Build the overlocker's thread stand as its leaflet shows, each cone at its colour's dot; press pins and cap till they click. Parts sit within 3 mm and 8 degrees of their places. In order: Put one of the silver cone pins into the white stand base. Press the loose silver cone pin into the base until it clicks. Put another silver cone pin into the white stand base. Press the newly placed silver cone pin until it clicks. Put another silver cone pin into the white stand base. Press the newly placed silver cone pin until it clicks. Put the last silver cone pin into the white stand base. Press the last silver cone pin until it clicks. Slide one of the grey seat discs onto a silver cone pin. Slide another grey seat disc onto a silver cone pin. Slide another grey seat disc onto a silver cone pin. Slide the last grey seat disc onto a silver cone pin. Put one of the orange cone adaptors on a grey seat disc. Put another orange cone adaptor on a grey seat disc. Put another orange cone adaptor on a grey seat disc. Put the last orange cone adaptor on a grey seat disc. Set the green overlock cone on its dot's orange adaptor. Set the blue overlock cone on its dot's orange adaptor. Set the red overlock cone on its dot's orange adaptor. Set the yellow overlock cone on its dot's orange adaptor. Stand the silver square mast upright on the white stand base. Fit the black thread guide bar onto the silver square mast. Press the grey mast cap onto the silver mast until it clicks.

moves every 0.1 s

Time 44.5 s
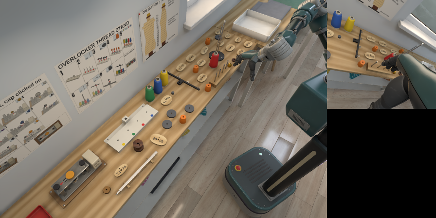C553 R599685442500600500451500587096t515488623i521606624m504606625r487607622l472604602e668627479

R500500499
R500498499
R500493499e500494500
R500487499e500487500
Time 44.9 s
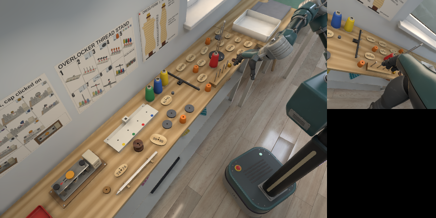C553 R599683442500600500451500587096t515488623i521606624m504606625r487607622l472604602e669626479

R500481498e500481500
R500476498e501479500
R500475499e501479500
R500478499e500480501
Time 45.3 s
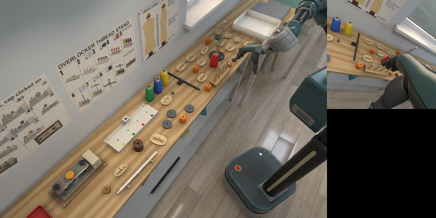C553 R599673442500600500451500587096t515488623i521606624m504606625r487607622l472604602e669617479

R500478499e500479501
R500478499e500478500
R500478499e500478500
R500479499e500479501
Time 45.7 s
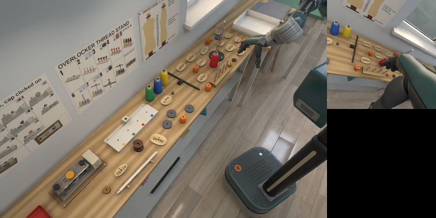C553 R599664442500600500451500587096t515488623i521606624m504606625r487607622l472604602e669608479

R500477498e500479500
R500479498e500480500
R500479499e500480500
R500480499e500480501
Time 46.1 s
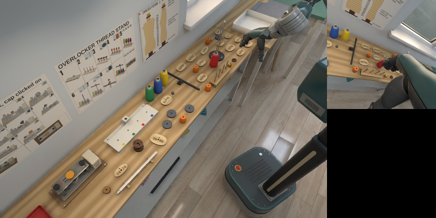C553 R599655442500600500451500587096t515488623i521606624m504606625r487607622l472604602e669599479

R500479499e500480501
R500479498e500480501
R500482498e499480501
R500487499e499483501
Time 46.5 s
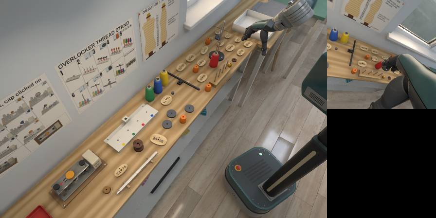C553 R599647442500600500451500587096t515488623i521606624m504606625r487607622l472604602e669591479

R500494499e499491501
hold
hold
hold
hold
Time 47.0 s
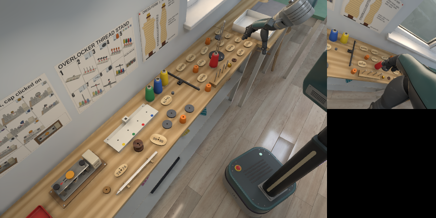C553 R599646442500600500451500587096t515488623i521606624m504606625r487607622l472604602e668588479

B501502502
B505508508
B510519519
B516531531
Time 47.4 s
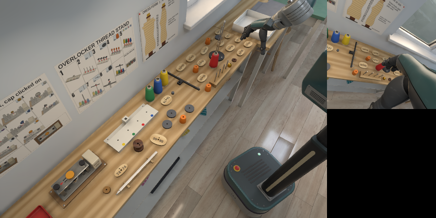C553 R595646440499600500449500586096t515488623i521606624m504606625r487607622l472604602e662588479

B521542541
B525551549
B528557554
B529559557
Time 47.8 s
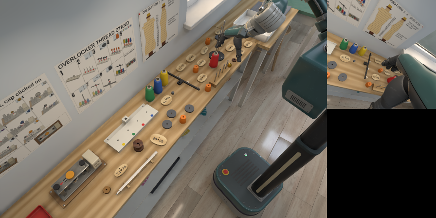C553 R564646426500600500438500578096t515488623i521606624m504606625r487607622l472604602e627588474

B528559557
B527557556
B525553552
B523546545
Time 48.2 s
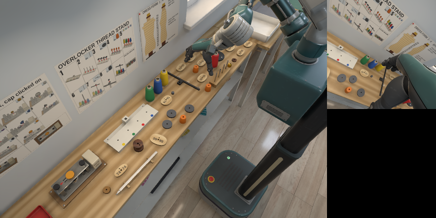C553 R533646405500600500426500567096t515488623i521606624m504606625r487607622l472604602e587588462

B518537536
B513526526
B507514515
hold
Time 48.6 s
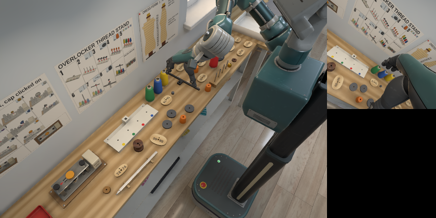C553 R518646391500600500420500561096t515488623i521606624m504606625r487607622l472604602e568588454

hold
hold
hold
hold
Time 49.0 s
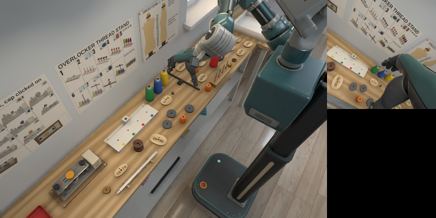C553 R519646392500600500421500561096t515488623i521606624m504606625r487607622l472604602e568588454

hold
hold
hold
hold
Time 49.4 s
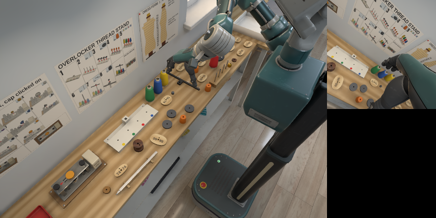C553 R519646392500600500420500561096t515488623i521606624m504606625r487607622l472604602e568588454

Ri499500500m500495500r500499500
Ri497500500m500471496r500482501l500495503
Ri496500500m501447477r501452490l503467506
Ri495500500m502449460r502439461l507440489
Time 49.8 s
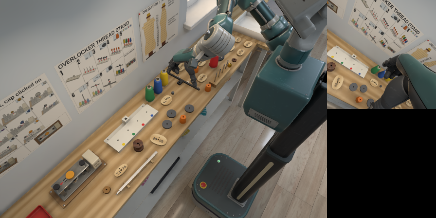C553 R519646392500600500420500561080t515488623i518605624m505561611r488569617l474581609e568588454

Rm502471456r502458450l507444459
Rl502473455
Rm500499490r501498482l501496474
Rm500499497l500501491
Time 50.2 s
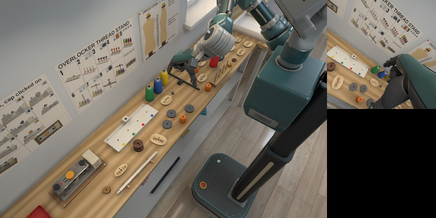C553 R519646392500600500420500561072t515488623i515605624m506544575r490540569l478539563e568588454

Rr500500498l501500498
Rr500500498l501500498
Rl500500498
hold
R501502502t500504501i500490502l500501499
R504506511500501500500t500510501i500484501
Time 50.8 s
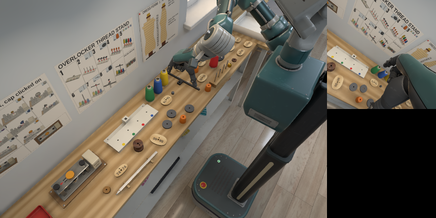C553 R519646392500600500420500561069t515489623i515603624m506543574r490540566l479539560e568588454

R507512523500502500500t500511501i500485496
R510518535500504500500t500511500i500488490
R512522543501505501500t500510495i501489484
R513524547501505501500t500512487i501489487
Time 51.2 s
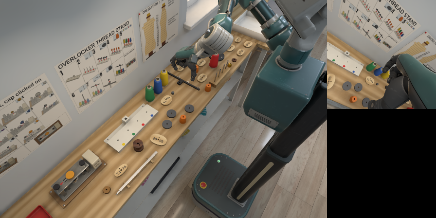C553 R522653406499600500424499564043t515504623i515581615m506543574r490540566l479539560e573593465

R513524547501504500500t500512483i501490493
R513524547500504500500t500510487i501490498e532517534
R513525546500505500500t501511494i501495500
R513525546501505500500t501510498i500495500
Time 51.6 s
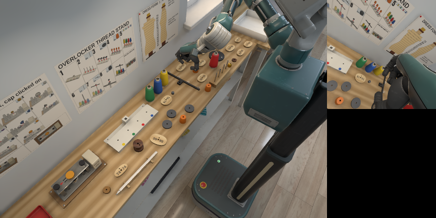C553 R527664427499600500428499569022t516519607i517569607m506543574r490540566l479539560e586600480

R513524546501505500500t500504500i500499500
R512524547501505501500t500505498i501492497m500500498r500501498l500500498
R512524547501505501500t500498500i500498500m500501500r500501500l500499500e541521522
R513525547501505500500t501502500m500500501e541520518
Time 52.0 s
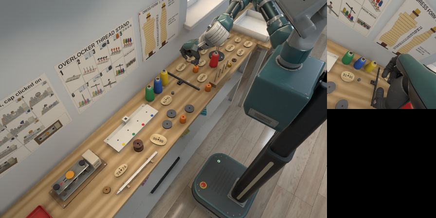C553 R532674448498600501433498574013t516525606i518564606m506543573r490540565l479539559e602610491

R513524546501505500500t501502501i500501501r500500501l500500501e541520515
R512524546501505501500t501509497i502491496m500500499r500500498l500501499e540522512
R512524547501504501500t500501500i500501500m500501500r500499500l501500500e541521509
R513524547501504501500t500500501i499503501e539521506
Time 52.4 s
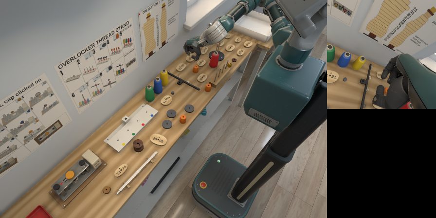C553 R537685468498600502438498578007t517530605i519561606m506544573r490540565l479539559e619618496

R515524546501505501500m500500501r500500501e538519504
R519525544501505501500e537517501
R523525542501505501500
R527525539500505501500
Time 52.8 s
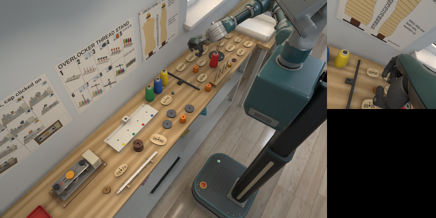C553 R545696487498600503444496582011t517529607i517566607m506544574r490540566l479539560e635626497

R531525536500505500500
R536525533501505500500
R539524529501505501500
R543523524501505501500
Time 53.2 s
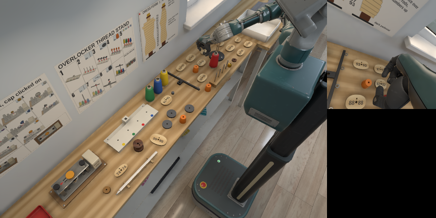C553 R560706502497600503450496586011t517529607i517566607m506544574r490540566l479539560e652633494

R545522520501505501500
R547522516501504500500
R549521514501504500500
R550520512501504500500
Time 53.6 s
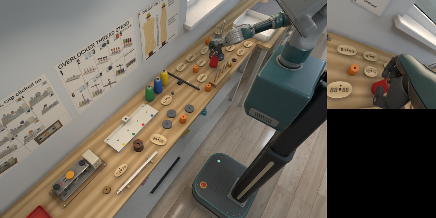C553 R580716510497600504455495589011t517529607i517566607m506544574r490540566l479539560e670637486

R550519511500504501500
R548519510500504501500
R542517509500504500500
R531512506501503500500
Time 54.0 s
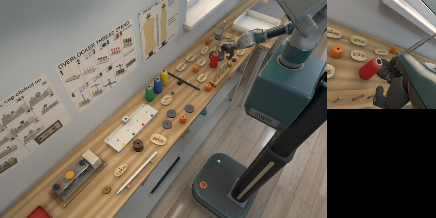C553 R600724515497600504460495592011t517529607i517566607m506544574r490540566l479539560e683638475

R519507504
R508503501
hold
hold
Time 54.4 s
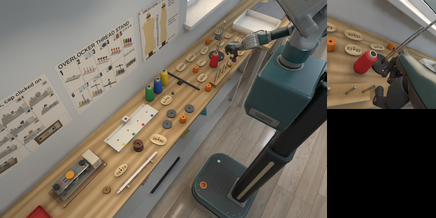C553 R605726517497600505461494592011t517529607i517566607m506544574r490540566l479539560e686638473

hold
hold
R500499498
hold
R500499498
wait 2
R499509499
R499519499500500499500
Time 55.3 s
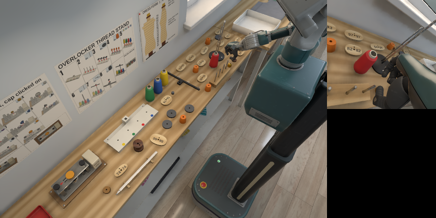C553 R605727516497600505461494592011t517529607i517566607m506544574r490540566l479539560e685638473

R499525500
R500525499500500499500
R500523499
R500518499
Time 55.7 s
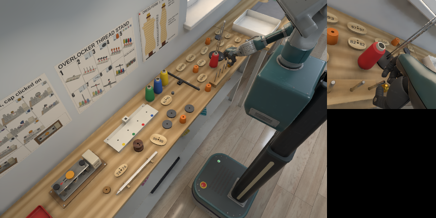C553 R605738516498600505461495592011t517529607i517566607m506544574r490540566l479539560e679638479

R500510498
R500503498
hold
hold
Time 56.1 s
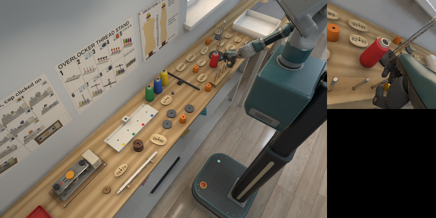C553 R604740516498600505461495592011t517529607i517566607m506544574r490540566l479539560e677639481

hold
Rt500503499i500498500
Rt500505500i500495501
hold
Ri501495500
Ri501494500
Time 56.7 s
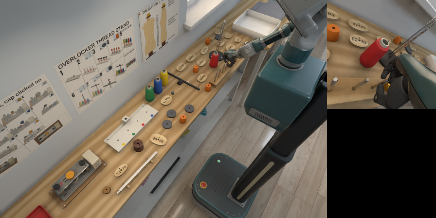C553 R604740516498600505461495592004t517533607i518561608m506544574r490540566l479539560e677639481

Rt500501500i501494500
Rt500502500i500494500
Rt500503499i500494499
Rt500503499
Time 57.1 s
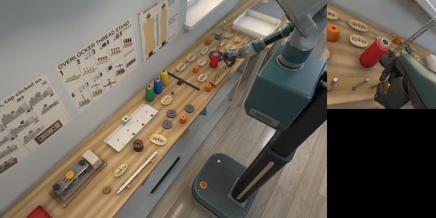C553 R604740516498600505461495592000t517535607i519554609m506543574r490540566l479539560e677639481

Rt500500499i500498498
Rt501503498i501496497m500500498r500500498l500501498
Rt501506496i501493495m500500497r500500497l500500497
Rt501507496m500500497r500500497
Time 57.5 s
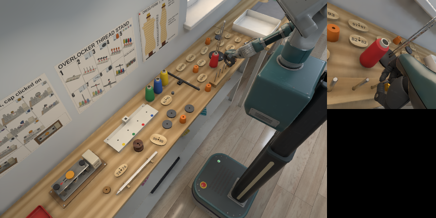C553 R604740516498600505461495592000t518535606i519553608m506544572r490540564l479539558e677639481

Rt501508497i502492496m500500497r500500497l501500497
Rt500505498i501494497m500500497r500500497
Rt500503499i500496499m500500497r500500497l501501498
Ri499496498m500500497r500500497l500500498
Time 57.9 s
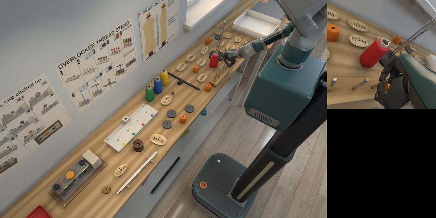C553 R604740516498600505461494592000t518535606i519553608m506544569r490540561l479539555e677639481

Rt500504498m500500497r500501498l500500498
Rt500505498i501495497m500500497r500501498l500501498
Rt500506497m500500497r499501498
Ri501494496m500501498l500501499
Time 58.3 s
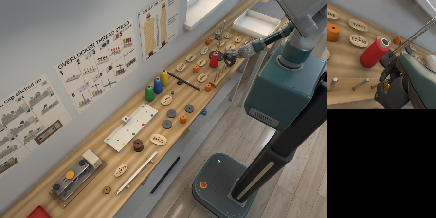C553 R604740516498600505461495592000t518535606i519553608m507544565r490541558l479540553e677639481

Rt500505498i501495497m500501498r500501498l500501499
Rt501504498m500501500r500502499
Rr500501500
Rm500500501l500500501
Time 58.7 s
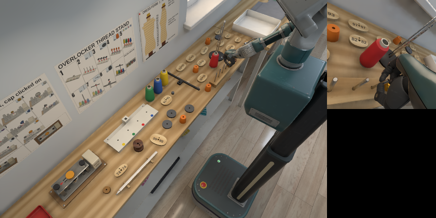C553 R604740516498600505461495592000t518535606i519553608m507545564r490542557l479541552e677639481

Rt500504498
hold
hold
hold
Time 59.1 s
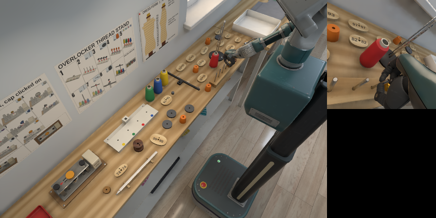C553 R604740516498600505461495592000t518535606i519553608m507545564r490542557l478541552e677639481

hold
hold
R500489499
R500477499
R500466498
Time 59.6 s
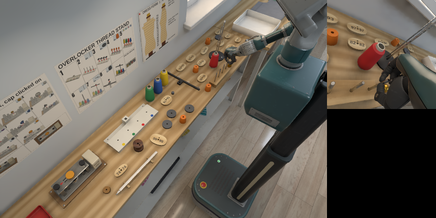C553 R604734516498600505461495592000t518535606i519553608m507545564r490542557l478541552e680638479

R499462497
R496461497
R493462495500499500500
R488464492
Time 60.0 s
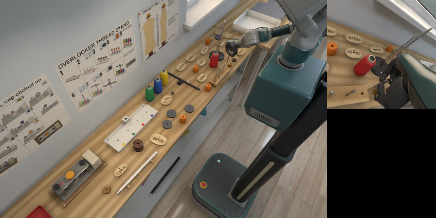C553 R603718515498600505461495592000t518535606i519553608m507545564r490542557l478541552e687637472

R484466488500498500500
R475471483500497500500
R468476478500496500500
R460485472500495499500
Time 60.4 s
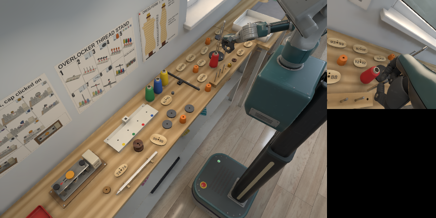C553 R591707508497600505457494590000t518535606i519553608m507545564r490542557l478541552e685637474

R456493469500495499500m500500501r500500501
R454501468500495500500
R454506468499495500500t500505498
R454508467499494500500t500504498m500500499r500500499l500500499
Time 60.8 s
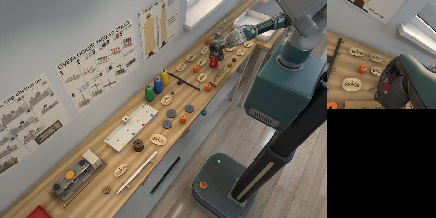C553 R572708495498600504450495586000t518535606i519553608m507545565r490542558l478541553e667638487

R454509467500494500500
R455509468500495500500m500499500l501500500e442505521
R455509468500495500500m500500501e439505516
R455508468500495500500r500500501e440507511
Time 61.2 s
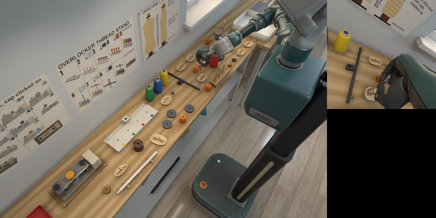C553 R553712481498600504443495582000t518535606i519553608m507544565r490542557l479541552e641640497

R455509467500494501500e442508506
R455509467500494501500e442509501
R455508468500495500500e443509497
R455508468500495500500e446511493
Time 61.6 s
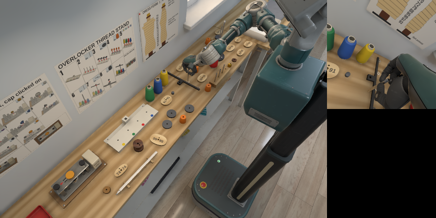C553 R533716468497600504437495578000t518535606i519553608m507545565r490542558l479541552e616644497

R455508468500495500500e447509489
R455509468500494500500e449510485
R454508468500494501500t500505498i501494496m500500499r500501499e452511482
R455508468500495501500t500506498l500500499e454511479
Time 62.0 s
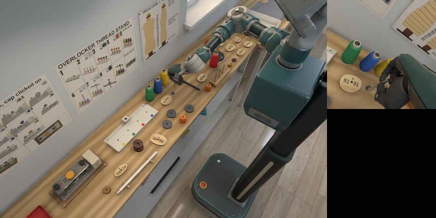C553 R514720455497600503431496572000t517535606i519553608m507545564r490543558l479541552e594648491

R456509468500495501500t501507497i502493495m500500499r499501498e457511477
R455508468501495501500t501508497i502492495m500500499e458510474
R455508468500494500500t501508496i502491494e459509471
R454508468500494500500e462507470
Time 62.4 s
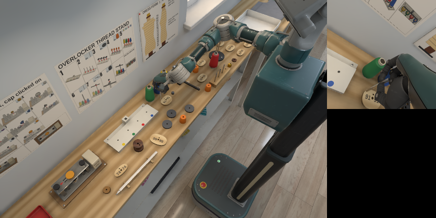C553 R495724442497600503426496567000t517536606i519553608m507545563r490543556l478541551e576652480

R455509469500495501500e464509467
R458512470500495501500e468511466
R464515474500496501500e474513468
R478518483500497501500e484513477
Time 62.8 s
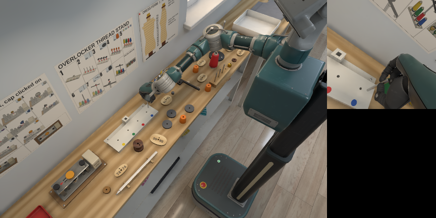C553 R478729430497600503422496562000t518535606i519553608m507545563r490543556l478541551e562656466

R490518492
R498512499
Rt501506498i502493496m500501499l500501499
Rt500504499i501495497
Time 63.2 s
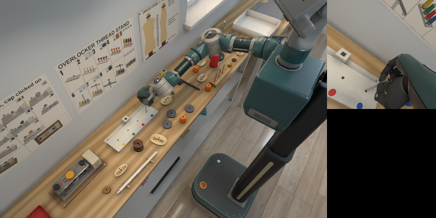C553 R477734430496600503421495561000t518536607i520552609m507545563r490543556l478542551e560659463

Rm500500501r500500501l500500501
Rm500499502
Rt501504498r500499501
R501500499
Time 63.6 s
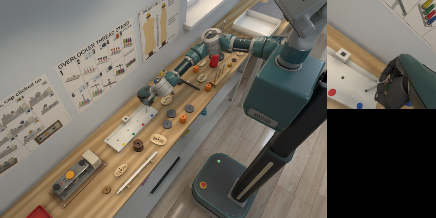C553 R477734430496600503421495561000t518535607i519553609m507544564r490542557l478542552e561659463

R502500499
hold
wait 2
R500500500
R500501500
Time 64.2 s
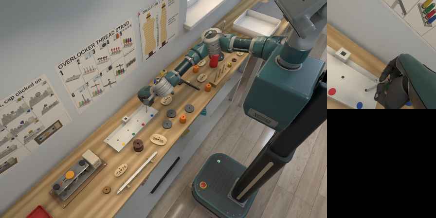C553 R477734430496600503421495561000t518535607i519553609m507544564r490542557l478542552e561659463

R500503500
R499504500
R499504500
R500503499
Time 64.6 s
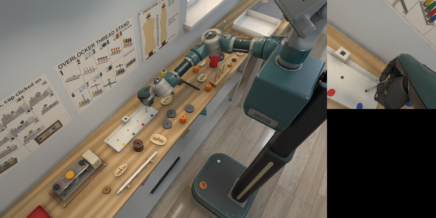C553 R477735430496600503421495561000t518535607i519553609m507544564r490542557l478542552e561660463

R500503499
R500503499
R500503499
R501503499
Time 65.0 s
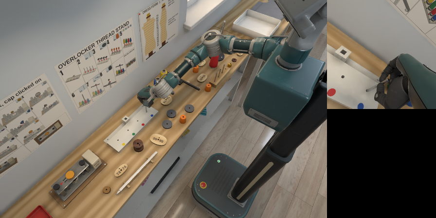C553 R477737430496600503421495561000t518535607i519553609m507544564r490542557l478542552e561661462

R501503499
R500503500m500500501
R500503500t500505498i501494496
R501504499t500506497m500500499r500501499
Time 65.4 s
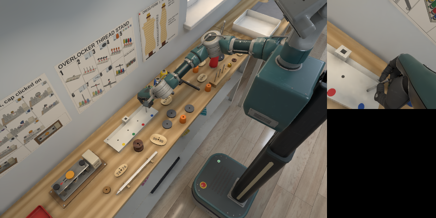C553 R477738430496600503421495561000t518535607i519552608m507544565r490542557l478542552e561662462

R501504499t501507497i502493495m500501499l501500499
R500499499t501508496i502492494m500501499
R501499499r500500499
Ri500492495m500500499
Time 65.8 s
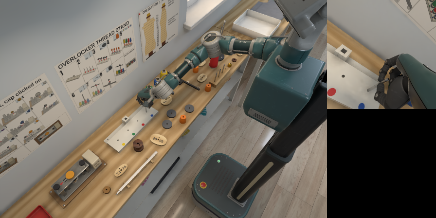C553 R477738430496600503421495561000t518536606i522552608m507545563r490543556l478542551e561662462

Ri499492495
hold
Rt501508496i497495497
hold
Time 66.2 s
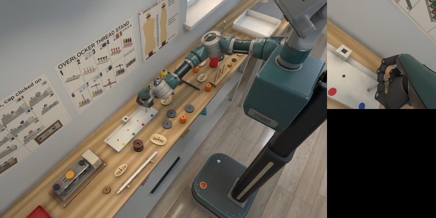C553 R477738430496600502421495561000t517537606i524549607m507545563r490543556l478542551e561662462

Rt501505498i497498498m500500502r500500501l500500501
R501500500t500497499i495509500m500500504r500497503l501497503
R501500500501500500500t500492501i494515501m500497508r500498506l501498505
Rt500490502i496514499m500498510l500499504
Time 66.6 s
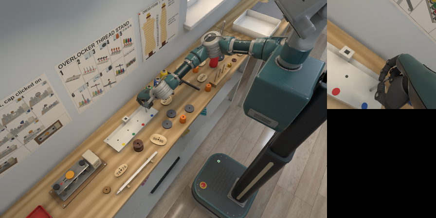C553 R476738428495600501421495561001t518535605i520555609m506546564r490540560l479539554e561662461

R502500507t500493501i497513498m500498511r500500503l500500503
Rt500497500i499504500m500500505r500500502
Rm500500501r500500502l500500502
Rr500500502
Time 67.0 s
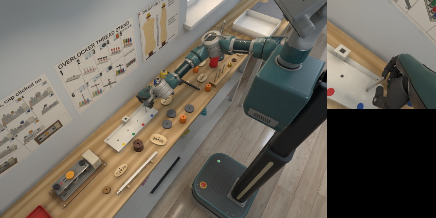C553 R477738431496600503421495561012t518528606i517567608m506544575r490540563l478539557e561662462

Ri500499500r500500502l500500502
Rr500500502
Rl501500501
R500500498
hold
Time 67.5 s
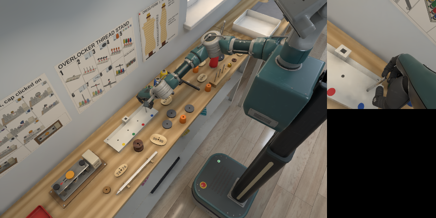C553 R477738430496600503421495561012t518528606i517566608m506544574r490540566l479539559e561662462

hold
hold
R501489498
R501480495501500501500
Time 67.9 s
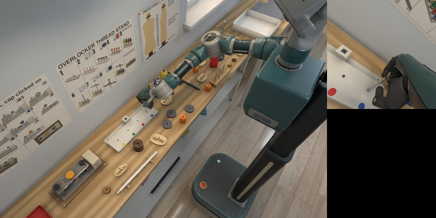C553 R477737430496600503421495561012t518528606i517566608m506544574r490540566l479539559e561662462

R498483483
R496495472501500501500
R497507476e490505483
R499514489
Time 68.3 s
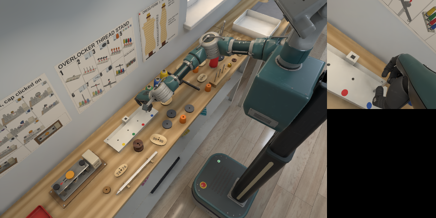C553 R475734422494600504421493561012t518528606i517566608m506544574r490540566l479539559e558661458

R501514498
R502512499
R502510499
R502511499
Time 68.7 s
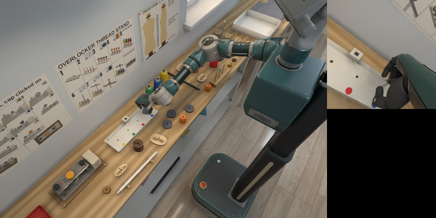C553 R476738421494600505421492561012t518528606i517566608m506544574r490541566l479539559e558664456

R501509499
hold
Rm500500501r500499501
hold
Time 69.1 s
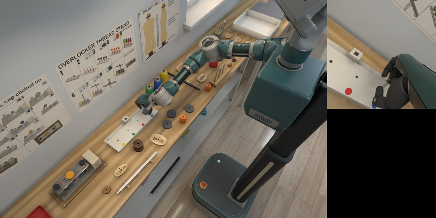C553 R475739422494600506421492561012t518528606i517566608m506544574r490540566l479539559e557664455

R502505499
R502493499
R501479501e500486509
R502469512r499500500
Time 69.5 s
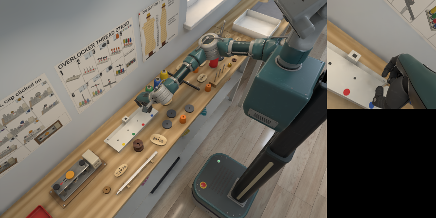C553 R475733422494600505421493561012t518528606i517566608m506544575r490540567l479539559e557662457

R505470523
R507480526
R506489521
R503496511
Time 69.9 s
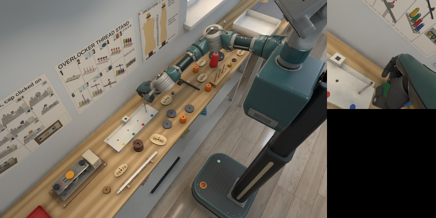C553 R478726432494600504421493561012t518528606i517566608m506544575r490540566l479539560e562656466

hold
hold
hold
R496500489
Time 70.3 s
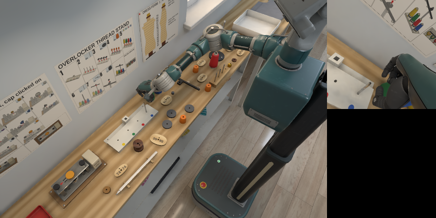C553 R477726432494600504421493561012t518528606i517566608m506544575r490540566l479539560e562656466

R492500478e487501483
R490504471e484504477
R490509473e486507477
R494518483
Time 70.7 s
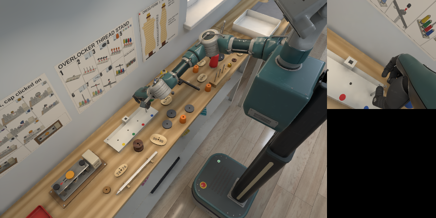C553 R473729422495600504421493561012t518528606i517566608m506544575r490540566l479539560e557658458

R498523493e500519489
R501523499e505525493
R502519500e507525494
R505512500e508519498
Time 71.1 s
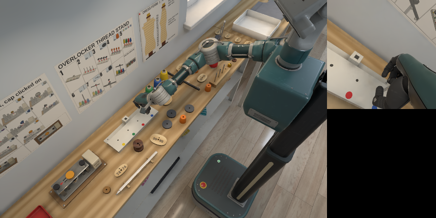C553 R473737421495600504421493561012t518528606i517566608m506544575r490540566l479539560e558667455

R507506500e508513502
R507508500
R505511500r501501500
R503511499
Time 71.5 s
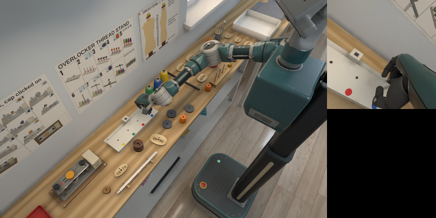C553 R475739421494600505421492561012t518528606i517566608m506544575r490540565l479539559e560670455

R502509499
Rr500500502
hold
R502503500
R501492499500500500500
R502477500r499499502
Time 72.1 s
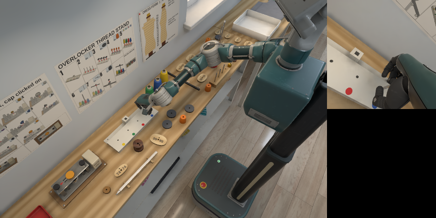C553 R475738422495600506421492561012t518528606i517566608m506544575r491541566l479539560e560670455

R508462505500501501500e503481518
R519460512r499500500e509479526
R532472521500502500500r500500499e520486533
R543488528500503499500e530494536
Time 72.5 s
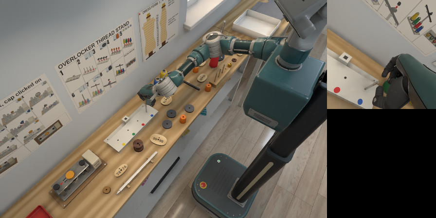C553 R482724426493600506422491562012t518528606i517566608m506544575r490540567l479539560e564663465

R548497532500504499500e536497537
R548499533500504500500e539497535
R548499532500504500500e541497532
R548499532500504499500e543496529
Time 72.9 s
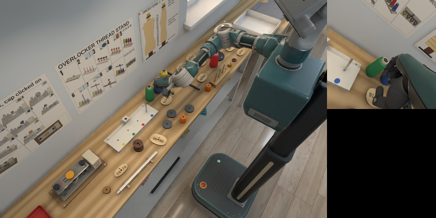C553 R502723440494600506426491566012t518528606i517566608m506544575r490540566l479539560e580662480

R547499531500504499500e545495527
R547500531500504499500e547494524
R547500531500504499500e550492522
R547499531500504499500e552490519
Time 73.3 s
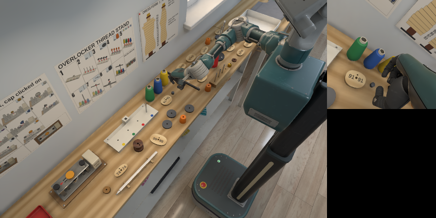C553 R522723454495600506430492571012t518528606i517566608m506544575r490540566l479539560e600659491

R547499531500504500500e555490515
R547499531500504500500e557487512
R547499531500504500500
R546499531500504499500
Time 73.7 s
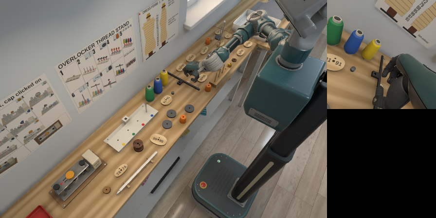C553 R541723468494600506434492574012t518528606i517566608m506544575r490540566l479539560e624654496

R546499531500504499500
R546499531500504500500
R547498531500504500500
R547498531500504500500
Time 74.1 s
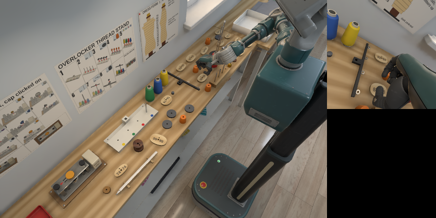C553 R561722482495600506438492578012t518528606i517566608m506544575r490540566l479539560e649648494

R546499531500504500500
R546499531500503500500
R546498531500504500500
R546499531500504500500
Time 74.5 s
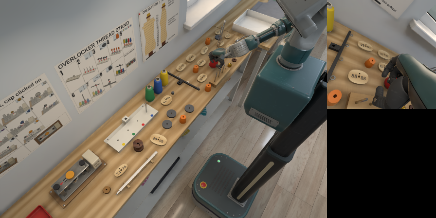C553 R581722495496600506442493581012t518528606i517566608m506544575r490540566l479539560e671639485

R544502530500504500500
R539507526501503500500e527487479
R526513516500502500500e513495490
R511516507500501500500e502501500
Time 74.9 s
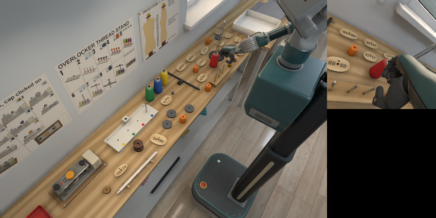C553 R597725506496600506446493584012t518528606i517566608m506544575r490540566l479539560e682634477

R502511502e497502503
hold
hold
hold
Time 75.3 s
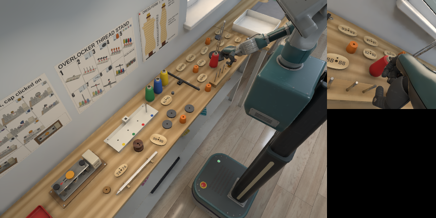C553 R597728507496600506446493584012t518528606i517566608m506544575r490540566l479539560e681635477

hold
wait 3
R499507499
R499516500
R500522500
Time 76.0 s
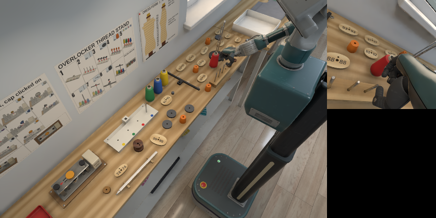C553 R597731507496600506446493584012t518528606i517566608m506544575r490540566l479539560e679636479

R500523499
R500521499
R500516498
R501509499
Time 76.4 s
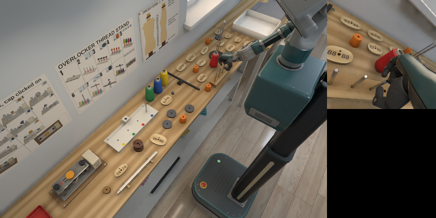C553 R597740507496600506446493584012t518528606i517566608m506544575r490540566l479539560e675639482

hold
R500499499
hold
Rt500503500i500497500
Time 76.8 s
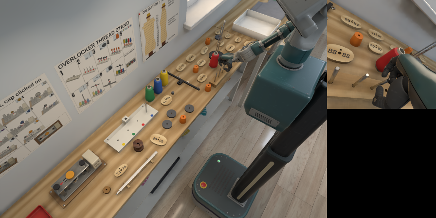C553 R597740507496600506446492584012t518528606i517566608m506544575r490540566l479539560e674639483

Rt500505500i501495500
Ri501495500
Ri501495500
Ri500495500
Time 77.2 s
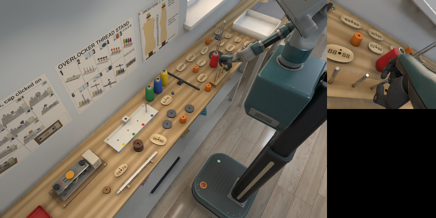C553 R597740507496600506446492584004t518533606i518560608m506544575r490540566l479539560e674639483

Rt500501500i500495500
Rt500502500i500495500
Rt500503500i501495500
Rt500504500i501495500
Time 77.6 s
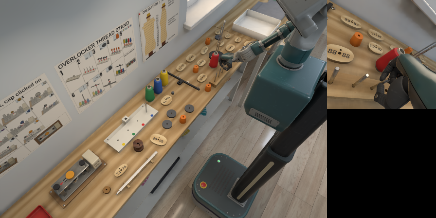C553 R597740507496600506446492584000t518535607i519555608m506544575r490540566l479539560e674639483

Rt500499499i500499499
Rt500502498i500498498m500500499r500501499l500500499
Rt501505497i501495496m500500497r500500497l500500497
Rt501507497i501494496
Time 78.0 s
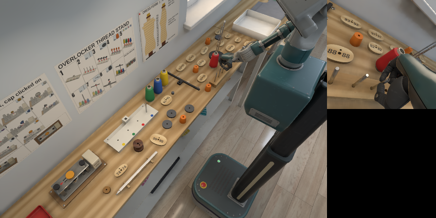C553 R597740507496600506446492584000t518535606i519553608m506544573r490540565l479539558e674639483

Rm500500497r500500497l501501497
Rt500504498i501495498m500500497r500500497
Rt500503499i500496499m500500497r500500497l501501498
Ri501496498m500500497r500500497l500500498
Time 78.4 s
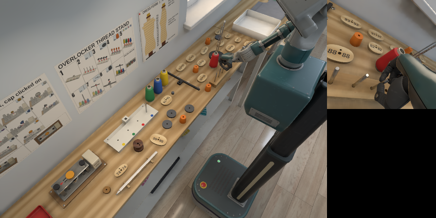C553 R597740507496600506446492584000t518535606i519553608m507544569r490540561l479540555e674639483

Rt501506498i501495497m500500497l500500498
Rt501506497m500500497r500501497l500500498
Ri501494497m500500497l500501498
Rm500500497r500501498
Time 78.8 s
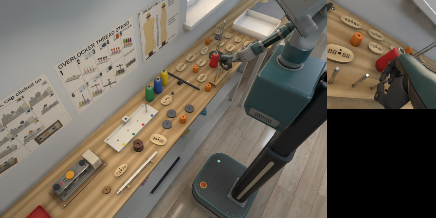C553 R597740507496600506446492584000t518535606i519553608m507544565r490541558l478541552e674639483

hold
Rt500505498i501495497m500501498r500501499l500501499
Rt500504498i501496498m500501499r500502499
Rm500500501r500501500l500500501
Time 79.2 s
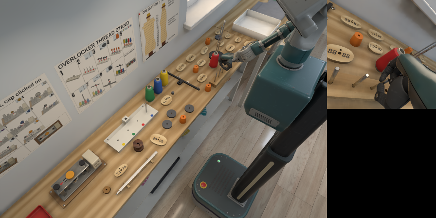C553 R597740507496600506446492584000t518535606i519553608m507545563r490542556l478542551e674639483

hold
hold
hold
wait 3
R500489499
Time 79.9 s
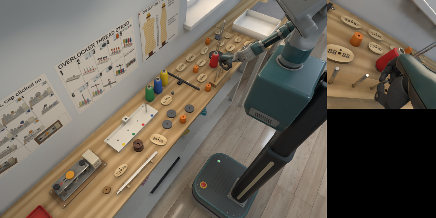C553 R597740507496600506446493584000t518535606i519553608m507544565r490542557l478542552e674639483

R500477499
R500467498r499500501
R499463497
R496461496
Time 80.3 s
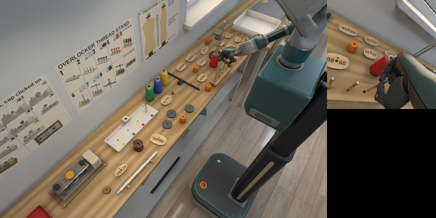C553 R597727507496600506446492584000t518535606i519553608m507544565r490542558l478542552e680635478

R493461495500499500500t501504498l501499500
R489463492500498500500
R486466489500498500500e505500495
R480468485500498500500
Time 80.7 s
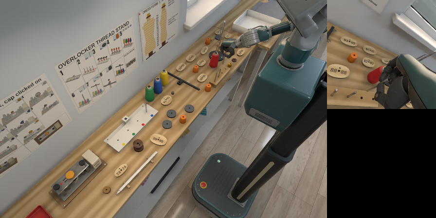C553 R592711504496600506445492583000t518535606i519553608m507544565r490542558l478541553e684633475

R473471480500497500500
R465477474500495500500
R458483471500495500500
R455491469500495500500
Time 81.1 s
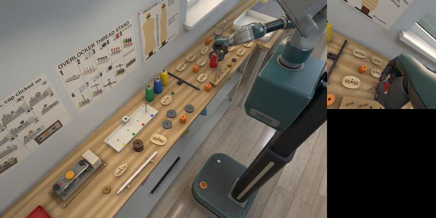C553 R576703493495600506440492579000t518535606i519553608m507544565r490542558l478541553e676636481

R454496467500494500500
R454500466500494500500
R455500467500495500500
R455501467500495500500e442511520
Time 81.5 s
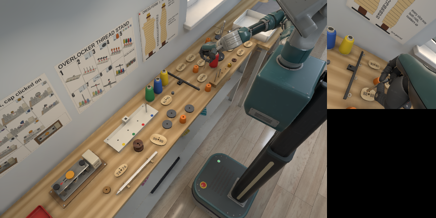C553 R557703480495600505433493574000t518535606i519553608m507544565r490542558l478541553e654643493

R455501467500494500500
R455500467500494500500
R455501467500495500500
R455501467500495500500
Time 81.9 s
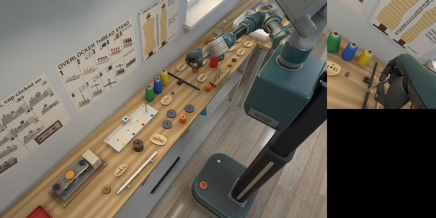C553 R538703466495600505428493569000t518535606i519553608m507544565r490542558l478541553e627648497

R454501467500495500500e442508496
R455500467500494500500e443504491
R455500467501494501500e446503488
R455500467501494501500i501496497
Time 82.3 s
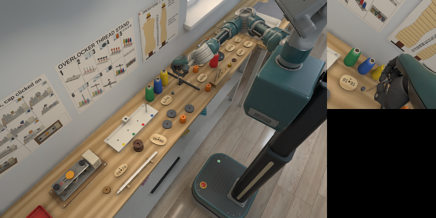C553 R518704453494600505422493562000t518535606i519553608m507544565r490542558l478541553e603650494

R455501467500495500500t501505498i501495497r500501499
R455501467500495500500t501506497i501494496m500500499l500501499
R455501467500495501500t501507497i501493496r500501498e456504476
R455501466500494501500t501508496i501493495l500501499e459501475
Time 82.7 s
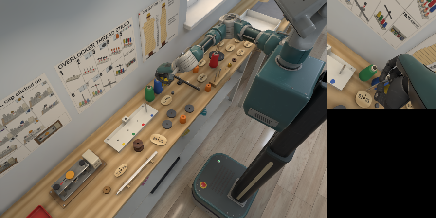C553 R499704439494600504418493557000t518536606i520553608m507544564r490543557l478542552e582653485

R455500467500494501500i501492495m500501499e460500472
R455502467500495501500e463503470
R455505468500495501500t501508496e464503467
R457513469500495501500i497493495e468506466
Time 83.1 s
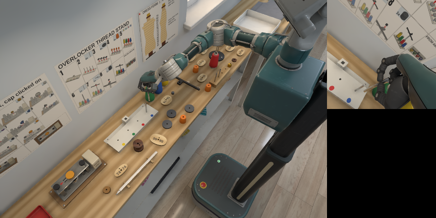C553 R480706425494600504414493550000t517536606i524551608m507545563r490543556l478542551e566653472

R460521471500495501500e473512465
R466533475500495501500e479518466
R473541480500496501500e486528467
R482547487t503508496i496493495e495535472
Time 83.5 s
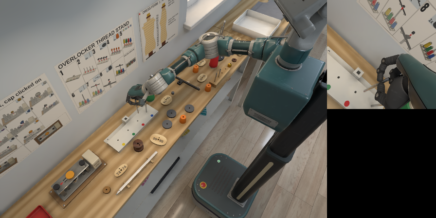C553 R467721416494600503411493544000t517536606i525551608m507545563r490543556l478542551e557660457

R490547492e500533477
R496538497e504527484
R500526500e506523490
R502513501e505515495
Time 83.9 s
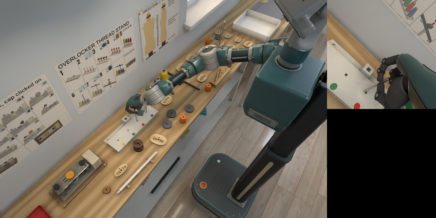C553 R465735414494600503411493544000t518536606i524551608m507545563r490543556l478542551e558672449

hold
R501500500
hold
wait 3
R502500500
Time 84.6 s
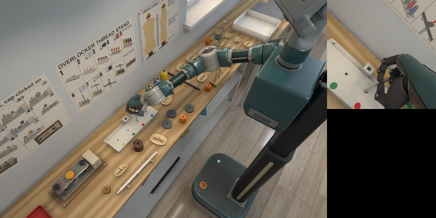C553 R465735415493600503411493544000t518536606i524551608m507545563r490543556l478542551e558673449

hold
R501499500
hold
Rt504509496
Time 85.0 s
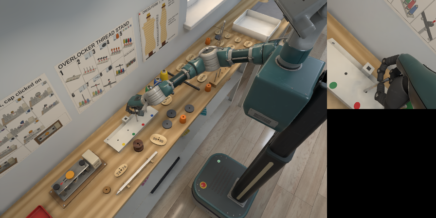C553 R465735415493600503411492544000t518536606i524551608m507545563r490543556l478542551e558673449

R501500499501500500500
R502500500504500502500
R502500500506500503500
R502500500506500503500
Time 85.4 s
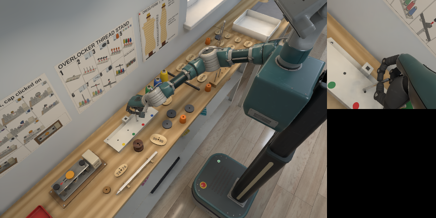C553 R465735415491599508411488544000t519536607i524551608m507545563r490543556l478542551e558674449

R502500500505500502500
hold
hold
hold
hold
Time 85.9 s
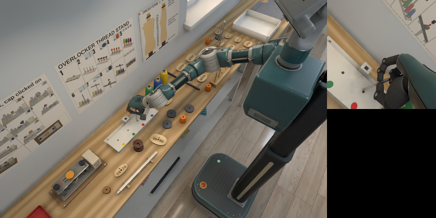C553 R466736416489599512411485543000t520536607i524551608m507545563r490543556l478542551e558674449

R502500501
R503500501
R503501502
R502501501e504507500
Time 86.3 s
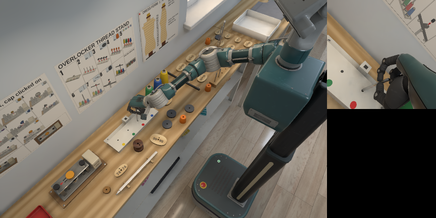C553 R466736416489599512411485543000t520536607i524551608m507545563r490543556l478542551e559674449

R502502500e505510498
R501503499e503508497
R500503499e501504497
R500503499
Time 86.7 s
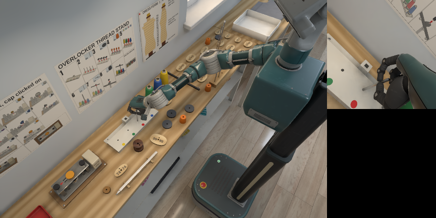C553 R466737416490599512411485543000t520536607i524551608m507545563r490543556l478542551e560677449

R501503499
R501503499
R501504499
R501504500
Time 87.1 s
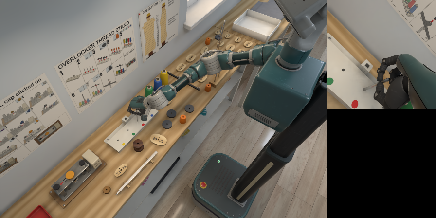C553 R466738416489599512411485543000t520536606i524551608m507545563r490543556l478542551e560678448

R500499499
R501499500
hold
hold
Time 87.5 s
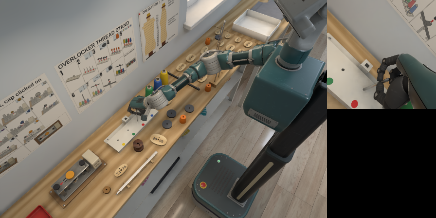C553 R467738416489599512411485543000t520536606i524551608m507545563r490543556l478542551e561678448

hold
hold
Rt502507496
R500501499t501503498i497495496
Rt500499500i500501500
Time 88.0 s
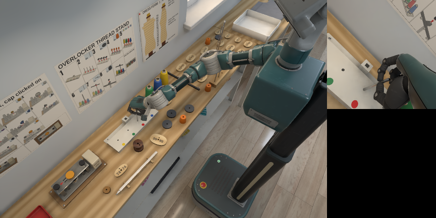C553 R466738416489599512411485543000t519536606i523552608m507545563r490543556l478542551e560678448

R501500499t500499500i501501500
Rt500498500i501502500
Rt500497500i501502500
Rt500495500i501507500m500500502r500499502l500499501
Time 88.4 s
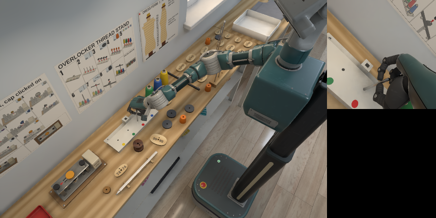C553 R467738416489599512411485543002t520533606i525554608m507545563r490543556l478542551e561678448

Rt498491500i498512500m500498506r500497503l501498503
Rt498495500i495510500m500498507r500497504l501498506
R500492498t499499500i495506500m500499507r500499506l500500504
R500482496499499500500i497502500m500500505l500500502
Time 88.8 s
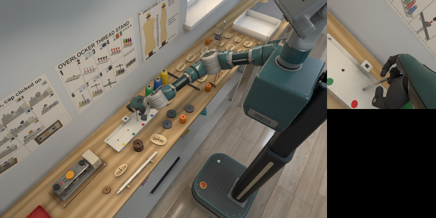C553 R466736416489599512411485543012t518528606i520566608m507543571r490540562l478540556e560678448

R499482486i497500499r500501503l500500502
R497493473m500500502r500500502
R496505471500500499500t499500500r500500502
R498512484l501500501
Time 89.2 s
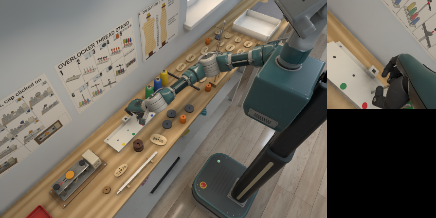C553 R465734407490599511411486543011t518528606i518565607m507543574r490540565l478540558e558677443

R501514496500500500500
R503513500e501503498
R502511500l500499501
R501509499
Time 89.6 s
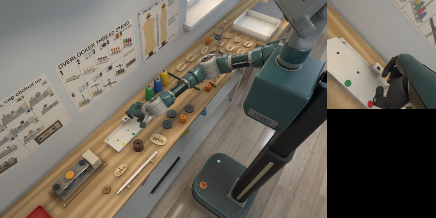C553 R465740407490599511411486543011t517528606i518565607m507543574r490540566l479539559e558679441

R501507499
hold
Rl501500500
hold
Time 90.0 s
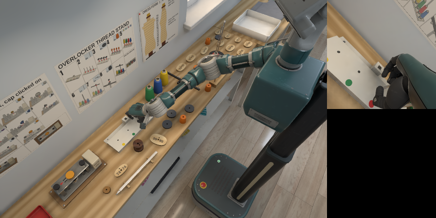C553 R465741407490599511411486543011t517528606i518565607m507543574r490540566l478539560e558679441

hold
R501489499
R501475502r501499500
R500467513
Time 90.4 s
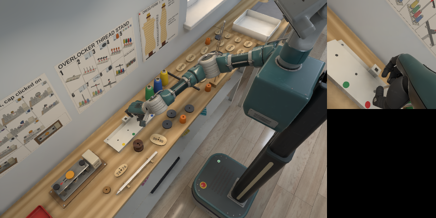C553 R465735407490599511411486543011t517528606i518565607m507543574r490540566l479539560e558678443

R500469524e502484523
R501477526r499500500
R501484520
R501493510
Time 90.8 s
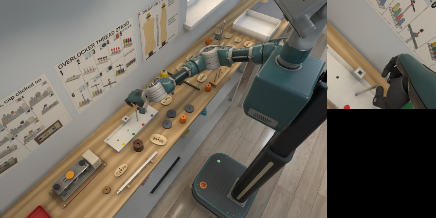C553 R465726417490599511411486543011t517528606i518565607m507543574r490540566l479539560e559673451

R500497503r500501500
hold
hold
R499500490
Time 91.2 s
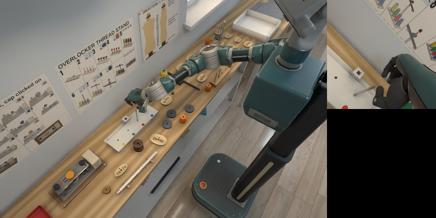C553 R465726417490599511411486543011t517528606i518565607m507543574r490540566l479539560e559673452

R498501481
R498507479
R499515485
R500521492
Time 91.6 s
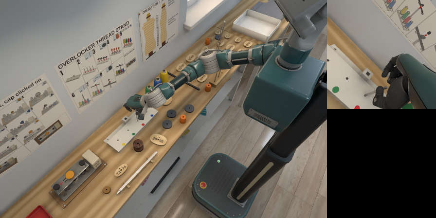C553 R464730410490599511411486543011t517528606i518565607m507543574r490540566l479539560e557675446

R501523498
R501521500e500506494
R501517499
R501510496
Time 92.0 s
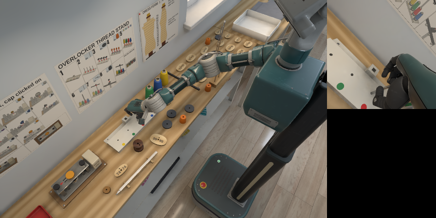C553 R464738410490599511411486543011t517528606i518565607m507543574r490541565l479539560e558677443

R503506492
R503504491
R503505492
R502508495r500499501
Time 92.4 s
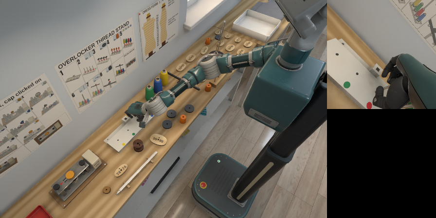C553 R465739407490599511411486542011t517528606i518565607m507543574r490541565l479539560e558678441

R502511498
Rr500499502
Rr500500503
hold
Rr500500504
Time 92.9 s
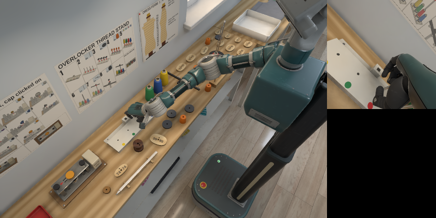C553 R465739406489599512411485542011t517528606i518565607m507543574r490540564l479539560e557679440

R503507500
R502494500
R500479502r500500504
R500469512r500500501e499486518
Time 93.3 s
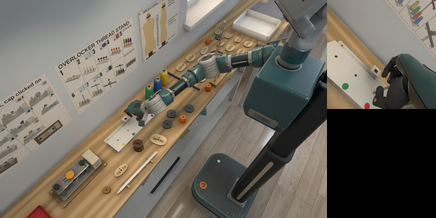C553 R464734407490599511411486543011t517528606i518565607m507543574r490540568l479539560e557678442

R502469522r500500499
R503479527r500500498
R502488522
R501495511
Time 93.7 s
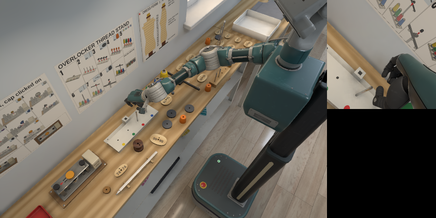C553 R465726417490599511411486543011t517528606i518565607m507543574r490540567l479539560e559673451

R500498502
R500499499
hold
R501500498
R501500488
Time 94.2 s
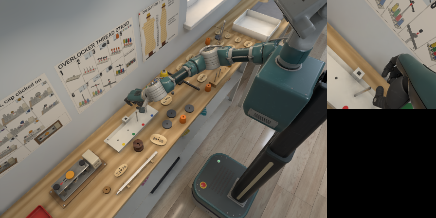C553 R465726417490599511411486543011t517528606i518565607m507543574r490540567l479539560e559673451

R500501478500501500500
R499506474
R500513478
R501520486e498506487
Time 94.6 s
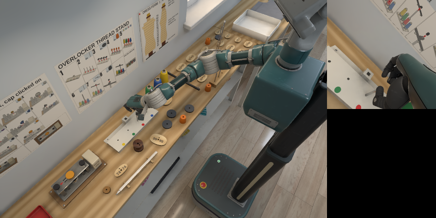C553 R465729408490599511411486544011t517528606i518565607m507543574r490540567l479539560e557675445

R501525495
R500525500
R501521500
R502515498
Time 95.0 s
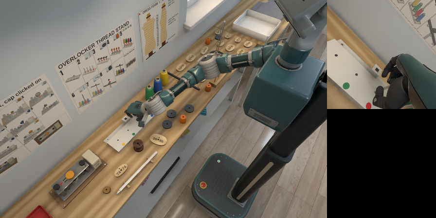C553 R465738407490599511411486543011t517528606i518565607m507543574r490540566l479539560e557678441

R503510498
R503510499
R502508500
hold
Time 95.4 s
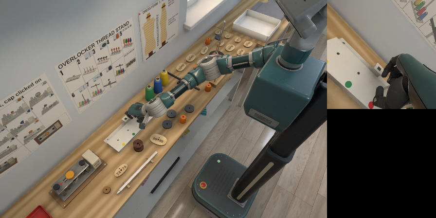C553 R465740407490599512411485543011t517528606i518565607m507543574r490540565l479539560e558679440

hold
R501492500r500500502
R502478500500500500500e498490510
R507463505500501501500e500486520
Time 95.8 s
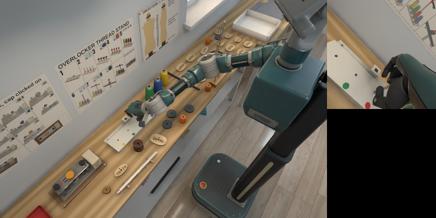C553 R465734407490599512411485543011t517528606i518565607m507543574r490540567l479539560e557678442

R517459511e505486528
R530471521500502500500r500500499e515493535
R540486528500503500500e524500539
R545496532500504499500e530504539
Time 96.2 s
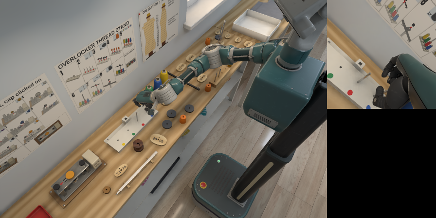C553 R478724416489599512413485546011t517528606i518565607m507543574r490540566l479539560e563675456

R546498533500504499500e533504537
R546499532500504499500e536502536
R546499532500504500500e537501533
R546500531500504500500e539499531
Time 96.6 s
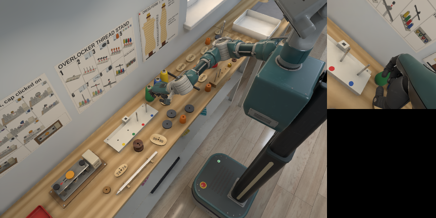C553 R497724430490599513416485551011t517528606i518565607m507543574r490540566l479539560e578676471

R546500532500504499500e541498529
R545499532500504499500e543496527
R545499531500504499500e544494525
R545499530500504499500e546492523
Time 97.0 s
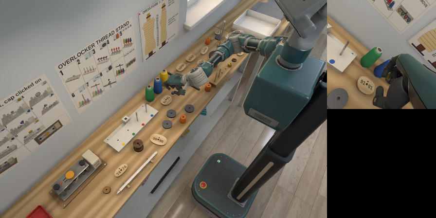C553 R516723444491599513418485556011t517528606i518565607m507543574r490540566l479539560e596674483

R544500531500504499500e549490521
R544499531500504500500e551487518
R544499531500504500500e553485515
R545499531500504499500e554483512
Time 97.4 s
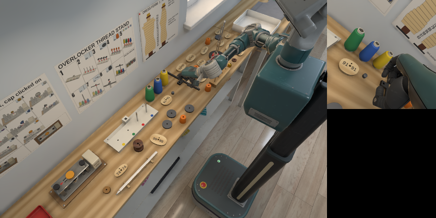C553 R535723458492599513422485561011t517528606i518565607m507543574r490540566l479539560e617669491

R545499531500504499500e556480509
R544499530500504500500e557477505
R544499530500504500500e557475500
R544499531500504499500e556473496
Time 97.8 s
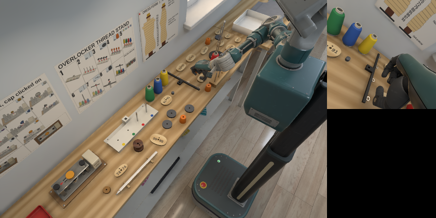C553 R553723471493599513425486565011t517528606i518565607m507543574r490540566l479539560e640660493

R544499531500504500500e556470492
R544498531500504500500e555468488
R545499531500504500500e550466484
R544499531500504500500
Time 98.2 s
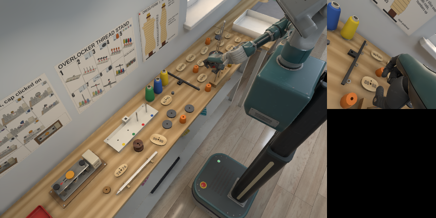C553 R572722485494599513429486569011t517528606i518565607m507543574r490540566l479539560e663647489

R544499530500504500500
R541503529500503499500
R536507525500503500500
R523513516500502500500
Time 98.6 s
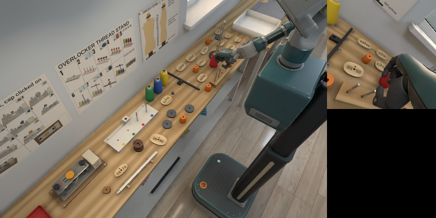C553 R589724497494599513433486573011t517528606i518565607m507543574r490540566l479539560e677635481

R511516506
R502511501
hold
R500500499
hold
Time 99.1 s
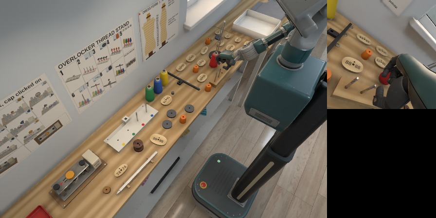C553 R590728498495599513433486573011t517528606i518565607m507543574r490540566l479539560e677636481

R500501499
R499507499
R499515499
R499521499
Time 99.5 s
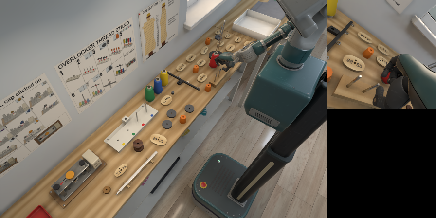C553 R590732498495599513433486573011t517528606i518565607m507543574r490540566l479539560e675637482

R499522499
R500520499
R500515499
R500508498
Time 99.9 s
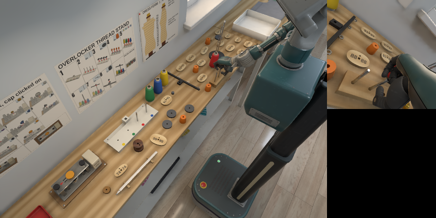C553 R590740498495599513432486573011t517528606i518565607m507543574r490540566l479539560e672642484

hold
hold
R500499499
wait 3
R499499499
hold
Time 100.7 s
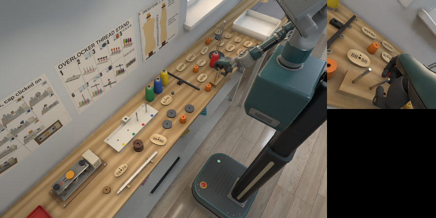C553 R590740498495599513433486573011t517528606i518565607m507543574r490540566l479539560e671642484

hold
hold
Rt500505500i500496500
hold
Ri500495500
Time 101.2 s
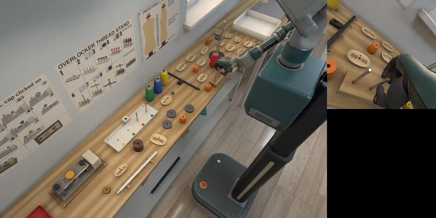C553 R589740498495599514433486573006t517532606i518563607m507543574r490540566l479539560e671642484

Ri500495500
Rt500501500i500495500
Rt500502500i500495500
Rt500503500i500495500
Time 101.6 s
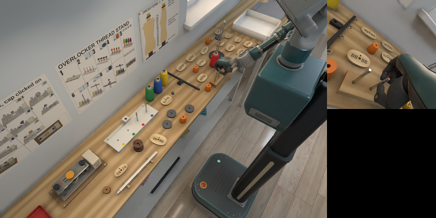C553 R589740498495599514433486573001t517534606i518557608m507543574r490540566l479539560e671642484

Rt500503500i500495500
Rt500501500i500498500
Rt501501498i501498498
Rt501504497i501495497m500500497r500500497l500500498
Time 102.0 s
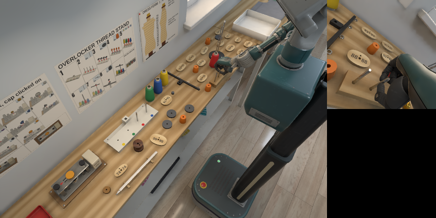C553 R589740498495599513432486573000t517535606i519554608m507543574r490540566l479539560e671642484

Rt501507496i501494496l501500497
Rm500500497r500500497
Rt501508497i502493497m500500497r500500497l501501497
Ri501493497m500500497r500500497
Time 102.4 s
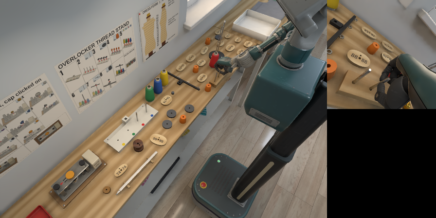C553 R589740498495599513433486573000t518536606i520553607m507544570r490540562l479539556e671642484

Rm500500497r500500497l500500498
Ri500493496m500500497r500500497l500500498
R500494499
R500484499m500500497r500501498l500501498
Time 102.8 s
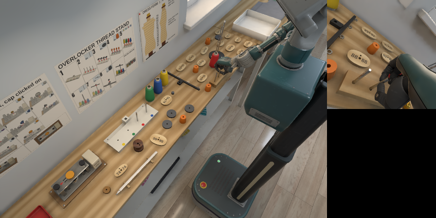C553 R589740498495599513432486572000t517536606i519553608m507544566r490540559l479540553e672642484

R498474499
R495467498
R484470498501499500500m500501498r499501499l500501499
R469479498
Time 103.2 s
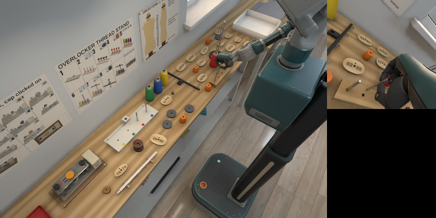C553 R587728498494599514432486572000t517536606i519553608m507544564r490541557l479541552e675638483

R456489497500499500500
R450496493500498500500r500501499
R450498485e461525518
R453497476500498500500e457523516
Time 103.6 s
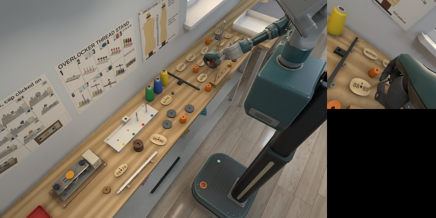C553 R567726495494599513431486571000t517536606i519553608m507545563r490542556l478541551e661648489

R457495468501498500500
R462496462501498500500
R465495459500498500500
R467496457500497500500e455521503
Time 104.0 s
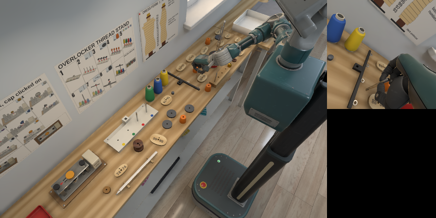C553 R550724480494599514429486569000t517536606i519553608m507545563r490542556l478541551e642658493

R468495456e453520501
R469494455500498500500e451520497
R471495456500498500500e452519494
R473495458500498500500e454517491
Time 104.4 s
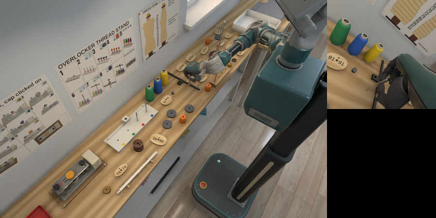C553 R537722462493599513427486566000t517536606i519553608m507545563r490542556l478541551e622667492

R478496465e461514490
R484497474500499500500e472509492
R491498484
hold
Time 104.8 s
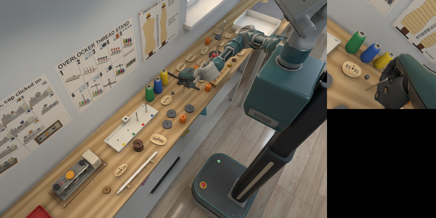C553 R530721451493599513426486565000t517536606i519553608m507545563r490542556l478541551e609671489

hold
R500500499
hold
B500503500
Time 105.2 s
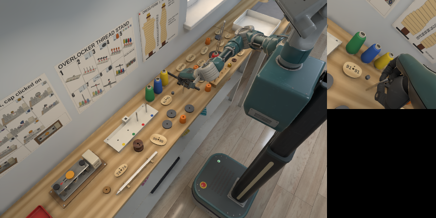C553 R529721451493599513426486565000t517536606i519553608m507545563r490542556l478541551e608671488

B500513500
R500499498 B501528500
B501543500
B502554500
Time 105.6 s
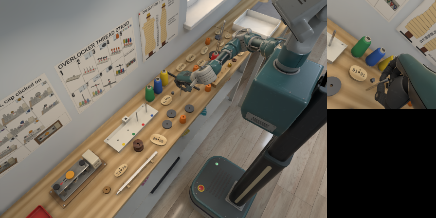C553 R524721443493599513426486565000t517536606i519553608m507545563r490542556l478541551e601671480

B502560500
B502562500
B501560500
B501555500
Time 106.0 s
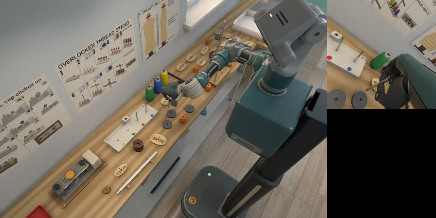C553 R507721422493599513426486565000t517536606i519553608m507545563r490542556l478541551e586671461

B501545500
B501533500
B501518500
hold
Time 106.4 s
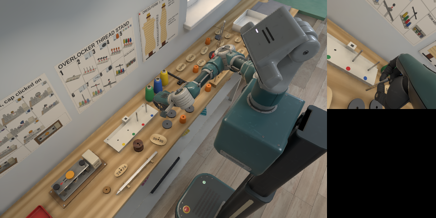C553 R497721410494599513426486565000t517536606i519553608m507545563r490542556l478541551e577671449

hold
hold
hold
hold
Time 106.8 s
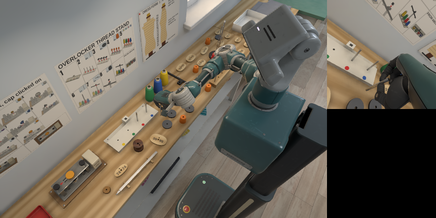C553 R499721412493599513426486565000t517536606i519553608m507545563r490542556l478541551e577671449

hold
hold
hold
R492502497
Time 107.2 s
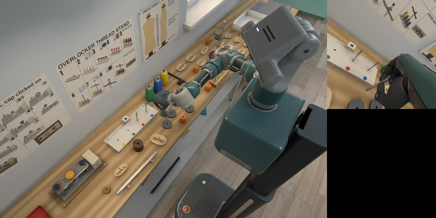C553 R498721411493599513426486565000t517536606i519553608m507545563r490542556l478541551e577671449

R482506494500499500500
R470510490
R462512488500499500500
R457513487500498500500e466506484
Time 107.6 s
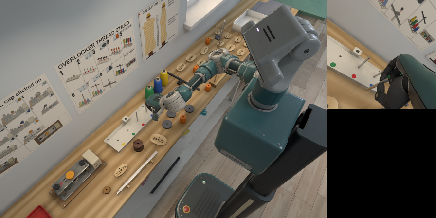C553 R487725408494599513425487564000t517536606i519553608m507545563r490542556l478541551e567674445

R455514487e466505482
R454514487500498501500e466505480
R455515487500498501500e468506478
R458514488e470505477
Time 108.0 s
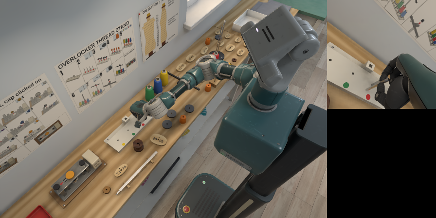C553 R467731403493599513423487562000t517536606i519553608m507545563r490542556l478541551e553677436

R462512489500499501500
R471509491
R481506494501499501500
R491503497
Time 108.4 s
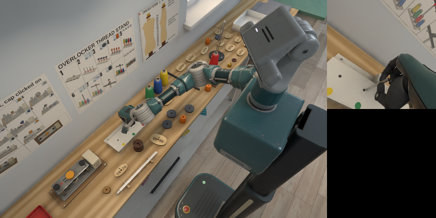C553 R455735400493599513422486562000t517536606i519553608m507545563r490542556l478541551e544678428

hold
hold
hold
hold
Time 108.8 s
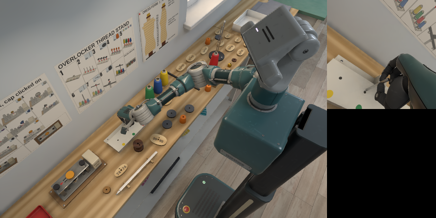C553 R454736400492599513422486561000t517536606i519553608m507545563r490542556l478541551e544678428

hold
hold
R501500498
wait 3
R502500499
R503501498
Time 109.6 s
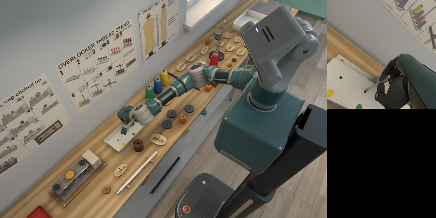C553 R454736399492599513422486561000t517536606i519553608m507545563r490542556l478541551e544678428

hold
hold
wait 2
R501500499
R501501498
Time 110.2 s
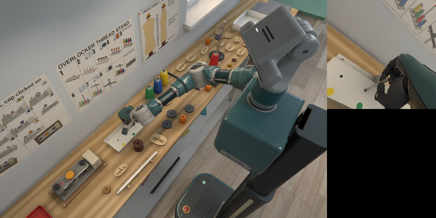C553 R455736399492599513422486561000t517536606i519553608m507545563r490542556l478541551e544679428

R501502498
R500503498
R500503499
R500503499
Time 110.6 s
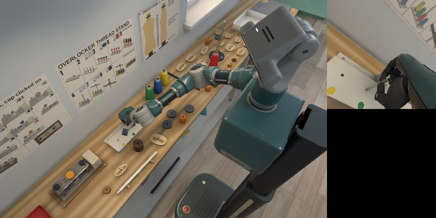C553 R455738399492599513422486561000t517536606i519553608m507545563r490542556l478541551e544679427

R500503499
R500504499
R501504499
R501504499
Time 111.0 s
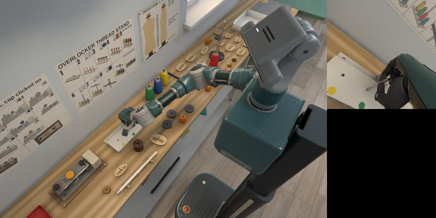C553 R455738399492599513422486561000t517536606i519553608m507545563r490542556l478541551e544680427

R500500499
R500499500
hold
hold
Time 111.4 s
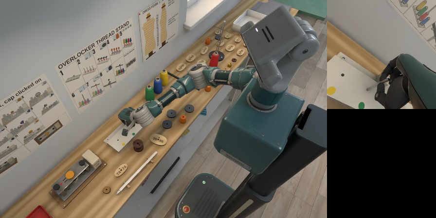C553 R455738399492599513422486561000t517536606i519553608m507545563r490542556l478541551e544680427

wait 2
R501500499t501506497i501494496r500501499
Rt500502499i500498499r500501500
Rt500499500i500501500r500499500
R501499499t500498500r500499500
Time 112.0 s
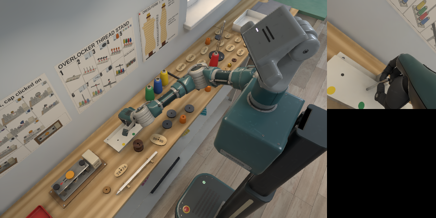C553 R455738399492599513422486561000t517535606i519554608m507545563r490542556l478541551e545680427

Rt500498500i500502500
Rt500498500i500502500
Rt500495500i499507500m500500502r500500502l500499501
Rt500493500i499510500m500499506r500499504l500499504
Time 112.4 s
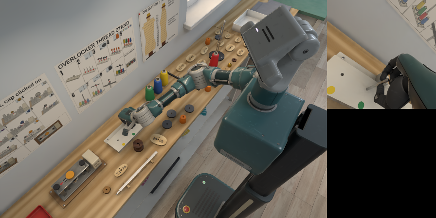C553 R455738399492599513422486561004t517532606i519557608m507545563r490542557l478541552e545680427

Rt500496500r500499503l500499503
R499493498499499499500t500499500m499500506r500499506l501499506
R499483497497499498500m499500506
R496483489r500500504
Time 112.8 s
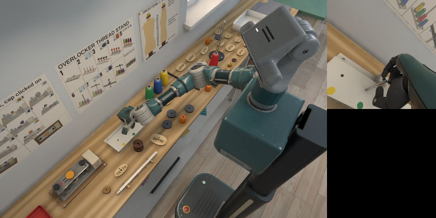C553 R455735399494599511422488561012t517528606i518565608m506544571r490540563l479539558e544679428

R492493476m500500503r500500502
R492505475r500500502l500500501
R495511486
R499513497500500500500e498502496
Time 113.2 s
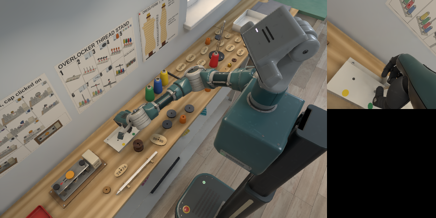C553 R452736391494599510421489561012t517528606i518566608m506544574r490540566l479539559e540680423

R502512499
R502510499
R502511498
R502511499
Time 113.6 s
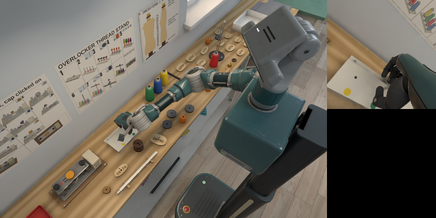C553 R452738391493599511421488561012t517528606i518566608m506544574r490540564l479539560e540681422

R502511499
hold
R502510499r499500503
Rr499500504
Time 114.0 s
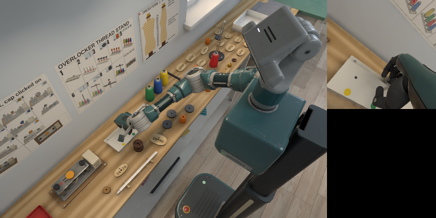C553 R452739391494599512421488561012t517528606i518566608m506544574r490540563l479539560e540681422

R502500499
R501484498r500500505
R501472507
R505467519r501500500e507483521
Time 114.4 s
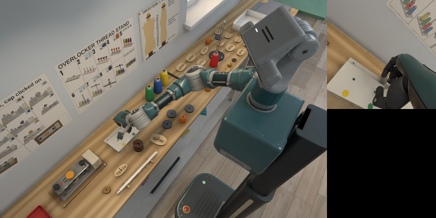C553 R452733392494599510421489561012t517528606i518566608m506544574r490540568l479539560e540679424

R508476525r500500498
R506485523r500500498
R504494515
hold
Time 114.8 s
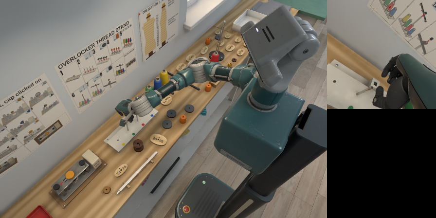C553 R455726402494599510422489561012t517528606i518566608m506544574r490540566l479539560e545674431

R500499499
hold
hold
hold
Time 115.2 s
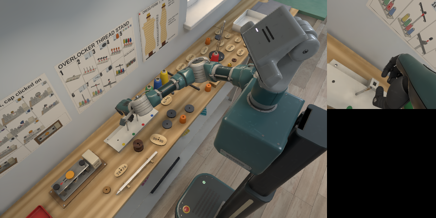C553 R454726402494599510421489561012t517528606i518566608m506544574r490540566l479539560e545674431

R498500489
R496501478500501500500
R495505473
R495511477
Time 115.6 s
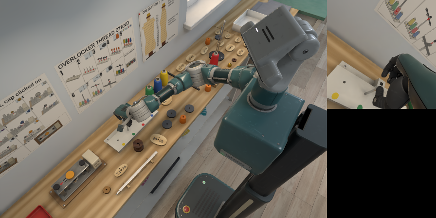C553 R453727394494599510422489562012t517528606i518566608m506544574r490540566l479539560e541676427

R497519487e495507489
R500524495e499507493
R501525499
R501522499
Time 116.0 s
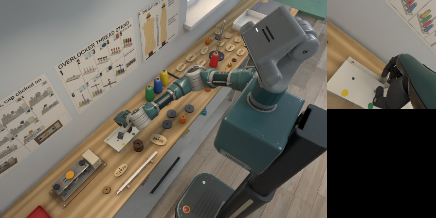C553 R452737392494599510422489562012t517528606i518566608m506544574r490540566l479539560e540679423

R501516498
R501510498
R502510498
hold
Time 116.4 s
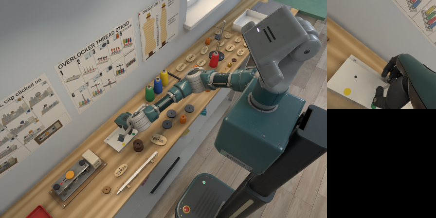C553 R452740392494599511422488561012t517528606i518566608m506544574r490540565l479539560e540681422

R501506499
Rr500500502
R502504499
R501492499
R502477500500500500500
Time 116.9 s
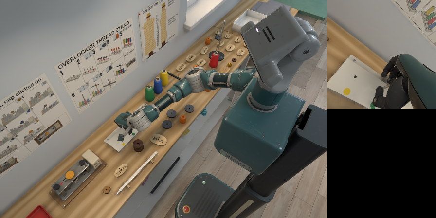C553 R452738392494599511422489561012t517528606i518566608m506544574r490540567l479539560e540681422

R507463505500501501500e502485515
R518461511500503500500e508483522
R531473521500505500500r500500499e520489526
R540489528500506500500e532497528
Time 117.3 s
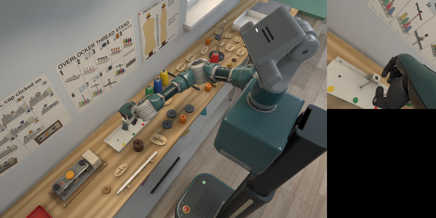C553 R461725398494599511425488565012t517528606i518566608m506544574r490540566l479539560e544676430

R546499532500507500500e539500528
R546501533500507499500e541500527
R546501532500507499500e543498525
R545502531500507499500e544497522
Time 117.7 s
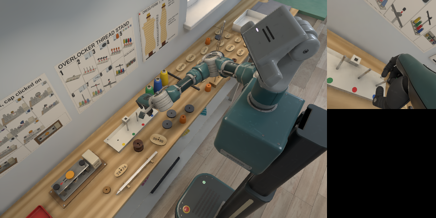C553 R481725413495599511432488572012t517528606i518566608m506544574r490540566l479539560e561675442

R545501532500507500500e545494520
R545501532500507500500e547492518
R546502531500507499500e548489516
R545501531500507499500e549488513
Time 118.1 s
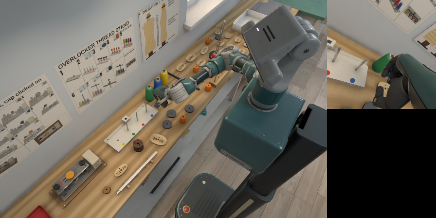C553 R500726427496599511440489579012t517528606i518566608m506544574r490540566l479539560e581672449

R545501532500507500500e550485511
R545501532500506500500e551482508
R545501531500507499500e550480505
R545501531500507499500e549479501
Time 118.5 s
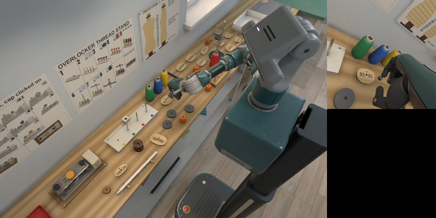C553 R519726441498599511448489585012t517528606i518566608m506544574r490540566l479539560e602665453

R545501531500507500500e549476499
R545501532500507500500
R545501531500507500500
R545501532500507500500
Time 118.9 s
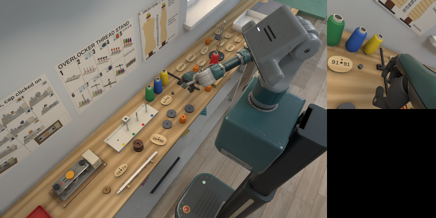C553 R538727455499599511456489589012t517528606i518566608m506544574r490540566l479539560e622655452

R545501532500507500500
R545501532500507500500
R545501531500507500500
R545501531500507500500
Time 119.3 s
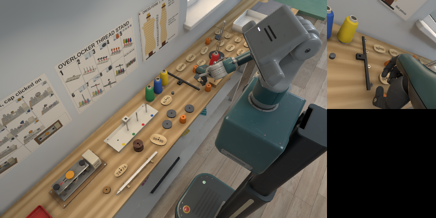C553 R557728469500599511466489593012t517528606i518566608m506544574r490540566l479539560e637644447

R545501532500506500500
R545500532500506500500
R544500530500507499500
R540500528501506500500
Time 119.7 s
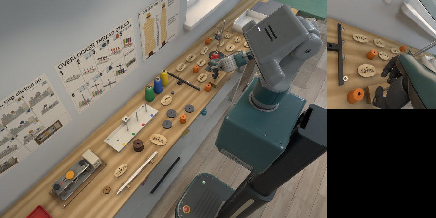C553 R576728482501599511475490596012t517528606i518566608m506544574r490540566l479539560e646633441

R531501522501505500500
R521500514
R510500506500502500500
hold
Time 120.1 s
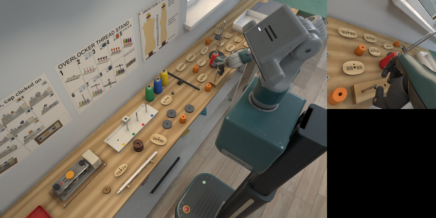C553 R583728488501599511478489597012t517528606i518566608m506544574r490540566l479539560e649629438

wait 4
R499499499
hold
hold
R500499498
hold
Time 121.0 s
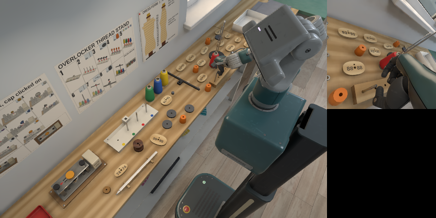C553 R583728488501599511479489597012t517528606i518566608m506544574r490540566l479539560e649630439

R500500499
R500507500
R500515500
R500520500500500499500
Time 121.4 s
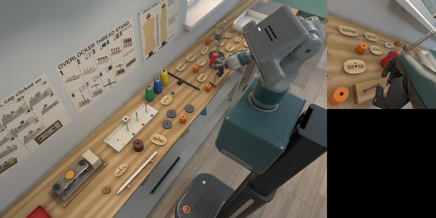C553 R583732488501599511479489597012t517528606i518566608m506544574r490540566l479539560e648631440

R500522499
R500519499
R500515498
R500508498
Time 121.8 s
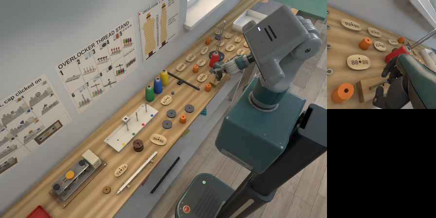C553 R583740488502599511478490597012t517528606i518566608m506544574r490540566l479539560e645636442

hold
hold
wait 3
R500499500
hold
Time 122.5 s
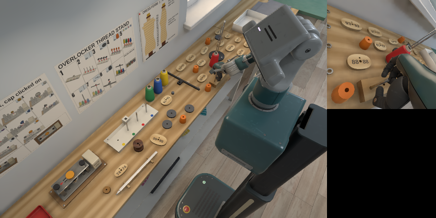C553 R583740488502599511478489597012t517528606i518566608m506544574r490540566l479539560e644636442

hold
hold
Rt500505500i500494500
hold
Ri500494500
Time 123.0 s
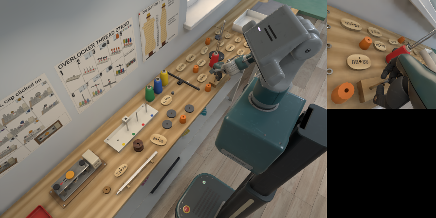C553 R583740488502599511478489597005t517532606i518561608m506544574r490540566l479539560e644636442

Ri501494500
Rt500501500i501494499
Rt500502500i501494499
Rt500503500i500495499
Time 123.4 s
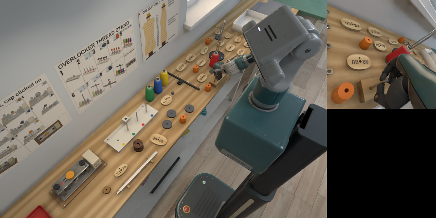C553 R583740488502599511478489597000t517534607i519554608m506544574r490540566l479539560e644636442

Rt500504500i500496500
Rt500501499i500499499
R501499499t501503497i501496497m500500498r500500498l500500498
Rt501506496i501493495m500500497r500500497l501500497
Rm500500497r500500497
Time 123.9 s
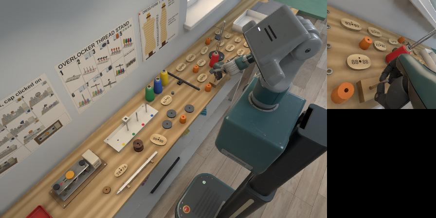C553 R583740488502599511478489597000t517535606i519553607m506544572r490540564l479539558e644636442

Rt501508497i502493496m500500497r500500497l501501497
Rm500500497r500500497
Rm500500497r500500497l500500498
Ri499493496m500500497r500500497l500500498
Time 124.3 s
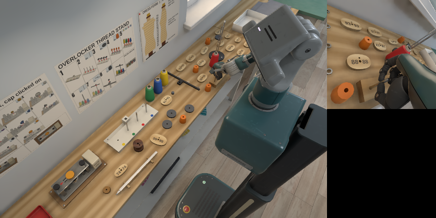C553 R583740488502599511478489597000t517536606i522552607m506544569r490540561l479540555e644636442

hold
R500493498m500500497r500501497l500501498
R500483498
R498472497500499500500t501506497i501493496m500500497l500501498
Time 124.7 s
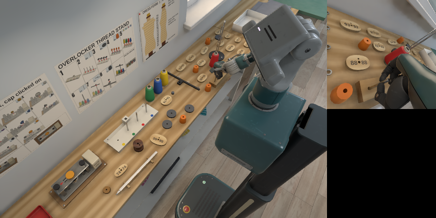C553 R583737488502599511479489597000t517536606i519553608m506544565r490541557l478541552e646634441

R495467494t501505497i501494497m500501498r500501499
R486470485500498500500m500501498e508492493
R475480474500496500500t501504498i501496498r499502499e503502498
R465491465500494500500
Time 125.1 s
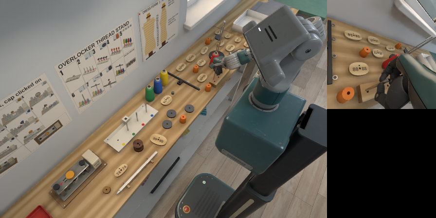C553 R578726482502599511475489596000t517535606i519553608m506545563r490542556l478541551e649631439

R461498461500494500500t501505498i501495497
R460501460500494500500
R460502460500493500500t501506498i501494497
R460501460500493500500t501506497
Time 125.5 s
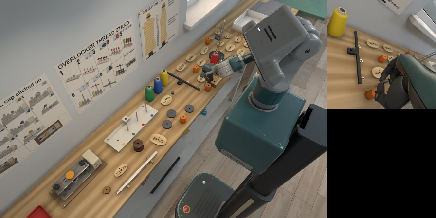C553 R561726466501599512466489594000t517535606i519552608m506545562r490543556l478542551e641639444

R461501459500494500500
R461501459500494500500t501507497i501494496
R460502459500494500500
R460501460500493500500e461529511
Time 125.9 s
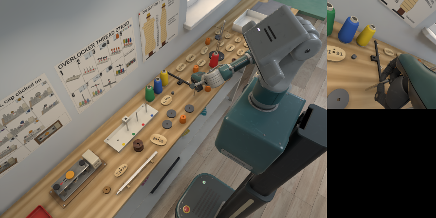C553 R544727450500599511458489590000t517535606i519552608m506545562r490543556l478542551e628653450

R460501460500493500500i501493496e457529508
R461501460500494501500e455528505
R461502459500494500500
R461501460500494500500t501508496
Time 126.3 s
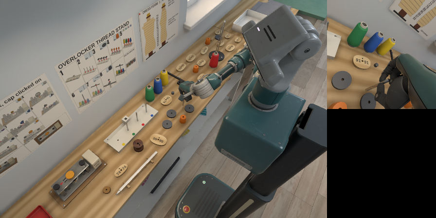C553 R528727433498599511450489586000t517535606i519552608m506545562r490543556l478542551e608665452

R460501460500493500500i502493495
R460501461500493500500e450523491
R459501461500494501500e449519489
R457500463501494501500
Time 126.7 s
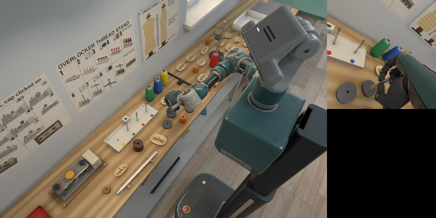C553 R510728417497599511442489581000t517536606i522552608m506545562r490543556l478542551e586676448

R456501465501493500500i499492495
R455501467500493500500e453510481
R454500469500494500500t502508496e455506481
R452500471500494501500e457504479
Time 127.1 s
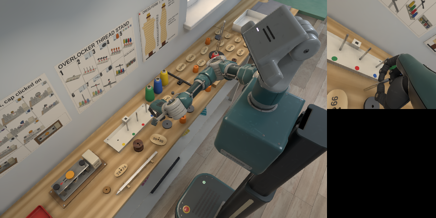C553 R491729403496599511435489575000t517536606i522552608m506545562r490543556l478542551e566681440

R451500473500494501500e459502478
R450500476500494501500e461499477
R449499479500493500500e463496477
R448499480500493501500e465495476
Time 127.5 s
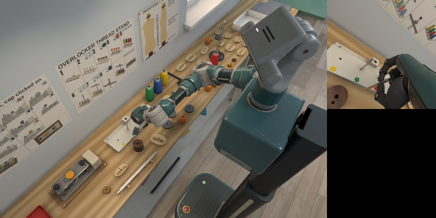C553 R470729393496599511428489569000t518536606i522552608m506545562r490543556l478542551e549681430

R447499481500494501500e466494474
R449501483500494501500e468493472
R452505484500494501500e472494472
R464511488500496501500e480498476
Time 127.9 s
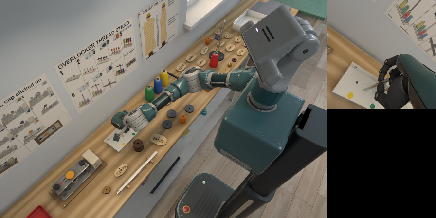C553 R448730386494599511423489562000t518536606i522552608m506545562r490543556l478542551e535678418

R481516493500498501500
R494515497
hold
hold
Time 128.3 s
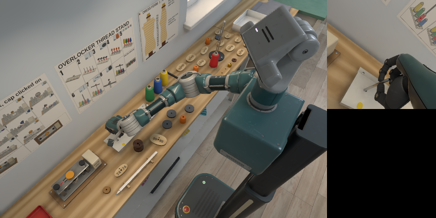C553 R443735384494599510421489561000t518536606i522552608m506545562r490543556l478542551e533679413

hold
R500500500
Rt503508496
R500500501501500500500
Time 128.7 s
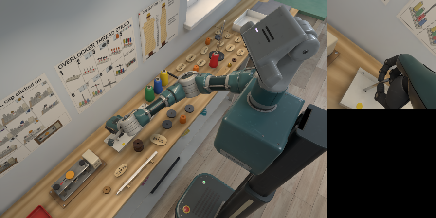C553 R443735384494599510422489561000t518536606i522552608m506545562r490543556l478542551e533679413

R500500502503500499500
R500501503504500499500
R501501502503500499500
R501500501
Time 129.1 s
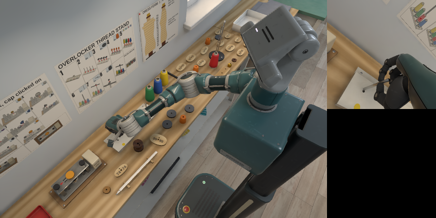C553 R443736385495599514421487560000t519535606i522552608m506545562r490543556l478542551e532679413

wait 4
R501500499
hold
hold
R502500500
R503501500
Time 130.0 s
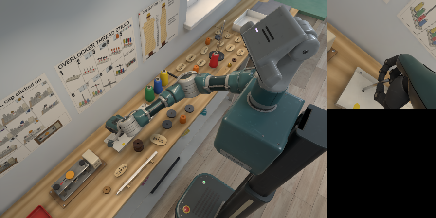C553 R443736386495599515421487560000t519535606i522552608m506545562r490543556l478542551e532679413

hold
R502500499
R502501499
R502502499
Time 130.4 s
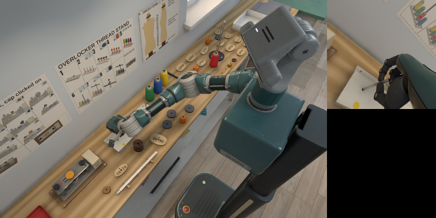C553 R444736386495599515421487560000t519535606i522552608m506545562r490543556l478542551e533680413

R501503499
R501503499
R500503499
R500503499
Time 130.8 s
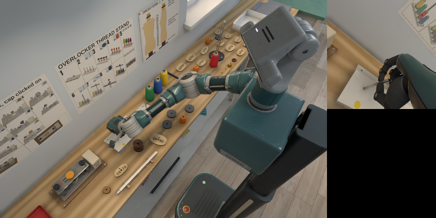C553 R444738386495599515421487560000t519535606i522552608m506545562r490543556l478542551e533680413

R501504499
R501505499
hold
R500499499
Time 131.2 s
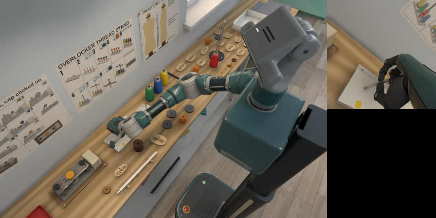C553 R444739386495599515421487560000t519535606i522552608m506545562r490543556l478542551e533681412

hold
hold
hold
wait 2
R501499500t501504498i499495497
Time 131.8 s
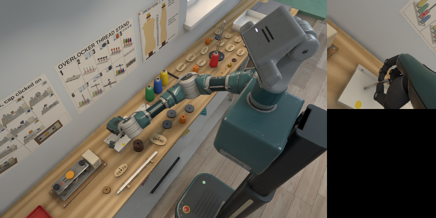C553 R444739386495599515421487560000t519535607i522552608m506545562r490543556l478542551e533681412

Rt500500499i500499500
Rt500499500i500501500
R501499499t500498500i500502500
Rt500498500i500503500
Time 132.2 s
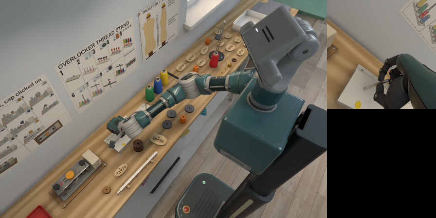C553 R444738386495599515421487560000t519534607i522553609m506545562r490543556l478542551e533681413

Rt500497500i500503500m500500501
Rt499493501i499511500m500499505r500498503l500499501
Ri498511500m500498507r500498506l501498505
Rt499498499i497507499m500498507r500499504l500499504
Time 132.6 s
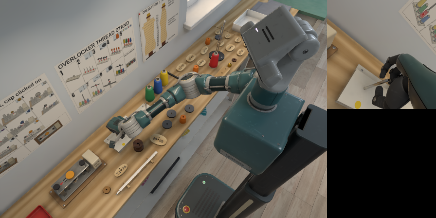C553 R444738386495599515421487560011t518527607i521563609m506544567r490541559l478540553e533681413

R500493498t499501499m500500506r500500502l500499503
R499485496500499500500i498500499m500501504r500500502l500500502
R496485487m500501503
R492493474r500500502l501500502
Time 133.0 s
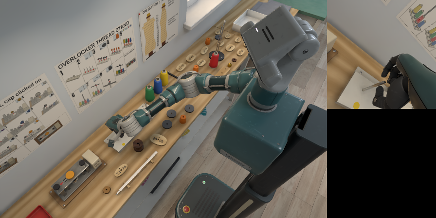C553 R443734384495599514421487560011t517528606i518565607m506544573r490541562l478540556e532679412

R492503474r500500502
R495511485r500500502l500500502
R500514496r500500502l500500502
R502513499
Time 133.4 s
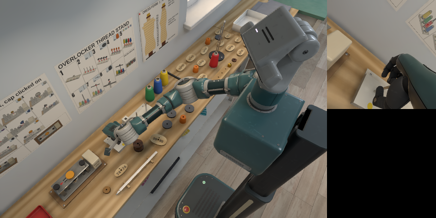C553 R441737377495599515421487560011t517528606i518565607m506544574r490541565l478539559e529681405

R502510499r500499501e500501498
R501509499
R501506499
Rr500500501
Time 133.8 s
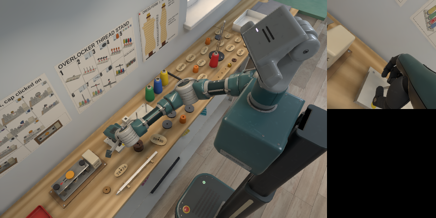C553 R441741377495599515421487560011t517528606i518565607m506544574r490540566l478539559e529682405

R501502500l501500500
hold
hold
R501489500l501499501
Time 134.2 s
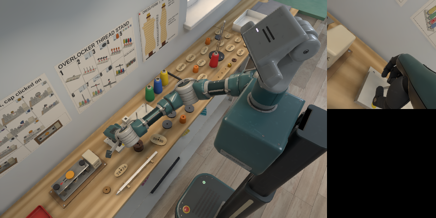C553 R441741376495599515421487560011t517528606i518565607m506544574r490540566l479539559e529682404

R502476501
R503467512
R505468523
R505476526r500500499l500500499e506487524
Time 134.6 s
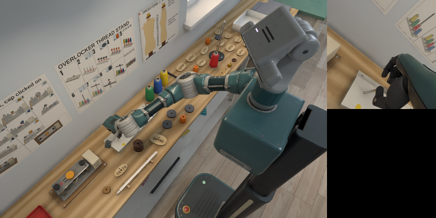C553 R442728383495599515421487560011t517528606i518565607m506544574r490540567l479539560e530678411

R504485520
R502493511
hold
hold
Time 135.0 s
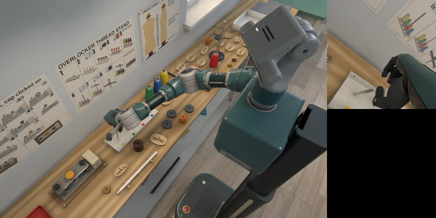C553 R443726387495599514421487560011t517528606i518565607m506544574r490540566l479539559e532675416

hold
R500500489
R500501479
R500505474
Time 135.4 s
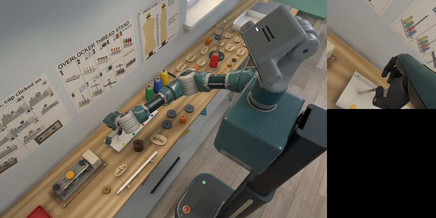C553 R443726382495599514421487560011t517528606i518565607m506544574r490540566l479539559e531676413

R500511478
R500518487
R501523495
R501523499
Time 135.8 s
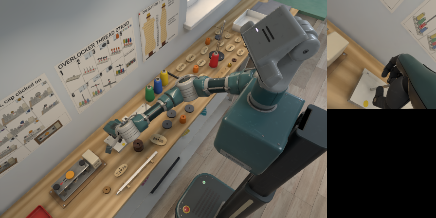C553 R443734377495599515421487560011t517528606i518565607m506544574r490540566l479539559e530680408

R500520499e500505495
R498514498
R495508498
R497509498
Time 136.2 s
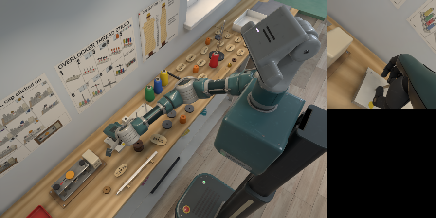C553 R441739377495599515421486560011t517528606i518565607m506544574r490540565l479539559e529681406

R499511499
R501510500r500500502
hold
R502506500
hold
R502504500
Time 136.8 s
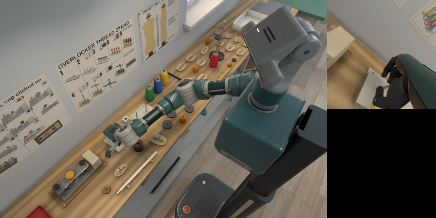C553 R441740377495599516421486559011t517528606i518565607m506544574r490540565l479539559e529681404

R501493499500500500500r500501502
R500481499r500501502
R500475499r500500501
R501478499r500500499
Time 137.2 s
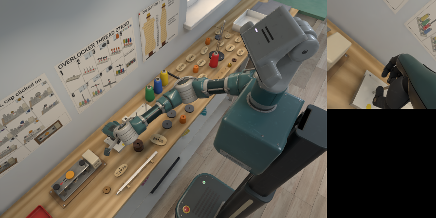C553 R441734377495599516421486559011t517528606i518565607m506544574r490541567l479539559e529679406

R501487499
hold
hold
hold
Rt500499502i499502503m500500501
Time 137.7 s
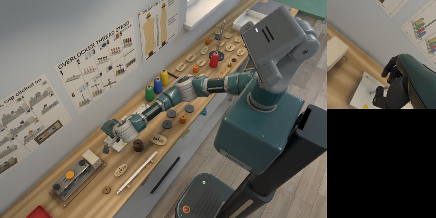C553 R441731377495599516421486559011t517528606i518565607m506544574r490541566l479539559e528678407

Rt501493509i499510511m499501512
Rt501479517i501524517m498509532
Rt501470515i505533513m499538546
Rt498469507i505525505m501559536
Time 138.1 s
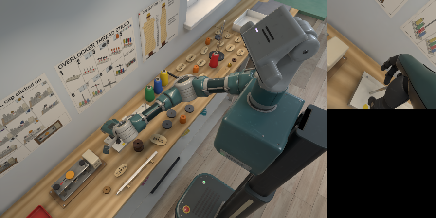C553 R441731377495599516421486559065t518502625i520598626m504567619r490541566l479539559e528678407

Ri505511500m502545516
Rt497491498i503505498m502527501
Ri502503499
hold
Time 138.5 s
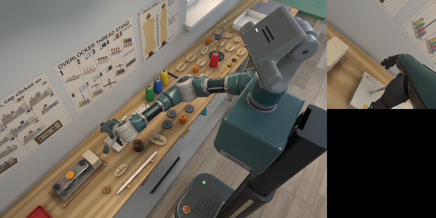C553 R441731377495599516421486559096t515488623i524606624m506605625r490541566l479539559e528678407

hold
R502489500t500507501i500490501m500493500e498493505
R506478502t500512501i500485501m500488500
R518473509499500500500t500512501i500487500m500487500
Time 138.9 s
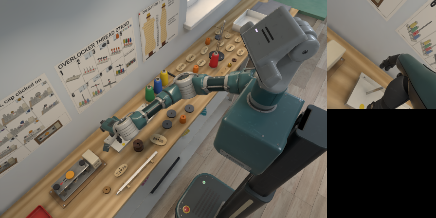C553 R442725377494599515421486559082t515497624i524593625m506597625r490541566l479539559e528676409

R532476516498500499500t500511500i500496500m500488500
R543488522497500498500t500506500i500496500m500495500
R549500525497500498500t500501500i500498500m500499500e535505539
R551508526497500498500t500505500i500495500m500498500r500500499l500501500e540505538
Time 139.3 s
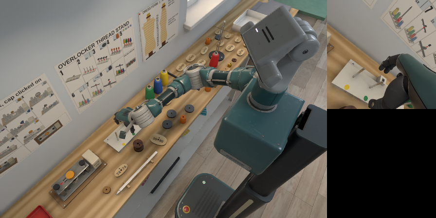C553 R460721387496599511421490560070t515504624i524588625m506589625r490541566l479539559e539677423

R551509525496500498500t500502500i500499500m500498500r500499500e543505535
R551510525496500498500t500506500i500497500m500497500r500500499e546504532
R550509525496500498500t500499500i500501500m500499500r500500501e548502529
R550509525496500498500t500499500i500501500e551499527
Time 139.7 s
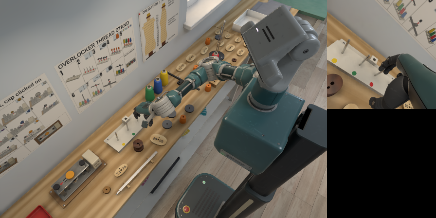C553 R481725397498600506420495560064t515508624i524587625m506587625r490540566l479539559e558679438

R550509524497500498500m500501500e552496525
R550510524497500498500e554493522
R547513523497500498500e554492518
R539523519497501498500e547495511
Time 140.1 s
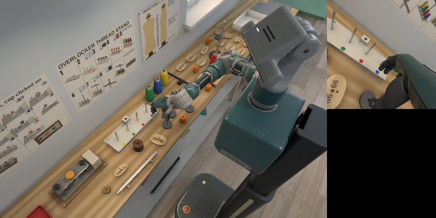C553 R501730408500600501420499560066t515507624i524587625m506588625r490540567l479540559e581676447

R529532514498501498500
R516531508499500499500
R506524502
R501513499
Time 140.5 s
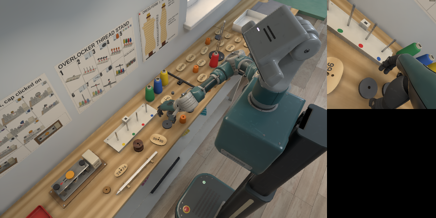C553 R507742411501600499420501561066t515507624i524587625m506588625r490540567l479540559e591678448

R500504499500500500500
hold
hold
R500506498
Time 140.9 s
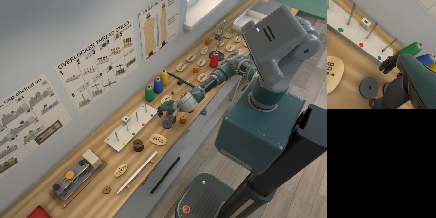C553 R507742411501600499420501561066t515507624i524587625m506588625r490540567l479540559e591678447

R500514497
R500520496
R500522496500500500500
R500519497
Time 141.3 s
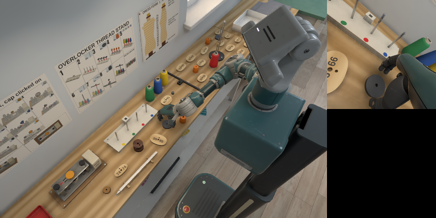C553 R507751410502600499421502561066t515507624i524587625m506588625r490540567l479540559e591682445

R500514498e499502499
R500507499
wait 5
Rm500500501
R499499498
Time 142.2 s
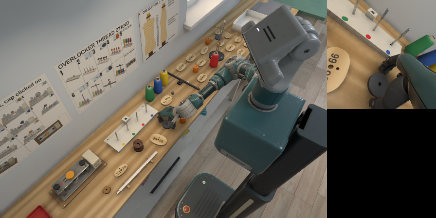C553 R507753410501600499421501561066t515507624i524587625m506587625r490540567l479540559e590682445

hold
hold
hold
Rt500505500i500495500m500495499
hold
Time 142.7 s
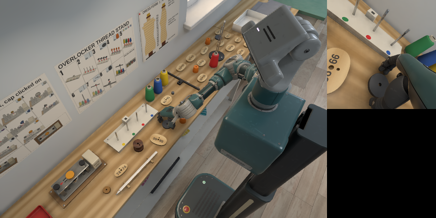C553 R507753410501600499421501561061t515509624i524585625m506584625r490540567l479540559e590682444

Rt500505500i500495500m500495500
Rt500504500i500495500m500495500
Rt500504500i500495500m500495500
Rt500504500i500495500m500495500
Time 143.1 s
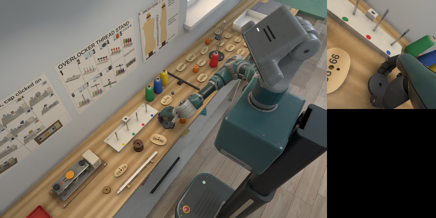C553 R507753410501600499421501561051t515513624i524578625m506579625r490540567l479540559e590682444

Rt500499500i500495500m500501500
Ri500495500m500501500
Rt500504500i500499500m500497500r500500499
Rt501513499i499497500m500494499r500500497l500500498
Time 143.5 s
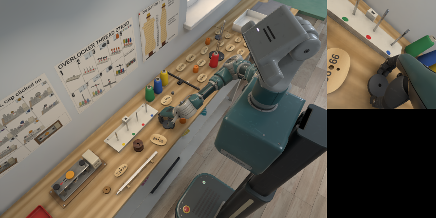C553 R507753410501600499421502561050t515512625i524576626m506578625r490540566l479540559e590682444

Rt501520497i499494499m500491498
Ri499492499r500500497l501500497
Rt501519497i499490498m500489497r500500497
Rr500500497l501501498
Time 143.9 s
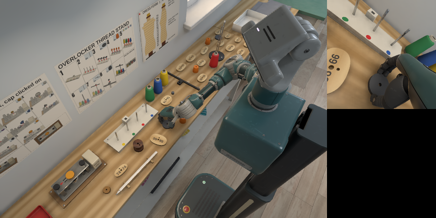C553 R507753410501600499421501561047t516515624i524576625m506578625r490540562l479540556e590682444

Rr500500497l500500498
Rm500490498r500500497l500500498
hold
R500494499r500501497l500501498
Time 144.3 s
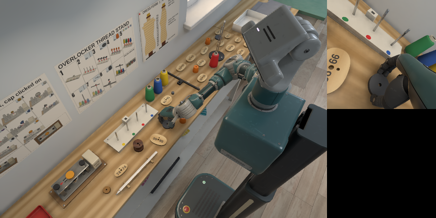C553 R507753410501600499421502561047t516514624i524576625m506578625r490540559l479540553e590682444

R500484499
R497471498
R491460496t500519497r499501499l500501499
R480457493e479489505
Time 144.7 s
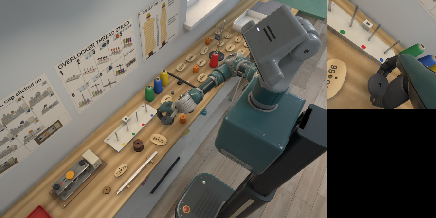C553 R504740409501600499421501561047t515514624i524576625m506578625r490541557l478541552e589680446

R468462488e465492500
R458471485r500502499e456496494
R453479483e452499489
R451483483
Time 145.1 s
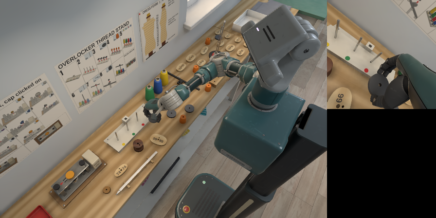C553 R486729403501600499421502561047t515514624i524576625m506578625r490543556l478542551e571678444

R450484483
R450483483
R450484482
R450484482500501500500e456490476
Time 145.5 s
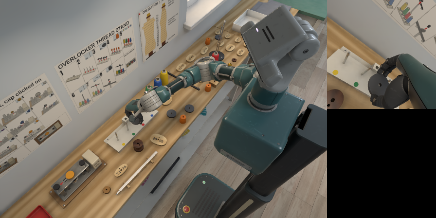C553 R465722396502600499421502561047t515514624i524576625m506578625r490543556l478542551e552677435

R450484483e458487475
R452486484e462488473
R455491484e466490471
R465499487
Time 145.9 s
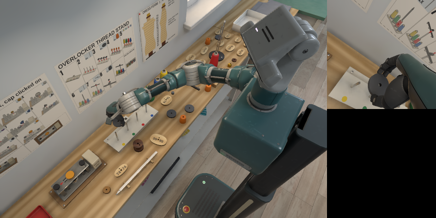C553 R445718390503600499421503562047t515514624i524576625m506578625r490543556l478542551e535672423

R480509492
R493513497
hold
hold
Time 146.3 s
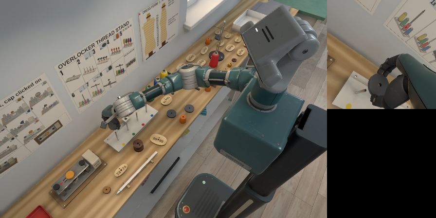C553 R442721389502600499421502562047t515514624i524576625m506578625r490543556l478542551e532672419

hold
hold
R501501498
R501502497
R501503495
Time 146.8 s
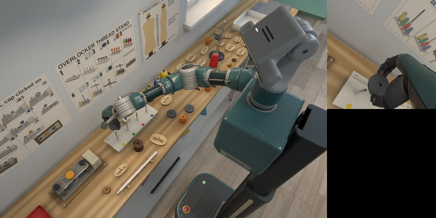C553 R442722388502600499421502562047t515514624i524576625m506578625r490543556l478542551e532673419

R501503494
R501504494
R501504494
R501503494
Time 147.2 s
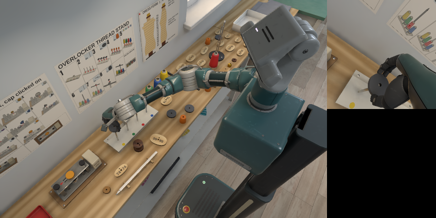C553 R442724386502600499421502562047t515514624i524576625m506578625r490543556l478542551e532674417

R501503494
R501503495
R501503495
R501503495
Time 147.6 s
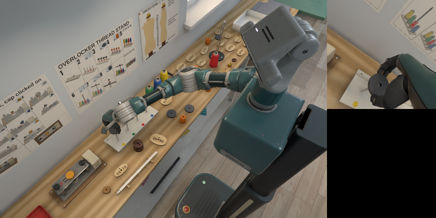C553 R442725384502600499421502562047t515514624i524576625m506578625r490543556l478542551e531674416

R501503494
R501503495
R501504497
R501504499
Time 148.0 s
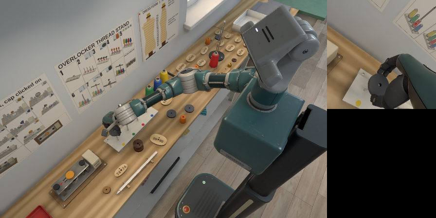C553 R443727383502600499421502562047t515514624i524576625m506578625r490543556l478542551e531675415

R501504499
R500503499
R500503499t502519497m499490498
R500503499
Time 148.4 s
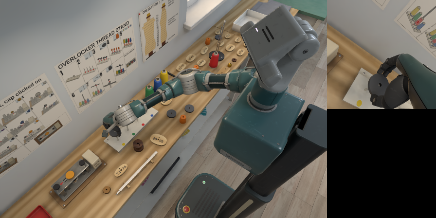C553 R443728383502600499421502562047t515514624i524576625m506578625r490543556l478542551e531676415

R501503499
R501502499
R501502499
R500502500
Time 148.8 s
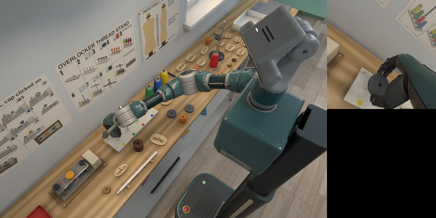C553 R443730383502600499421502562047t516514624i524576625m506578625r490543556l478542551e532677414

hold
hold
hold
R501508499t500519497
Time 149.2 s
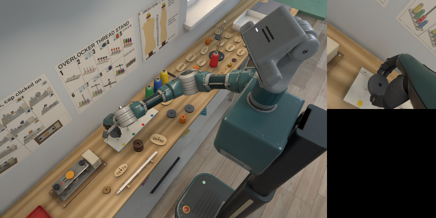C553 R442730383502600499421502562047t516514624i524576625m506578625r490543556l478542551e532677414

R501517499e500504496
R500526499e501507494
R500528499e501509492
R500528499e502510492
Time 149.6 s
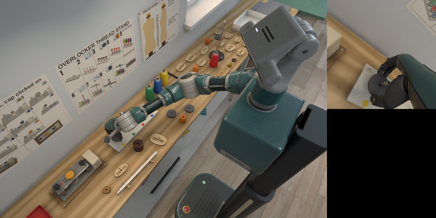C553 R442741383502600499421502561047t515514624i524575625m506578625r490543556l478542551e532680412

R500523500
R500518500
R500512499
R500507499
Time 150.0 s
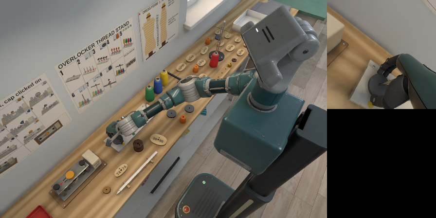C553 R442748383502600499421502561047t515514624i524575625m505578625r490543556l478542551e533683409

hold
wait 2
Rt500510499i500496500m500495499
R501501499t500499500i500499500m500499500
Ri500501500m500501500
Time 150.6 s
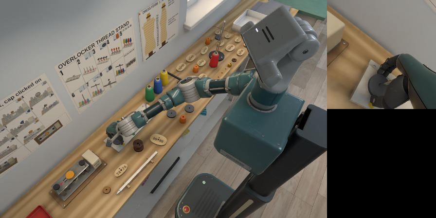C553 R442748383502600499421502561050t515512624i524576625m505578626r490543556l478542551e533683409

Rt500499500i500502500m500502500
Rt500499500i500503500m500503500
Rt500498500i500503500m500503500
R500500500t500495500i500507500m500507500r500498503l500498502
Rt500497500m501508500r500497504l501498503
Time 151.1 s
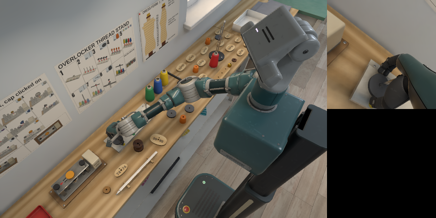C553 R442748383502600499421502561059t515509625i524582625m505583625r490542558l478540552e533683409

Rm501507500r500498507l501498506
R501497499t500499500i500503500
R501488499t500498500i500503500r500500504
R501476499m500499500r500500502l500500502
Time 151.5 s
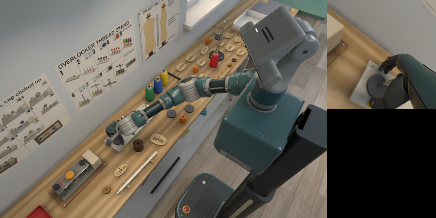C553 R442745383502600499421502562065t515507625i524586625m506588625r490540564l479539558e533683410

R500462499m500499500r500500502l500500502
R501453500e495481513
R504448502r500500501e496478517
R511450505e501481520
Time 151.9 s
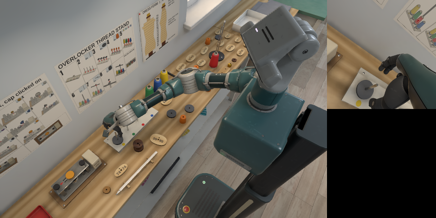C553 R443726384501600499421502562066t515506625i524587625m506587625r490540566l479539559e532676415

R525462512e513489527
R537477519e525496533
R545495524e535503534
R548506525e540506533
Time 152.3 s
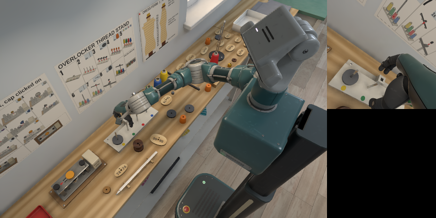C553 R459718392501600499421501562066t515506625i524587625m506587625r490540566l479539560e541673428

R548511525e543506531
R548511525e545505528
R547511524e547503526
R547510524e549500524
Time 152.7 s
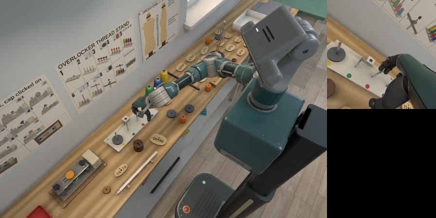C553 R479723403501600499421502561066t515506625i524587625m506587625r490540566l479539560e560675441

R547510524e550497521
R547510524e553495519
R547511524e554493516
R547510525e555489514
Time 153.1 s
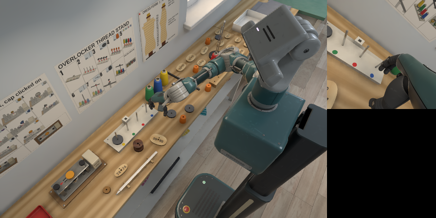C553 R498727414501600499421502561066t515506625i524587625m506587625r490540566l479539560e581674449

R546510524e556486511
R546510524e556482508
R547510524
R547510524
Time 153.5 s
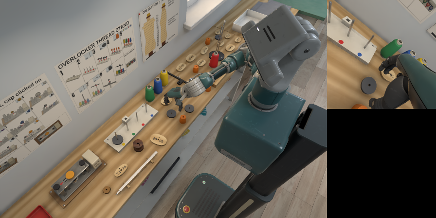C553 R518731425502600499421502561066t515506625i524587625m506587625r490540566l479539560e604667452

R547510524500499500500
R545510524
R542513522
R535517518
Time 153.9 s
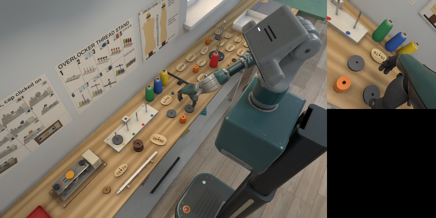C553 R537737435502600499420502561066t515506625i524587625m506587625r490540566l479539560e625656450

R522519511
R509518504
R502511500
hold
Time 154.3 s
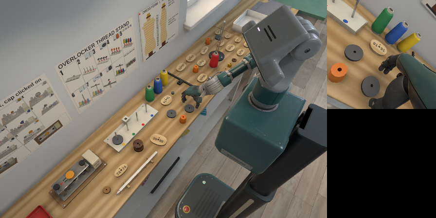C553 R541743438502600499420502561066t515506625i524587625m506587625r490540566l479539560e629655449

hold
R500500499
R499506499
R499513499
R499518498
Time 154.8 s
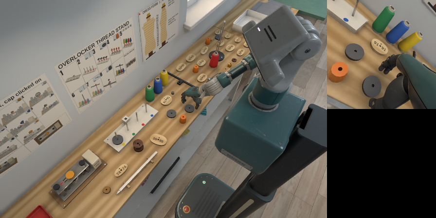C553 R540745437502600499420502561066t515506625i524587625m506587625r490540566l479539560e628657449

R499520499
R499518498e493507501
R500513499
R499506499
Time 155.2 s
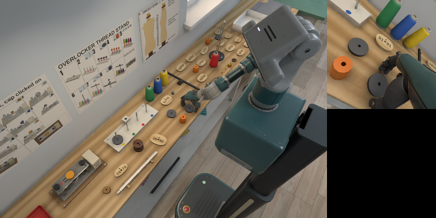C553 R540753437502600499420502561066t515506625i524587625m506587625r490540566l479539560e625660449

hold
hold
Rt500502500i500497500m500497500
Rt500505500i500495500m500495500
Ri500495500m500495500
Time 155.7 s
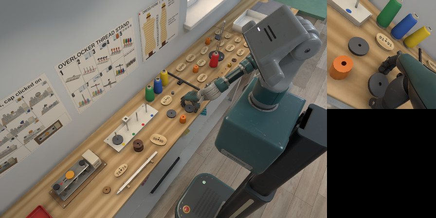C553 R540753437502600499420502561061t515508625i524584625m506585625r490540566l479539560e625661449

Rt500504500i500495500m500495500
Rt500504500i500495500m500495500
Rt500504500i500495500m500495500
Rt500504500i500495500m500495500
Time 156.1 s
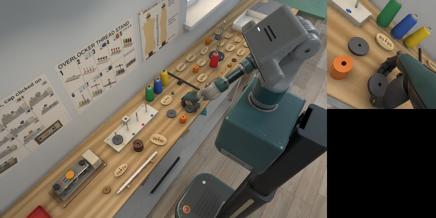C553 R540753437502600499420502561051t515512625i524578625m506579625r490540566l479539560e625661449

Rt500499500i500495500m500501500
Rt500503500i500499500m500499500
Rt501511499i499497499m500496499r500500498l500500498
Rt501518498i499494499m500492498r500500497l501500497
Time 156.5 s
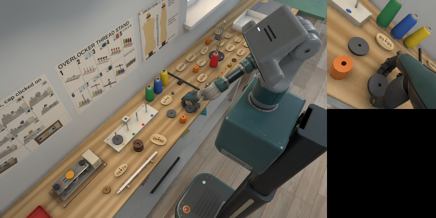C553 R540753437502600499420502561050t515513625i524577625m506578625r490540565l479539559e625661449

Rt501518498i499492499m500491498r500500497
Rt501518497i499490499m500490498r500500497l501501497
Rt501518497r500500497
Rr500500497l500500498
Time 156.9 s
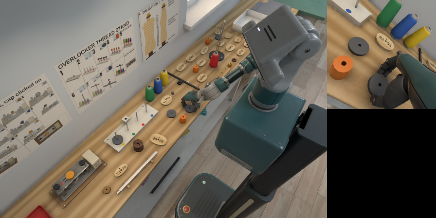C553 R540753437502600499420502561048t515514624i524576626m506578625r490540561l479540555e625661449

Rr500500497l500500498
hold
R500498499r500501497l500501498
R500490499
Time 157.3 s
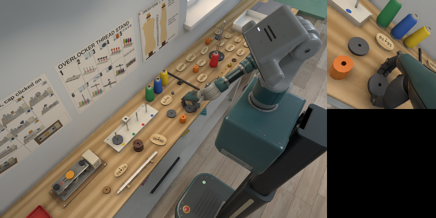C553 R540753437502600499420502561048t515514624i524576626m506578625r490540558l479540553e625661449

R498479498
R490468495r500501499l500501499
R479464490
R466470486
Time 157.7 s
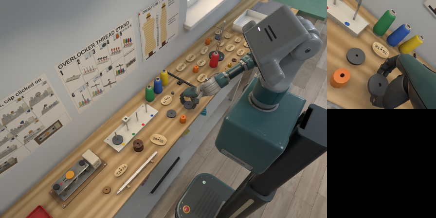C553 R536742436501600499421502561048t515514624i524576626m506578625r490542556l478541551e625658450

R456479482500500500500r499501499
R452483481
R452484480e453517505
R452485480e450515503
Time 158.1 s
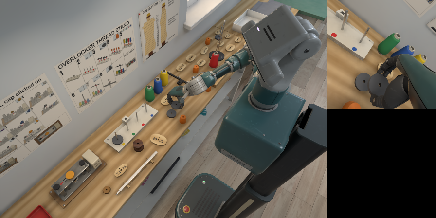C553 R516734428501600499421502561048t515514624i524576626m506578625r490542556l478542551e607666452

R452485480e449514499
R452484480e449512496
R452484480e449508494
R452485481501501501500e449506491
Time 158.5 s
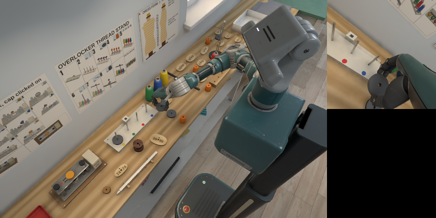C553 R496728420502600499421502561048t515514624i524576626m506578625r490542556l478542551e585671451

R452485481
R452484480
R452484480500500500500
R452484481
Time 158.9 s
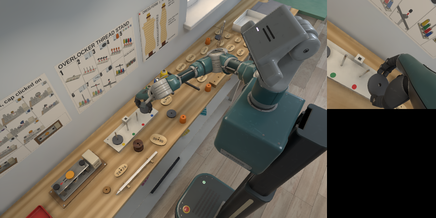C553 R475721413501600499421502562048t515514624i524576626m506578625r490542556l478542551e564672444

R453486481e455494480
R455490481e458493479
R460495483e464495478
R475505489e478500484
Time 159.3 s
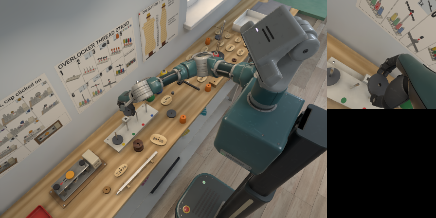C553 R457718405502600499421502562048t515514624i524576626m506578625r490542556l478542551e546670435

R489511495
R498511498
hold
hold
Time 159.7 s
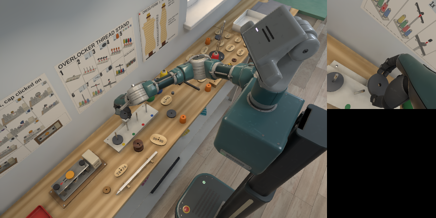C553 R454721404501600499421502562048t515514624i524576626m506578625r490542556l478542551e544671433

hold
R500500498
R501502496500501500500
R501503495
R501503494
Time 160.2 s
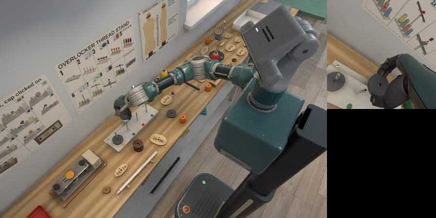C553 R454722403501600499422501562048t515514624i524576626m506578625r490542556l478542551e544672432

R500503495
R501503494
R501503494
R501503494
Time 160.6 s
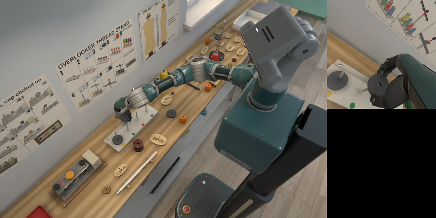C553 R454723401501600499422501562048t515514624i524576626m506578625r490542556l478542551e544673431

R500503495
R500503495
R501503495
R501503495
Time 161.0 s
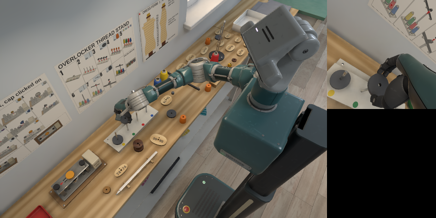C553 R454725400501600499422502562048t515514624i524576626m506578625r490542556l478542551e543674430

R501503495
R501503495
R501504495
R500504497
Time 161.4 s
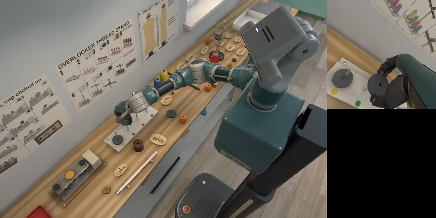C553 R454726398501600499422501562048t515514624i524576626m506578625r490542556l478542551e543675430

R500504498
R500503499
R500503498
R500503499
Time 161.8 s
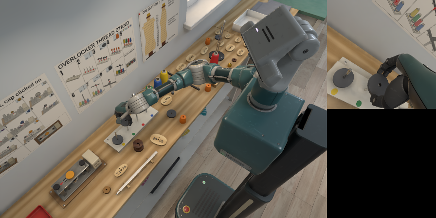C553 R454728398501600499422502562048t515514624i524576626m506578625r490542556l478542551e543676429

R500503499
R500503499
R500503498
R500503498
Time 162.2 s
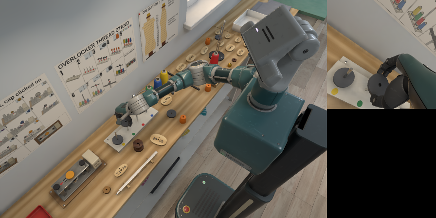C553 R454730398501600499422502562048t515514624i524576626m506577625r490542556l478542551e543676429

R501502499
hold
hold
hold
R500508499
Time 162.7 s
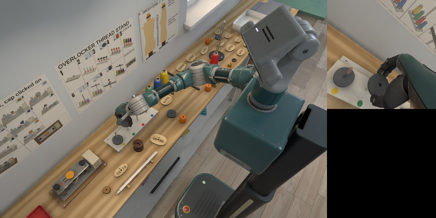C553 R454730398501600499422501562048t515514624i524576626m506577625r490542556l478542551e544677429

R499517499
R499525499500499500500
R499528499e501508494
R500527499
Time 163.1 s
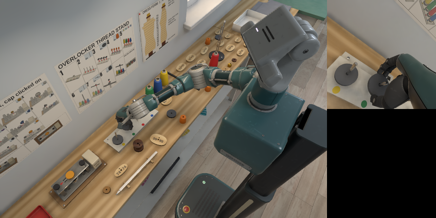C553 R454739398501600499421502562048t515514624i524575626m506577625r490542556l478542551e544680426

R500524499
R500518499
R500513499
R500507499
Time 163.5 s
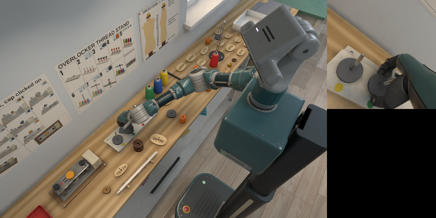C553 R454748398501600499421502562048t515513624i524575626m506577625r490542556l478542551e545683424

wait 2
R500500499t501514499i500494499m500493499
Rt500505500i500498500m500498500
Rt500499500i500501500m500501500
Rt500499500i500502500m500501500
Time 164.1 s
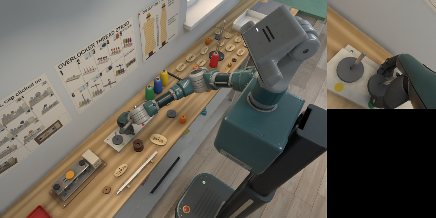C553 R454748398501600499421501562051t515511625i524577626m506578626r490542556l478542551e545683424

Rt500499500i500502500m500502500
Rt500498500i500502500m500503500
Rt500495500i500507500m500507500r500499501l500499501
Ri500508500m500508500r501497503l500499504
R500500499t500499500r500498506l500499503
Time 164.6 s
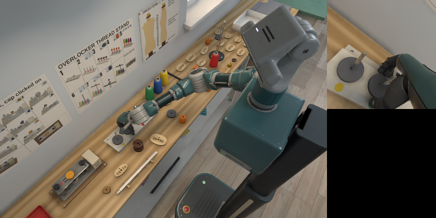C553 R454748398501600499421501562062t515507625i524583626m506585626r490541557l478541553e545684424

Rm500502500l501499505
R500492499t500499500i500502500m500501500r500500503l501499504
R501481499r500500502l501499504
R501466499r500500502l500500502e497485510
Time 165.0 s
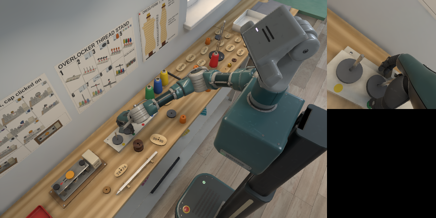C553 R454745398501600499421501562065t515506625i524586626m506587626r490540563l479539558e545682425

R501454499r500500502e495480512
R506449502500501499500r500500502l500500501e499480515
R516452506500503499500r500500502e505483517
R529467513500507500500e517490521
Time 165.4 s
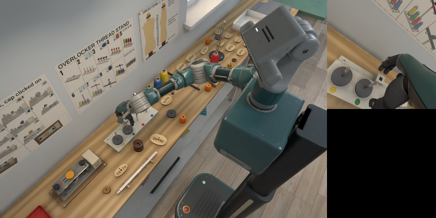C553 R457726400501600499422502563066t515506625i524587626m506588626r490540565l478539560e545675431

R542485520500511500500e528497523
R550498524500512499500
R552501525500512499500
R551502525500513499500
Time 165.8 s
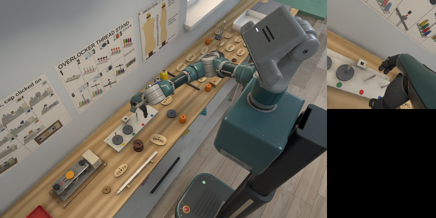C553 R476721409500600499433501575066t515506625i524587626m506588626r490540566l478539560e559675441

R551502524500513499500e541500517
R551502524500513499500e543497516
R551504525500513499500e545496514
R549510524500512499500e545498510
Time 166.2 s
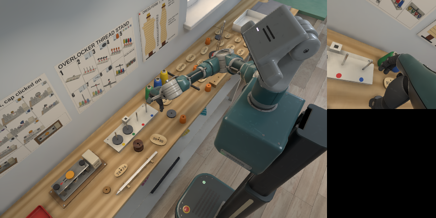C553 R497722420500600499449501586066t515506625i524587626m506588626r490540566l478539560e577674448

R546520522500511499500e544500506
R536531516500509499500e535504501
R524540511500506499500e524508497
R512538505500503500500e513509495
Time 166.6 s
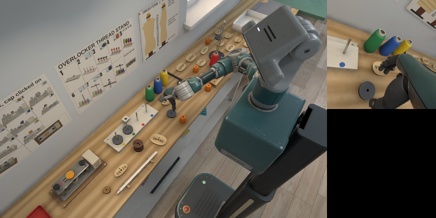C553 R512734428501600498460502592066t515506625i524587626m506588626r490540566l478539560e592676449

R505529501
R501516499
R500506499
hold
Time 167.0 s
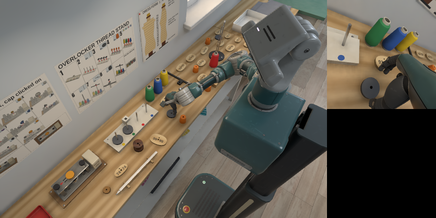C553 R513742429501600498461502592066t515506625i524587626m506588626r490540566l478539560e594678447

hold
R501506498
R500514498
R500520498
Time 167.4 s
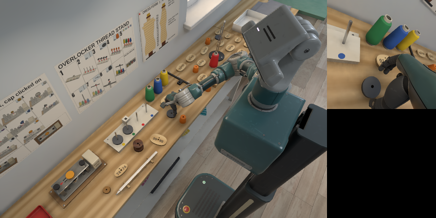C553 R513745429501600498461502592066t515506625i524587626m506588626r490540566l478539560e594679447

R500521498
R501518498
R500513499501500500500
R500507499
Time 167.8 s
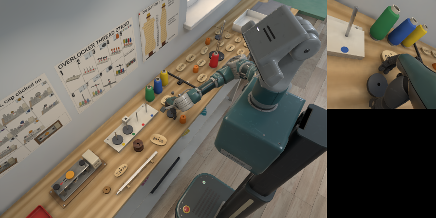C553 R513753429501600499461502592066t515506625i524587626m506588626r490540566l478539560e593682445

hold
hold
Rt500504500i500496500m500495500
R500499499
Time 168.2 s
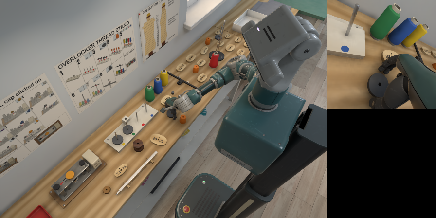C553 R513753429501600499461501592063t515508625i524585626m506586625r490540566l478539560e593683444

Rt500504500i500496500
Rt500504500i500496500m500495500
Rt500504500i500495500m500495500
Rt500504500i500495500m500495500
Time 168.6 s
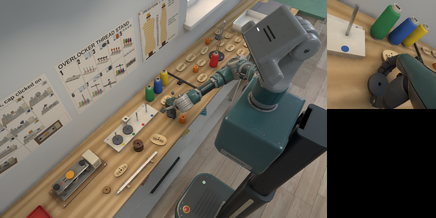C553 R513753428501600499461501592052t515512625i524579626m506580625r490540566l478539560e593683444

Rt500504500i500494500m500495500
Rt500499500i500494500m500501500
Rt501504499i499498499m500498499
Rt501512499i499496499m500495499r500501498l501500498
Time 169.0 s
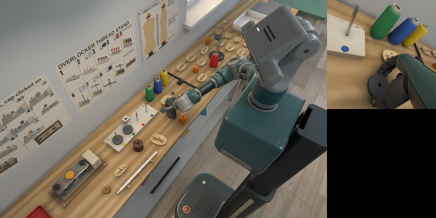C553 R513753428501600499461501592051t515512624i524577625m506578625r490540566l478539560e593683444

Rt502519497i499494498m500492498r500500497
Rt501518498i499492499r500500497l501500497
R500498499t501518498i499490499m500490498r500500497
R500490499r500500497l501500498e499494504
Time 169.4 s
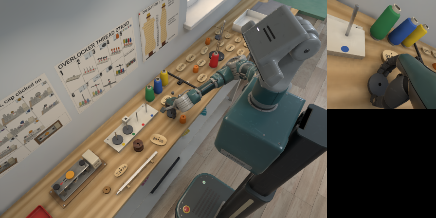C553 R513753429501600499461501592048t515514624i524576625m506578625r490540562l479539556e593683444

R500479499r500500497l500500498e499489507
R497466498t501519497m500491498r500500497l500500498
R492457497500498500500
R484453496500495499500r500501497l500501498
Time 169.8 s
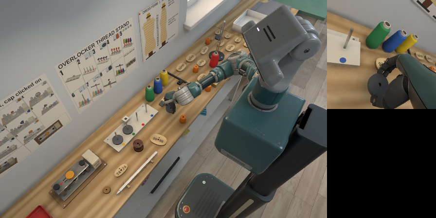C553 R511738428501600499459501591048t515513624i524576626m506577625r490540559l479539554e592678447

R475456494500492499500
R465463492500489500500e473487505
R458470491500487500500r500501499l500501498e468488502
R454478491500486500500e466491499
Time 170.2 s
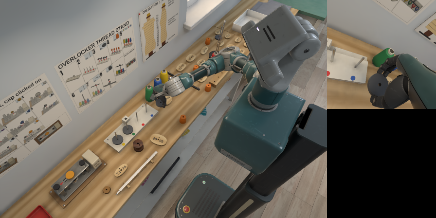C553 R496723425502600499445502583048t515513624i524576626m506577625r490541557l478541552e581673449

R452484490500486500500e465493496
R450486489500485501500r499502499l500501500
R450487489500485501500
R453492490500486501500
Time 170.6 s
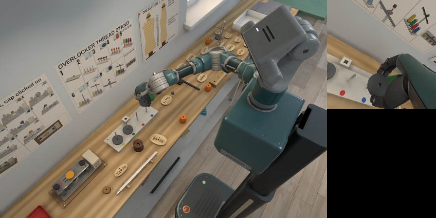C553 R475718421502600499428502570048t515513624i524576626m506577625r490543556l478542551e566670446

R459498491500488501500
R474507494500492501500
R489513497
R499511499500499500500
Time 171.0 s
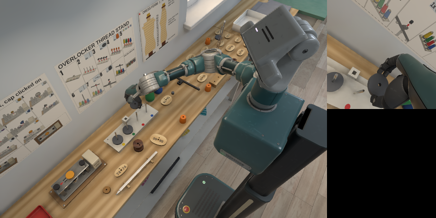C553 R465722419502600499422502563048t515513624i524576626m506577625r490543556l478542551e558671443

hold
R500500499
hold
R500500498
R501501497
R501502495
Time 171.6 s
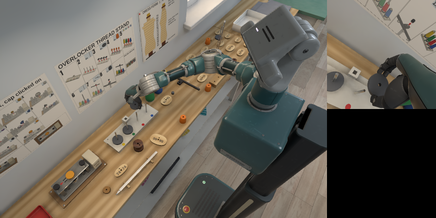C553 R465722419502600499422502562048t515513624i524576626m506577625r490543556l478542551e558671442

R501502494
R500502494
R500503495
R501503495
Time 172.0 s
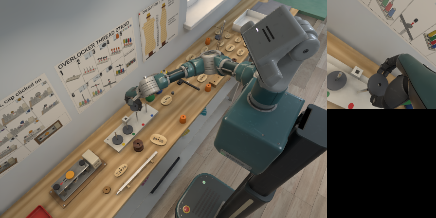C553 R465723417502600499422502562048t515513624i524576626m506577625r490543556l478542551e558672442

R501503494e499499500
R501503494
R500502494
R501502494
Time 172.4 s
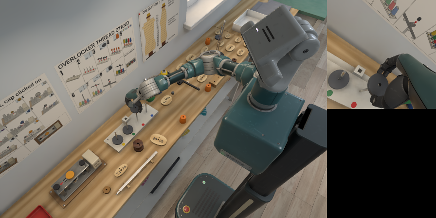C553 R466725416502600499422502562048t515513624i524576626m506577625r490543556l478542551e557672441

R501502495
R501503495
R500503494
R500503494
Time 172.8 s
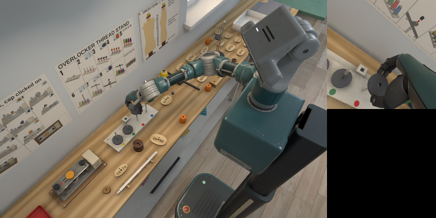C553 R466726414502600499422502562048t515513624i524576626m506577625r490543556l478542551e557673440

R500503496
R500503498
R500503499
R501503499
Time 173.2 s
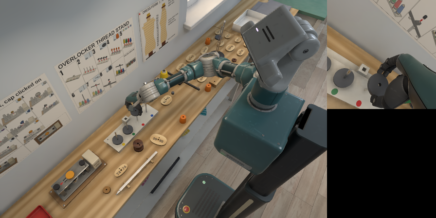C553 R466727413502600499422502562048t515513624i524576626m506577625r490543556l478542551e557674440

R501504499
R500503499
R500503499
R500503499
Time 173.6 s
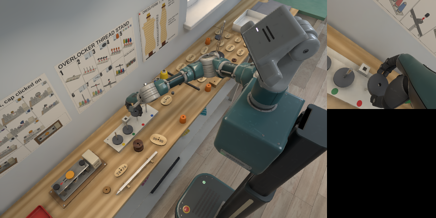C553 R466729413502600499422502562048t515513624i524576626m506577625r490543556l478542551e557675440

R500503499
R500503499
hold
hold
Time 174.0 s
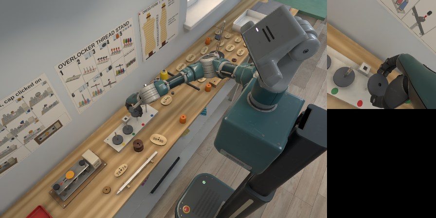C553 R466730413502600499422502562048t515513624i524576626m506577625r490543556l478542551e557675439

hold
R500508499
R500517499
R500525499
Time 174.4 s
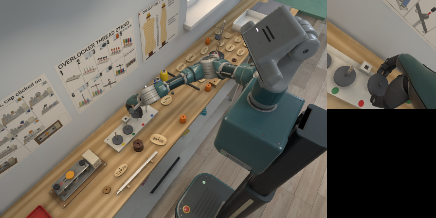C553 R466734413502600499422503562048t515513624i524576626m506577625r490543556l478542551e557677438

R500527500e501509495
R500527499e501508495
R500523499500500501500
R500518499
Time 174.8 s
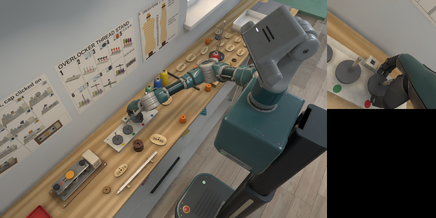C553 R466745413502600499422502562048t515513624i524576626m506577625r490543556l478542551e558681436

R500513499
R500506499
R500502499
hold
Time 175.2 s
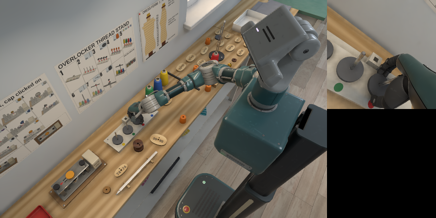C553 R466748414502600499422502562048t514513624i524575626m506577625r490543556l478542551e558682435

hold
R500500499t501514498i500494499m500493498
R500501499t500505500i500498500m500498500
Rt500499500i500501500m500501500
Rt500499500i500502500m500502500
Rt500499500i500502500m500502500
Rt500499500i500503500m500503500
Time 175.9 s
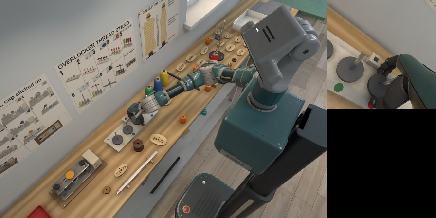C553 R466749414501600499422502562053t514510624i524577626m506579625r490543556l478542551e558683435

Rt500495500i500508500m500506500r500499501l500499501
Rt501496500i499510500m500508500r500499502l500500503
Rt501499500m500507500r500498506l500499504
Ri500502500m500503500r500499504l501498506
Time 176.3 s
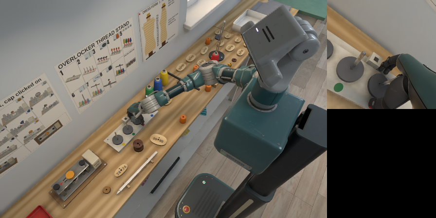C553 R466749414502600499422502562065t515507624i523587626m506587625r490541560l478541555e558683435

R500492499t500499500i500501500m500501500r501497504l501498504
R500481499t500499500r500498503l501500502
R500466499r500499503l500500502
R500454499e497480512
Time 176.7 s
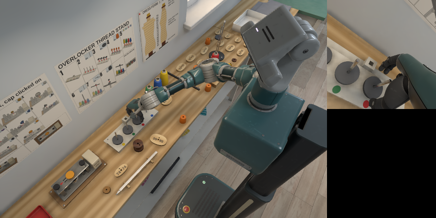C553 R466739414501600499422502562066t515506624i524587626m506587625r490539564l478540559e558680437

R504447496e497476513
R510446491r500501501l501499501e500479512
R521453483r500501501e504485511
R532464474r500501501e507491509
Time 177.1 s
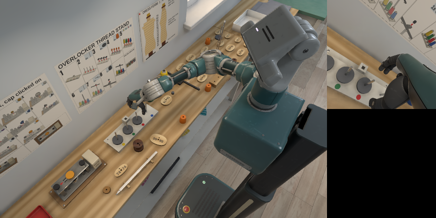C553 R471718409501600499422501562066t515506624i524587626m506587625r490540565l479539560e558672442

R540471469
R542474466
R541476467
R539478468e498498500
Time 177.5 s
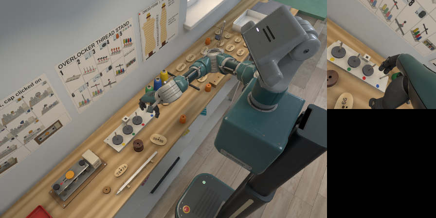C553 R489707396500600499422501562066t515506624i524587626m506587625r490540566l479539560e561671444

R532482473
R523486480
R514492488
R506497494
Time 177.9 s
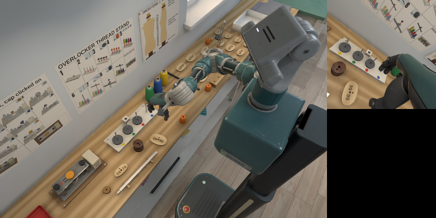C553 R497702390501600499422501562066t515506624i524587626m506587625r490540566l479539560e560671443

hold
hold
hold
B500498500
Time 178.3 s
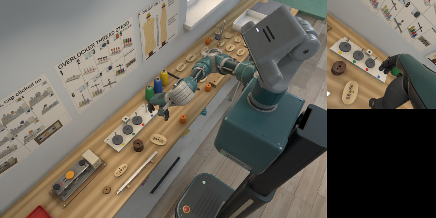C553 R497702389501600499422502562066t515506624i524587626m506587625r490540566l479539560e559671443

B500494500
B500488500
B500484500
B500480500
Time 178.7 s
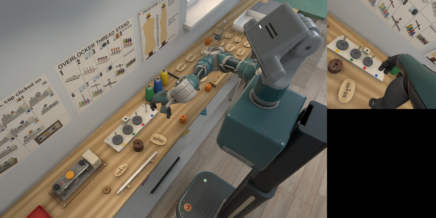C553 R500702393501600499422502562066t515506624i524587626m506587625r490540566l479539560e562671446

B499476500
B499471501
B499467501
B500464500
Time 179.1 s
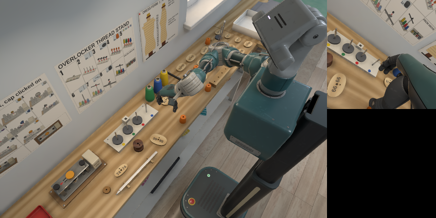C553 R508702403501600499422502562066t515506624i524587626m506587625r490540566l479539560e569671455

B500461500
B500457500
B499454501
B499451500
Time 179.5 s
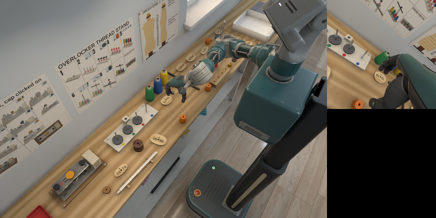C553 R519702418501600498422502562066t515506624i524587626m506587625r490540566l479539560e580671469

B499449500
B499446500
B499444501
B499442501
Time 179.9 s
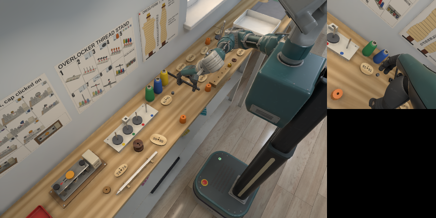C553 R533702436501600499422502562066t515506624i524587626m506587625r490540566l479539560e593671487

B499441501
B499440501
B499439500
B499439500
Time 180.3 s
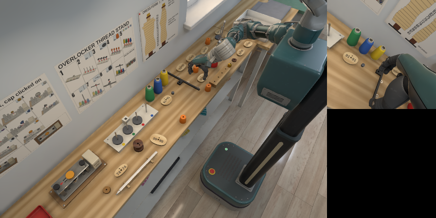C553 R548702455501600499422502562066t515506624i524587626m506587625r490540566l479539560e608671507

B500439500
B500439501
B499439501
B499440501
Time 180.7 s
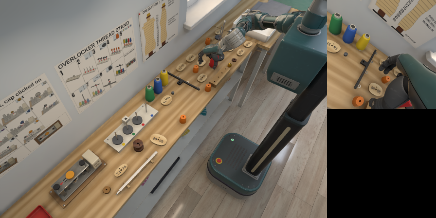C553 R564702476501600498421502562066t515506624i524587626m506587625r490540566l479539560e624671527

B499441501
B499442500
B499444500
B499447500
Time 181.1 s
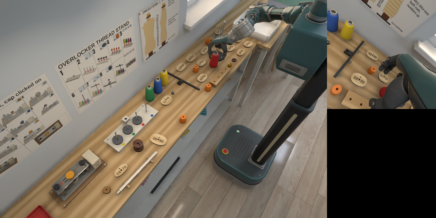C553 R579702495501600498421502562066t515506624i524587626m506587625r490540566l479539560e639671547

B499449501
B499452501
B500455501
B500458500
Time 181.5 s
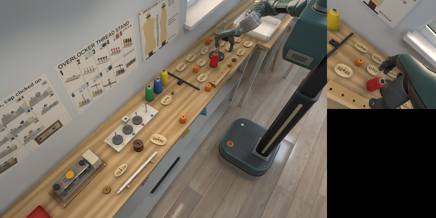C553 R590702510501600498421502562066t515506624i524587626m506587625r490540566l479539560e651671563

B500461500
B499464500
B499468501
B499472500
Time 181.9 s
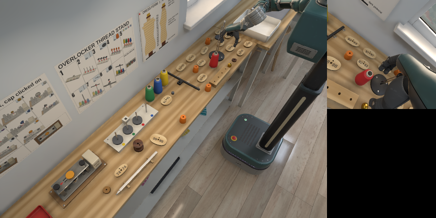C553 R599702522501600498421502561066t515506624i524587626m506587625r490540566l479539560e660671575

B500477500
B500481500
B500485501
B500489500
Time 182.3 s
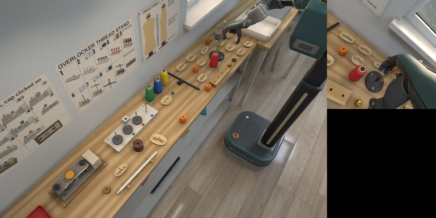C553 R604702528501600498421502561066t515506624i524587626m506587625r490540566l479539560e665671582

B500494500
hold
hold
R508502505
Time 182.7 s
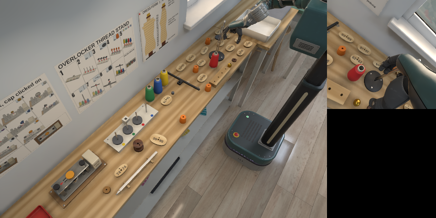C553 R604702529501600499421502561066t515506624i524587626m506587625r490540566l479539560e666671583

R518505514500501500500
R529508525500502500500
R534511532500502500500
R534514538e565488520
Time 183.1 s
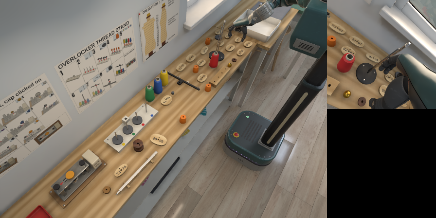C553 R616706540501600498422502563066t515506624i524587626m506587625r490540566l479539560e682671589

R529517541500500500500e569482517
R521518544500497500500e567479511
R514520547500495500500e561478505
R505521549501494500500e549479502
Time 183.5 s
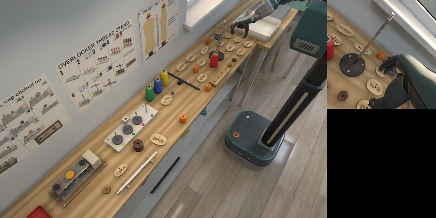C553 R624714560502600498420502559066t515506624i524587626m506587625r490540566l479539560e709663595

R499522549501493500500
R493522549500492501500
R491523549500493501500
R489524549500496501500
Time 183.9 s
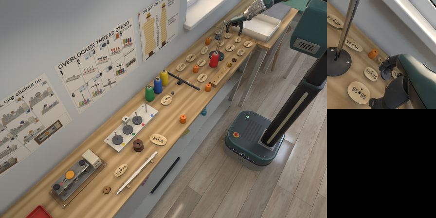C553 R622724581502600499414502551066t515506624i524587626m506587625r490540566l479539560e719657594

R488526546
R486527541501506500500
R483528536501511500500
R476526533500510500500e473515500
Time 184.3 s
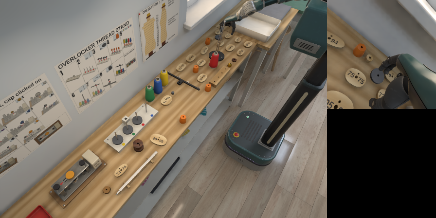C553 R616736599502600499419502558066t515506624i524587626m506587625r490540566l479539560e715661594

R473522531500506501500e470512500
R476515524
R484510516
R491504507501500500500
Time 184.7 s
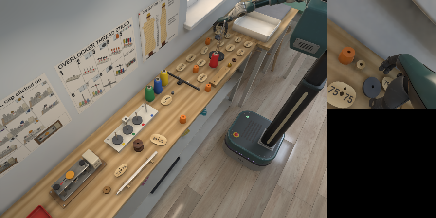C553 R607742609501600498420502560066t515506624i524587626m506587625r490540566l479539560e705665594

hold
hold
hold
R501506499
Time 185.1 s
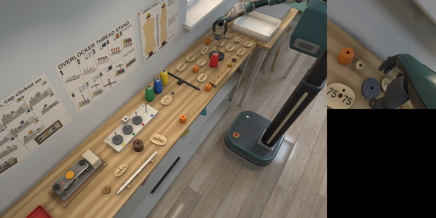C553 R607742609501600499420502560066t515506624i524587626m506587625r490540566l479539560e704665594

R501513499
R502520499
R502521499501500500500
R502519500
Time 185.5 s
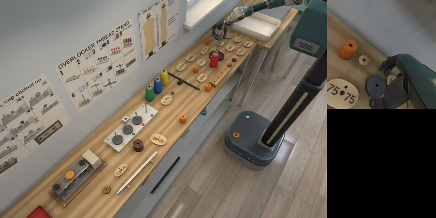C553 R607751609502600499420502560066t515506624i524587626m506587625r490540566l479539560e703669593

R500513499
R500507498
hold
hold
Rt500503500i500498500m500497500
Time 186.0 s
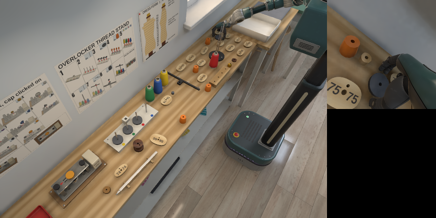C553 R607753609502600500420502560066t515506624i524587626m506587625r490540566l479539560e702671592

Rt500505500i500496500m500495500
Rt500505500i500496500
Rt500505500i500496500m500495500
Rt500504500i500496500m500495500
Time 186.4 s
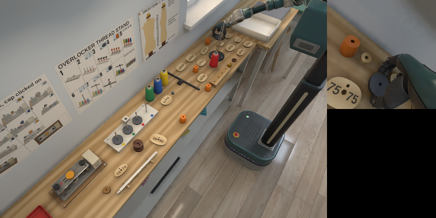C553 R607753609502600500420502560055t515512624i524583626m506581625r490540566l479539560e702671592

Rt500504500i500495500m500495500
Rt500499500i500495500m500501500
Ri500495500m500501500
Ri500495500
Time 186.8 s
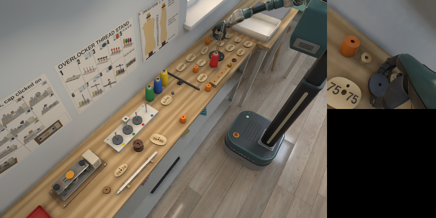C553 R607753609502600500420502560053t515511624i524578626m506581625r490540566l479539560e702671592

Rt500507500i500498500m500497500l500500499
Rt501515499i500496499m500493499r500500497l500500497
Rt501520497i499493498m500491498l501500497
Rr500500497
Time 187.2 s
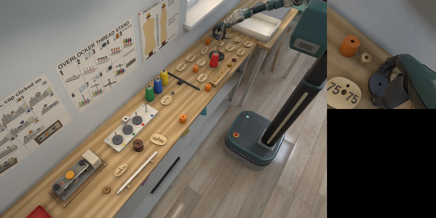C553 R607753609502600500420502560049t515514624i524578625m506579625r490540563l479539557e702671592

Rt501518497i499490499m500490498r500500497l501501497
R500499499
Rr500500497l500500498
Rr500500497l500500498
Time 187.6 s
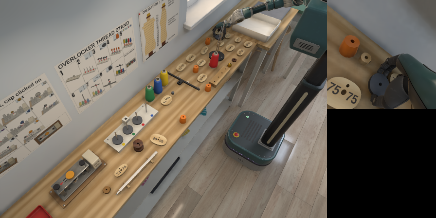C553 R607753609502600500420502560049t515514624i524577625m507579625r490540560l479539554e702671592

R500497499
R500488499t502518497r500501498l500501498
R500476498
R501461496e509480508
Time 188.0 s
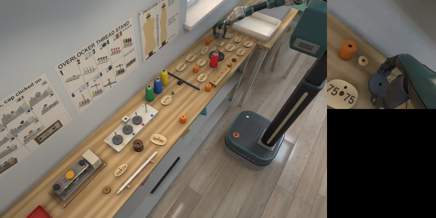C553 R607747609501600500420501560049t515514624i524577626m507579625r490541558l479540552e703669593

R501451493r499501499l500501499
R502446488
R502446481
R503448474r500501499l500501499
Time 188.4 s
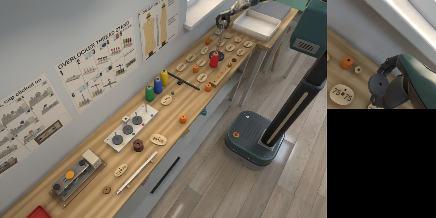C553 R608725604501600500420501561049t515514624i524577626m507579625r490542557l478541551e708660596

R503452469
R502455465
R499456462e494487504
R493455464e485488504
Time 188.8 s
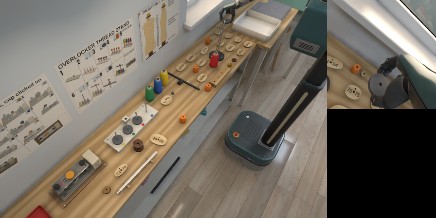C553 R608706590501600500421501561049t515514624i524577626m507579625r490542556l478542551e708654597

R488454466e478488504
R483453469
R481453472
R478453475
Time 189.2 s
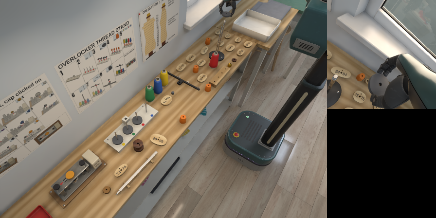C553 R601686578501600500421501561049t515514624i524577626m507579625r490542556l478542551e697650598

R476453477
R475453478
R474453479e460477494
R473454479e460473491
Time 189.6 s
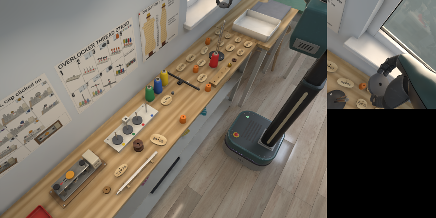C553 R590667569501600499421502561049t515514624i524577626m507579625r490542556l478542551e680642596

R471455478
R467461475
R464473473500501500500
R466500475
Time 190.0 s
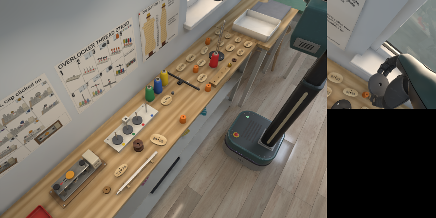C553 R576653559502600499421502561049t515514624i524577626m507579625r490542556l478542551e662633590

R472528480
R482547487
R490553492e498525498
R496554495
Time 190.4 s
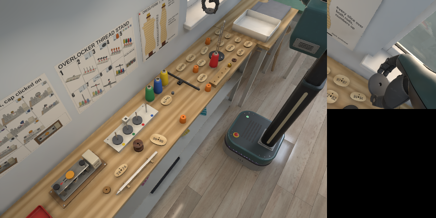C553 R569673554502600499421502561049t515514624i524577626m507579625r490542556l478542551e655640586

R498550497
R499538497
R500526498
R501513498
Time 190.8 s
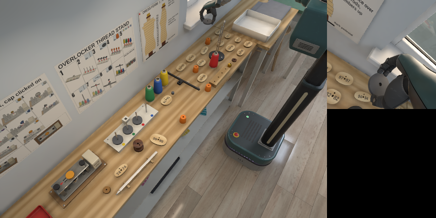C553 R568687554502600499421502561049t515514624i524577626m507579625r490542556l478542551e656649585

Rt503518497r500501500
hold
hold
B500501500
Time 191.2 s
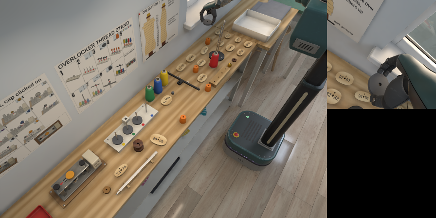C553 R569688554501600499421502562049t517514624i524577626m507579625r490543556l478542551e657650585

B500507500
B500516500
B501525500
B501533500
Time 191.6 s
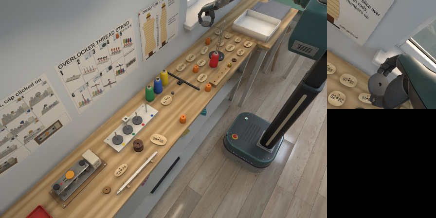C553 R564688548501600499421501561049t517514624i524577626m507579625r490543556l478542551e653649581

R499500498t500518497m500491498 B501541500
B501548500
B501553501
B501558501
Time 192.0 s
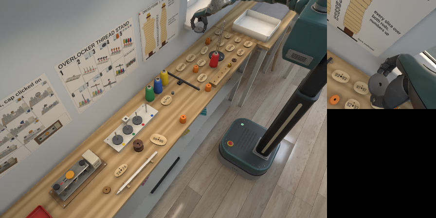C553 R551688532501600499421502561049t516514624i524577626m507579625r490543556l478542551e641649565

B502563500
B502567500
B502569500
B502570500
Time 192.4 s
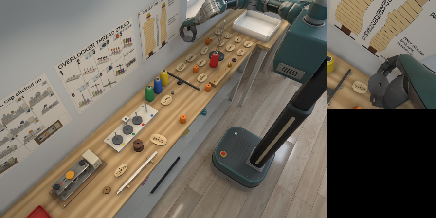C553 R534688509501600499421502561049t516514624i524577626m507579625r490543556l478542551e624650544

B502570500
B501569500
B501567501
B502564500
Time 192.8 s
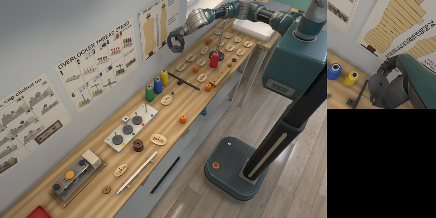C553 R516688486501600499421502561049t516514624i524577626m507579625r490543556l478542551e607650521

B502560500
B501556500
B501550501
B501543500
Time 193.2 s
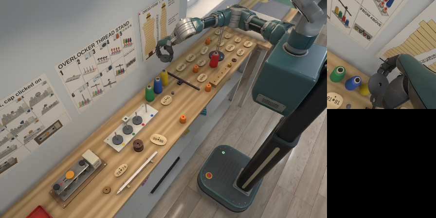C553 R502688468501600499421502561049t516514624i524577626m507579625r490543556l478542551e592650502

B501536500
B501528500
B500520500
B500511500
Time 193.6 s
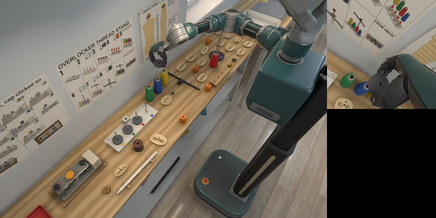C553 R495688459502600499421502561049t516514624i524577626m507579625r490543556l478542551e584650492

hold
hold
hold
hold
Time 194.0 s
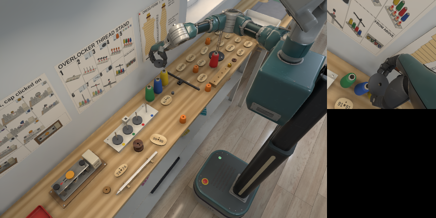C553 R496688460501600499421502561049t516514624i524577626m507579625r490543556l478542551e584650491

hold
R496506493
R492513488
R488522481
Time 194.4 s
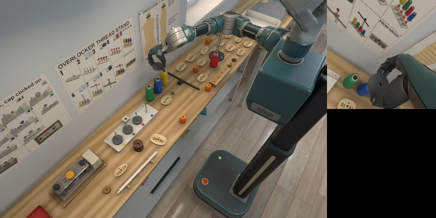C553 R493691457501600499421502561049t516514624i524577626m507579625r490543556l478542551e582651490

R484528476
R482533472
R481534471
R481535471e478515475
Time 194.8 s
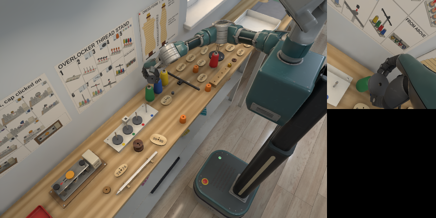C553 R486705446502600499421502561049t516514624i524577626m507579625r490543556l478542551e574658481

R481534472
R482532473500501501500
R484529475
R487521481
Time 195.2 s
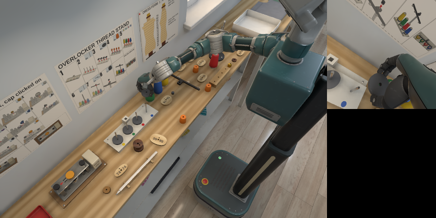C553 R478719435502600499421502562049t516514624i524577626m507579625r490543556l478542551e566664470

R492514488
R497507494
hold
hold
hold
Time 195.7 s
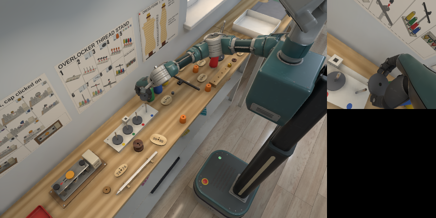C553 R477721433501600499421501562049t516514624i524577626m507579625r490543556l478542551e564666467

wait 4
R501500498
R501502497
R501503495
R501503495
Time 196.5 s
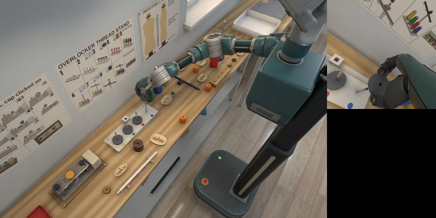C553 R477722432501600499421501562049t516514624i524577626m507579625r490543556l478542551e564667466

R501503495
R501504495
R501504495
R501503495
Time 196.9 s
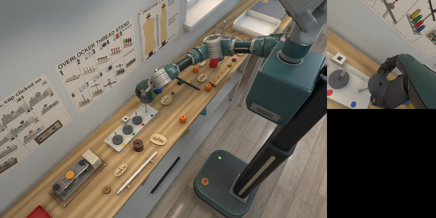C553 R477724431501600499421501562049t516514624i524577626m507579625r490543556l478542551e564668465

R501503495
R501503495
R501503495
R501503495
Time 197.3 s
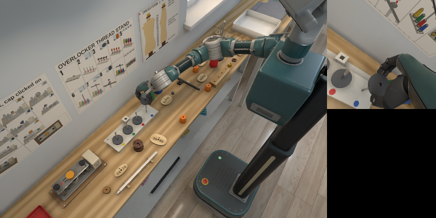C553 R477725429501600499421501562049t516514624i524577626m507579625r490543556l478542551e564669464

R501504496e498499498
R501504498
R500503499
R500503499
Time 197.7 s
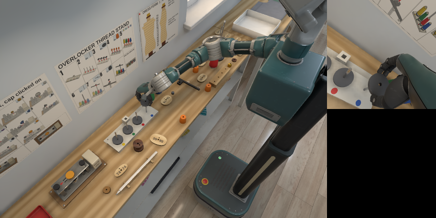C553 R477727428501600499421501562049t516514624i524577626m507579625r490543556l478542551e563669464

R501504499
R501504499
R501503499
R500502499
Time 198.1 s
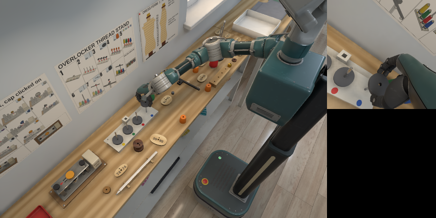C553 R478729428501600499421501562049t516514624i524577626m507579625r490543556l478542551e563670463

R500503499
R501503499
R501502499
hold
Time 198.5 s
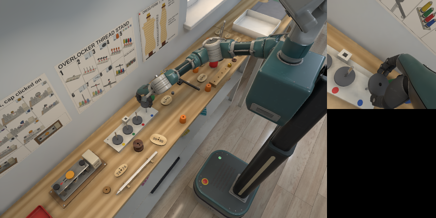C553 R478730428501600499421501562049t516514624i524577626m507579625r490543556l478542551e564670463

hold
hold
R500508500
R500517500
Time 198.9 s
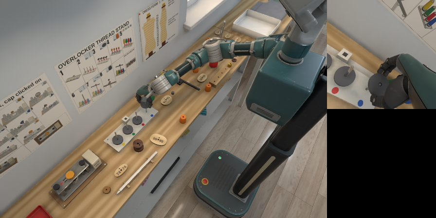C553 R477732428501600499421501562049t516514624i524577626m507579625r490543556l478542551e564671462

R500526500
R500529499
R500527499500500500500e500509491
R500523499
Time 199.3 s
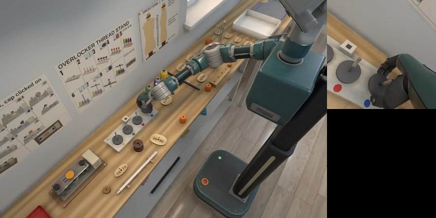C553 R477743428502600499421502562049t515514624i524577626m507579625r490543556l478542551e564676459

R501518500
R501514500
hold
R500501499
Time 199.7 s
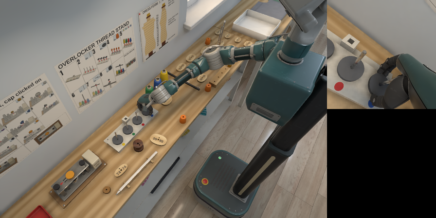C553 R477748429501600499421502562049t515514624i524577626m507579625r490543556l478542551e565678457

hold
hold
R501500499t500509499i499495499m500496499
R501501499t500499500i500499500m500499500
Ri500501500m500501500
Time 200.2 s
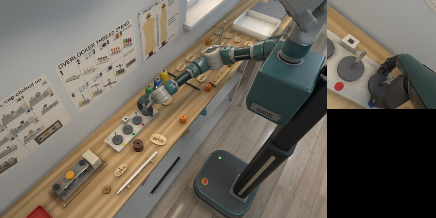C553 R477748429501600499421501562051t515512624i524577625m507579625r490543556l478542551e565678457

Rt500499500i500502500m500502500
Rt500499500i500503500m500503500
Rt500498500i500503500m500503500
Rt500496500i500508500m500506500r500498503l500498503
Rt500497500i500509500m500507500r500497504l500499503
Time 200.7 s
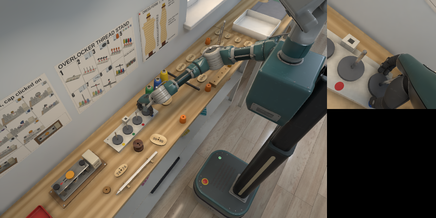C553 R477749428501600499421501562060t515509624i524584626m507584625r490542558l478541552e565678457

Rt500501500i500505500m500504500r500498506l501497504
R500492499t500501500i499500500m500499500r500500504l501499505
R500481499i500498500r500500502l500500503
R500466500i500498500r500500502l500500503
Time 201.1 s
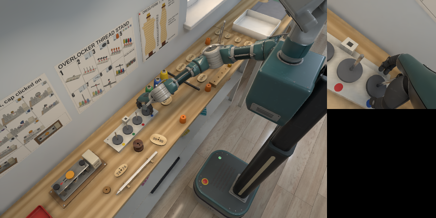C553 R477744428501600499421501562061t515509624i524585625m507585625r490540563l478540557e565677458

R501455500m500499500r500500502e496479514
R507451503r500500502
R515453506r500500502l501500501
R530470512500501499500
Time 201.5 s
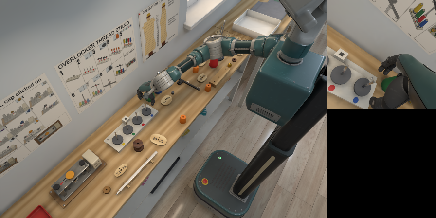C553 R481724430501600499422501562061t515509624i524585625m507585625r490540565l479539559e565669466

R543491516500502499500e526498532
R550506521500502499500e534504534
R550510523500502499500e538505532
R548510526500502499500e541505530
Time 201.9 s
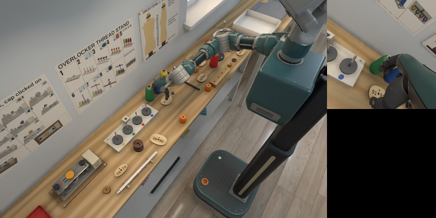C553 R501726440501600499423501564061t515509624i524585625m507585625r490540566l479539559e578670480

R545509530500502500500e543501529
R542509534500502499500e545499528
R539508538500502499500e545496525
R535508540500502499500e546493523
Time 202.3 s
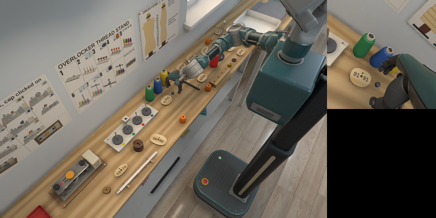C553 R518729455501600499425502566061t515509624i524585625m507585625r490540566l479539559e597669492

R533507542500502500500e547491520
R531507543500502500500e546489517
R530506545500503500500e545488514
R528506546e544487511
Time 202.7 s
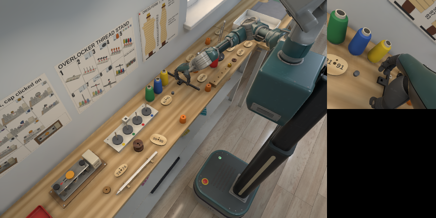C553 R531732474501600499428502569061t515509624i524585625m507585625r490540566l479539559e616665499

R527506546500502500500e542486508
R527506546500502500500
R527505547500503500500
R527505547
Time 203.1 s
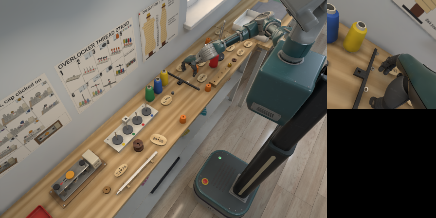C553 R542735494501600498430502571061t515509624i524585625m507585625r490540566l479539559e633660502

R527505547500502500500
R527505544500502500500e527485500
R525505542501502500500
R520503534501502500500
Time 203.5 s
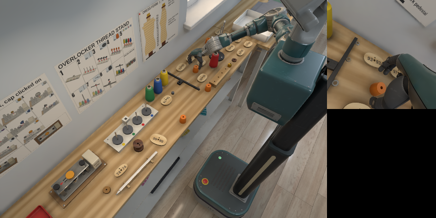C553 R553737513502600499432502573061t515509624i524585625m507585625r490540566l479539559e644654502

R514502524
R508501513500501500500
hold
hold
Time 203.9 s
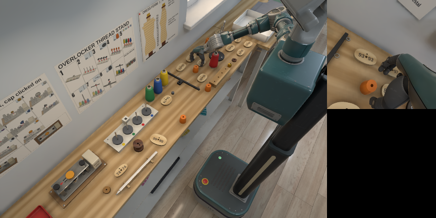C553 R556738518502600498432502574061t515509624i524585625m507585625r490540566l479539559e648653501

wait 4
R500499498
hold
hold
R499507498t500501500i500499500m500499500
R498515498t500505500i500495500m500495500
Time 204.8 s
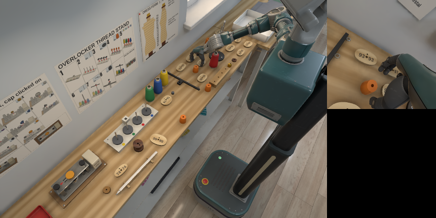C553 R556739518502600498433502574060t515509624i524584625m507585625r490540566l479539559e647654501

R499521498
R499521498t500502500i500499500m500499500
R500519498t500508500i500497500m500497500r500500499l500500499
R500514498t500502500i500498500m500499500r500500501l500500501
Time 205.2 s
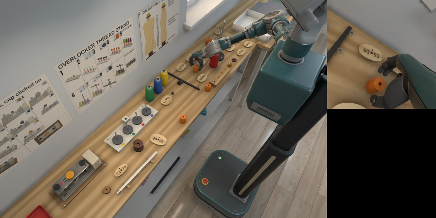C553 R555747518502600498432502574051t515514624i524580626m507581625r490540565l479539559e644658501

R500508498t500508499i500495499m500495499r500500499l500500499
Rt500497500i500501500m499500500r500500501l500500501
Ri500502500m500501500
Rm500502501
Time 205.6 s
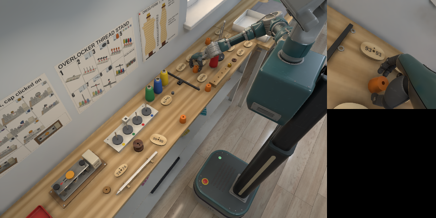C553 R555750518502600498432502574048t515516624i524579625m506579625r490540566l479539560e644659501

hold
hold
hold
R500499500
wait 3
Rt500506500i500495500m500495500
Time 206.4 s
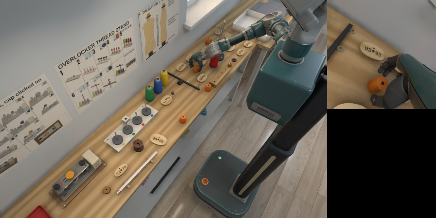C553 R555750518502600499432502574050t515514624i524580625m506579626r490540566l479539560e644659501

hold
Ri500495500m500495500
Rt500504500i500495500m500495500
Rt500504500i500495500m500495500
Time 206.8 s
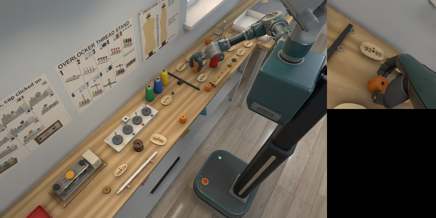C553 R555750518502600498432502574038t515520624i524573625m506573626r490540566l479539560e644659501

Rt500504500i500495500m500495500
Rt500504500i500495500m500495500
Rt500501500i500495500m500499500
Ri500499500m500499500
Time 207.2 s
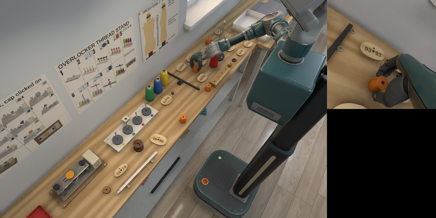C553 R555750518502600498432502574031t515523625i524568626m506569626r490540566l479539560e644659501

Rt500508498i499498499m500496498r500500499l500500499
Rt501514497i499495499m500493498r500500497l500500497
Ri499495499l501500497
Ri499494499m500493498r500500497
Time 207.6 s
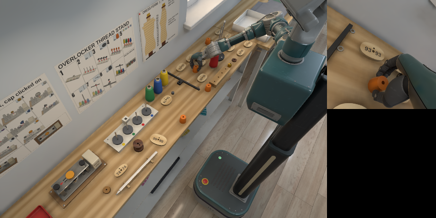C553 R555750518502600498432502574029t515524624i524568625m506568626r490540564l479539558e644659501

Rr500500497l501501497
Rr500500497
Rr500500497l500500498
Rr500500497l500500498
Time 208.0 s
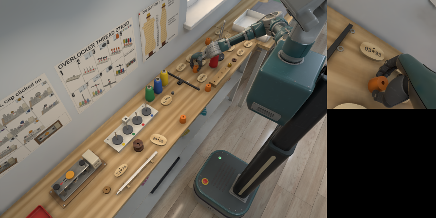C553 R555750518502600499432502574028t515524624i523567625m507568626r490540560l479540555e644659501

R501493498
R501483498r500501498l500501498
R498470496
R493460491e505484503
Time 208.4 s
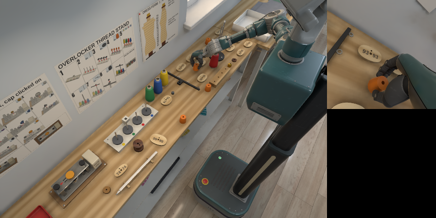C553 R555743517501600499433502574028t515524624i523567625m507568626r490541558l479541552e646656501

R485458482500499500500r499501499l500501499e497486504
R475465472500498500500t501513497e487494504
R468476464500497500500t501515496i500494498m499492497l500501499e476502504
R465484461t501512498i500495499m499493498r500501499e468507503
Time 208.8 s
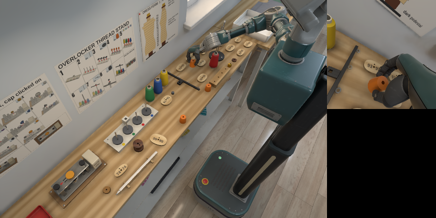C553 R546729507501600499431502572028t515524624i524567625m506568626r490542557l478542551e641653502

R464489459500498500500e464508502
R464490458500498500500r500501499
R464491459500497500500t501512497
R464490459
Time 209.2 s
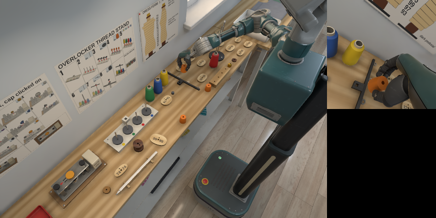C553 R531725490501600499429502570028t515524625i524567626m506568626r490543556l478542551e624657502

R464490459500498500500e455506493
R464490458500498500500e454504491
R463490459501497500500e454504488
R464490459e455505485
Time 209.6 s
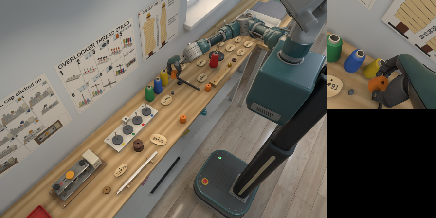C553 R515721474501600499426502568028t515524624i524567626m506568626r490543556l478542551e605660498

R464489459500498500500e455503482
R464490459500498500500e455502479
R464490459500497501500e457501477
R464490459e458500474
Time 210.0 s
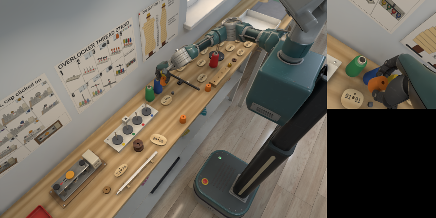C553 R500717457501600499424502565028t515524624i524567626m506568626r490543556l478542551e586661490

R464490459500498500500e459499471
R464490458500498500500e460498468
R465493460501497501500e463498467
R467497463e467499466
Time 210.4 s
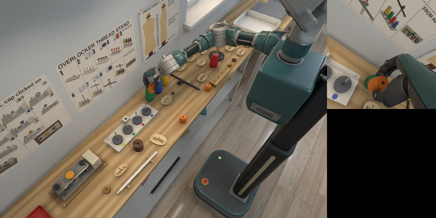C553 R484713440501600499422501563028t515524624i524567626m506568626r490543556l478542551e569660476

R475504471500498500500
R486511483t500513497i499494498
R496513494t500514497i499493498m500492497
R500507499t500512497i499494498m500493497
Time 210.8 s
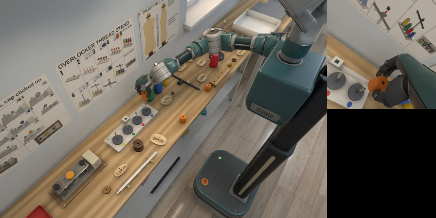C553 R477717432502600499421502562028t515524624i524567625m506568626r490543556l478542551e563661468

R501502499500500501500i499495499
Rm500494498
hold
hold
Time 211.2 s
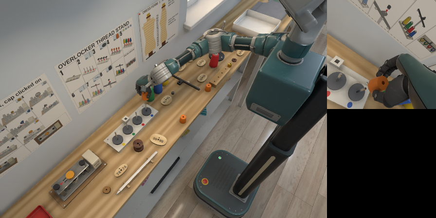C553 R477717432501600499421501562028t515524624i524567625m506568625r490543556l478542551e563662468

hold
R500501498
R500503497
R500504496
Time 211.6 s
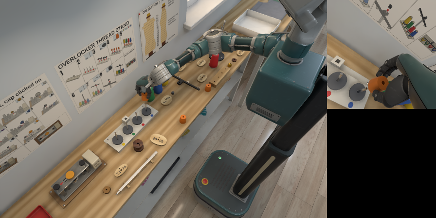C553 R477718431501600499421501561028t515524624i524567625m506568626r490543556l478542551e563662467

R501504496
R501504496
R500504497
R500504497
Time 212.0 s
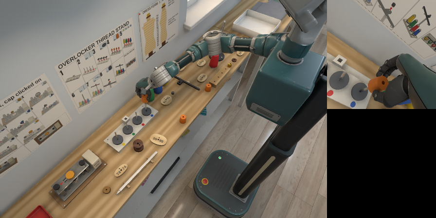C553 R477720430501600499421501562028t515524624i524567625m506568626r490543556l478542551e563663466

R500504496
R501504496
R501504496
R501504497
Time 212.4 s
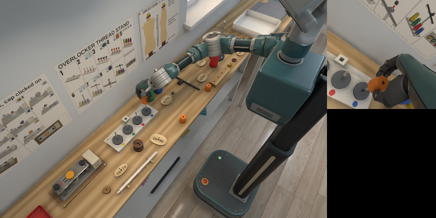C553 R477722429501600499421501562028t515524624i524567625m506568626r490543556l478542551e563665465

R500504498
R500504499
R501504499t502512498
R501503499
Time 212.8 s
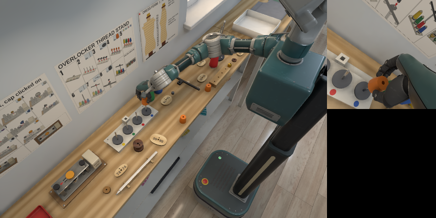C553 R477724429501600499421501562028t515524624i524567625m506568626r490543556l478542551e563666465

R500503499
R500503499
R501503499
R501503500
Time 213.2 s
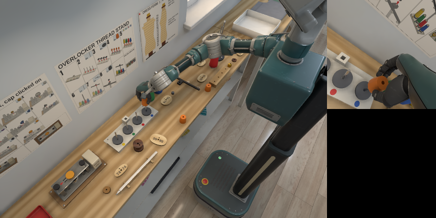C553 R477725429501600499421501561028t516524625i524567625m506568626r490543556l478542551e563666465

R501503500
hold
hold
R500500499
hold
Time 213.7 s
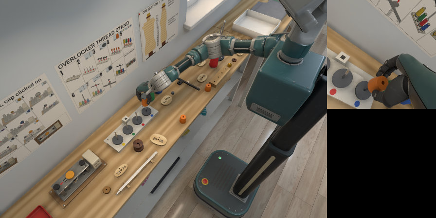C553 R477726429501600499421501562028t516524625i524567625m506568626r490543556l478542551e563667464

R500501499
R501510499e499503497
R501522499e500507495
R500529498t500512497
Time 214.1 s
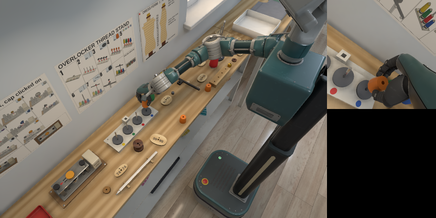C553 R477731429501600499421501561028t516524625i524567625m506568626r490543556l478542551e563668464

R500530499
R500525499
R500518499
R500509499
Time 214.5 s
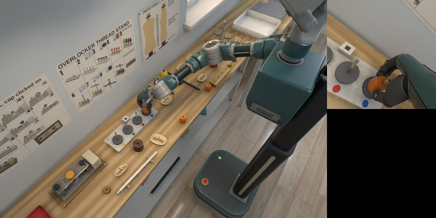C553 R477741429501600499421502561028t515524624i523567625m506568626r490543556l478542551e564673460

hold
hold
R501501500t501510498i500496499m500495499
Rt500503500i500499500m500498500
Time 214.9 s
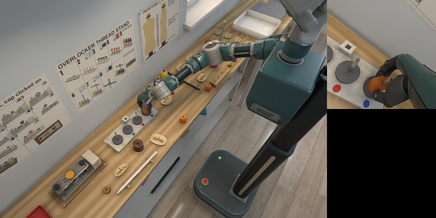C553 R477742429501600499421501561029t514524624i524567625m506568626r490543556l478542551e564674460

Rt500499500i500501500m500501500
Rt500499500i500502500
Rt500499500i500502500m500502500
Rt500498500i500503500m500503500
Rt500495500i500507500m500506500r500499501l500499501
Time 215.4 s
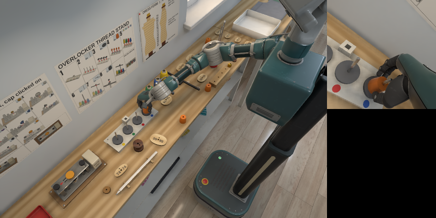C553 R477742429501600499421501561035t514520625i524570625m506571626r490543556l478542551e564674460

Ri500506500r500497503l500500503
R501500499t501498500r500498506l500499504
Rr500499504l501498506
Rt501501500r500500503
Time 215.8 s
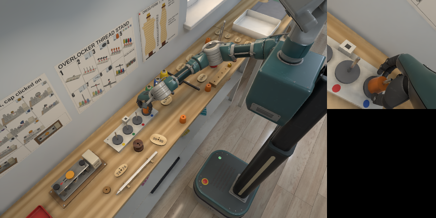C553 R477742429501600499421501561043t515517625i524575626m506575626r490540561l478540557e564674460

Rt500501500r500500502l500500502
Rr500500502l500500502
Rr500500502
R501494499t500496500i500504500m500504500r500500502
R501484499r500500502l501499501
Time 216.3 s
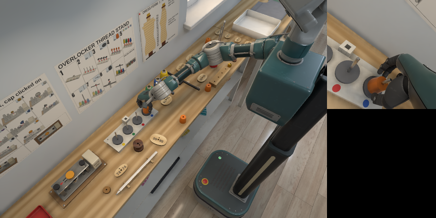C553 R477741429501600499421501561046t515516625i524578626m506577626r490540565l478540559e564674460

R501471500r500500502e496485508
R502458501e496479512
R509455507500501500500e503479519
R522462517e514484529
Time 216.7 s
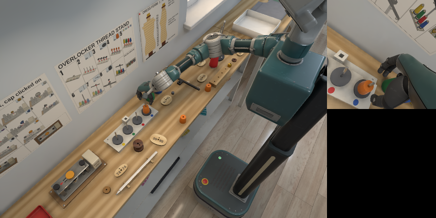C553 R480725431501600499422501562050t515514625i524579626m506579626r490540566l479539560e564666466

R533474527500502499500e524488536
R539483533500502499500e531493537
R540489533500502499500e535495535
R539492532500502500500e536495532
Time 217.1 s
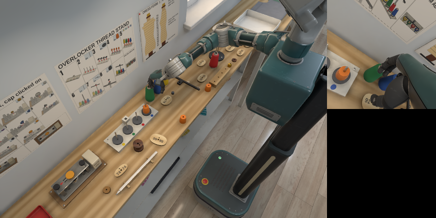C553 R495718445501600499423501564050t515514625i524579626m506579626r490540566l479539560e576663481

R533493527500502500500e532494526
R524495519500502499500
R514497510
hold
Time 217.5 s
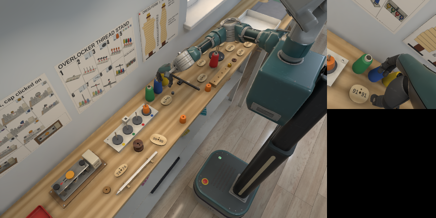C553 R504716452501600499425501566050t515514625i524579626m506579626r490540566l479539560e586661490

hold
hold
hold
B500499500
B500496500
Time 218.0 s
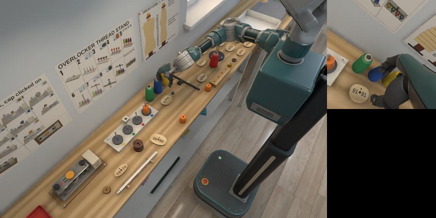C553 R504716452501600499425502566050t515514625i524579626m506579626r490540566l479539560e587661490

B500490500
B499482500
B499474500
B498467500
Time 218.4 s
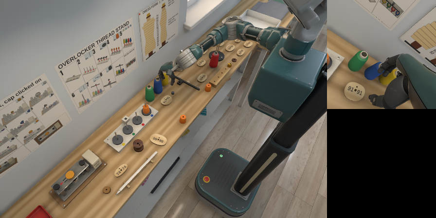C553 R508716457502600499425502566050t515514625i524579626m506579626r490540566l479539560e591661495

B498461499
B498456499
B498451500
B498447500
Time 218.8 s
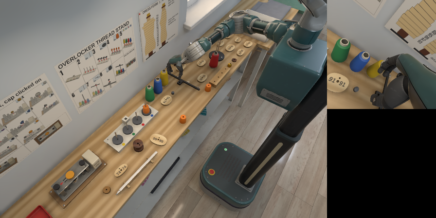C553 R520716471501600499425502566050t515514625i524579626m506579626r490540566l479539560e602661509

B498445500
B498443500
B497442500
B497442500
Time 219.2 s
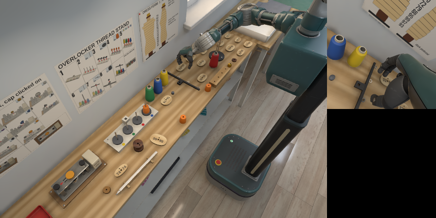C553 R535716490501600499425502566050t515514625i524579626m506579626r490540566l479539560e617661528

B497444500
B498446500
B498449500
B498453500
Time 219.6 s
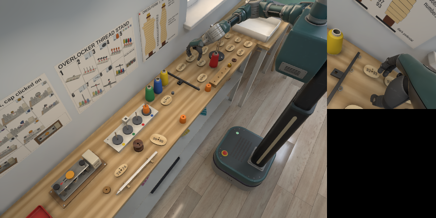C553 R549716508501600499425502566050t515514625i524579626m506579626r490540566l479539560e631661546

B498458500
B499464499
B499470500
B499477500
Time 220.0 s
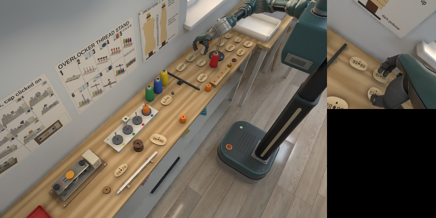C553 R559716521501600499425502566050t515514625i524579626m506579626r490540566l479539560e641661558

B499485500
B500493500
hold
hold
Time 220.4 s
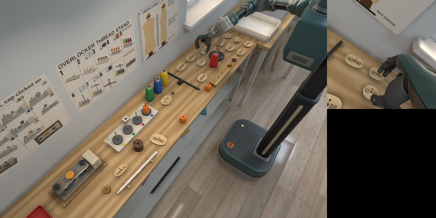C553 R561716524501600499425502566050t515514625i524579626m506579626r490540566l479539560e643661561

hold
hold
hold
hold
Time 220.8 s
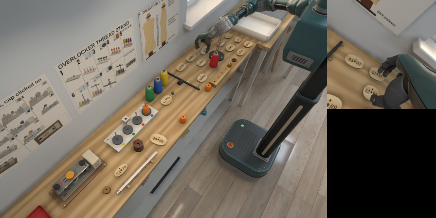C553 R561716524501600499425502566050t515514625i524579626m506579626r490540566l479539560e644661561

hold
R500499500
R503494508500501500500
R505487519500503500500
R508479532500504500500
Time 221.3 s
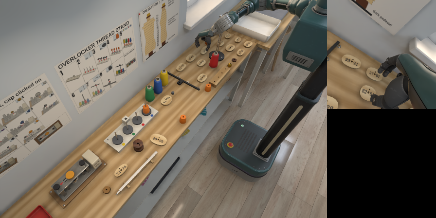C553 R562713528501600499426502567050t515514625i524579626m506579626r490540566l479539560e646659563

R511473540500504500500
R513467542500503500500e527478518
R514463540e527476516
R515459537501500500500e527475514
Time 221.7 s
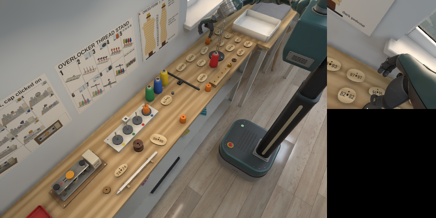C553 R567700545501600498429502570050t515514625i524579626m506579626r490540566l479539560e657651570

R516457533501498500500
R517454529500495500500
R519454528500494500500
R523461532
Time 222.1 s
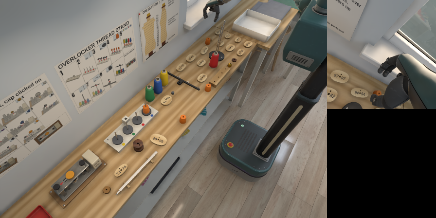C553 R574682559501600499425501566050t515514625i524579626m506579626r490540566l479539560e669642575

R527473536
R529495540500502499500
R529515540500506499500e535503501
R527530538500509500500e533505500
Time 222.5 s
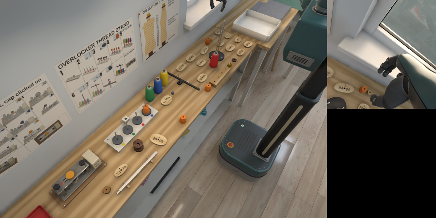C553 R586678576502600499427502568050t515514625i524579626m506579626r490540566l479539560e684640577

R524536535501510500500
R523539533501511500500
R523539533500511500500
R524540533500511500500
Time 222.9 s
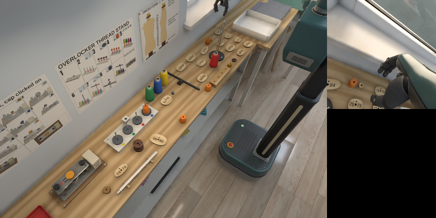C553 R596694591501600498438502579050t515514625i524579626m506579626r490540566l479539560e694644576

R524540533500511500500
R523540533500511500500
R522540533501510500500
R520541531501509501500
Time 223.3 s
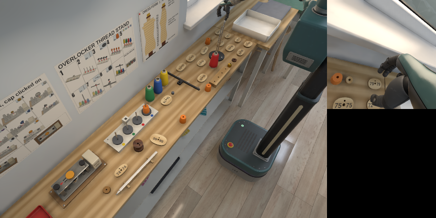C553 R606712605501600498451502587050t515514625i524579626m506579626r490540566l479539560e699649575

R516543527501508501500e498510498
R500543513500503500500
R481541495500496500500
R466531477501489500500
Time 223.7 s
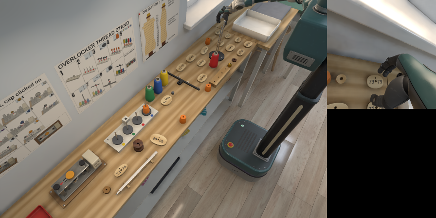C553 R606730612501600498455503589050t515514625i524579626m506579626r490540566l479539560e695655574

R460519467501486500500
R459512463501485500500e472511498
R462510465501486500500e472509498
R470507473500489501500e478507498
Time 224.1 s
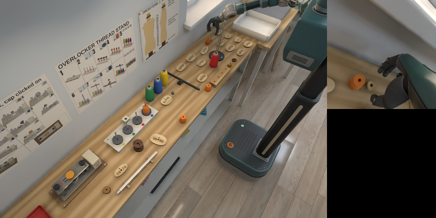C553 R590737598502600499437502578050t515514625i524579626m506579626r490540566l479539560e683660573

R480504481500493501500
R491501490
R497500495500499500500
hold
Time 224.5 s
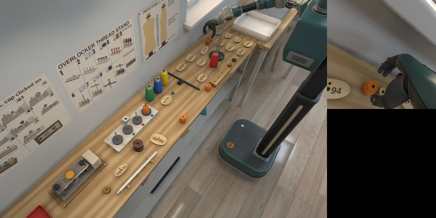C553 R584738593501600499432502574050t515514625i524579626m506579626r490540566l479539560e679662572

hold
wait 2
R500498499
R499498498
hold
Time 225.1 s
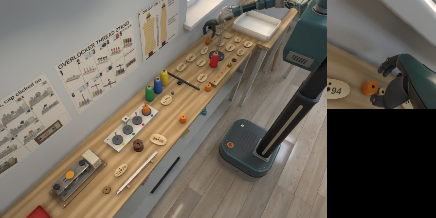C553 R584738593501600499432502574050t515514625i524579626m506579626r490540566l479539560e679661572

hold
hold
R501507499
R502514499
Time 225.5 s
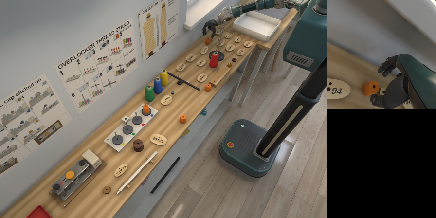C553 R584740593501600499432502574050t515514625i524579626m506579626r490540566l479539560e679662572

R502520499
R502521499
R501519498
R501514498
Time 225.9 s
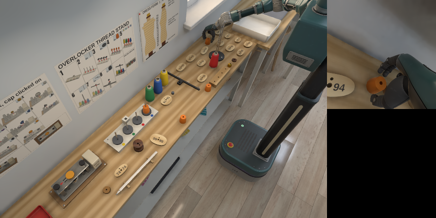C553 R585748593502600499432502574050t515514625i524579626m506579626r490540566l479539560e678666571

R500507499
hold
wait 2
Rt500506500i500495500m500494500
hold
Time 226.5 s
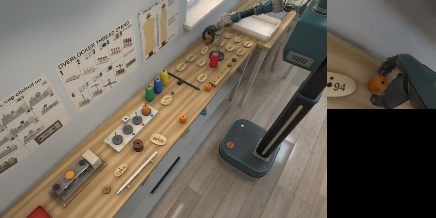C553 R585750593501600499432502574047t515515625i524578626m506578626r490540566l479539560e677667570

Rt500506500i500495500m500494500
Rt500505500i500494500m500494500
Rt500504500i500494500m500494500
Rt500504500i500494500m500494500
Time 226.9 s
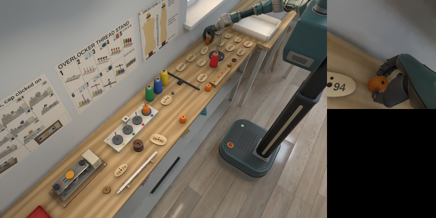C553 R585750593501600499432502574032t515522625i524570626m506569626r490540566l479539560e677667570

Rt500502500i500494500m500498500
Rt500500499i500494500m500499499
Rt500505499i500498499m500496498
Rt501512498i499497499m500494498r500500498l500501498
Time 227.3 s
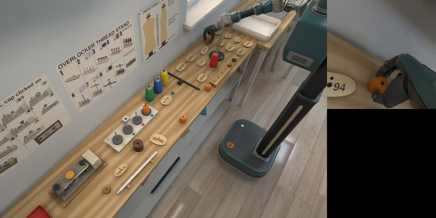C553 R585750593501600499432502574030t515521625i524566626m506567625r490540566l479539560e677667570

Rt501514498r500500497l501500497
Rt501514497i499495498m500494498r500500497l501500497
Ri499493498m500493498r500500497l501500497
Rt501513497m500492498r500500497
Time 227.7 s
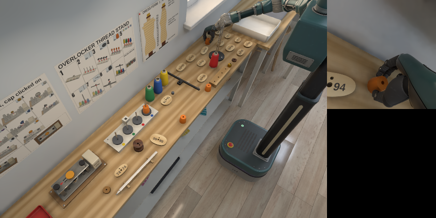C553 R585750593501600499432502574028t515524625i524567625m506567625r490540562l479539556e677667570

Rt501514497r500500497l500500498
Rm500492497r500500497l500500498
Rl500500498
R501494499t501515496r500501498l500501498
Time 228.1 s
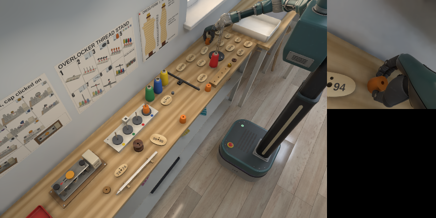C553 R585750593501600499432502574028t515524625i524566625m506567625r490540559l479539554e677667570

R503483500500502500500t501516496i499493498r500501498l500501498
R509473502500507501500m500492497e510486506
R517467505500513500500r500501499l500501499
R521465507500517500500t501517496i499492498m500491497l500501499
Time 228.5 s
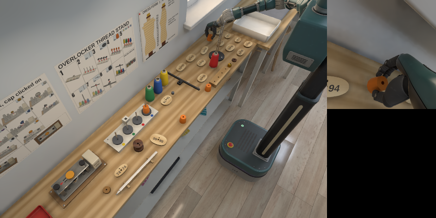C553 R588740595501600499440501580028t515524624i524566625m506567625r490541557l479541552e681662572

R523463508500519500500t501518495r499501499
R523460507500519500500m499490497r499501499l500501499
R522455504500517499500r499502499
R516450498500512499500
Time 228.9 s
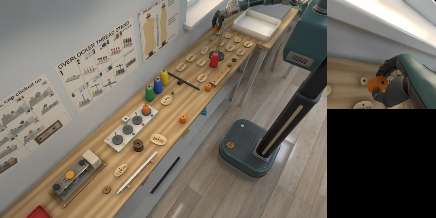C553 R598724598500600499463501593027t515524624i524566625m506567626r490542556l478542551e689656574

R506447489500503499500e508479504
R496449480500494499500e503479504
R487454474500486499500
R482462471500482500500
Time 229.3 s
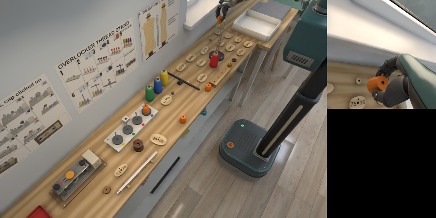C553 R597703591501600499458501591027t515524624i524566625m506567626r490543556l478542551e691649576

R480467472500481500500
R480470472500480500500
R480471472500480500500
R480472471500481500500
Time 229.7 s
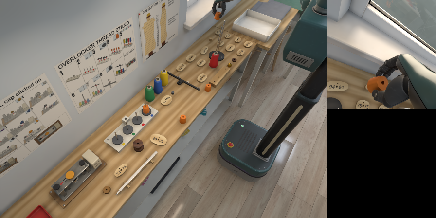C553 R589690580501600499434501575027t515524624i524566625m506567626r490543556l478542551e687645576

R478474468500481500500
R476485465500484500500e479494500
R475502461500490500500
R479519459500497500500
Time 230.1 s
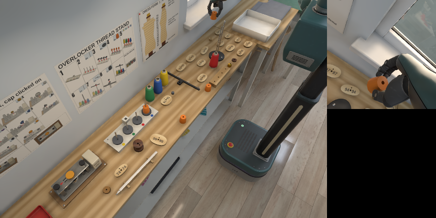C553 R579685566501600500419501559027t515524624i524566625m506567626r490543556l478542551e678644576

R485533459499503500500
R491538461499506501500
R494539462500506501500
R496533467500504500500
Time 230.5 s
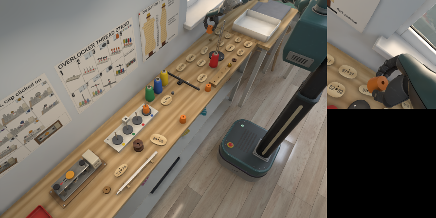C553 R574700550501600499423501564027t515524624i524566625m506567626r490543556l478542551e667652573

R497524475500503500500e486512494
R498513485
R500505493
hold
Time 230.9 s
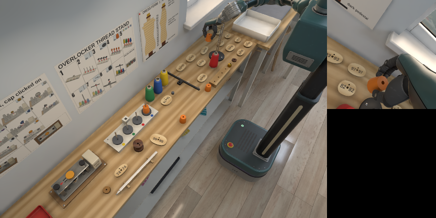C553 R573706543501600499425501566027t515524624i524566625m506567626r490543556l478542551e663656571

hold
hold
B500502500
B500507500
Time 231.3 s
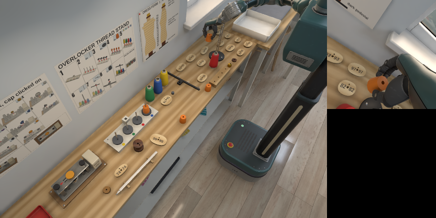C553 R573707543501600499425501566027t515524624i524566625m506567626r490543556l478542551e663656571

B500515500
B501524500
Ri498491498m500490496 B501532500
B501539500
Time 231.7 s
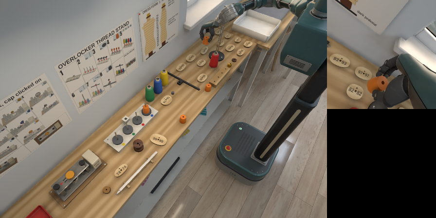C553 R566707534501600499425501566027t515524624i524566625m506567626r490543556l478542551e657656564

B501545500
B502551499
B502557499
B502562499
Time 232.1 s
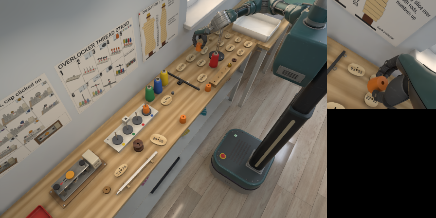C553 R553707517501600499425501566027t515524624i524566626m506567626r490543556l478542551e644656547

B502566500
B502569500
B502572500
B502573499
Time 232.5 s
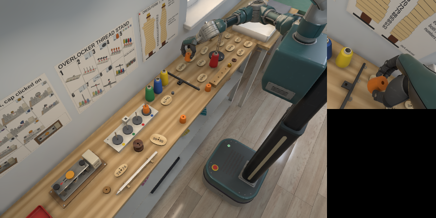C553 R535707494501600499425501566027t515524624i524566626m506567626r490543556l478542551e627656525

B502574499
B502573499
B502572500
B502569500
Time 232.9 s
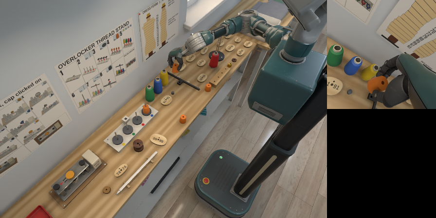C553 R516706470501600499425501566027t515524624i524566626m506567626r490543556l478542551e608656500

B502567500
B501563499
B501558499
B501552499
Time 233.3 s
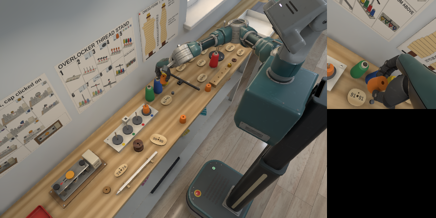C553 R500706449501600499425501566027t515524624i524566626m506567626r490543556l478542551e592656479

B502547500
B501540500
B501533500
B501525500
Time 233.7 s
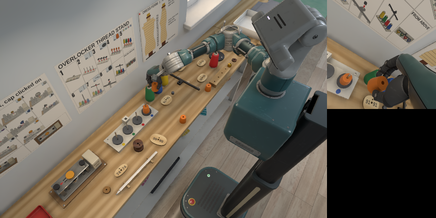C553 R490707437501600499425501566027t515524624i524566626m506567626r490543556l478542551e581656466

B501517500
B500509500
hold
hold
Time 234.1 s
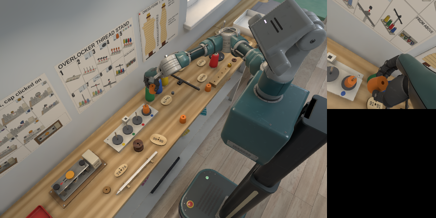C553 R488707434501600499425501566027t515524624i524566626m506567626r490543556l478542551e578656462

hold
hold
hold
hold
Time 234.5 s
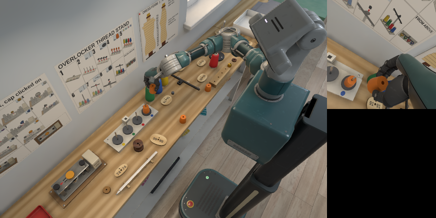C553 R488707435501600499425501566027t515524624i524566626m506567626r490543556l478542551e578656462

hold
hold
R492503493
R483508486500499500500
R473513478500498500500
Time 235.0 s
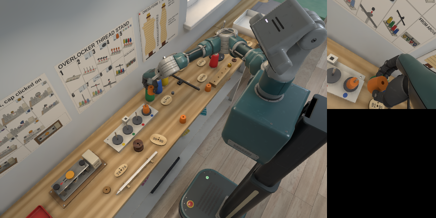C553 R485708432501600499425501566027t515524624i524566626m506567626r490543556l478542551e574657460

R466516474501497500500
R463517472501497500500e461509479
R465516472500497500500e464507479
R473512478500498500500
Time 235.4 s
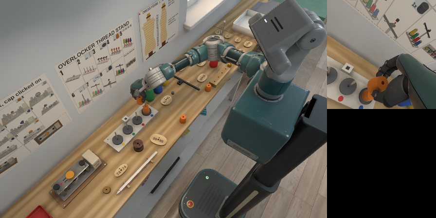C553 R470715421501600499422502563027t515524624i524566626m506567626r490543556l478542551e559661452

R483508485
R492504493t500517496m500490496
R498501497
hold
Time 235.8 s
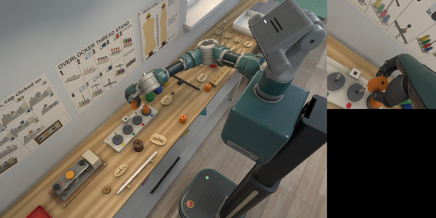C553 R465718418502600499422502562027t514524624i524566625m506566625r490543556l478542551e554663448

hold
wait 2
R500501498
R500503497
R500504495
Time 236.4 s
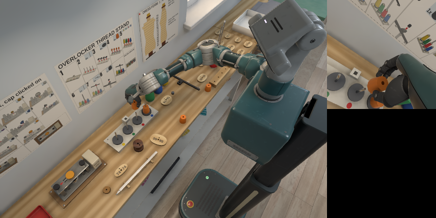C553 R465718417501600499422502562027t514524624i524566625m506566625r490543556l478542551e554663448

R500504495
R500504495
R500504496
R500503495
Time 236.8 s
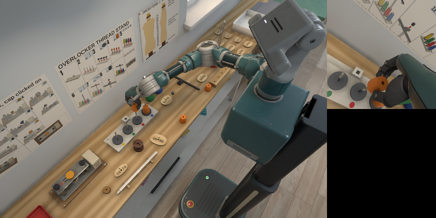C553 R465720416502600499422502562027t514524624i524566625m506566625r490543556l478542551e554664447

R500504495
R500504495t502518496
R500504495
R501504496
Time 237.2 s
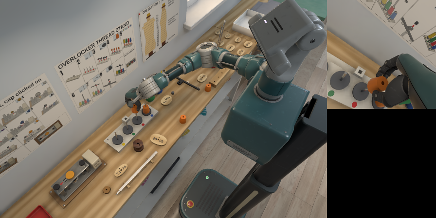C553 R465722414501600499422502562027t514524625i524566625m506566625r490543556l478542551e553666446

R501504497
R500504499
R500504499
R500503499
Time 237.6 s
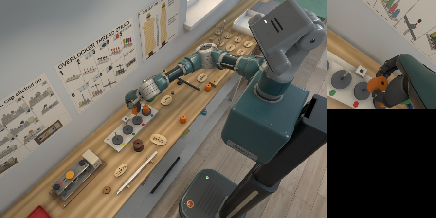C553 R465724414501600499422502562027t515524625i524566625m506566625r490543556l478542551e553667446

R500503499
R500503499
R501503499
R501503499
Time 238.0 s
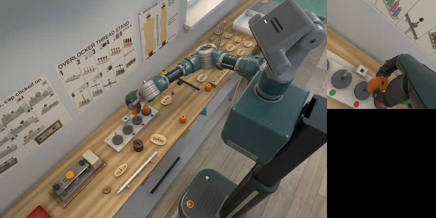C553 R465725414501600499422502562027t515524625i524566625m506566625r490543556l478542551e553667446

R500503499
R500502498
R500501498
hold
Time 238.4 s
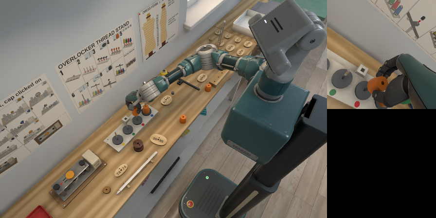C553 R465726414502600499422502562027t515524625i524566625m506566625r490543556l478542551e553668445

hold
hold
R501511499
R501522499e500507496
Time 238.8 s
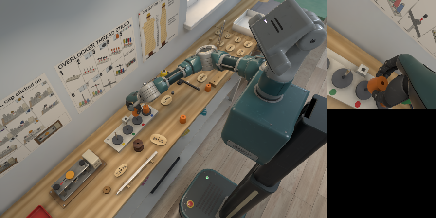C553 R466730414502600499422502562027t515524625i524566625m506566625r490543556l478542551e554669445

R501529499
R500528499
R501525498
R501517499
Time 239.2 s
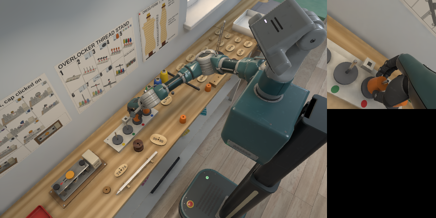C553 R466740414502600499422502562027t515524625i524566625m506566625r490543556l478542551e554673443

R500509499
hold
hold
hold
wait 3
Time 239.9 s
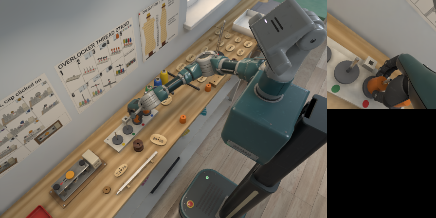C553 R466742414502600499422502562027t515524625i524566625m506566625r490543556l478542551e554675442

R501499500
hold
hold
R500500499
Rt502514497i499494498m500493497
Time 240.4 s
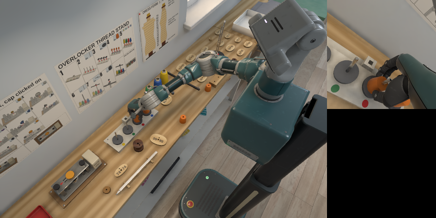C553 R466742414502600499422502562027t515523625i524566625m506566625r490543556l478542551e554675442

Rt500505499i500498499m500497499
R500501499t500499500i500501500m500501500
Rt500499500i500501500
Rt500499500i500502500m500502500
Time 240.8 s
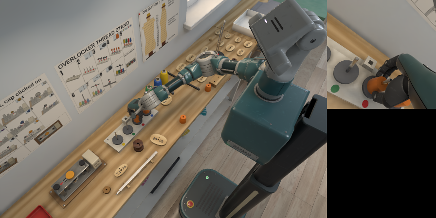C553 R466742414501600499422502562031t515521625i524567625m506567625r490543556l478542551e554675442

Rt500498500i500503500m500503500
Rt500495500i500507500m500506500r500499501l500499501
Ri500507500m500507500r500499502
Rt500499500r500498506l501498505
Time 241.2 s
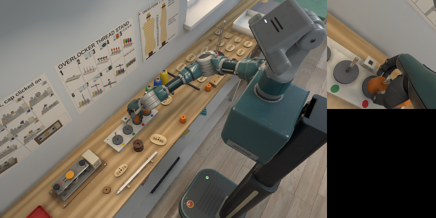C553 R466742414501600499422502562041t515517625i524573625m506573625r490542557l478541551e554675442

Rt500502500i500501500m500501500r500499504l501499503
R500492498t500497500i500505500m500504500l501499506
R500482498r501498503
R501468499r501498503l500499504e499484509
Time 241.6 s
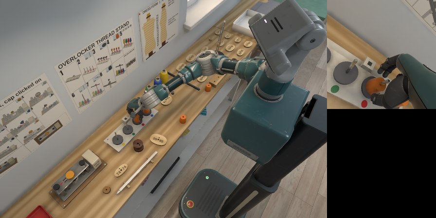C553 R466739414501600499422502562048t515515625i524578625m506578625r490540562l479540558e554674443

R502457500i500501500r500499503e499478512
R509453505e505478515
R520458511500501499500r500501501e515480519
R533473517500503500500r500501501l501500500e527487522
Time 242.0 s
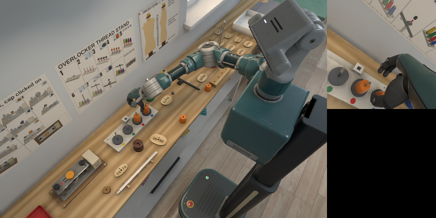C553 R470721417501600499422502563050t515514625i524579625m506579625r490539565l478539559e557665449

R542490522500504500500r500501501e537493523
R546503525500504499500
R546508526500504499500r500500501
R546510525500504500500
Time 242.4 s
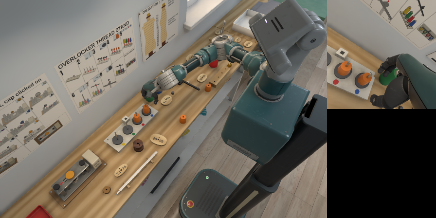C553 R488720427501600499426501567050t515514625i524579625m506579625r490540566l479539559e575663458

R546510525500504500500e548496513
R546510525500505499500e548493511
R545510525500505499500e549493508
R546510525500504500500e551491505
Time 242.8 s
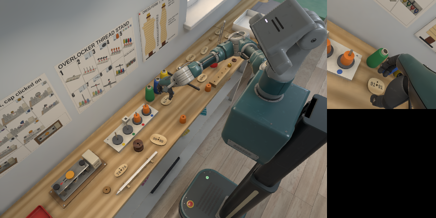C553 R507724439501600499430502572050t515514625i524579625m506579625r490540566l479539559e595661463

R546509526500504500500
R546509526500504500500
R545510525500504500500
R545510525500504500500
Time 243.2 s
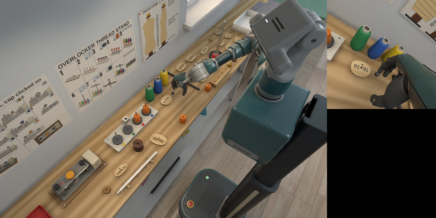C553 R527729450501600499435501576050t515514625i524579625m506579625r490540566l479539559e616657463

R546509525500504500500
R546509526500504500500
R546509525500504499500
R546509525500505499500
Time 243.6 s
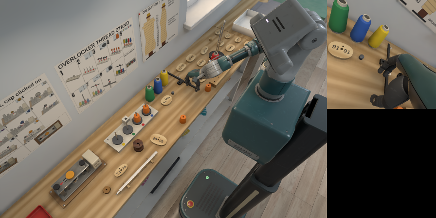C553 R546733461501600499439502579050t515514625i524579625m506579625r490540566l479539559e635649459

R545510526500505500500
R544509525500504500500
R542508523500503500500
R534507518500503500500
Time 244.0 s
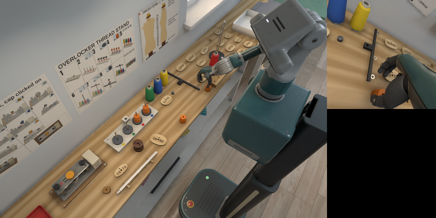C553 R565737472501600498444502583050t515514625i524579625m506579625r490540566l479539559e647640454

R524505513501503500500
R513502506
hold
hold
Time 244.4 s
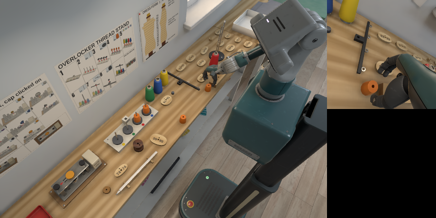C553 R571738476501600499446501584050t515514625i524579625m506579625r490540566l479539559e650638452

hold
hold
R500507499
R500514499
R500520498
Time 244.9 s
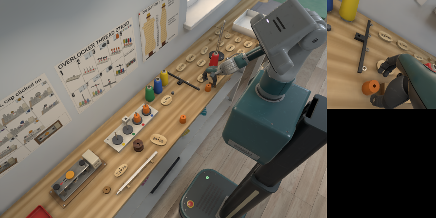C553 R571741476501600499446501584050t515514625i524579625m506579625r490540566l479539559e648639453

R500521498
R500518498500500500500
R500514498
R500507499
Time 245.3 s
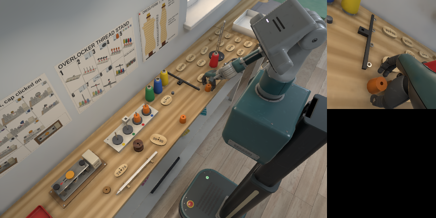C553 R571749476501600499446502584050t515514625i524579625m506579625r490540566l479539559e645643454

R500502499
hold
hold
Rt500505500i500495500m500495500
hold
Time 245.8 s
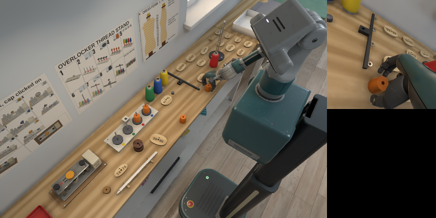C553 R571749476501600499446502584048t515515625i524578625m506578625r490540566l479539559e645644454

Rt500505500i500495500m500495500
Rt500505500i500495500m501495500
Rt500505500i500495500m501495500
Rt500505500i500495500m500495500
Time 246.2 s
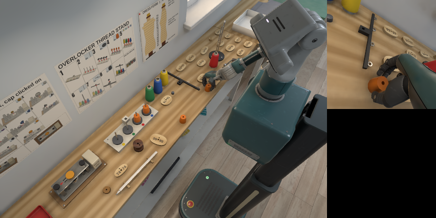C553 R571749476501600499446502584034t515521625i524571625m507571625r490540566l479539559e645644454

Rt500506500i500495500m500495500
Rt500501500i500495500m500499500
Rt500503499i500499500m500499499
Rt500510497i499497499m500496498r500500499l500500499
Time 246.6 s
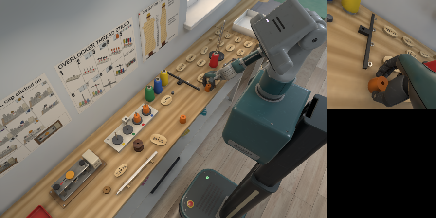C553 R571749476501600499446502584031t515522625i524567626m507569626r490540566l479539559e645644454

Rt501517496i499495498m499493498r500500497l500500497
Rt501514497l501500497
Rr500500497
Ri499494499r500500497l501501497
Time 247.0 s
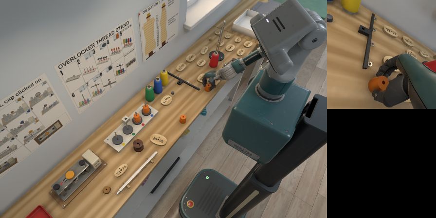C553 R571749476501600499446502584028t515525624i524568625m506569626r490540563l479539557e645644454

Rr500500497
hold
Rr500500497l500500498
R500494499
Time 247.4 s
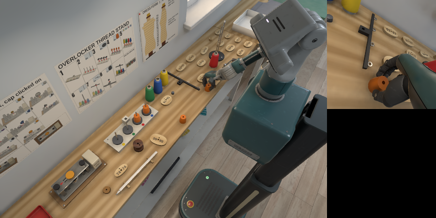C553 R571749476501600499446502584028t515525624i524568625m506569626r491540559l479540553e645644454

R500483499
R494472495r499501498l500501499
R483466487500499500500
R471469479500497500500
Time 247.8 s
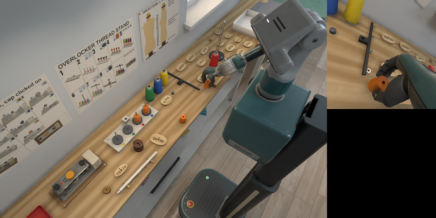C553 R567738473501600499445502584028t515525624i524568625m506568626r490541557l479541552e647640453

R462479473500497500500r500502499l500501499
R457488469500497500500e473517514
R454491468500496500500e468520515
R454490469500496500500r500501499e464521514
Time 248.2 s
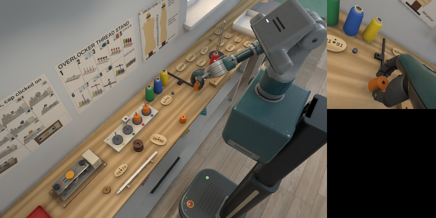C553 R548733460501600499441502581028t515525624i524568625m506568626r490542556l478542551e638646458

R456491467499497500500e462522512
R455489468500497500500m501492497e458521511
R455490468500496500500m501493497e454519509
R455490468501496500500e452518507
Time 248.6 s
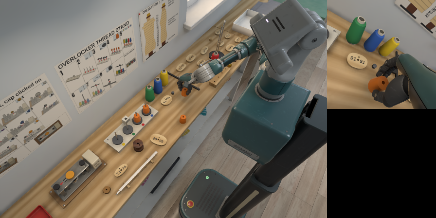C553 R529729447501600498437502577028t515524624i524567625m507568625r490543556l478542551e620656463

R456491468500497500500e450516504
R455491468500497500500
R455490468500497500500
R455490468500496500500
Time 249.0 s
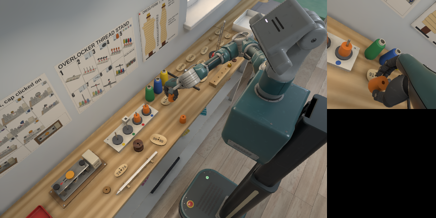C553 R510725434502600498434502575028t515524624i524567625m507568625r490543556l478542551e597663463

R456490468500496500500e448508491
R455490468501497501500e448505489
R455490468501497501500e449504485
R455490468500497500500e451504482
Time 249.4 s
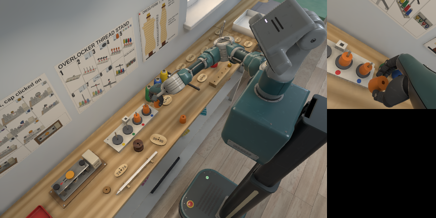C553 R491721421501600499430502571028t515525624i524567625m507568625r490543556l478542551e575665458

R456491468500496500500e453501480
R456491468500496501500
R455490468500497501500i499494498m499493498
R455490468500497500500t501515497i499493498m499492498
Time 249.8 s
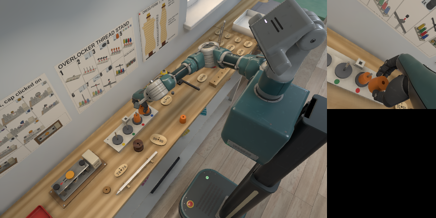C553 R472717408502600498427502568028t515524624i524567625m506568625r490543556l478542551e556666448

R455490468500496500500t501514497i499494498m500493498e459494470
R455490468500496501500t501515496i499493498m500492497e461492468
R456490468500497501500t501517496m500491497e463493465
R457492469500497501500t501518495i499492498e465493463
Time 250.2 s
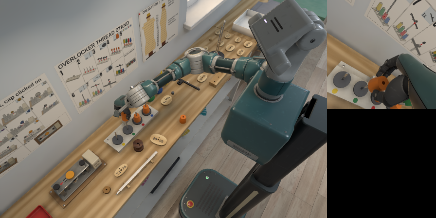C553 R453713395502600498423503564028t515525624i524567625m506568625r490543556l478542551e539663434

R459496470500497501500e469494462
R469504477e478498468
R483512487500499501500
R495514496
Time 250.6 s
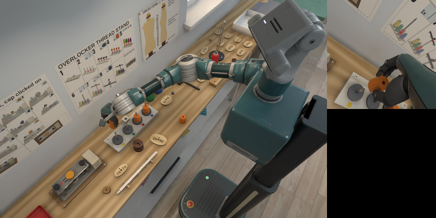C553 R442716387502600499422503562028t515525624i524567625m506568625r490543556l478542551e530662421

Rt501515496i499493498m500492497
Rt501512498i499495499m500493498
R501500500t501512497
hold
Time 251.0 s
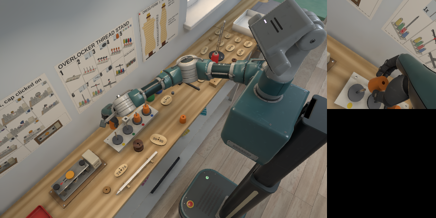C553 R442717387501600498421502562028t515525625i524567625m506568625r490543556l478542551e530663421

R501501499
R501502497
R501503496
R501503496
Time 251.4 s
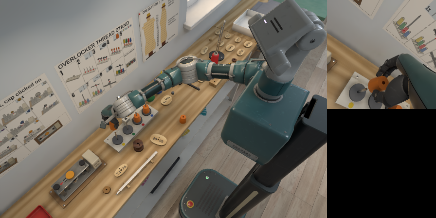C553 R442718386501600498421502562028t515525624i524567625m506568626r490543556l478542551e530664420

R501504497
R501504497
R501503496
R501503496
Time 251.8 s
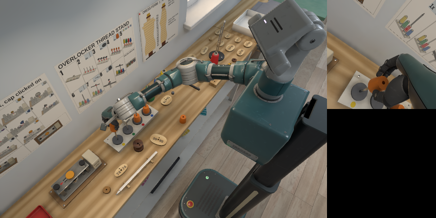C553 R442720385501600498421502562028t515525624i524567625m506568626r490543556l478542551e530665419

R501503496
R501503496
R501503496
R501504496
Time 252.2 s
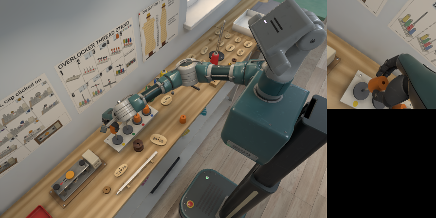C553 R442722384501600498421502562028t515525624i524567625m506568626r490543556l478542551e529666418

R501504497
R501504498
R501504499
R501504500
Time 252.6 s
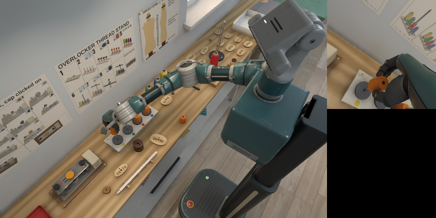C553 R443724383501600498421502562028t515525624i524567625m506568626r490543556l478542551e530667417

R501503500
R501503500
R501503499
R500503499
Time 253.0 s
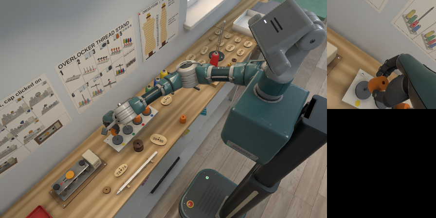C553 R443725383501600498421502562028t515525624i524567625m506568626r490543556l478542551e530668417

R500502500
R501503500
hold
hold
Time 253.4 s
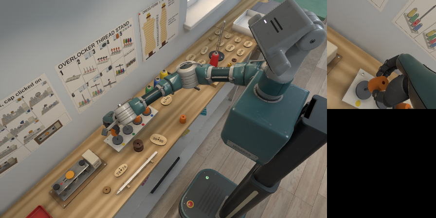C553 R443726383501600498421502562028t515525624i524567625m506568626r490543556l478542551e530668417

hold
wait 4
R501511500
R501522500
R501530500e501511492
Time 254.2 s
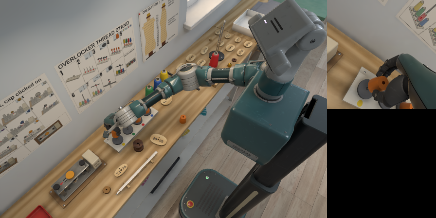C553 R443732384501600499421502562028t515525624i524567625m506568626r490543556l478542551e530670416

R501529500e501510492
R501525500
R501517500
R501509499
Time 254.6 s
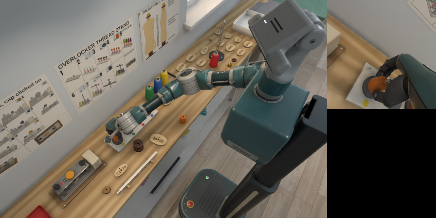C553 R443742384501600499421502562028t515524624i524567625m506568625r490543556l478542551e531674413

hold
hold
R501499500
Rt501509498i499496499m500494498
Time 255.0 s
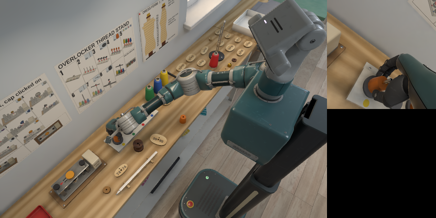C553 R443742384501600499421502562028t515524624i524567625m506568625r490543556l478542551e531675413

R501500500t500503500i500499500m500498500
Rt500499500i500501500m500501500
Rt500499500i500501500m500502500
Rt500499500i500502500m500502500
Rt500498500i500503500m500503500
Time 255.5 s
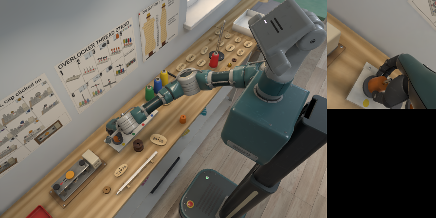C553 R443742384501600499421502562032t515522625i524569625m506570626r490543556l478542551e531675413

Rt500495500i500506500m500506500r500499501l500499501
R500500499m500505500r500497503
Rt500498500r500498506l501498505
R501496499t500498500i500503500m500502500r500499504l501499504
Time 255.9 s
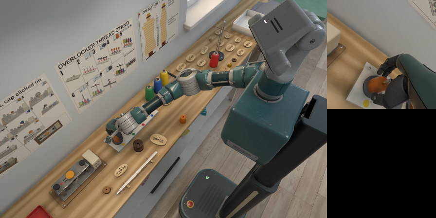C553 R443742384501600499421502562042t515518625i524575625m506576626r490540559l478540553e531675413

R501485500t500496500i500505500m500504500r500500503l501498503
R501472500i500504500r500501504l500499504
R502459500t500498500r500500504l500500504e496481512
R508453501r500500502e499479518
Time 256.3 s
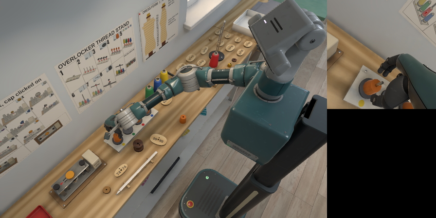C553 R443732384501600498421502562050t515514625i524579625m506580626r490541564l479539558e531670416

R521456507r500500502e507483528
R535470513e517491535
R546489518
R551505519500499499500
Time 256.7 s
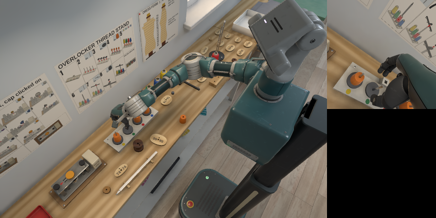C553 R455719389500600499422501562050t515514625i524579625m506580626r490540566l479539560e537666430

R553513518
R552515518e537508532
R552515518e538505530
R552514519e540505527
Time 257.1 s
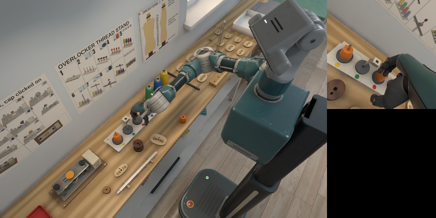C553 R477724397501600499421501561050t515514625i524579625m506580626r490540566l479539560e553670444

R552514518e543505525
R552515518e544503522
R551514518e546501521
R551514518e548500518
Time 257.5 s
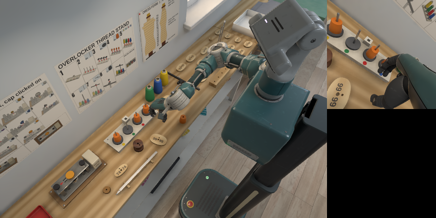C553 R499730405501600499421502561050t515514625i524579625m506580626r490540566l479539560e572671454

R550513517e550498516
R550513517e551495513
R548513517501499499500e550492511
R542512515e545491508
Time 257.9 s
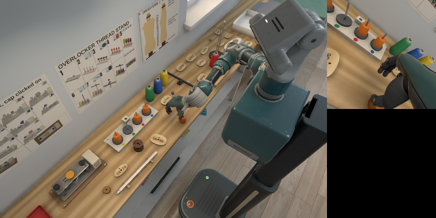C553 R520736413501600499421502561050t515514625i524579625m506580626r490540566l479539560e593669460

R531508510
R520505506500500500500
R508502502
hold
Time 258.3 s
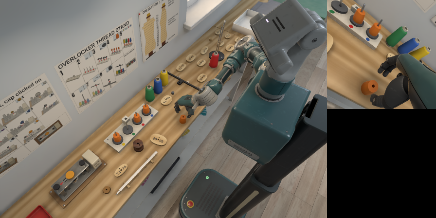C553 R529738417501600499420502560050t515514625i524579625m506580626r490540566l479539560e603667461

hold
hold
hold
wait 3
R500507499
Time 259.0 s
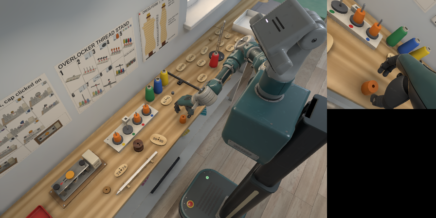C553 R529738417502600499420502560050t515514625i524579625m506580626r490540566l479539560e603667461

R500515499
R501520498
R500521498
R500518498
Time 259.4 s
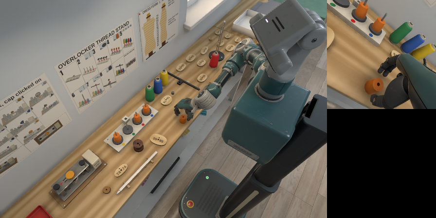C553 R529746417502600499420502560050t515514625i524579625m506580626r490540566l479539560e602671459

R500514499
R501508499e499501500
hold
hold
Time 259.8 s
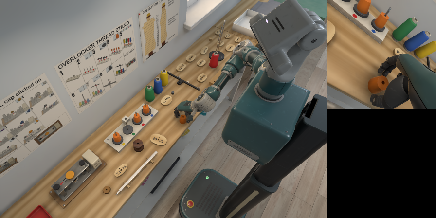C553 R529750417502600499420502560050t515514625i524579625m506580626r490540566l479539560e602672459

hold
R500499499t500503500i500497500m500496500
Rt500505500i500495500m500494500
Rt500505500i500495500m500494500
Rt500505500i500495500m500494500
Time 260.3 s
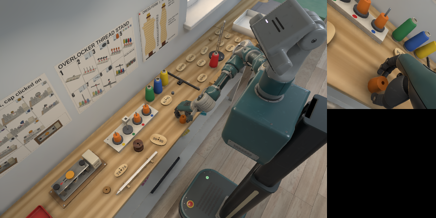C553 R529750417502600499420502560041t515518625i524575625m506574626r490540566l479539560e602672459

Rt500505500i500495500m500494500
Rt500505500i500495500m500494500
Rt500505500i500495500m500494500
Rt500500499i500495500m500499499
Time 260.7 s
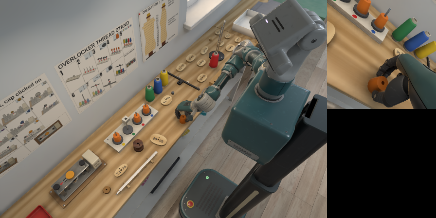C553 R529750417502600499420502560031t515523625i524569625m506568626r490540566l479539560e602672459

Ri500495500
Rt500505499i500499500m500497499
Rt501513498i499498499m500494499r500500498l500500499
Rt501514498m500494499r500500497l501500497
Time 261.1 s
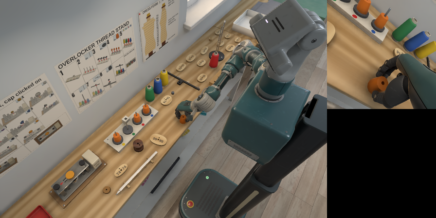C553 R529750417502600499420502560029t515523624i524567626m506567626r490540566l479539559e602672459

Rt501513498i499495499m500493498
Rt500513497i499494498m500492497r500500497l501500497
Rr500500497
Rl500500498
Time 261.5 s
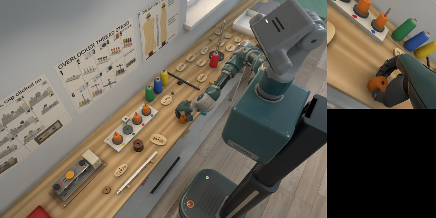C553 R529750417502600499420502560028t515524624i524567625m507567625r491540562l479539556e602672459

Ri499495499r500500497l500500498
R500498499
R500489499r499500497l500501498
R499477499
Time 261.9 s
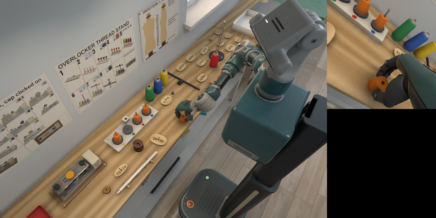C553 R529748417502600499420502560028t515524624i524567625m507567625r490540559l479540553e602672459

R493464497
R483456496r500501499l500501498e486484507
R469461493t501514497m499492497e470488504
R457471491500500500500t501516497i499493499m499491497r500501499l500501499e459494500
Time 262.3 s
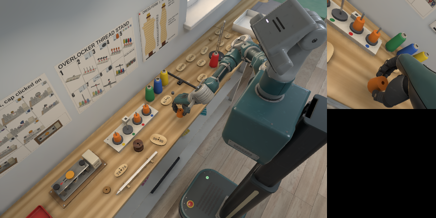C553 R522732416501600499420501560028t515524624i523567625m506567625r490541557l478541551e596667461

R449481489r500501499e453499495
R447486489r500502499e451500490
R446488489500501500500t500515496e452500487
R446489489t500513497i500495498m500492497e455500485
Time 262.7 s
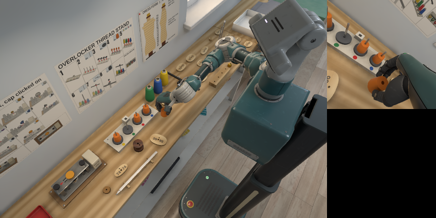C553 R500726412502600499421502561028t515524625i523567626m506567625r490543556l478542551e575666457

R446489488e456498483
R446489488e458497481
R446489488t500515496i499494499m500491497e460496479
R447489489t500517495i499493498m500490496e461496476
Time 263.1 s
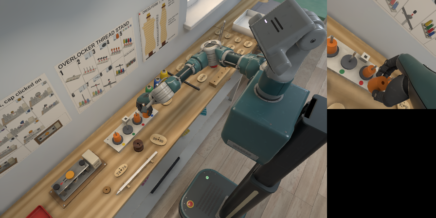C553 R477722407502600499421502561028t515524625i524567625m506567625r490543556l478542551e557665449

R449489489t501518495m500489496e463494475
R452490490500501501500e466493475
R463492492
R476495494
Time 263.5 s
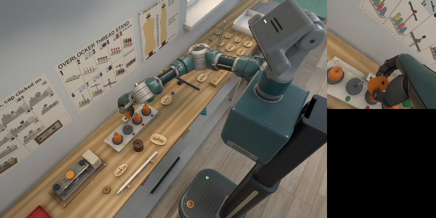C553 R457718403502600498422503562027t515524624i524566625m506567625r490543556l478542551e543663439

R489497497
hold
hold
R500500499
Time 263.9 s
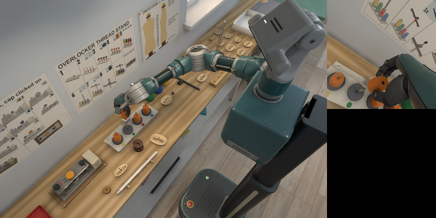C553 R454717403501600498422502562027t515524624i524566625m506567625r490543556l478542551e541662437

hold
hold
R501501498
R501503497
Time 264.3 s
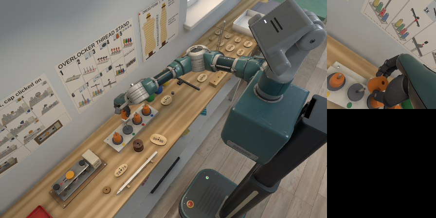C553 R454717402501600498422502562027t515524624i524566625m506567625r490543556l478542551e541663437

R500504496
R500504496
R500504496
R500504496
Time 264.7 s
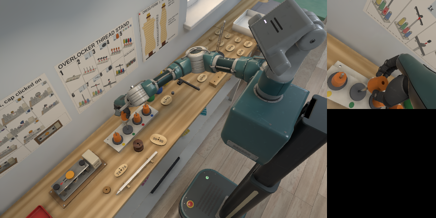C553 R454719401501600498422502562027t515524624i524566625m506567625r490543556l478542551e541664436

R500504496
R501504496
R501504496
R500504496
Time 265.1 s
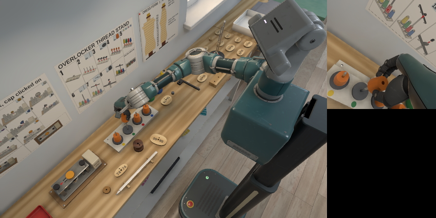C553 R454721400501600498422502562027t515524624i524566625m506567625r490543556l478542551e540665435

R500504496
R500504496
R500503497
R500503498
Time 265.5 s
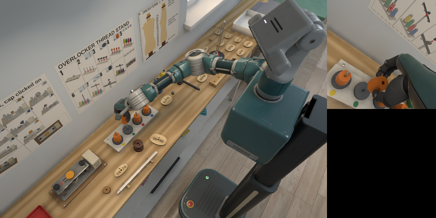C553 R454723399501600498422502562027t515524624i524566625m506567625r490543556l478542551e540666434

R500504498
R500504499
R500503499
R501503499
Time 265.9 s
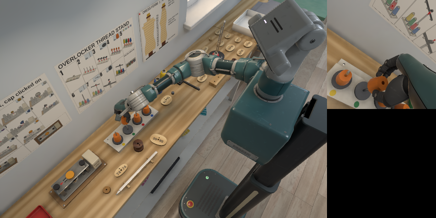C553 R454725399501600498422502562027t515524624i524566625m506567625r490543556l478542551e540667434

R501503499
R501503499
R501504499
R500500499
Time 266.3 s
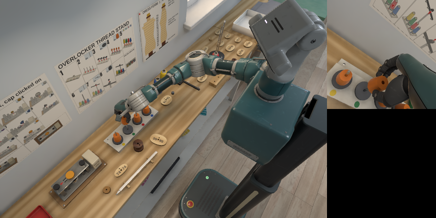C553 R454725399501600498422502562027t515524624i524566625m506567625r490543556l478542551e540667433

hold
hold
R501500499m500488495
hold
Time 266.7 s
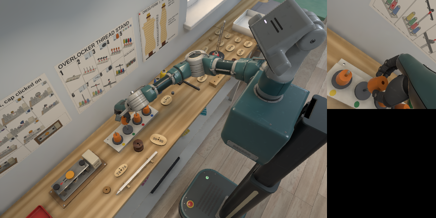C553 R454725399501600498422502562027t515524624i524566625m506567625r490543556l478542551e540667433

hold
R501499499
R501498499
R501497499
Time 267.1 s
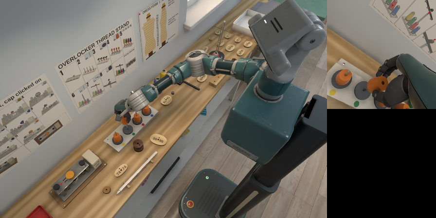C553 R454724399501600498422502562027t515524624i524566625m507567625r490543556l478542551e540667434

hold
R501499499
R501501499
R501503499
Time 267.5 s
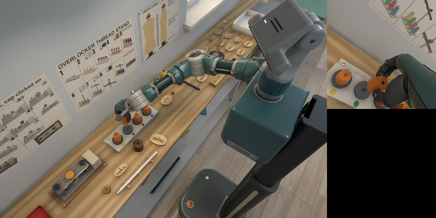C553 R454724399501600498422502562027t515524624i524566625m507567625r490543556l478542551e541667434

R501504499
R500503499
R500503499
R500502499
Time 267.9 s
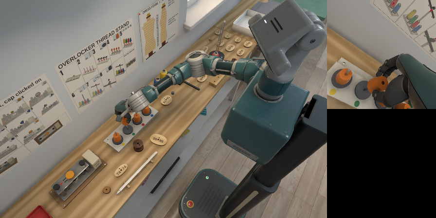C553 R454726399501600498422502562027t515524624i524566625m507567625r490543556l478542551e541668434

hold
hold
R501511499
R501523499
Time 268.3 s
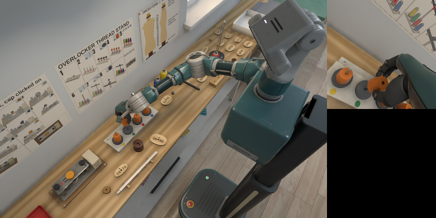C553 R454729399501600498422502562027t515524624i524566625m507567625r490543556l478542551e541669433

R501530499
R500530499
R500525499e500509493
R500518500
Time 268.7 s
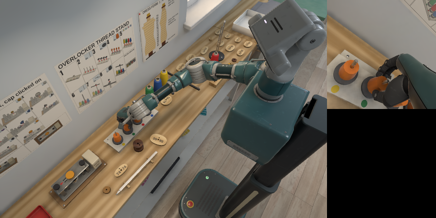C553 R454741399501600498422502562027t515524624i524566625m507567625r490543556l478542551e542674430

R500509500
hold
hold
R500500499t501514497i499495499m499491496
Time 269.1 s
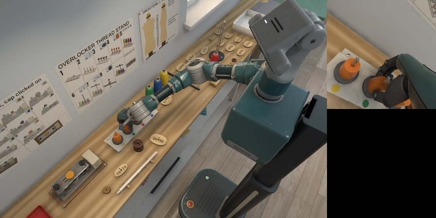C553 R454742399501600498422502562027t515524624i524566625m507567625r490543556l478542551e542675430

R500501499t500505499i499498500m500497499
Rt500499500i500501500m500501500
Rt500499500i500502500m500502500
Rt500499500i500502500m500502500
Rt500499500i500503500m500503500
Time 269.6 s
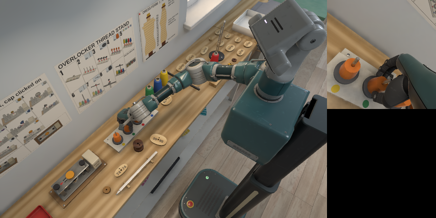C553 R454743399501600498422502562032t516521625i524568625m506568625r490543556l478542551e542675429

Rt500495500i500506500m500507500r500499501l500499501
Ri500506500r500497503
Rt499498499r500498506l501498505
Rt499501499m500501500l501499504
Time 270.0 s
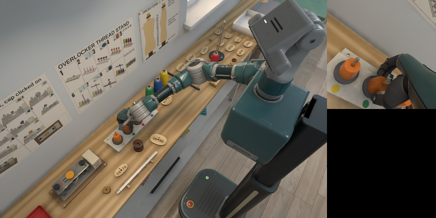C553 R454743399501600499422502562043t515517624i524574625m506575625r490540559l478540553e542675429

R501492499t500496500i500506500m500505500r500500503l501498503
R501481499t500493500i500509500m500508500r500500502l501499503
R501467501r500500502
R503456503t500496500r500500502l500500502e498479513
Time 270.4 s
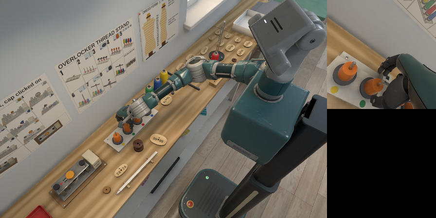C553 R454735399501600498422502562055t515512624i524582625m506582625r490540563l479538558e542672432

R508457515r500500502e506477521
R516470530r500500502l500500501e518482529
R522484544
R525493549500499500500l500501501
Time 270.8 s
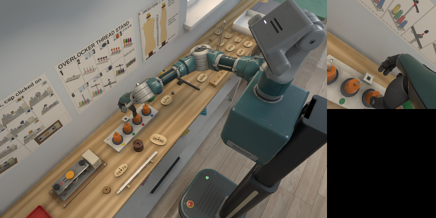C553 R460722411501600499422502562058t515510624i524583625m506583625r490540566l479538559e548665443

R525497550
R525499550e537493526
R525498550e537489524
R525498550500499499500e536489521
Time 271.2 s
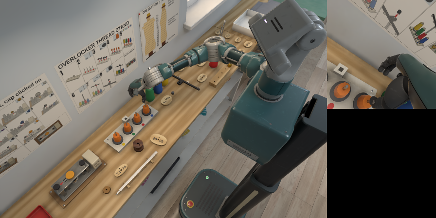C553 R470721433501600498421502561058t515510624i524583625m506583625r490540566l479539560e564662455

R524498549e537492518
R523499546e534494514
R520499538501500500500e527492511
R515499527e519494507
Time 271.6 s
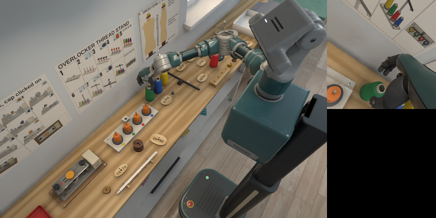C553 R480721452502600499421502561058t515510624i524583625m506583625r490540566l479539560e578658461

R508499515
hold
hold
hold
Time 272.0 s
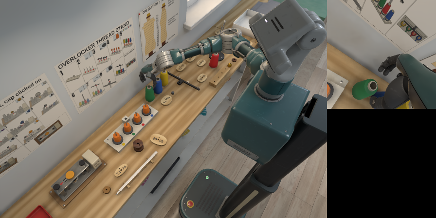C553 R482721457502600499420502561058t515510624i524583625m506583625r490540566l479539560e581658462

hold
R500507499
R500515499
R500522498
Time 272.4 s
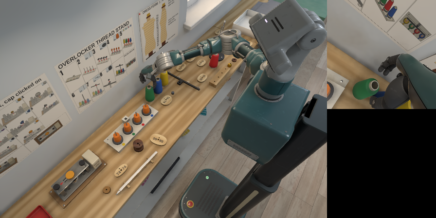C553 R482724457502600499421502561058t515510624i524583625m506583625r490540566l479539560e581659462

R500522498
R501520499
R500514499
R500508498
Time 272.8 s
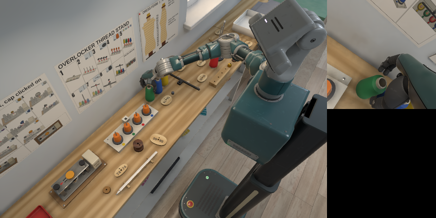C553 R482732457502600499420502561058t515510624i524583625m506583625r490540566l479539560e580663460

hold
hold
R500499499
Rt500504500i500497500m500498500
Rt500506500i500494500m500495500
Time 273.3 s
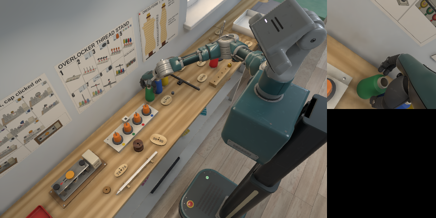C553 R482733457502600499421502561055t515512624i524582625m506582625r490540566l479539560e580664460

hold
Rt500505500i500495500m500495500
Rt500504500i500495500m500495500
Rt500504500m500495500
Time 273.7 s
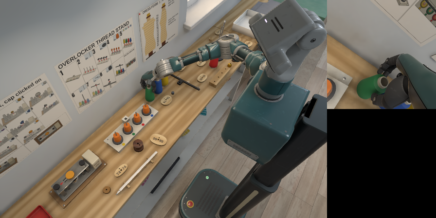C553 R482733457502600499421502561042t515517624i524574625m506575625r490540566l479539560e580664460

Rt500504500i500496500m500495500
Rt500499500i500496500m500496500
Rt500502500i499499500m500499500
Rt501511498i499497499m500497499r500500498l500500498
Rt501520496i499494499m500494498r500500497
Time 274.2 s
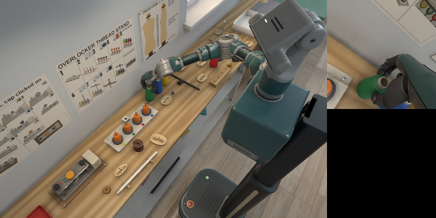C553 R482733457502600499420502561039t515518624i524573625m506572625r490540566l479539559e580664460

Rt501521495i499492498m500492497r500500497l501500497
Rt501520496i499489498m500490497r500500497
Rr500500497l501501498
Rt501516497i499491499m500491498r500500497l501501498
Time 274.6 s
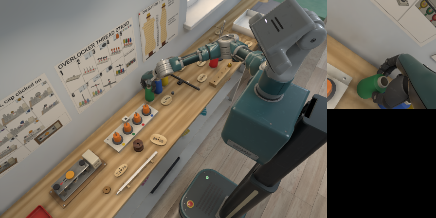C553 R482733457502600499420502561037t515520624i524572625m506572625r490540561l479540556e580664460

Rt501513498i499493499m500493498r500500497l500500498
Rl500500498
R500498499t501514497r500501497l500500498
R500488499l500501498
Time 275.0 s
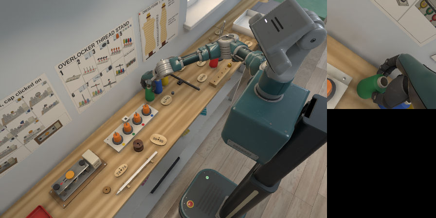C553 R482733457502600499421502561037t515520624i524572625m507572625r491541558l479540553e580664460

R500476498e502487505
R499461494t501515497r499501499l500501499e500481506
R497452489l500501499e497480505
R492449480t501517497i499492499m499492498r499501499e489482502
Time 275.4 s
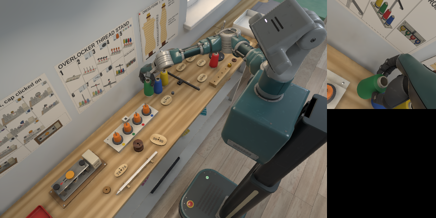C553 R481716454501600499421501561037t515520624i524572625m507572625r490542557l478542551e580657462

R487454470t502519496i499491498m499491497r500501499e482484499
R482462461t502520496i499490498e474487495
R480471455m500490497e466491490
R478479451r500501500e462494486
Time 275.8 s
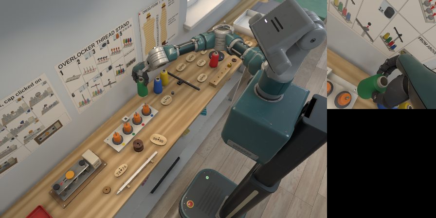C553 R473702438501600499421502561037t515520624i524572625m506572625r490542556l478542551e570652460

R477482449e461496483
R477484449500501500500e459495479
R478484449
R478484449
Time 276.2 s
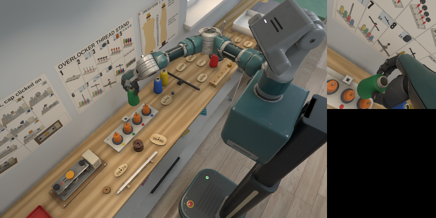C553 R463695417501600499421502562037t515520624i524572625m506572625r490543556l478542551e553649451

R478488450
R480501455
R483516463e475507474
R490523477e486510483
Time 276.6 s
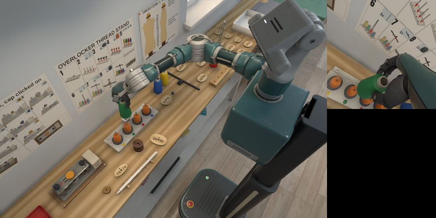C553 R455697399502600499421502561037t515520624i524572625m506572625r490543556l478542551e539650440

R496521490e495510492
R501513498
hold
hold
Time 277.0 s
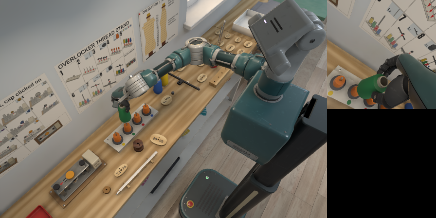C553 R455702399501600499421502562037t515520624i524572625m506572625r490543556l478542551e538653438

hold
R499508498
R498517499
R498526499t500520495m500491497
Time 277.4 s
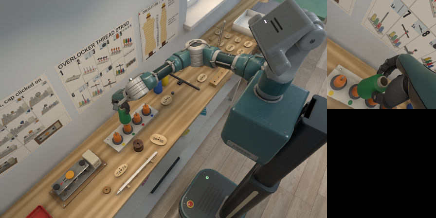C553 R455707399501600499421502561037t515520624i524572625m506572625r490543556l478542551e538655437

R499529499
R500528498
R500524499e500510496
R500521499e500508496
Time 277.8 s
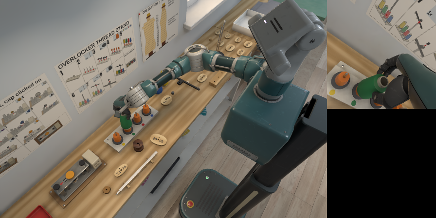C553 R454718399501600499421502561036t514520624i524572625m506572625r490543556l478542551e539661435

R500520499e500509496
R501518498e501510496
R501515498e501508497
R500508499e500504498
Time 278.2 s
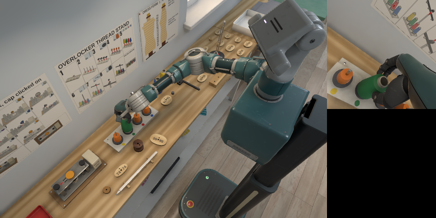C553 R454725398501600499421502561036t514520624i524572625m506572625r490543556l478542551e539664434

Re500501499
hold
Rt503520495
R501501499t502515497i499492498m500493498
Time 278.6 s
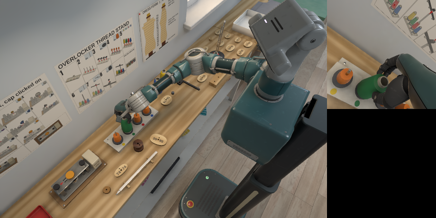C553 R454725398501600499421501561037t514520624i524572625m506572625r490543556l478542551e539664434

R501502499t501505499i500497499m500498499
Rt499500500i500501500m500501500
Rt500499500i500502500m500501500
Rt500499500i500502500m500502500
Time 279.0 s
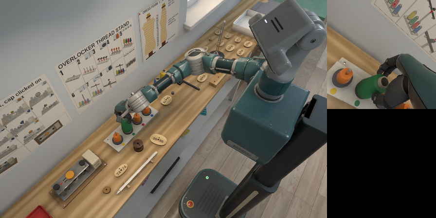C553 R454726399501600499421502561041t514518624i524574625m506573625r490543556l478542551e540665434

R500501498t500498500i500503500m500503500
Rt500495500i500506500m500506500r500499501l500499501
Rt501496500i500505500r500500503l500500503
Rt501498500r500499504l500499504
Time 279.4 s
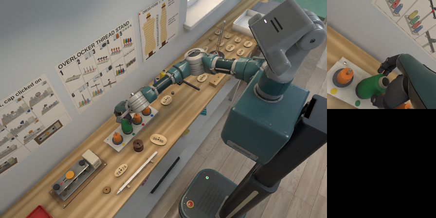C553 R454726398501600499421502561050t514514624i524579625m506579625r490543558l478541553e539665434

R500493499t501497500i500504500m500504500r500497505l501497504
R501482499t500496500m500504500r500497504l501498504
R504471505t500497500r500498504l501499504
R510466516r500500502
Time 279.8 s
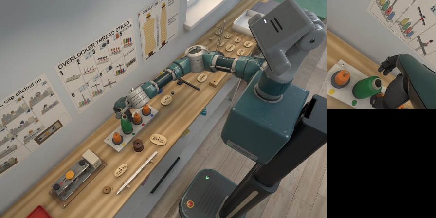C553 R455718400501600499421501561057t515511624i524583625m506583625r490539564l479539558e540662436

R517472530r500500502e519483527
R524488541l500500501e530489532
R527501548r500501502e537496532
R528506549e540499529
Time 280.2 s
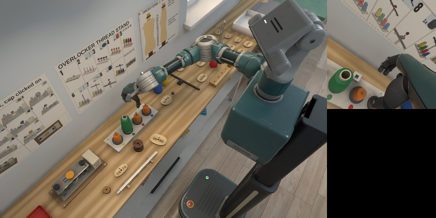C553 R465714418501600499421501561058t515510624i524583625m506583625r490540566l479539560e551657448

R528506549e542497527
R528506548e543497524
R529506548e541497520
R528506549e543496518
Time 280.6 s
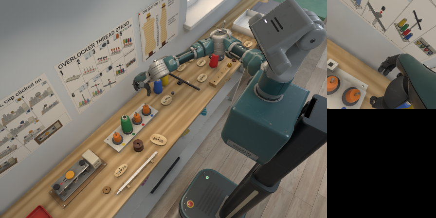C553 R477716439501600499421502561058t515510624i524583625m506583625r490540566l479539560e569656458

R528505549e541495515
R528506549e539495512
R527505548e537496509
R526505546e534495507
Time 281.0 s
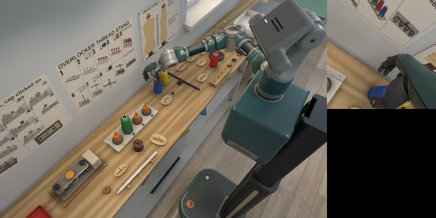C553 R488719460502600499421502561058t515510624i524583625m506583625r490540566l479539560e585654464

R522504539e528494505
R517503528
R510501515
R504500506
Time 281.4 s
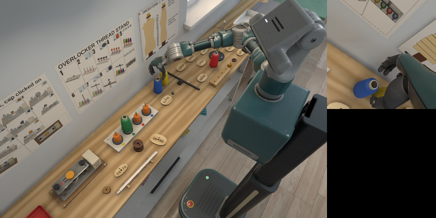C553 R494720471502600499421502561058t515510624i524583625m506583625r490540566l479539560e594653465

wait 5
R500500498
hold
R500499498
hold
hold
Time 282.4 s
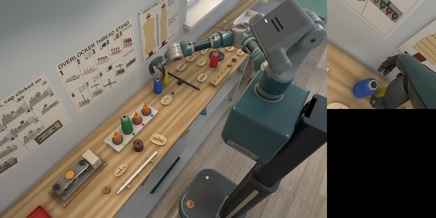C553 R494720471502600499421502561058t515510624i524583625m506583625r490540566l479539560e594653465

R499507499
R498515499
R499521499
R499522499
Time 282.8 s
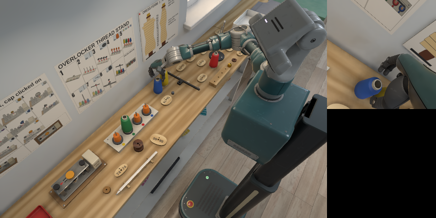C553 R494727471502600499421502561058t515510624i524583625m506583625r490540566l479539560e593655465

R500520499
R500515499
R500508499
hold
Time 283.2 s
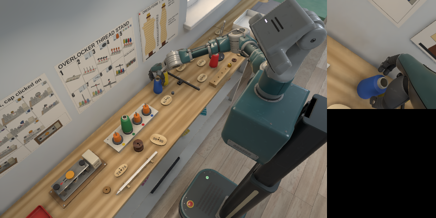C553 R494732471502600499421502561058t515510624i524583625m506583625r490540566l479539560e592658464

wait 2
Rt500505500i500495500m500495500
hold
Rt500505500i500495500m500495500
Rt500504500i500495500m500495500
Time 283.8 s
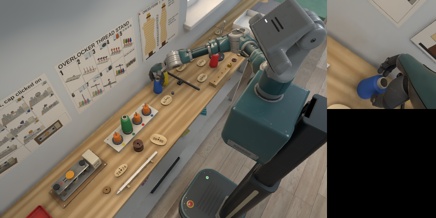C553 R494732471502600499421502561048t515515624i524578625m506579625r490540566l479539560e592658464

Rt500504500i500495500m500495500
Rt500504500i500495500m500495500
Rt500504500i500495500m500495500
Rt500499500i500495500m500495500
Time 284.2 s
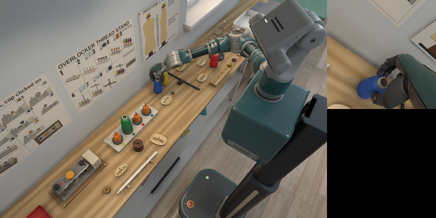C553 R494732471502600499421502561039t515518624i524572625m506573625r490540566l479539560e592658464

Rt500504500i499499500m500499500
Rt501513498i499497499m500497499r500500497l500501498
Rt502521495i499494498m500494497l501500497
Rt502521495i499491498m500491497r500500497l501500497
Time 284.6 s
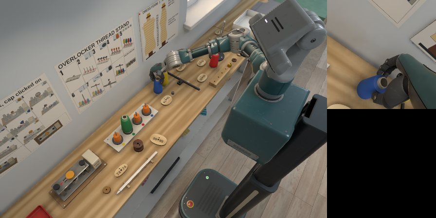C553 R494732471502600499421502561037t515520624i524572625m506573625r490540564l479539558e592658464

Rt501514498i499492499m500492498r500500497l501501497
Rt500513498i499491499m500491498r500500497l501500498
Rr500500497l500500498
Rt501515497i499493498m500493498r500500497l500500498
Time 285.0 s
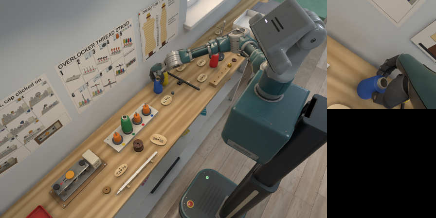C553 R494732471502600499421502561036t515520625i524570626m506572625r491540561l479540555e592658464

hold
R501494498r500501497l500501498
R500484498
R498471493
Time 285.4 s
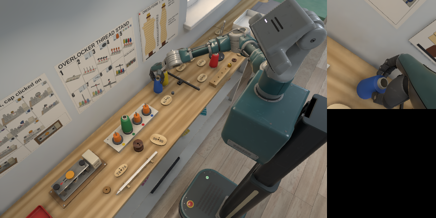C553 R494730471502600499421502561036t515520624i524571625m507572625r491541557l479541552e592657464

R495461484r499501499l500501499e500483504
R491459473t502517497i499492499m499492498e493484503
R487465463t502519495i499491498m499491497r499501499e486488501
R485471456500500500500t502521495i499490498m500490497r500501499
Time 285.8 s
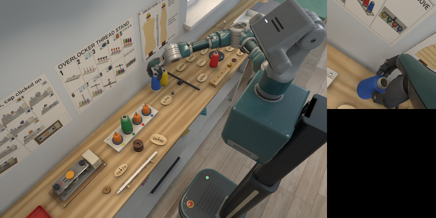C553 R490714462501600499421501561036t515520624i524571625m506572625r490542556l478542551e590652465

R484473453
R484473453
R484474453r500501500
R484476455e467492492
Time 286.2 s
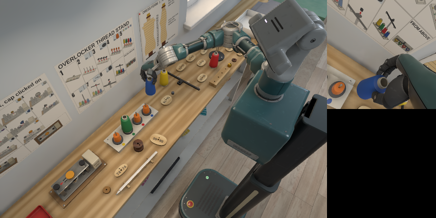C553 R483703442501600499421501562036t515520624i524571625m507572625r490543556l478542551e578650463

R485480456e468492491
R488490465
R493505479
R498512492
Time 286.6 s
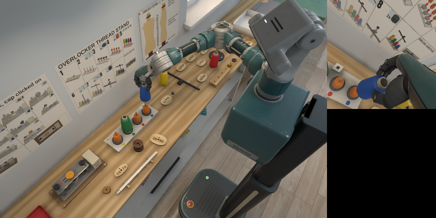C553 R478699428501600499421501561036t515520624i524571625m507572625r490543556l478542551e567649459

hold
hold
hold
hold
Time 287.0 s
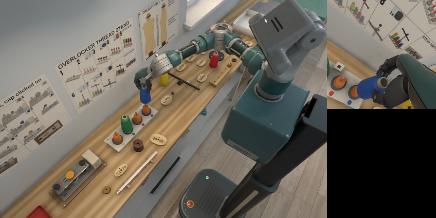C553 R478701428501600499421501562036t515520624i524571625m507572625r490543556l478542551e567650459

R498508500
R497518501
R498526501
R499529499
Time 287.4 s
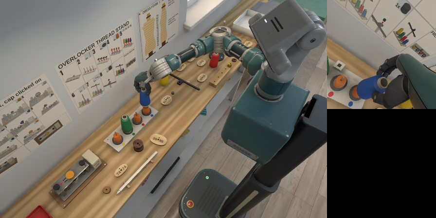C553 R477709429501600499421501562036t515520624i524571625m507572625r490543556l478542551e567653458

R500528498e500512497
R500524498e499509497
R500521499e499509497
R501521499e500510497
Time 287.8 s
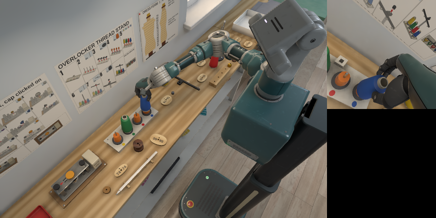C553 R477720429501600499421501561036t515520624i524571625m507572625r490543556l478542551e567658457

R501519499
R501515499
R500508499
R500503498
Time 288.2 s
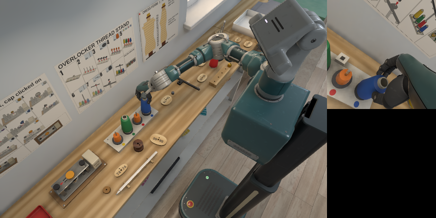C553 R477725429501600499421501561036t515520624i524571625m507572625r490543556l478542551e567661456

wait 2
R500502499t502515497i499493499m499492498
R500501499t501505499i500498499m500497499
Rt500499500i500501500m500501500
Ri500502500m500502500
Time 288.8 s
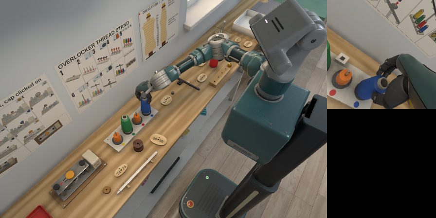C553 R477725429501600499421501561038t515518624i524571625m506572625r490543556l478542551e567661456

Rt500499500i500502500m500502500
Rt500499500i500503500m500503500
Rt500495500i500507500m500505500r500499501l500499501
Rm500505500r500500503l500499504
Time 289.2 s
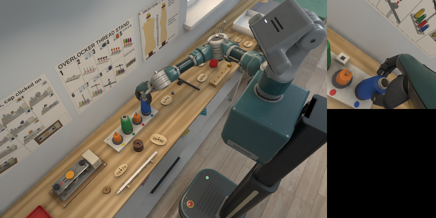C553 R477725429501600499421501561045t515516624i524575625m506576625r490543556l478541551e567661456

R500495499r500500504l500499503
R500485499t500496500i499505500m500505500r500499503l501498503
R504473501501501500500r500497504l501498503
R512465508501503500500r500498504l501499503
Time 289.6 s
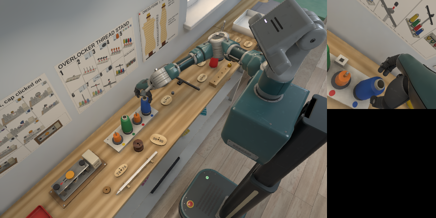C553 R477720429501600500421501562056t515511624i524582625m506582625r490541561l479539556e568659457

R522466518500505500500r500498503e523481514
R532480528500507500500r500500502l500500502e535485516
R540494535500508500500r500500502e543491514
R542501537500509500500e548495512
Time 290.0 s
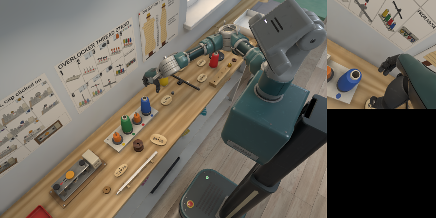C553 R490711441500600500428500569058t515510624i523583625m506583625r490540565l479539559e581653463

R542501536500510500500e547494509
R542501536500510499500e546493506
R542501536500509499500e546493503
R542502536500509500500e546493500
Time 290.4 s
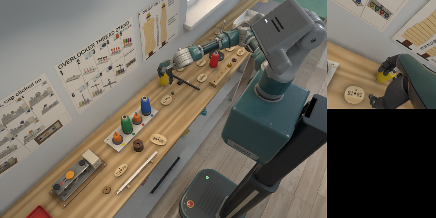C553 R508711457500600499438501578058t515510624i523583625m506583625r490540566l479539559e601650466

R542502536500510500500e545492498
R542501537500510500500e543489496
R542501537500509500500
R542500537500509500500
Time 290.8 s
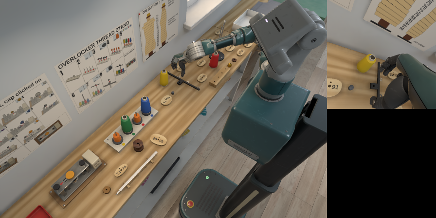C553 R525712473500600499449501586058t515510624i523583625m506583625r490540566l479539559e619646465

R542501537500510499500
R542501537500510499500
R542501537500510500500
R542500536500509500500
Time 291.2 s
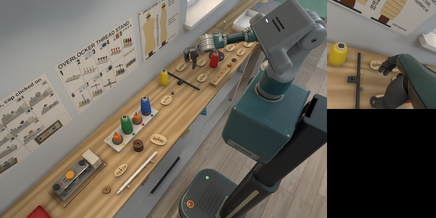C553 R543713489500600498462502592058t515510624i523583625m506583625r490540566l479539559e633643460

R542500536500509500500
R542501537501509500500
R542501537501510500500
R542501537500510500500
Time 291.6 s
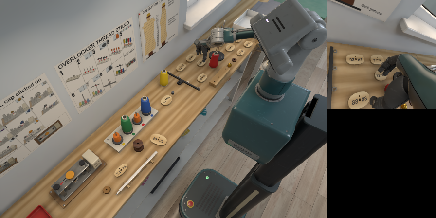C553 R561713505500600499475501597058t515510624i523583625m506583625r490540566l479539559e643639456

R542500537500510500500
R543500537500510500500
R541502536500509500500
R539505534501509500500
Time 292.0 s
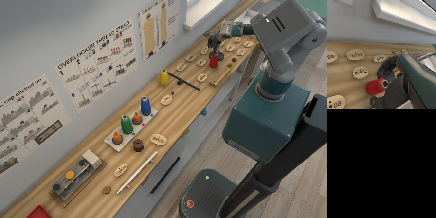C553 R579714521500600498489502599058t515510624i523583625m506583625r490540566l479539559e647637453

R531510527501507500500
R519515515501504500500
R507515505
R501509500
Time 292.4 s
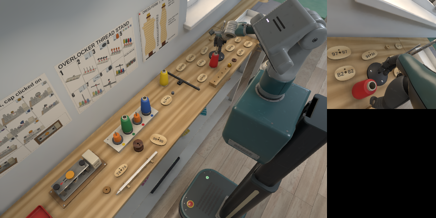C553 R587720529499600498495502600058t515510624i523583625m506583625r490540566l479539559e647638454

hold
R501499498
hold
hold
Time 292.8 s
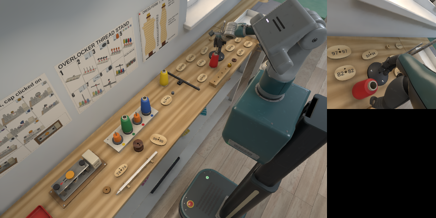C553 R588720529499600499495501600058t515510624i523583625m506583625r490540566l479539559e647638454

R499506499500501499500
R498514499
R498520499499500499500
R499521498
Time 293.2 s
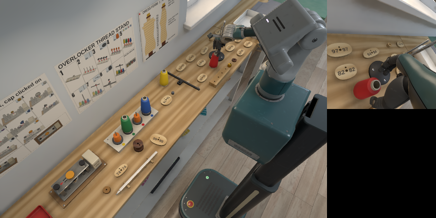C553 R587726530501600498496502600058t515510624i523583625m506583625r490540566l479539559e644640455

R500518498
R500514498
R500508498
hold
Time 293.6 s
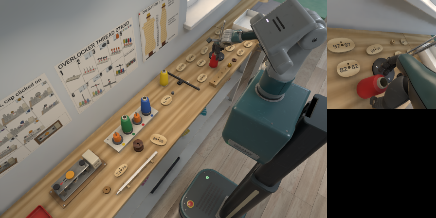C553 R587732529501600498496502600058t515510624i523583625m506583625r490540566l479539559e642642456

hold
hold
Rt500505500i500495500m500495500
hold
Rt500505500i500495500m500495500
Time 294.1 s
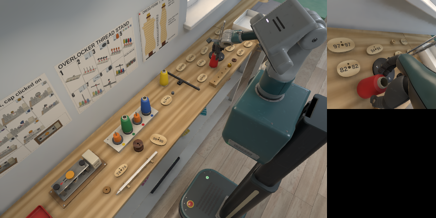C553 R587732529501600498496502600051t515513624i523579625m506579625r490540566l479539559e642642456

Rt500504500i500495500m500495500
Rt500504500i500495500m500495500
Rt500504500i500495500m500495500
Rt500504500i500495500m500495500
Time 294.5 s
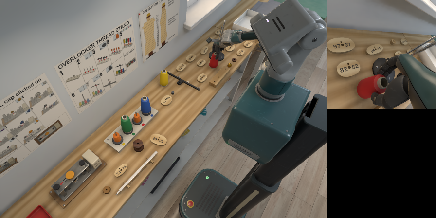C553 R587732529501600498496502600040t515518624i523573625m506574625r490540566l479539559e642642456

Rt500501500i500495500m500499500
Rt500503500i500499500m500499500
Rt501511498i500497499m500495498r500501499l500501499
Rt501516497i499495499m500493498r500500497l501500497
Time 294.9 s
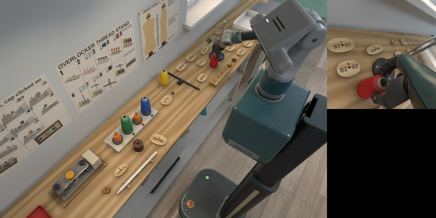C553 R587732529501600498496502600037t515519624i524572625m506572625r490540565l479539558e642642456

Ri499494499l501501497
Ri499492499m500492498r500500497
Rr500500497l501501498
Rr500500497l500500498
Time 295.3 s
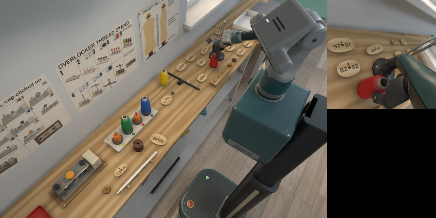C553 R587732529501600498496502600037t515520624i524571626m507572625r490540561l479540555e642642456

Rt501515497r500500497l500500498
hold
R500493498r500501497l500501498
R500482498
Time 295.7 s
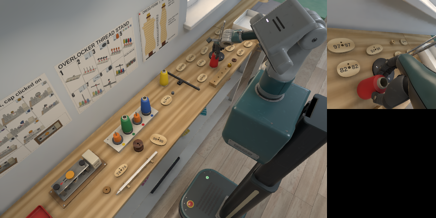C553 R587731529501600498496502600037t515520624i524571626m507572625r491541558l479540552e642642456

R494470493500499500500
R485463483500497500500i499493498r499501499l500501499
R473466473500494500500t501517497i499492498m499491498
R465475466500493500500t501519496i499491498m499490497r499501499
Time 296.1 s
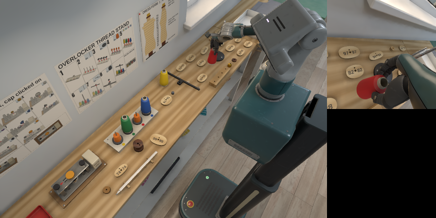C553 R579717522501600498490502599036t515520624i524571625m506572626r490542556l478542551e646638454

R460484461500492500500t501521495i499490497m500489496r500502499
R459487460500491500500
R459487459500491500500i499490498m500490497
R459486459500492500500i499491498e488502508
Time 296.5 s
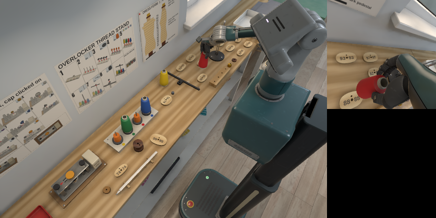C553 R562712505501600499478502598036t515520624i524570625m506572625r490543556l478542551e644639455

R459486459500492500500e485502510
R459486460500491500500e481503510
R459487460499491500500
R460487460499492500500
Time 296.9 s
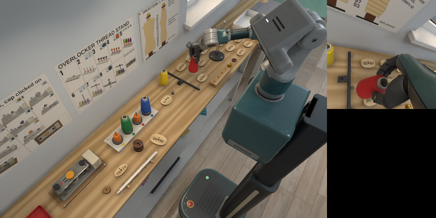C553 R545706489501600499466502594036t515520624i524571625m506572625r490543556l478542551e636641459

R459486459500492500500
R459486459500491500500
R459486460500491500500e466502511
R460487460500492500500
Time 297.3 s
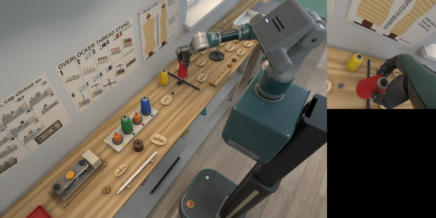C553 R527701472501600499455502589036t515520624i524571625m506572625r490543556l478542551e622643464

R460486460500492501500
R460487459499491500500
R459486460500491500500
R459486460500492500500e453500502
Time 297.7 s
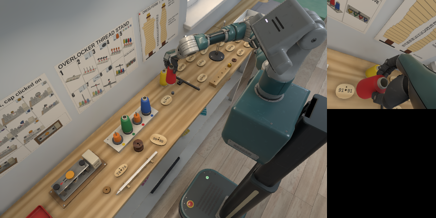C553 R510696456501600499444502583036t515520624i524571625m506572625r490543556l478542551e603645467

R459486460500492500500e452498499
R460487460500492500500e452498496
R460487459500491501500e453497493
R460487460500491501500
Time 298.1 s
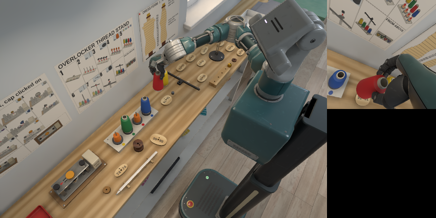C553 R493690439501600499434502575036t515520624i524571625m506572625r490543556l478542551e582644465

R459485460500491500500
R460486460500492500500
R460491460500492501500
R460499460500492501500e458499479
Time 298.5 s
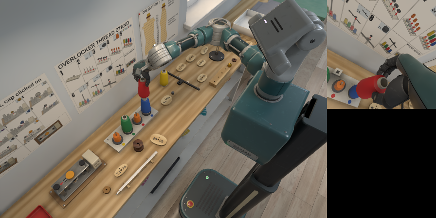C553 R476686423501600499426502567036t515520624i524571625m506572625r490543556l478542551e563643458

R465514465500493500500e464505479
R475531474500495500500e476515483
R486538485500497501500e488520489
R495531494
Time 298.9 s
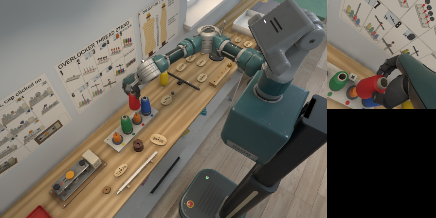C553 R466698414502600499422502562036t515520624i524571625m506572625r490543556l478542551e551647451

R500519498
R501509499
hold
hold
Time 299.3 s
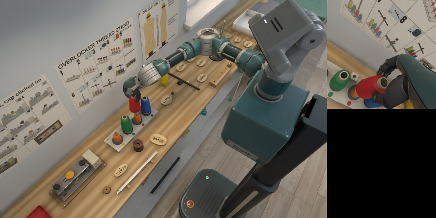C553 R466702414501600499422501562036t515520624i524571625m506572625r490543556l478542551e551650450

Rt503520496i498490498
R500504499
R500512500
R501522500
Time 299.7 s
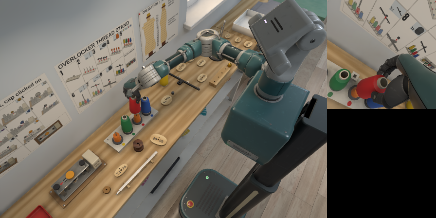C553 R466705414501600499422501562036t516520624i523571625m506571625r490543556l478542551e552652450

R501528500t500520495
R500529499
R500526498e500510497
R500523498
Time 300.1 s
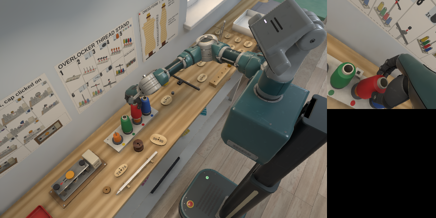C553 R466717414501600499422501562036t515520624i523571625m506572625r490543556l478542551e552657449

R500520499
R500519499
R500517498
R500512498
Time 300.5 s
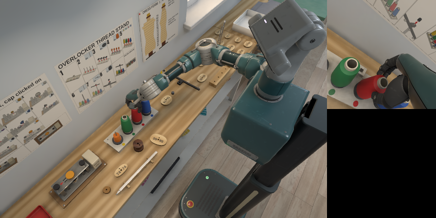C553 R466725414501600499422501562036t515520624i523571625m506572625r490543556l478542551e552661447

R501506498
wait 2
R501502499t500515497i499492498m500492497
R501501499t500505499i500497499m500497499
Rt500499500i500501500m500501500
Rt500499500i500502500m500501500
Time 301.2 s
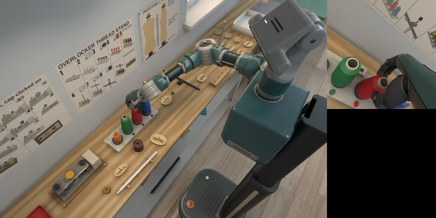C553 R466725414501600499422501562038t515518624i523571625m506572625r490543556l478542551e552662447

Rt500499500i500502500m500502500
Rt500498500i500502500m500502500
Rt500495500i500506500m500506500r500499501l500499501
R500499499r500499502l500499504
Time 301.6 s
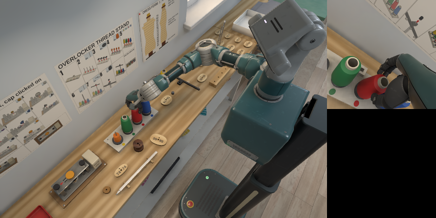C553 R466725414501600499422501562045t515516624i523575625m506576625r490543556l478541551e552662447

Rt500498500r500498506l500499503
R500496498t500499500i500503500m500503500r500499504l501499505
R500487498t500497500i500505500m500504500r500499507l501499504
R501476501r500499505l501499504
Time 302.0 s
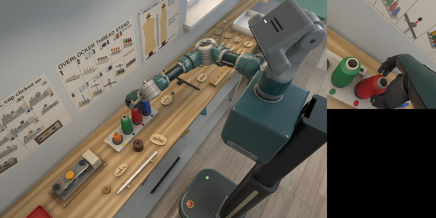C553 R466723414501600499422501562053t515513624i523581625m506581625r490541562l479540557e552661448

R505466510r500499503l500500502e506480511
R511466520r500500501l500500501e515478517
R518478534e527484521
R523493543500499500500e536492522
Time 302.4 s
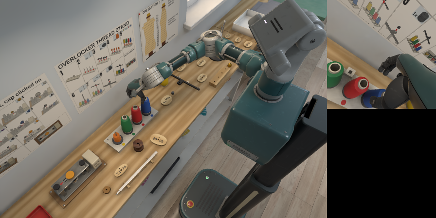C553 R470711423501600499422501562058t515511624i524583625m506583625r490540566l479539559e559654454

R524500547e539495520
R524502547e539496517
R524501547e539494515
R524501547
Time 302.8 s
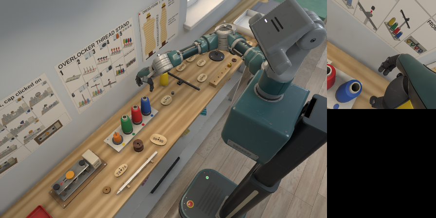C553 R480712443501600499421501561058t515511624i523583625m506583625r490540566l479539559e575651462

R524501548
R524502548
R524502548501500500500
R524502547e529494504
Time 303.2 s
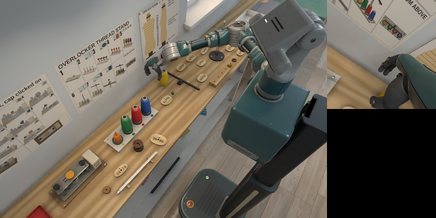C553 R490713464501600499421501561058t515511624i523583625m506583625r490540566l479539559e590650465

R524501547e527493503
R524502546500499500500e524494502
R522506543e519497501
R518510536
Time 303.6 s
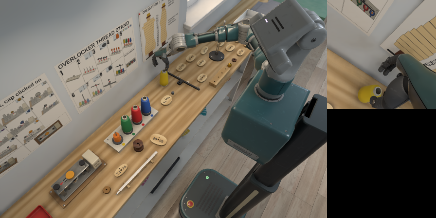C553 R500714484501600499420501560058t515511624i523583625m506583625r490540566l479539559e601647466

R511515520
R505515507
R501509500
hold
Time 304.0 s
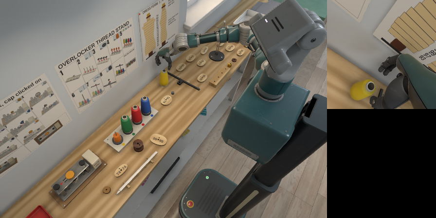C553 R503720490501600499420502560058t515511624i523583625m506583625r490540566l479539559e602649466

hold
R500508497
R500517496
R500523495
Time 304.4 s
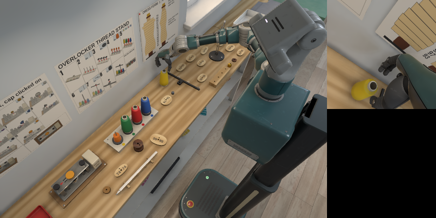C553 R503723489501600499420501560058t515511624i523583625m506583625r490540566l479539559e601651466

R500523496
R500521497
R500516498
R500509499
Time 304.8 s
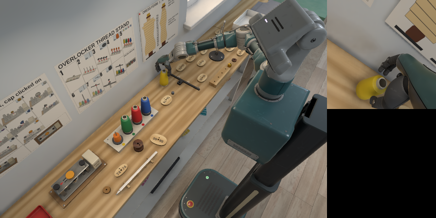C553 R503732489501600499420501560058t515511624i523583625m506583625r490540566l479539559e600655465

hold
hold
hold
R501499498t500506500i500495500m500495500
hold
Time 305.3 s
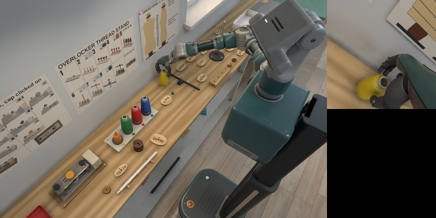C553 R503733489501600499420501560052t515513624i523581625m506580625r490540566l479539559e600655465

Ri500495500m500495500
Rt500504500i500495500m500495500
Rt500504500i500495500m500495500
Ri500495500m500495500
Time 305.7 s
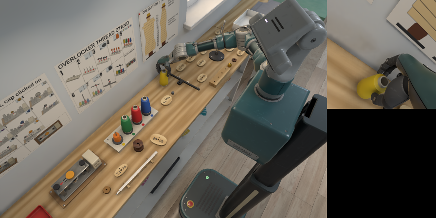C553 R503733489501600499420501560041t515518624i523575625m506574625r490540566l479539559e600655465

Rt500504500i500495500m500495500
Rt500499500i501500500m500499500
Rt500508499i500498500m500497499
Rt501516497i499494499m500494498r500500497l500500497
Rt501521495i499490498m500491497l501500497
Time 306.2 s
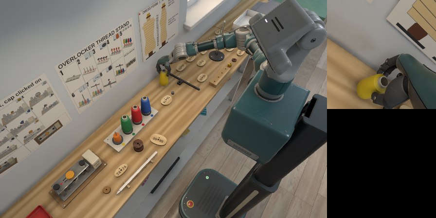C553 R503733489501600499420501560038t515520624i524573626m506573625r490540565l479539558e600655465

Rt501519496r500500497
Rt501520496i499489498m499489497r500500497l501501498
Rl500500498
Rr500500497l500500498
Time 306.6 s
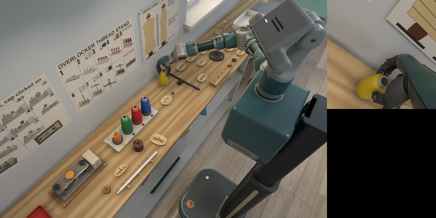C553 R503733489501600499420501560037t515520624i524572625m506572625r490540561l479540555e600655465

Rr500500497l500500498
hold
R500494499t502521495r500501498l500501498
R500483498
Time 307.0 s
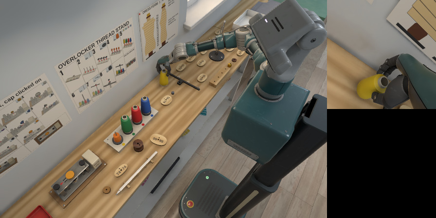C553 R503733489501600499420501560037t515520624i524572625m506572625r490540558l479540553e600655465

R499469497e503486503
R498456495r499501499l500501499e504480504
R495449491
R492448484500500499500
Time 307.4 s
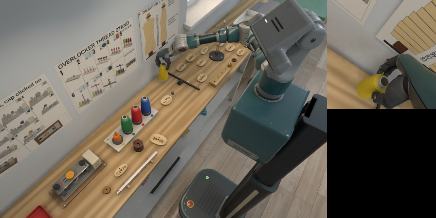C553 R502716487501600499420501560037t515520624i524572625m506572625r490542557l478541551e602648466

R488452477r500501499
R483457469
R479465463
R476472458e475489500
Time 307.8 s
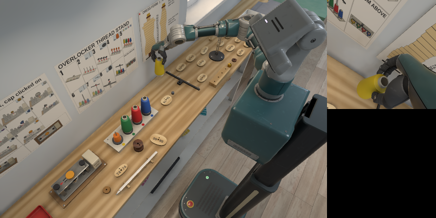C553 R495699475501600499420501561037t515520624i524572625m506572625r490542556l478542551e597643467

R474481454
R473487452
R473491451
R473492451
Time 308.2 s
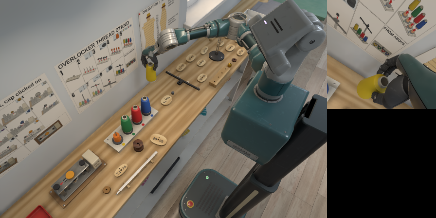C553 R484693456502600499420502561037t515520624i524572625m506572625r490542556l478542551e583641465

R473492452e459496489
R473492451
R473493451500501500500
R473494451
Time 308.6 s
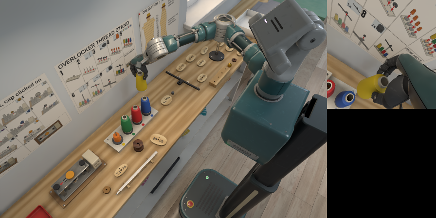C553 R472690436502600499421502561037t515520624i524572625m506572625r490542556l478542551e566640460

R473493452e458498478
R473492452e460495476
R473492451e459494472
R473493451
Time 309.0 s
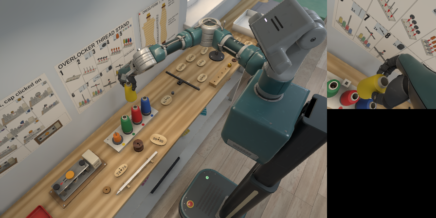C553 R461687416502600499421502561037t515520624i524572625m506572625r490542556l478542551e548638449

R473493451
R473493451
R473499452e467499462
R474509454e469502460
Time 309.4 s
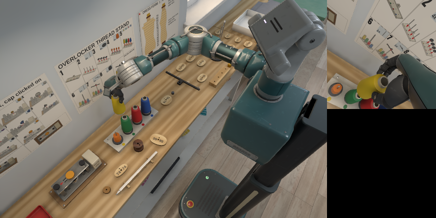C553 R449685396502600499421502561037t515520624i524572625m506572625r490542556l478542551e533638434

R479522461
R486535473500501500500
R493536486
R498530494
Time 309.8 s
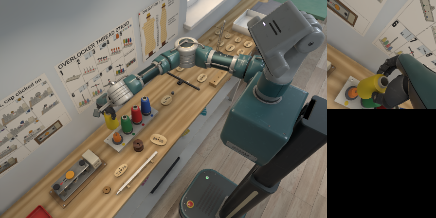C553 R442698384502600499422502562037t515520624i524572625m506572625r490542556l478542551e526644422

R500518498
R501507499
hold
hold
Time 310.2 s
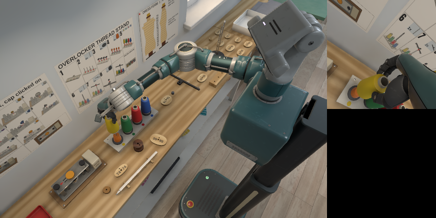C553 R442702384502600499422502562037t515520624i524572625m506572625r490542556l478542551e526647422

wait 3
R501500500
hold
hold
R501499500
hold
R501500499
R502507499
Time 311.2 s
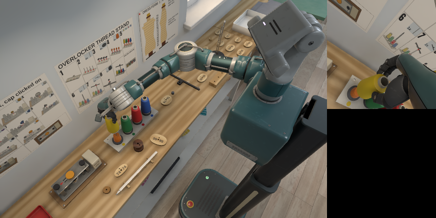C553 R442703384502600499422502562037t515520624i524572625m506572625r490542556l478542551e526647422

R503516498
R502524499
R501528499e504527496
R501527499
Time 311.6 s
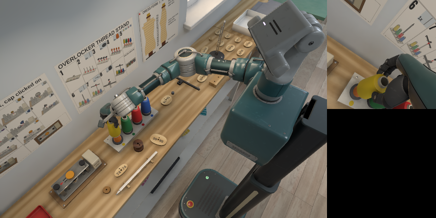C553 R443713384502600499422502562037t515520624i524572625m506572625r490542556l478542551e527654421

R501523498
R500520499
R501520499
R501518500e503515496
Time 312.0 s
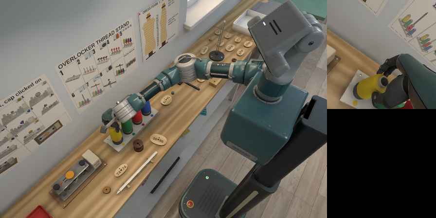C553 R443722384502600499422502562037t515520624i524572625m506572625r490542556l478542551e527660419

R501515500e505518496
R501508499
hold
hold
hold
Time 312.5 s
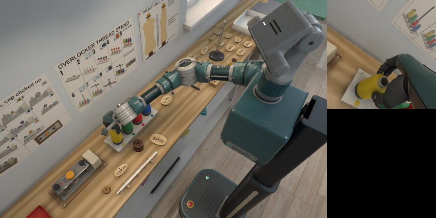C553 R443725384502600499422502562037t515520624i524572625m506572625r490542556l478542551e529665418

R500500500t500514497i499493498m501493498
R500501500t500503500i500498500m500498500
Rt500499500i500501500m500501500
Rt500499500i500502500m499502500
Rt500499500i500502500m500502500
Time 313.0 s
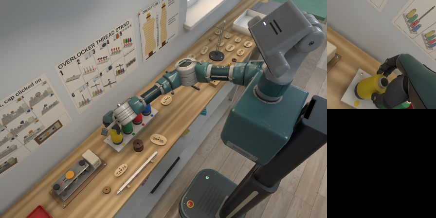C553 R443726384502600499422502562041t514518625i524574625m506574626r490542556l478542551e529665418

Rt500498500i500503500m500503500
Rt501495500i500506500m500505500r500499502l500499501
Rt501496500r500497503l501497503
Rt500498500r500499506l501498505
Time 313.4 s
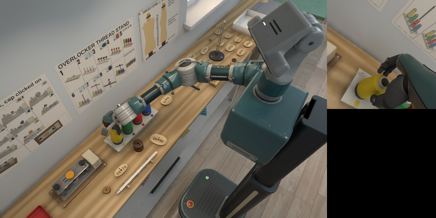C553 R443726384502600499422502562050t515513625i524579625m506579626r490540559l479539553e529665418

R501497499m501501500r500499504
R501489499t500501500r500500503l500500502
R501482500r500500502l500500502
R501479500r500500502
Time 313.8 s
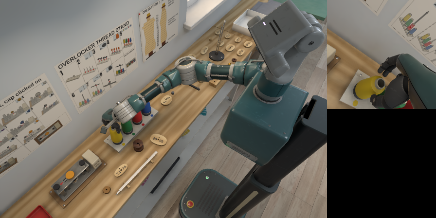C553 R443721384502600499422502562050t515514625i524580625m507579626r490540563l478539557e528664419

R501482499r500500502l500500502
R501490499r500500502
Rr500500502l501500502
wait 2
R501499499
Rt500497500i499504501m499494497
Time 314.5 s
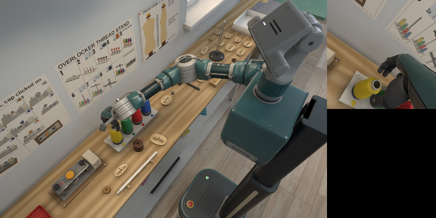C553 R443717384502600499422502562050t515514625i524580625m507579626r490540566l479539560e528662419

Rt500488501i496513501m498481487
Rt500480500i495520500m499470469
Rt500478498i494520497m501473457
Ri495512497m502486466
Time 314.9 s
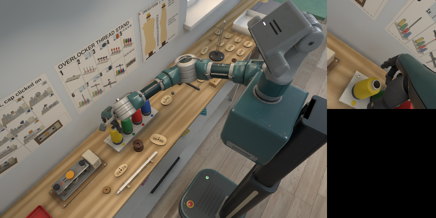C553 R443717384502600499422502562065t515495625i519601625m505547593r490540566l479539560e528662419

Rm501496483
Rm500499494
hold
R502499501t500507501i499497501
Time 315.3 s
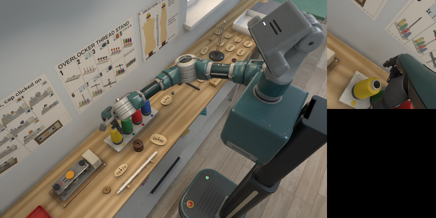C553 R443717384502600499422502562071t515488623i516606624m506543575r490540566l479539560e528662419

R510496506502500498500t500513501i499491501
R520493513504500497500t500514500i500488502
R529490520506500495500t500511495i500488499e510491522
R534489523507500494500t500511489i500488491e512490524
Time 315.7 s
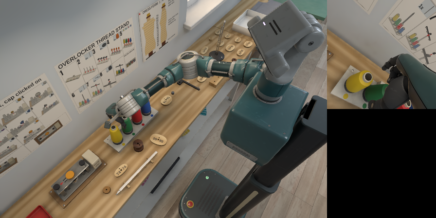C553 R450715389506600504422502562048t515504623i515592625m506543574r490540566l479539560e531660425

R529490520507501494500t501511484i500489486e510491519
R520493513505501496500t501509487i501490485e507494512
R510497505t501511493i502490491
R504499501501500499500t501510497i502490496
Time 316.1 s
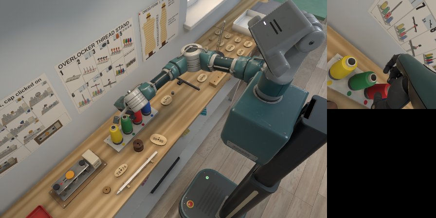C553 R459712396511599511422502563027t517518607i516576609m506543574r490540566l479539560e534657432

Rt500505499
Ri500495500
Ri500497500
hold
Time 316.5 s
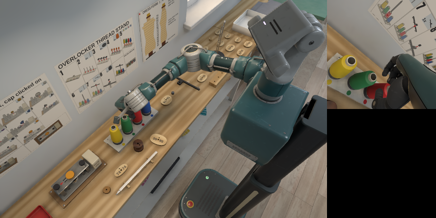C553 R459712396511599511422502563018t517523606i517568608m506543574r490540566l479539560e534657431

Rt501502500 B500501500
Ri500496499m500500499r500500499l500500499 B498506500
Rt500502500i500499500m500501500r500500501l499500500 B496514500
Ri500501500r500500501l500500501 B493523500
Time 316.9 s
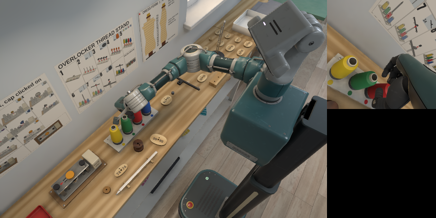C553 R458712394511599511422502563014t517525606i517566607m506543574r490540566l479539559e533657429

Rt500501500l500500501 B490532500
B488540500
Rr500500499 B486547500
R500500499 B484553500
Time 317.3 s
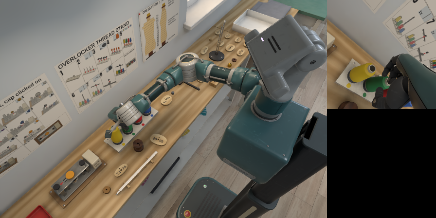C553 R453712378511599511422502563015t517526606i517568608m506544574r490540567l478539560e527657413

B483558500
B482561500
B481564500
B480565500
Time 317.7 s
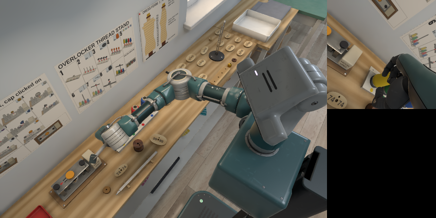C553 R443712353511599511422502563015t517526606i517568608m506544574r490540566l478539560e518657389

B480565500
B481564500
B481562500
B483558500
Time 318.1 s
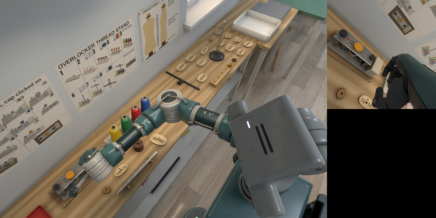C553 R434712326511599511422502563015t517526606i517568608m506544574r490540566l478539560e509657362

B484553500
B486547500
B488540500
B490533500
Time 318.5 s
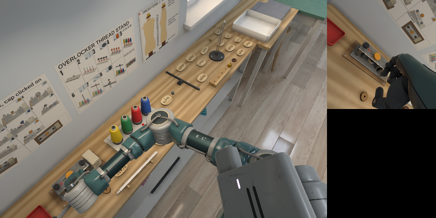C553 R426712306512599512422502563015t517526606i517568608m506544574r490540566l478539560e502657342

B493525500
B495516500
hold
hold
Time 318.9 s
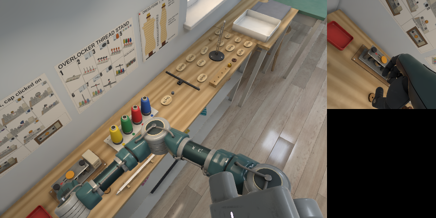C553 R424712298512599512422502563015t517526606i517568608m506544574r490540566l478539560e499657335

hold
hold
hold
hold
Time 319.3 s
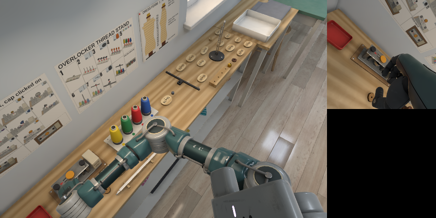C553 R424712299511599511422502563015t517526606i517568608m506544574r490540566l478539560e499657335

R507505503502500499500
R514512509503500498500
R522521514505500496500
R528526518506501495500
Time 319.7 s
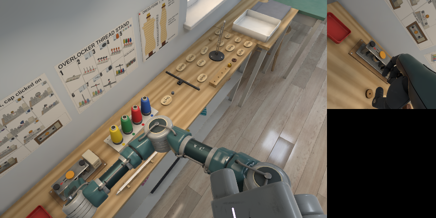C553 R429717303514598515422502563015t517526606i517568608m506544574r490540566l478539560e502659337

R531529520507501494500
R533531521508501493500e514509511
R533532521508500493500e513508510
R532531521508500494500e514509510
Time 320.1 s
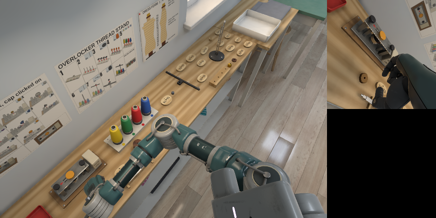C553 R443729312523594526423502564015t517526606i517568608m506544574r490540566l478539560e508663342

R531529520507500494500e514511508
R528526518507501494500e512509506
R522520513505500496500
R515514508503500497500
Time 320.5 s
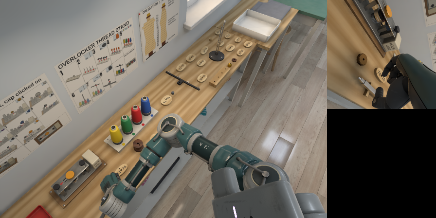C553 R455740321530589534423501564015t517526606i517568608m506544574r490540566l478539560e513667345

R507507503
hold
R500499499501500500500
hold
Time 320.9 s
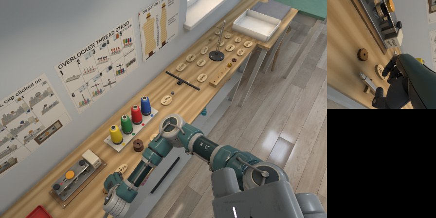C553 R457742322531588535423502564015t517526606i517568608m506544574r490540566l478539560e514668345

hold
R499507500500501500500
R499516501
R499523501500501500500
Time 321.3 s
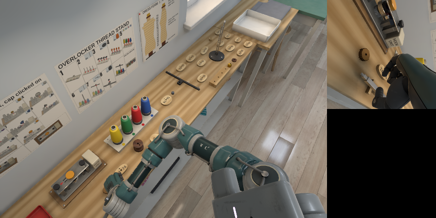C553 R456745322532588535424502565015t517526606i517568608m506544574r490540566l478539560e514670345

R499524500
R500522500e499509494
R500516500
R500508499
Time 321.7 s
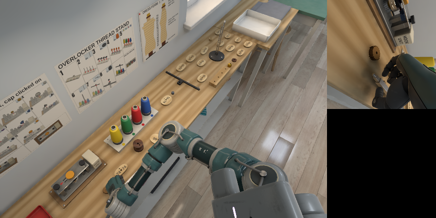C553 R456754323532588535424502565015t517526606i517568608m506544574r490540566l478539560e514674342

hold
hold
Rt500503500i500497500
Rt500505500i500495500
hold
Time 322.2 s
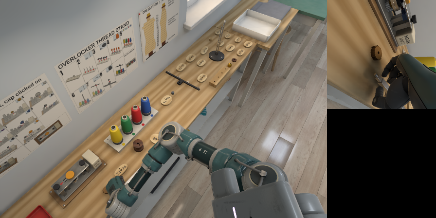C553 R456755323532588535424502565011t517528606i517565608m506544574r490540566l478539560e514674342

Ri500495500
Ri500495500
Rt500502500i500495500
Rt500503500i500495500
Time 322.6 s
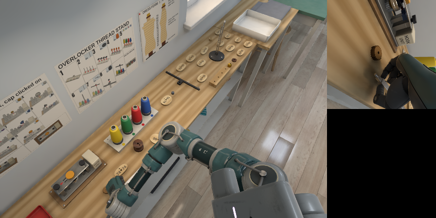C553 R456755323532588535424502565005t517532606i518560608m506544574r490540566l478539560e514674342

R500500499t500503500i500495500
Ri501495500
Rt501500499i501498498l500500499
Rt501503498i501497497m500500497r500501498l501500497
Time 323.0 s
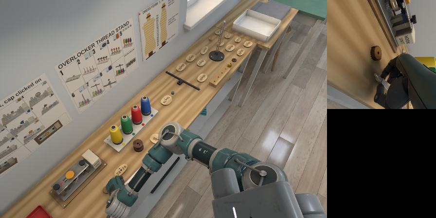C553 R456754323532588535424501565003t517533607i519557609m506544574r490540566l478539560e514674342

Rt501505497i501496496r500500497
Ri500496498m500500497r500500497l501501497
Rt500505498i500494497m500500497r500500497l501500497
Rm500500497r500500497l501500498
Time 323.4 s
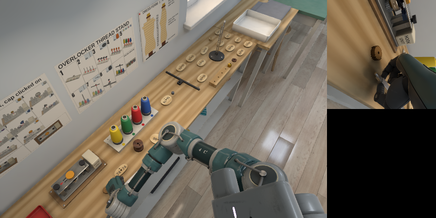C553 R456755323532588535424502565001t518534606i518557608m506544570r490540562l479539556e514674342

Ri501494497m500500497r500500497l500500498
hold
R500498499m500500497r500501497l500500498
R501489500
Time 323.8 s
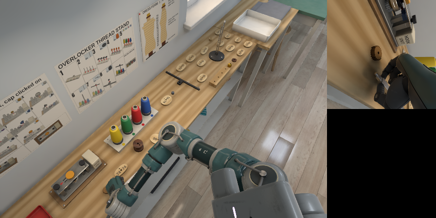C553 R456754323532588535424502565001t518534606i518557608m506544566r490541558l479539553e514674342

R503478502m500500497l500501498
R505467505m500500497r499501498
R507461507e506478517
R509459509500501500500e508475519
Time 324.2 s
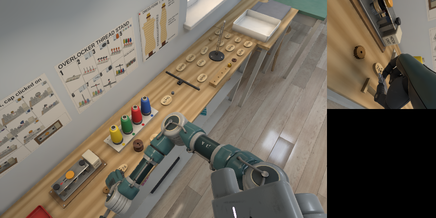C553 R458740325531588535424501565001t518534606i518557608m506544563r490542556l479540552e516668347

R511460511m500501499r500502499l500501499e511476519
R513461514e515478519
R515462515e518478519
R516464517e520477519
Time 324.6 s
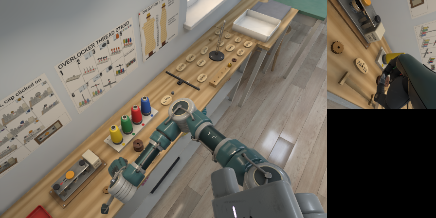C553 R464724332531589534425501566002t518534606i518557608m506545562r490543556l478541551e522658355

R518467519
R519469521
R521471523
R523473524
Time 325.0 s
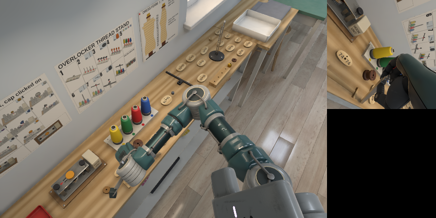C553 R472711342532589534425501566002t518534606i518557608m506545562r490543556l478541551e533650363

R523475525
R522476524e534482512
R519475521e532482510
R513472513e521483505
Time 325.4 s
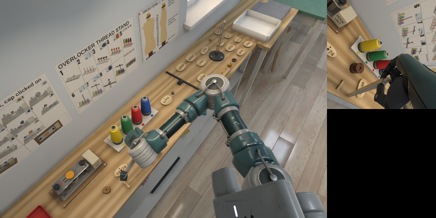C553 R481701352532589534425502566002t518534606i518557608m506545562r490543556l478541551e547643369

R506471505
R501473500
R500478499
R501487499
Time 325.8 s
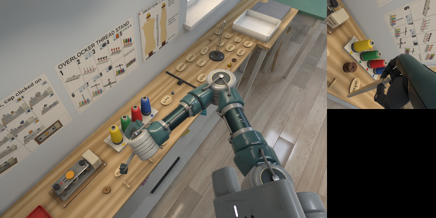C553 R481691352532588534425502566002t518534606i518557608m506545562r490543556l478541551e550637369

R501495499
hold
hold
hold
hold
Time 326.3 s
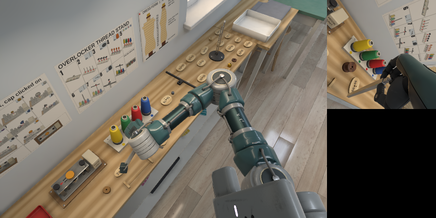C553 R482691353532588534425502566002t518534606i518557608m506545562r490543556l478541551e551637369

R500489499t501507497i502491496
R499477500i502491495
R497463505500499501500t501508496i502490495
R494456511499499502500e511480501
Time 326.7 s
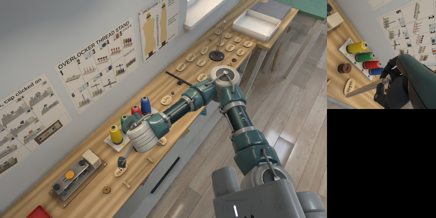C553 R481680354531589534424501565002t518534606i520556608m506545562r490543556l478541551e552633370

R490455521497500503500e513478500
R486458529496500504500
R482465537494499506500
R480472541494499507500
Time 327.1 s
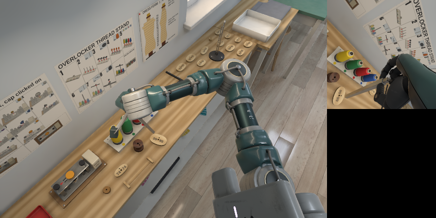C553 R474664368525593527424501565002t518534606i520556608m506545562r490543556l478541551e557627370

R479476544494499507500
R478478545494499508500
R478480545494499508500
R478482546494499508500e494497499
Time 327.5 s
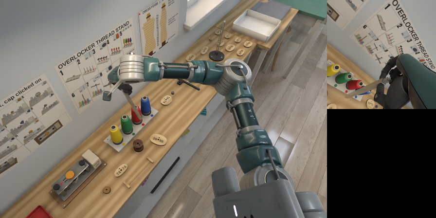C553 R464655387515597518423500564002t518534606i520556608m506545562r490543556l478541551e557626370

R477488547494499508500
R477496547494499508500
R478512544494499508500
R480525539495499507500
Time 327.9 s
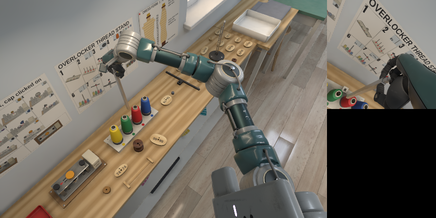C553 R455657406504600508422498563002t518534606i520556608m506545562r490543556l478541551e551627369

R485539530497500505500
R490547520498500504500
R494551510e498522500
R497548504500500502500e500519500
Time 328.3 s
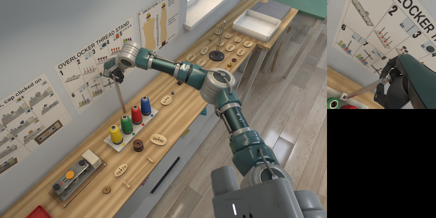C553 R450676414500600505422497563002t518534606i520556608m506545562r490543556l478541551e548636369

R499537500500500501500
R500525499
R500512498
hold
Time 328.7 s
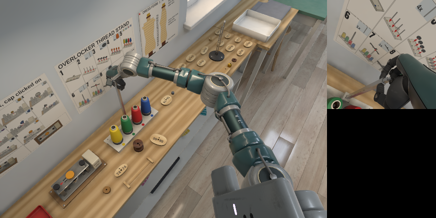C553 R450685415499600505422497563002t518534606i520556608m506545562r490543556l478541551e548640369

hold
Rt501509496
hold
hold
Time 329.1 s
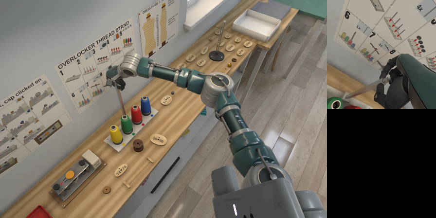C553 R450685415499600505422496563002t518534606i520556608m506545562r490543556l478541551e548641369

R500500499
R500501499
R500503499
R500504500
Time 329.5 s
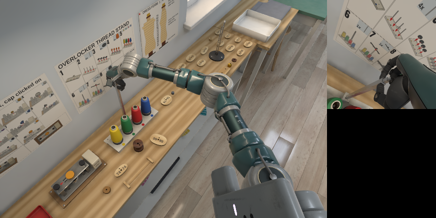C553 R450686415499600505422496563002t518534606i520556608m506545562r490543556l478541551e548641369

R500504500
R500502500
hold
hold
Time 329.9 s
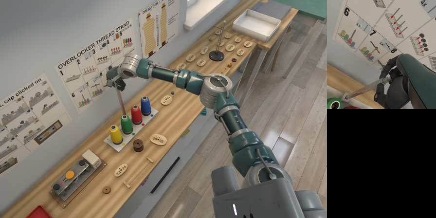C553 R450687416499600505422496563002t518534606i520556608m506545562r490543556l478541551e547642369

hold
hold
R501500498
hold
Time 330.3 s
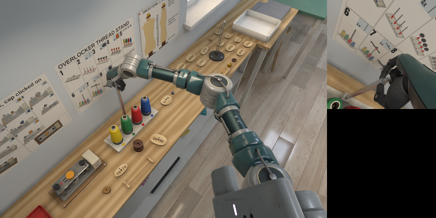C553 R450688416499600505422496563002t518534606i520556608m506545562r490543556l478541551e547642369

R500501498
R500501497
R500501497
R501501498
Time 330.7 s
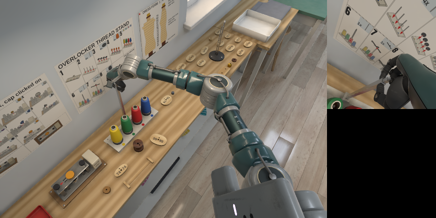C553 R450688415499600505422496563002t518534606i520556608m506545562r490543556l478541551e548642369

R501502498
R501503498
R500503498
R500503498
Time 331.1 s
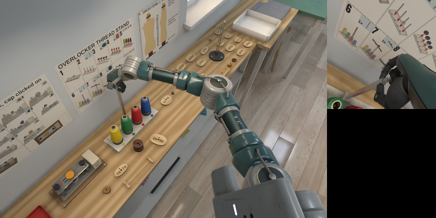C553 R450690415499600505422496563002t518534606i520556608m506545562r490543556l478541551e548643369

R500503498
R500503498
R501504498
R501504498
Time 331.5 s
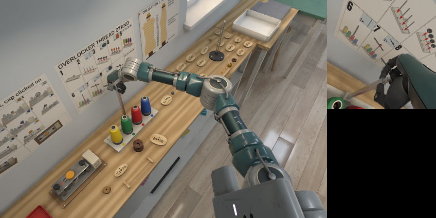C553 R450692415499600505422496563002t518534607i520556608m506545562r490543556l478541551e548643369

R501504499
R500504499
R500505498
R500504498
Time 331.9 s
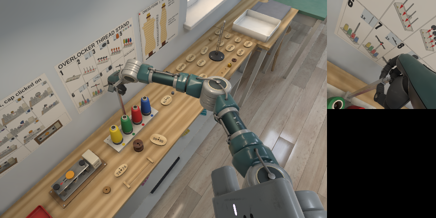C553 R450694415499600505422497563002t518534606i520556608m506545562r490543556l478541551e547645368

R501504498
R501504498
R501505498
R500505498
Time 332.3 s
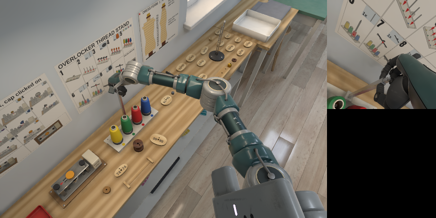C553 R450697415499600505422496563002t518534606i520556608m506545562r490543556l478541551e548645368

R500505498
R500505498
R501505499
hold
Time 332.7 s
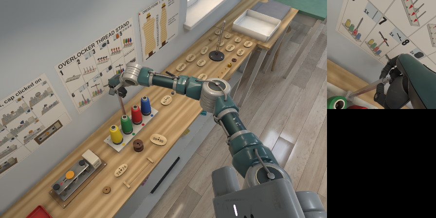C553 R450698415499600505422496563002t518534606i520556608m506545562r490543556l478541551e547646368

R500499498
R500499499
hold
hold
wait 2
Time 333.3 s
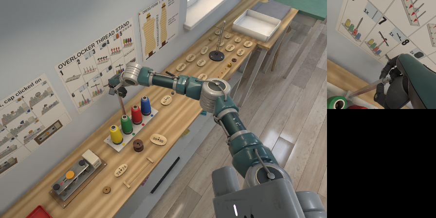C553 R450698415499600505422496563002t518534607i520556608m506545562r490543556l478541551e547647368

R501500499t501506497i500494496
Rt500502499i500498499
Rt500499500i500501500
R500499498t500498500
Rt500497500i500502500
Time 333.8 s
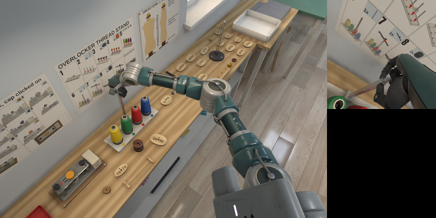C553 R450698415499600505422496563004t518533606i519557609m506545562r490543556l478541551e547647368

Rt500497500i500502500
Rt500494501i500508500m500499502r500499502l500499501
Rt500494501i499508500m500498507r500498504l500499503
Rt499498500m500498507r500496505l501498506
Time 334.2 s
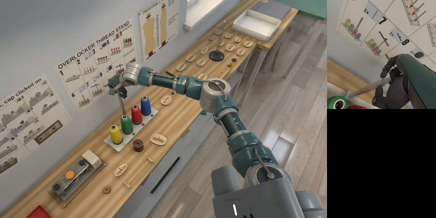C553 R450698415499600505422496563013t518526607i519564608m506544565r490542558l478541552e547647368

Ri498502499m500499507r500499506
Rm500500505r500500504
R500498497m500501504r500501503l500500502
Rr500500502l500500502
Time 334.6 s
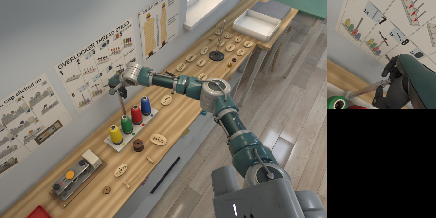C553 R450698415499600505422496563013t517527607i517566608m506543573r490541564l479539557e547646368

Rr500500502
Rl500500502
hold
R501495499
R501487498
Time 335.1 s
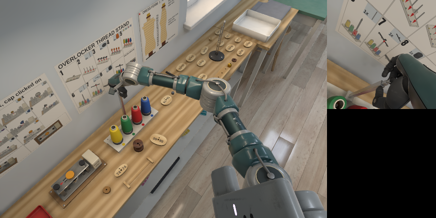C553 R450697415499600505422496563013t517527607i517567608m506544574r490541566l478539560e548646368

R500478498
R500472498
R500472498
R501477498
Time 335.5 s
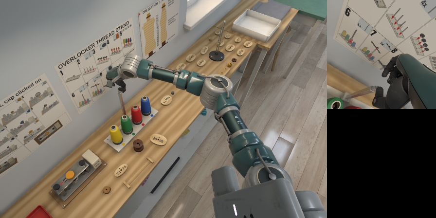C553 R450686415499600505422496563013t517527607i517567608m506544574r490541566l478539560e548643369

R501486499
hold
R500499498
hold
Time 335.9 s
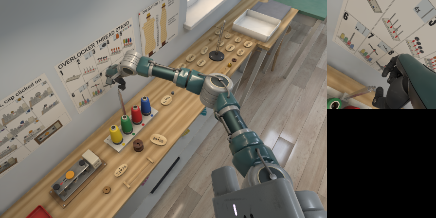C553 R450684415499600505422496563013t517527607i517567608m506544574r490541566l478539560e548641369

hold
hold
hold
Rt501498504i500504506m500500504
Rt501488513i498516515m499504522
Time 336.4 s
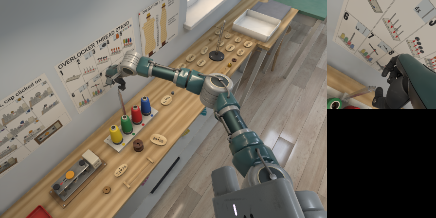C553 R450684415499600505422496563016t518525610i517570612m506543577r490541566l478539560e548641369

Rt501475517i504530516m498526543
Rt499468511i506531508m498552543
Rt499474503i505517502m500554525
Rt497486499i504506500m502534506
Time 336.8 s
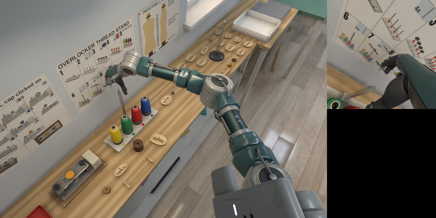C553 R450684415499600505422496563094t517491624i522603625m505597626r490541566l478539560e548641369

Ri502503500m502516500
hold
R501497498t500502501i500497501m501495501
R503489496500499500500t500508501i500492500m500488500
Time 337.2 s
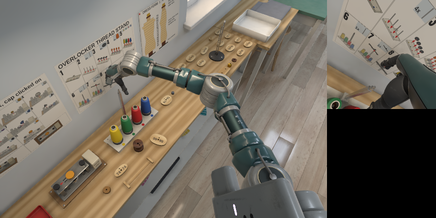C553 R450684415499600505422497563096t515489623i523602626m506602626r490541566l478539560e548641369

R506482492500497500500t500512501i500489500m500489500
R517483481500492500500t500513501i500490500m500489500
R528488471500486500500i501490500m500495500e538497505
R536494465500483499500i500496500m500495500e544499504
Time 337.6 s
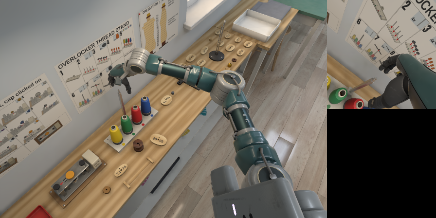C553 R458678407499600505414496551069t515504626i524587626m506590626r490541566l478539560e557640370

R537498463500482499500t500503498i500497499m500496499e545501501
R536501461499482499500t500497500i500499500m500497500e542501499
R535501462499482499500t500504500i500495500m500494500r500500499l501500498
R533504464499483499500t500503499i500499500m500499500r500499501l501500500
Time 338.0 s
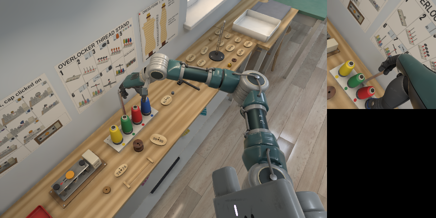C553 R473678392499600505404497527063t515506625i524584625m506584625r490541565l479539559e576639370

R529508469499485499500t500502499
R519514479499490499500i500501500m500501500r500500501
R509516489499495499500t500501500m500501500
R502512496
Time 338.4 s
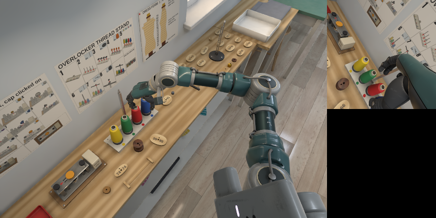C553 R480684385499600504401499516063t515507624i524585625m506585625r490540566l479539560e585641368

hold
hold
hold
B500499500
B501496500
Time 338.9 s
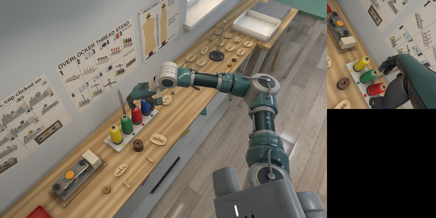C553 R480684385499600503401499515062t515508624i524585625m506586625r490540566l479539560e586641368

B502491500
B504486500
B505482500
B506478500
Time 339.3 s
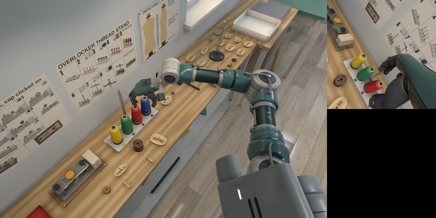C553 R483684391499600503401499516062t515508624i524585625m506586625r490540566l479539560e587641373

R500499498 B507473500
B508469500
B510465500
B510462500
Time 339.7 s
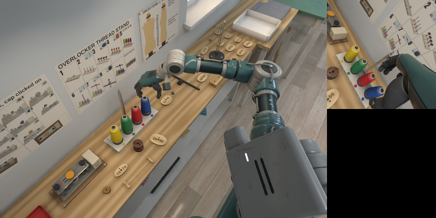C553 R488684404499600503401499515062t515508624i524585625m506586625r490540566l479539560e592641385

B511459500
B512457500
B513454500
B513452500
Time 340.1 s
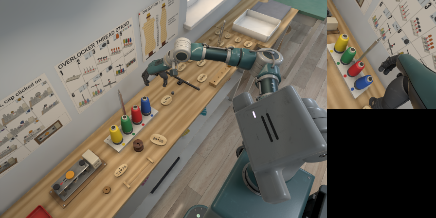C553 R495684422499600503401499515062t515508624i524585625m506586625r490540566l479539560e599641403

B513450501
B514448500
B514447500
B514447500
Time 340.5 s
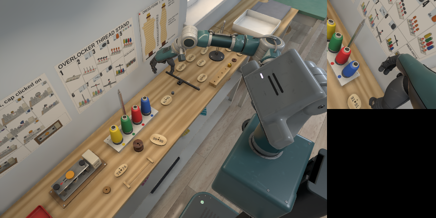C553 R503684443499600503401499515062t515508624i524585625m506586625r490540566l479539560e607641424

B514448500
B515448500
B514448500
B514449501
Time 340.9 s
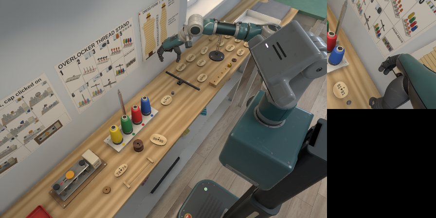C553 R511684464499600503401499515062t515508624i524585625m506586625r490540566l479539560e615641445

B513451500
B513453500
B512455500
B511458500
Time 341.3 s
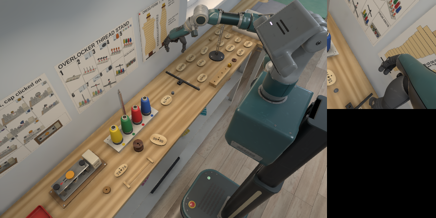C553 R519684483499600503401499515062t515508624i524585625m506586625r490540566l479539560e623641464

B510461500
B510465500
B509468500
B508472500
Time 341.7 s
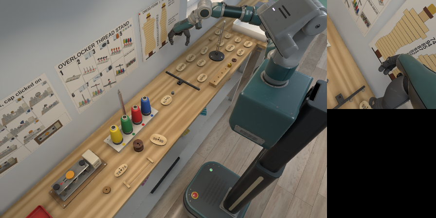C553 R524684497499600503401499515062t515508624i524585625m506586625r490540566l479539560e629641479

B506476500
B505481500
B504485500
B503489500
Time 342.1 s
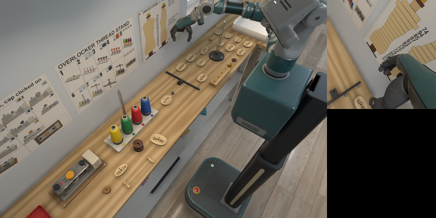C553 R527684504499600503401499515062t515508624i524585625m506586625r490540566l479539560e632641487

hold
hold
hold
hold
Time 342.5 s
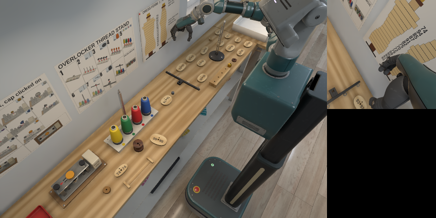C553 R527684505499600503401499515062t515508624i524585625m506586625r490540566l479539560e633641489

hold
hold
R501506497500496500500e500496500
R501514494500492500500e502500499
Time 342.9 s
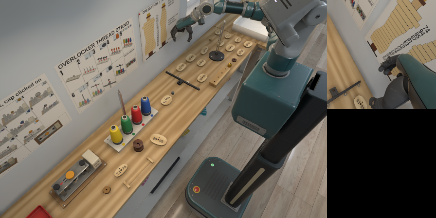C553 R527686505499600503401499512062t515508624i524585625m506586625r490540566l479539560e633641488

R501523492500488500500e501506499
R501530491500484499500e497510500
R501533491500482499500e496511500
R501534491500482500500e495512500
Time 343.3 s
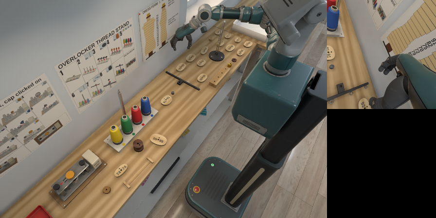C553 R528699502500600503401500489062t515508624i524585625m506586625r490540566l479539560e632644488

R502535491500482500500e494512500
R501535490500481500500
R501534490500481499500
R502534490500481499500
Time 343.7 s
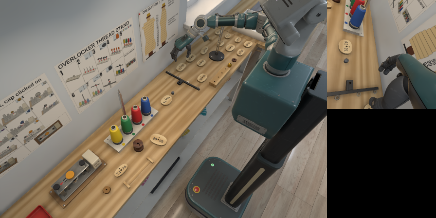C553 R528714498500600502407501462062t515508624i524585625m506586625r490540566l479539560e628649488

R502535490500481500500
R501535491500481500500
R501535491500482499500
R502534490500482499500
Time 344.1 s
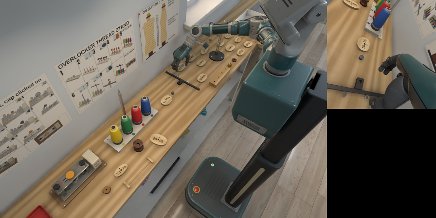C553 R529729495500600502421501439062t515508624i524585625m506586625r490540566l479539560e621657488

R502533490500482499500e480515497
R501530492500483500500
R501523494500487500500
R501516495500492500500
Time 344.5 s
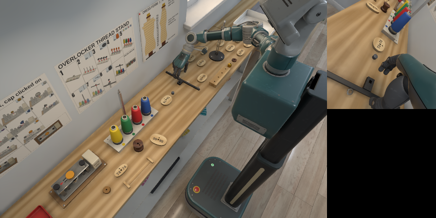C553 R530740492500600501436501423062t515508624i524585625m506586625r490540566l479539560e614663486

R500507497500496500500
hold
R500499498
hold
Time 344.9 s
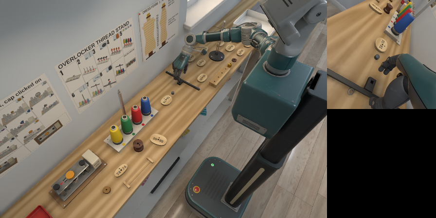C553 R530742491500600501438501422062t515508624i524585625m506586625r490540566l479539560e613664486

R501500499
R501506498501500499500
R501514497
R501520497
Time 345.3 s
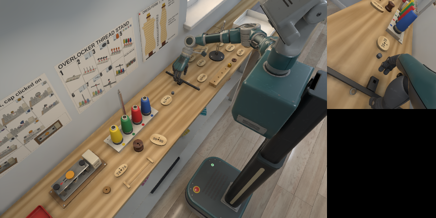C553 R530746491501600501438502422062t515508624i524585625m506586625r490540566l479539560e612665485

R501522498501500500500
R501519498
R501514497
R501507498
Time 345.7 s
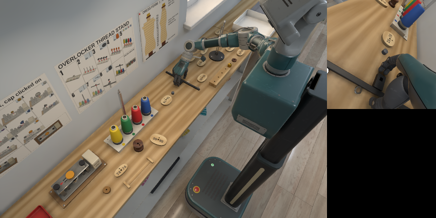C553 R530753491501600502438502422062t515508624i524585625m506586625r490540566l479539560e610669484

hold
hold
R500499499t500504500i500497500m500497500
Rt500506500i500495500m500495500
Ri500495500m500495500
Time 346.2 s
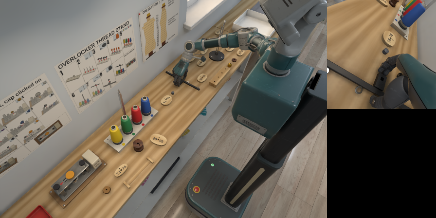C553 R530753491501600502438502422054t516512624i524581625m506582625r490540566l479539560e610670484

Rt499505500i500495500m500495500
Rt499504500i500495500m500495500
Rt500504500i500495500m500495500
Rt500504500i500495500m500495500
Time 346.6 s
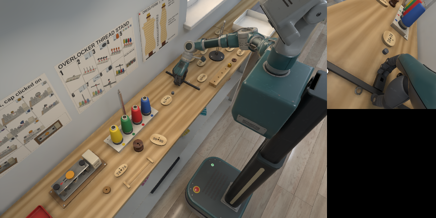C553 R530753491501600502438502422046t515516624i524576626m506577625r490540566l479539560e610670484

Rt500499500i500499500m501500500
Rt501508499i500497499m500498499r500500499l500500499
Rt501516498i499494499m500494499r500500497l500500497
Rt502521496i499491498m499491497
Ri499490498r500500497l501500497
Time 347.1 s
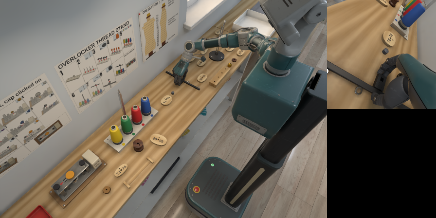C553 R530753491501600502438502422042t515518624i523575625m506576625r490540564l479539557e610670484

Rt501520496i499488498m499489497r500500497
Rr500500497l501501498
Rm500490498r500500497l500500498
R500499499
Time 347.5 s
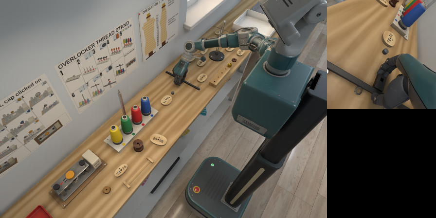C553 R530753491501600502438503422042t515518624i523575625m506575625r490540560l479540554e610670484

R500489499i499489498r500501497l500500498
R499477498e505487506
R495465493500504500500t502518496i499490498m500491498l500501498
R488457486500508500500m500491498r499501498
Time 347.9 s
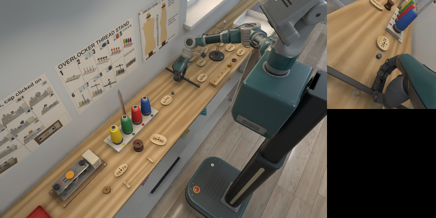C553 R529743489502600502435503424034t514522624i523571625m507571625r490541558l479540552e612665486

R480459477500513500500
R474466472500516500500
R471471469499518500500t503520495m499492498r500502499l500501499
R470471469499519500500e490486504
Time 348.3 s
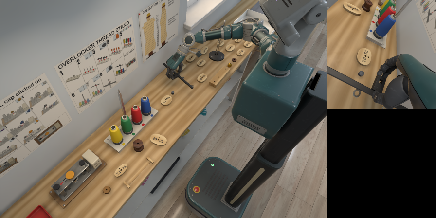C553 R518729478502600502419503441034t514521624i523570625m506571625r490543556l478541551e613659488

R470471468500519500500
R471471468500519501500
R471472468500519501500
R471472469500519500500
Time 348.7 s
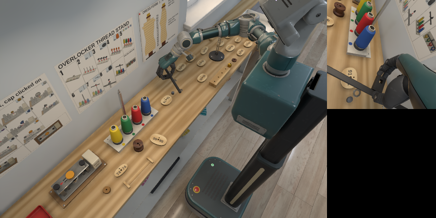C553 R505717466502600502406502465035t514521624i523570625m506571625r490543556l478541551e607654489

R471473469499519500500
R471473469499519500500
R471472469500519500500
R471472469500519500500
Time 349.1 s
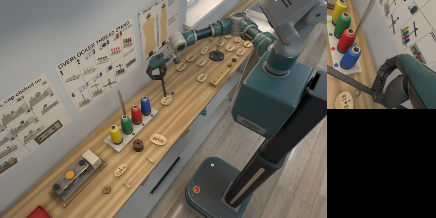C553 R493706453502600501400502492035t514521624i523570625m506571625r490543556l478541551e594652487

R471472469500519500500
R471472469500519500500e456490486
R471472469500519500500e456487484
R471472469500519500500
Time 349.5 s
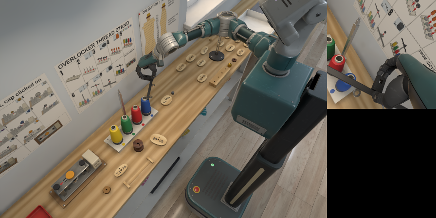C553 R480694441502600500402502519035t514521624i523570625m506571625r490543556l478541551e576648482

R471473469500519500500
R470472469501519500500
R471472469501519500500
R471473469501518500500
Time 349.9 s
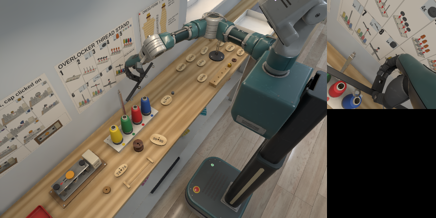C553 R468683428502600500411502546035t514521624i523571625m506571625r490543556l478541551e557642470

R472477470500517500500e462483463
R475483473500516500500
R484497481500511500500
R492509490500506500500
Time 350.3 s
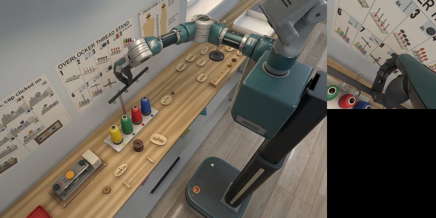C553 R459678418502600499421503562035t514521624i523571625m506571625r490543556l478541551e544637456

R498510497
R500504499
hold
hold
hold
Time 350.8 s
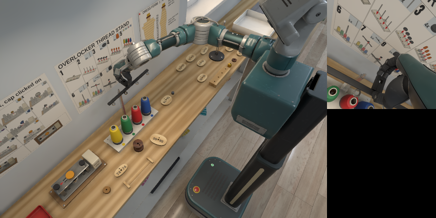C553 R458680418502600499422502563035t514521624i523571625m506571625r490543556l478541551e543639454

R501500499501500500500
R496500496499500500500
R487499488497500498500e491496486
R483502485495500497500e487491481
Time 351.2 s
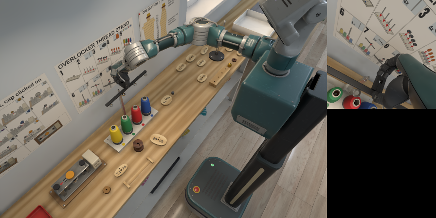C553 R455680416504600496422506563035t514521624i523571625m506571625r490543556l478541551e541638452

R484505486496500498500e488493482
R490506491497501499500e493498488
hold
hold
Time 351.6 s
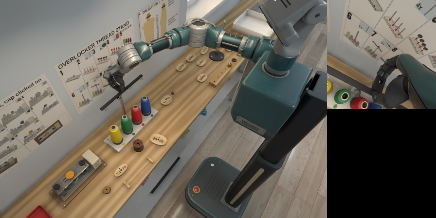C553 R451682412506600493423509563035t514521624i523571625m506571625r490543556l478541551e538636447

hold
hold
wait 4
R500501499
R500502499500499501500
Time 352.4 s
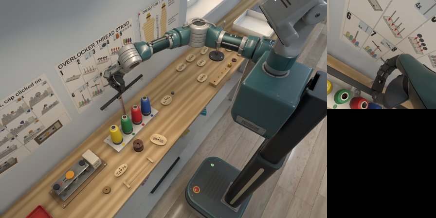C553 R451683413505600493423509563035t514521624i523571625m506571625r490543556l478541551e538636447

R501502499
R501502500499500500500
R501502499
R501503498500500500500
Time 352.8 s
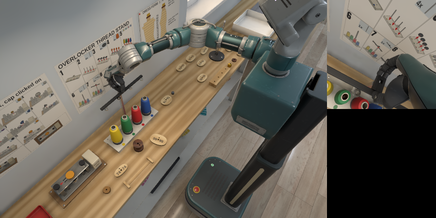C553 R451683413505600492423509563035t514521624i523570625m506571625r490543556l478541551e538637447

R501500499500500500500
hold
hold
hold
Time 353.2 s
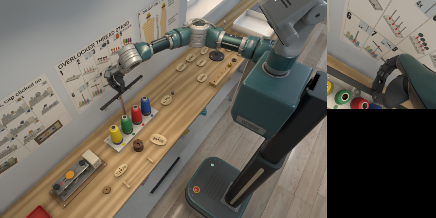C553 R451683413505600492423509563035t514521624i523571625m506571625r490543556l478541551e538637447

R501500498
hold
hold
R501493499501500500500
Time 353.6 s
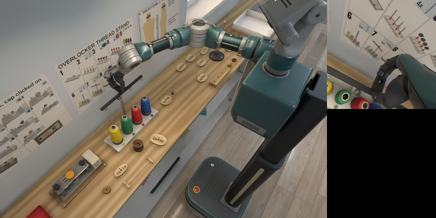C553 R451683413505600492423509563035t514521624i523571625m506571625r490543556l478541551e538637447

R503487500
R508488507
R514495516
R514498517
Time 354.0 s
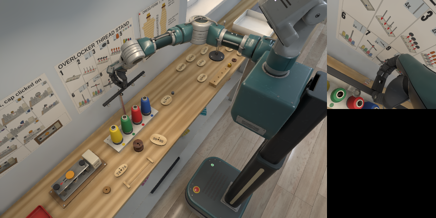C553 R455680417505600492423509563035t514521624i523571625m506571625r490543556l478541551e540636451

R510499512
R505499505
hold
hold
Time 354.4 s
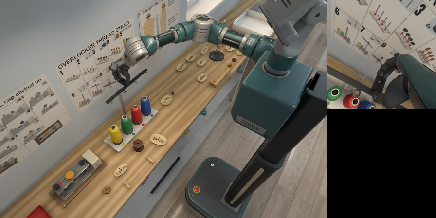C553 R456680419505600492423509563035t514521624i523571625m506571625r490543556l478541551e543636454

hold
R494500489
R488501481
R487505480
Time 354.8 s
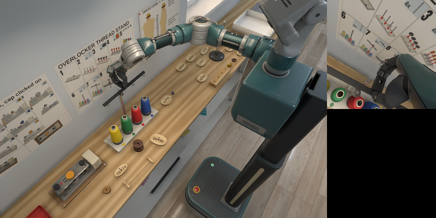C553 R453680415505600492423509563035t514521624i523571625m506571625r490543556l478541551e540636450

R490508486
R496506493
R500502497
hold
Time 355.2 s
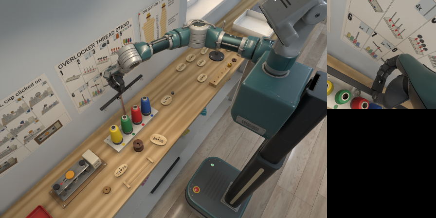C553 R451682412505600492423509563035t514521624i523571625m506571625r490543556l478541551e538637447

hold
hold
R501501500
R501502500
R501503500
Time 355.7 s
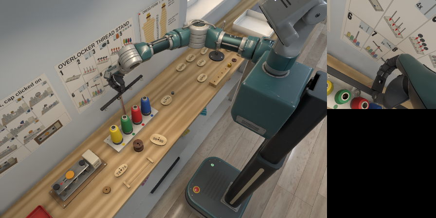C553 R451683412505600492423509563035t514521624i523571625m506571625r490543556l478541551e538638447

R501502499e499499499
R501502499e499499499
R501502499e499500499
R501504499
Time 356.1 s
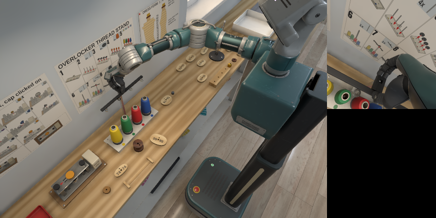C553 R451684412505600492423509563035t514521624i523571625m506571625r490543556l478541551e538638447

R501504500
R501504500
R500504499
R500504499
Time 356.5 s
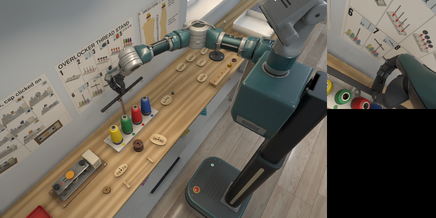C553 R451686412505600492423509563035t514521624i523571625m506571625r490543556l478541551e538639447

R501504499
R501504499
R501505499
R501505499
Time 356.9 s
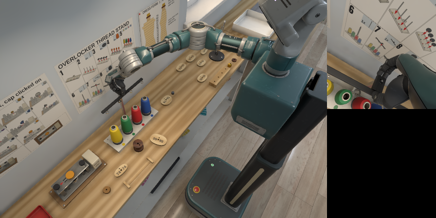C553 R451688412505600492423509563035t514521624i523571625m506571625r490543556l478541551e538640447

R501504499
R501502499
hold
hold
R501502499t502511498i500496499m500496499
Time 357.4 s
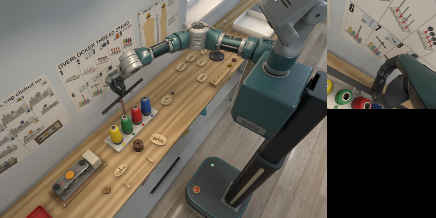C553 R451689412505600492423509563035t514521624i523571625m506571625r490543556l478541551e538640447

Rt500501500i500499500m500499500
Rt500499500i500501500m500501500
R500501500t500499500i500502500m500502500
R500500500t500498500i500503500m500503500
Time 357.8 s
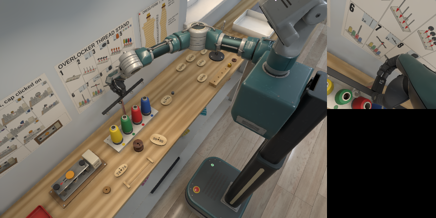C553 R451689412505600492423509563038t514519624i523571625m506572625r490543556l478541551e538641447

Rt500497500i500504500m500504500
Rt500492500i500508501m500508501r500498504l500500502
Rt501492500r500499503l500499503
Rt501493500i500505500r500498507l501498506
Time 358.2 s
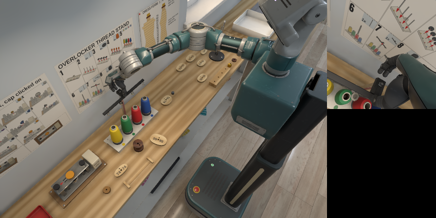C553 R451689413505600492423509563052t515512624i523579626m506580625r490542559l478541553e538641447

Rt501497500r500500504l500499503
R501496499t500502500i501500500r500500504
R501486499t500504500i500499500r500500502l500500502
R502474500r500500502
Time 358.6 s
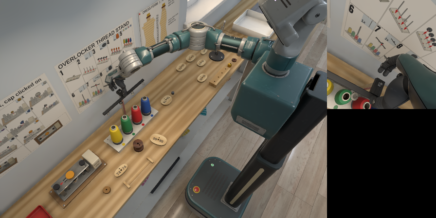C553 R451687412505600492423509563054t515511624i524580625m506581626r490541564l478540556e538640447

R506461503
R513458509r500499501l501500502
R526472520501500500500r500499501e518478527
R537492529r500499501e527487538
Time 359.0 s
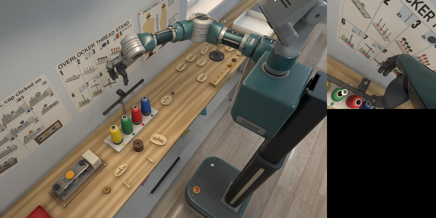C553 R456673417505600493423508563052t515513624i523580625m506581626r490541565l479540559e542632453

R542508533501499501500e533501542
R543517533e537512541
R542520533501499500500
R541520532502500500500
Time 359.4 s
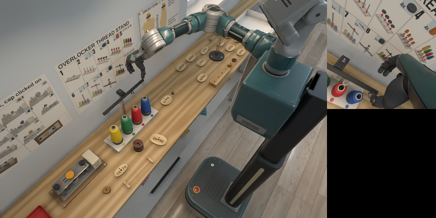C553 R474678431503600494422506562052t515513624i523580625m506581626r490540566l479540559e557634470

R541520531e540509529
R541521531501499500500
R540521531501499500500
R539523530
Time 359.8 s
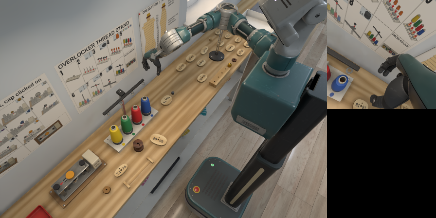C553 R491687445502600496421504562052t515513624i523580625m506581626r490540566l479540559e576639482

R537527529501500500500e546511517
R536532527502500500500
R533536525
R529541522501499500500
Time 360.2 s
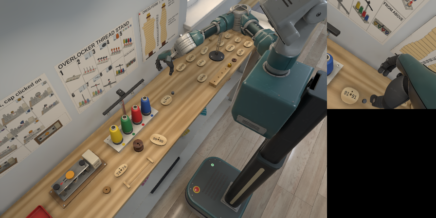C553 R506700458502600498421503562052t515513624i523580625m506581626r490540566l479540559e594644488

R525544519
R521548516e526516501
R516551513501500501500e519517499
R512552509e511519497
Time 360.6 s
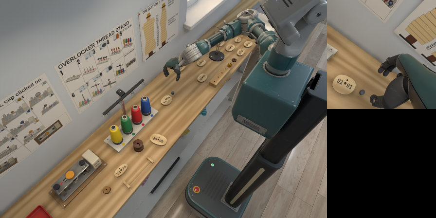C553 R515720465502600499421502561052t515513624i523580625m506581626r490540566l479540559e605652489

R508551504
R504546502
R502536500
R501523499
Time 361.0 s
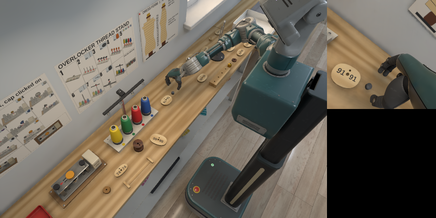C553 R517739467502600499420502561052t515513624i523580625m506581626r490540566l479540559e606660487

R500510499
R500502499
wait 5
R500499499
hold
hold
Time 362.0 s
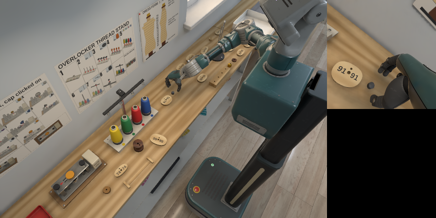C553 R517742467501600499421501561052t515513624i523580625m506581626r490540566l479540559e606662486

Rt500504500i500496500m500496500
Rt500509500i500491500m500490500
Rt500503500i500499500m500498500
Ri500499500m500499500
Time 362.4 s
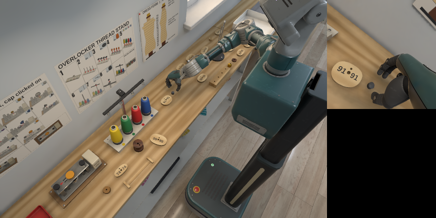C553 R517742467501600499421501561042t515519624i523575625m506575626r490540566l479540559e606662486

Rt500503500i500496500m500495500
Ri500495500m500494500
Rt500505500i500495500m500495500
Ri500499500m500498500
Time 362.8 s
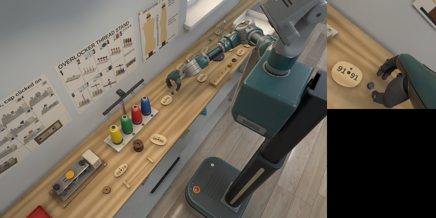C553 R517742467501600499421501561032t515522624i523570625m506570626r490540566l479540559e606662486

Rt500510498i500495499m500495498r500500498l500500499
Rt500502500i500499500m500500499r500500501l500499500
Rm500501500r500500501
Rl500500501
R499501499
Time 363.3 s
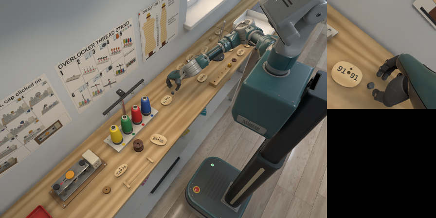C553 R517742467501600499421501561028t515525624i523569625m506569625r490540566l479539560e606662486

R498508499
R498516499
R498521499e493509496
R499522500e493508496
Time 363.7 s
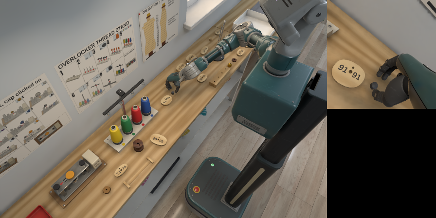C553 R516748467502600499420502561029t515525624i523569625m506569625r490540566l479539560e604664485

R499518499
R500514499
hold
hold
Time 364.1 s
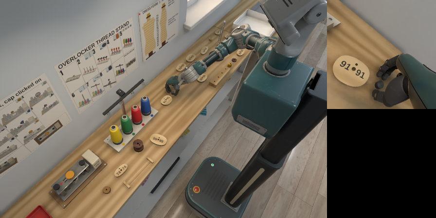C553 R516754467501600499420501561028t515525624i523568625m506569625r490540566l479539560e603667484

Rt500502500i501500500
Rt500506500i500496500m500496500
hold
Rt500505500i500495500m500496500
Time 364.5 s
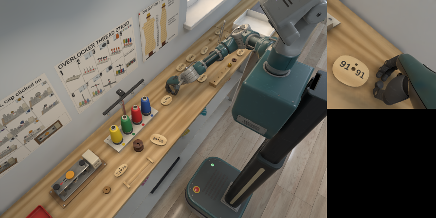C553 R516753468501600499420501561021t515530625i524565625m506565625r490540566l479539560e603667484

R501501498t500504500i500495500m500496500
Rt500505500i500495500m500496500
Rt500505500i500495500m500496500
Rt500506499i500495500m500495500
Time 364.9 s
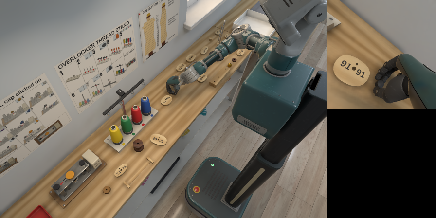C553 R516753467501600499420502561013t515532625i524559625m506561625r490540566l479539560e603667484

Rt500502499i500495500m500501500
Ri500495500m500501500
Ri500494500
Rt501507499i499498499m500496499r500500499l500500499
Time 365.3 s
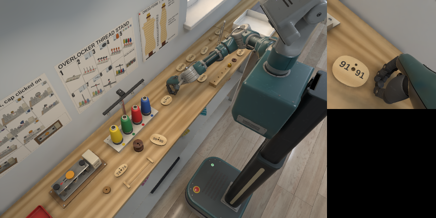C553 R516753468501600499421501561011t515532625i524555626m506562625r490540566l479539560e603667484

Rt502514496i499496498m500494498r500500497l500500497
Rt502519493i498493496m500492496l501500497
Rt502518494m499492497r500500497
Ri498491496m499491496r500500497l501501498
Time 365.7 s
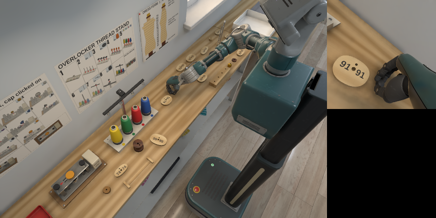C553 R516754467501600499420501561008t515536624i524555625m506561625r490540563l479539557e603667484

Rt501516495r500500497l501500498
Rm500490496r500500497l500500498
Ri498494498r500500497l500500498
hold
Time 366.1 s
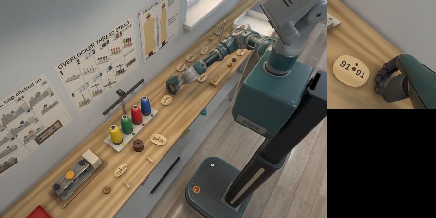C553 R516754467501600499420501561006t516536624i524554625m506561625r490540559l479540554e603667484

R500493499r500501497l500501498
R500481499
R499465499t500511496i499496498m500491496l500501498
R499454498t499509497i499496499m500492497r499501499e505476509
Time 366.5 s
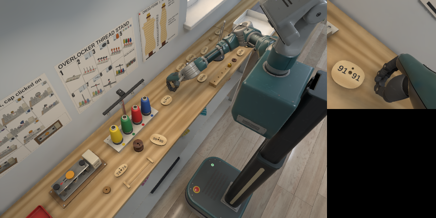C553 R516744467501600499421501561006t516536624i523554625m506561625r490541557l478541552e604664485

R495446497t499510497l500501499
R492444497t500512496i499495498m500491496r499502499
R488445494t500514495i499494498m500490496
R484446493t500515495m500489496e487477503
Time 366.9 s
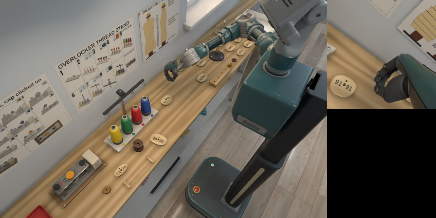C553 R512721466501600499421501561006t515536624i524553625m506561625r490543556l478542551e604654488

R477449491i499495498m500490496e478477501
R471453489t500510497i499497499m500492497
R464460486i499498499
R459465484
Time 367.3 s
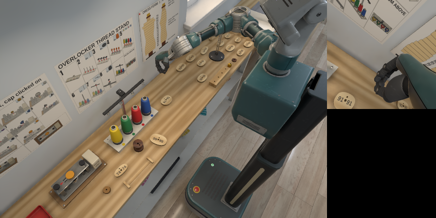C553 R499702462501600499421502561007t515536624i524554625m506561626r490543556l478542551e593646488

R454472483500501499500
R451479481e452489483
R451483477
R452484474t500512496i499496498m500491496
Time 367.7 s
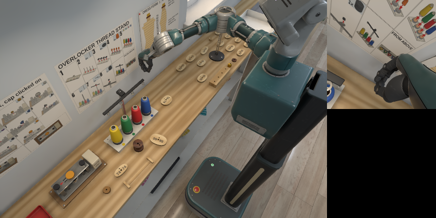C553 R478694453503600499421503561007t515536624i524554625m506561626r490543556l478542551e572641481

R455483470
R458483466t499511497i499497499
R463483461e460492467
R466484457e463490465
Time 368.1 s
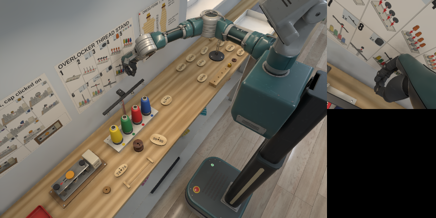C553 R461687439503600498421503562007t515535624i524554625m506561626r490543556l478542551e554639468

R471483455501501501500t500511496
R477485455
R484488462
R490492472
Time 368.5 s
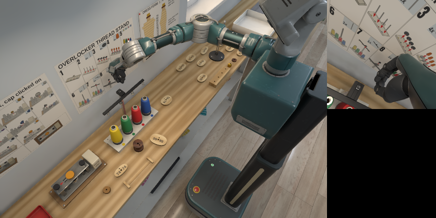C553 R452681422502600499422502562007t515536624i524554625m506561625r490543556l478542551e542636453

R496495485
R499498494
hold
hold
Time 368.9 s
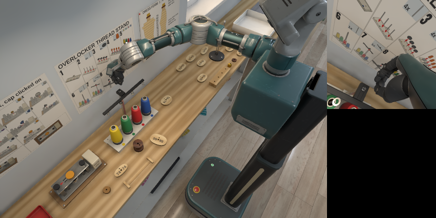C553 R451681420502600499422502562007t515536624i524554625m506561625r490543556l478542551e540635450

R501499499
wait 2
R502500499
Re500497501
hold
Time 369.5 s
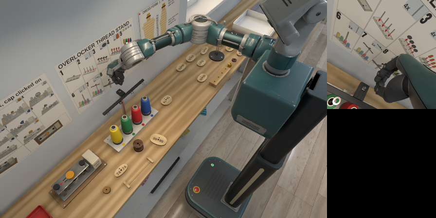C553 R451681420502600499422502562007t515536624i524554625m506561625r490543556l478542551e540635451

hold
hold
R500499489
R500500479
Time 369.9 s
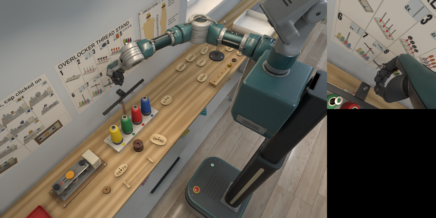C553 R451681417502600499422502562007t515536624i524554625m506561625r490543556l478542551e540634450

R500504477
R500508484
R501507492
hold
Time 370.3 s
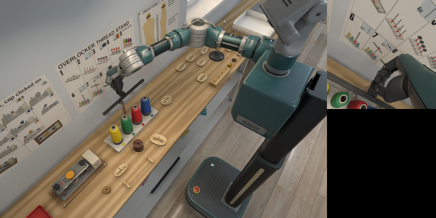C553 R451683411502600499422502562007t515536624i524554625m506561625r490543556l478542551e538636446

hold
R501499500
hold
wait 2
R501501499t500510497i499498499m499490495
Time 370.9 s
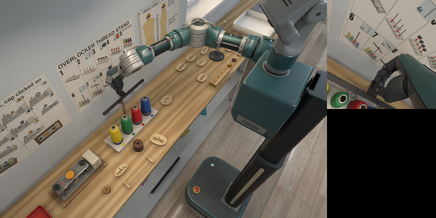C553 R451683412502600499422502562007t515535624i524554625m506561625r490543556l478542551e538636446

R501502499
R501503499
hold
R501502500
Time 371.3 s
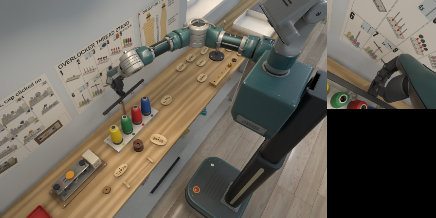C553 R451684412502600499422502562007t516535624i523554625m505560625r490543556l478542551e538636446

R501502500
R501503499
R501502499
R501502499
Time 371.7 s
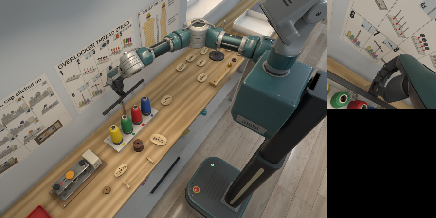C553 R451685412502600499422502562007t516535624i523554625m505560625r490543556l478542551e538637446

R501502499t498510496
R501503499
hold
hold
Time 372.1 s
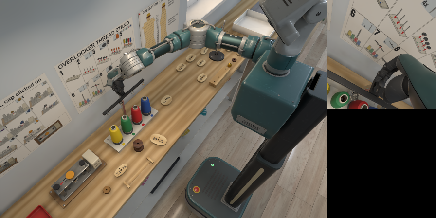C553 R451686412502600499422502562007t515535624i523554625m505560625r490543556l478542551e538638446

hold
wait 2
R501501500
hold
hold
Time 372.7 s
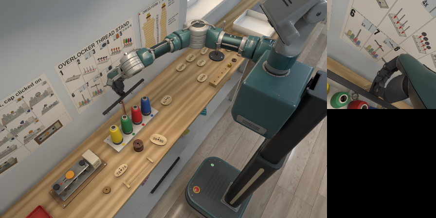C553 R451686412502600499422502562007t515535624i523553624m505560624r490543556l478542551e538638446

Rt499512496
Rt499514496i499497499m501490496
Rt499511497m500492497
Rt500504499i500499500m500497499
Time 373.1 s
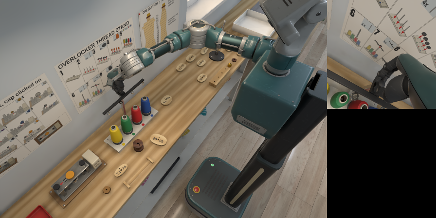C553 R451686412502600499422502562007t515535624i523553624m506560625r490543556l478542551e538638446

Rt500499500i500501500m499500500
Rt500499500i500502500m500501500
Rt500498500i500503500m500502500
Rt500498499i500503500m500503500
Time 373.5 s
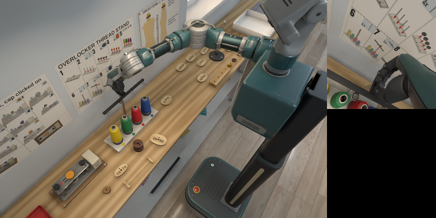C553 R451686412502600499422502562011t515533624i523555624m505562624r490543556l478542551e538638446

Ri500503500m500503500
Ri500503500
R501499499m500502500
R501498499i500502501
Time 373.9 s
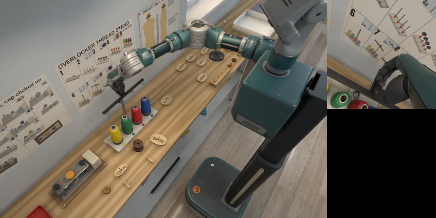C553 R451686412502600499422502562015t515531623i523558624m505565624r490543556l478542551e538638446

R500496499
R500494499
R501493499i500501500m500499500r500500501l500500501
Rt500499501i501504500m500498501r500500503l500498504
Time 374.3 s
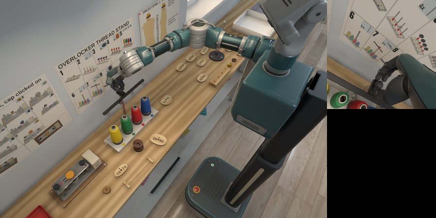C553 R451684412502600499422502562016t515531623i523559625m505565624r490543557l478542552e538637446

R501498499m501498501r500499503l500499503
Rr500498506l501498505
Ri500502500m501500500r500499504l501499504
Rt500502500i500498500m500497500r500499506l501499505
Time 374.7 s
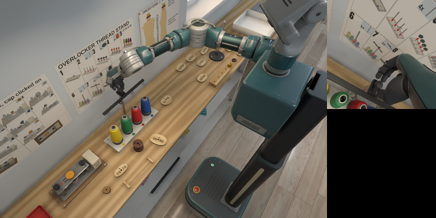C553 R451684412502600499422502562018t515530624i524563625m506563625r490541563l478539557e538637446

Rt500505500i500496500m500495500
Rm500495500
Rt500502500i500496500m500499500
Rt500499500i500496500m500500499
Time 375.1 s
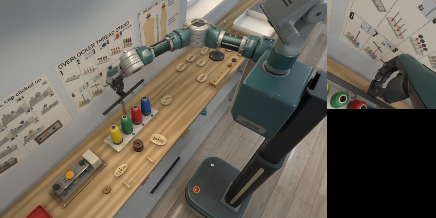C553 R451684412502600499422502562012t515533625i524558625m506561626r490540566l479539560e538637446

Ri500496500
Ri500496500
Ri500496500
Ri500495500
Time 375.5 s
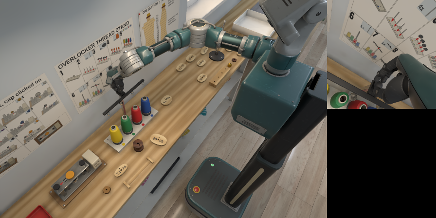C553 R451684412502600499422502562010t515532625i524553625m506561625r490540566l479539560e538637446

Rt501508498i499498499m500497499r500500499l500500499
Rt501515496i498496498m500494498r500500497l501500497
Rt501516495i498496497m500493497
Rt500509498m500494498r500500497l501501497
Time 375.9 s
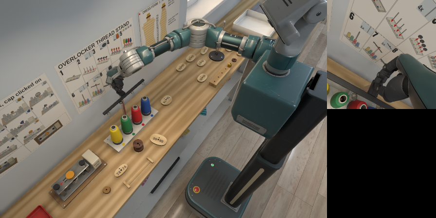C553 R451684412502600499422502562000t516539623i523550624m507560625r490540563l479539557e538636446

R501502500t499500500i500501500m499495498r500500497l500500497
R501504499l500501498
R501506499r500501499
R501507499m500497499
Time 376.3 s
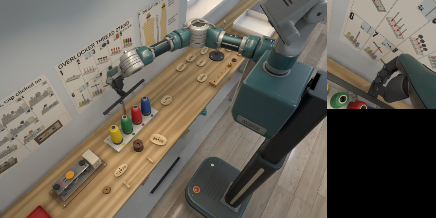C553 R451684412501600499422501562002t516538623i523551624m506558624r490541561l479540555e538637446

R501507499t499502500l500500501
R501508499r500500501
R501510499
R501511500
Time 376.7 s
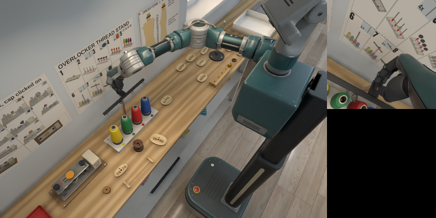C553 R451684412501600499422501562002t516538623i523551624m506559624r490541562l478540556e538637446

Rt500503499m500498500
R500500499
hold
R501501499500500500500
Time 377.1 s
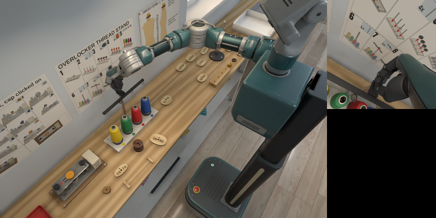C553 R450684412502600499422502562001t516539623i523551624m506559625r490541562l478540556e538637446

hold
R502502499
R501502499
hold
R500502501
R498502502
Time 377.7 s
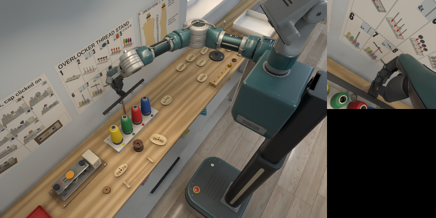C553 R451684412501600499422502562001t516539623i523551624m506559625r490541562l478540556e538637446

R497502502
R497502502
R497502502
R497502502
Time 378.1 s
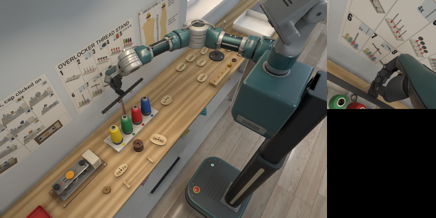C553 R449684413501600499422502562001t516539623i523551624m506559625r490541562l478540556e537637446

R497502502
R497502502
hold
hold
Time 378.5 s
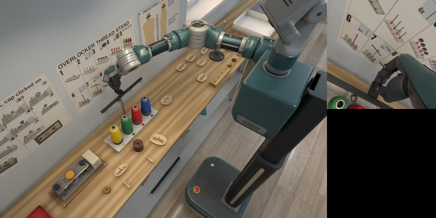C553 R448684414502600499422502562002t516538623i523551624m506558625r490541562l478540556e537637445

R501502499
R502502498
R503502498
R504502498
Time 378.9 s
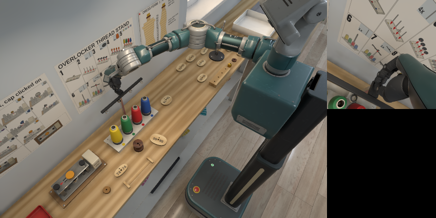C553 R448684414501600499422502562001t516538623i523551624m506559625r490541562l478540556e537637445

R504502497
R504502497
R503502497
R503501498
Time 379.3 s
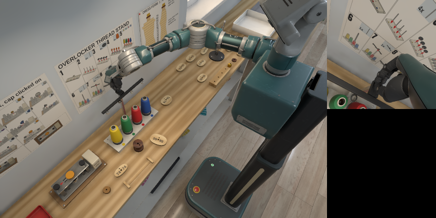C553 R449684413501600499422502562001t516538623i523551624m506559625r490541562l478540556e537637446

hold
R502502499
hold
hold
R501500499
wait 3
R501499499
hold
hold
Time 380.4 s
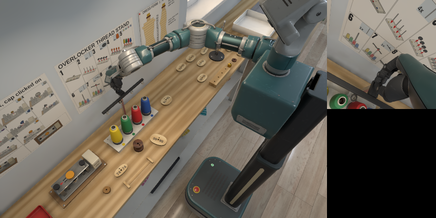C553 R450684413502600499422502562001t516539623i523551624m506559625r490541562l478540556e538637446

Ri500499500
hold
R501501499t499500500i500502501m500500499
R501502499t499492501i501511502m500507501r500500502l500500502
Rt499483501i501519501m500514501
Rt499482501i500519500m500514501r500500502
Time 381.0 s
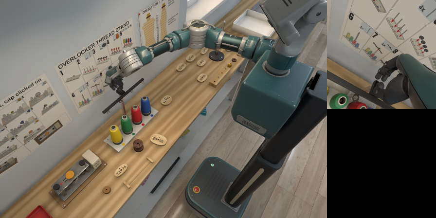C553 R450684412502600499422502562024t515527624i524565625m506569625r490541563l478540557e538637446

R500497500i500513500r500500502l500500501
R501493500r500500502
R501488499l501500501
R501483499r500499501
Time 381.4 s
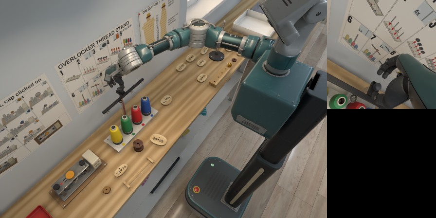C553 R450681413501600499422502562039t515520624i524574626m506574625r490541565l479540559e538636446

R504476497
R508470493l500499501e502476501
R513470490e502470501
R517474488
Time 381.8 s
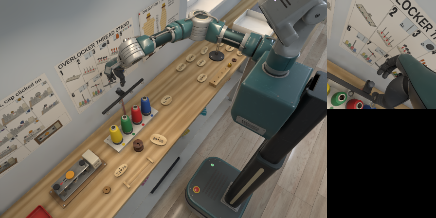C553 R453669410501600499422501562040t515519624i524574626m506574625r490540566l479539560e538628446

R515482489
R509491493
R504495496
hold
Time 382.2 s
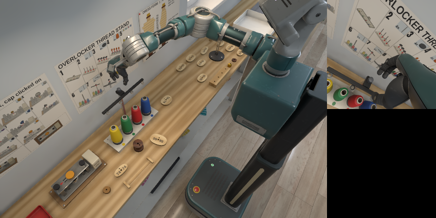C553 R457665407501600499422502562040t515519624i524574626m506574625r490540566l478539560e539624447

hold
hold
R498507502t500503500i500496500m500497500
R494515506t500509500i500494500m500491500
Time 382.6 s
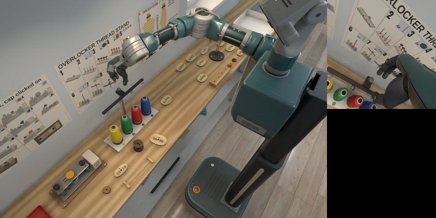C553 R456667408501600499422502562036t515521624i524572626m506572625r490540566l478539560e539625447

R490524510t500510500i500494500m500495500
R488527511t500504500i500494500m500495500
R490525509t500503500i500495500m500496500
R494519505t501504499i500497499m500496499
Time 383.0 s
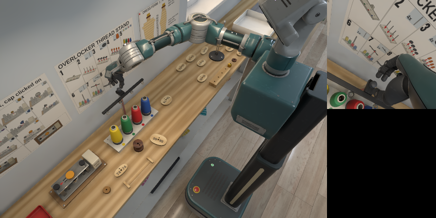C553 R451678412502600499422502562021t515529624i524565626m506565625r490540566l478539560e538631447

R498514503t500501500i500498500m500498500
R499512501t500503499i500497499m500498499
R500511500t501510497i499494498m500495498r500501498l500500498e498503498
R500509499t500499500i500501500m500501500r500501500l501500500
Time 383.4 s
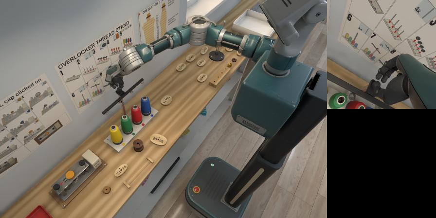C553 R451683413502600499422502562010t516536622i523560624m506561624r490540565l478539559e538634447

R501505499r500500501
Rl500500501
Rt500498501
hold
R501500499t500502500i500498500m500498500
Rt500505500i500496500m500496500
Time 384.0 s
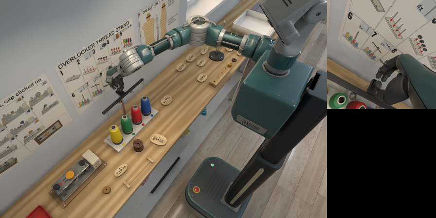C553 R451684413501600499422502562018t515530624i524564625m506564625r490540566l478539560e538634447

Ri500496500m500496500
Ri500495500m500496500
Rt500504500i500495500m500496500
Rt500499500i500495500m500501500
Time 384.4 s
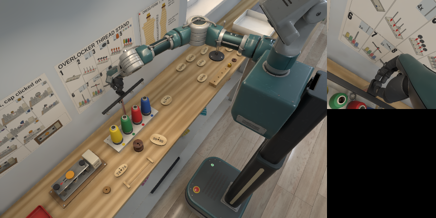C553 R451684413501600499422502562010t515534624i524558625m506560625r490540566l478539560e538634447

Ri500495500
Ri500495500
Rt500504499i499499499m500498499
Rt501509498i499498499m500496499r500500498l501500498
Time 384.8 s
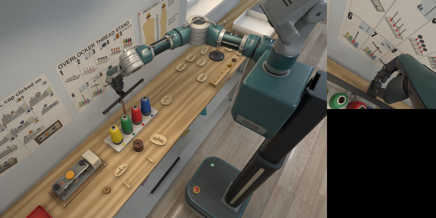C553 R451684413501600499422502562009t515533624i524553626m506561625r490540566l478539560e538634447

Rr500500497
R501501499i499498499m500497499r500500497l501500497
R501503499t500505499i499497499m500496499r500500497
R501504499l500501498
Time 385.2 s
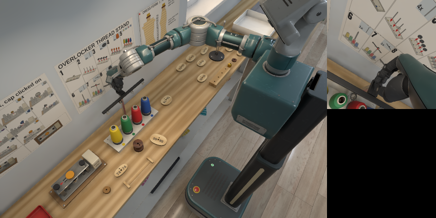C553 R451684413501600499422501562004t515537624i523552625m506559625r490540562l479539556e538634447

R501504500r500501498
R501505500i500499499
hold
hold
R499503500i500499500
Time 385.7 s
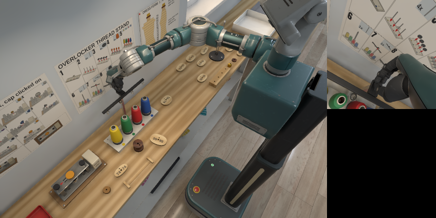C553 R451684413501600499422501562004t515537624i523552624m506559625r490541561l479540555e538634447

R498502501
R497502501
R498502501
R498502501
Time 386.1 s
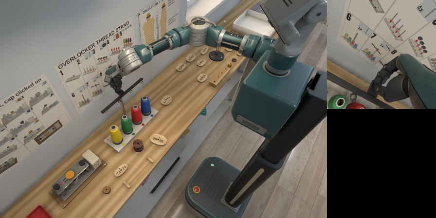C553 R449684414501600499422502562004t515537624i523552625m506559625r490541561l479540555e538634446

R498502501
R497502501
R497502501
R498502501m500496498r500500501
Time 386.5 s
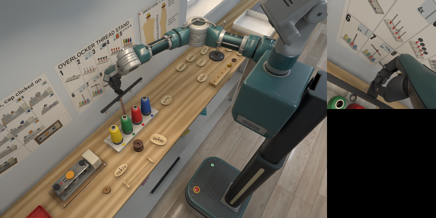C553 R448684414502600499422502562004t515536624i523551624m506558625r490541561l479540555e537634445

Rt500506498
Rm500498499
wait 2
R501502500
R502502499
R502502498
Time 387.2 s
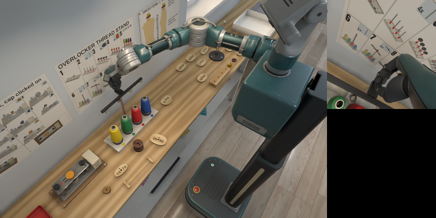C553 R448684414502600499422502562004t515536624i523551624m506558624r490541562l479540555e537634445

R502502498
R503502497
R504502497
R504502497
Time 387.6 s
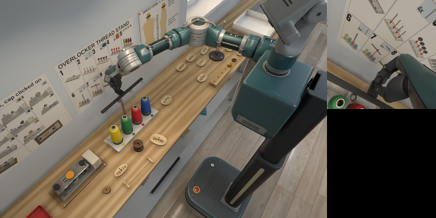C553 R449684414501600499422501562003t515537624i523551624m506559625r490541562l479540555e538634446

R503502497
R503502497
R503502497
R503502498
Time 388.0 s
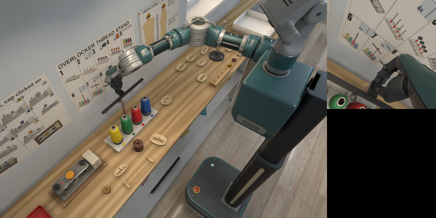C553 R450684413501600499422501562003t515537624i523551624m506559625r490541562l479540555e538634446

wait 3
R501501499t500502499m500498499
R501500499t500501500m500499500
R501499499t500499500i500501500m500501500
R501498499t500498500i500502500m500502500
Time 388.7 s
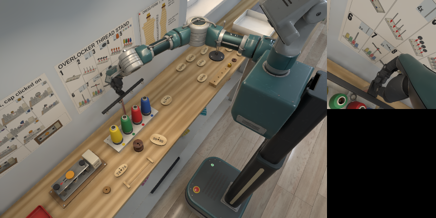C553 R450684413502600499422502562005t515536624i523552624m506559625r490541562l479540555e538634446

R501496499t500497500i500503500m500503500
R501492499t500497500i500504500m500503500
R501486499t500491501i501513501m500509501r500500502l500500502
R502480499t500486500i501518501m500514500
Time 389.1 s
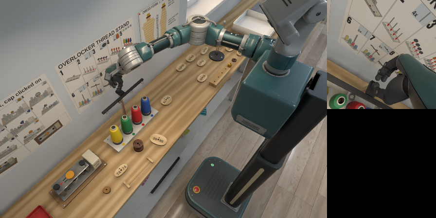C553 R450680413501600499422502562020t515529624i524561625m506567625r490541563l479540557e538633446

R505473496t500488500i500516500m500511500r500500502e501484500
R510469492i500509500m500505500r500500502l500500502
R515471489
R517477488
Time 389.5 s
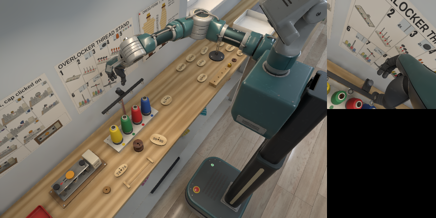C553 R455668410501600499422501562040t515519624i524574625m506575625r490541565l478540559e539626447

R512485490r500500501l500499501
R507493494
R503498496
hold
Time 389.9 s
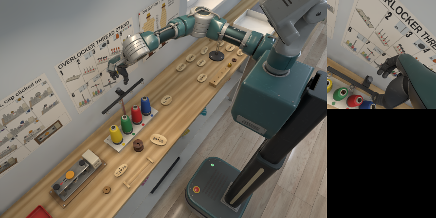C553 R457665408501600499422502562040t515519624i524574625m506574625r490541566l478539560e539624447

hold
hold
R508498494t500494500i500506500m500506500e502491501
R516495488t500489500i500512500m500512500e504483502
R525492481t500486500i500514500m500513500e504484502
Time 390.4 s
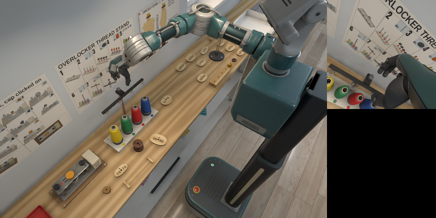C553 R460664405501600499422502562051t515514624i524580625m506581625r490541566l478539560e540621448

R531490477m500509500e504487502
R533490475e504481499
R531490476e504479497
R524492481e502486497
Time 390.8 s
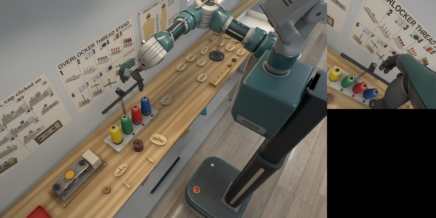C553 R473660396501600499422501562070t515504624i524589625m506589625r490541566l478539560e542613448

R516495487
R508498493
R503499497
hold
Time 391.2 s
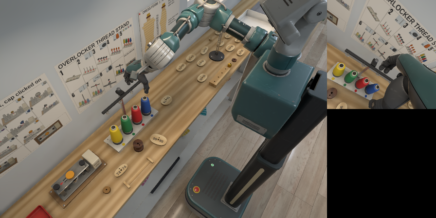C553 R477659393501600499422501562070t515504624i524589625m506589625r490541566l478539560e542611447

hold
hold
hold
hold
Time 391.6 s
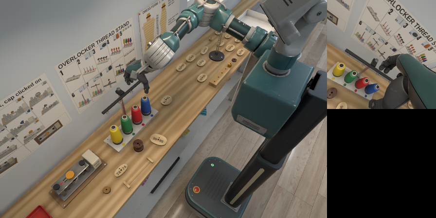C553 R477659393501600499422502562070t515504624i524589625m506589625r490541566l478539560e542611447

hold
hold
hold
hold
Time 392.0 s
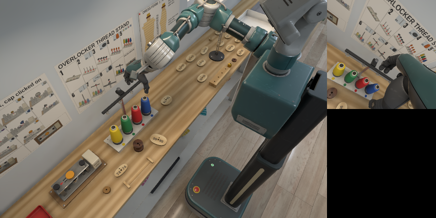C553 R477659393501600499422502562070t515504624i524589625m506589625r490541566l478539560e542611447

done
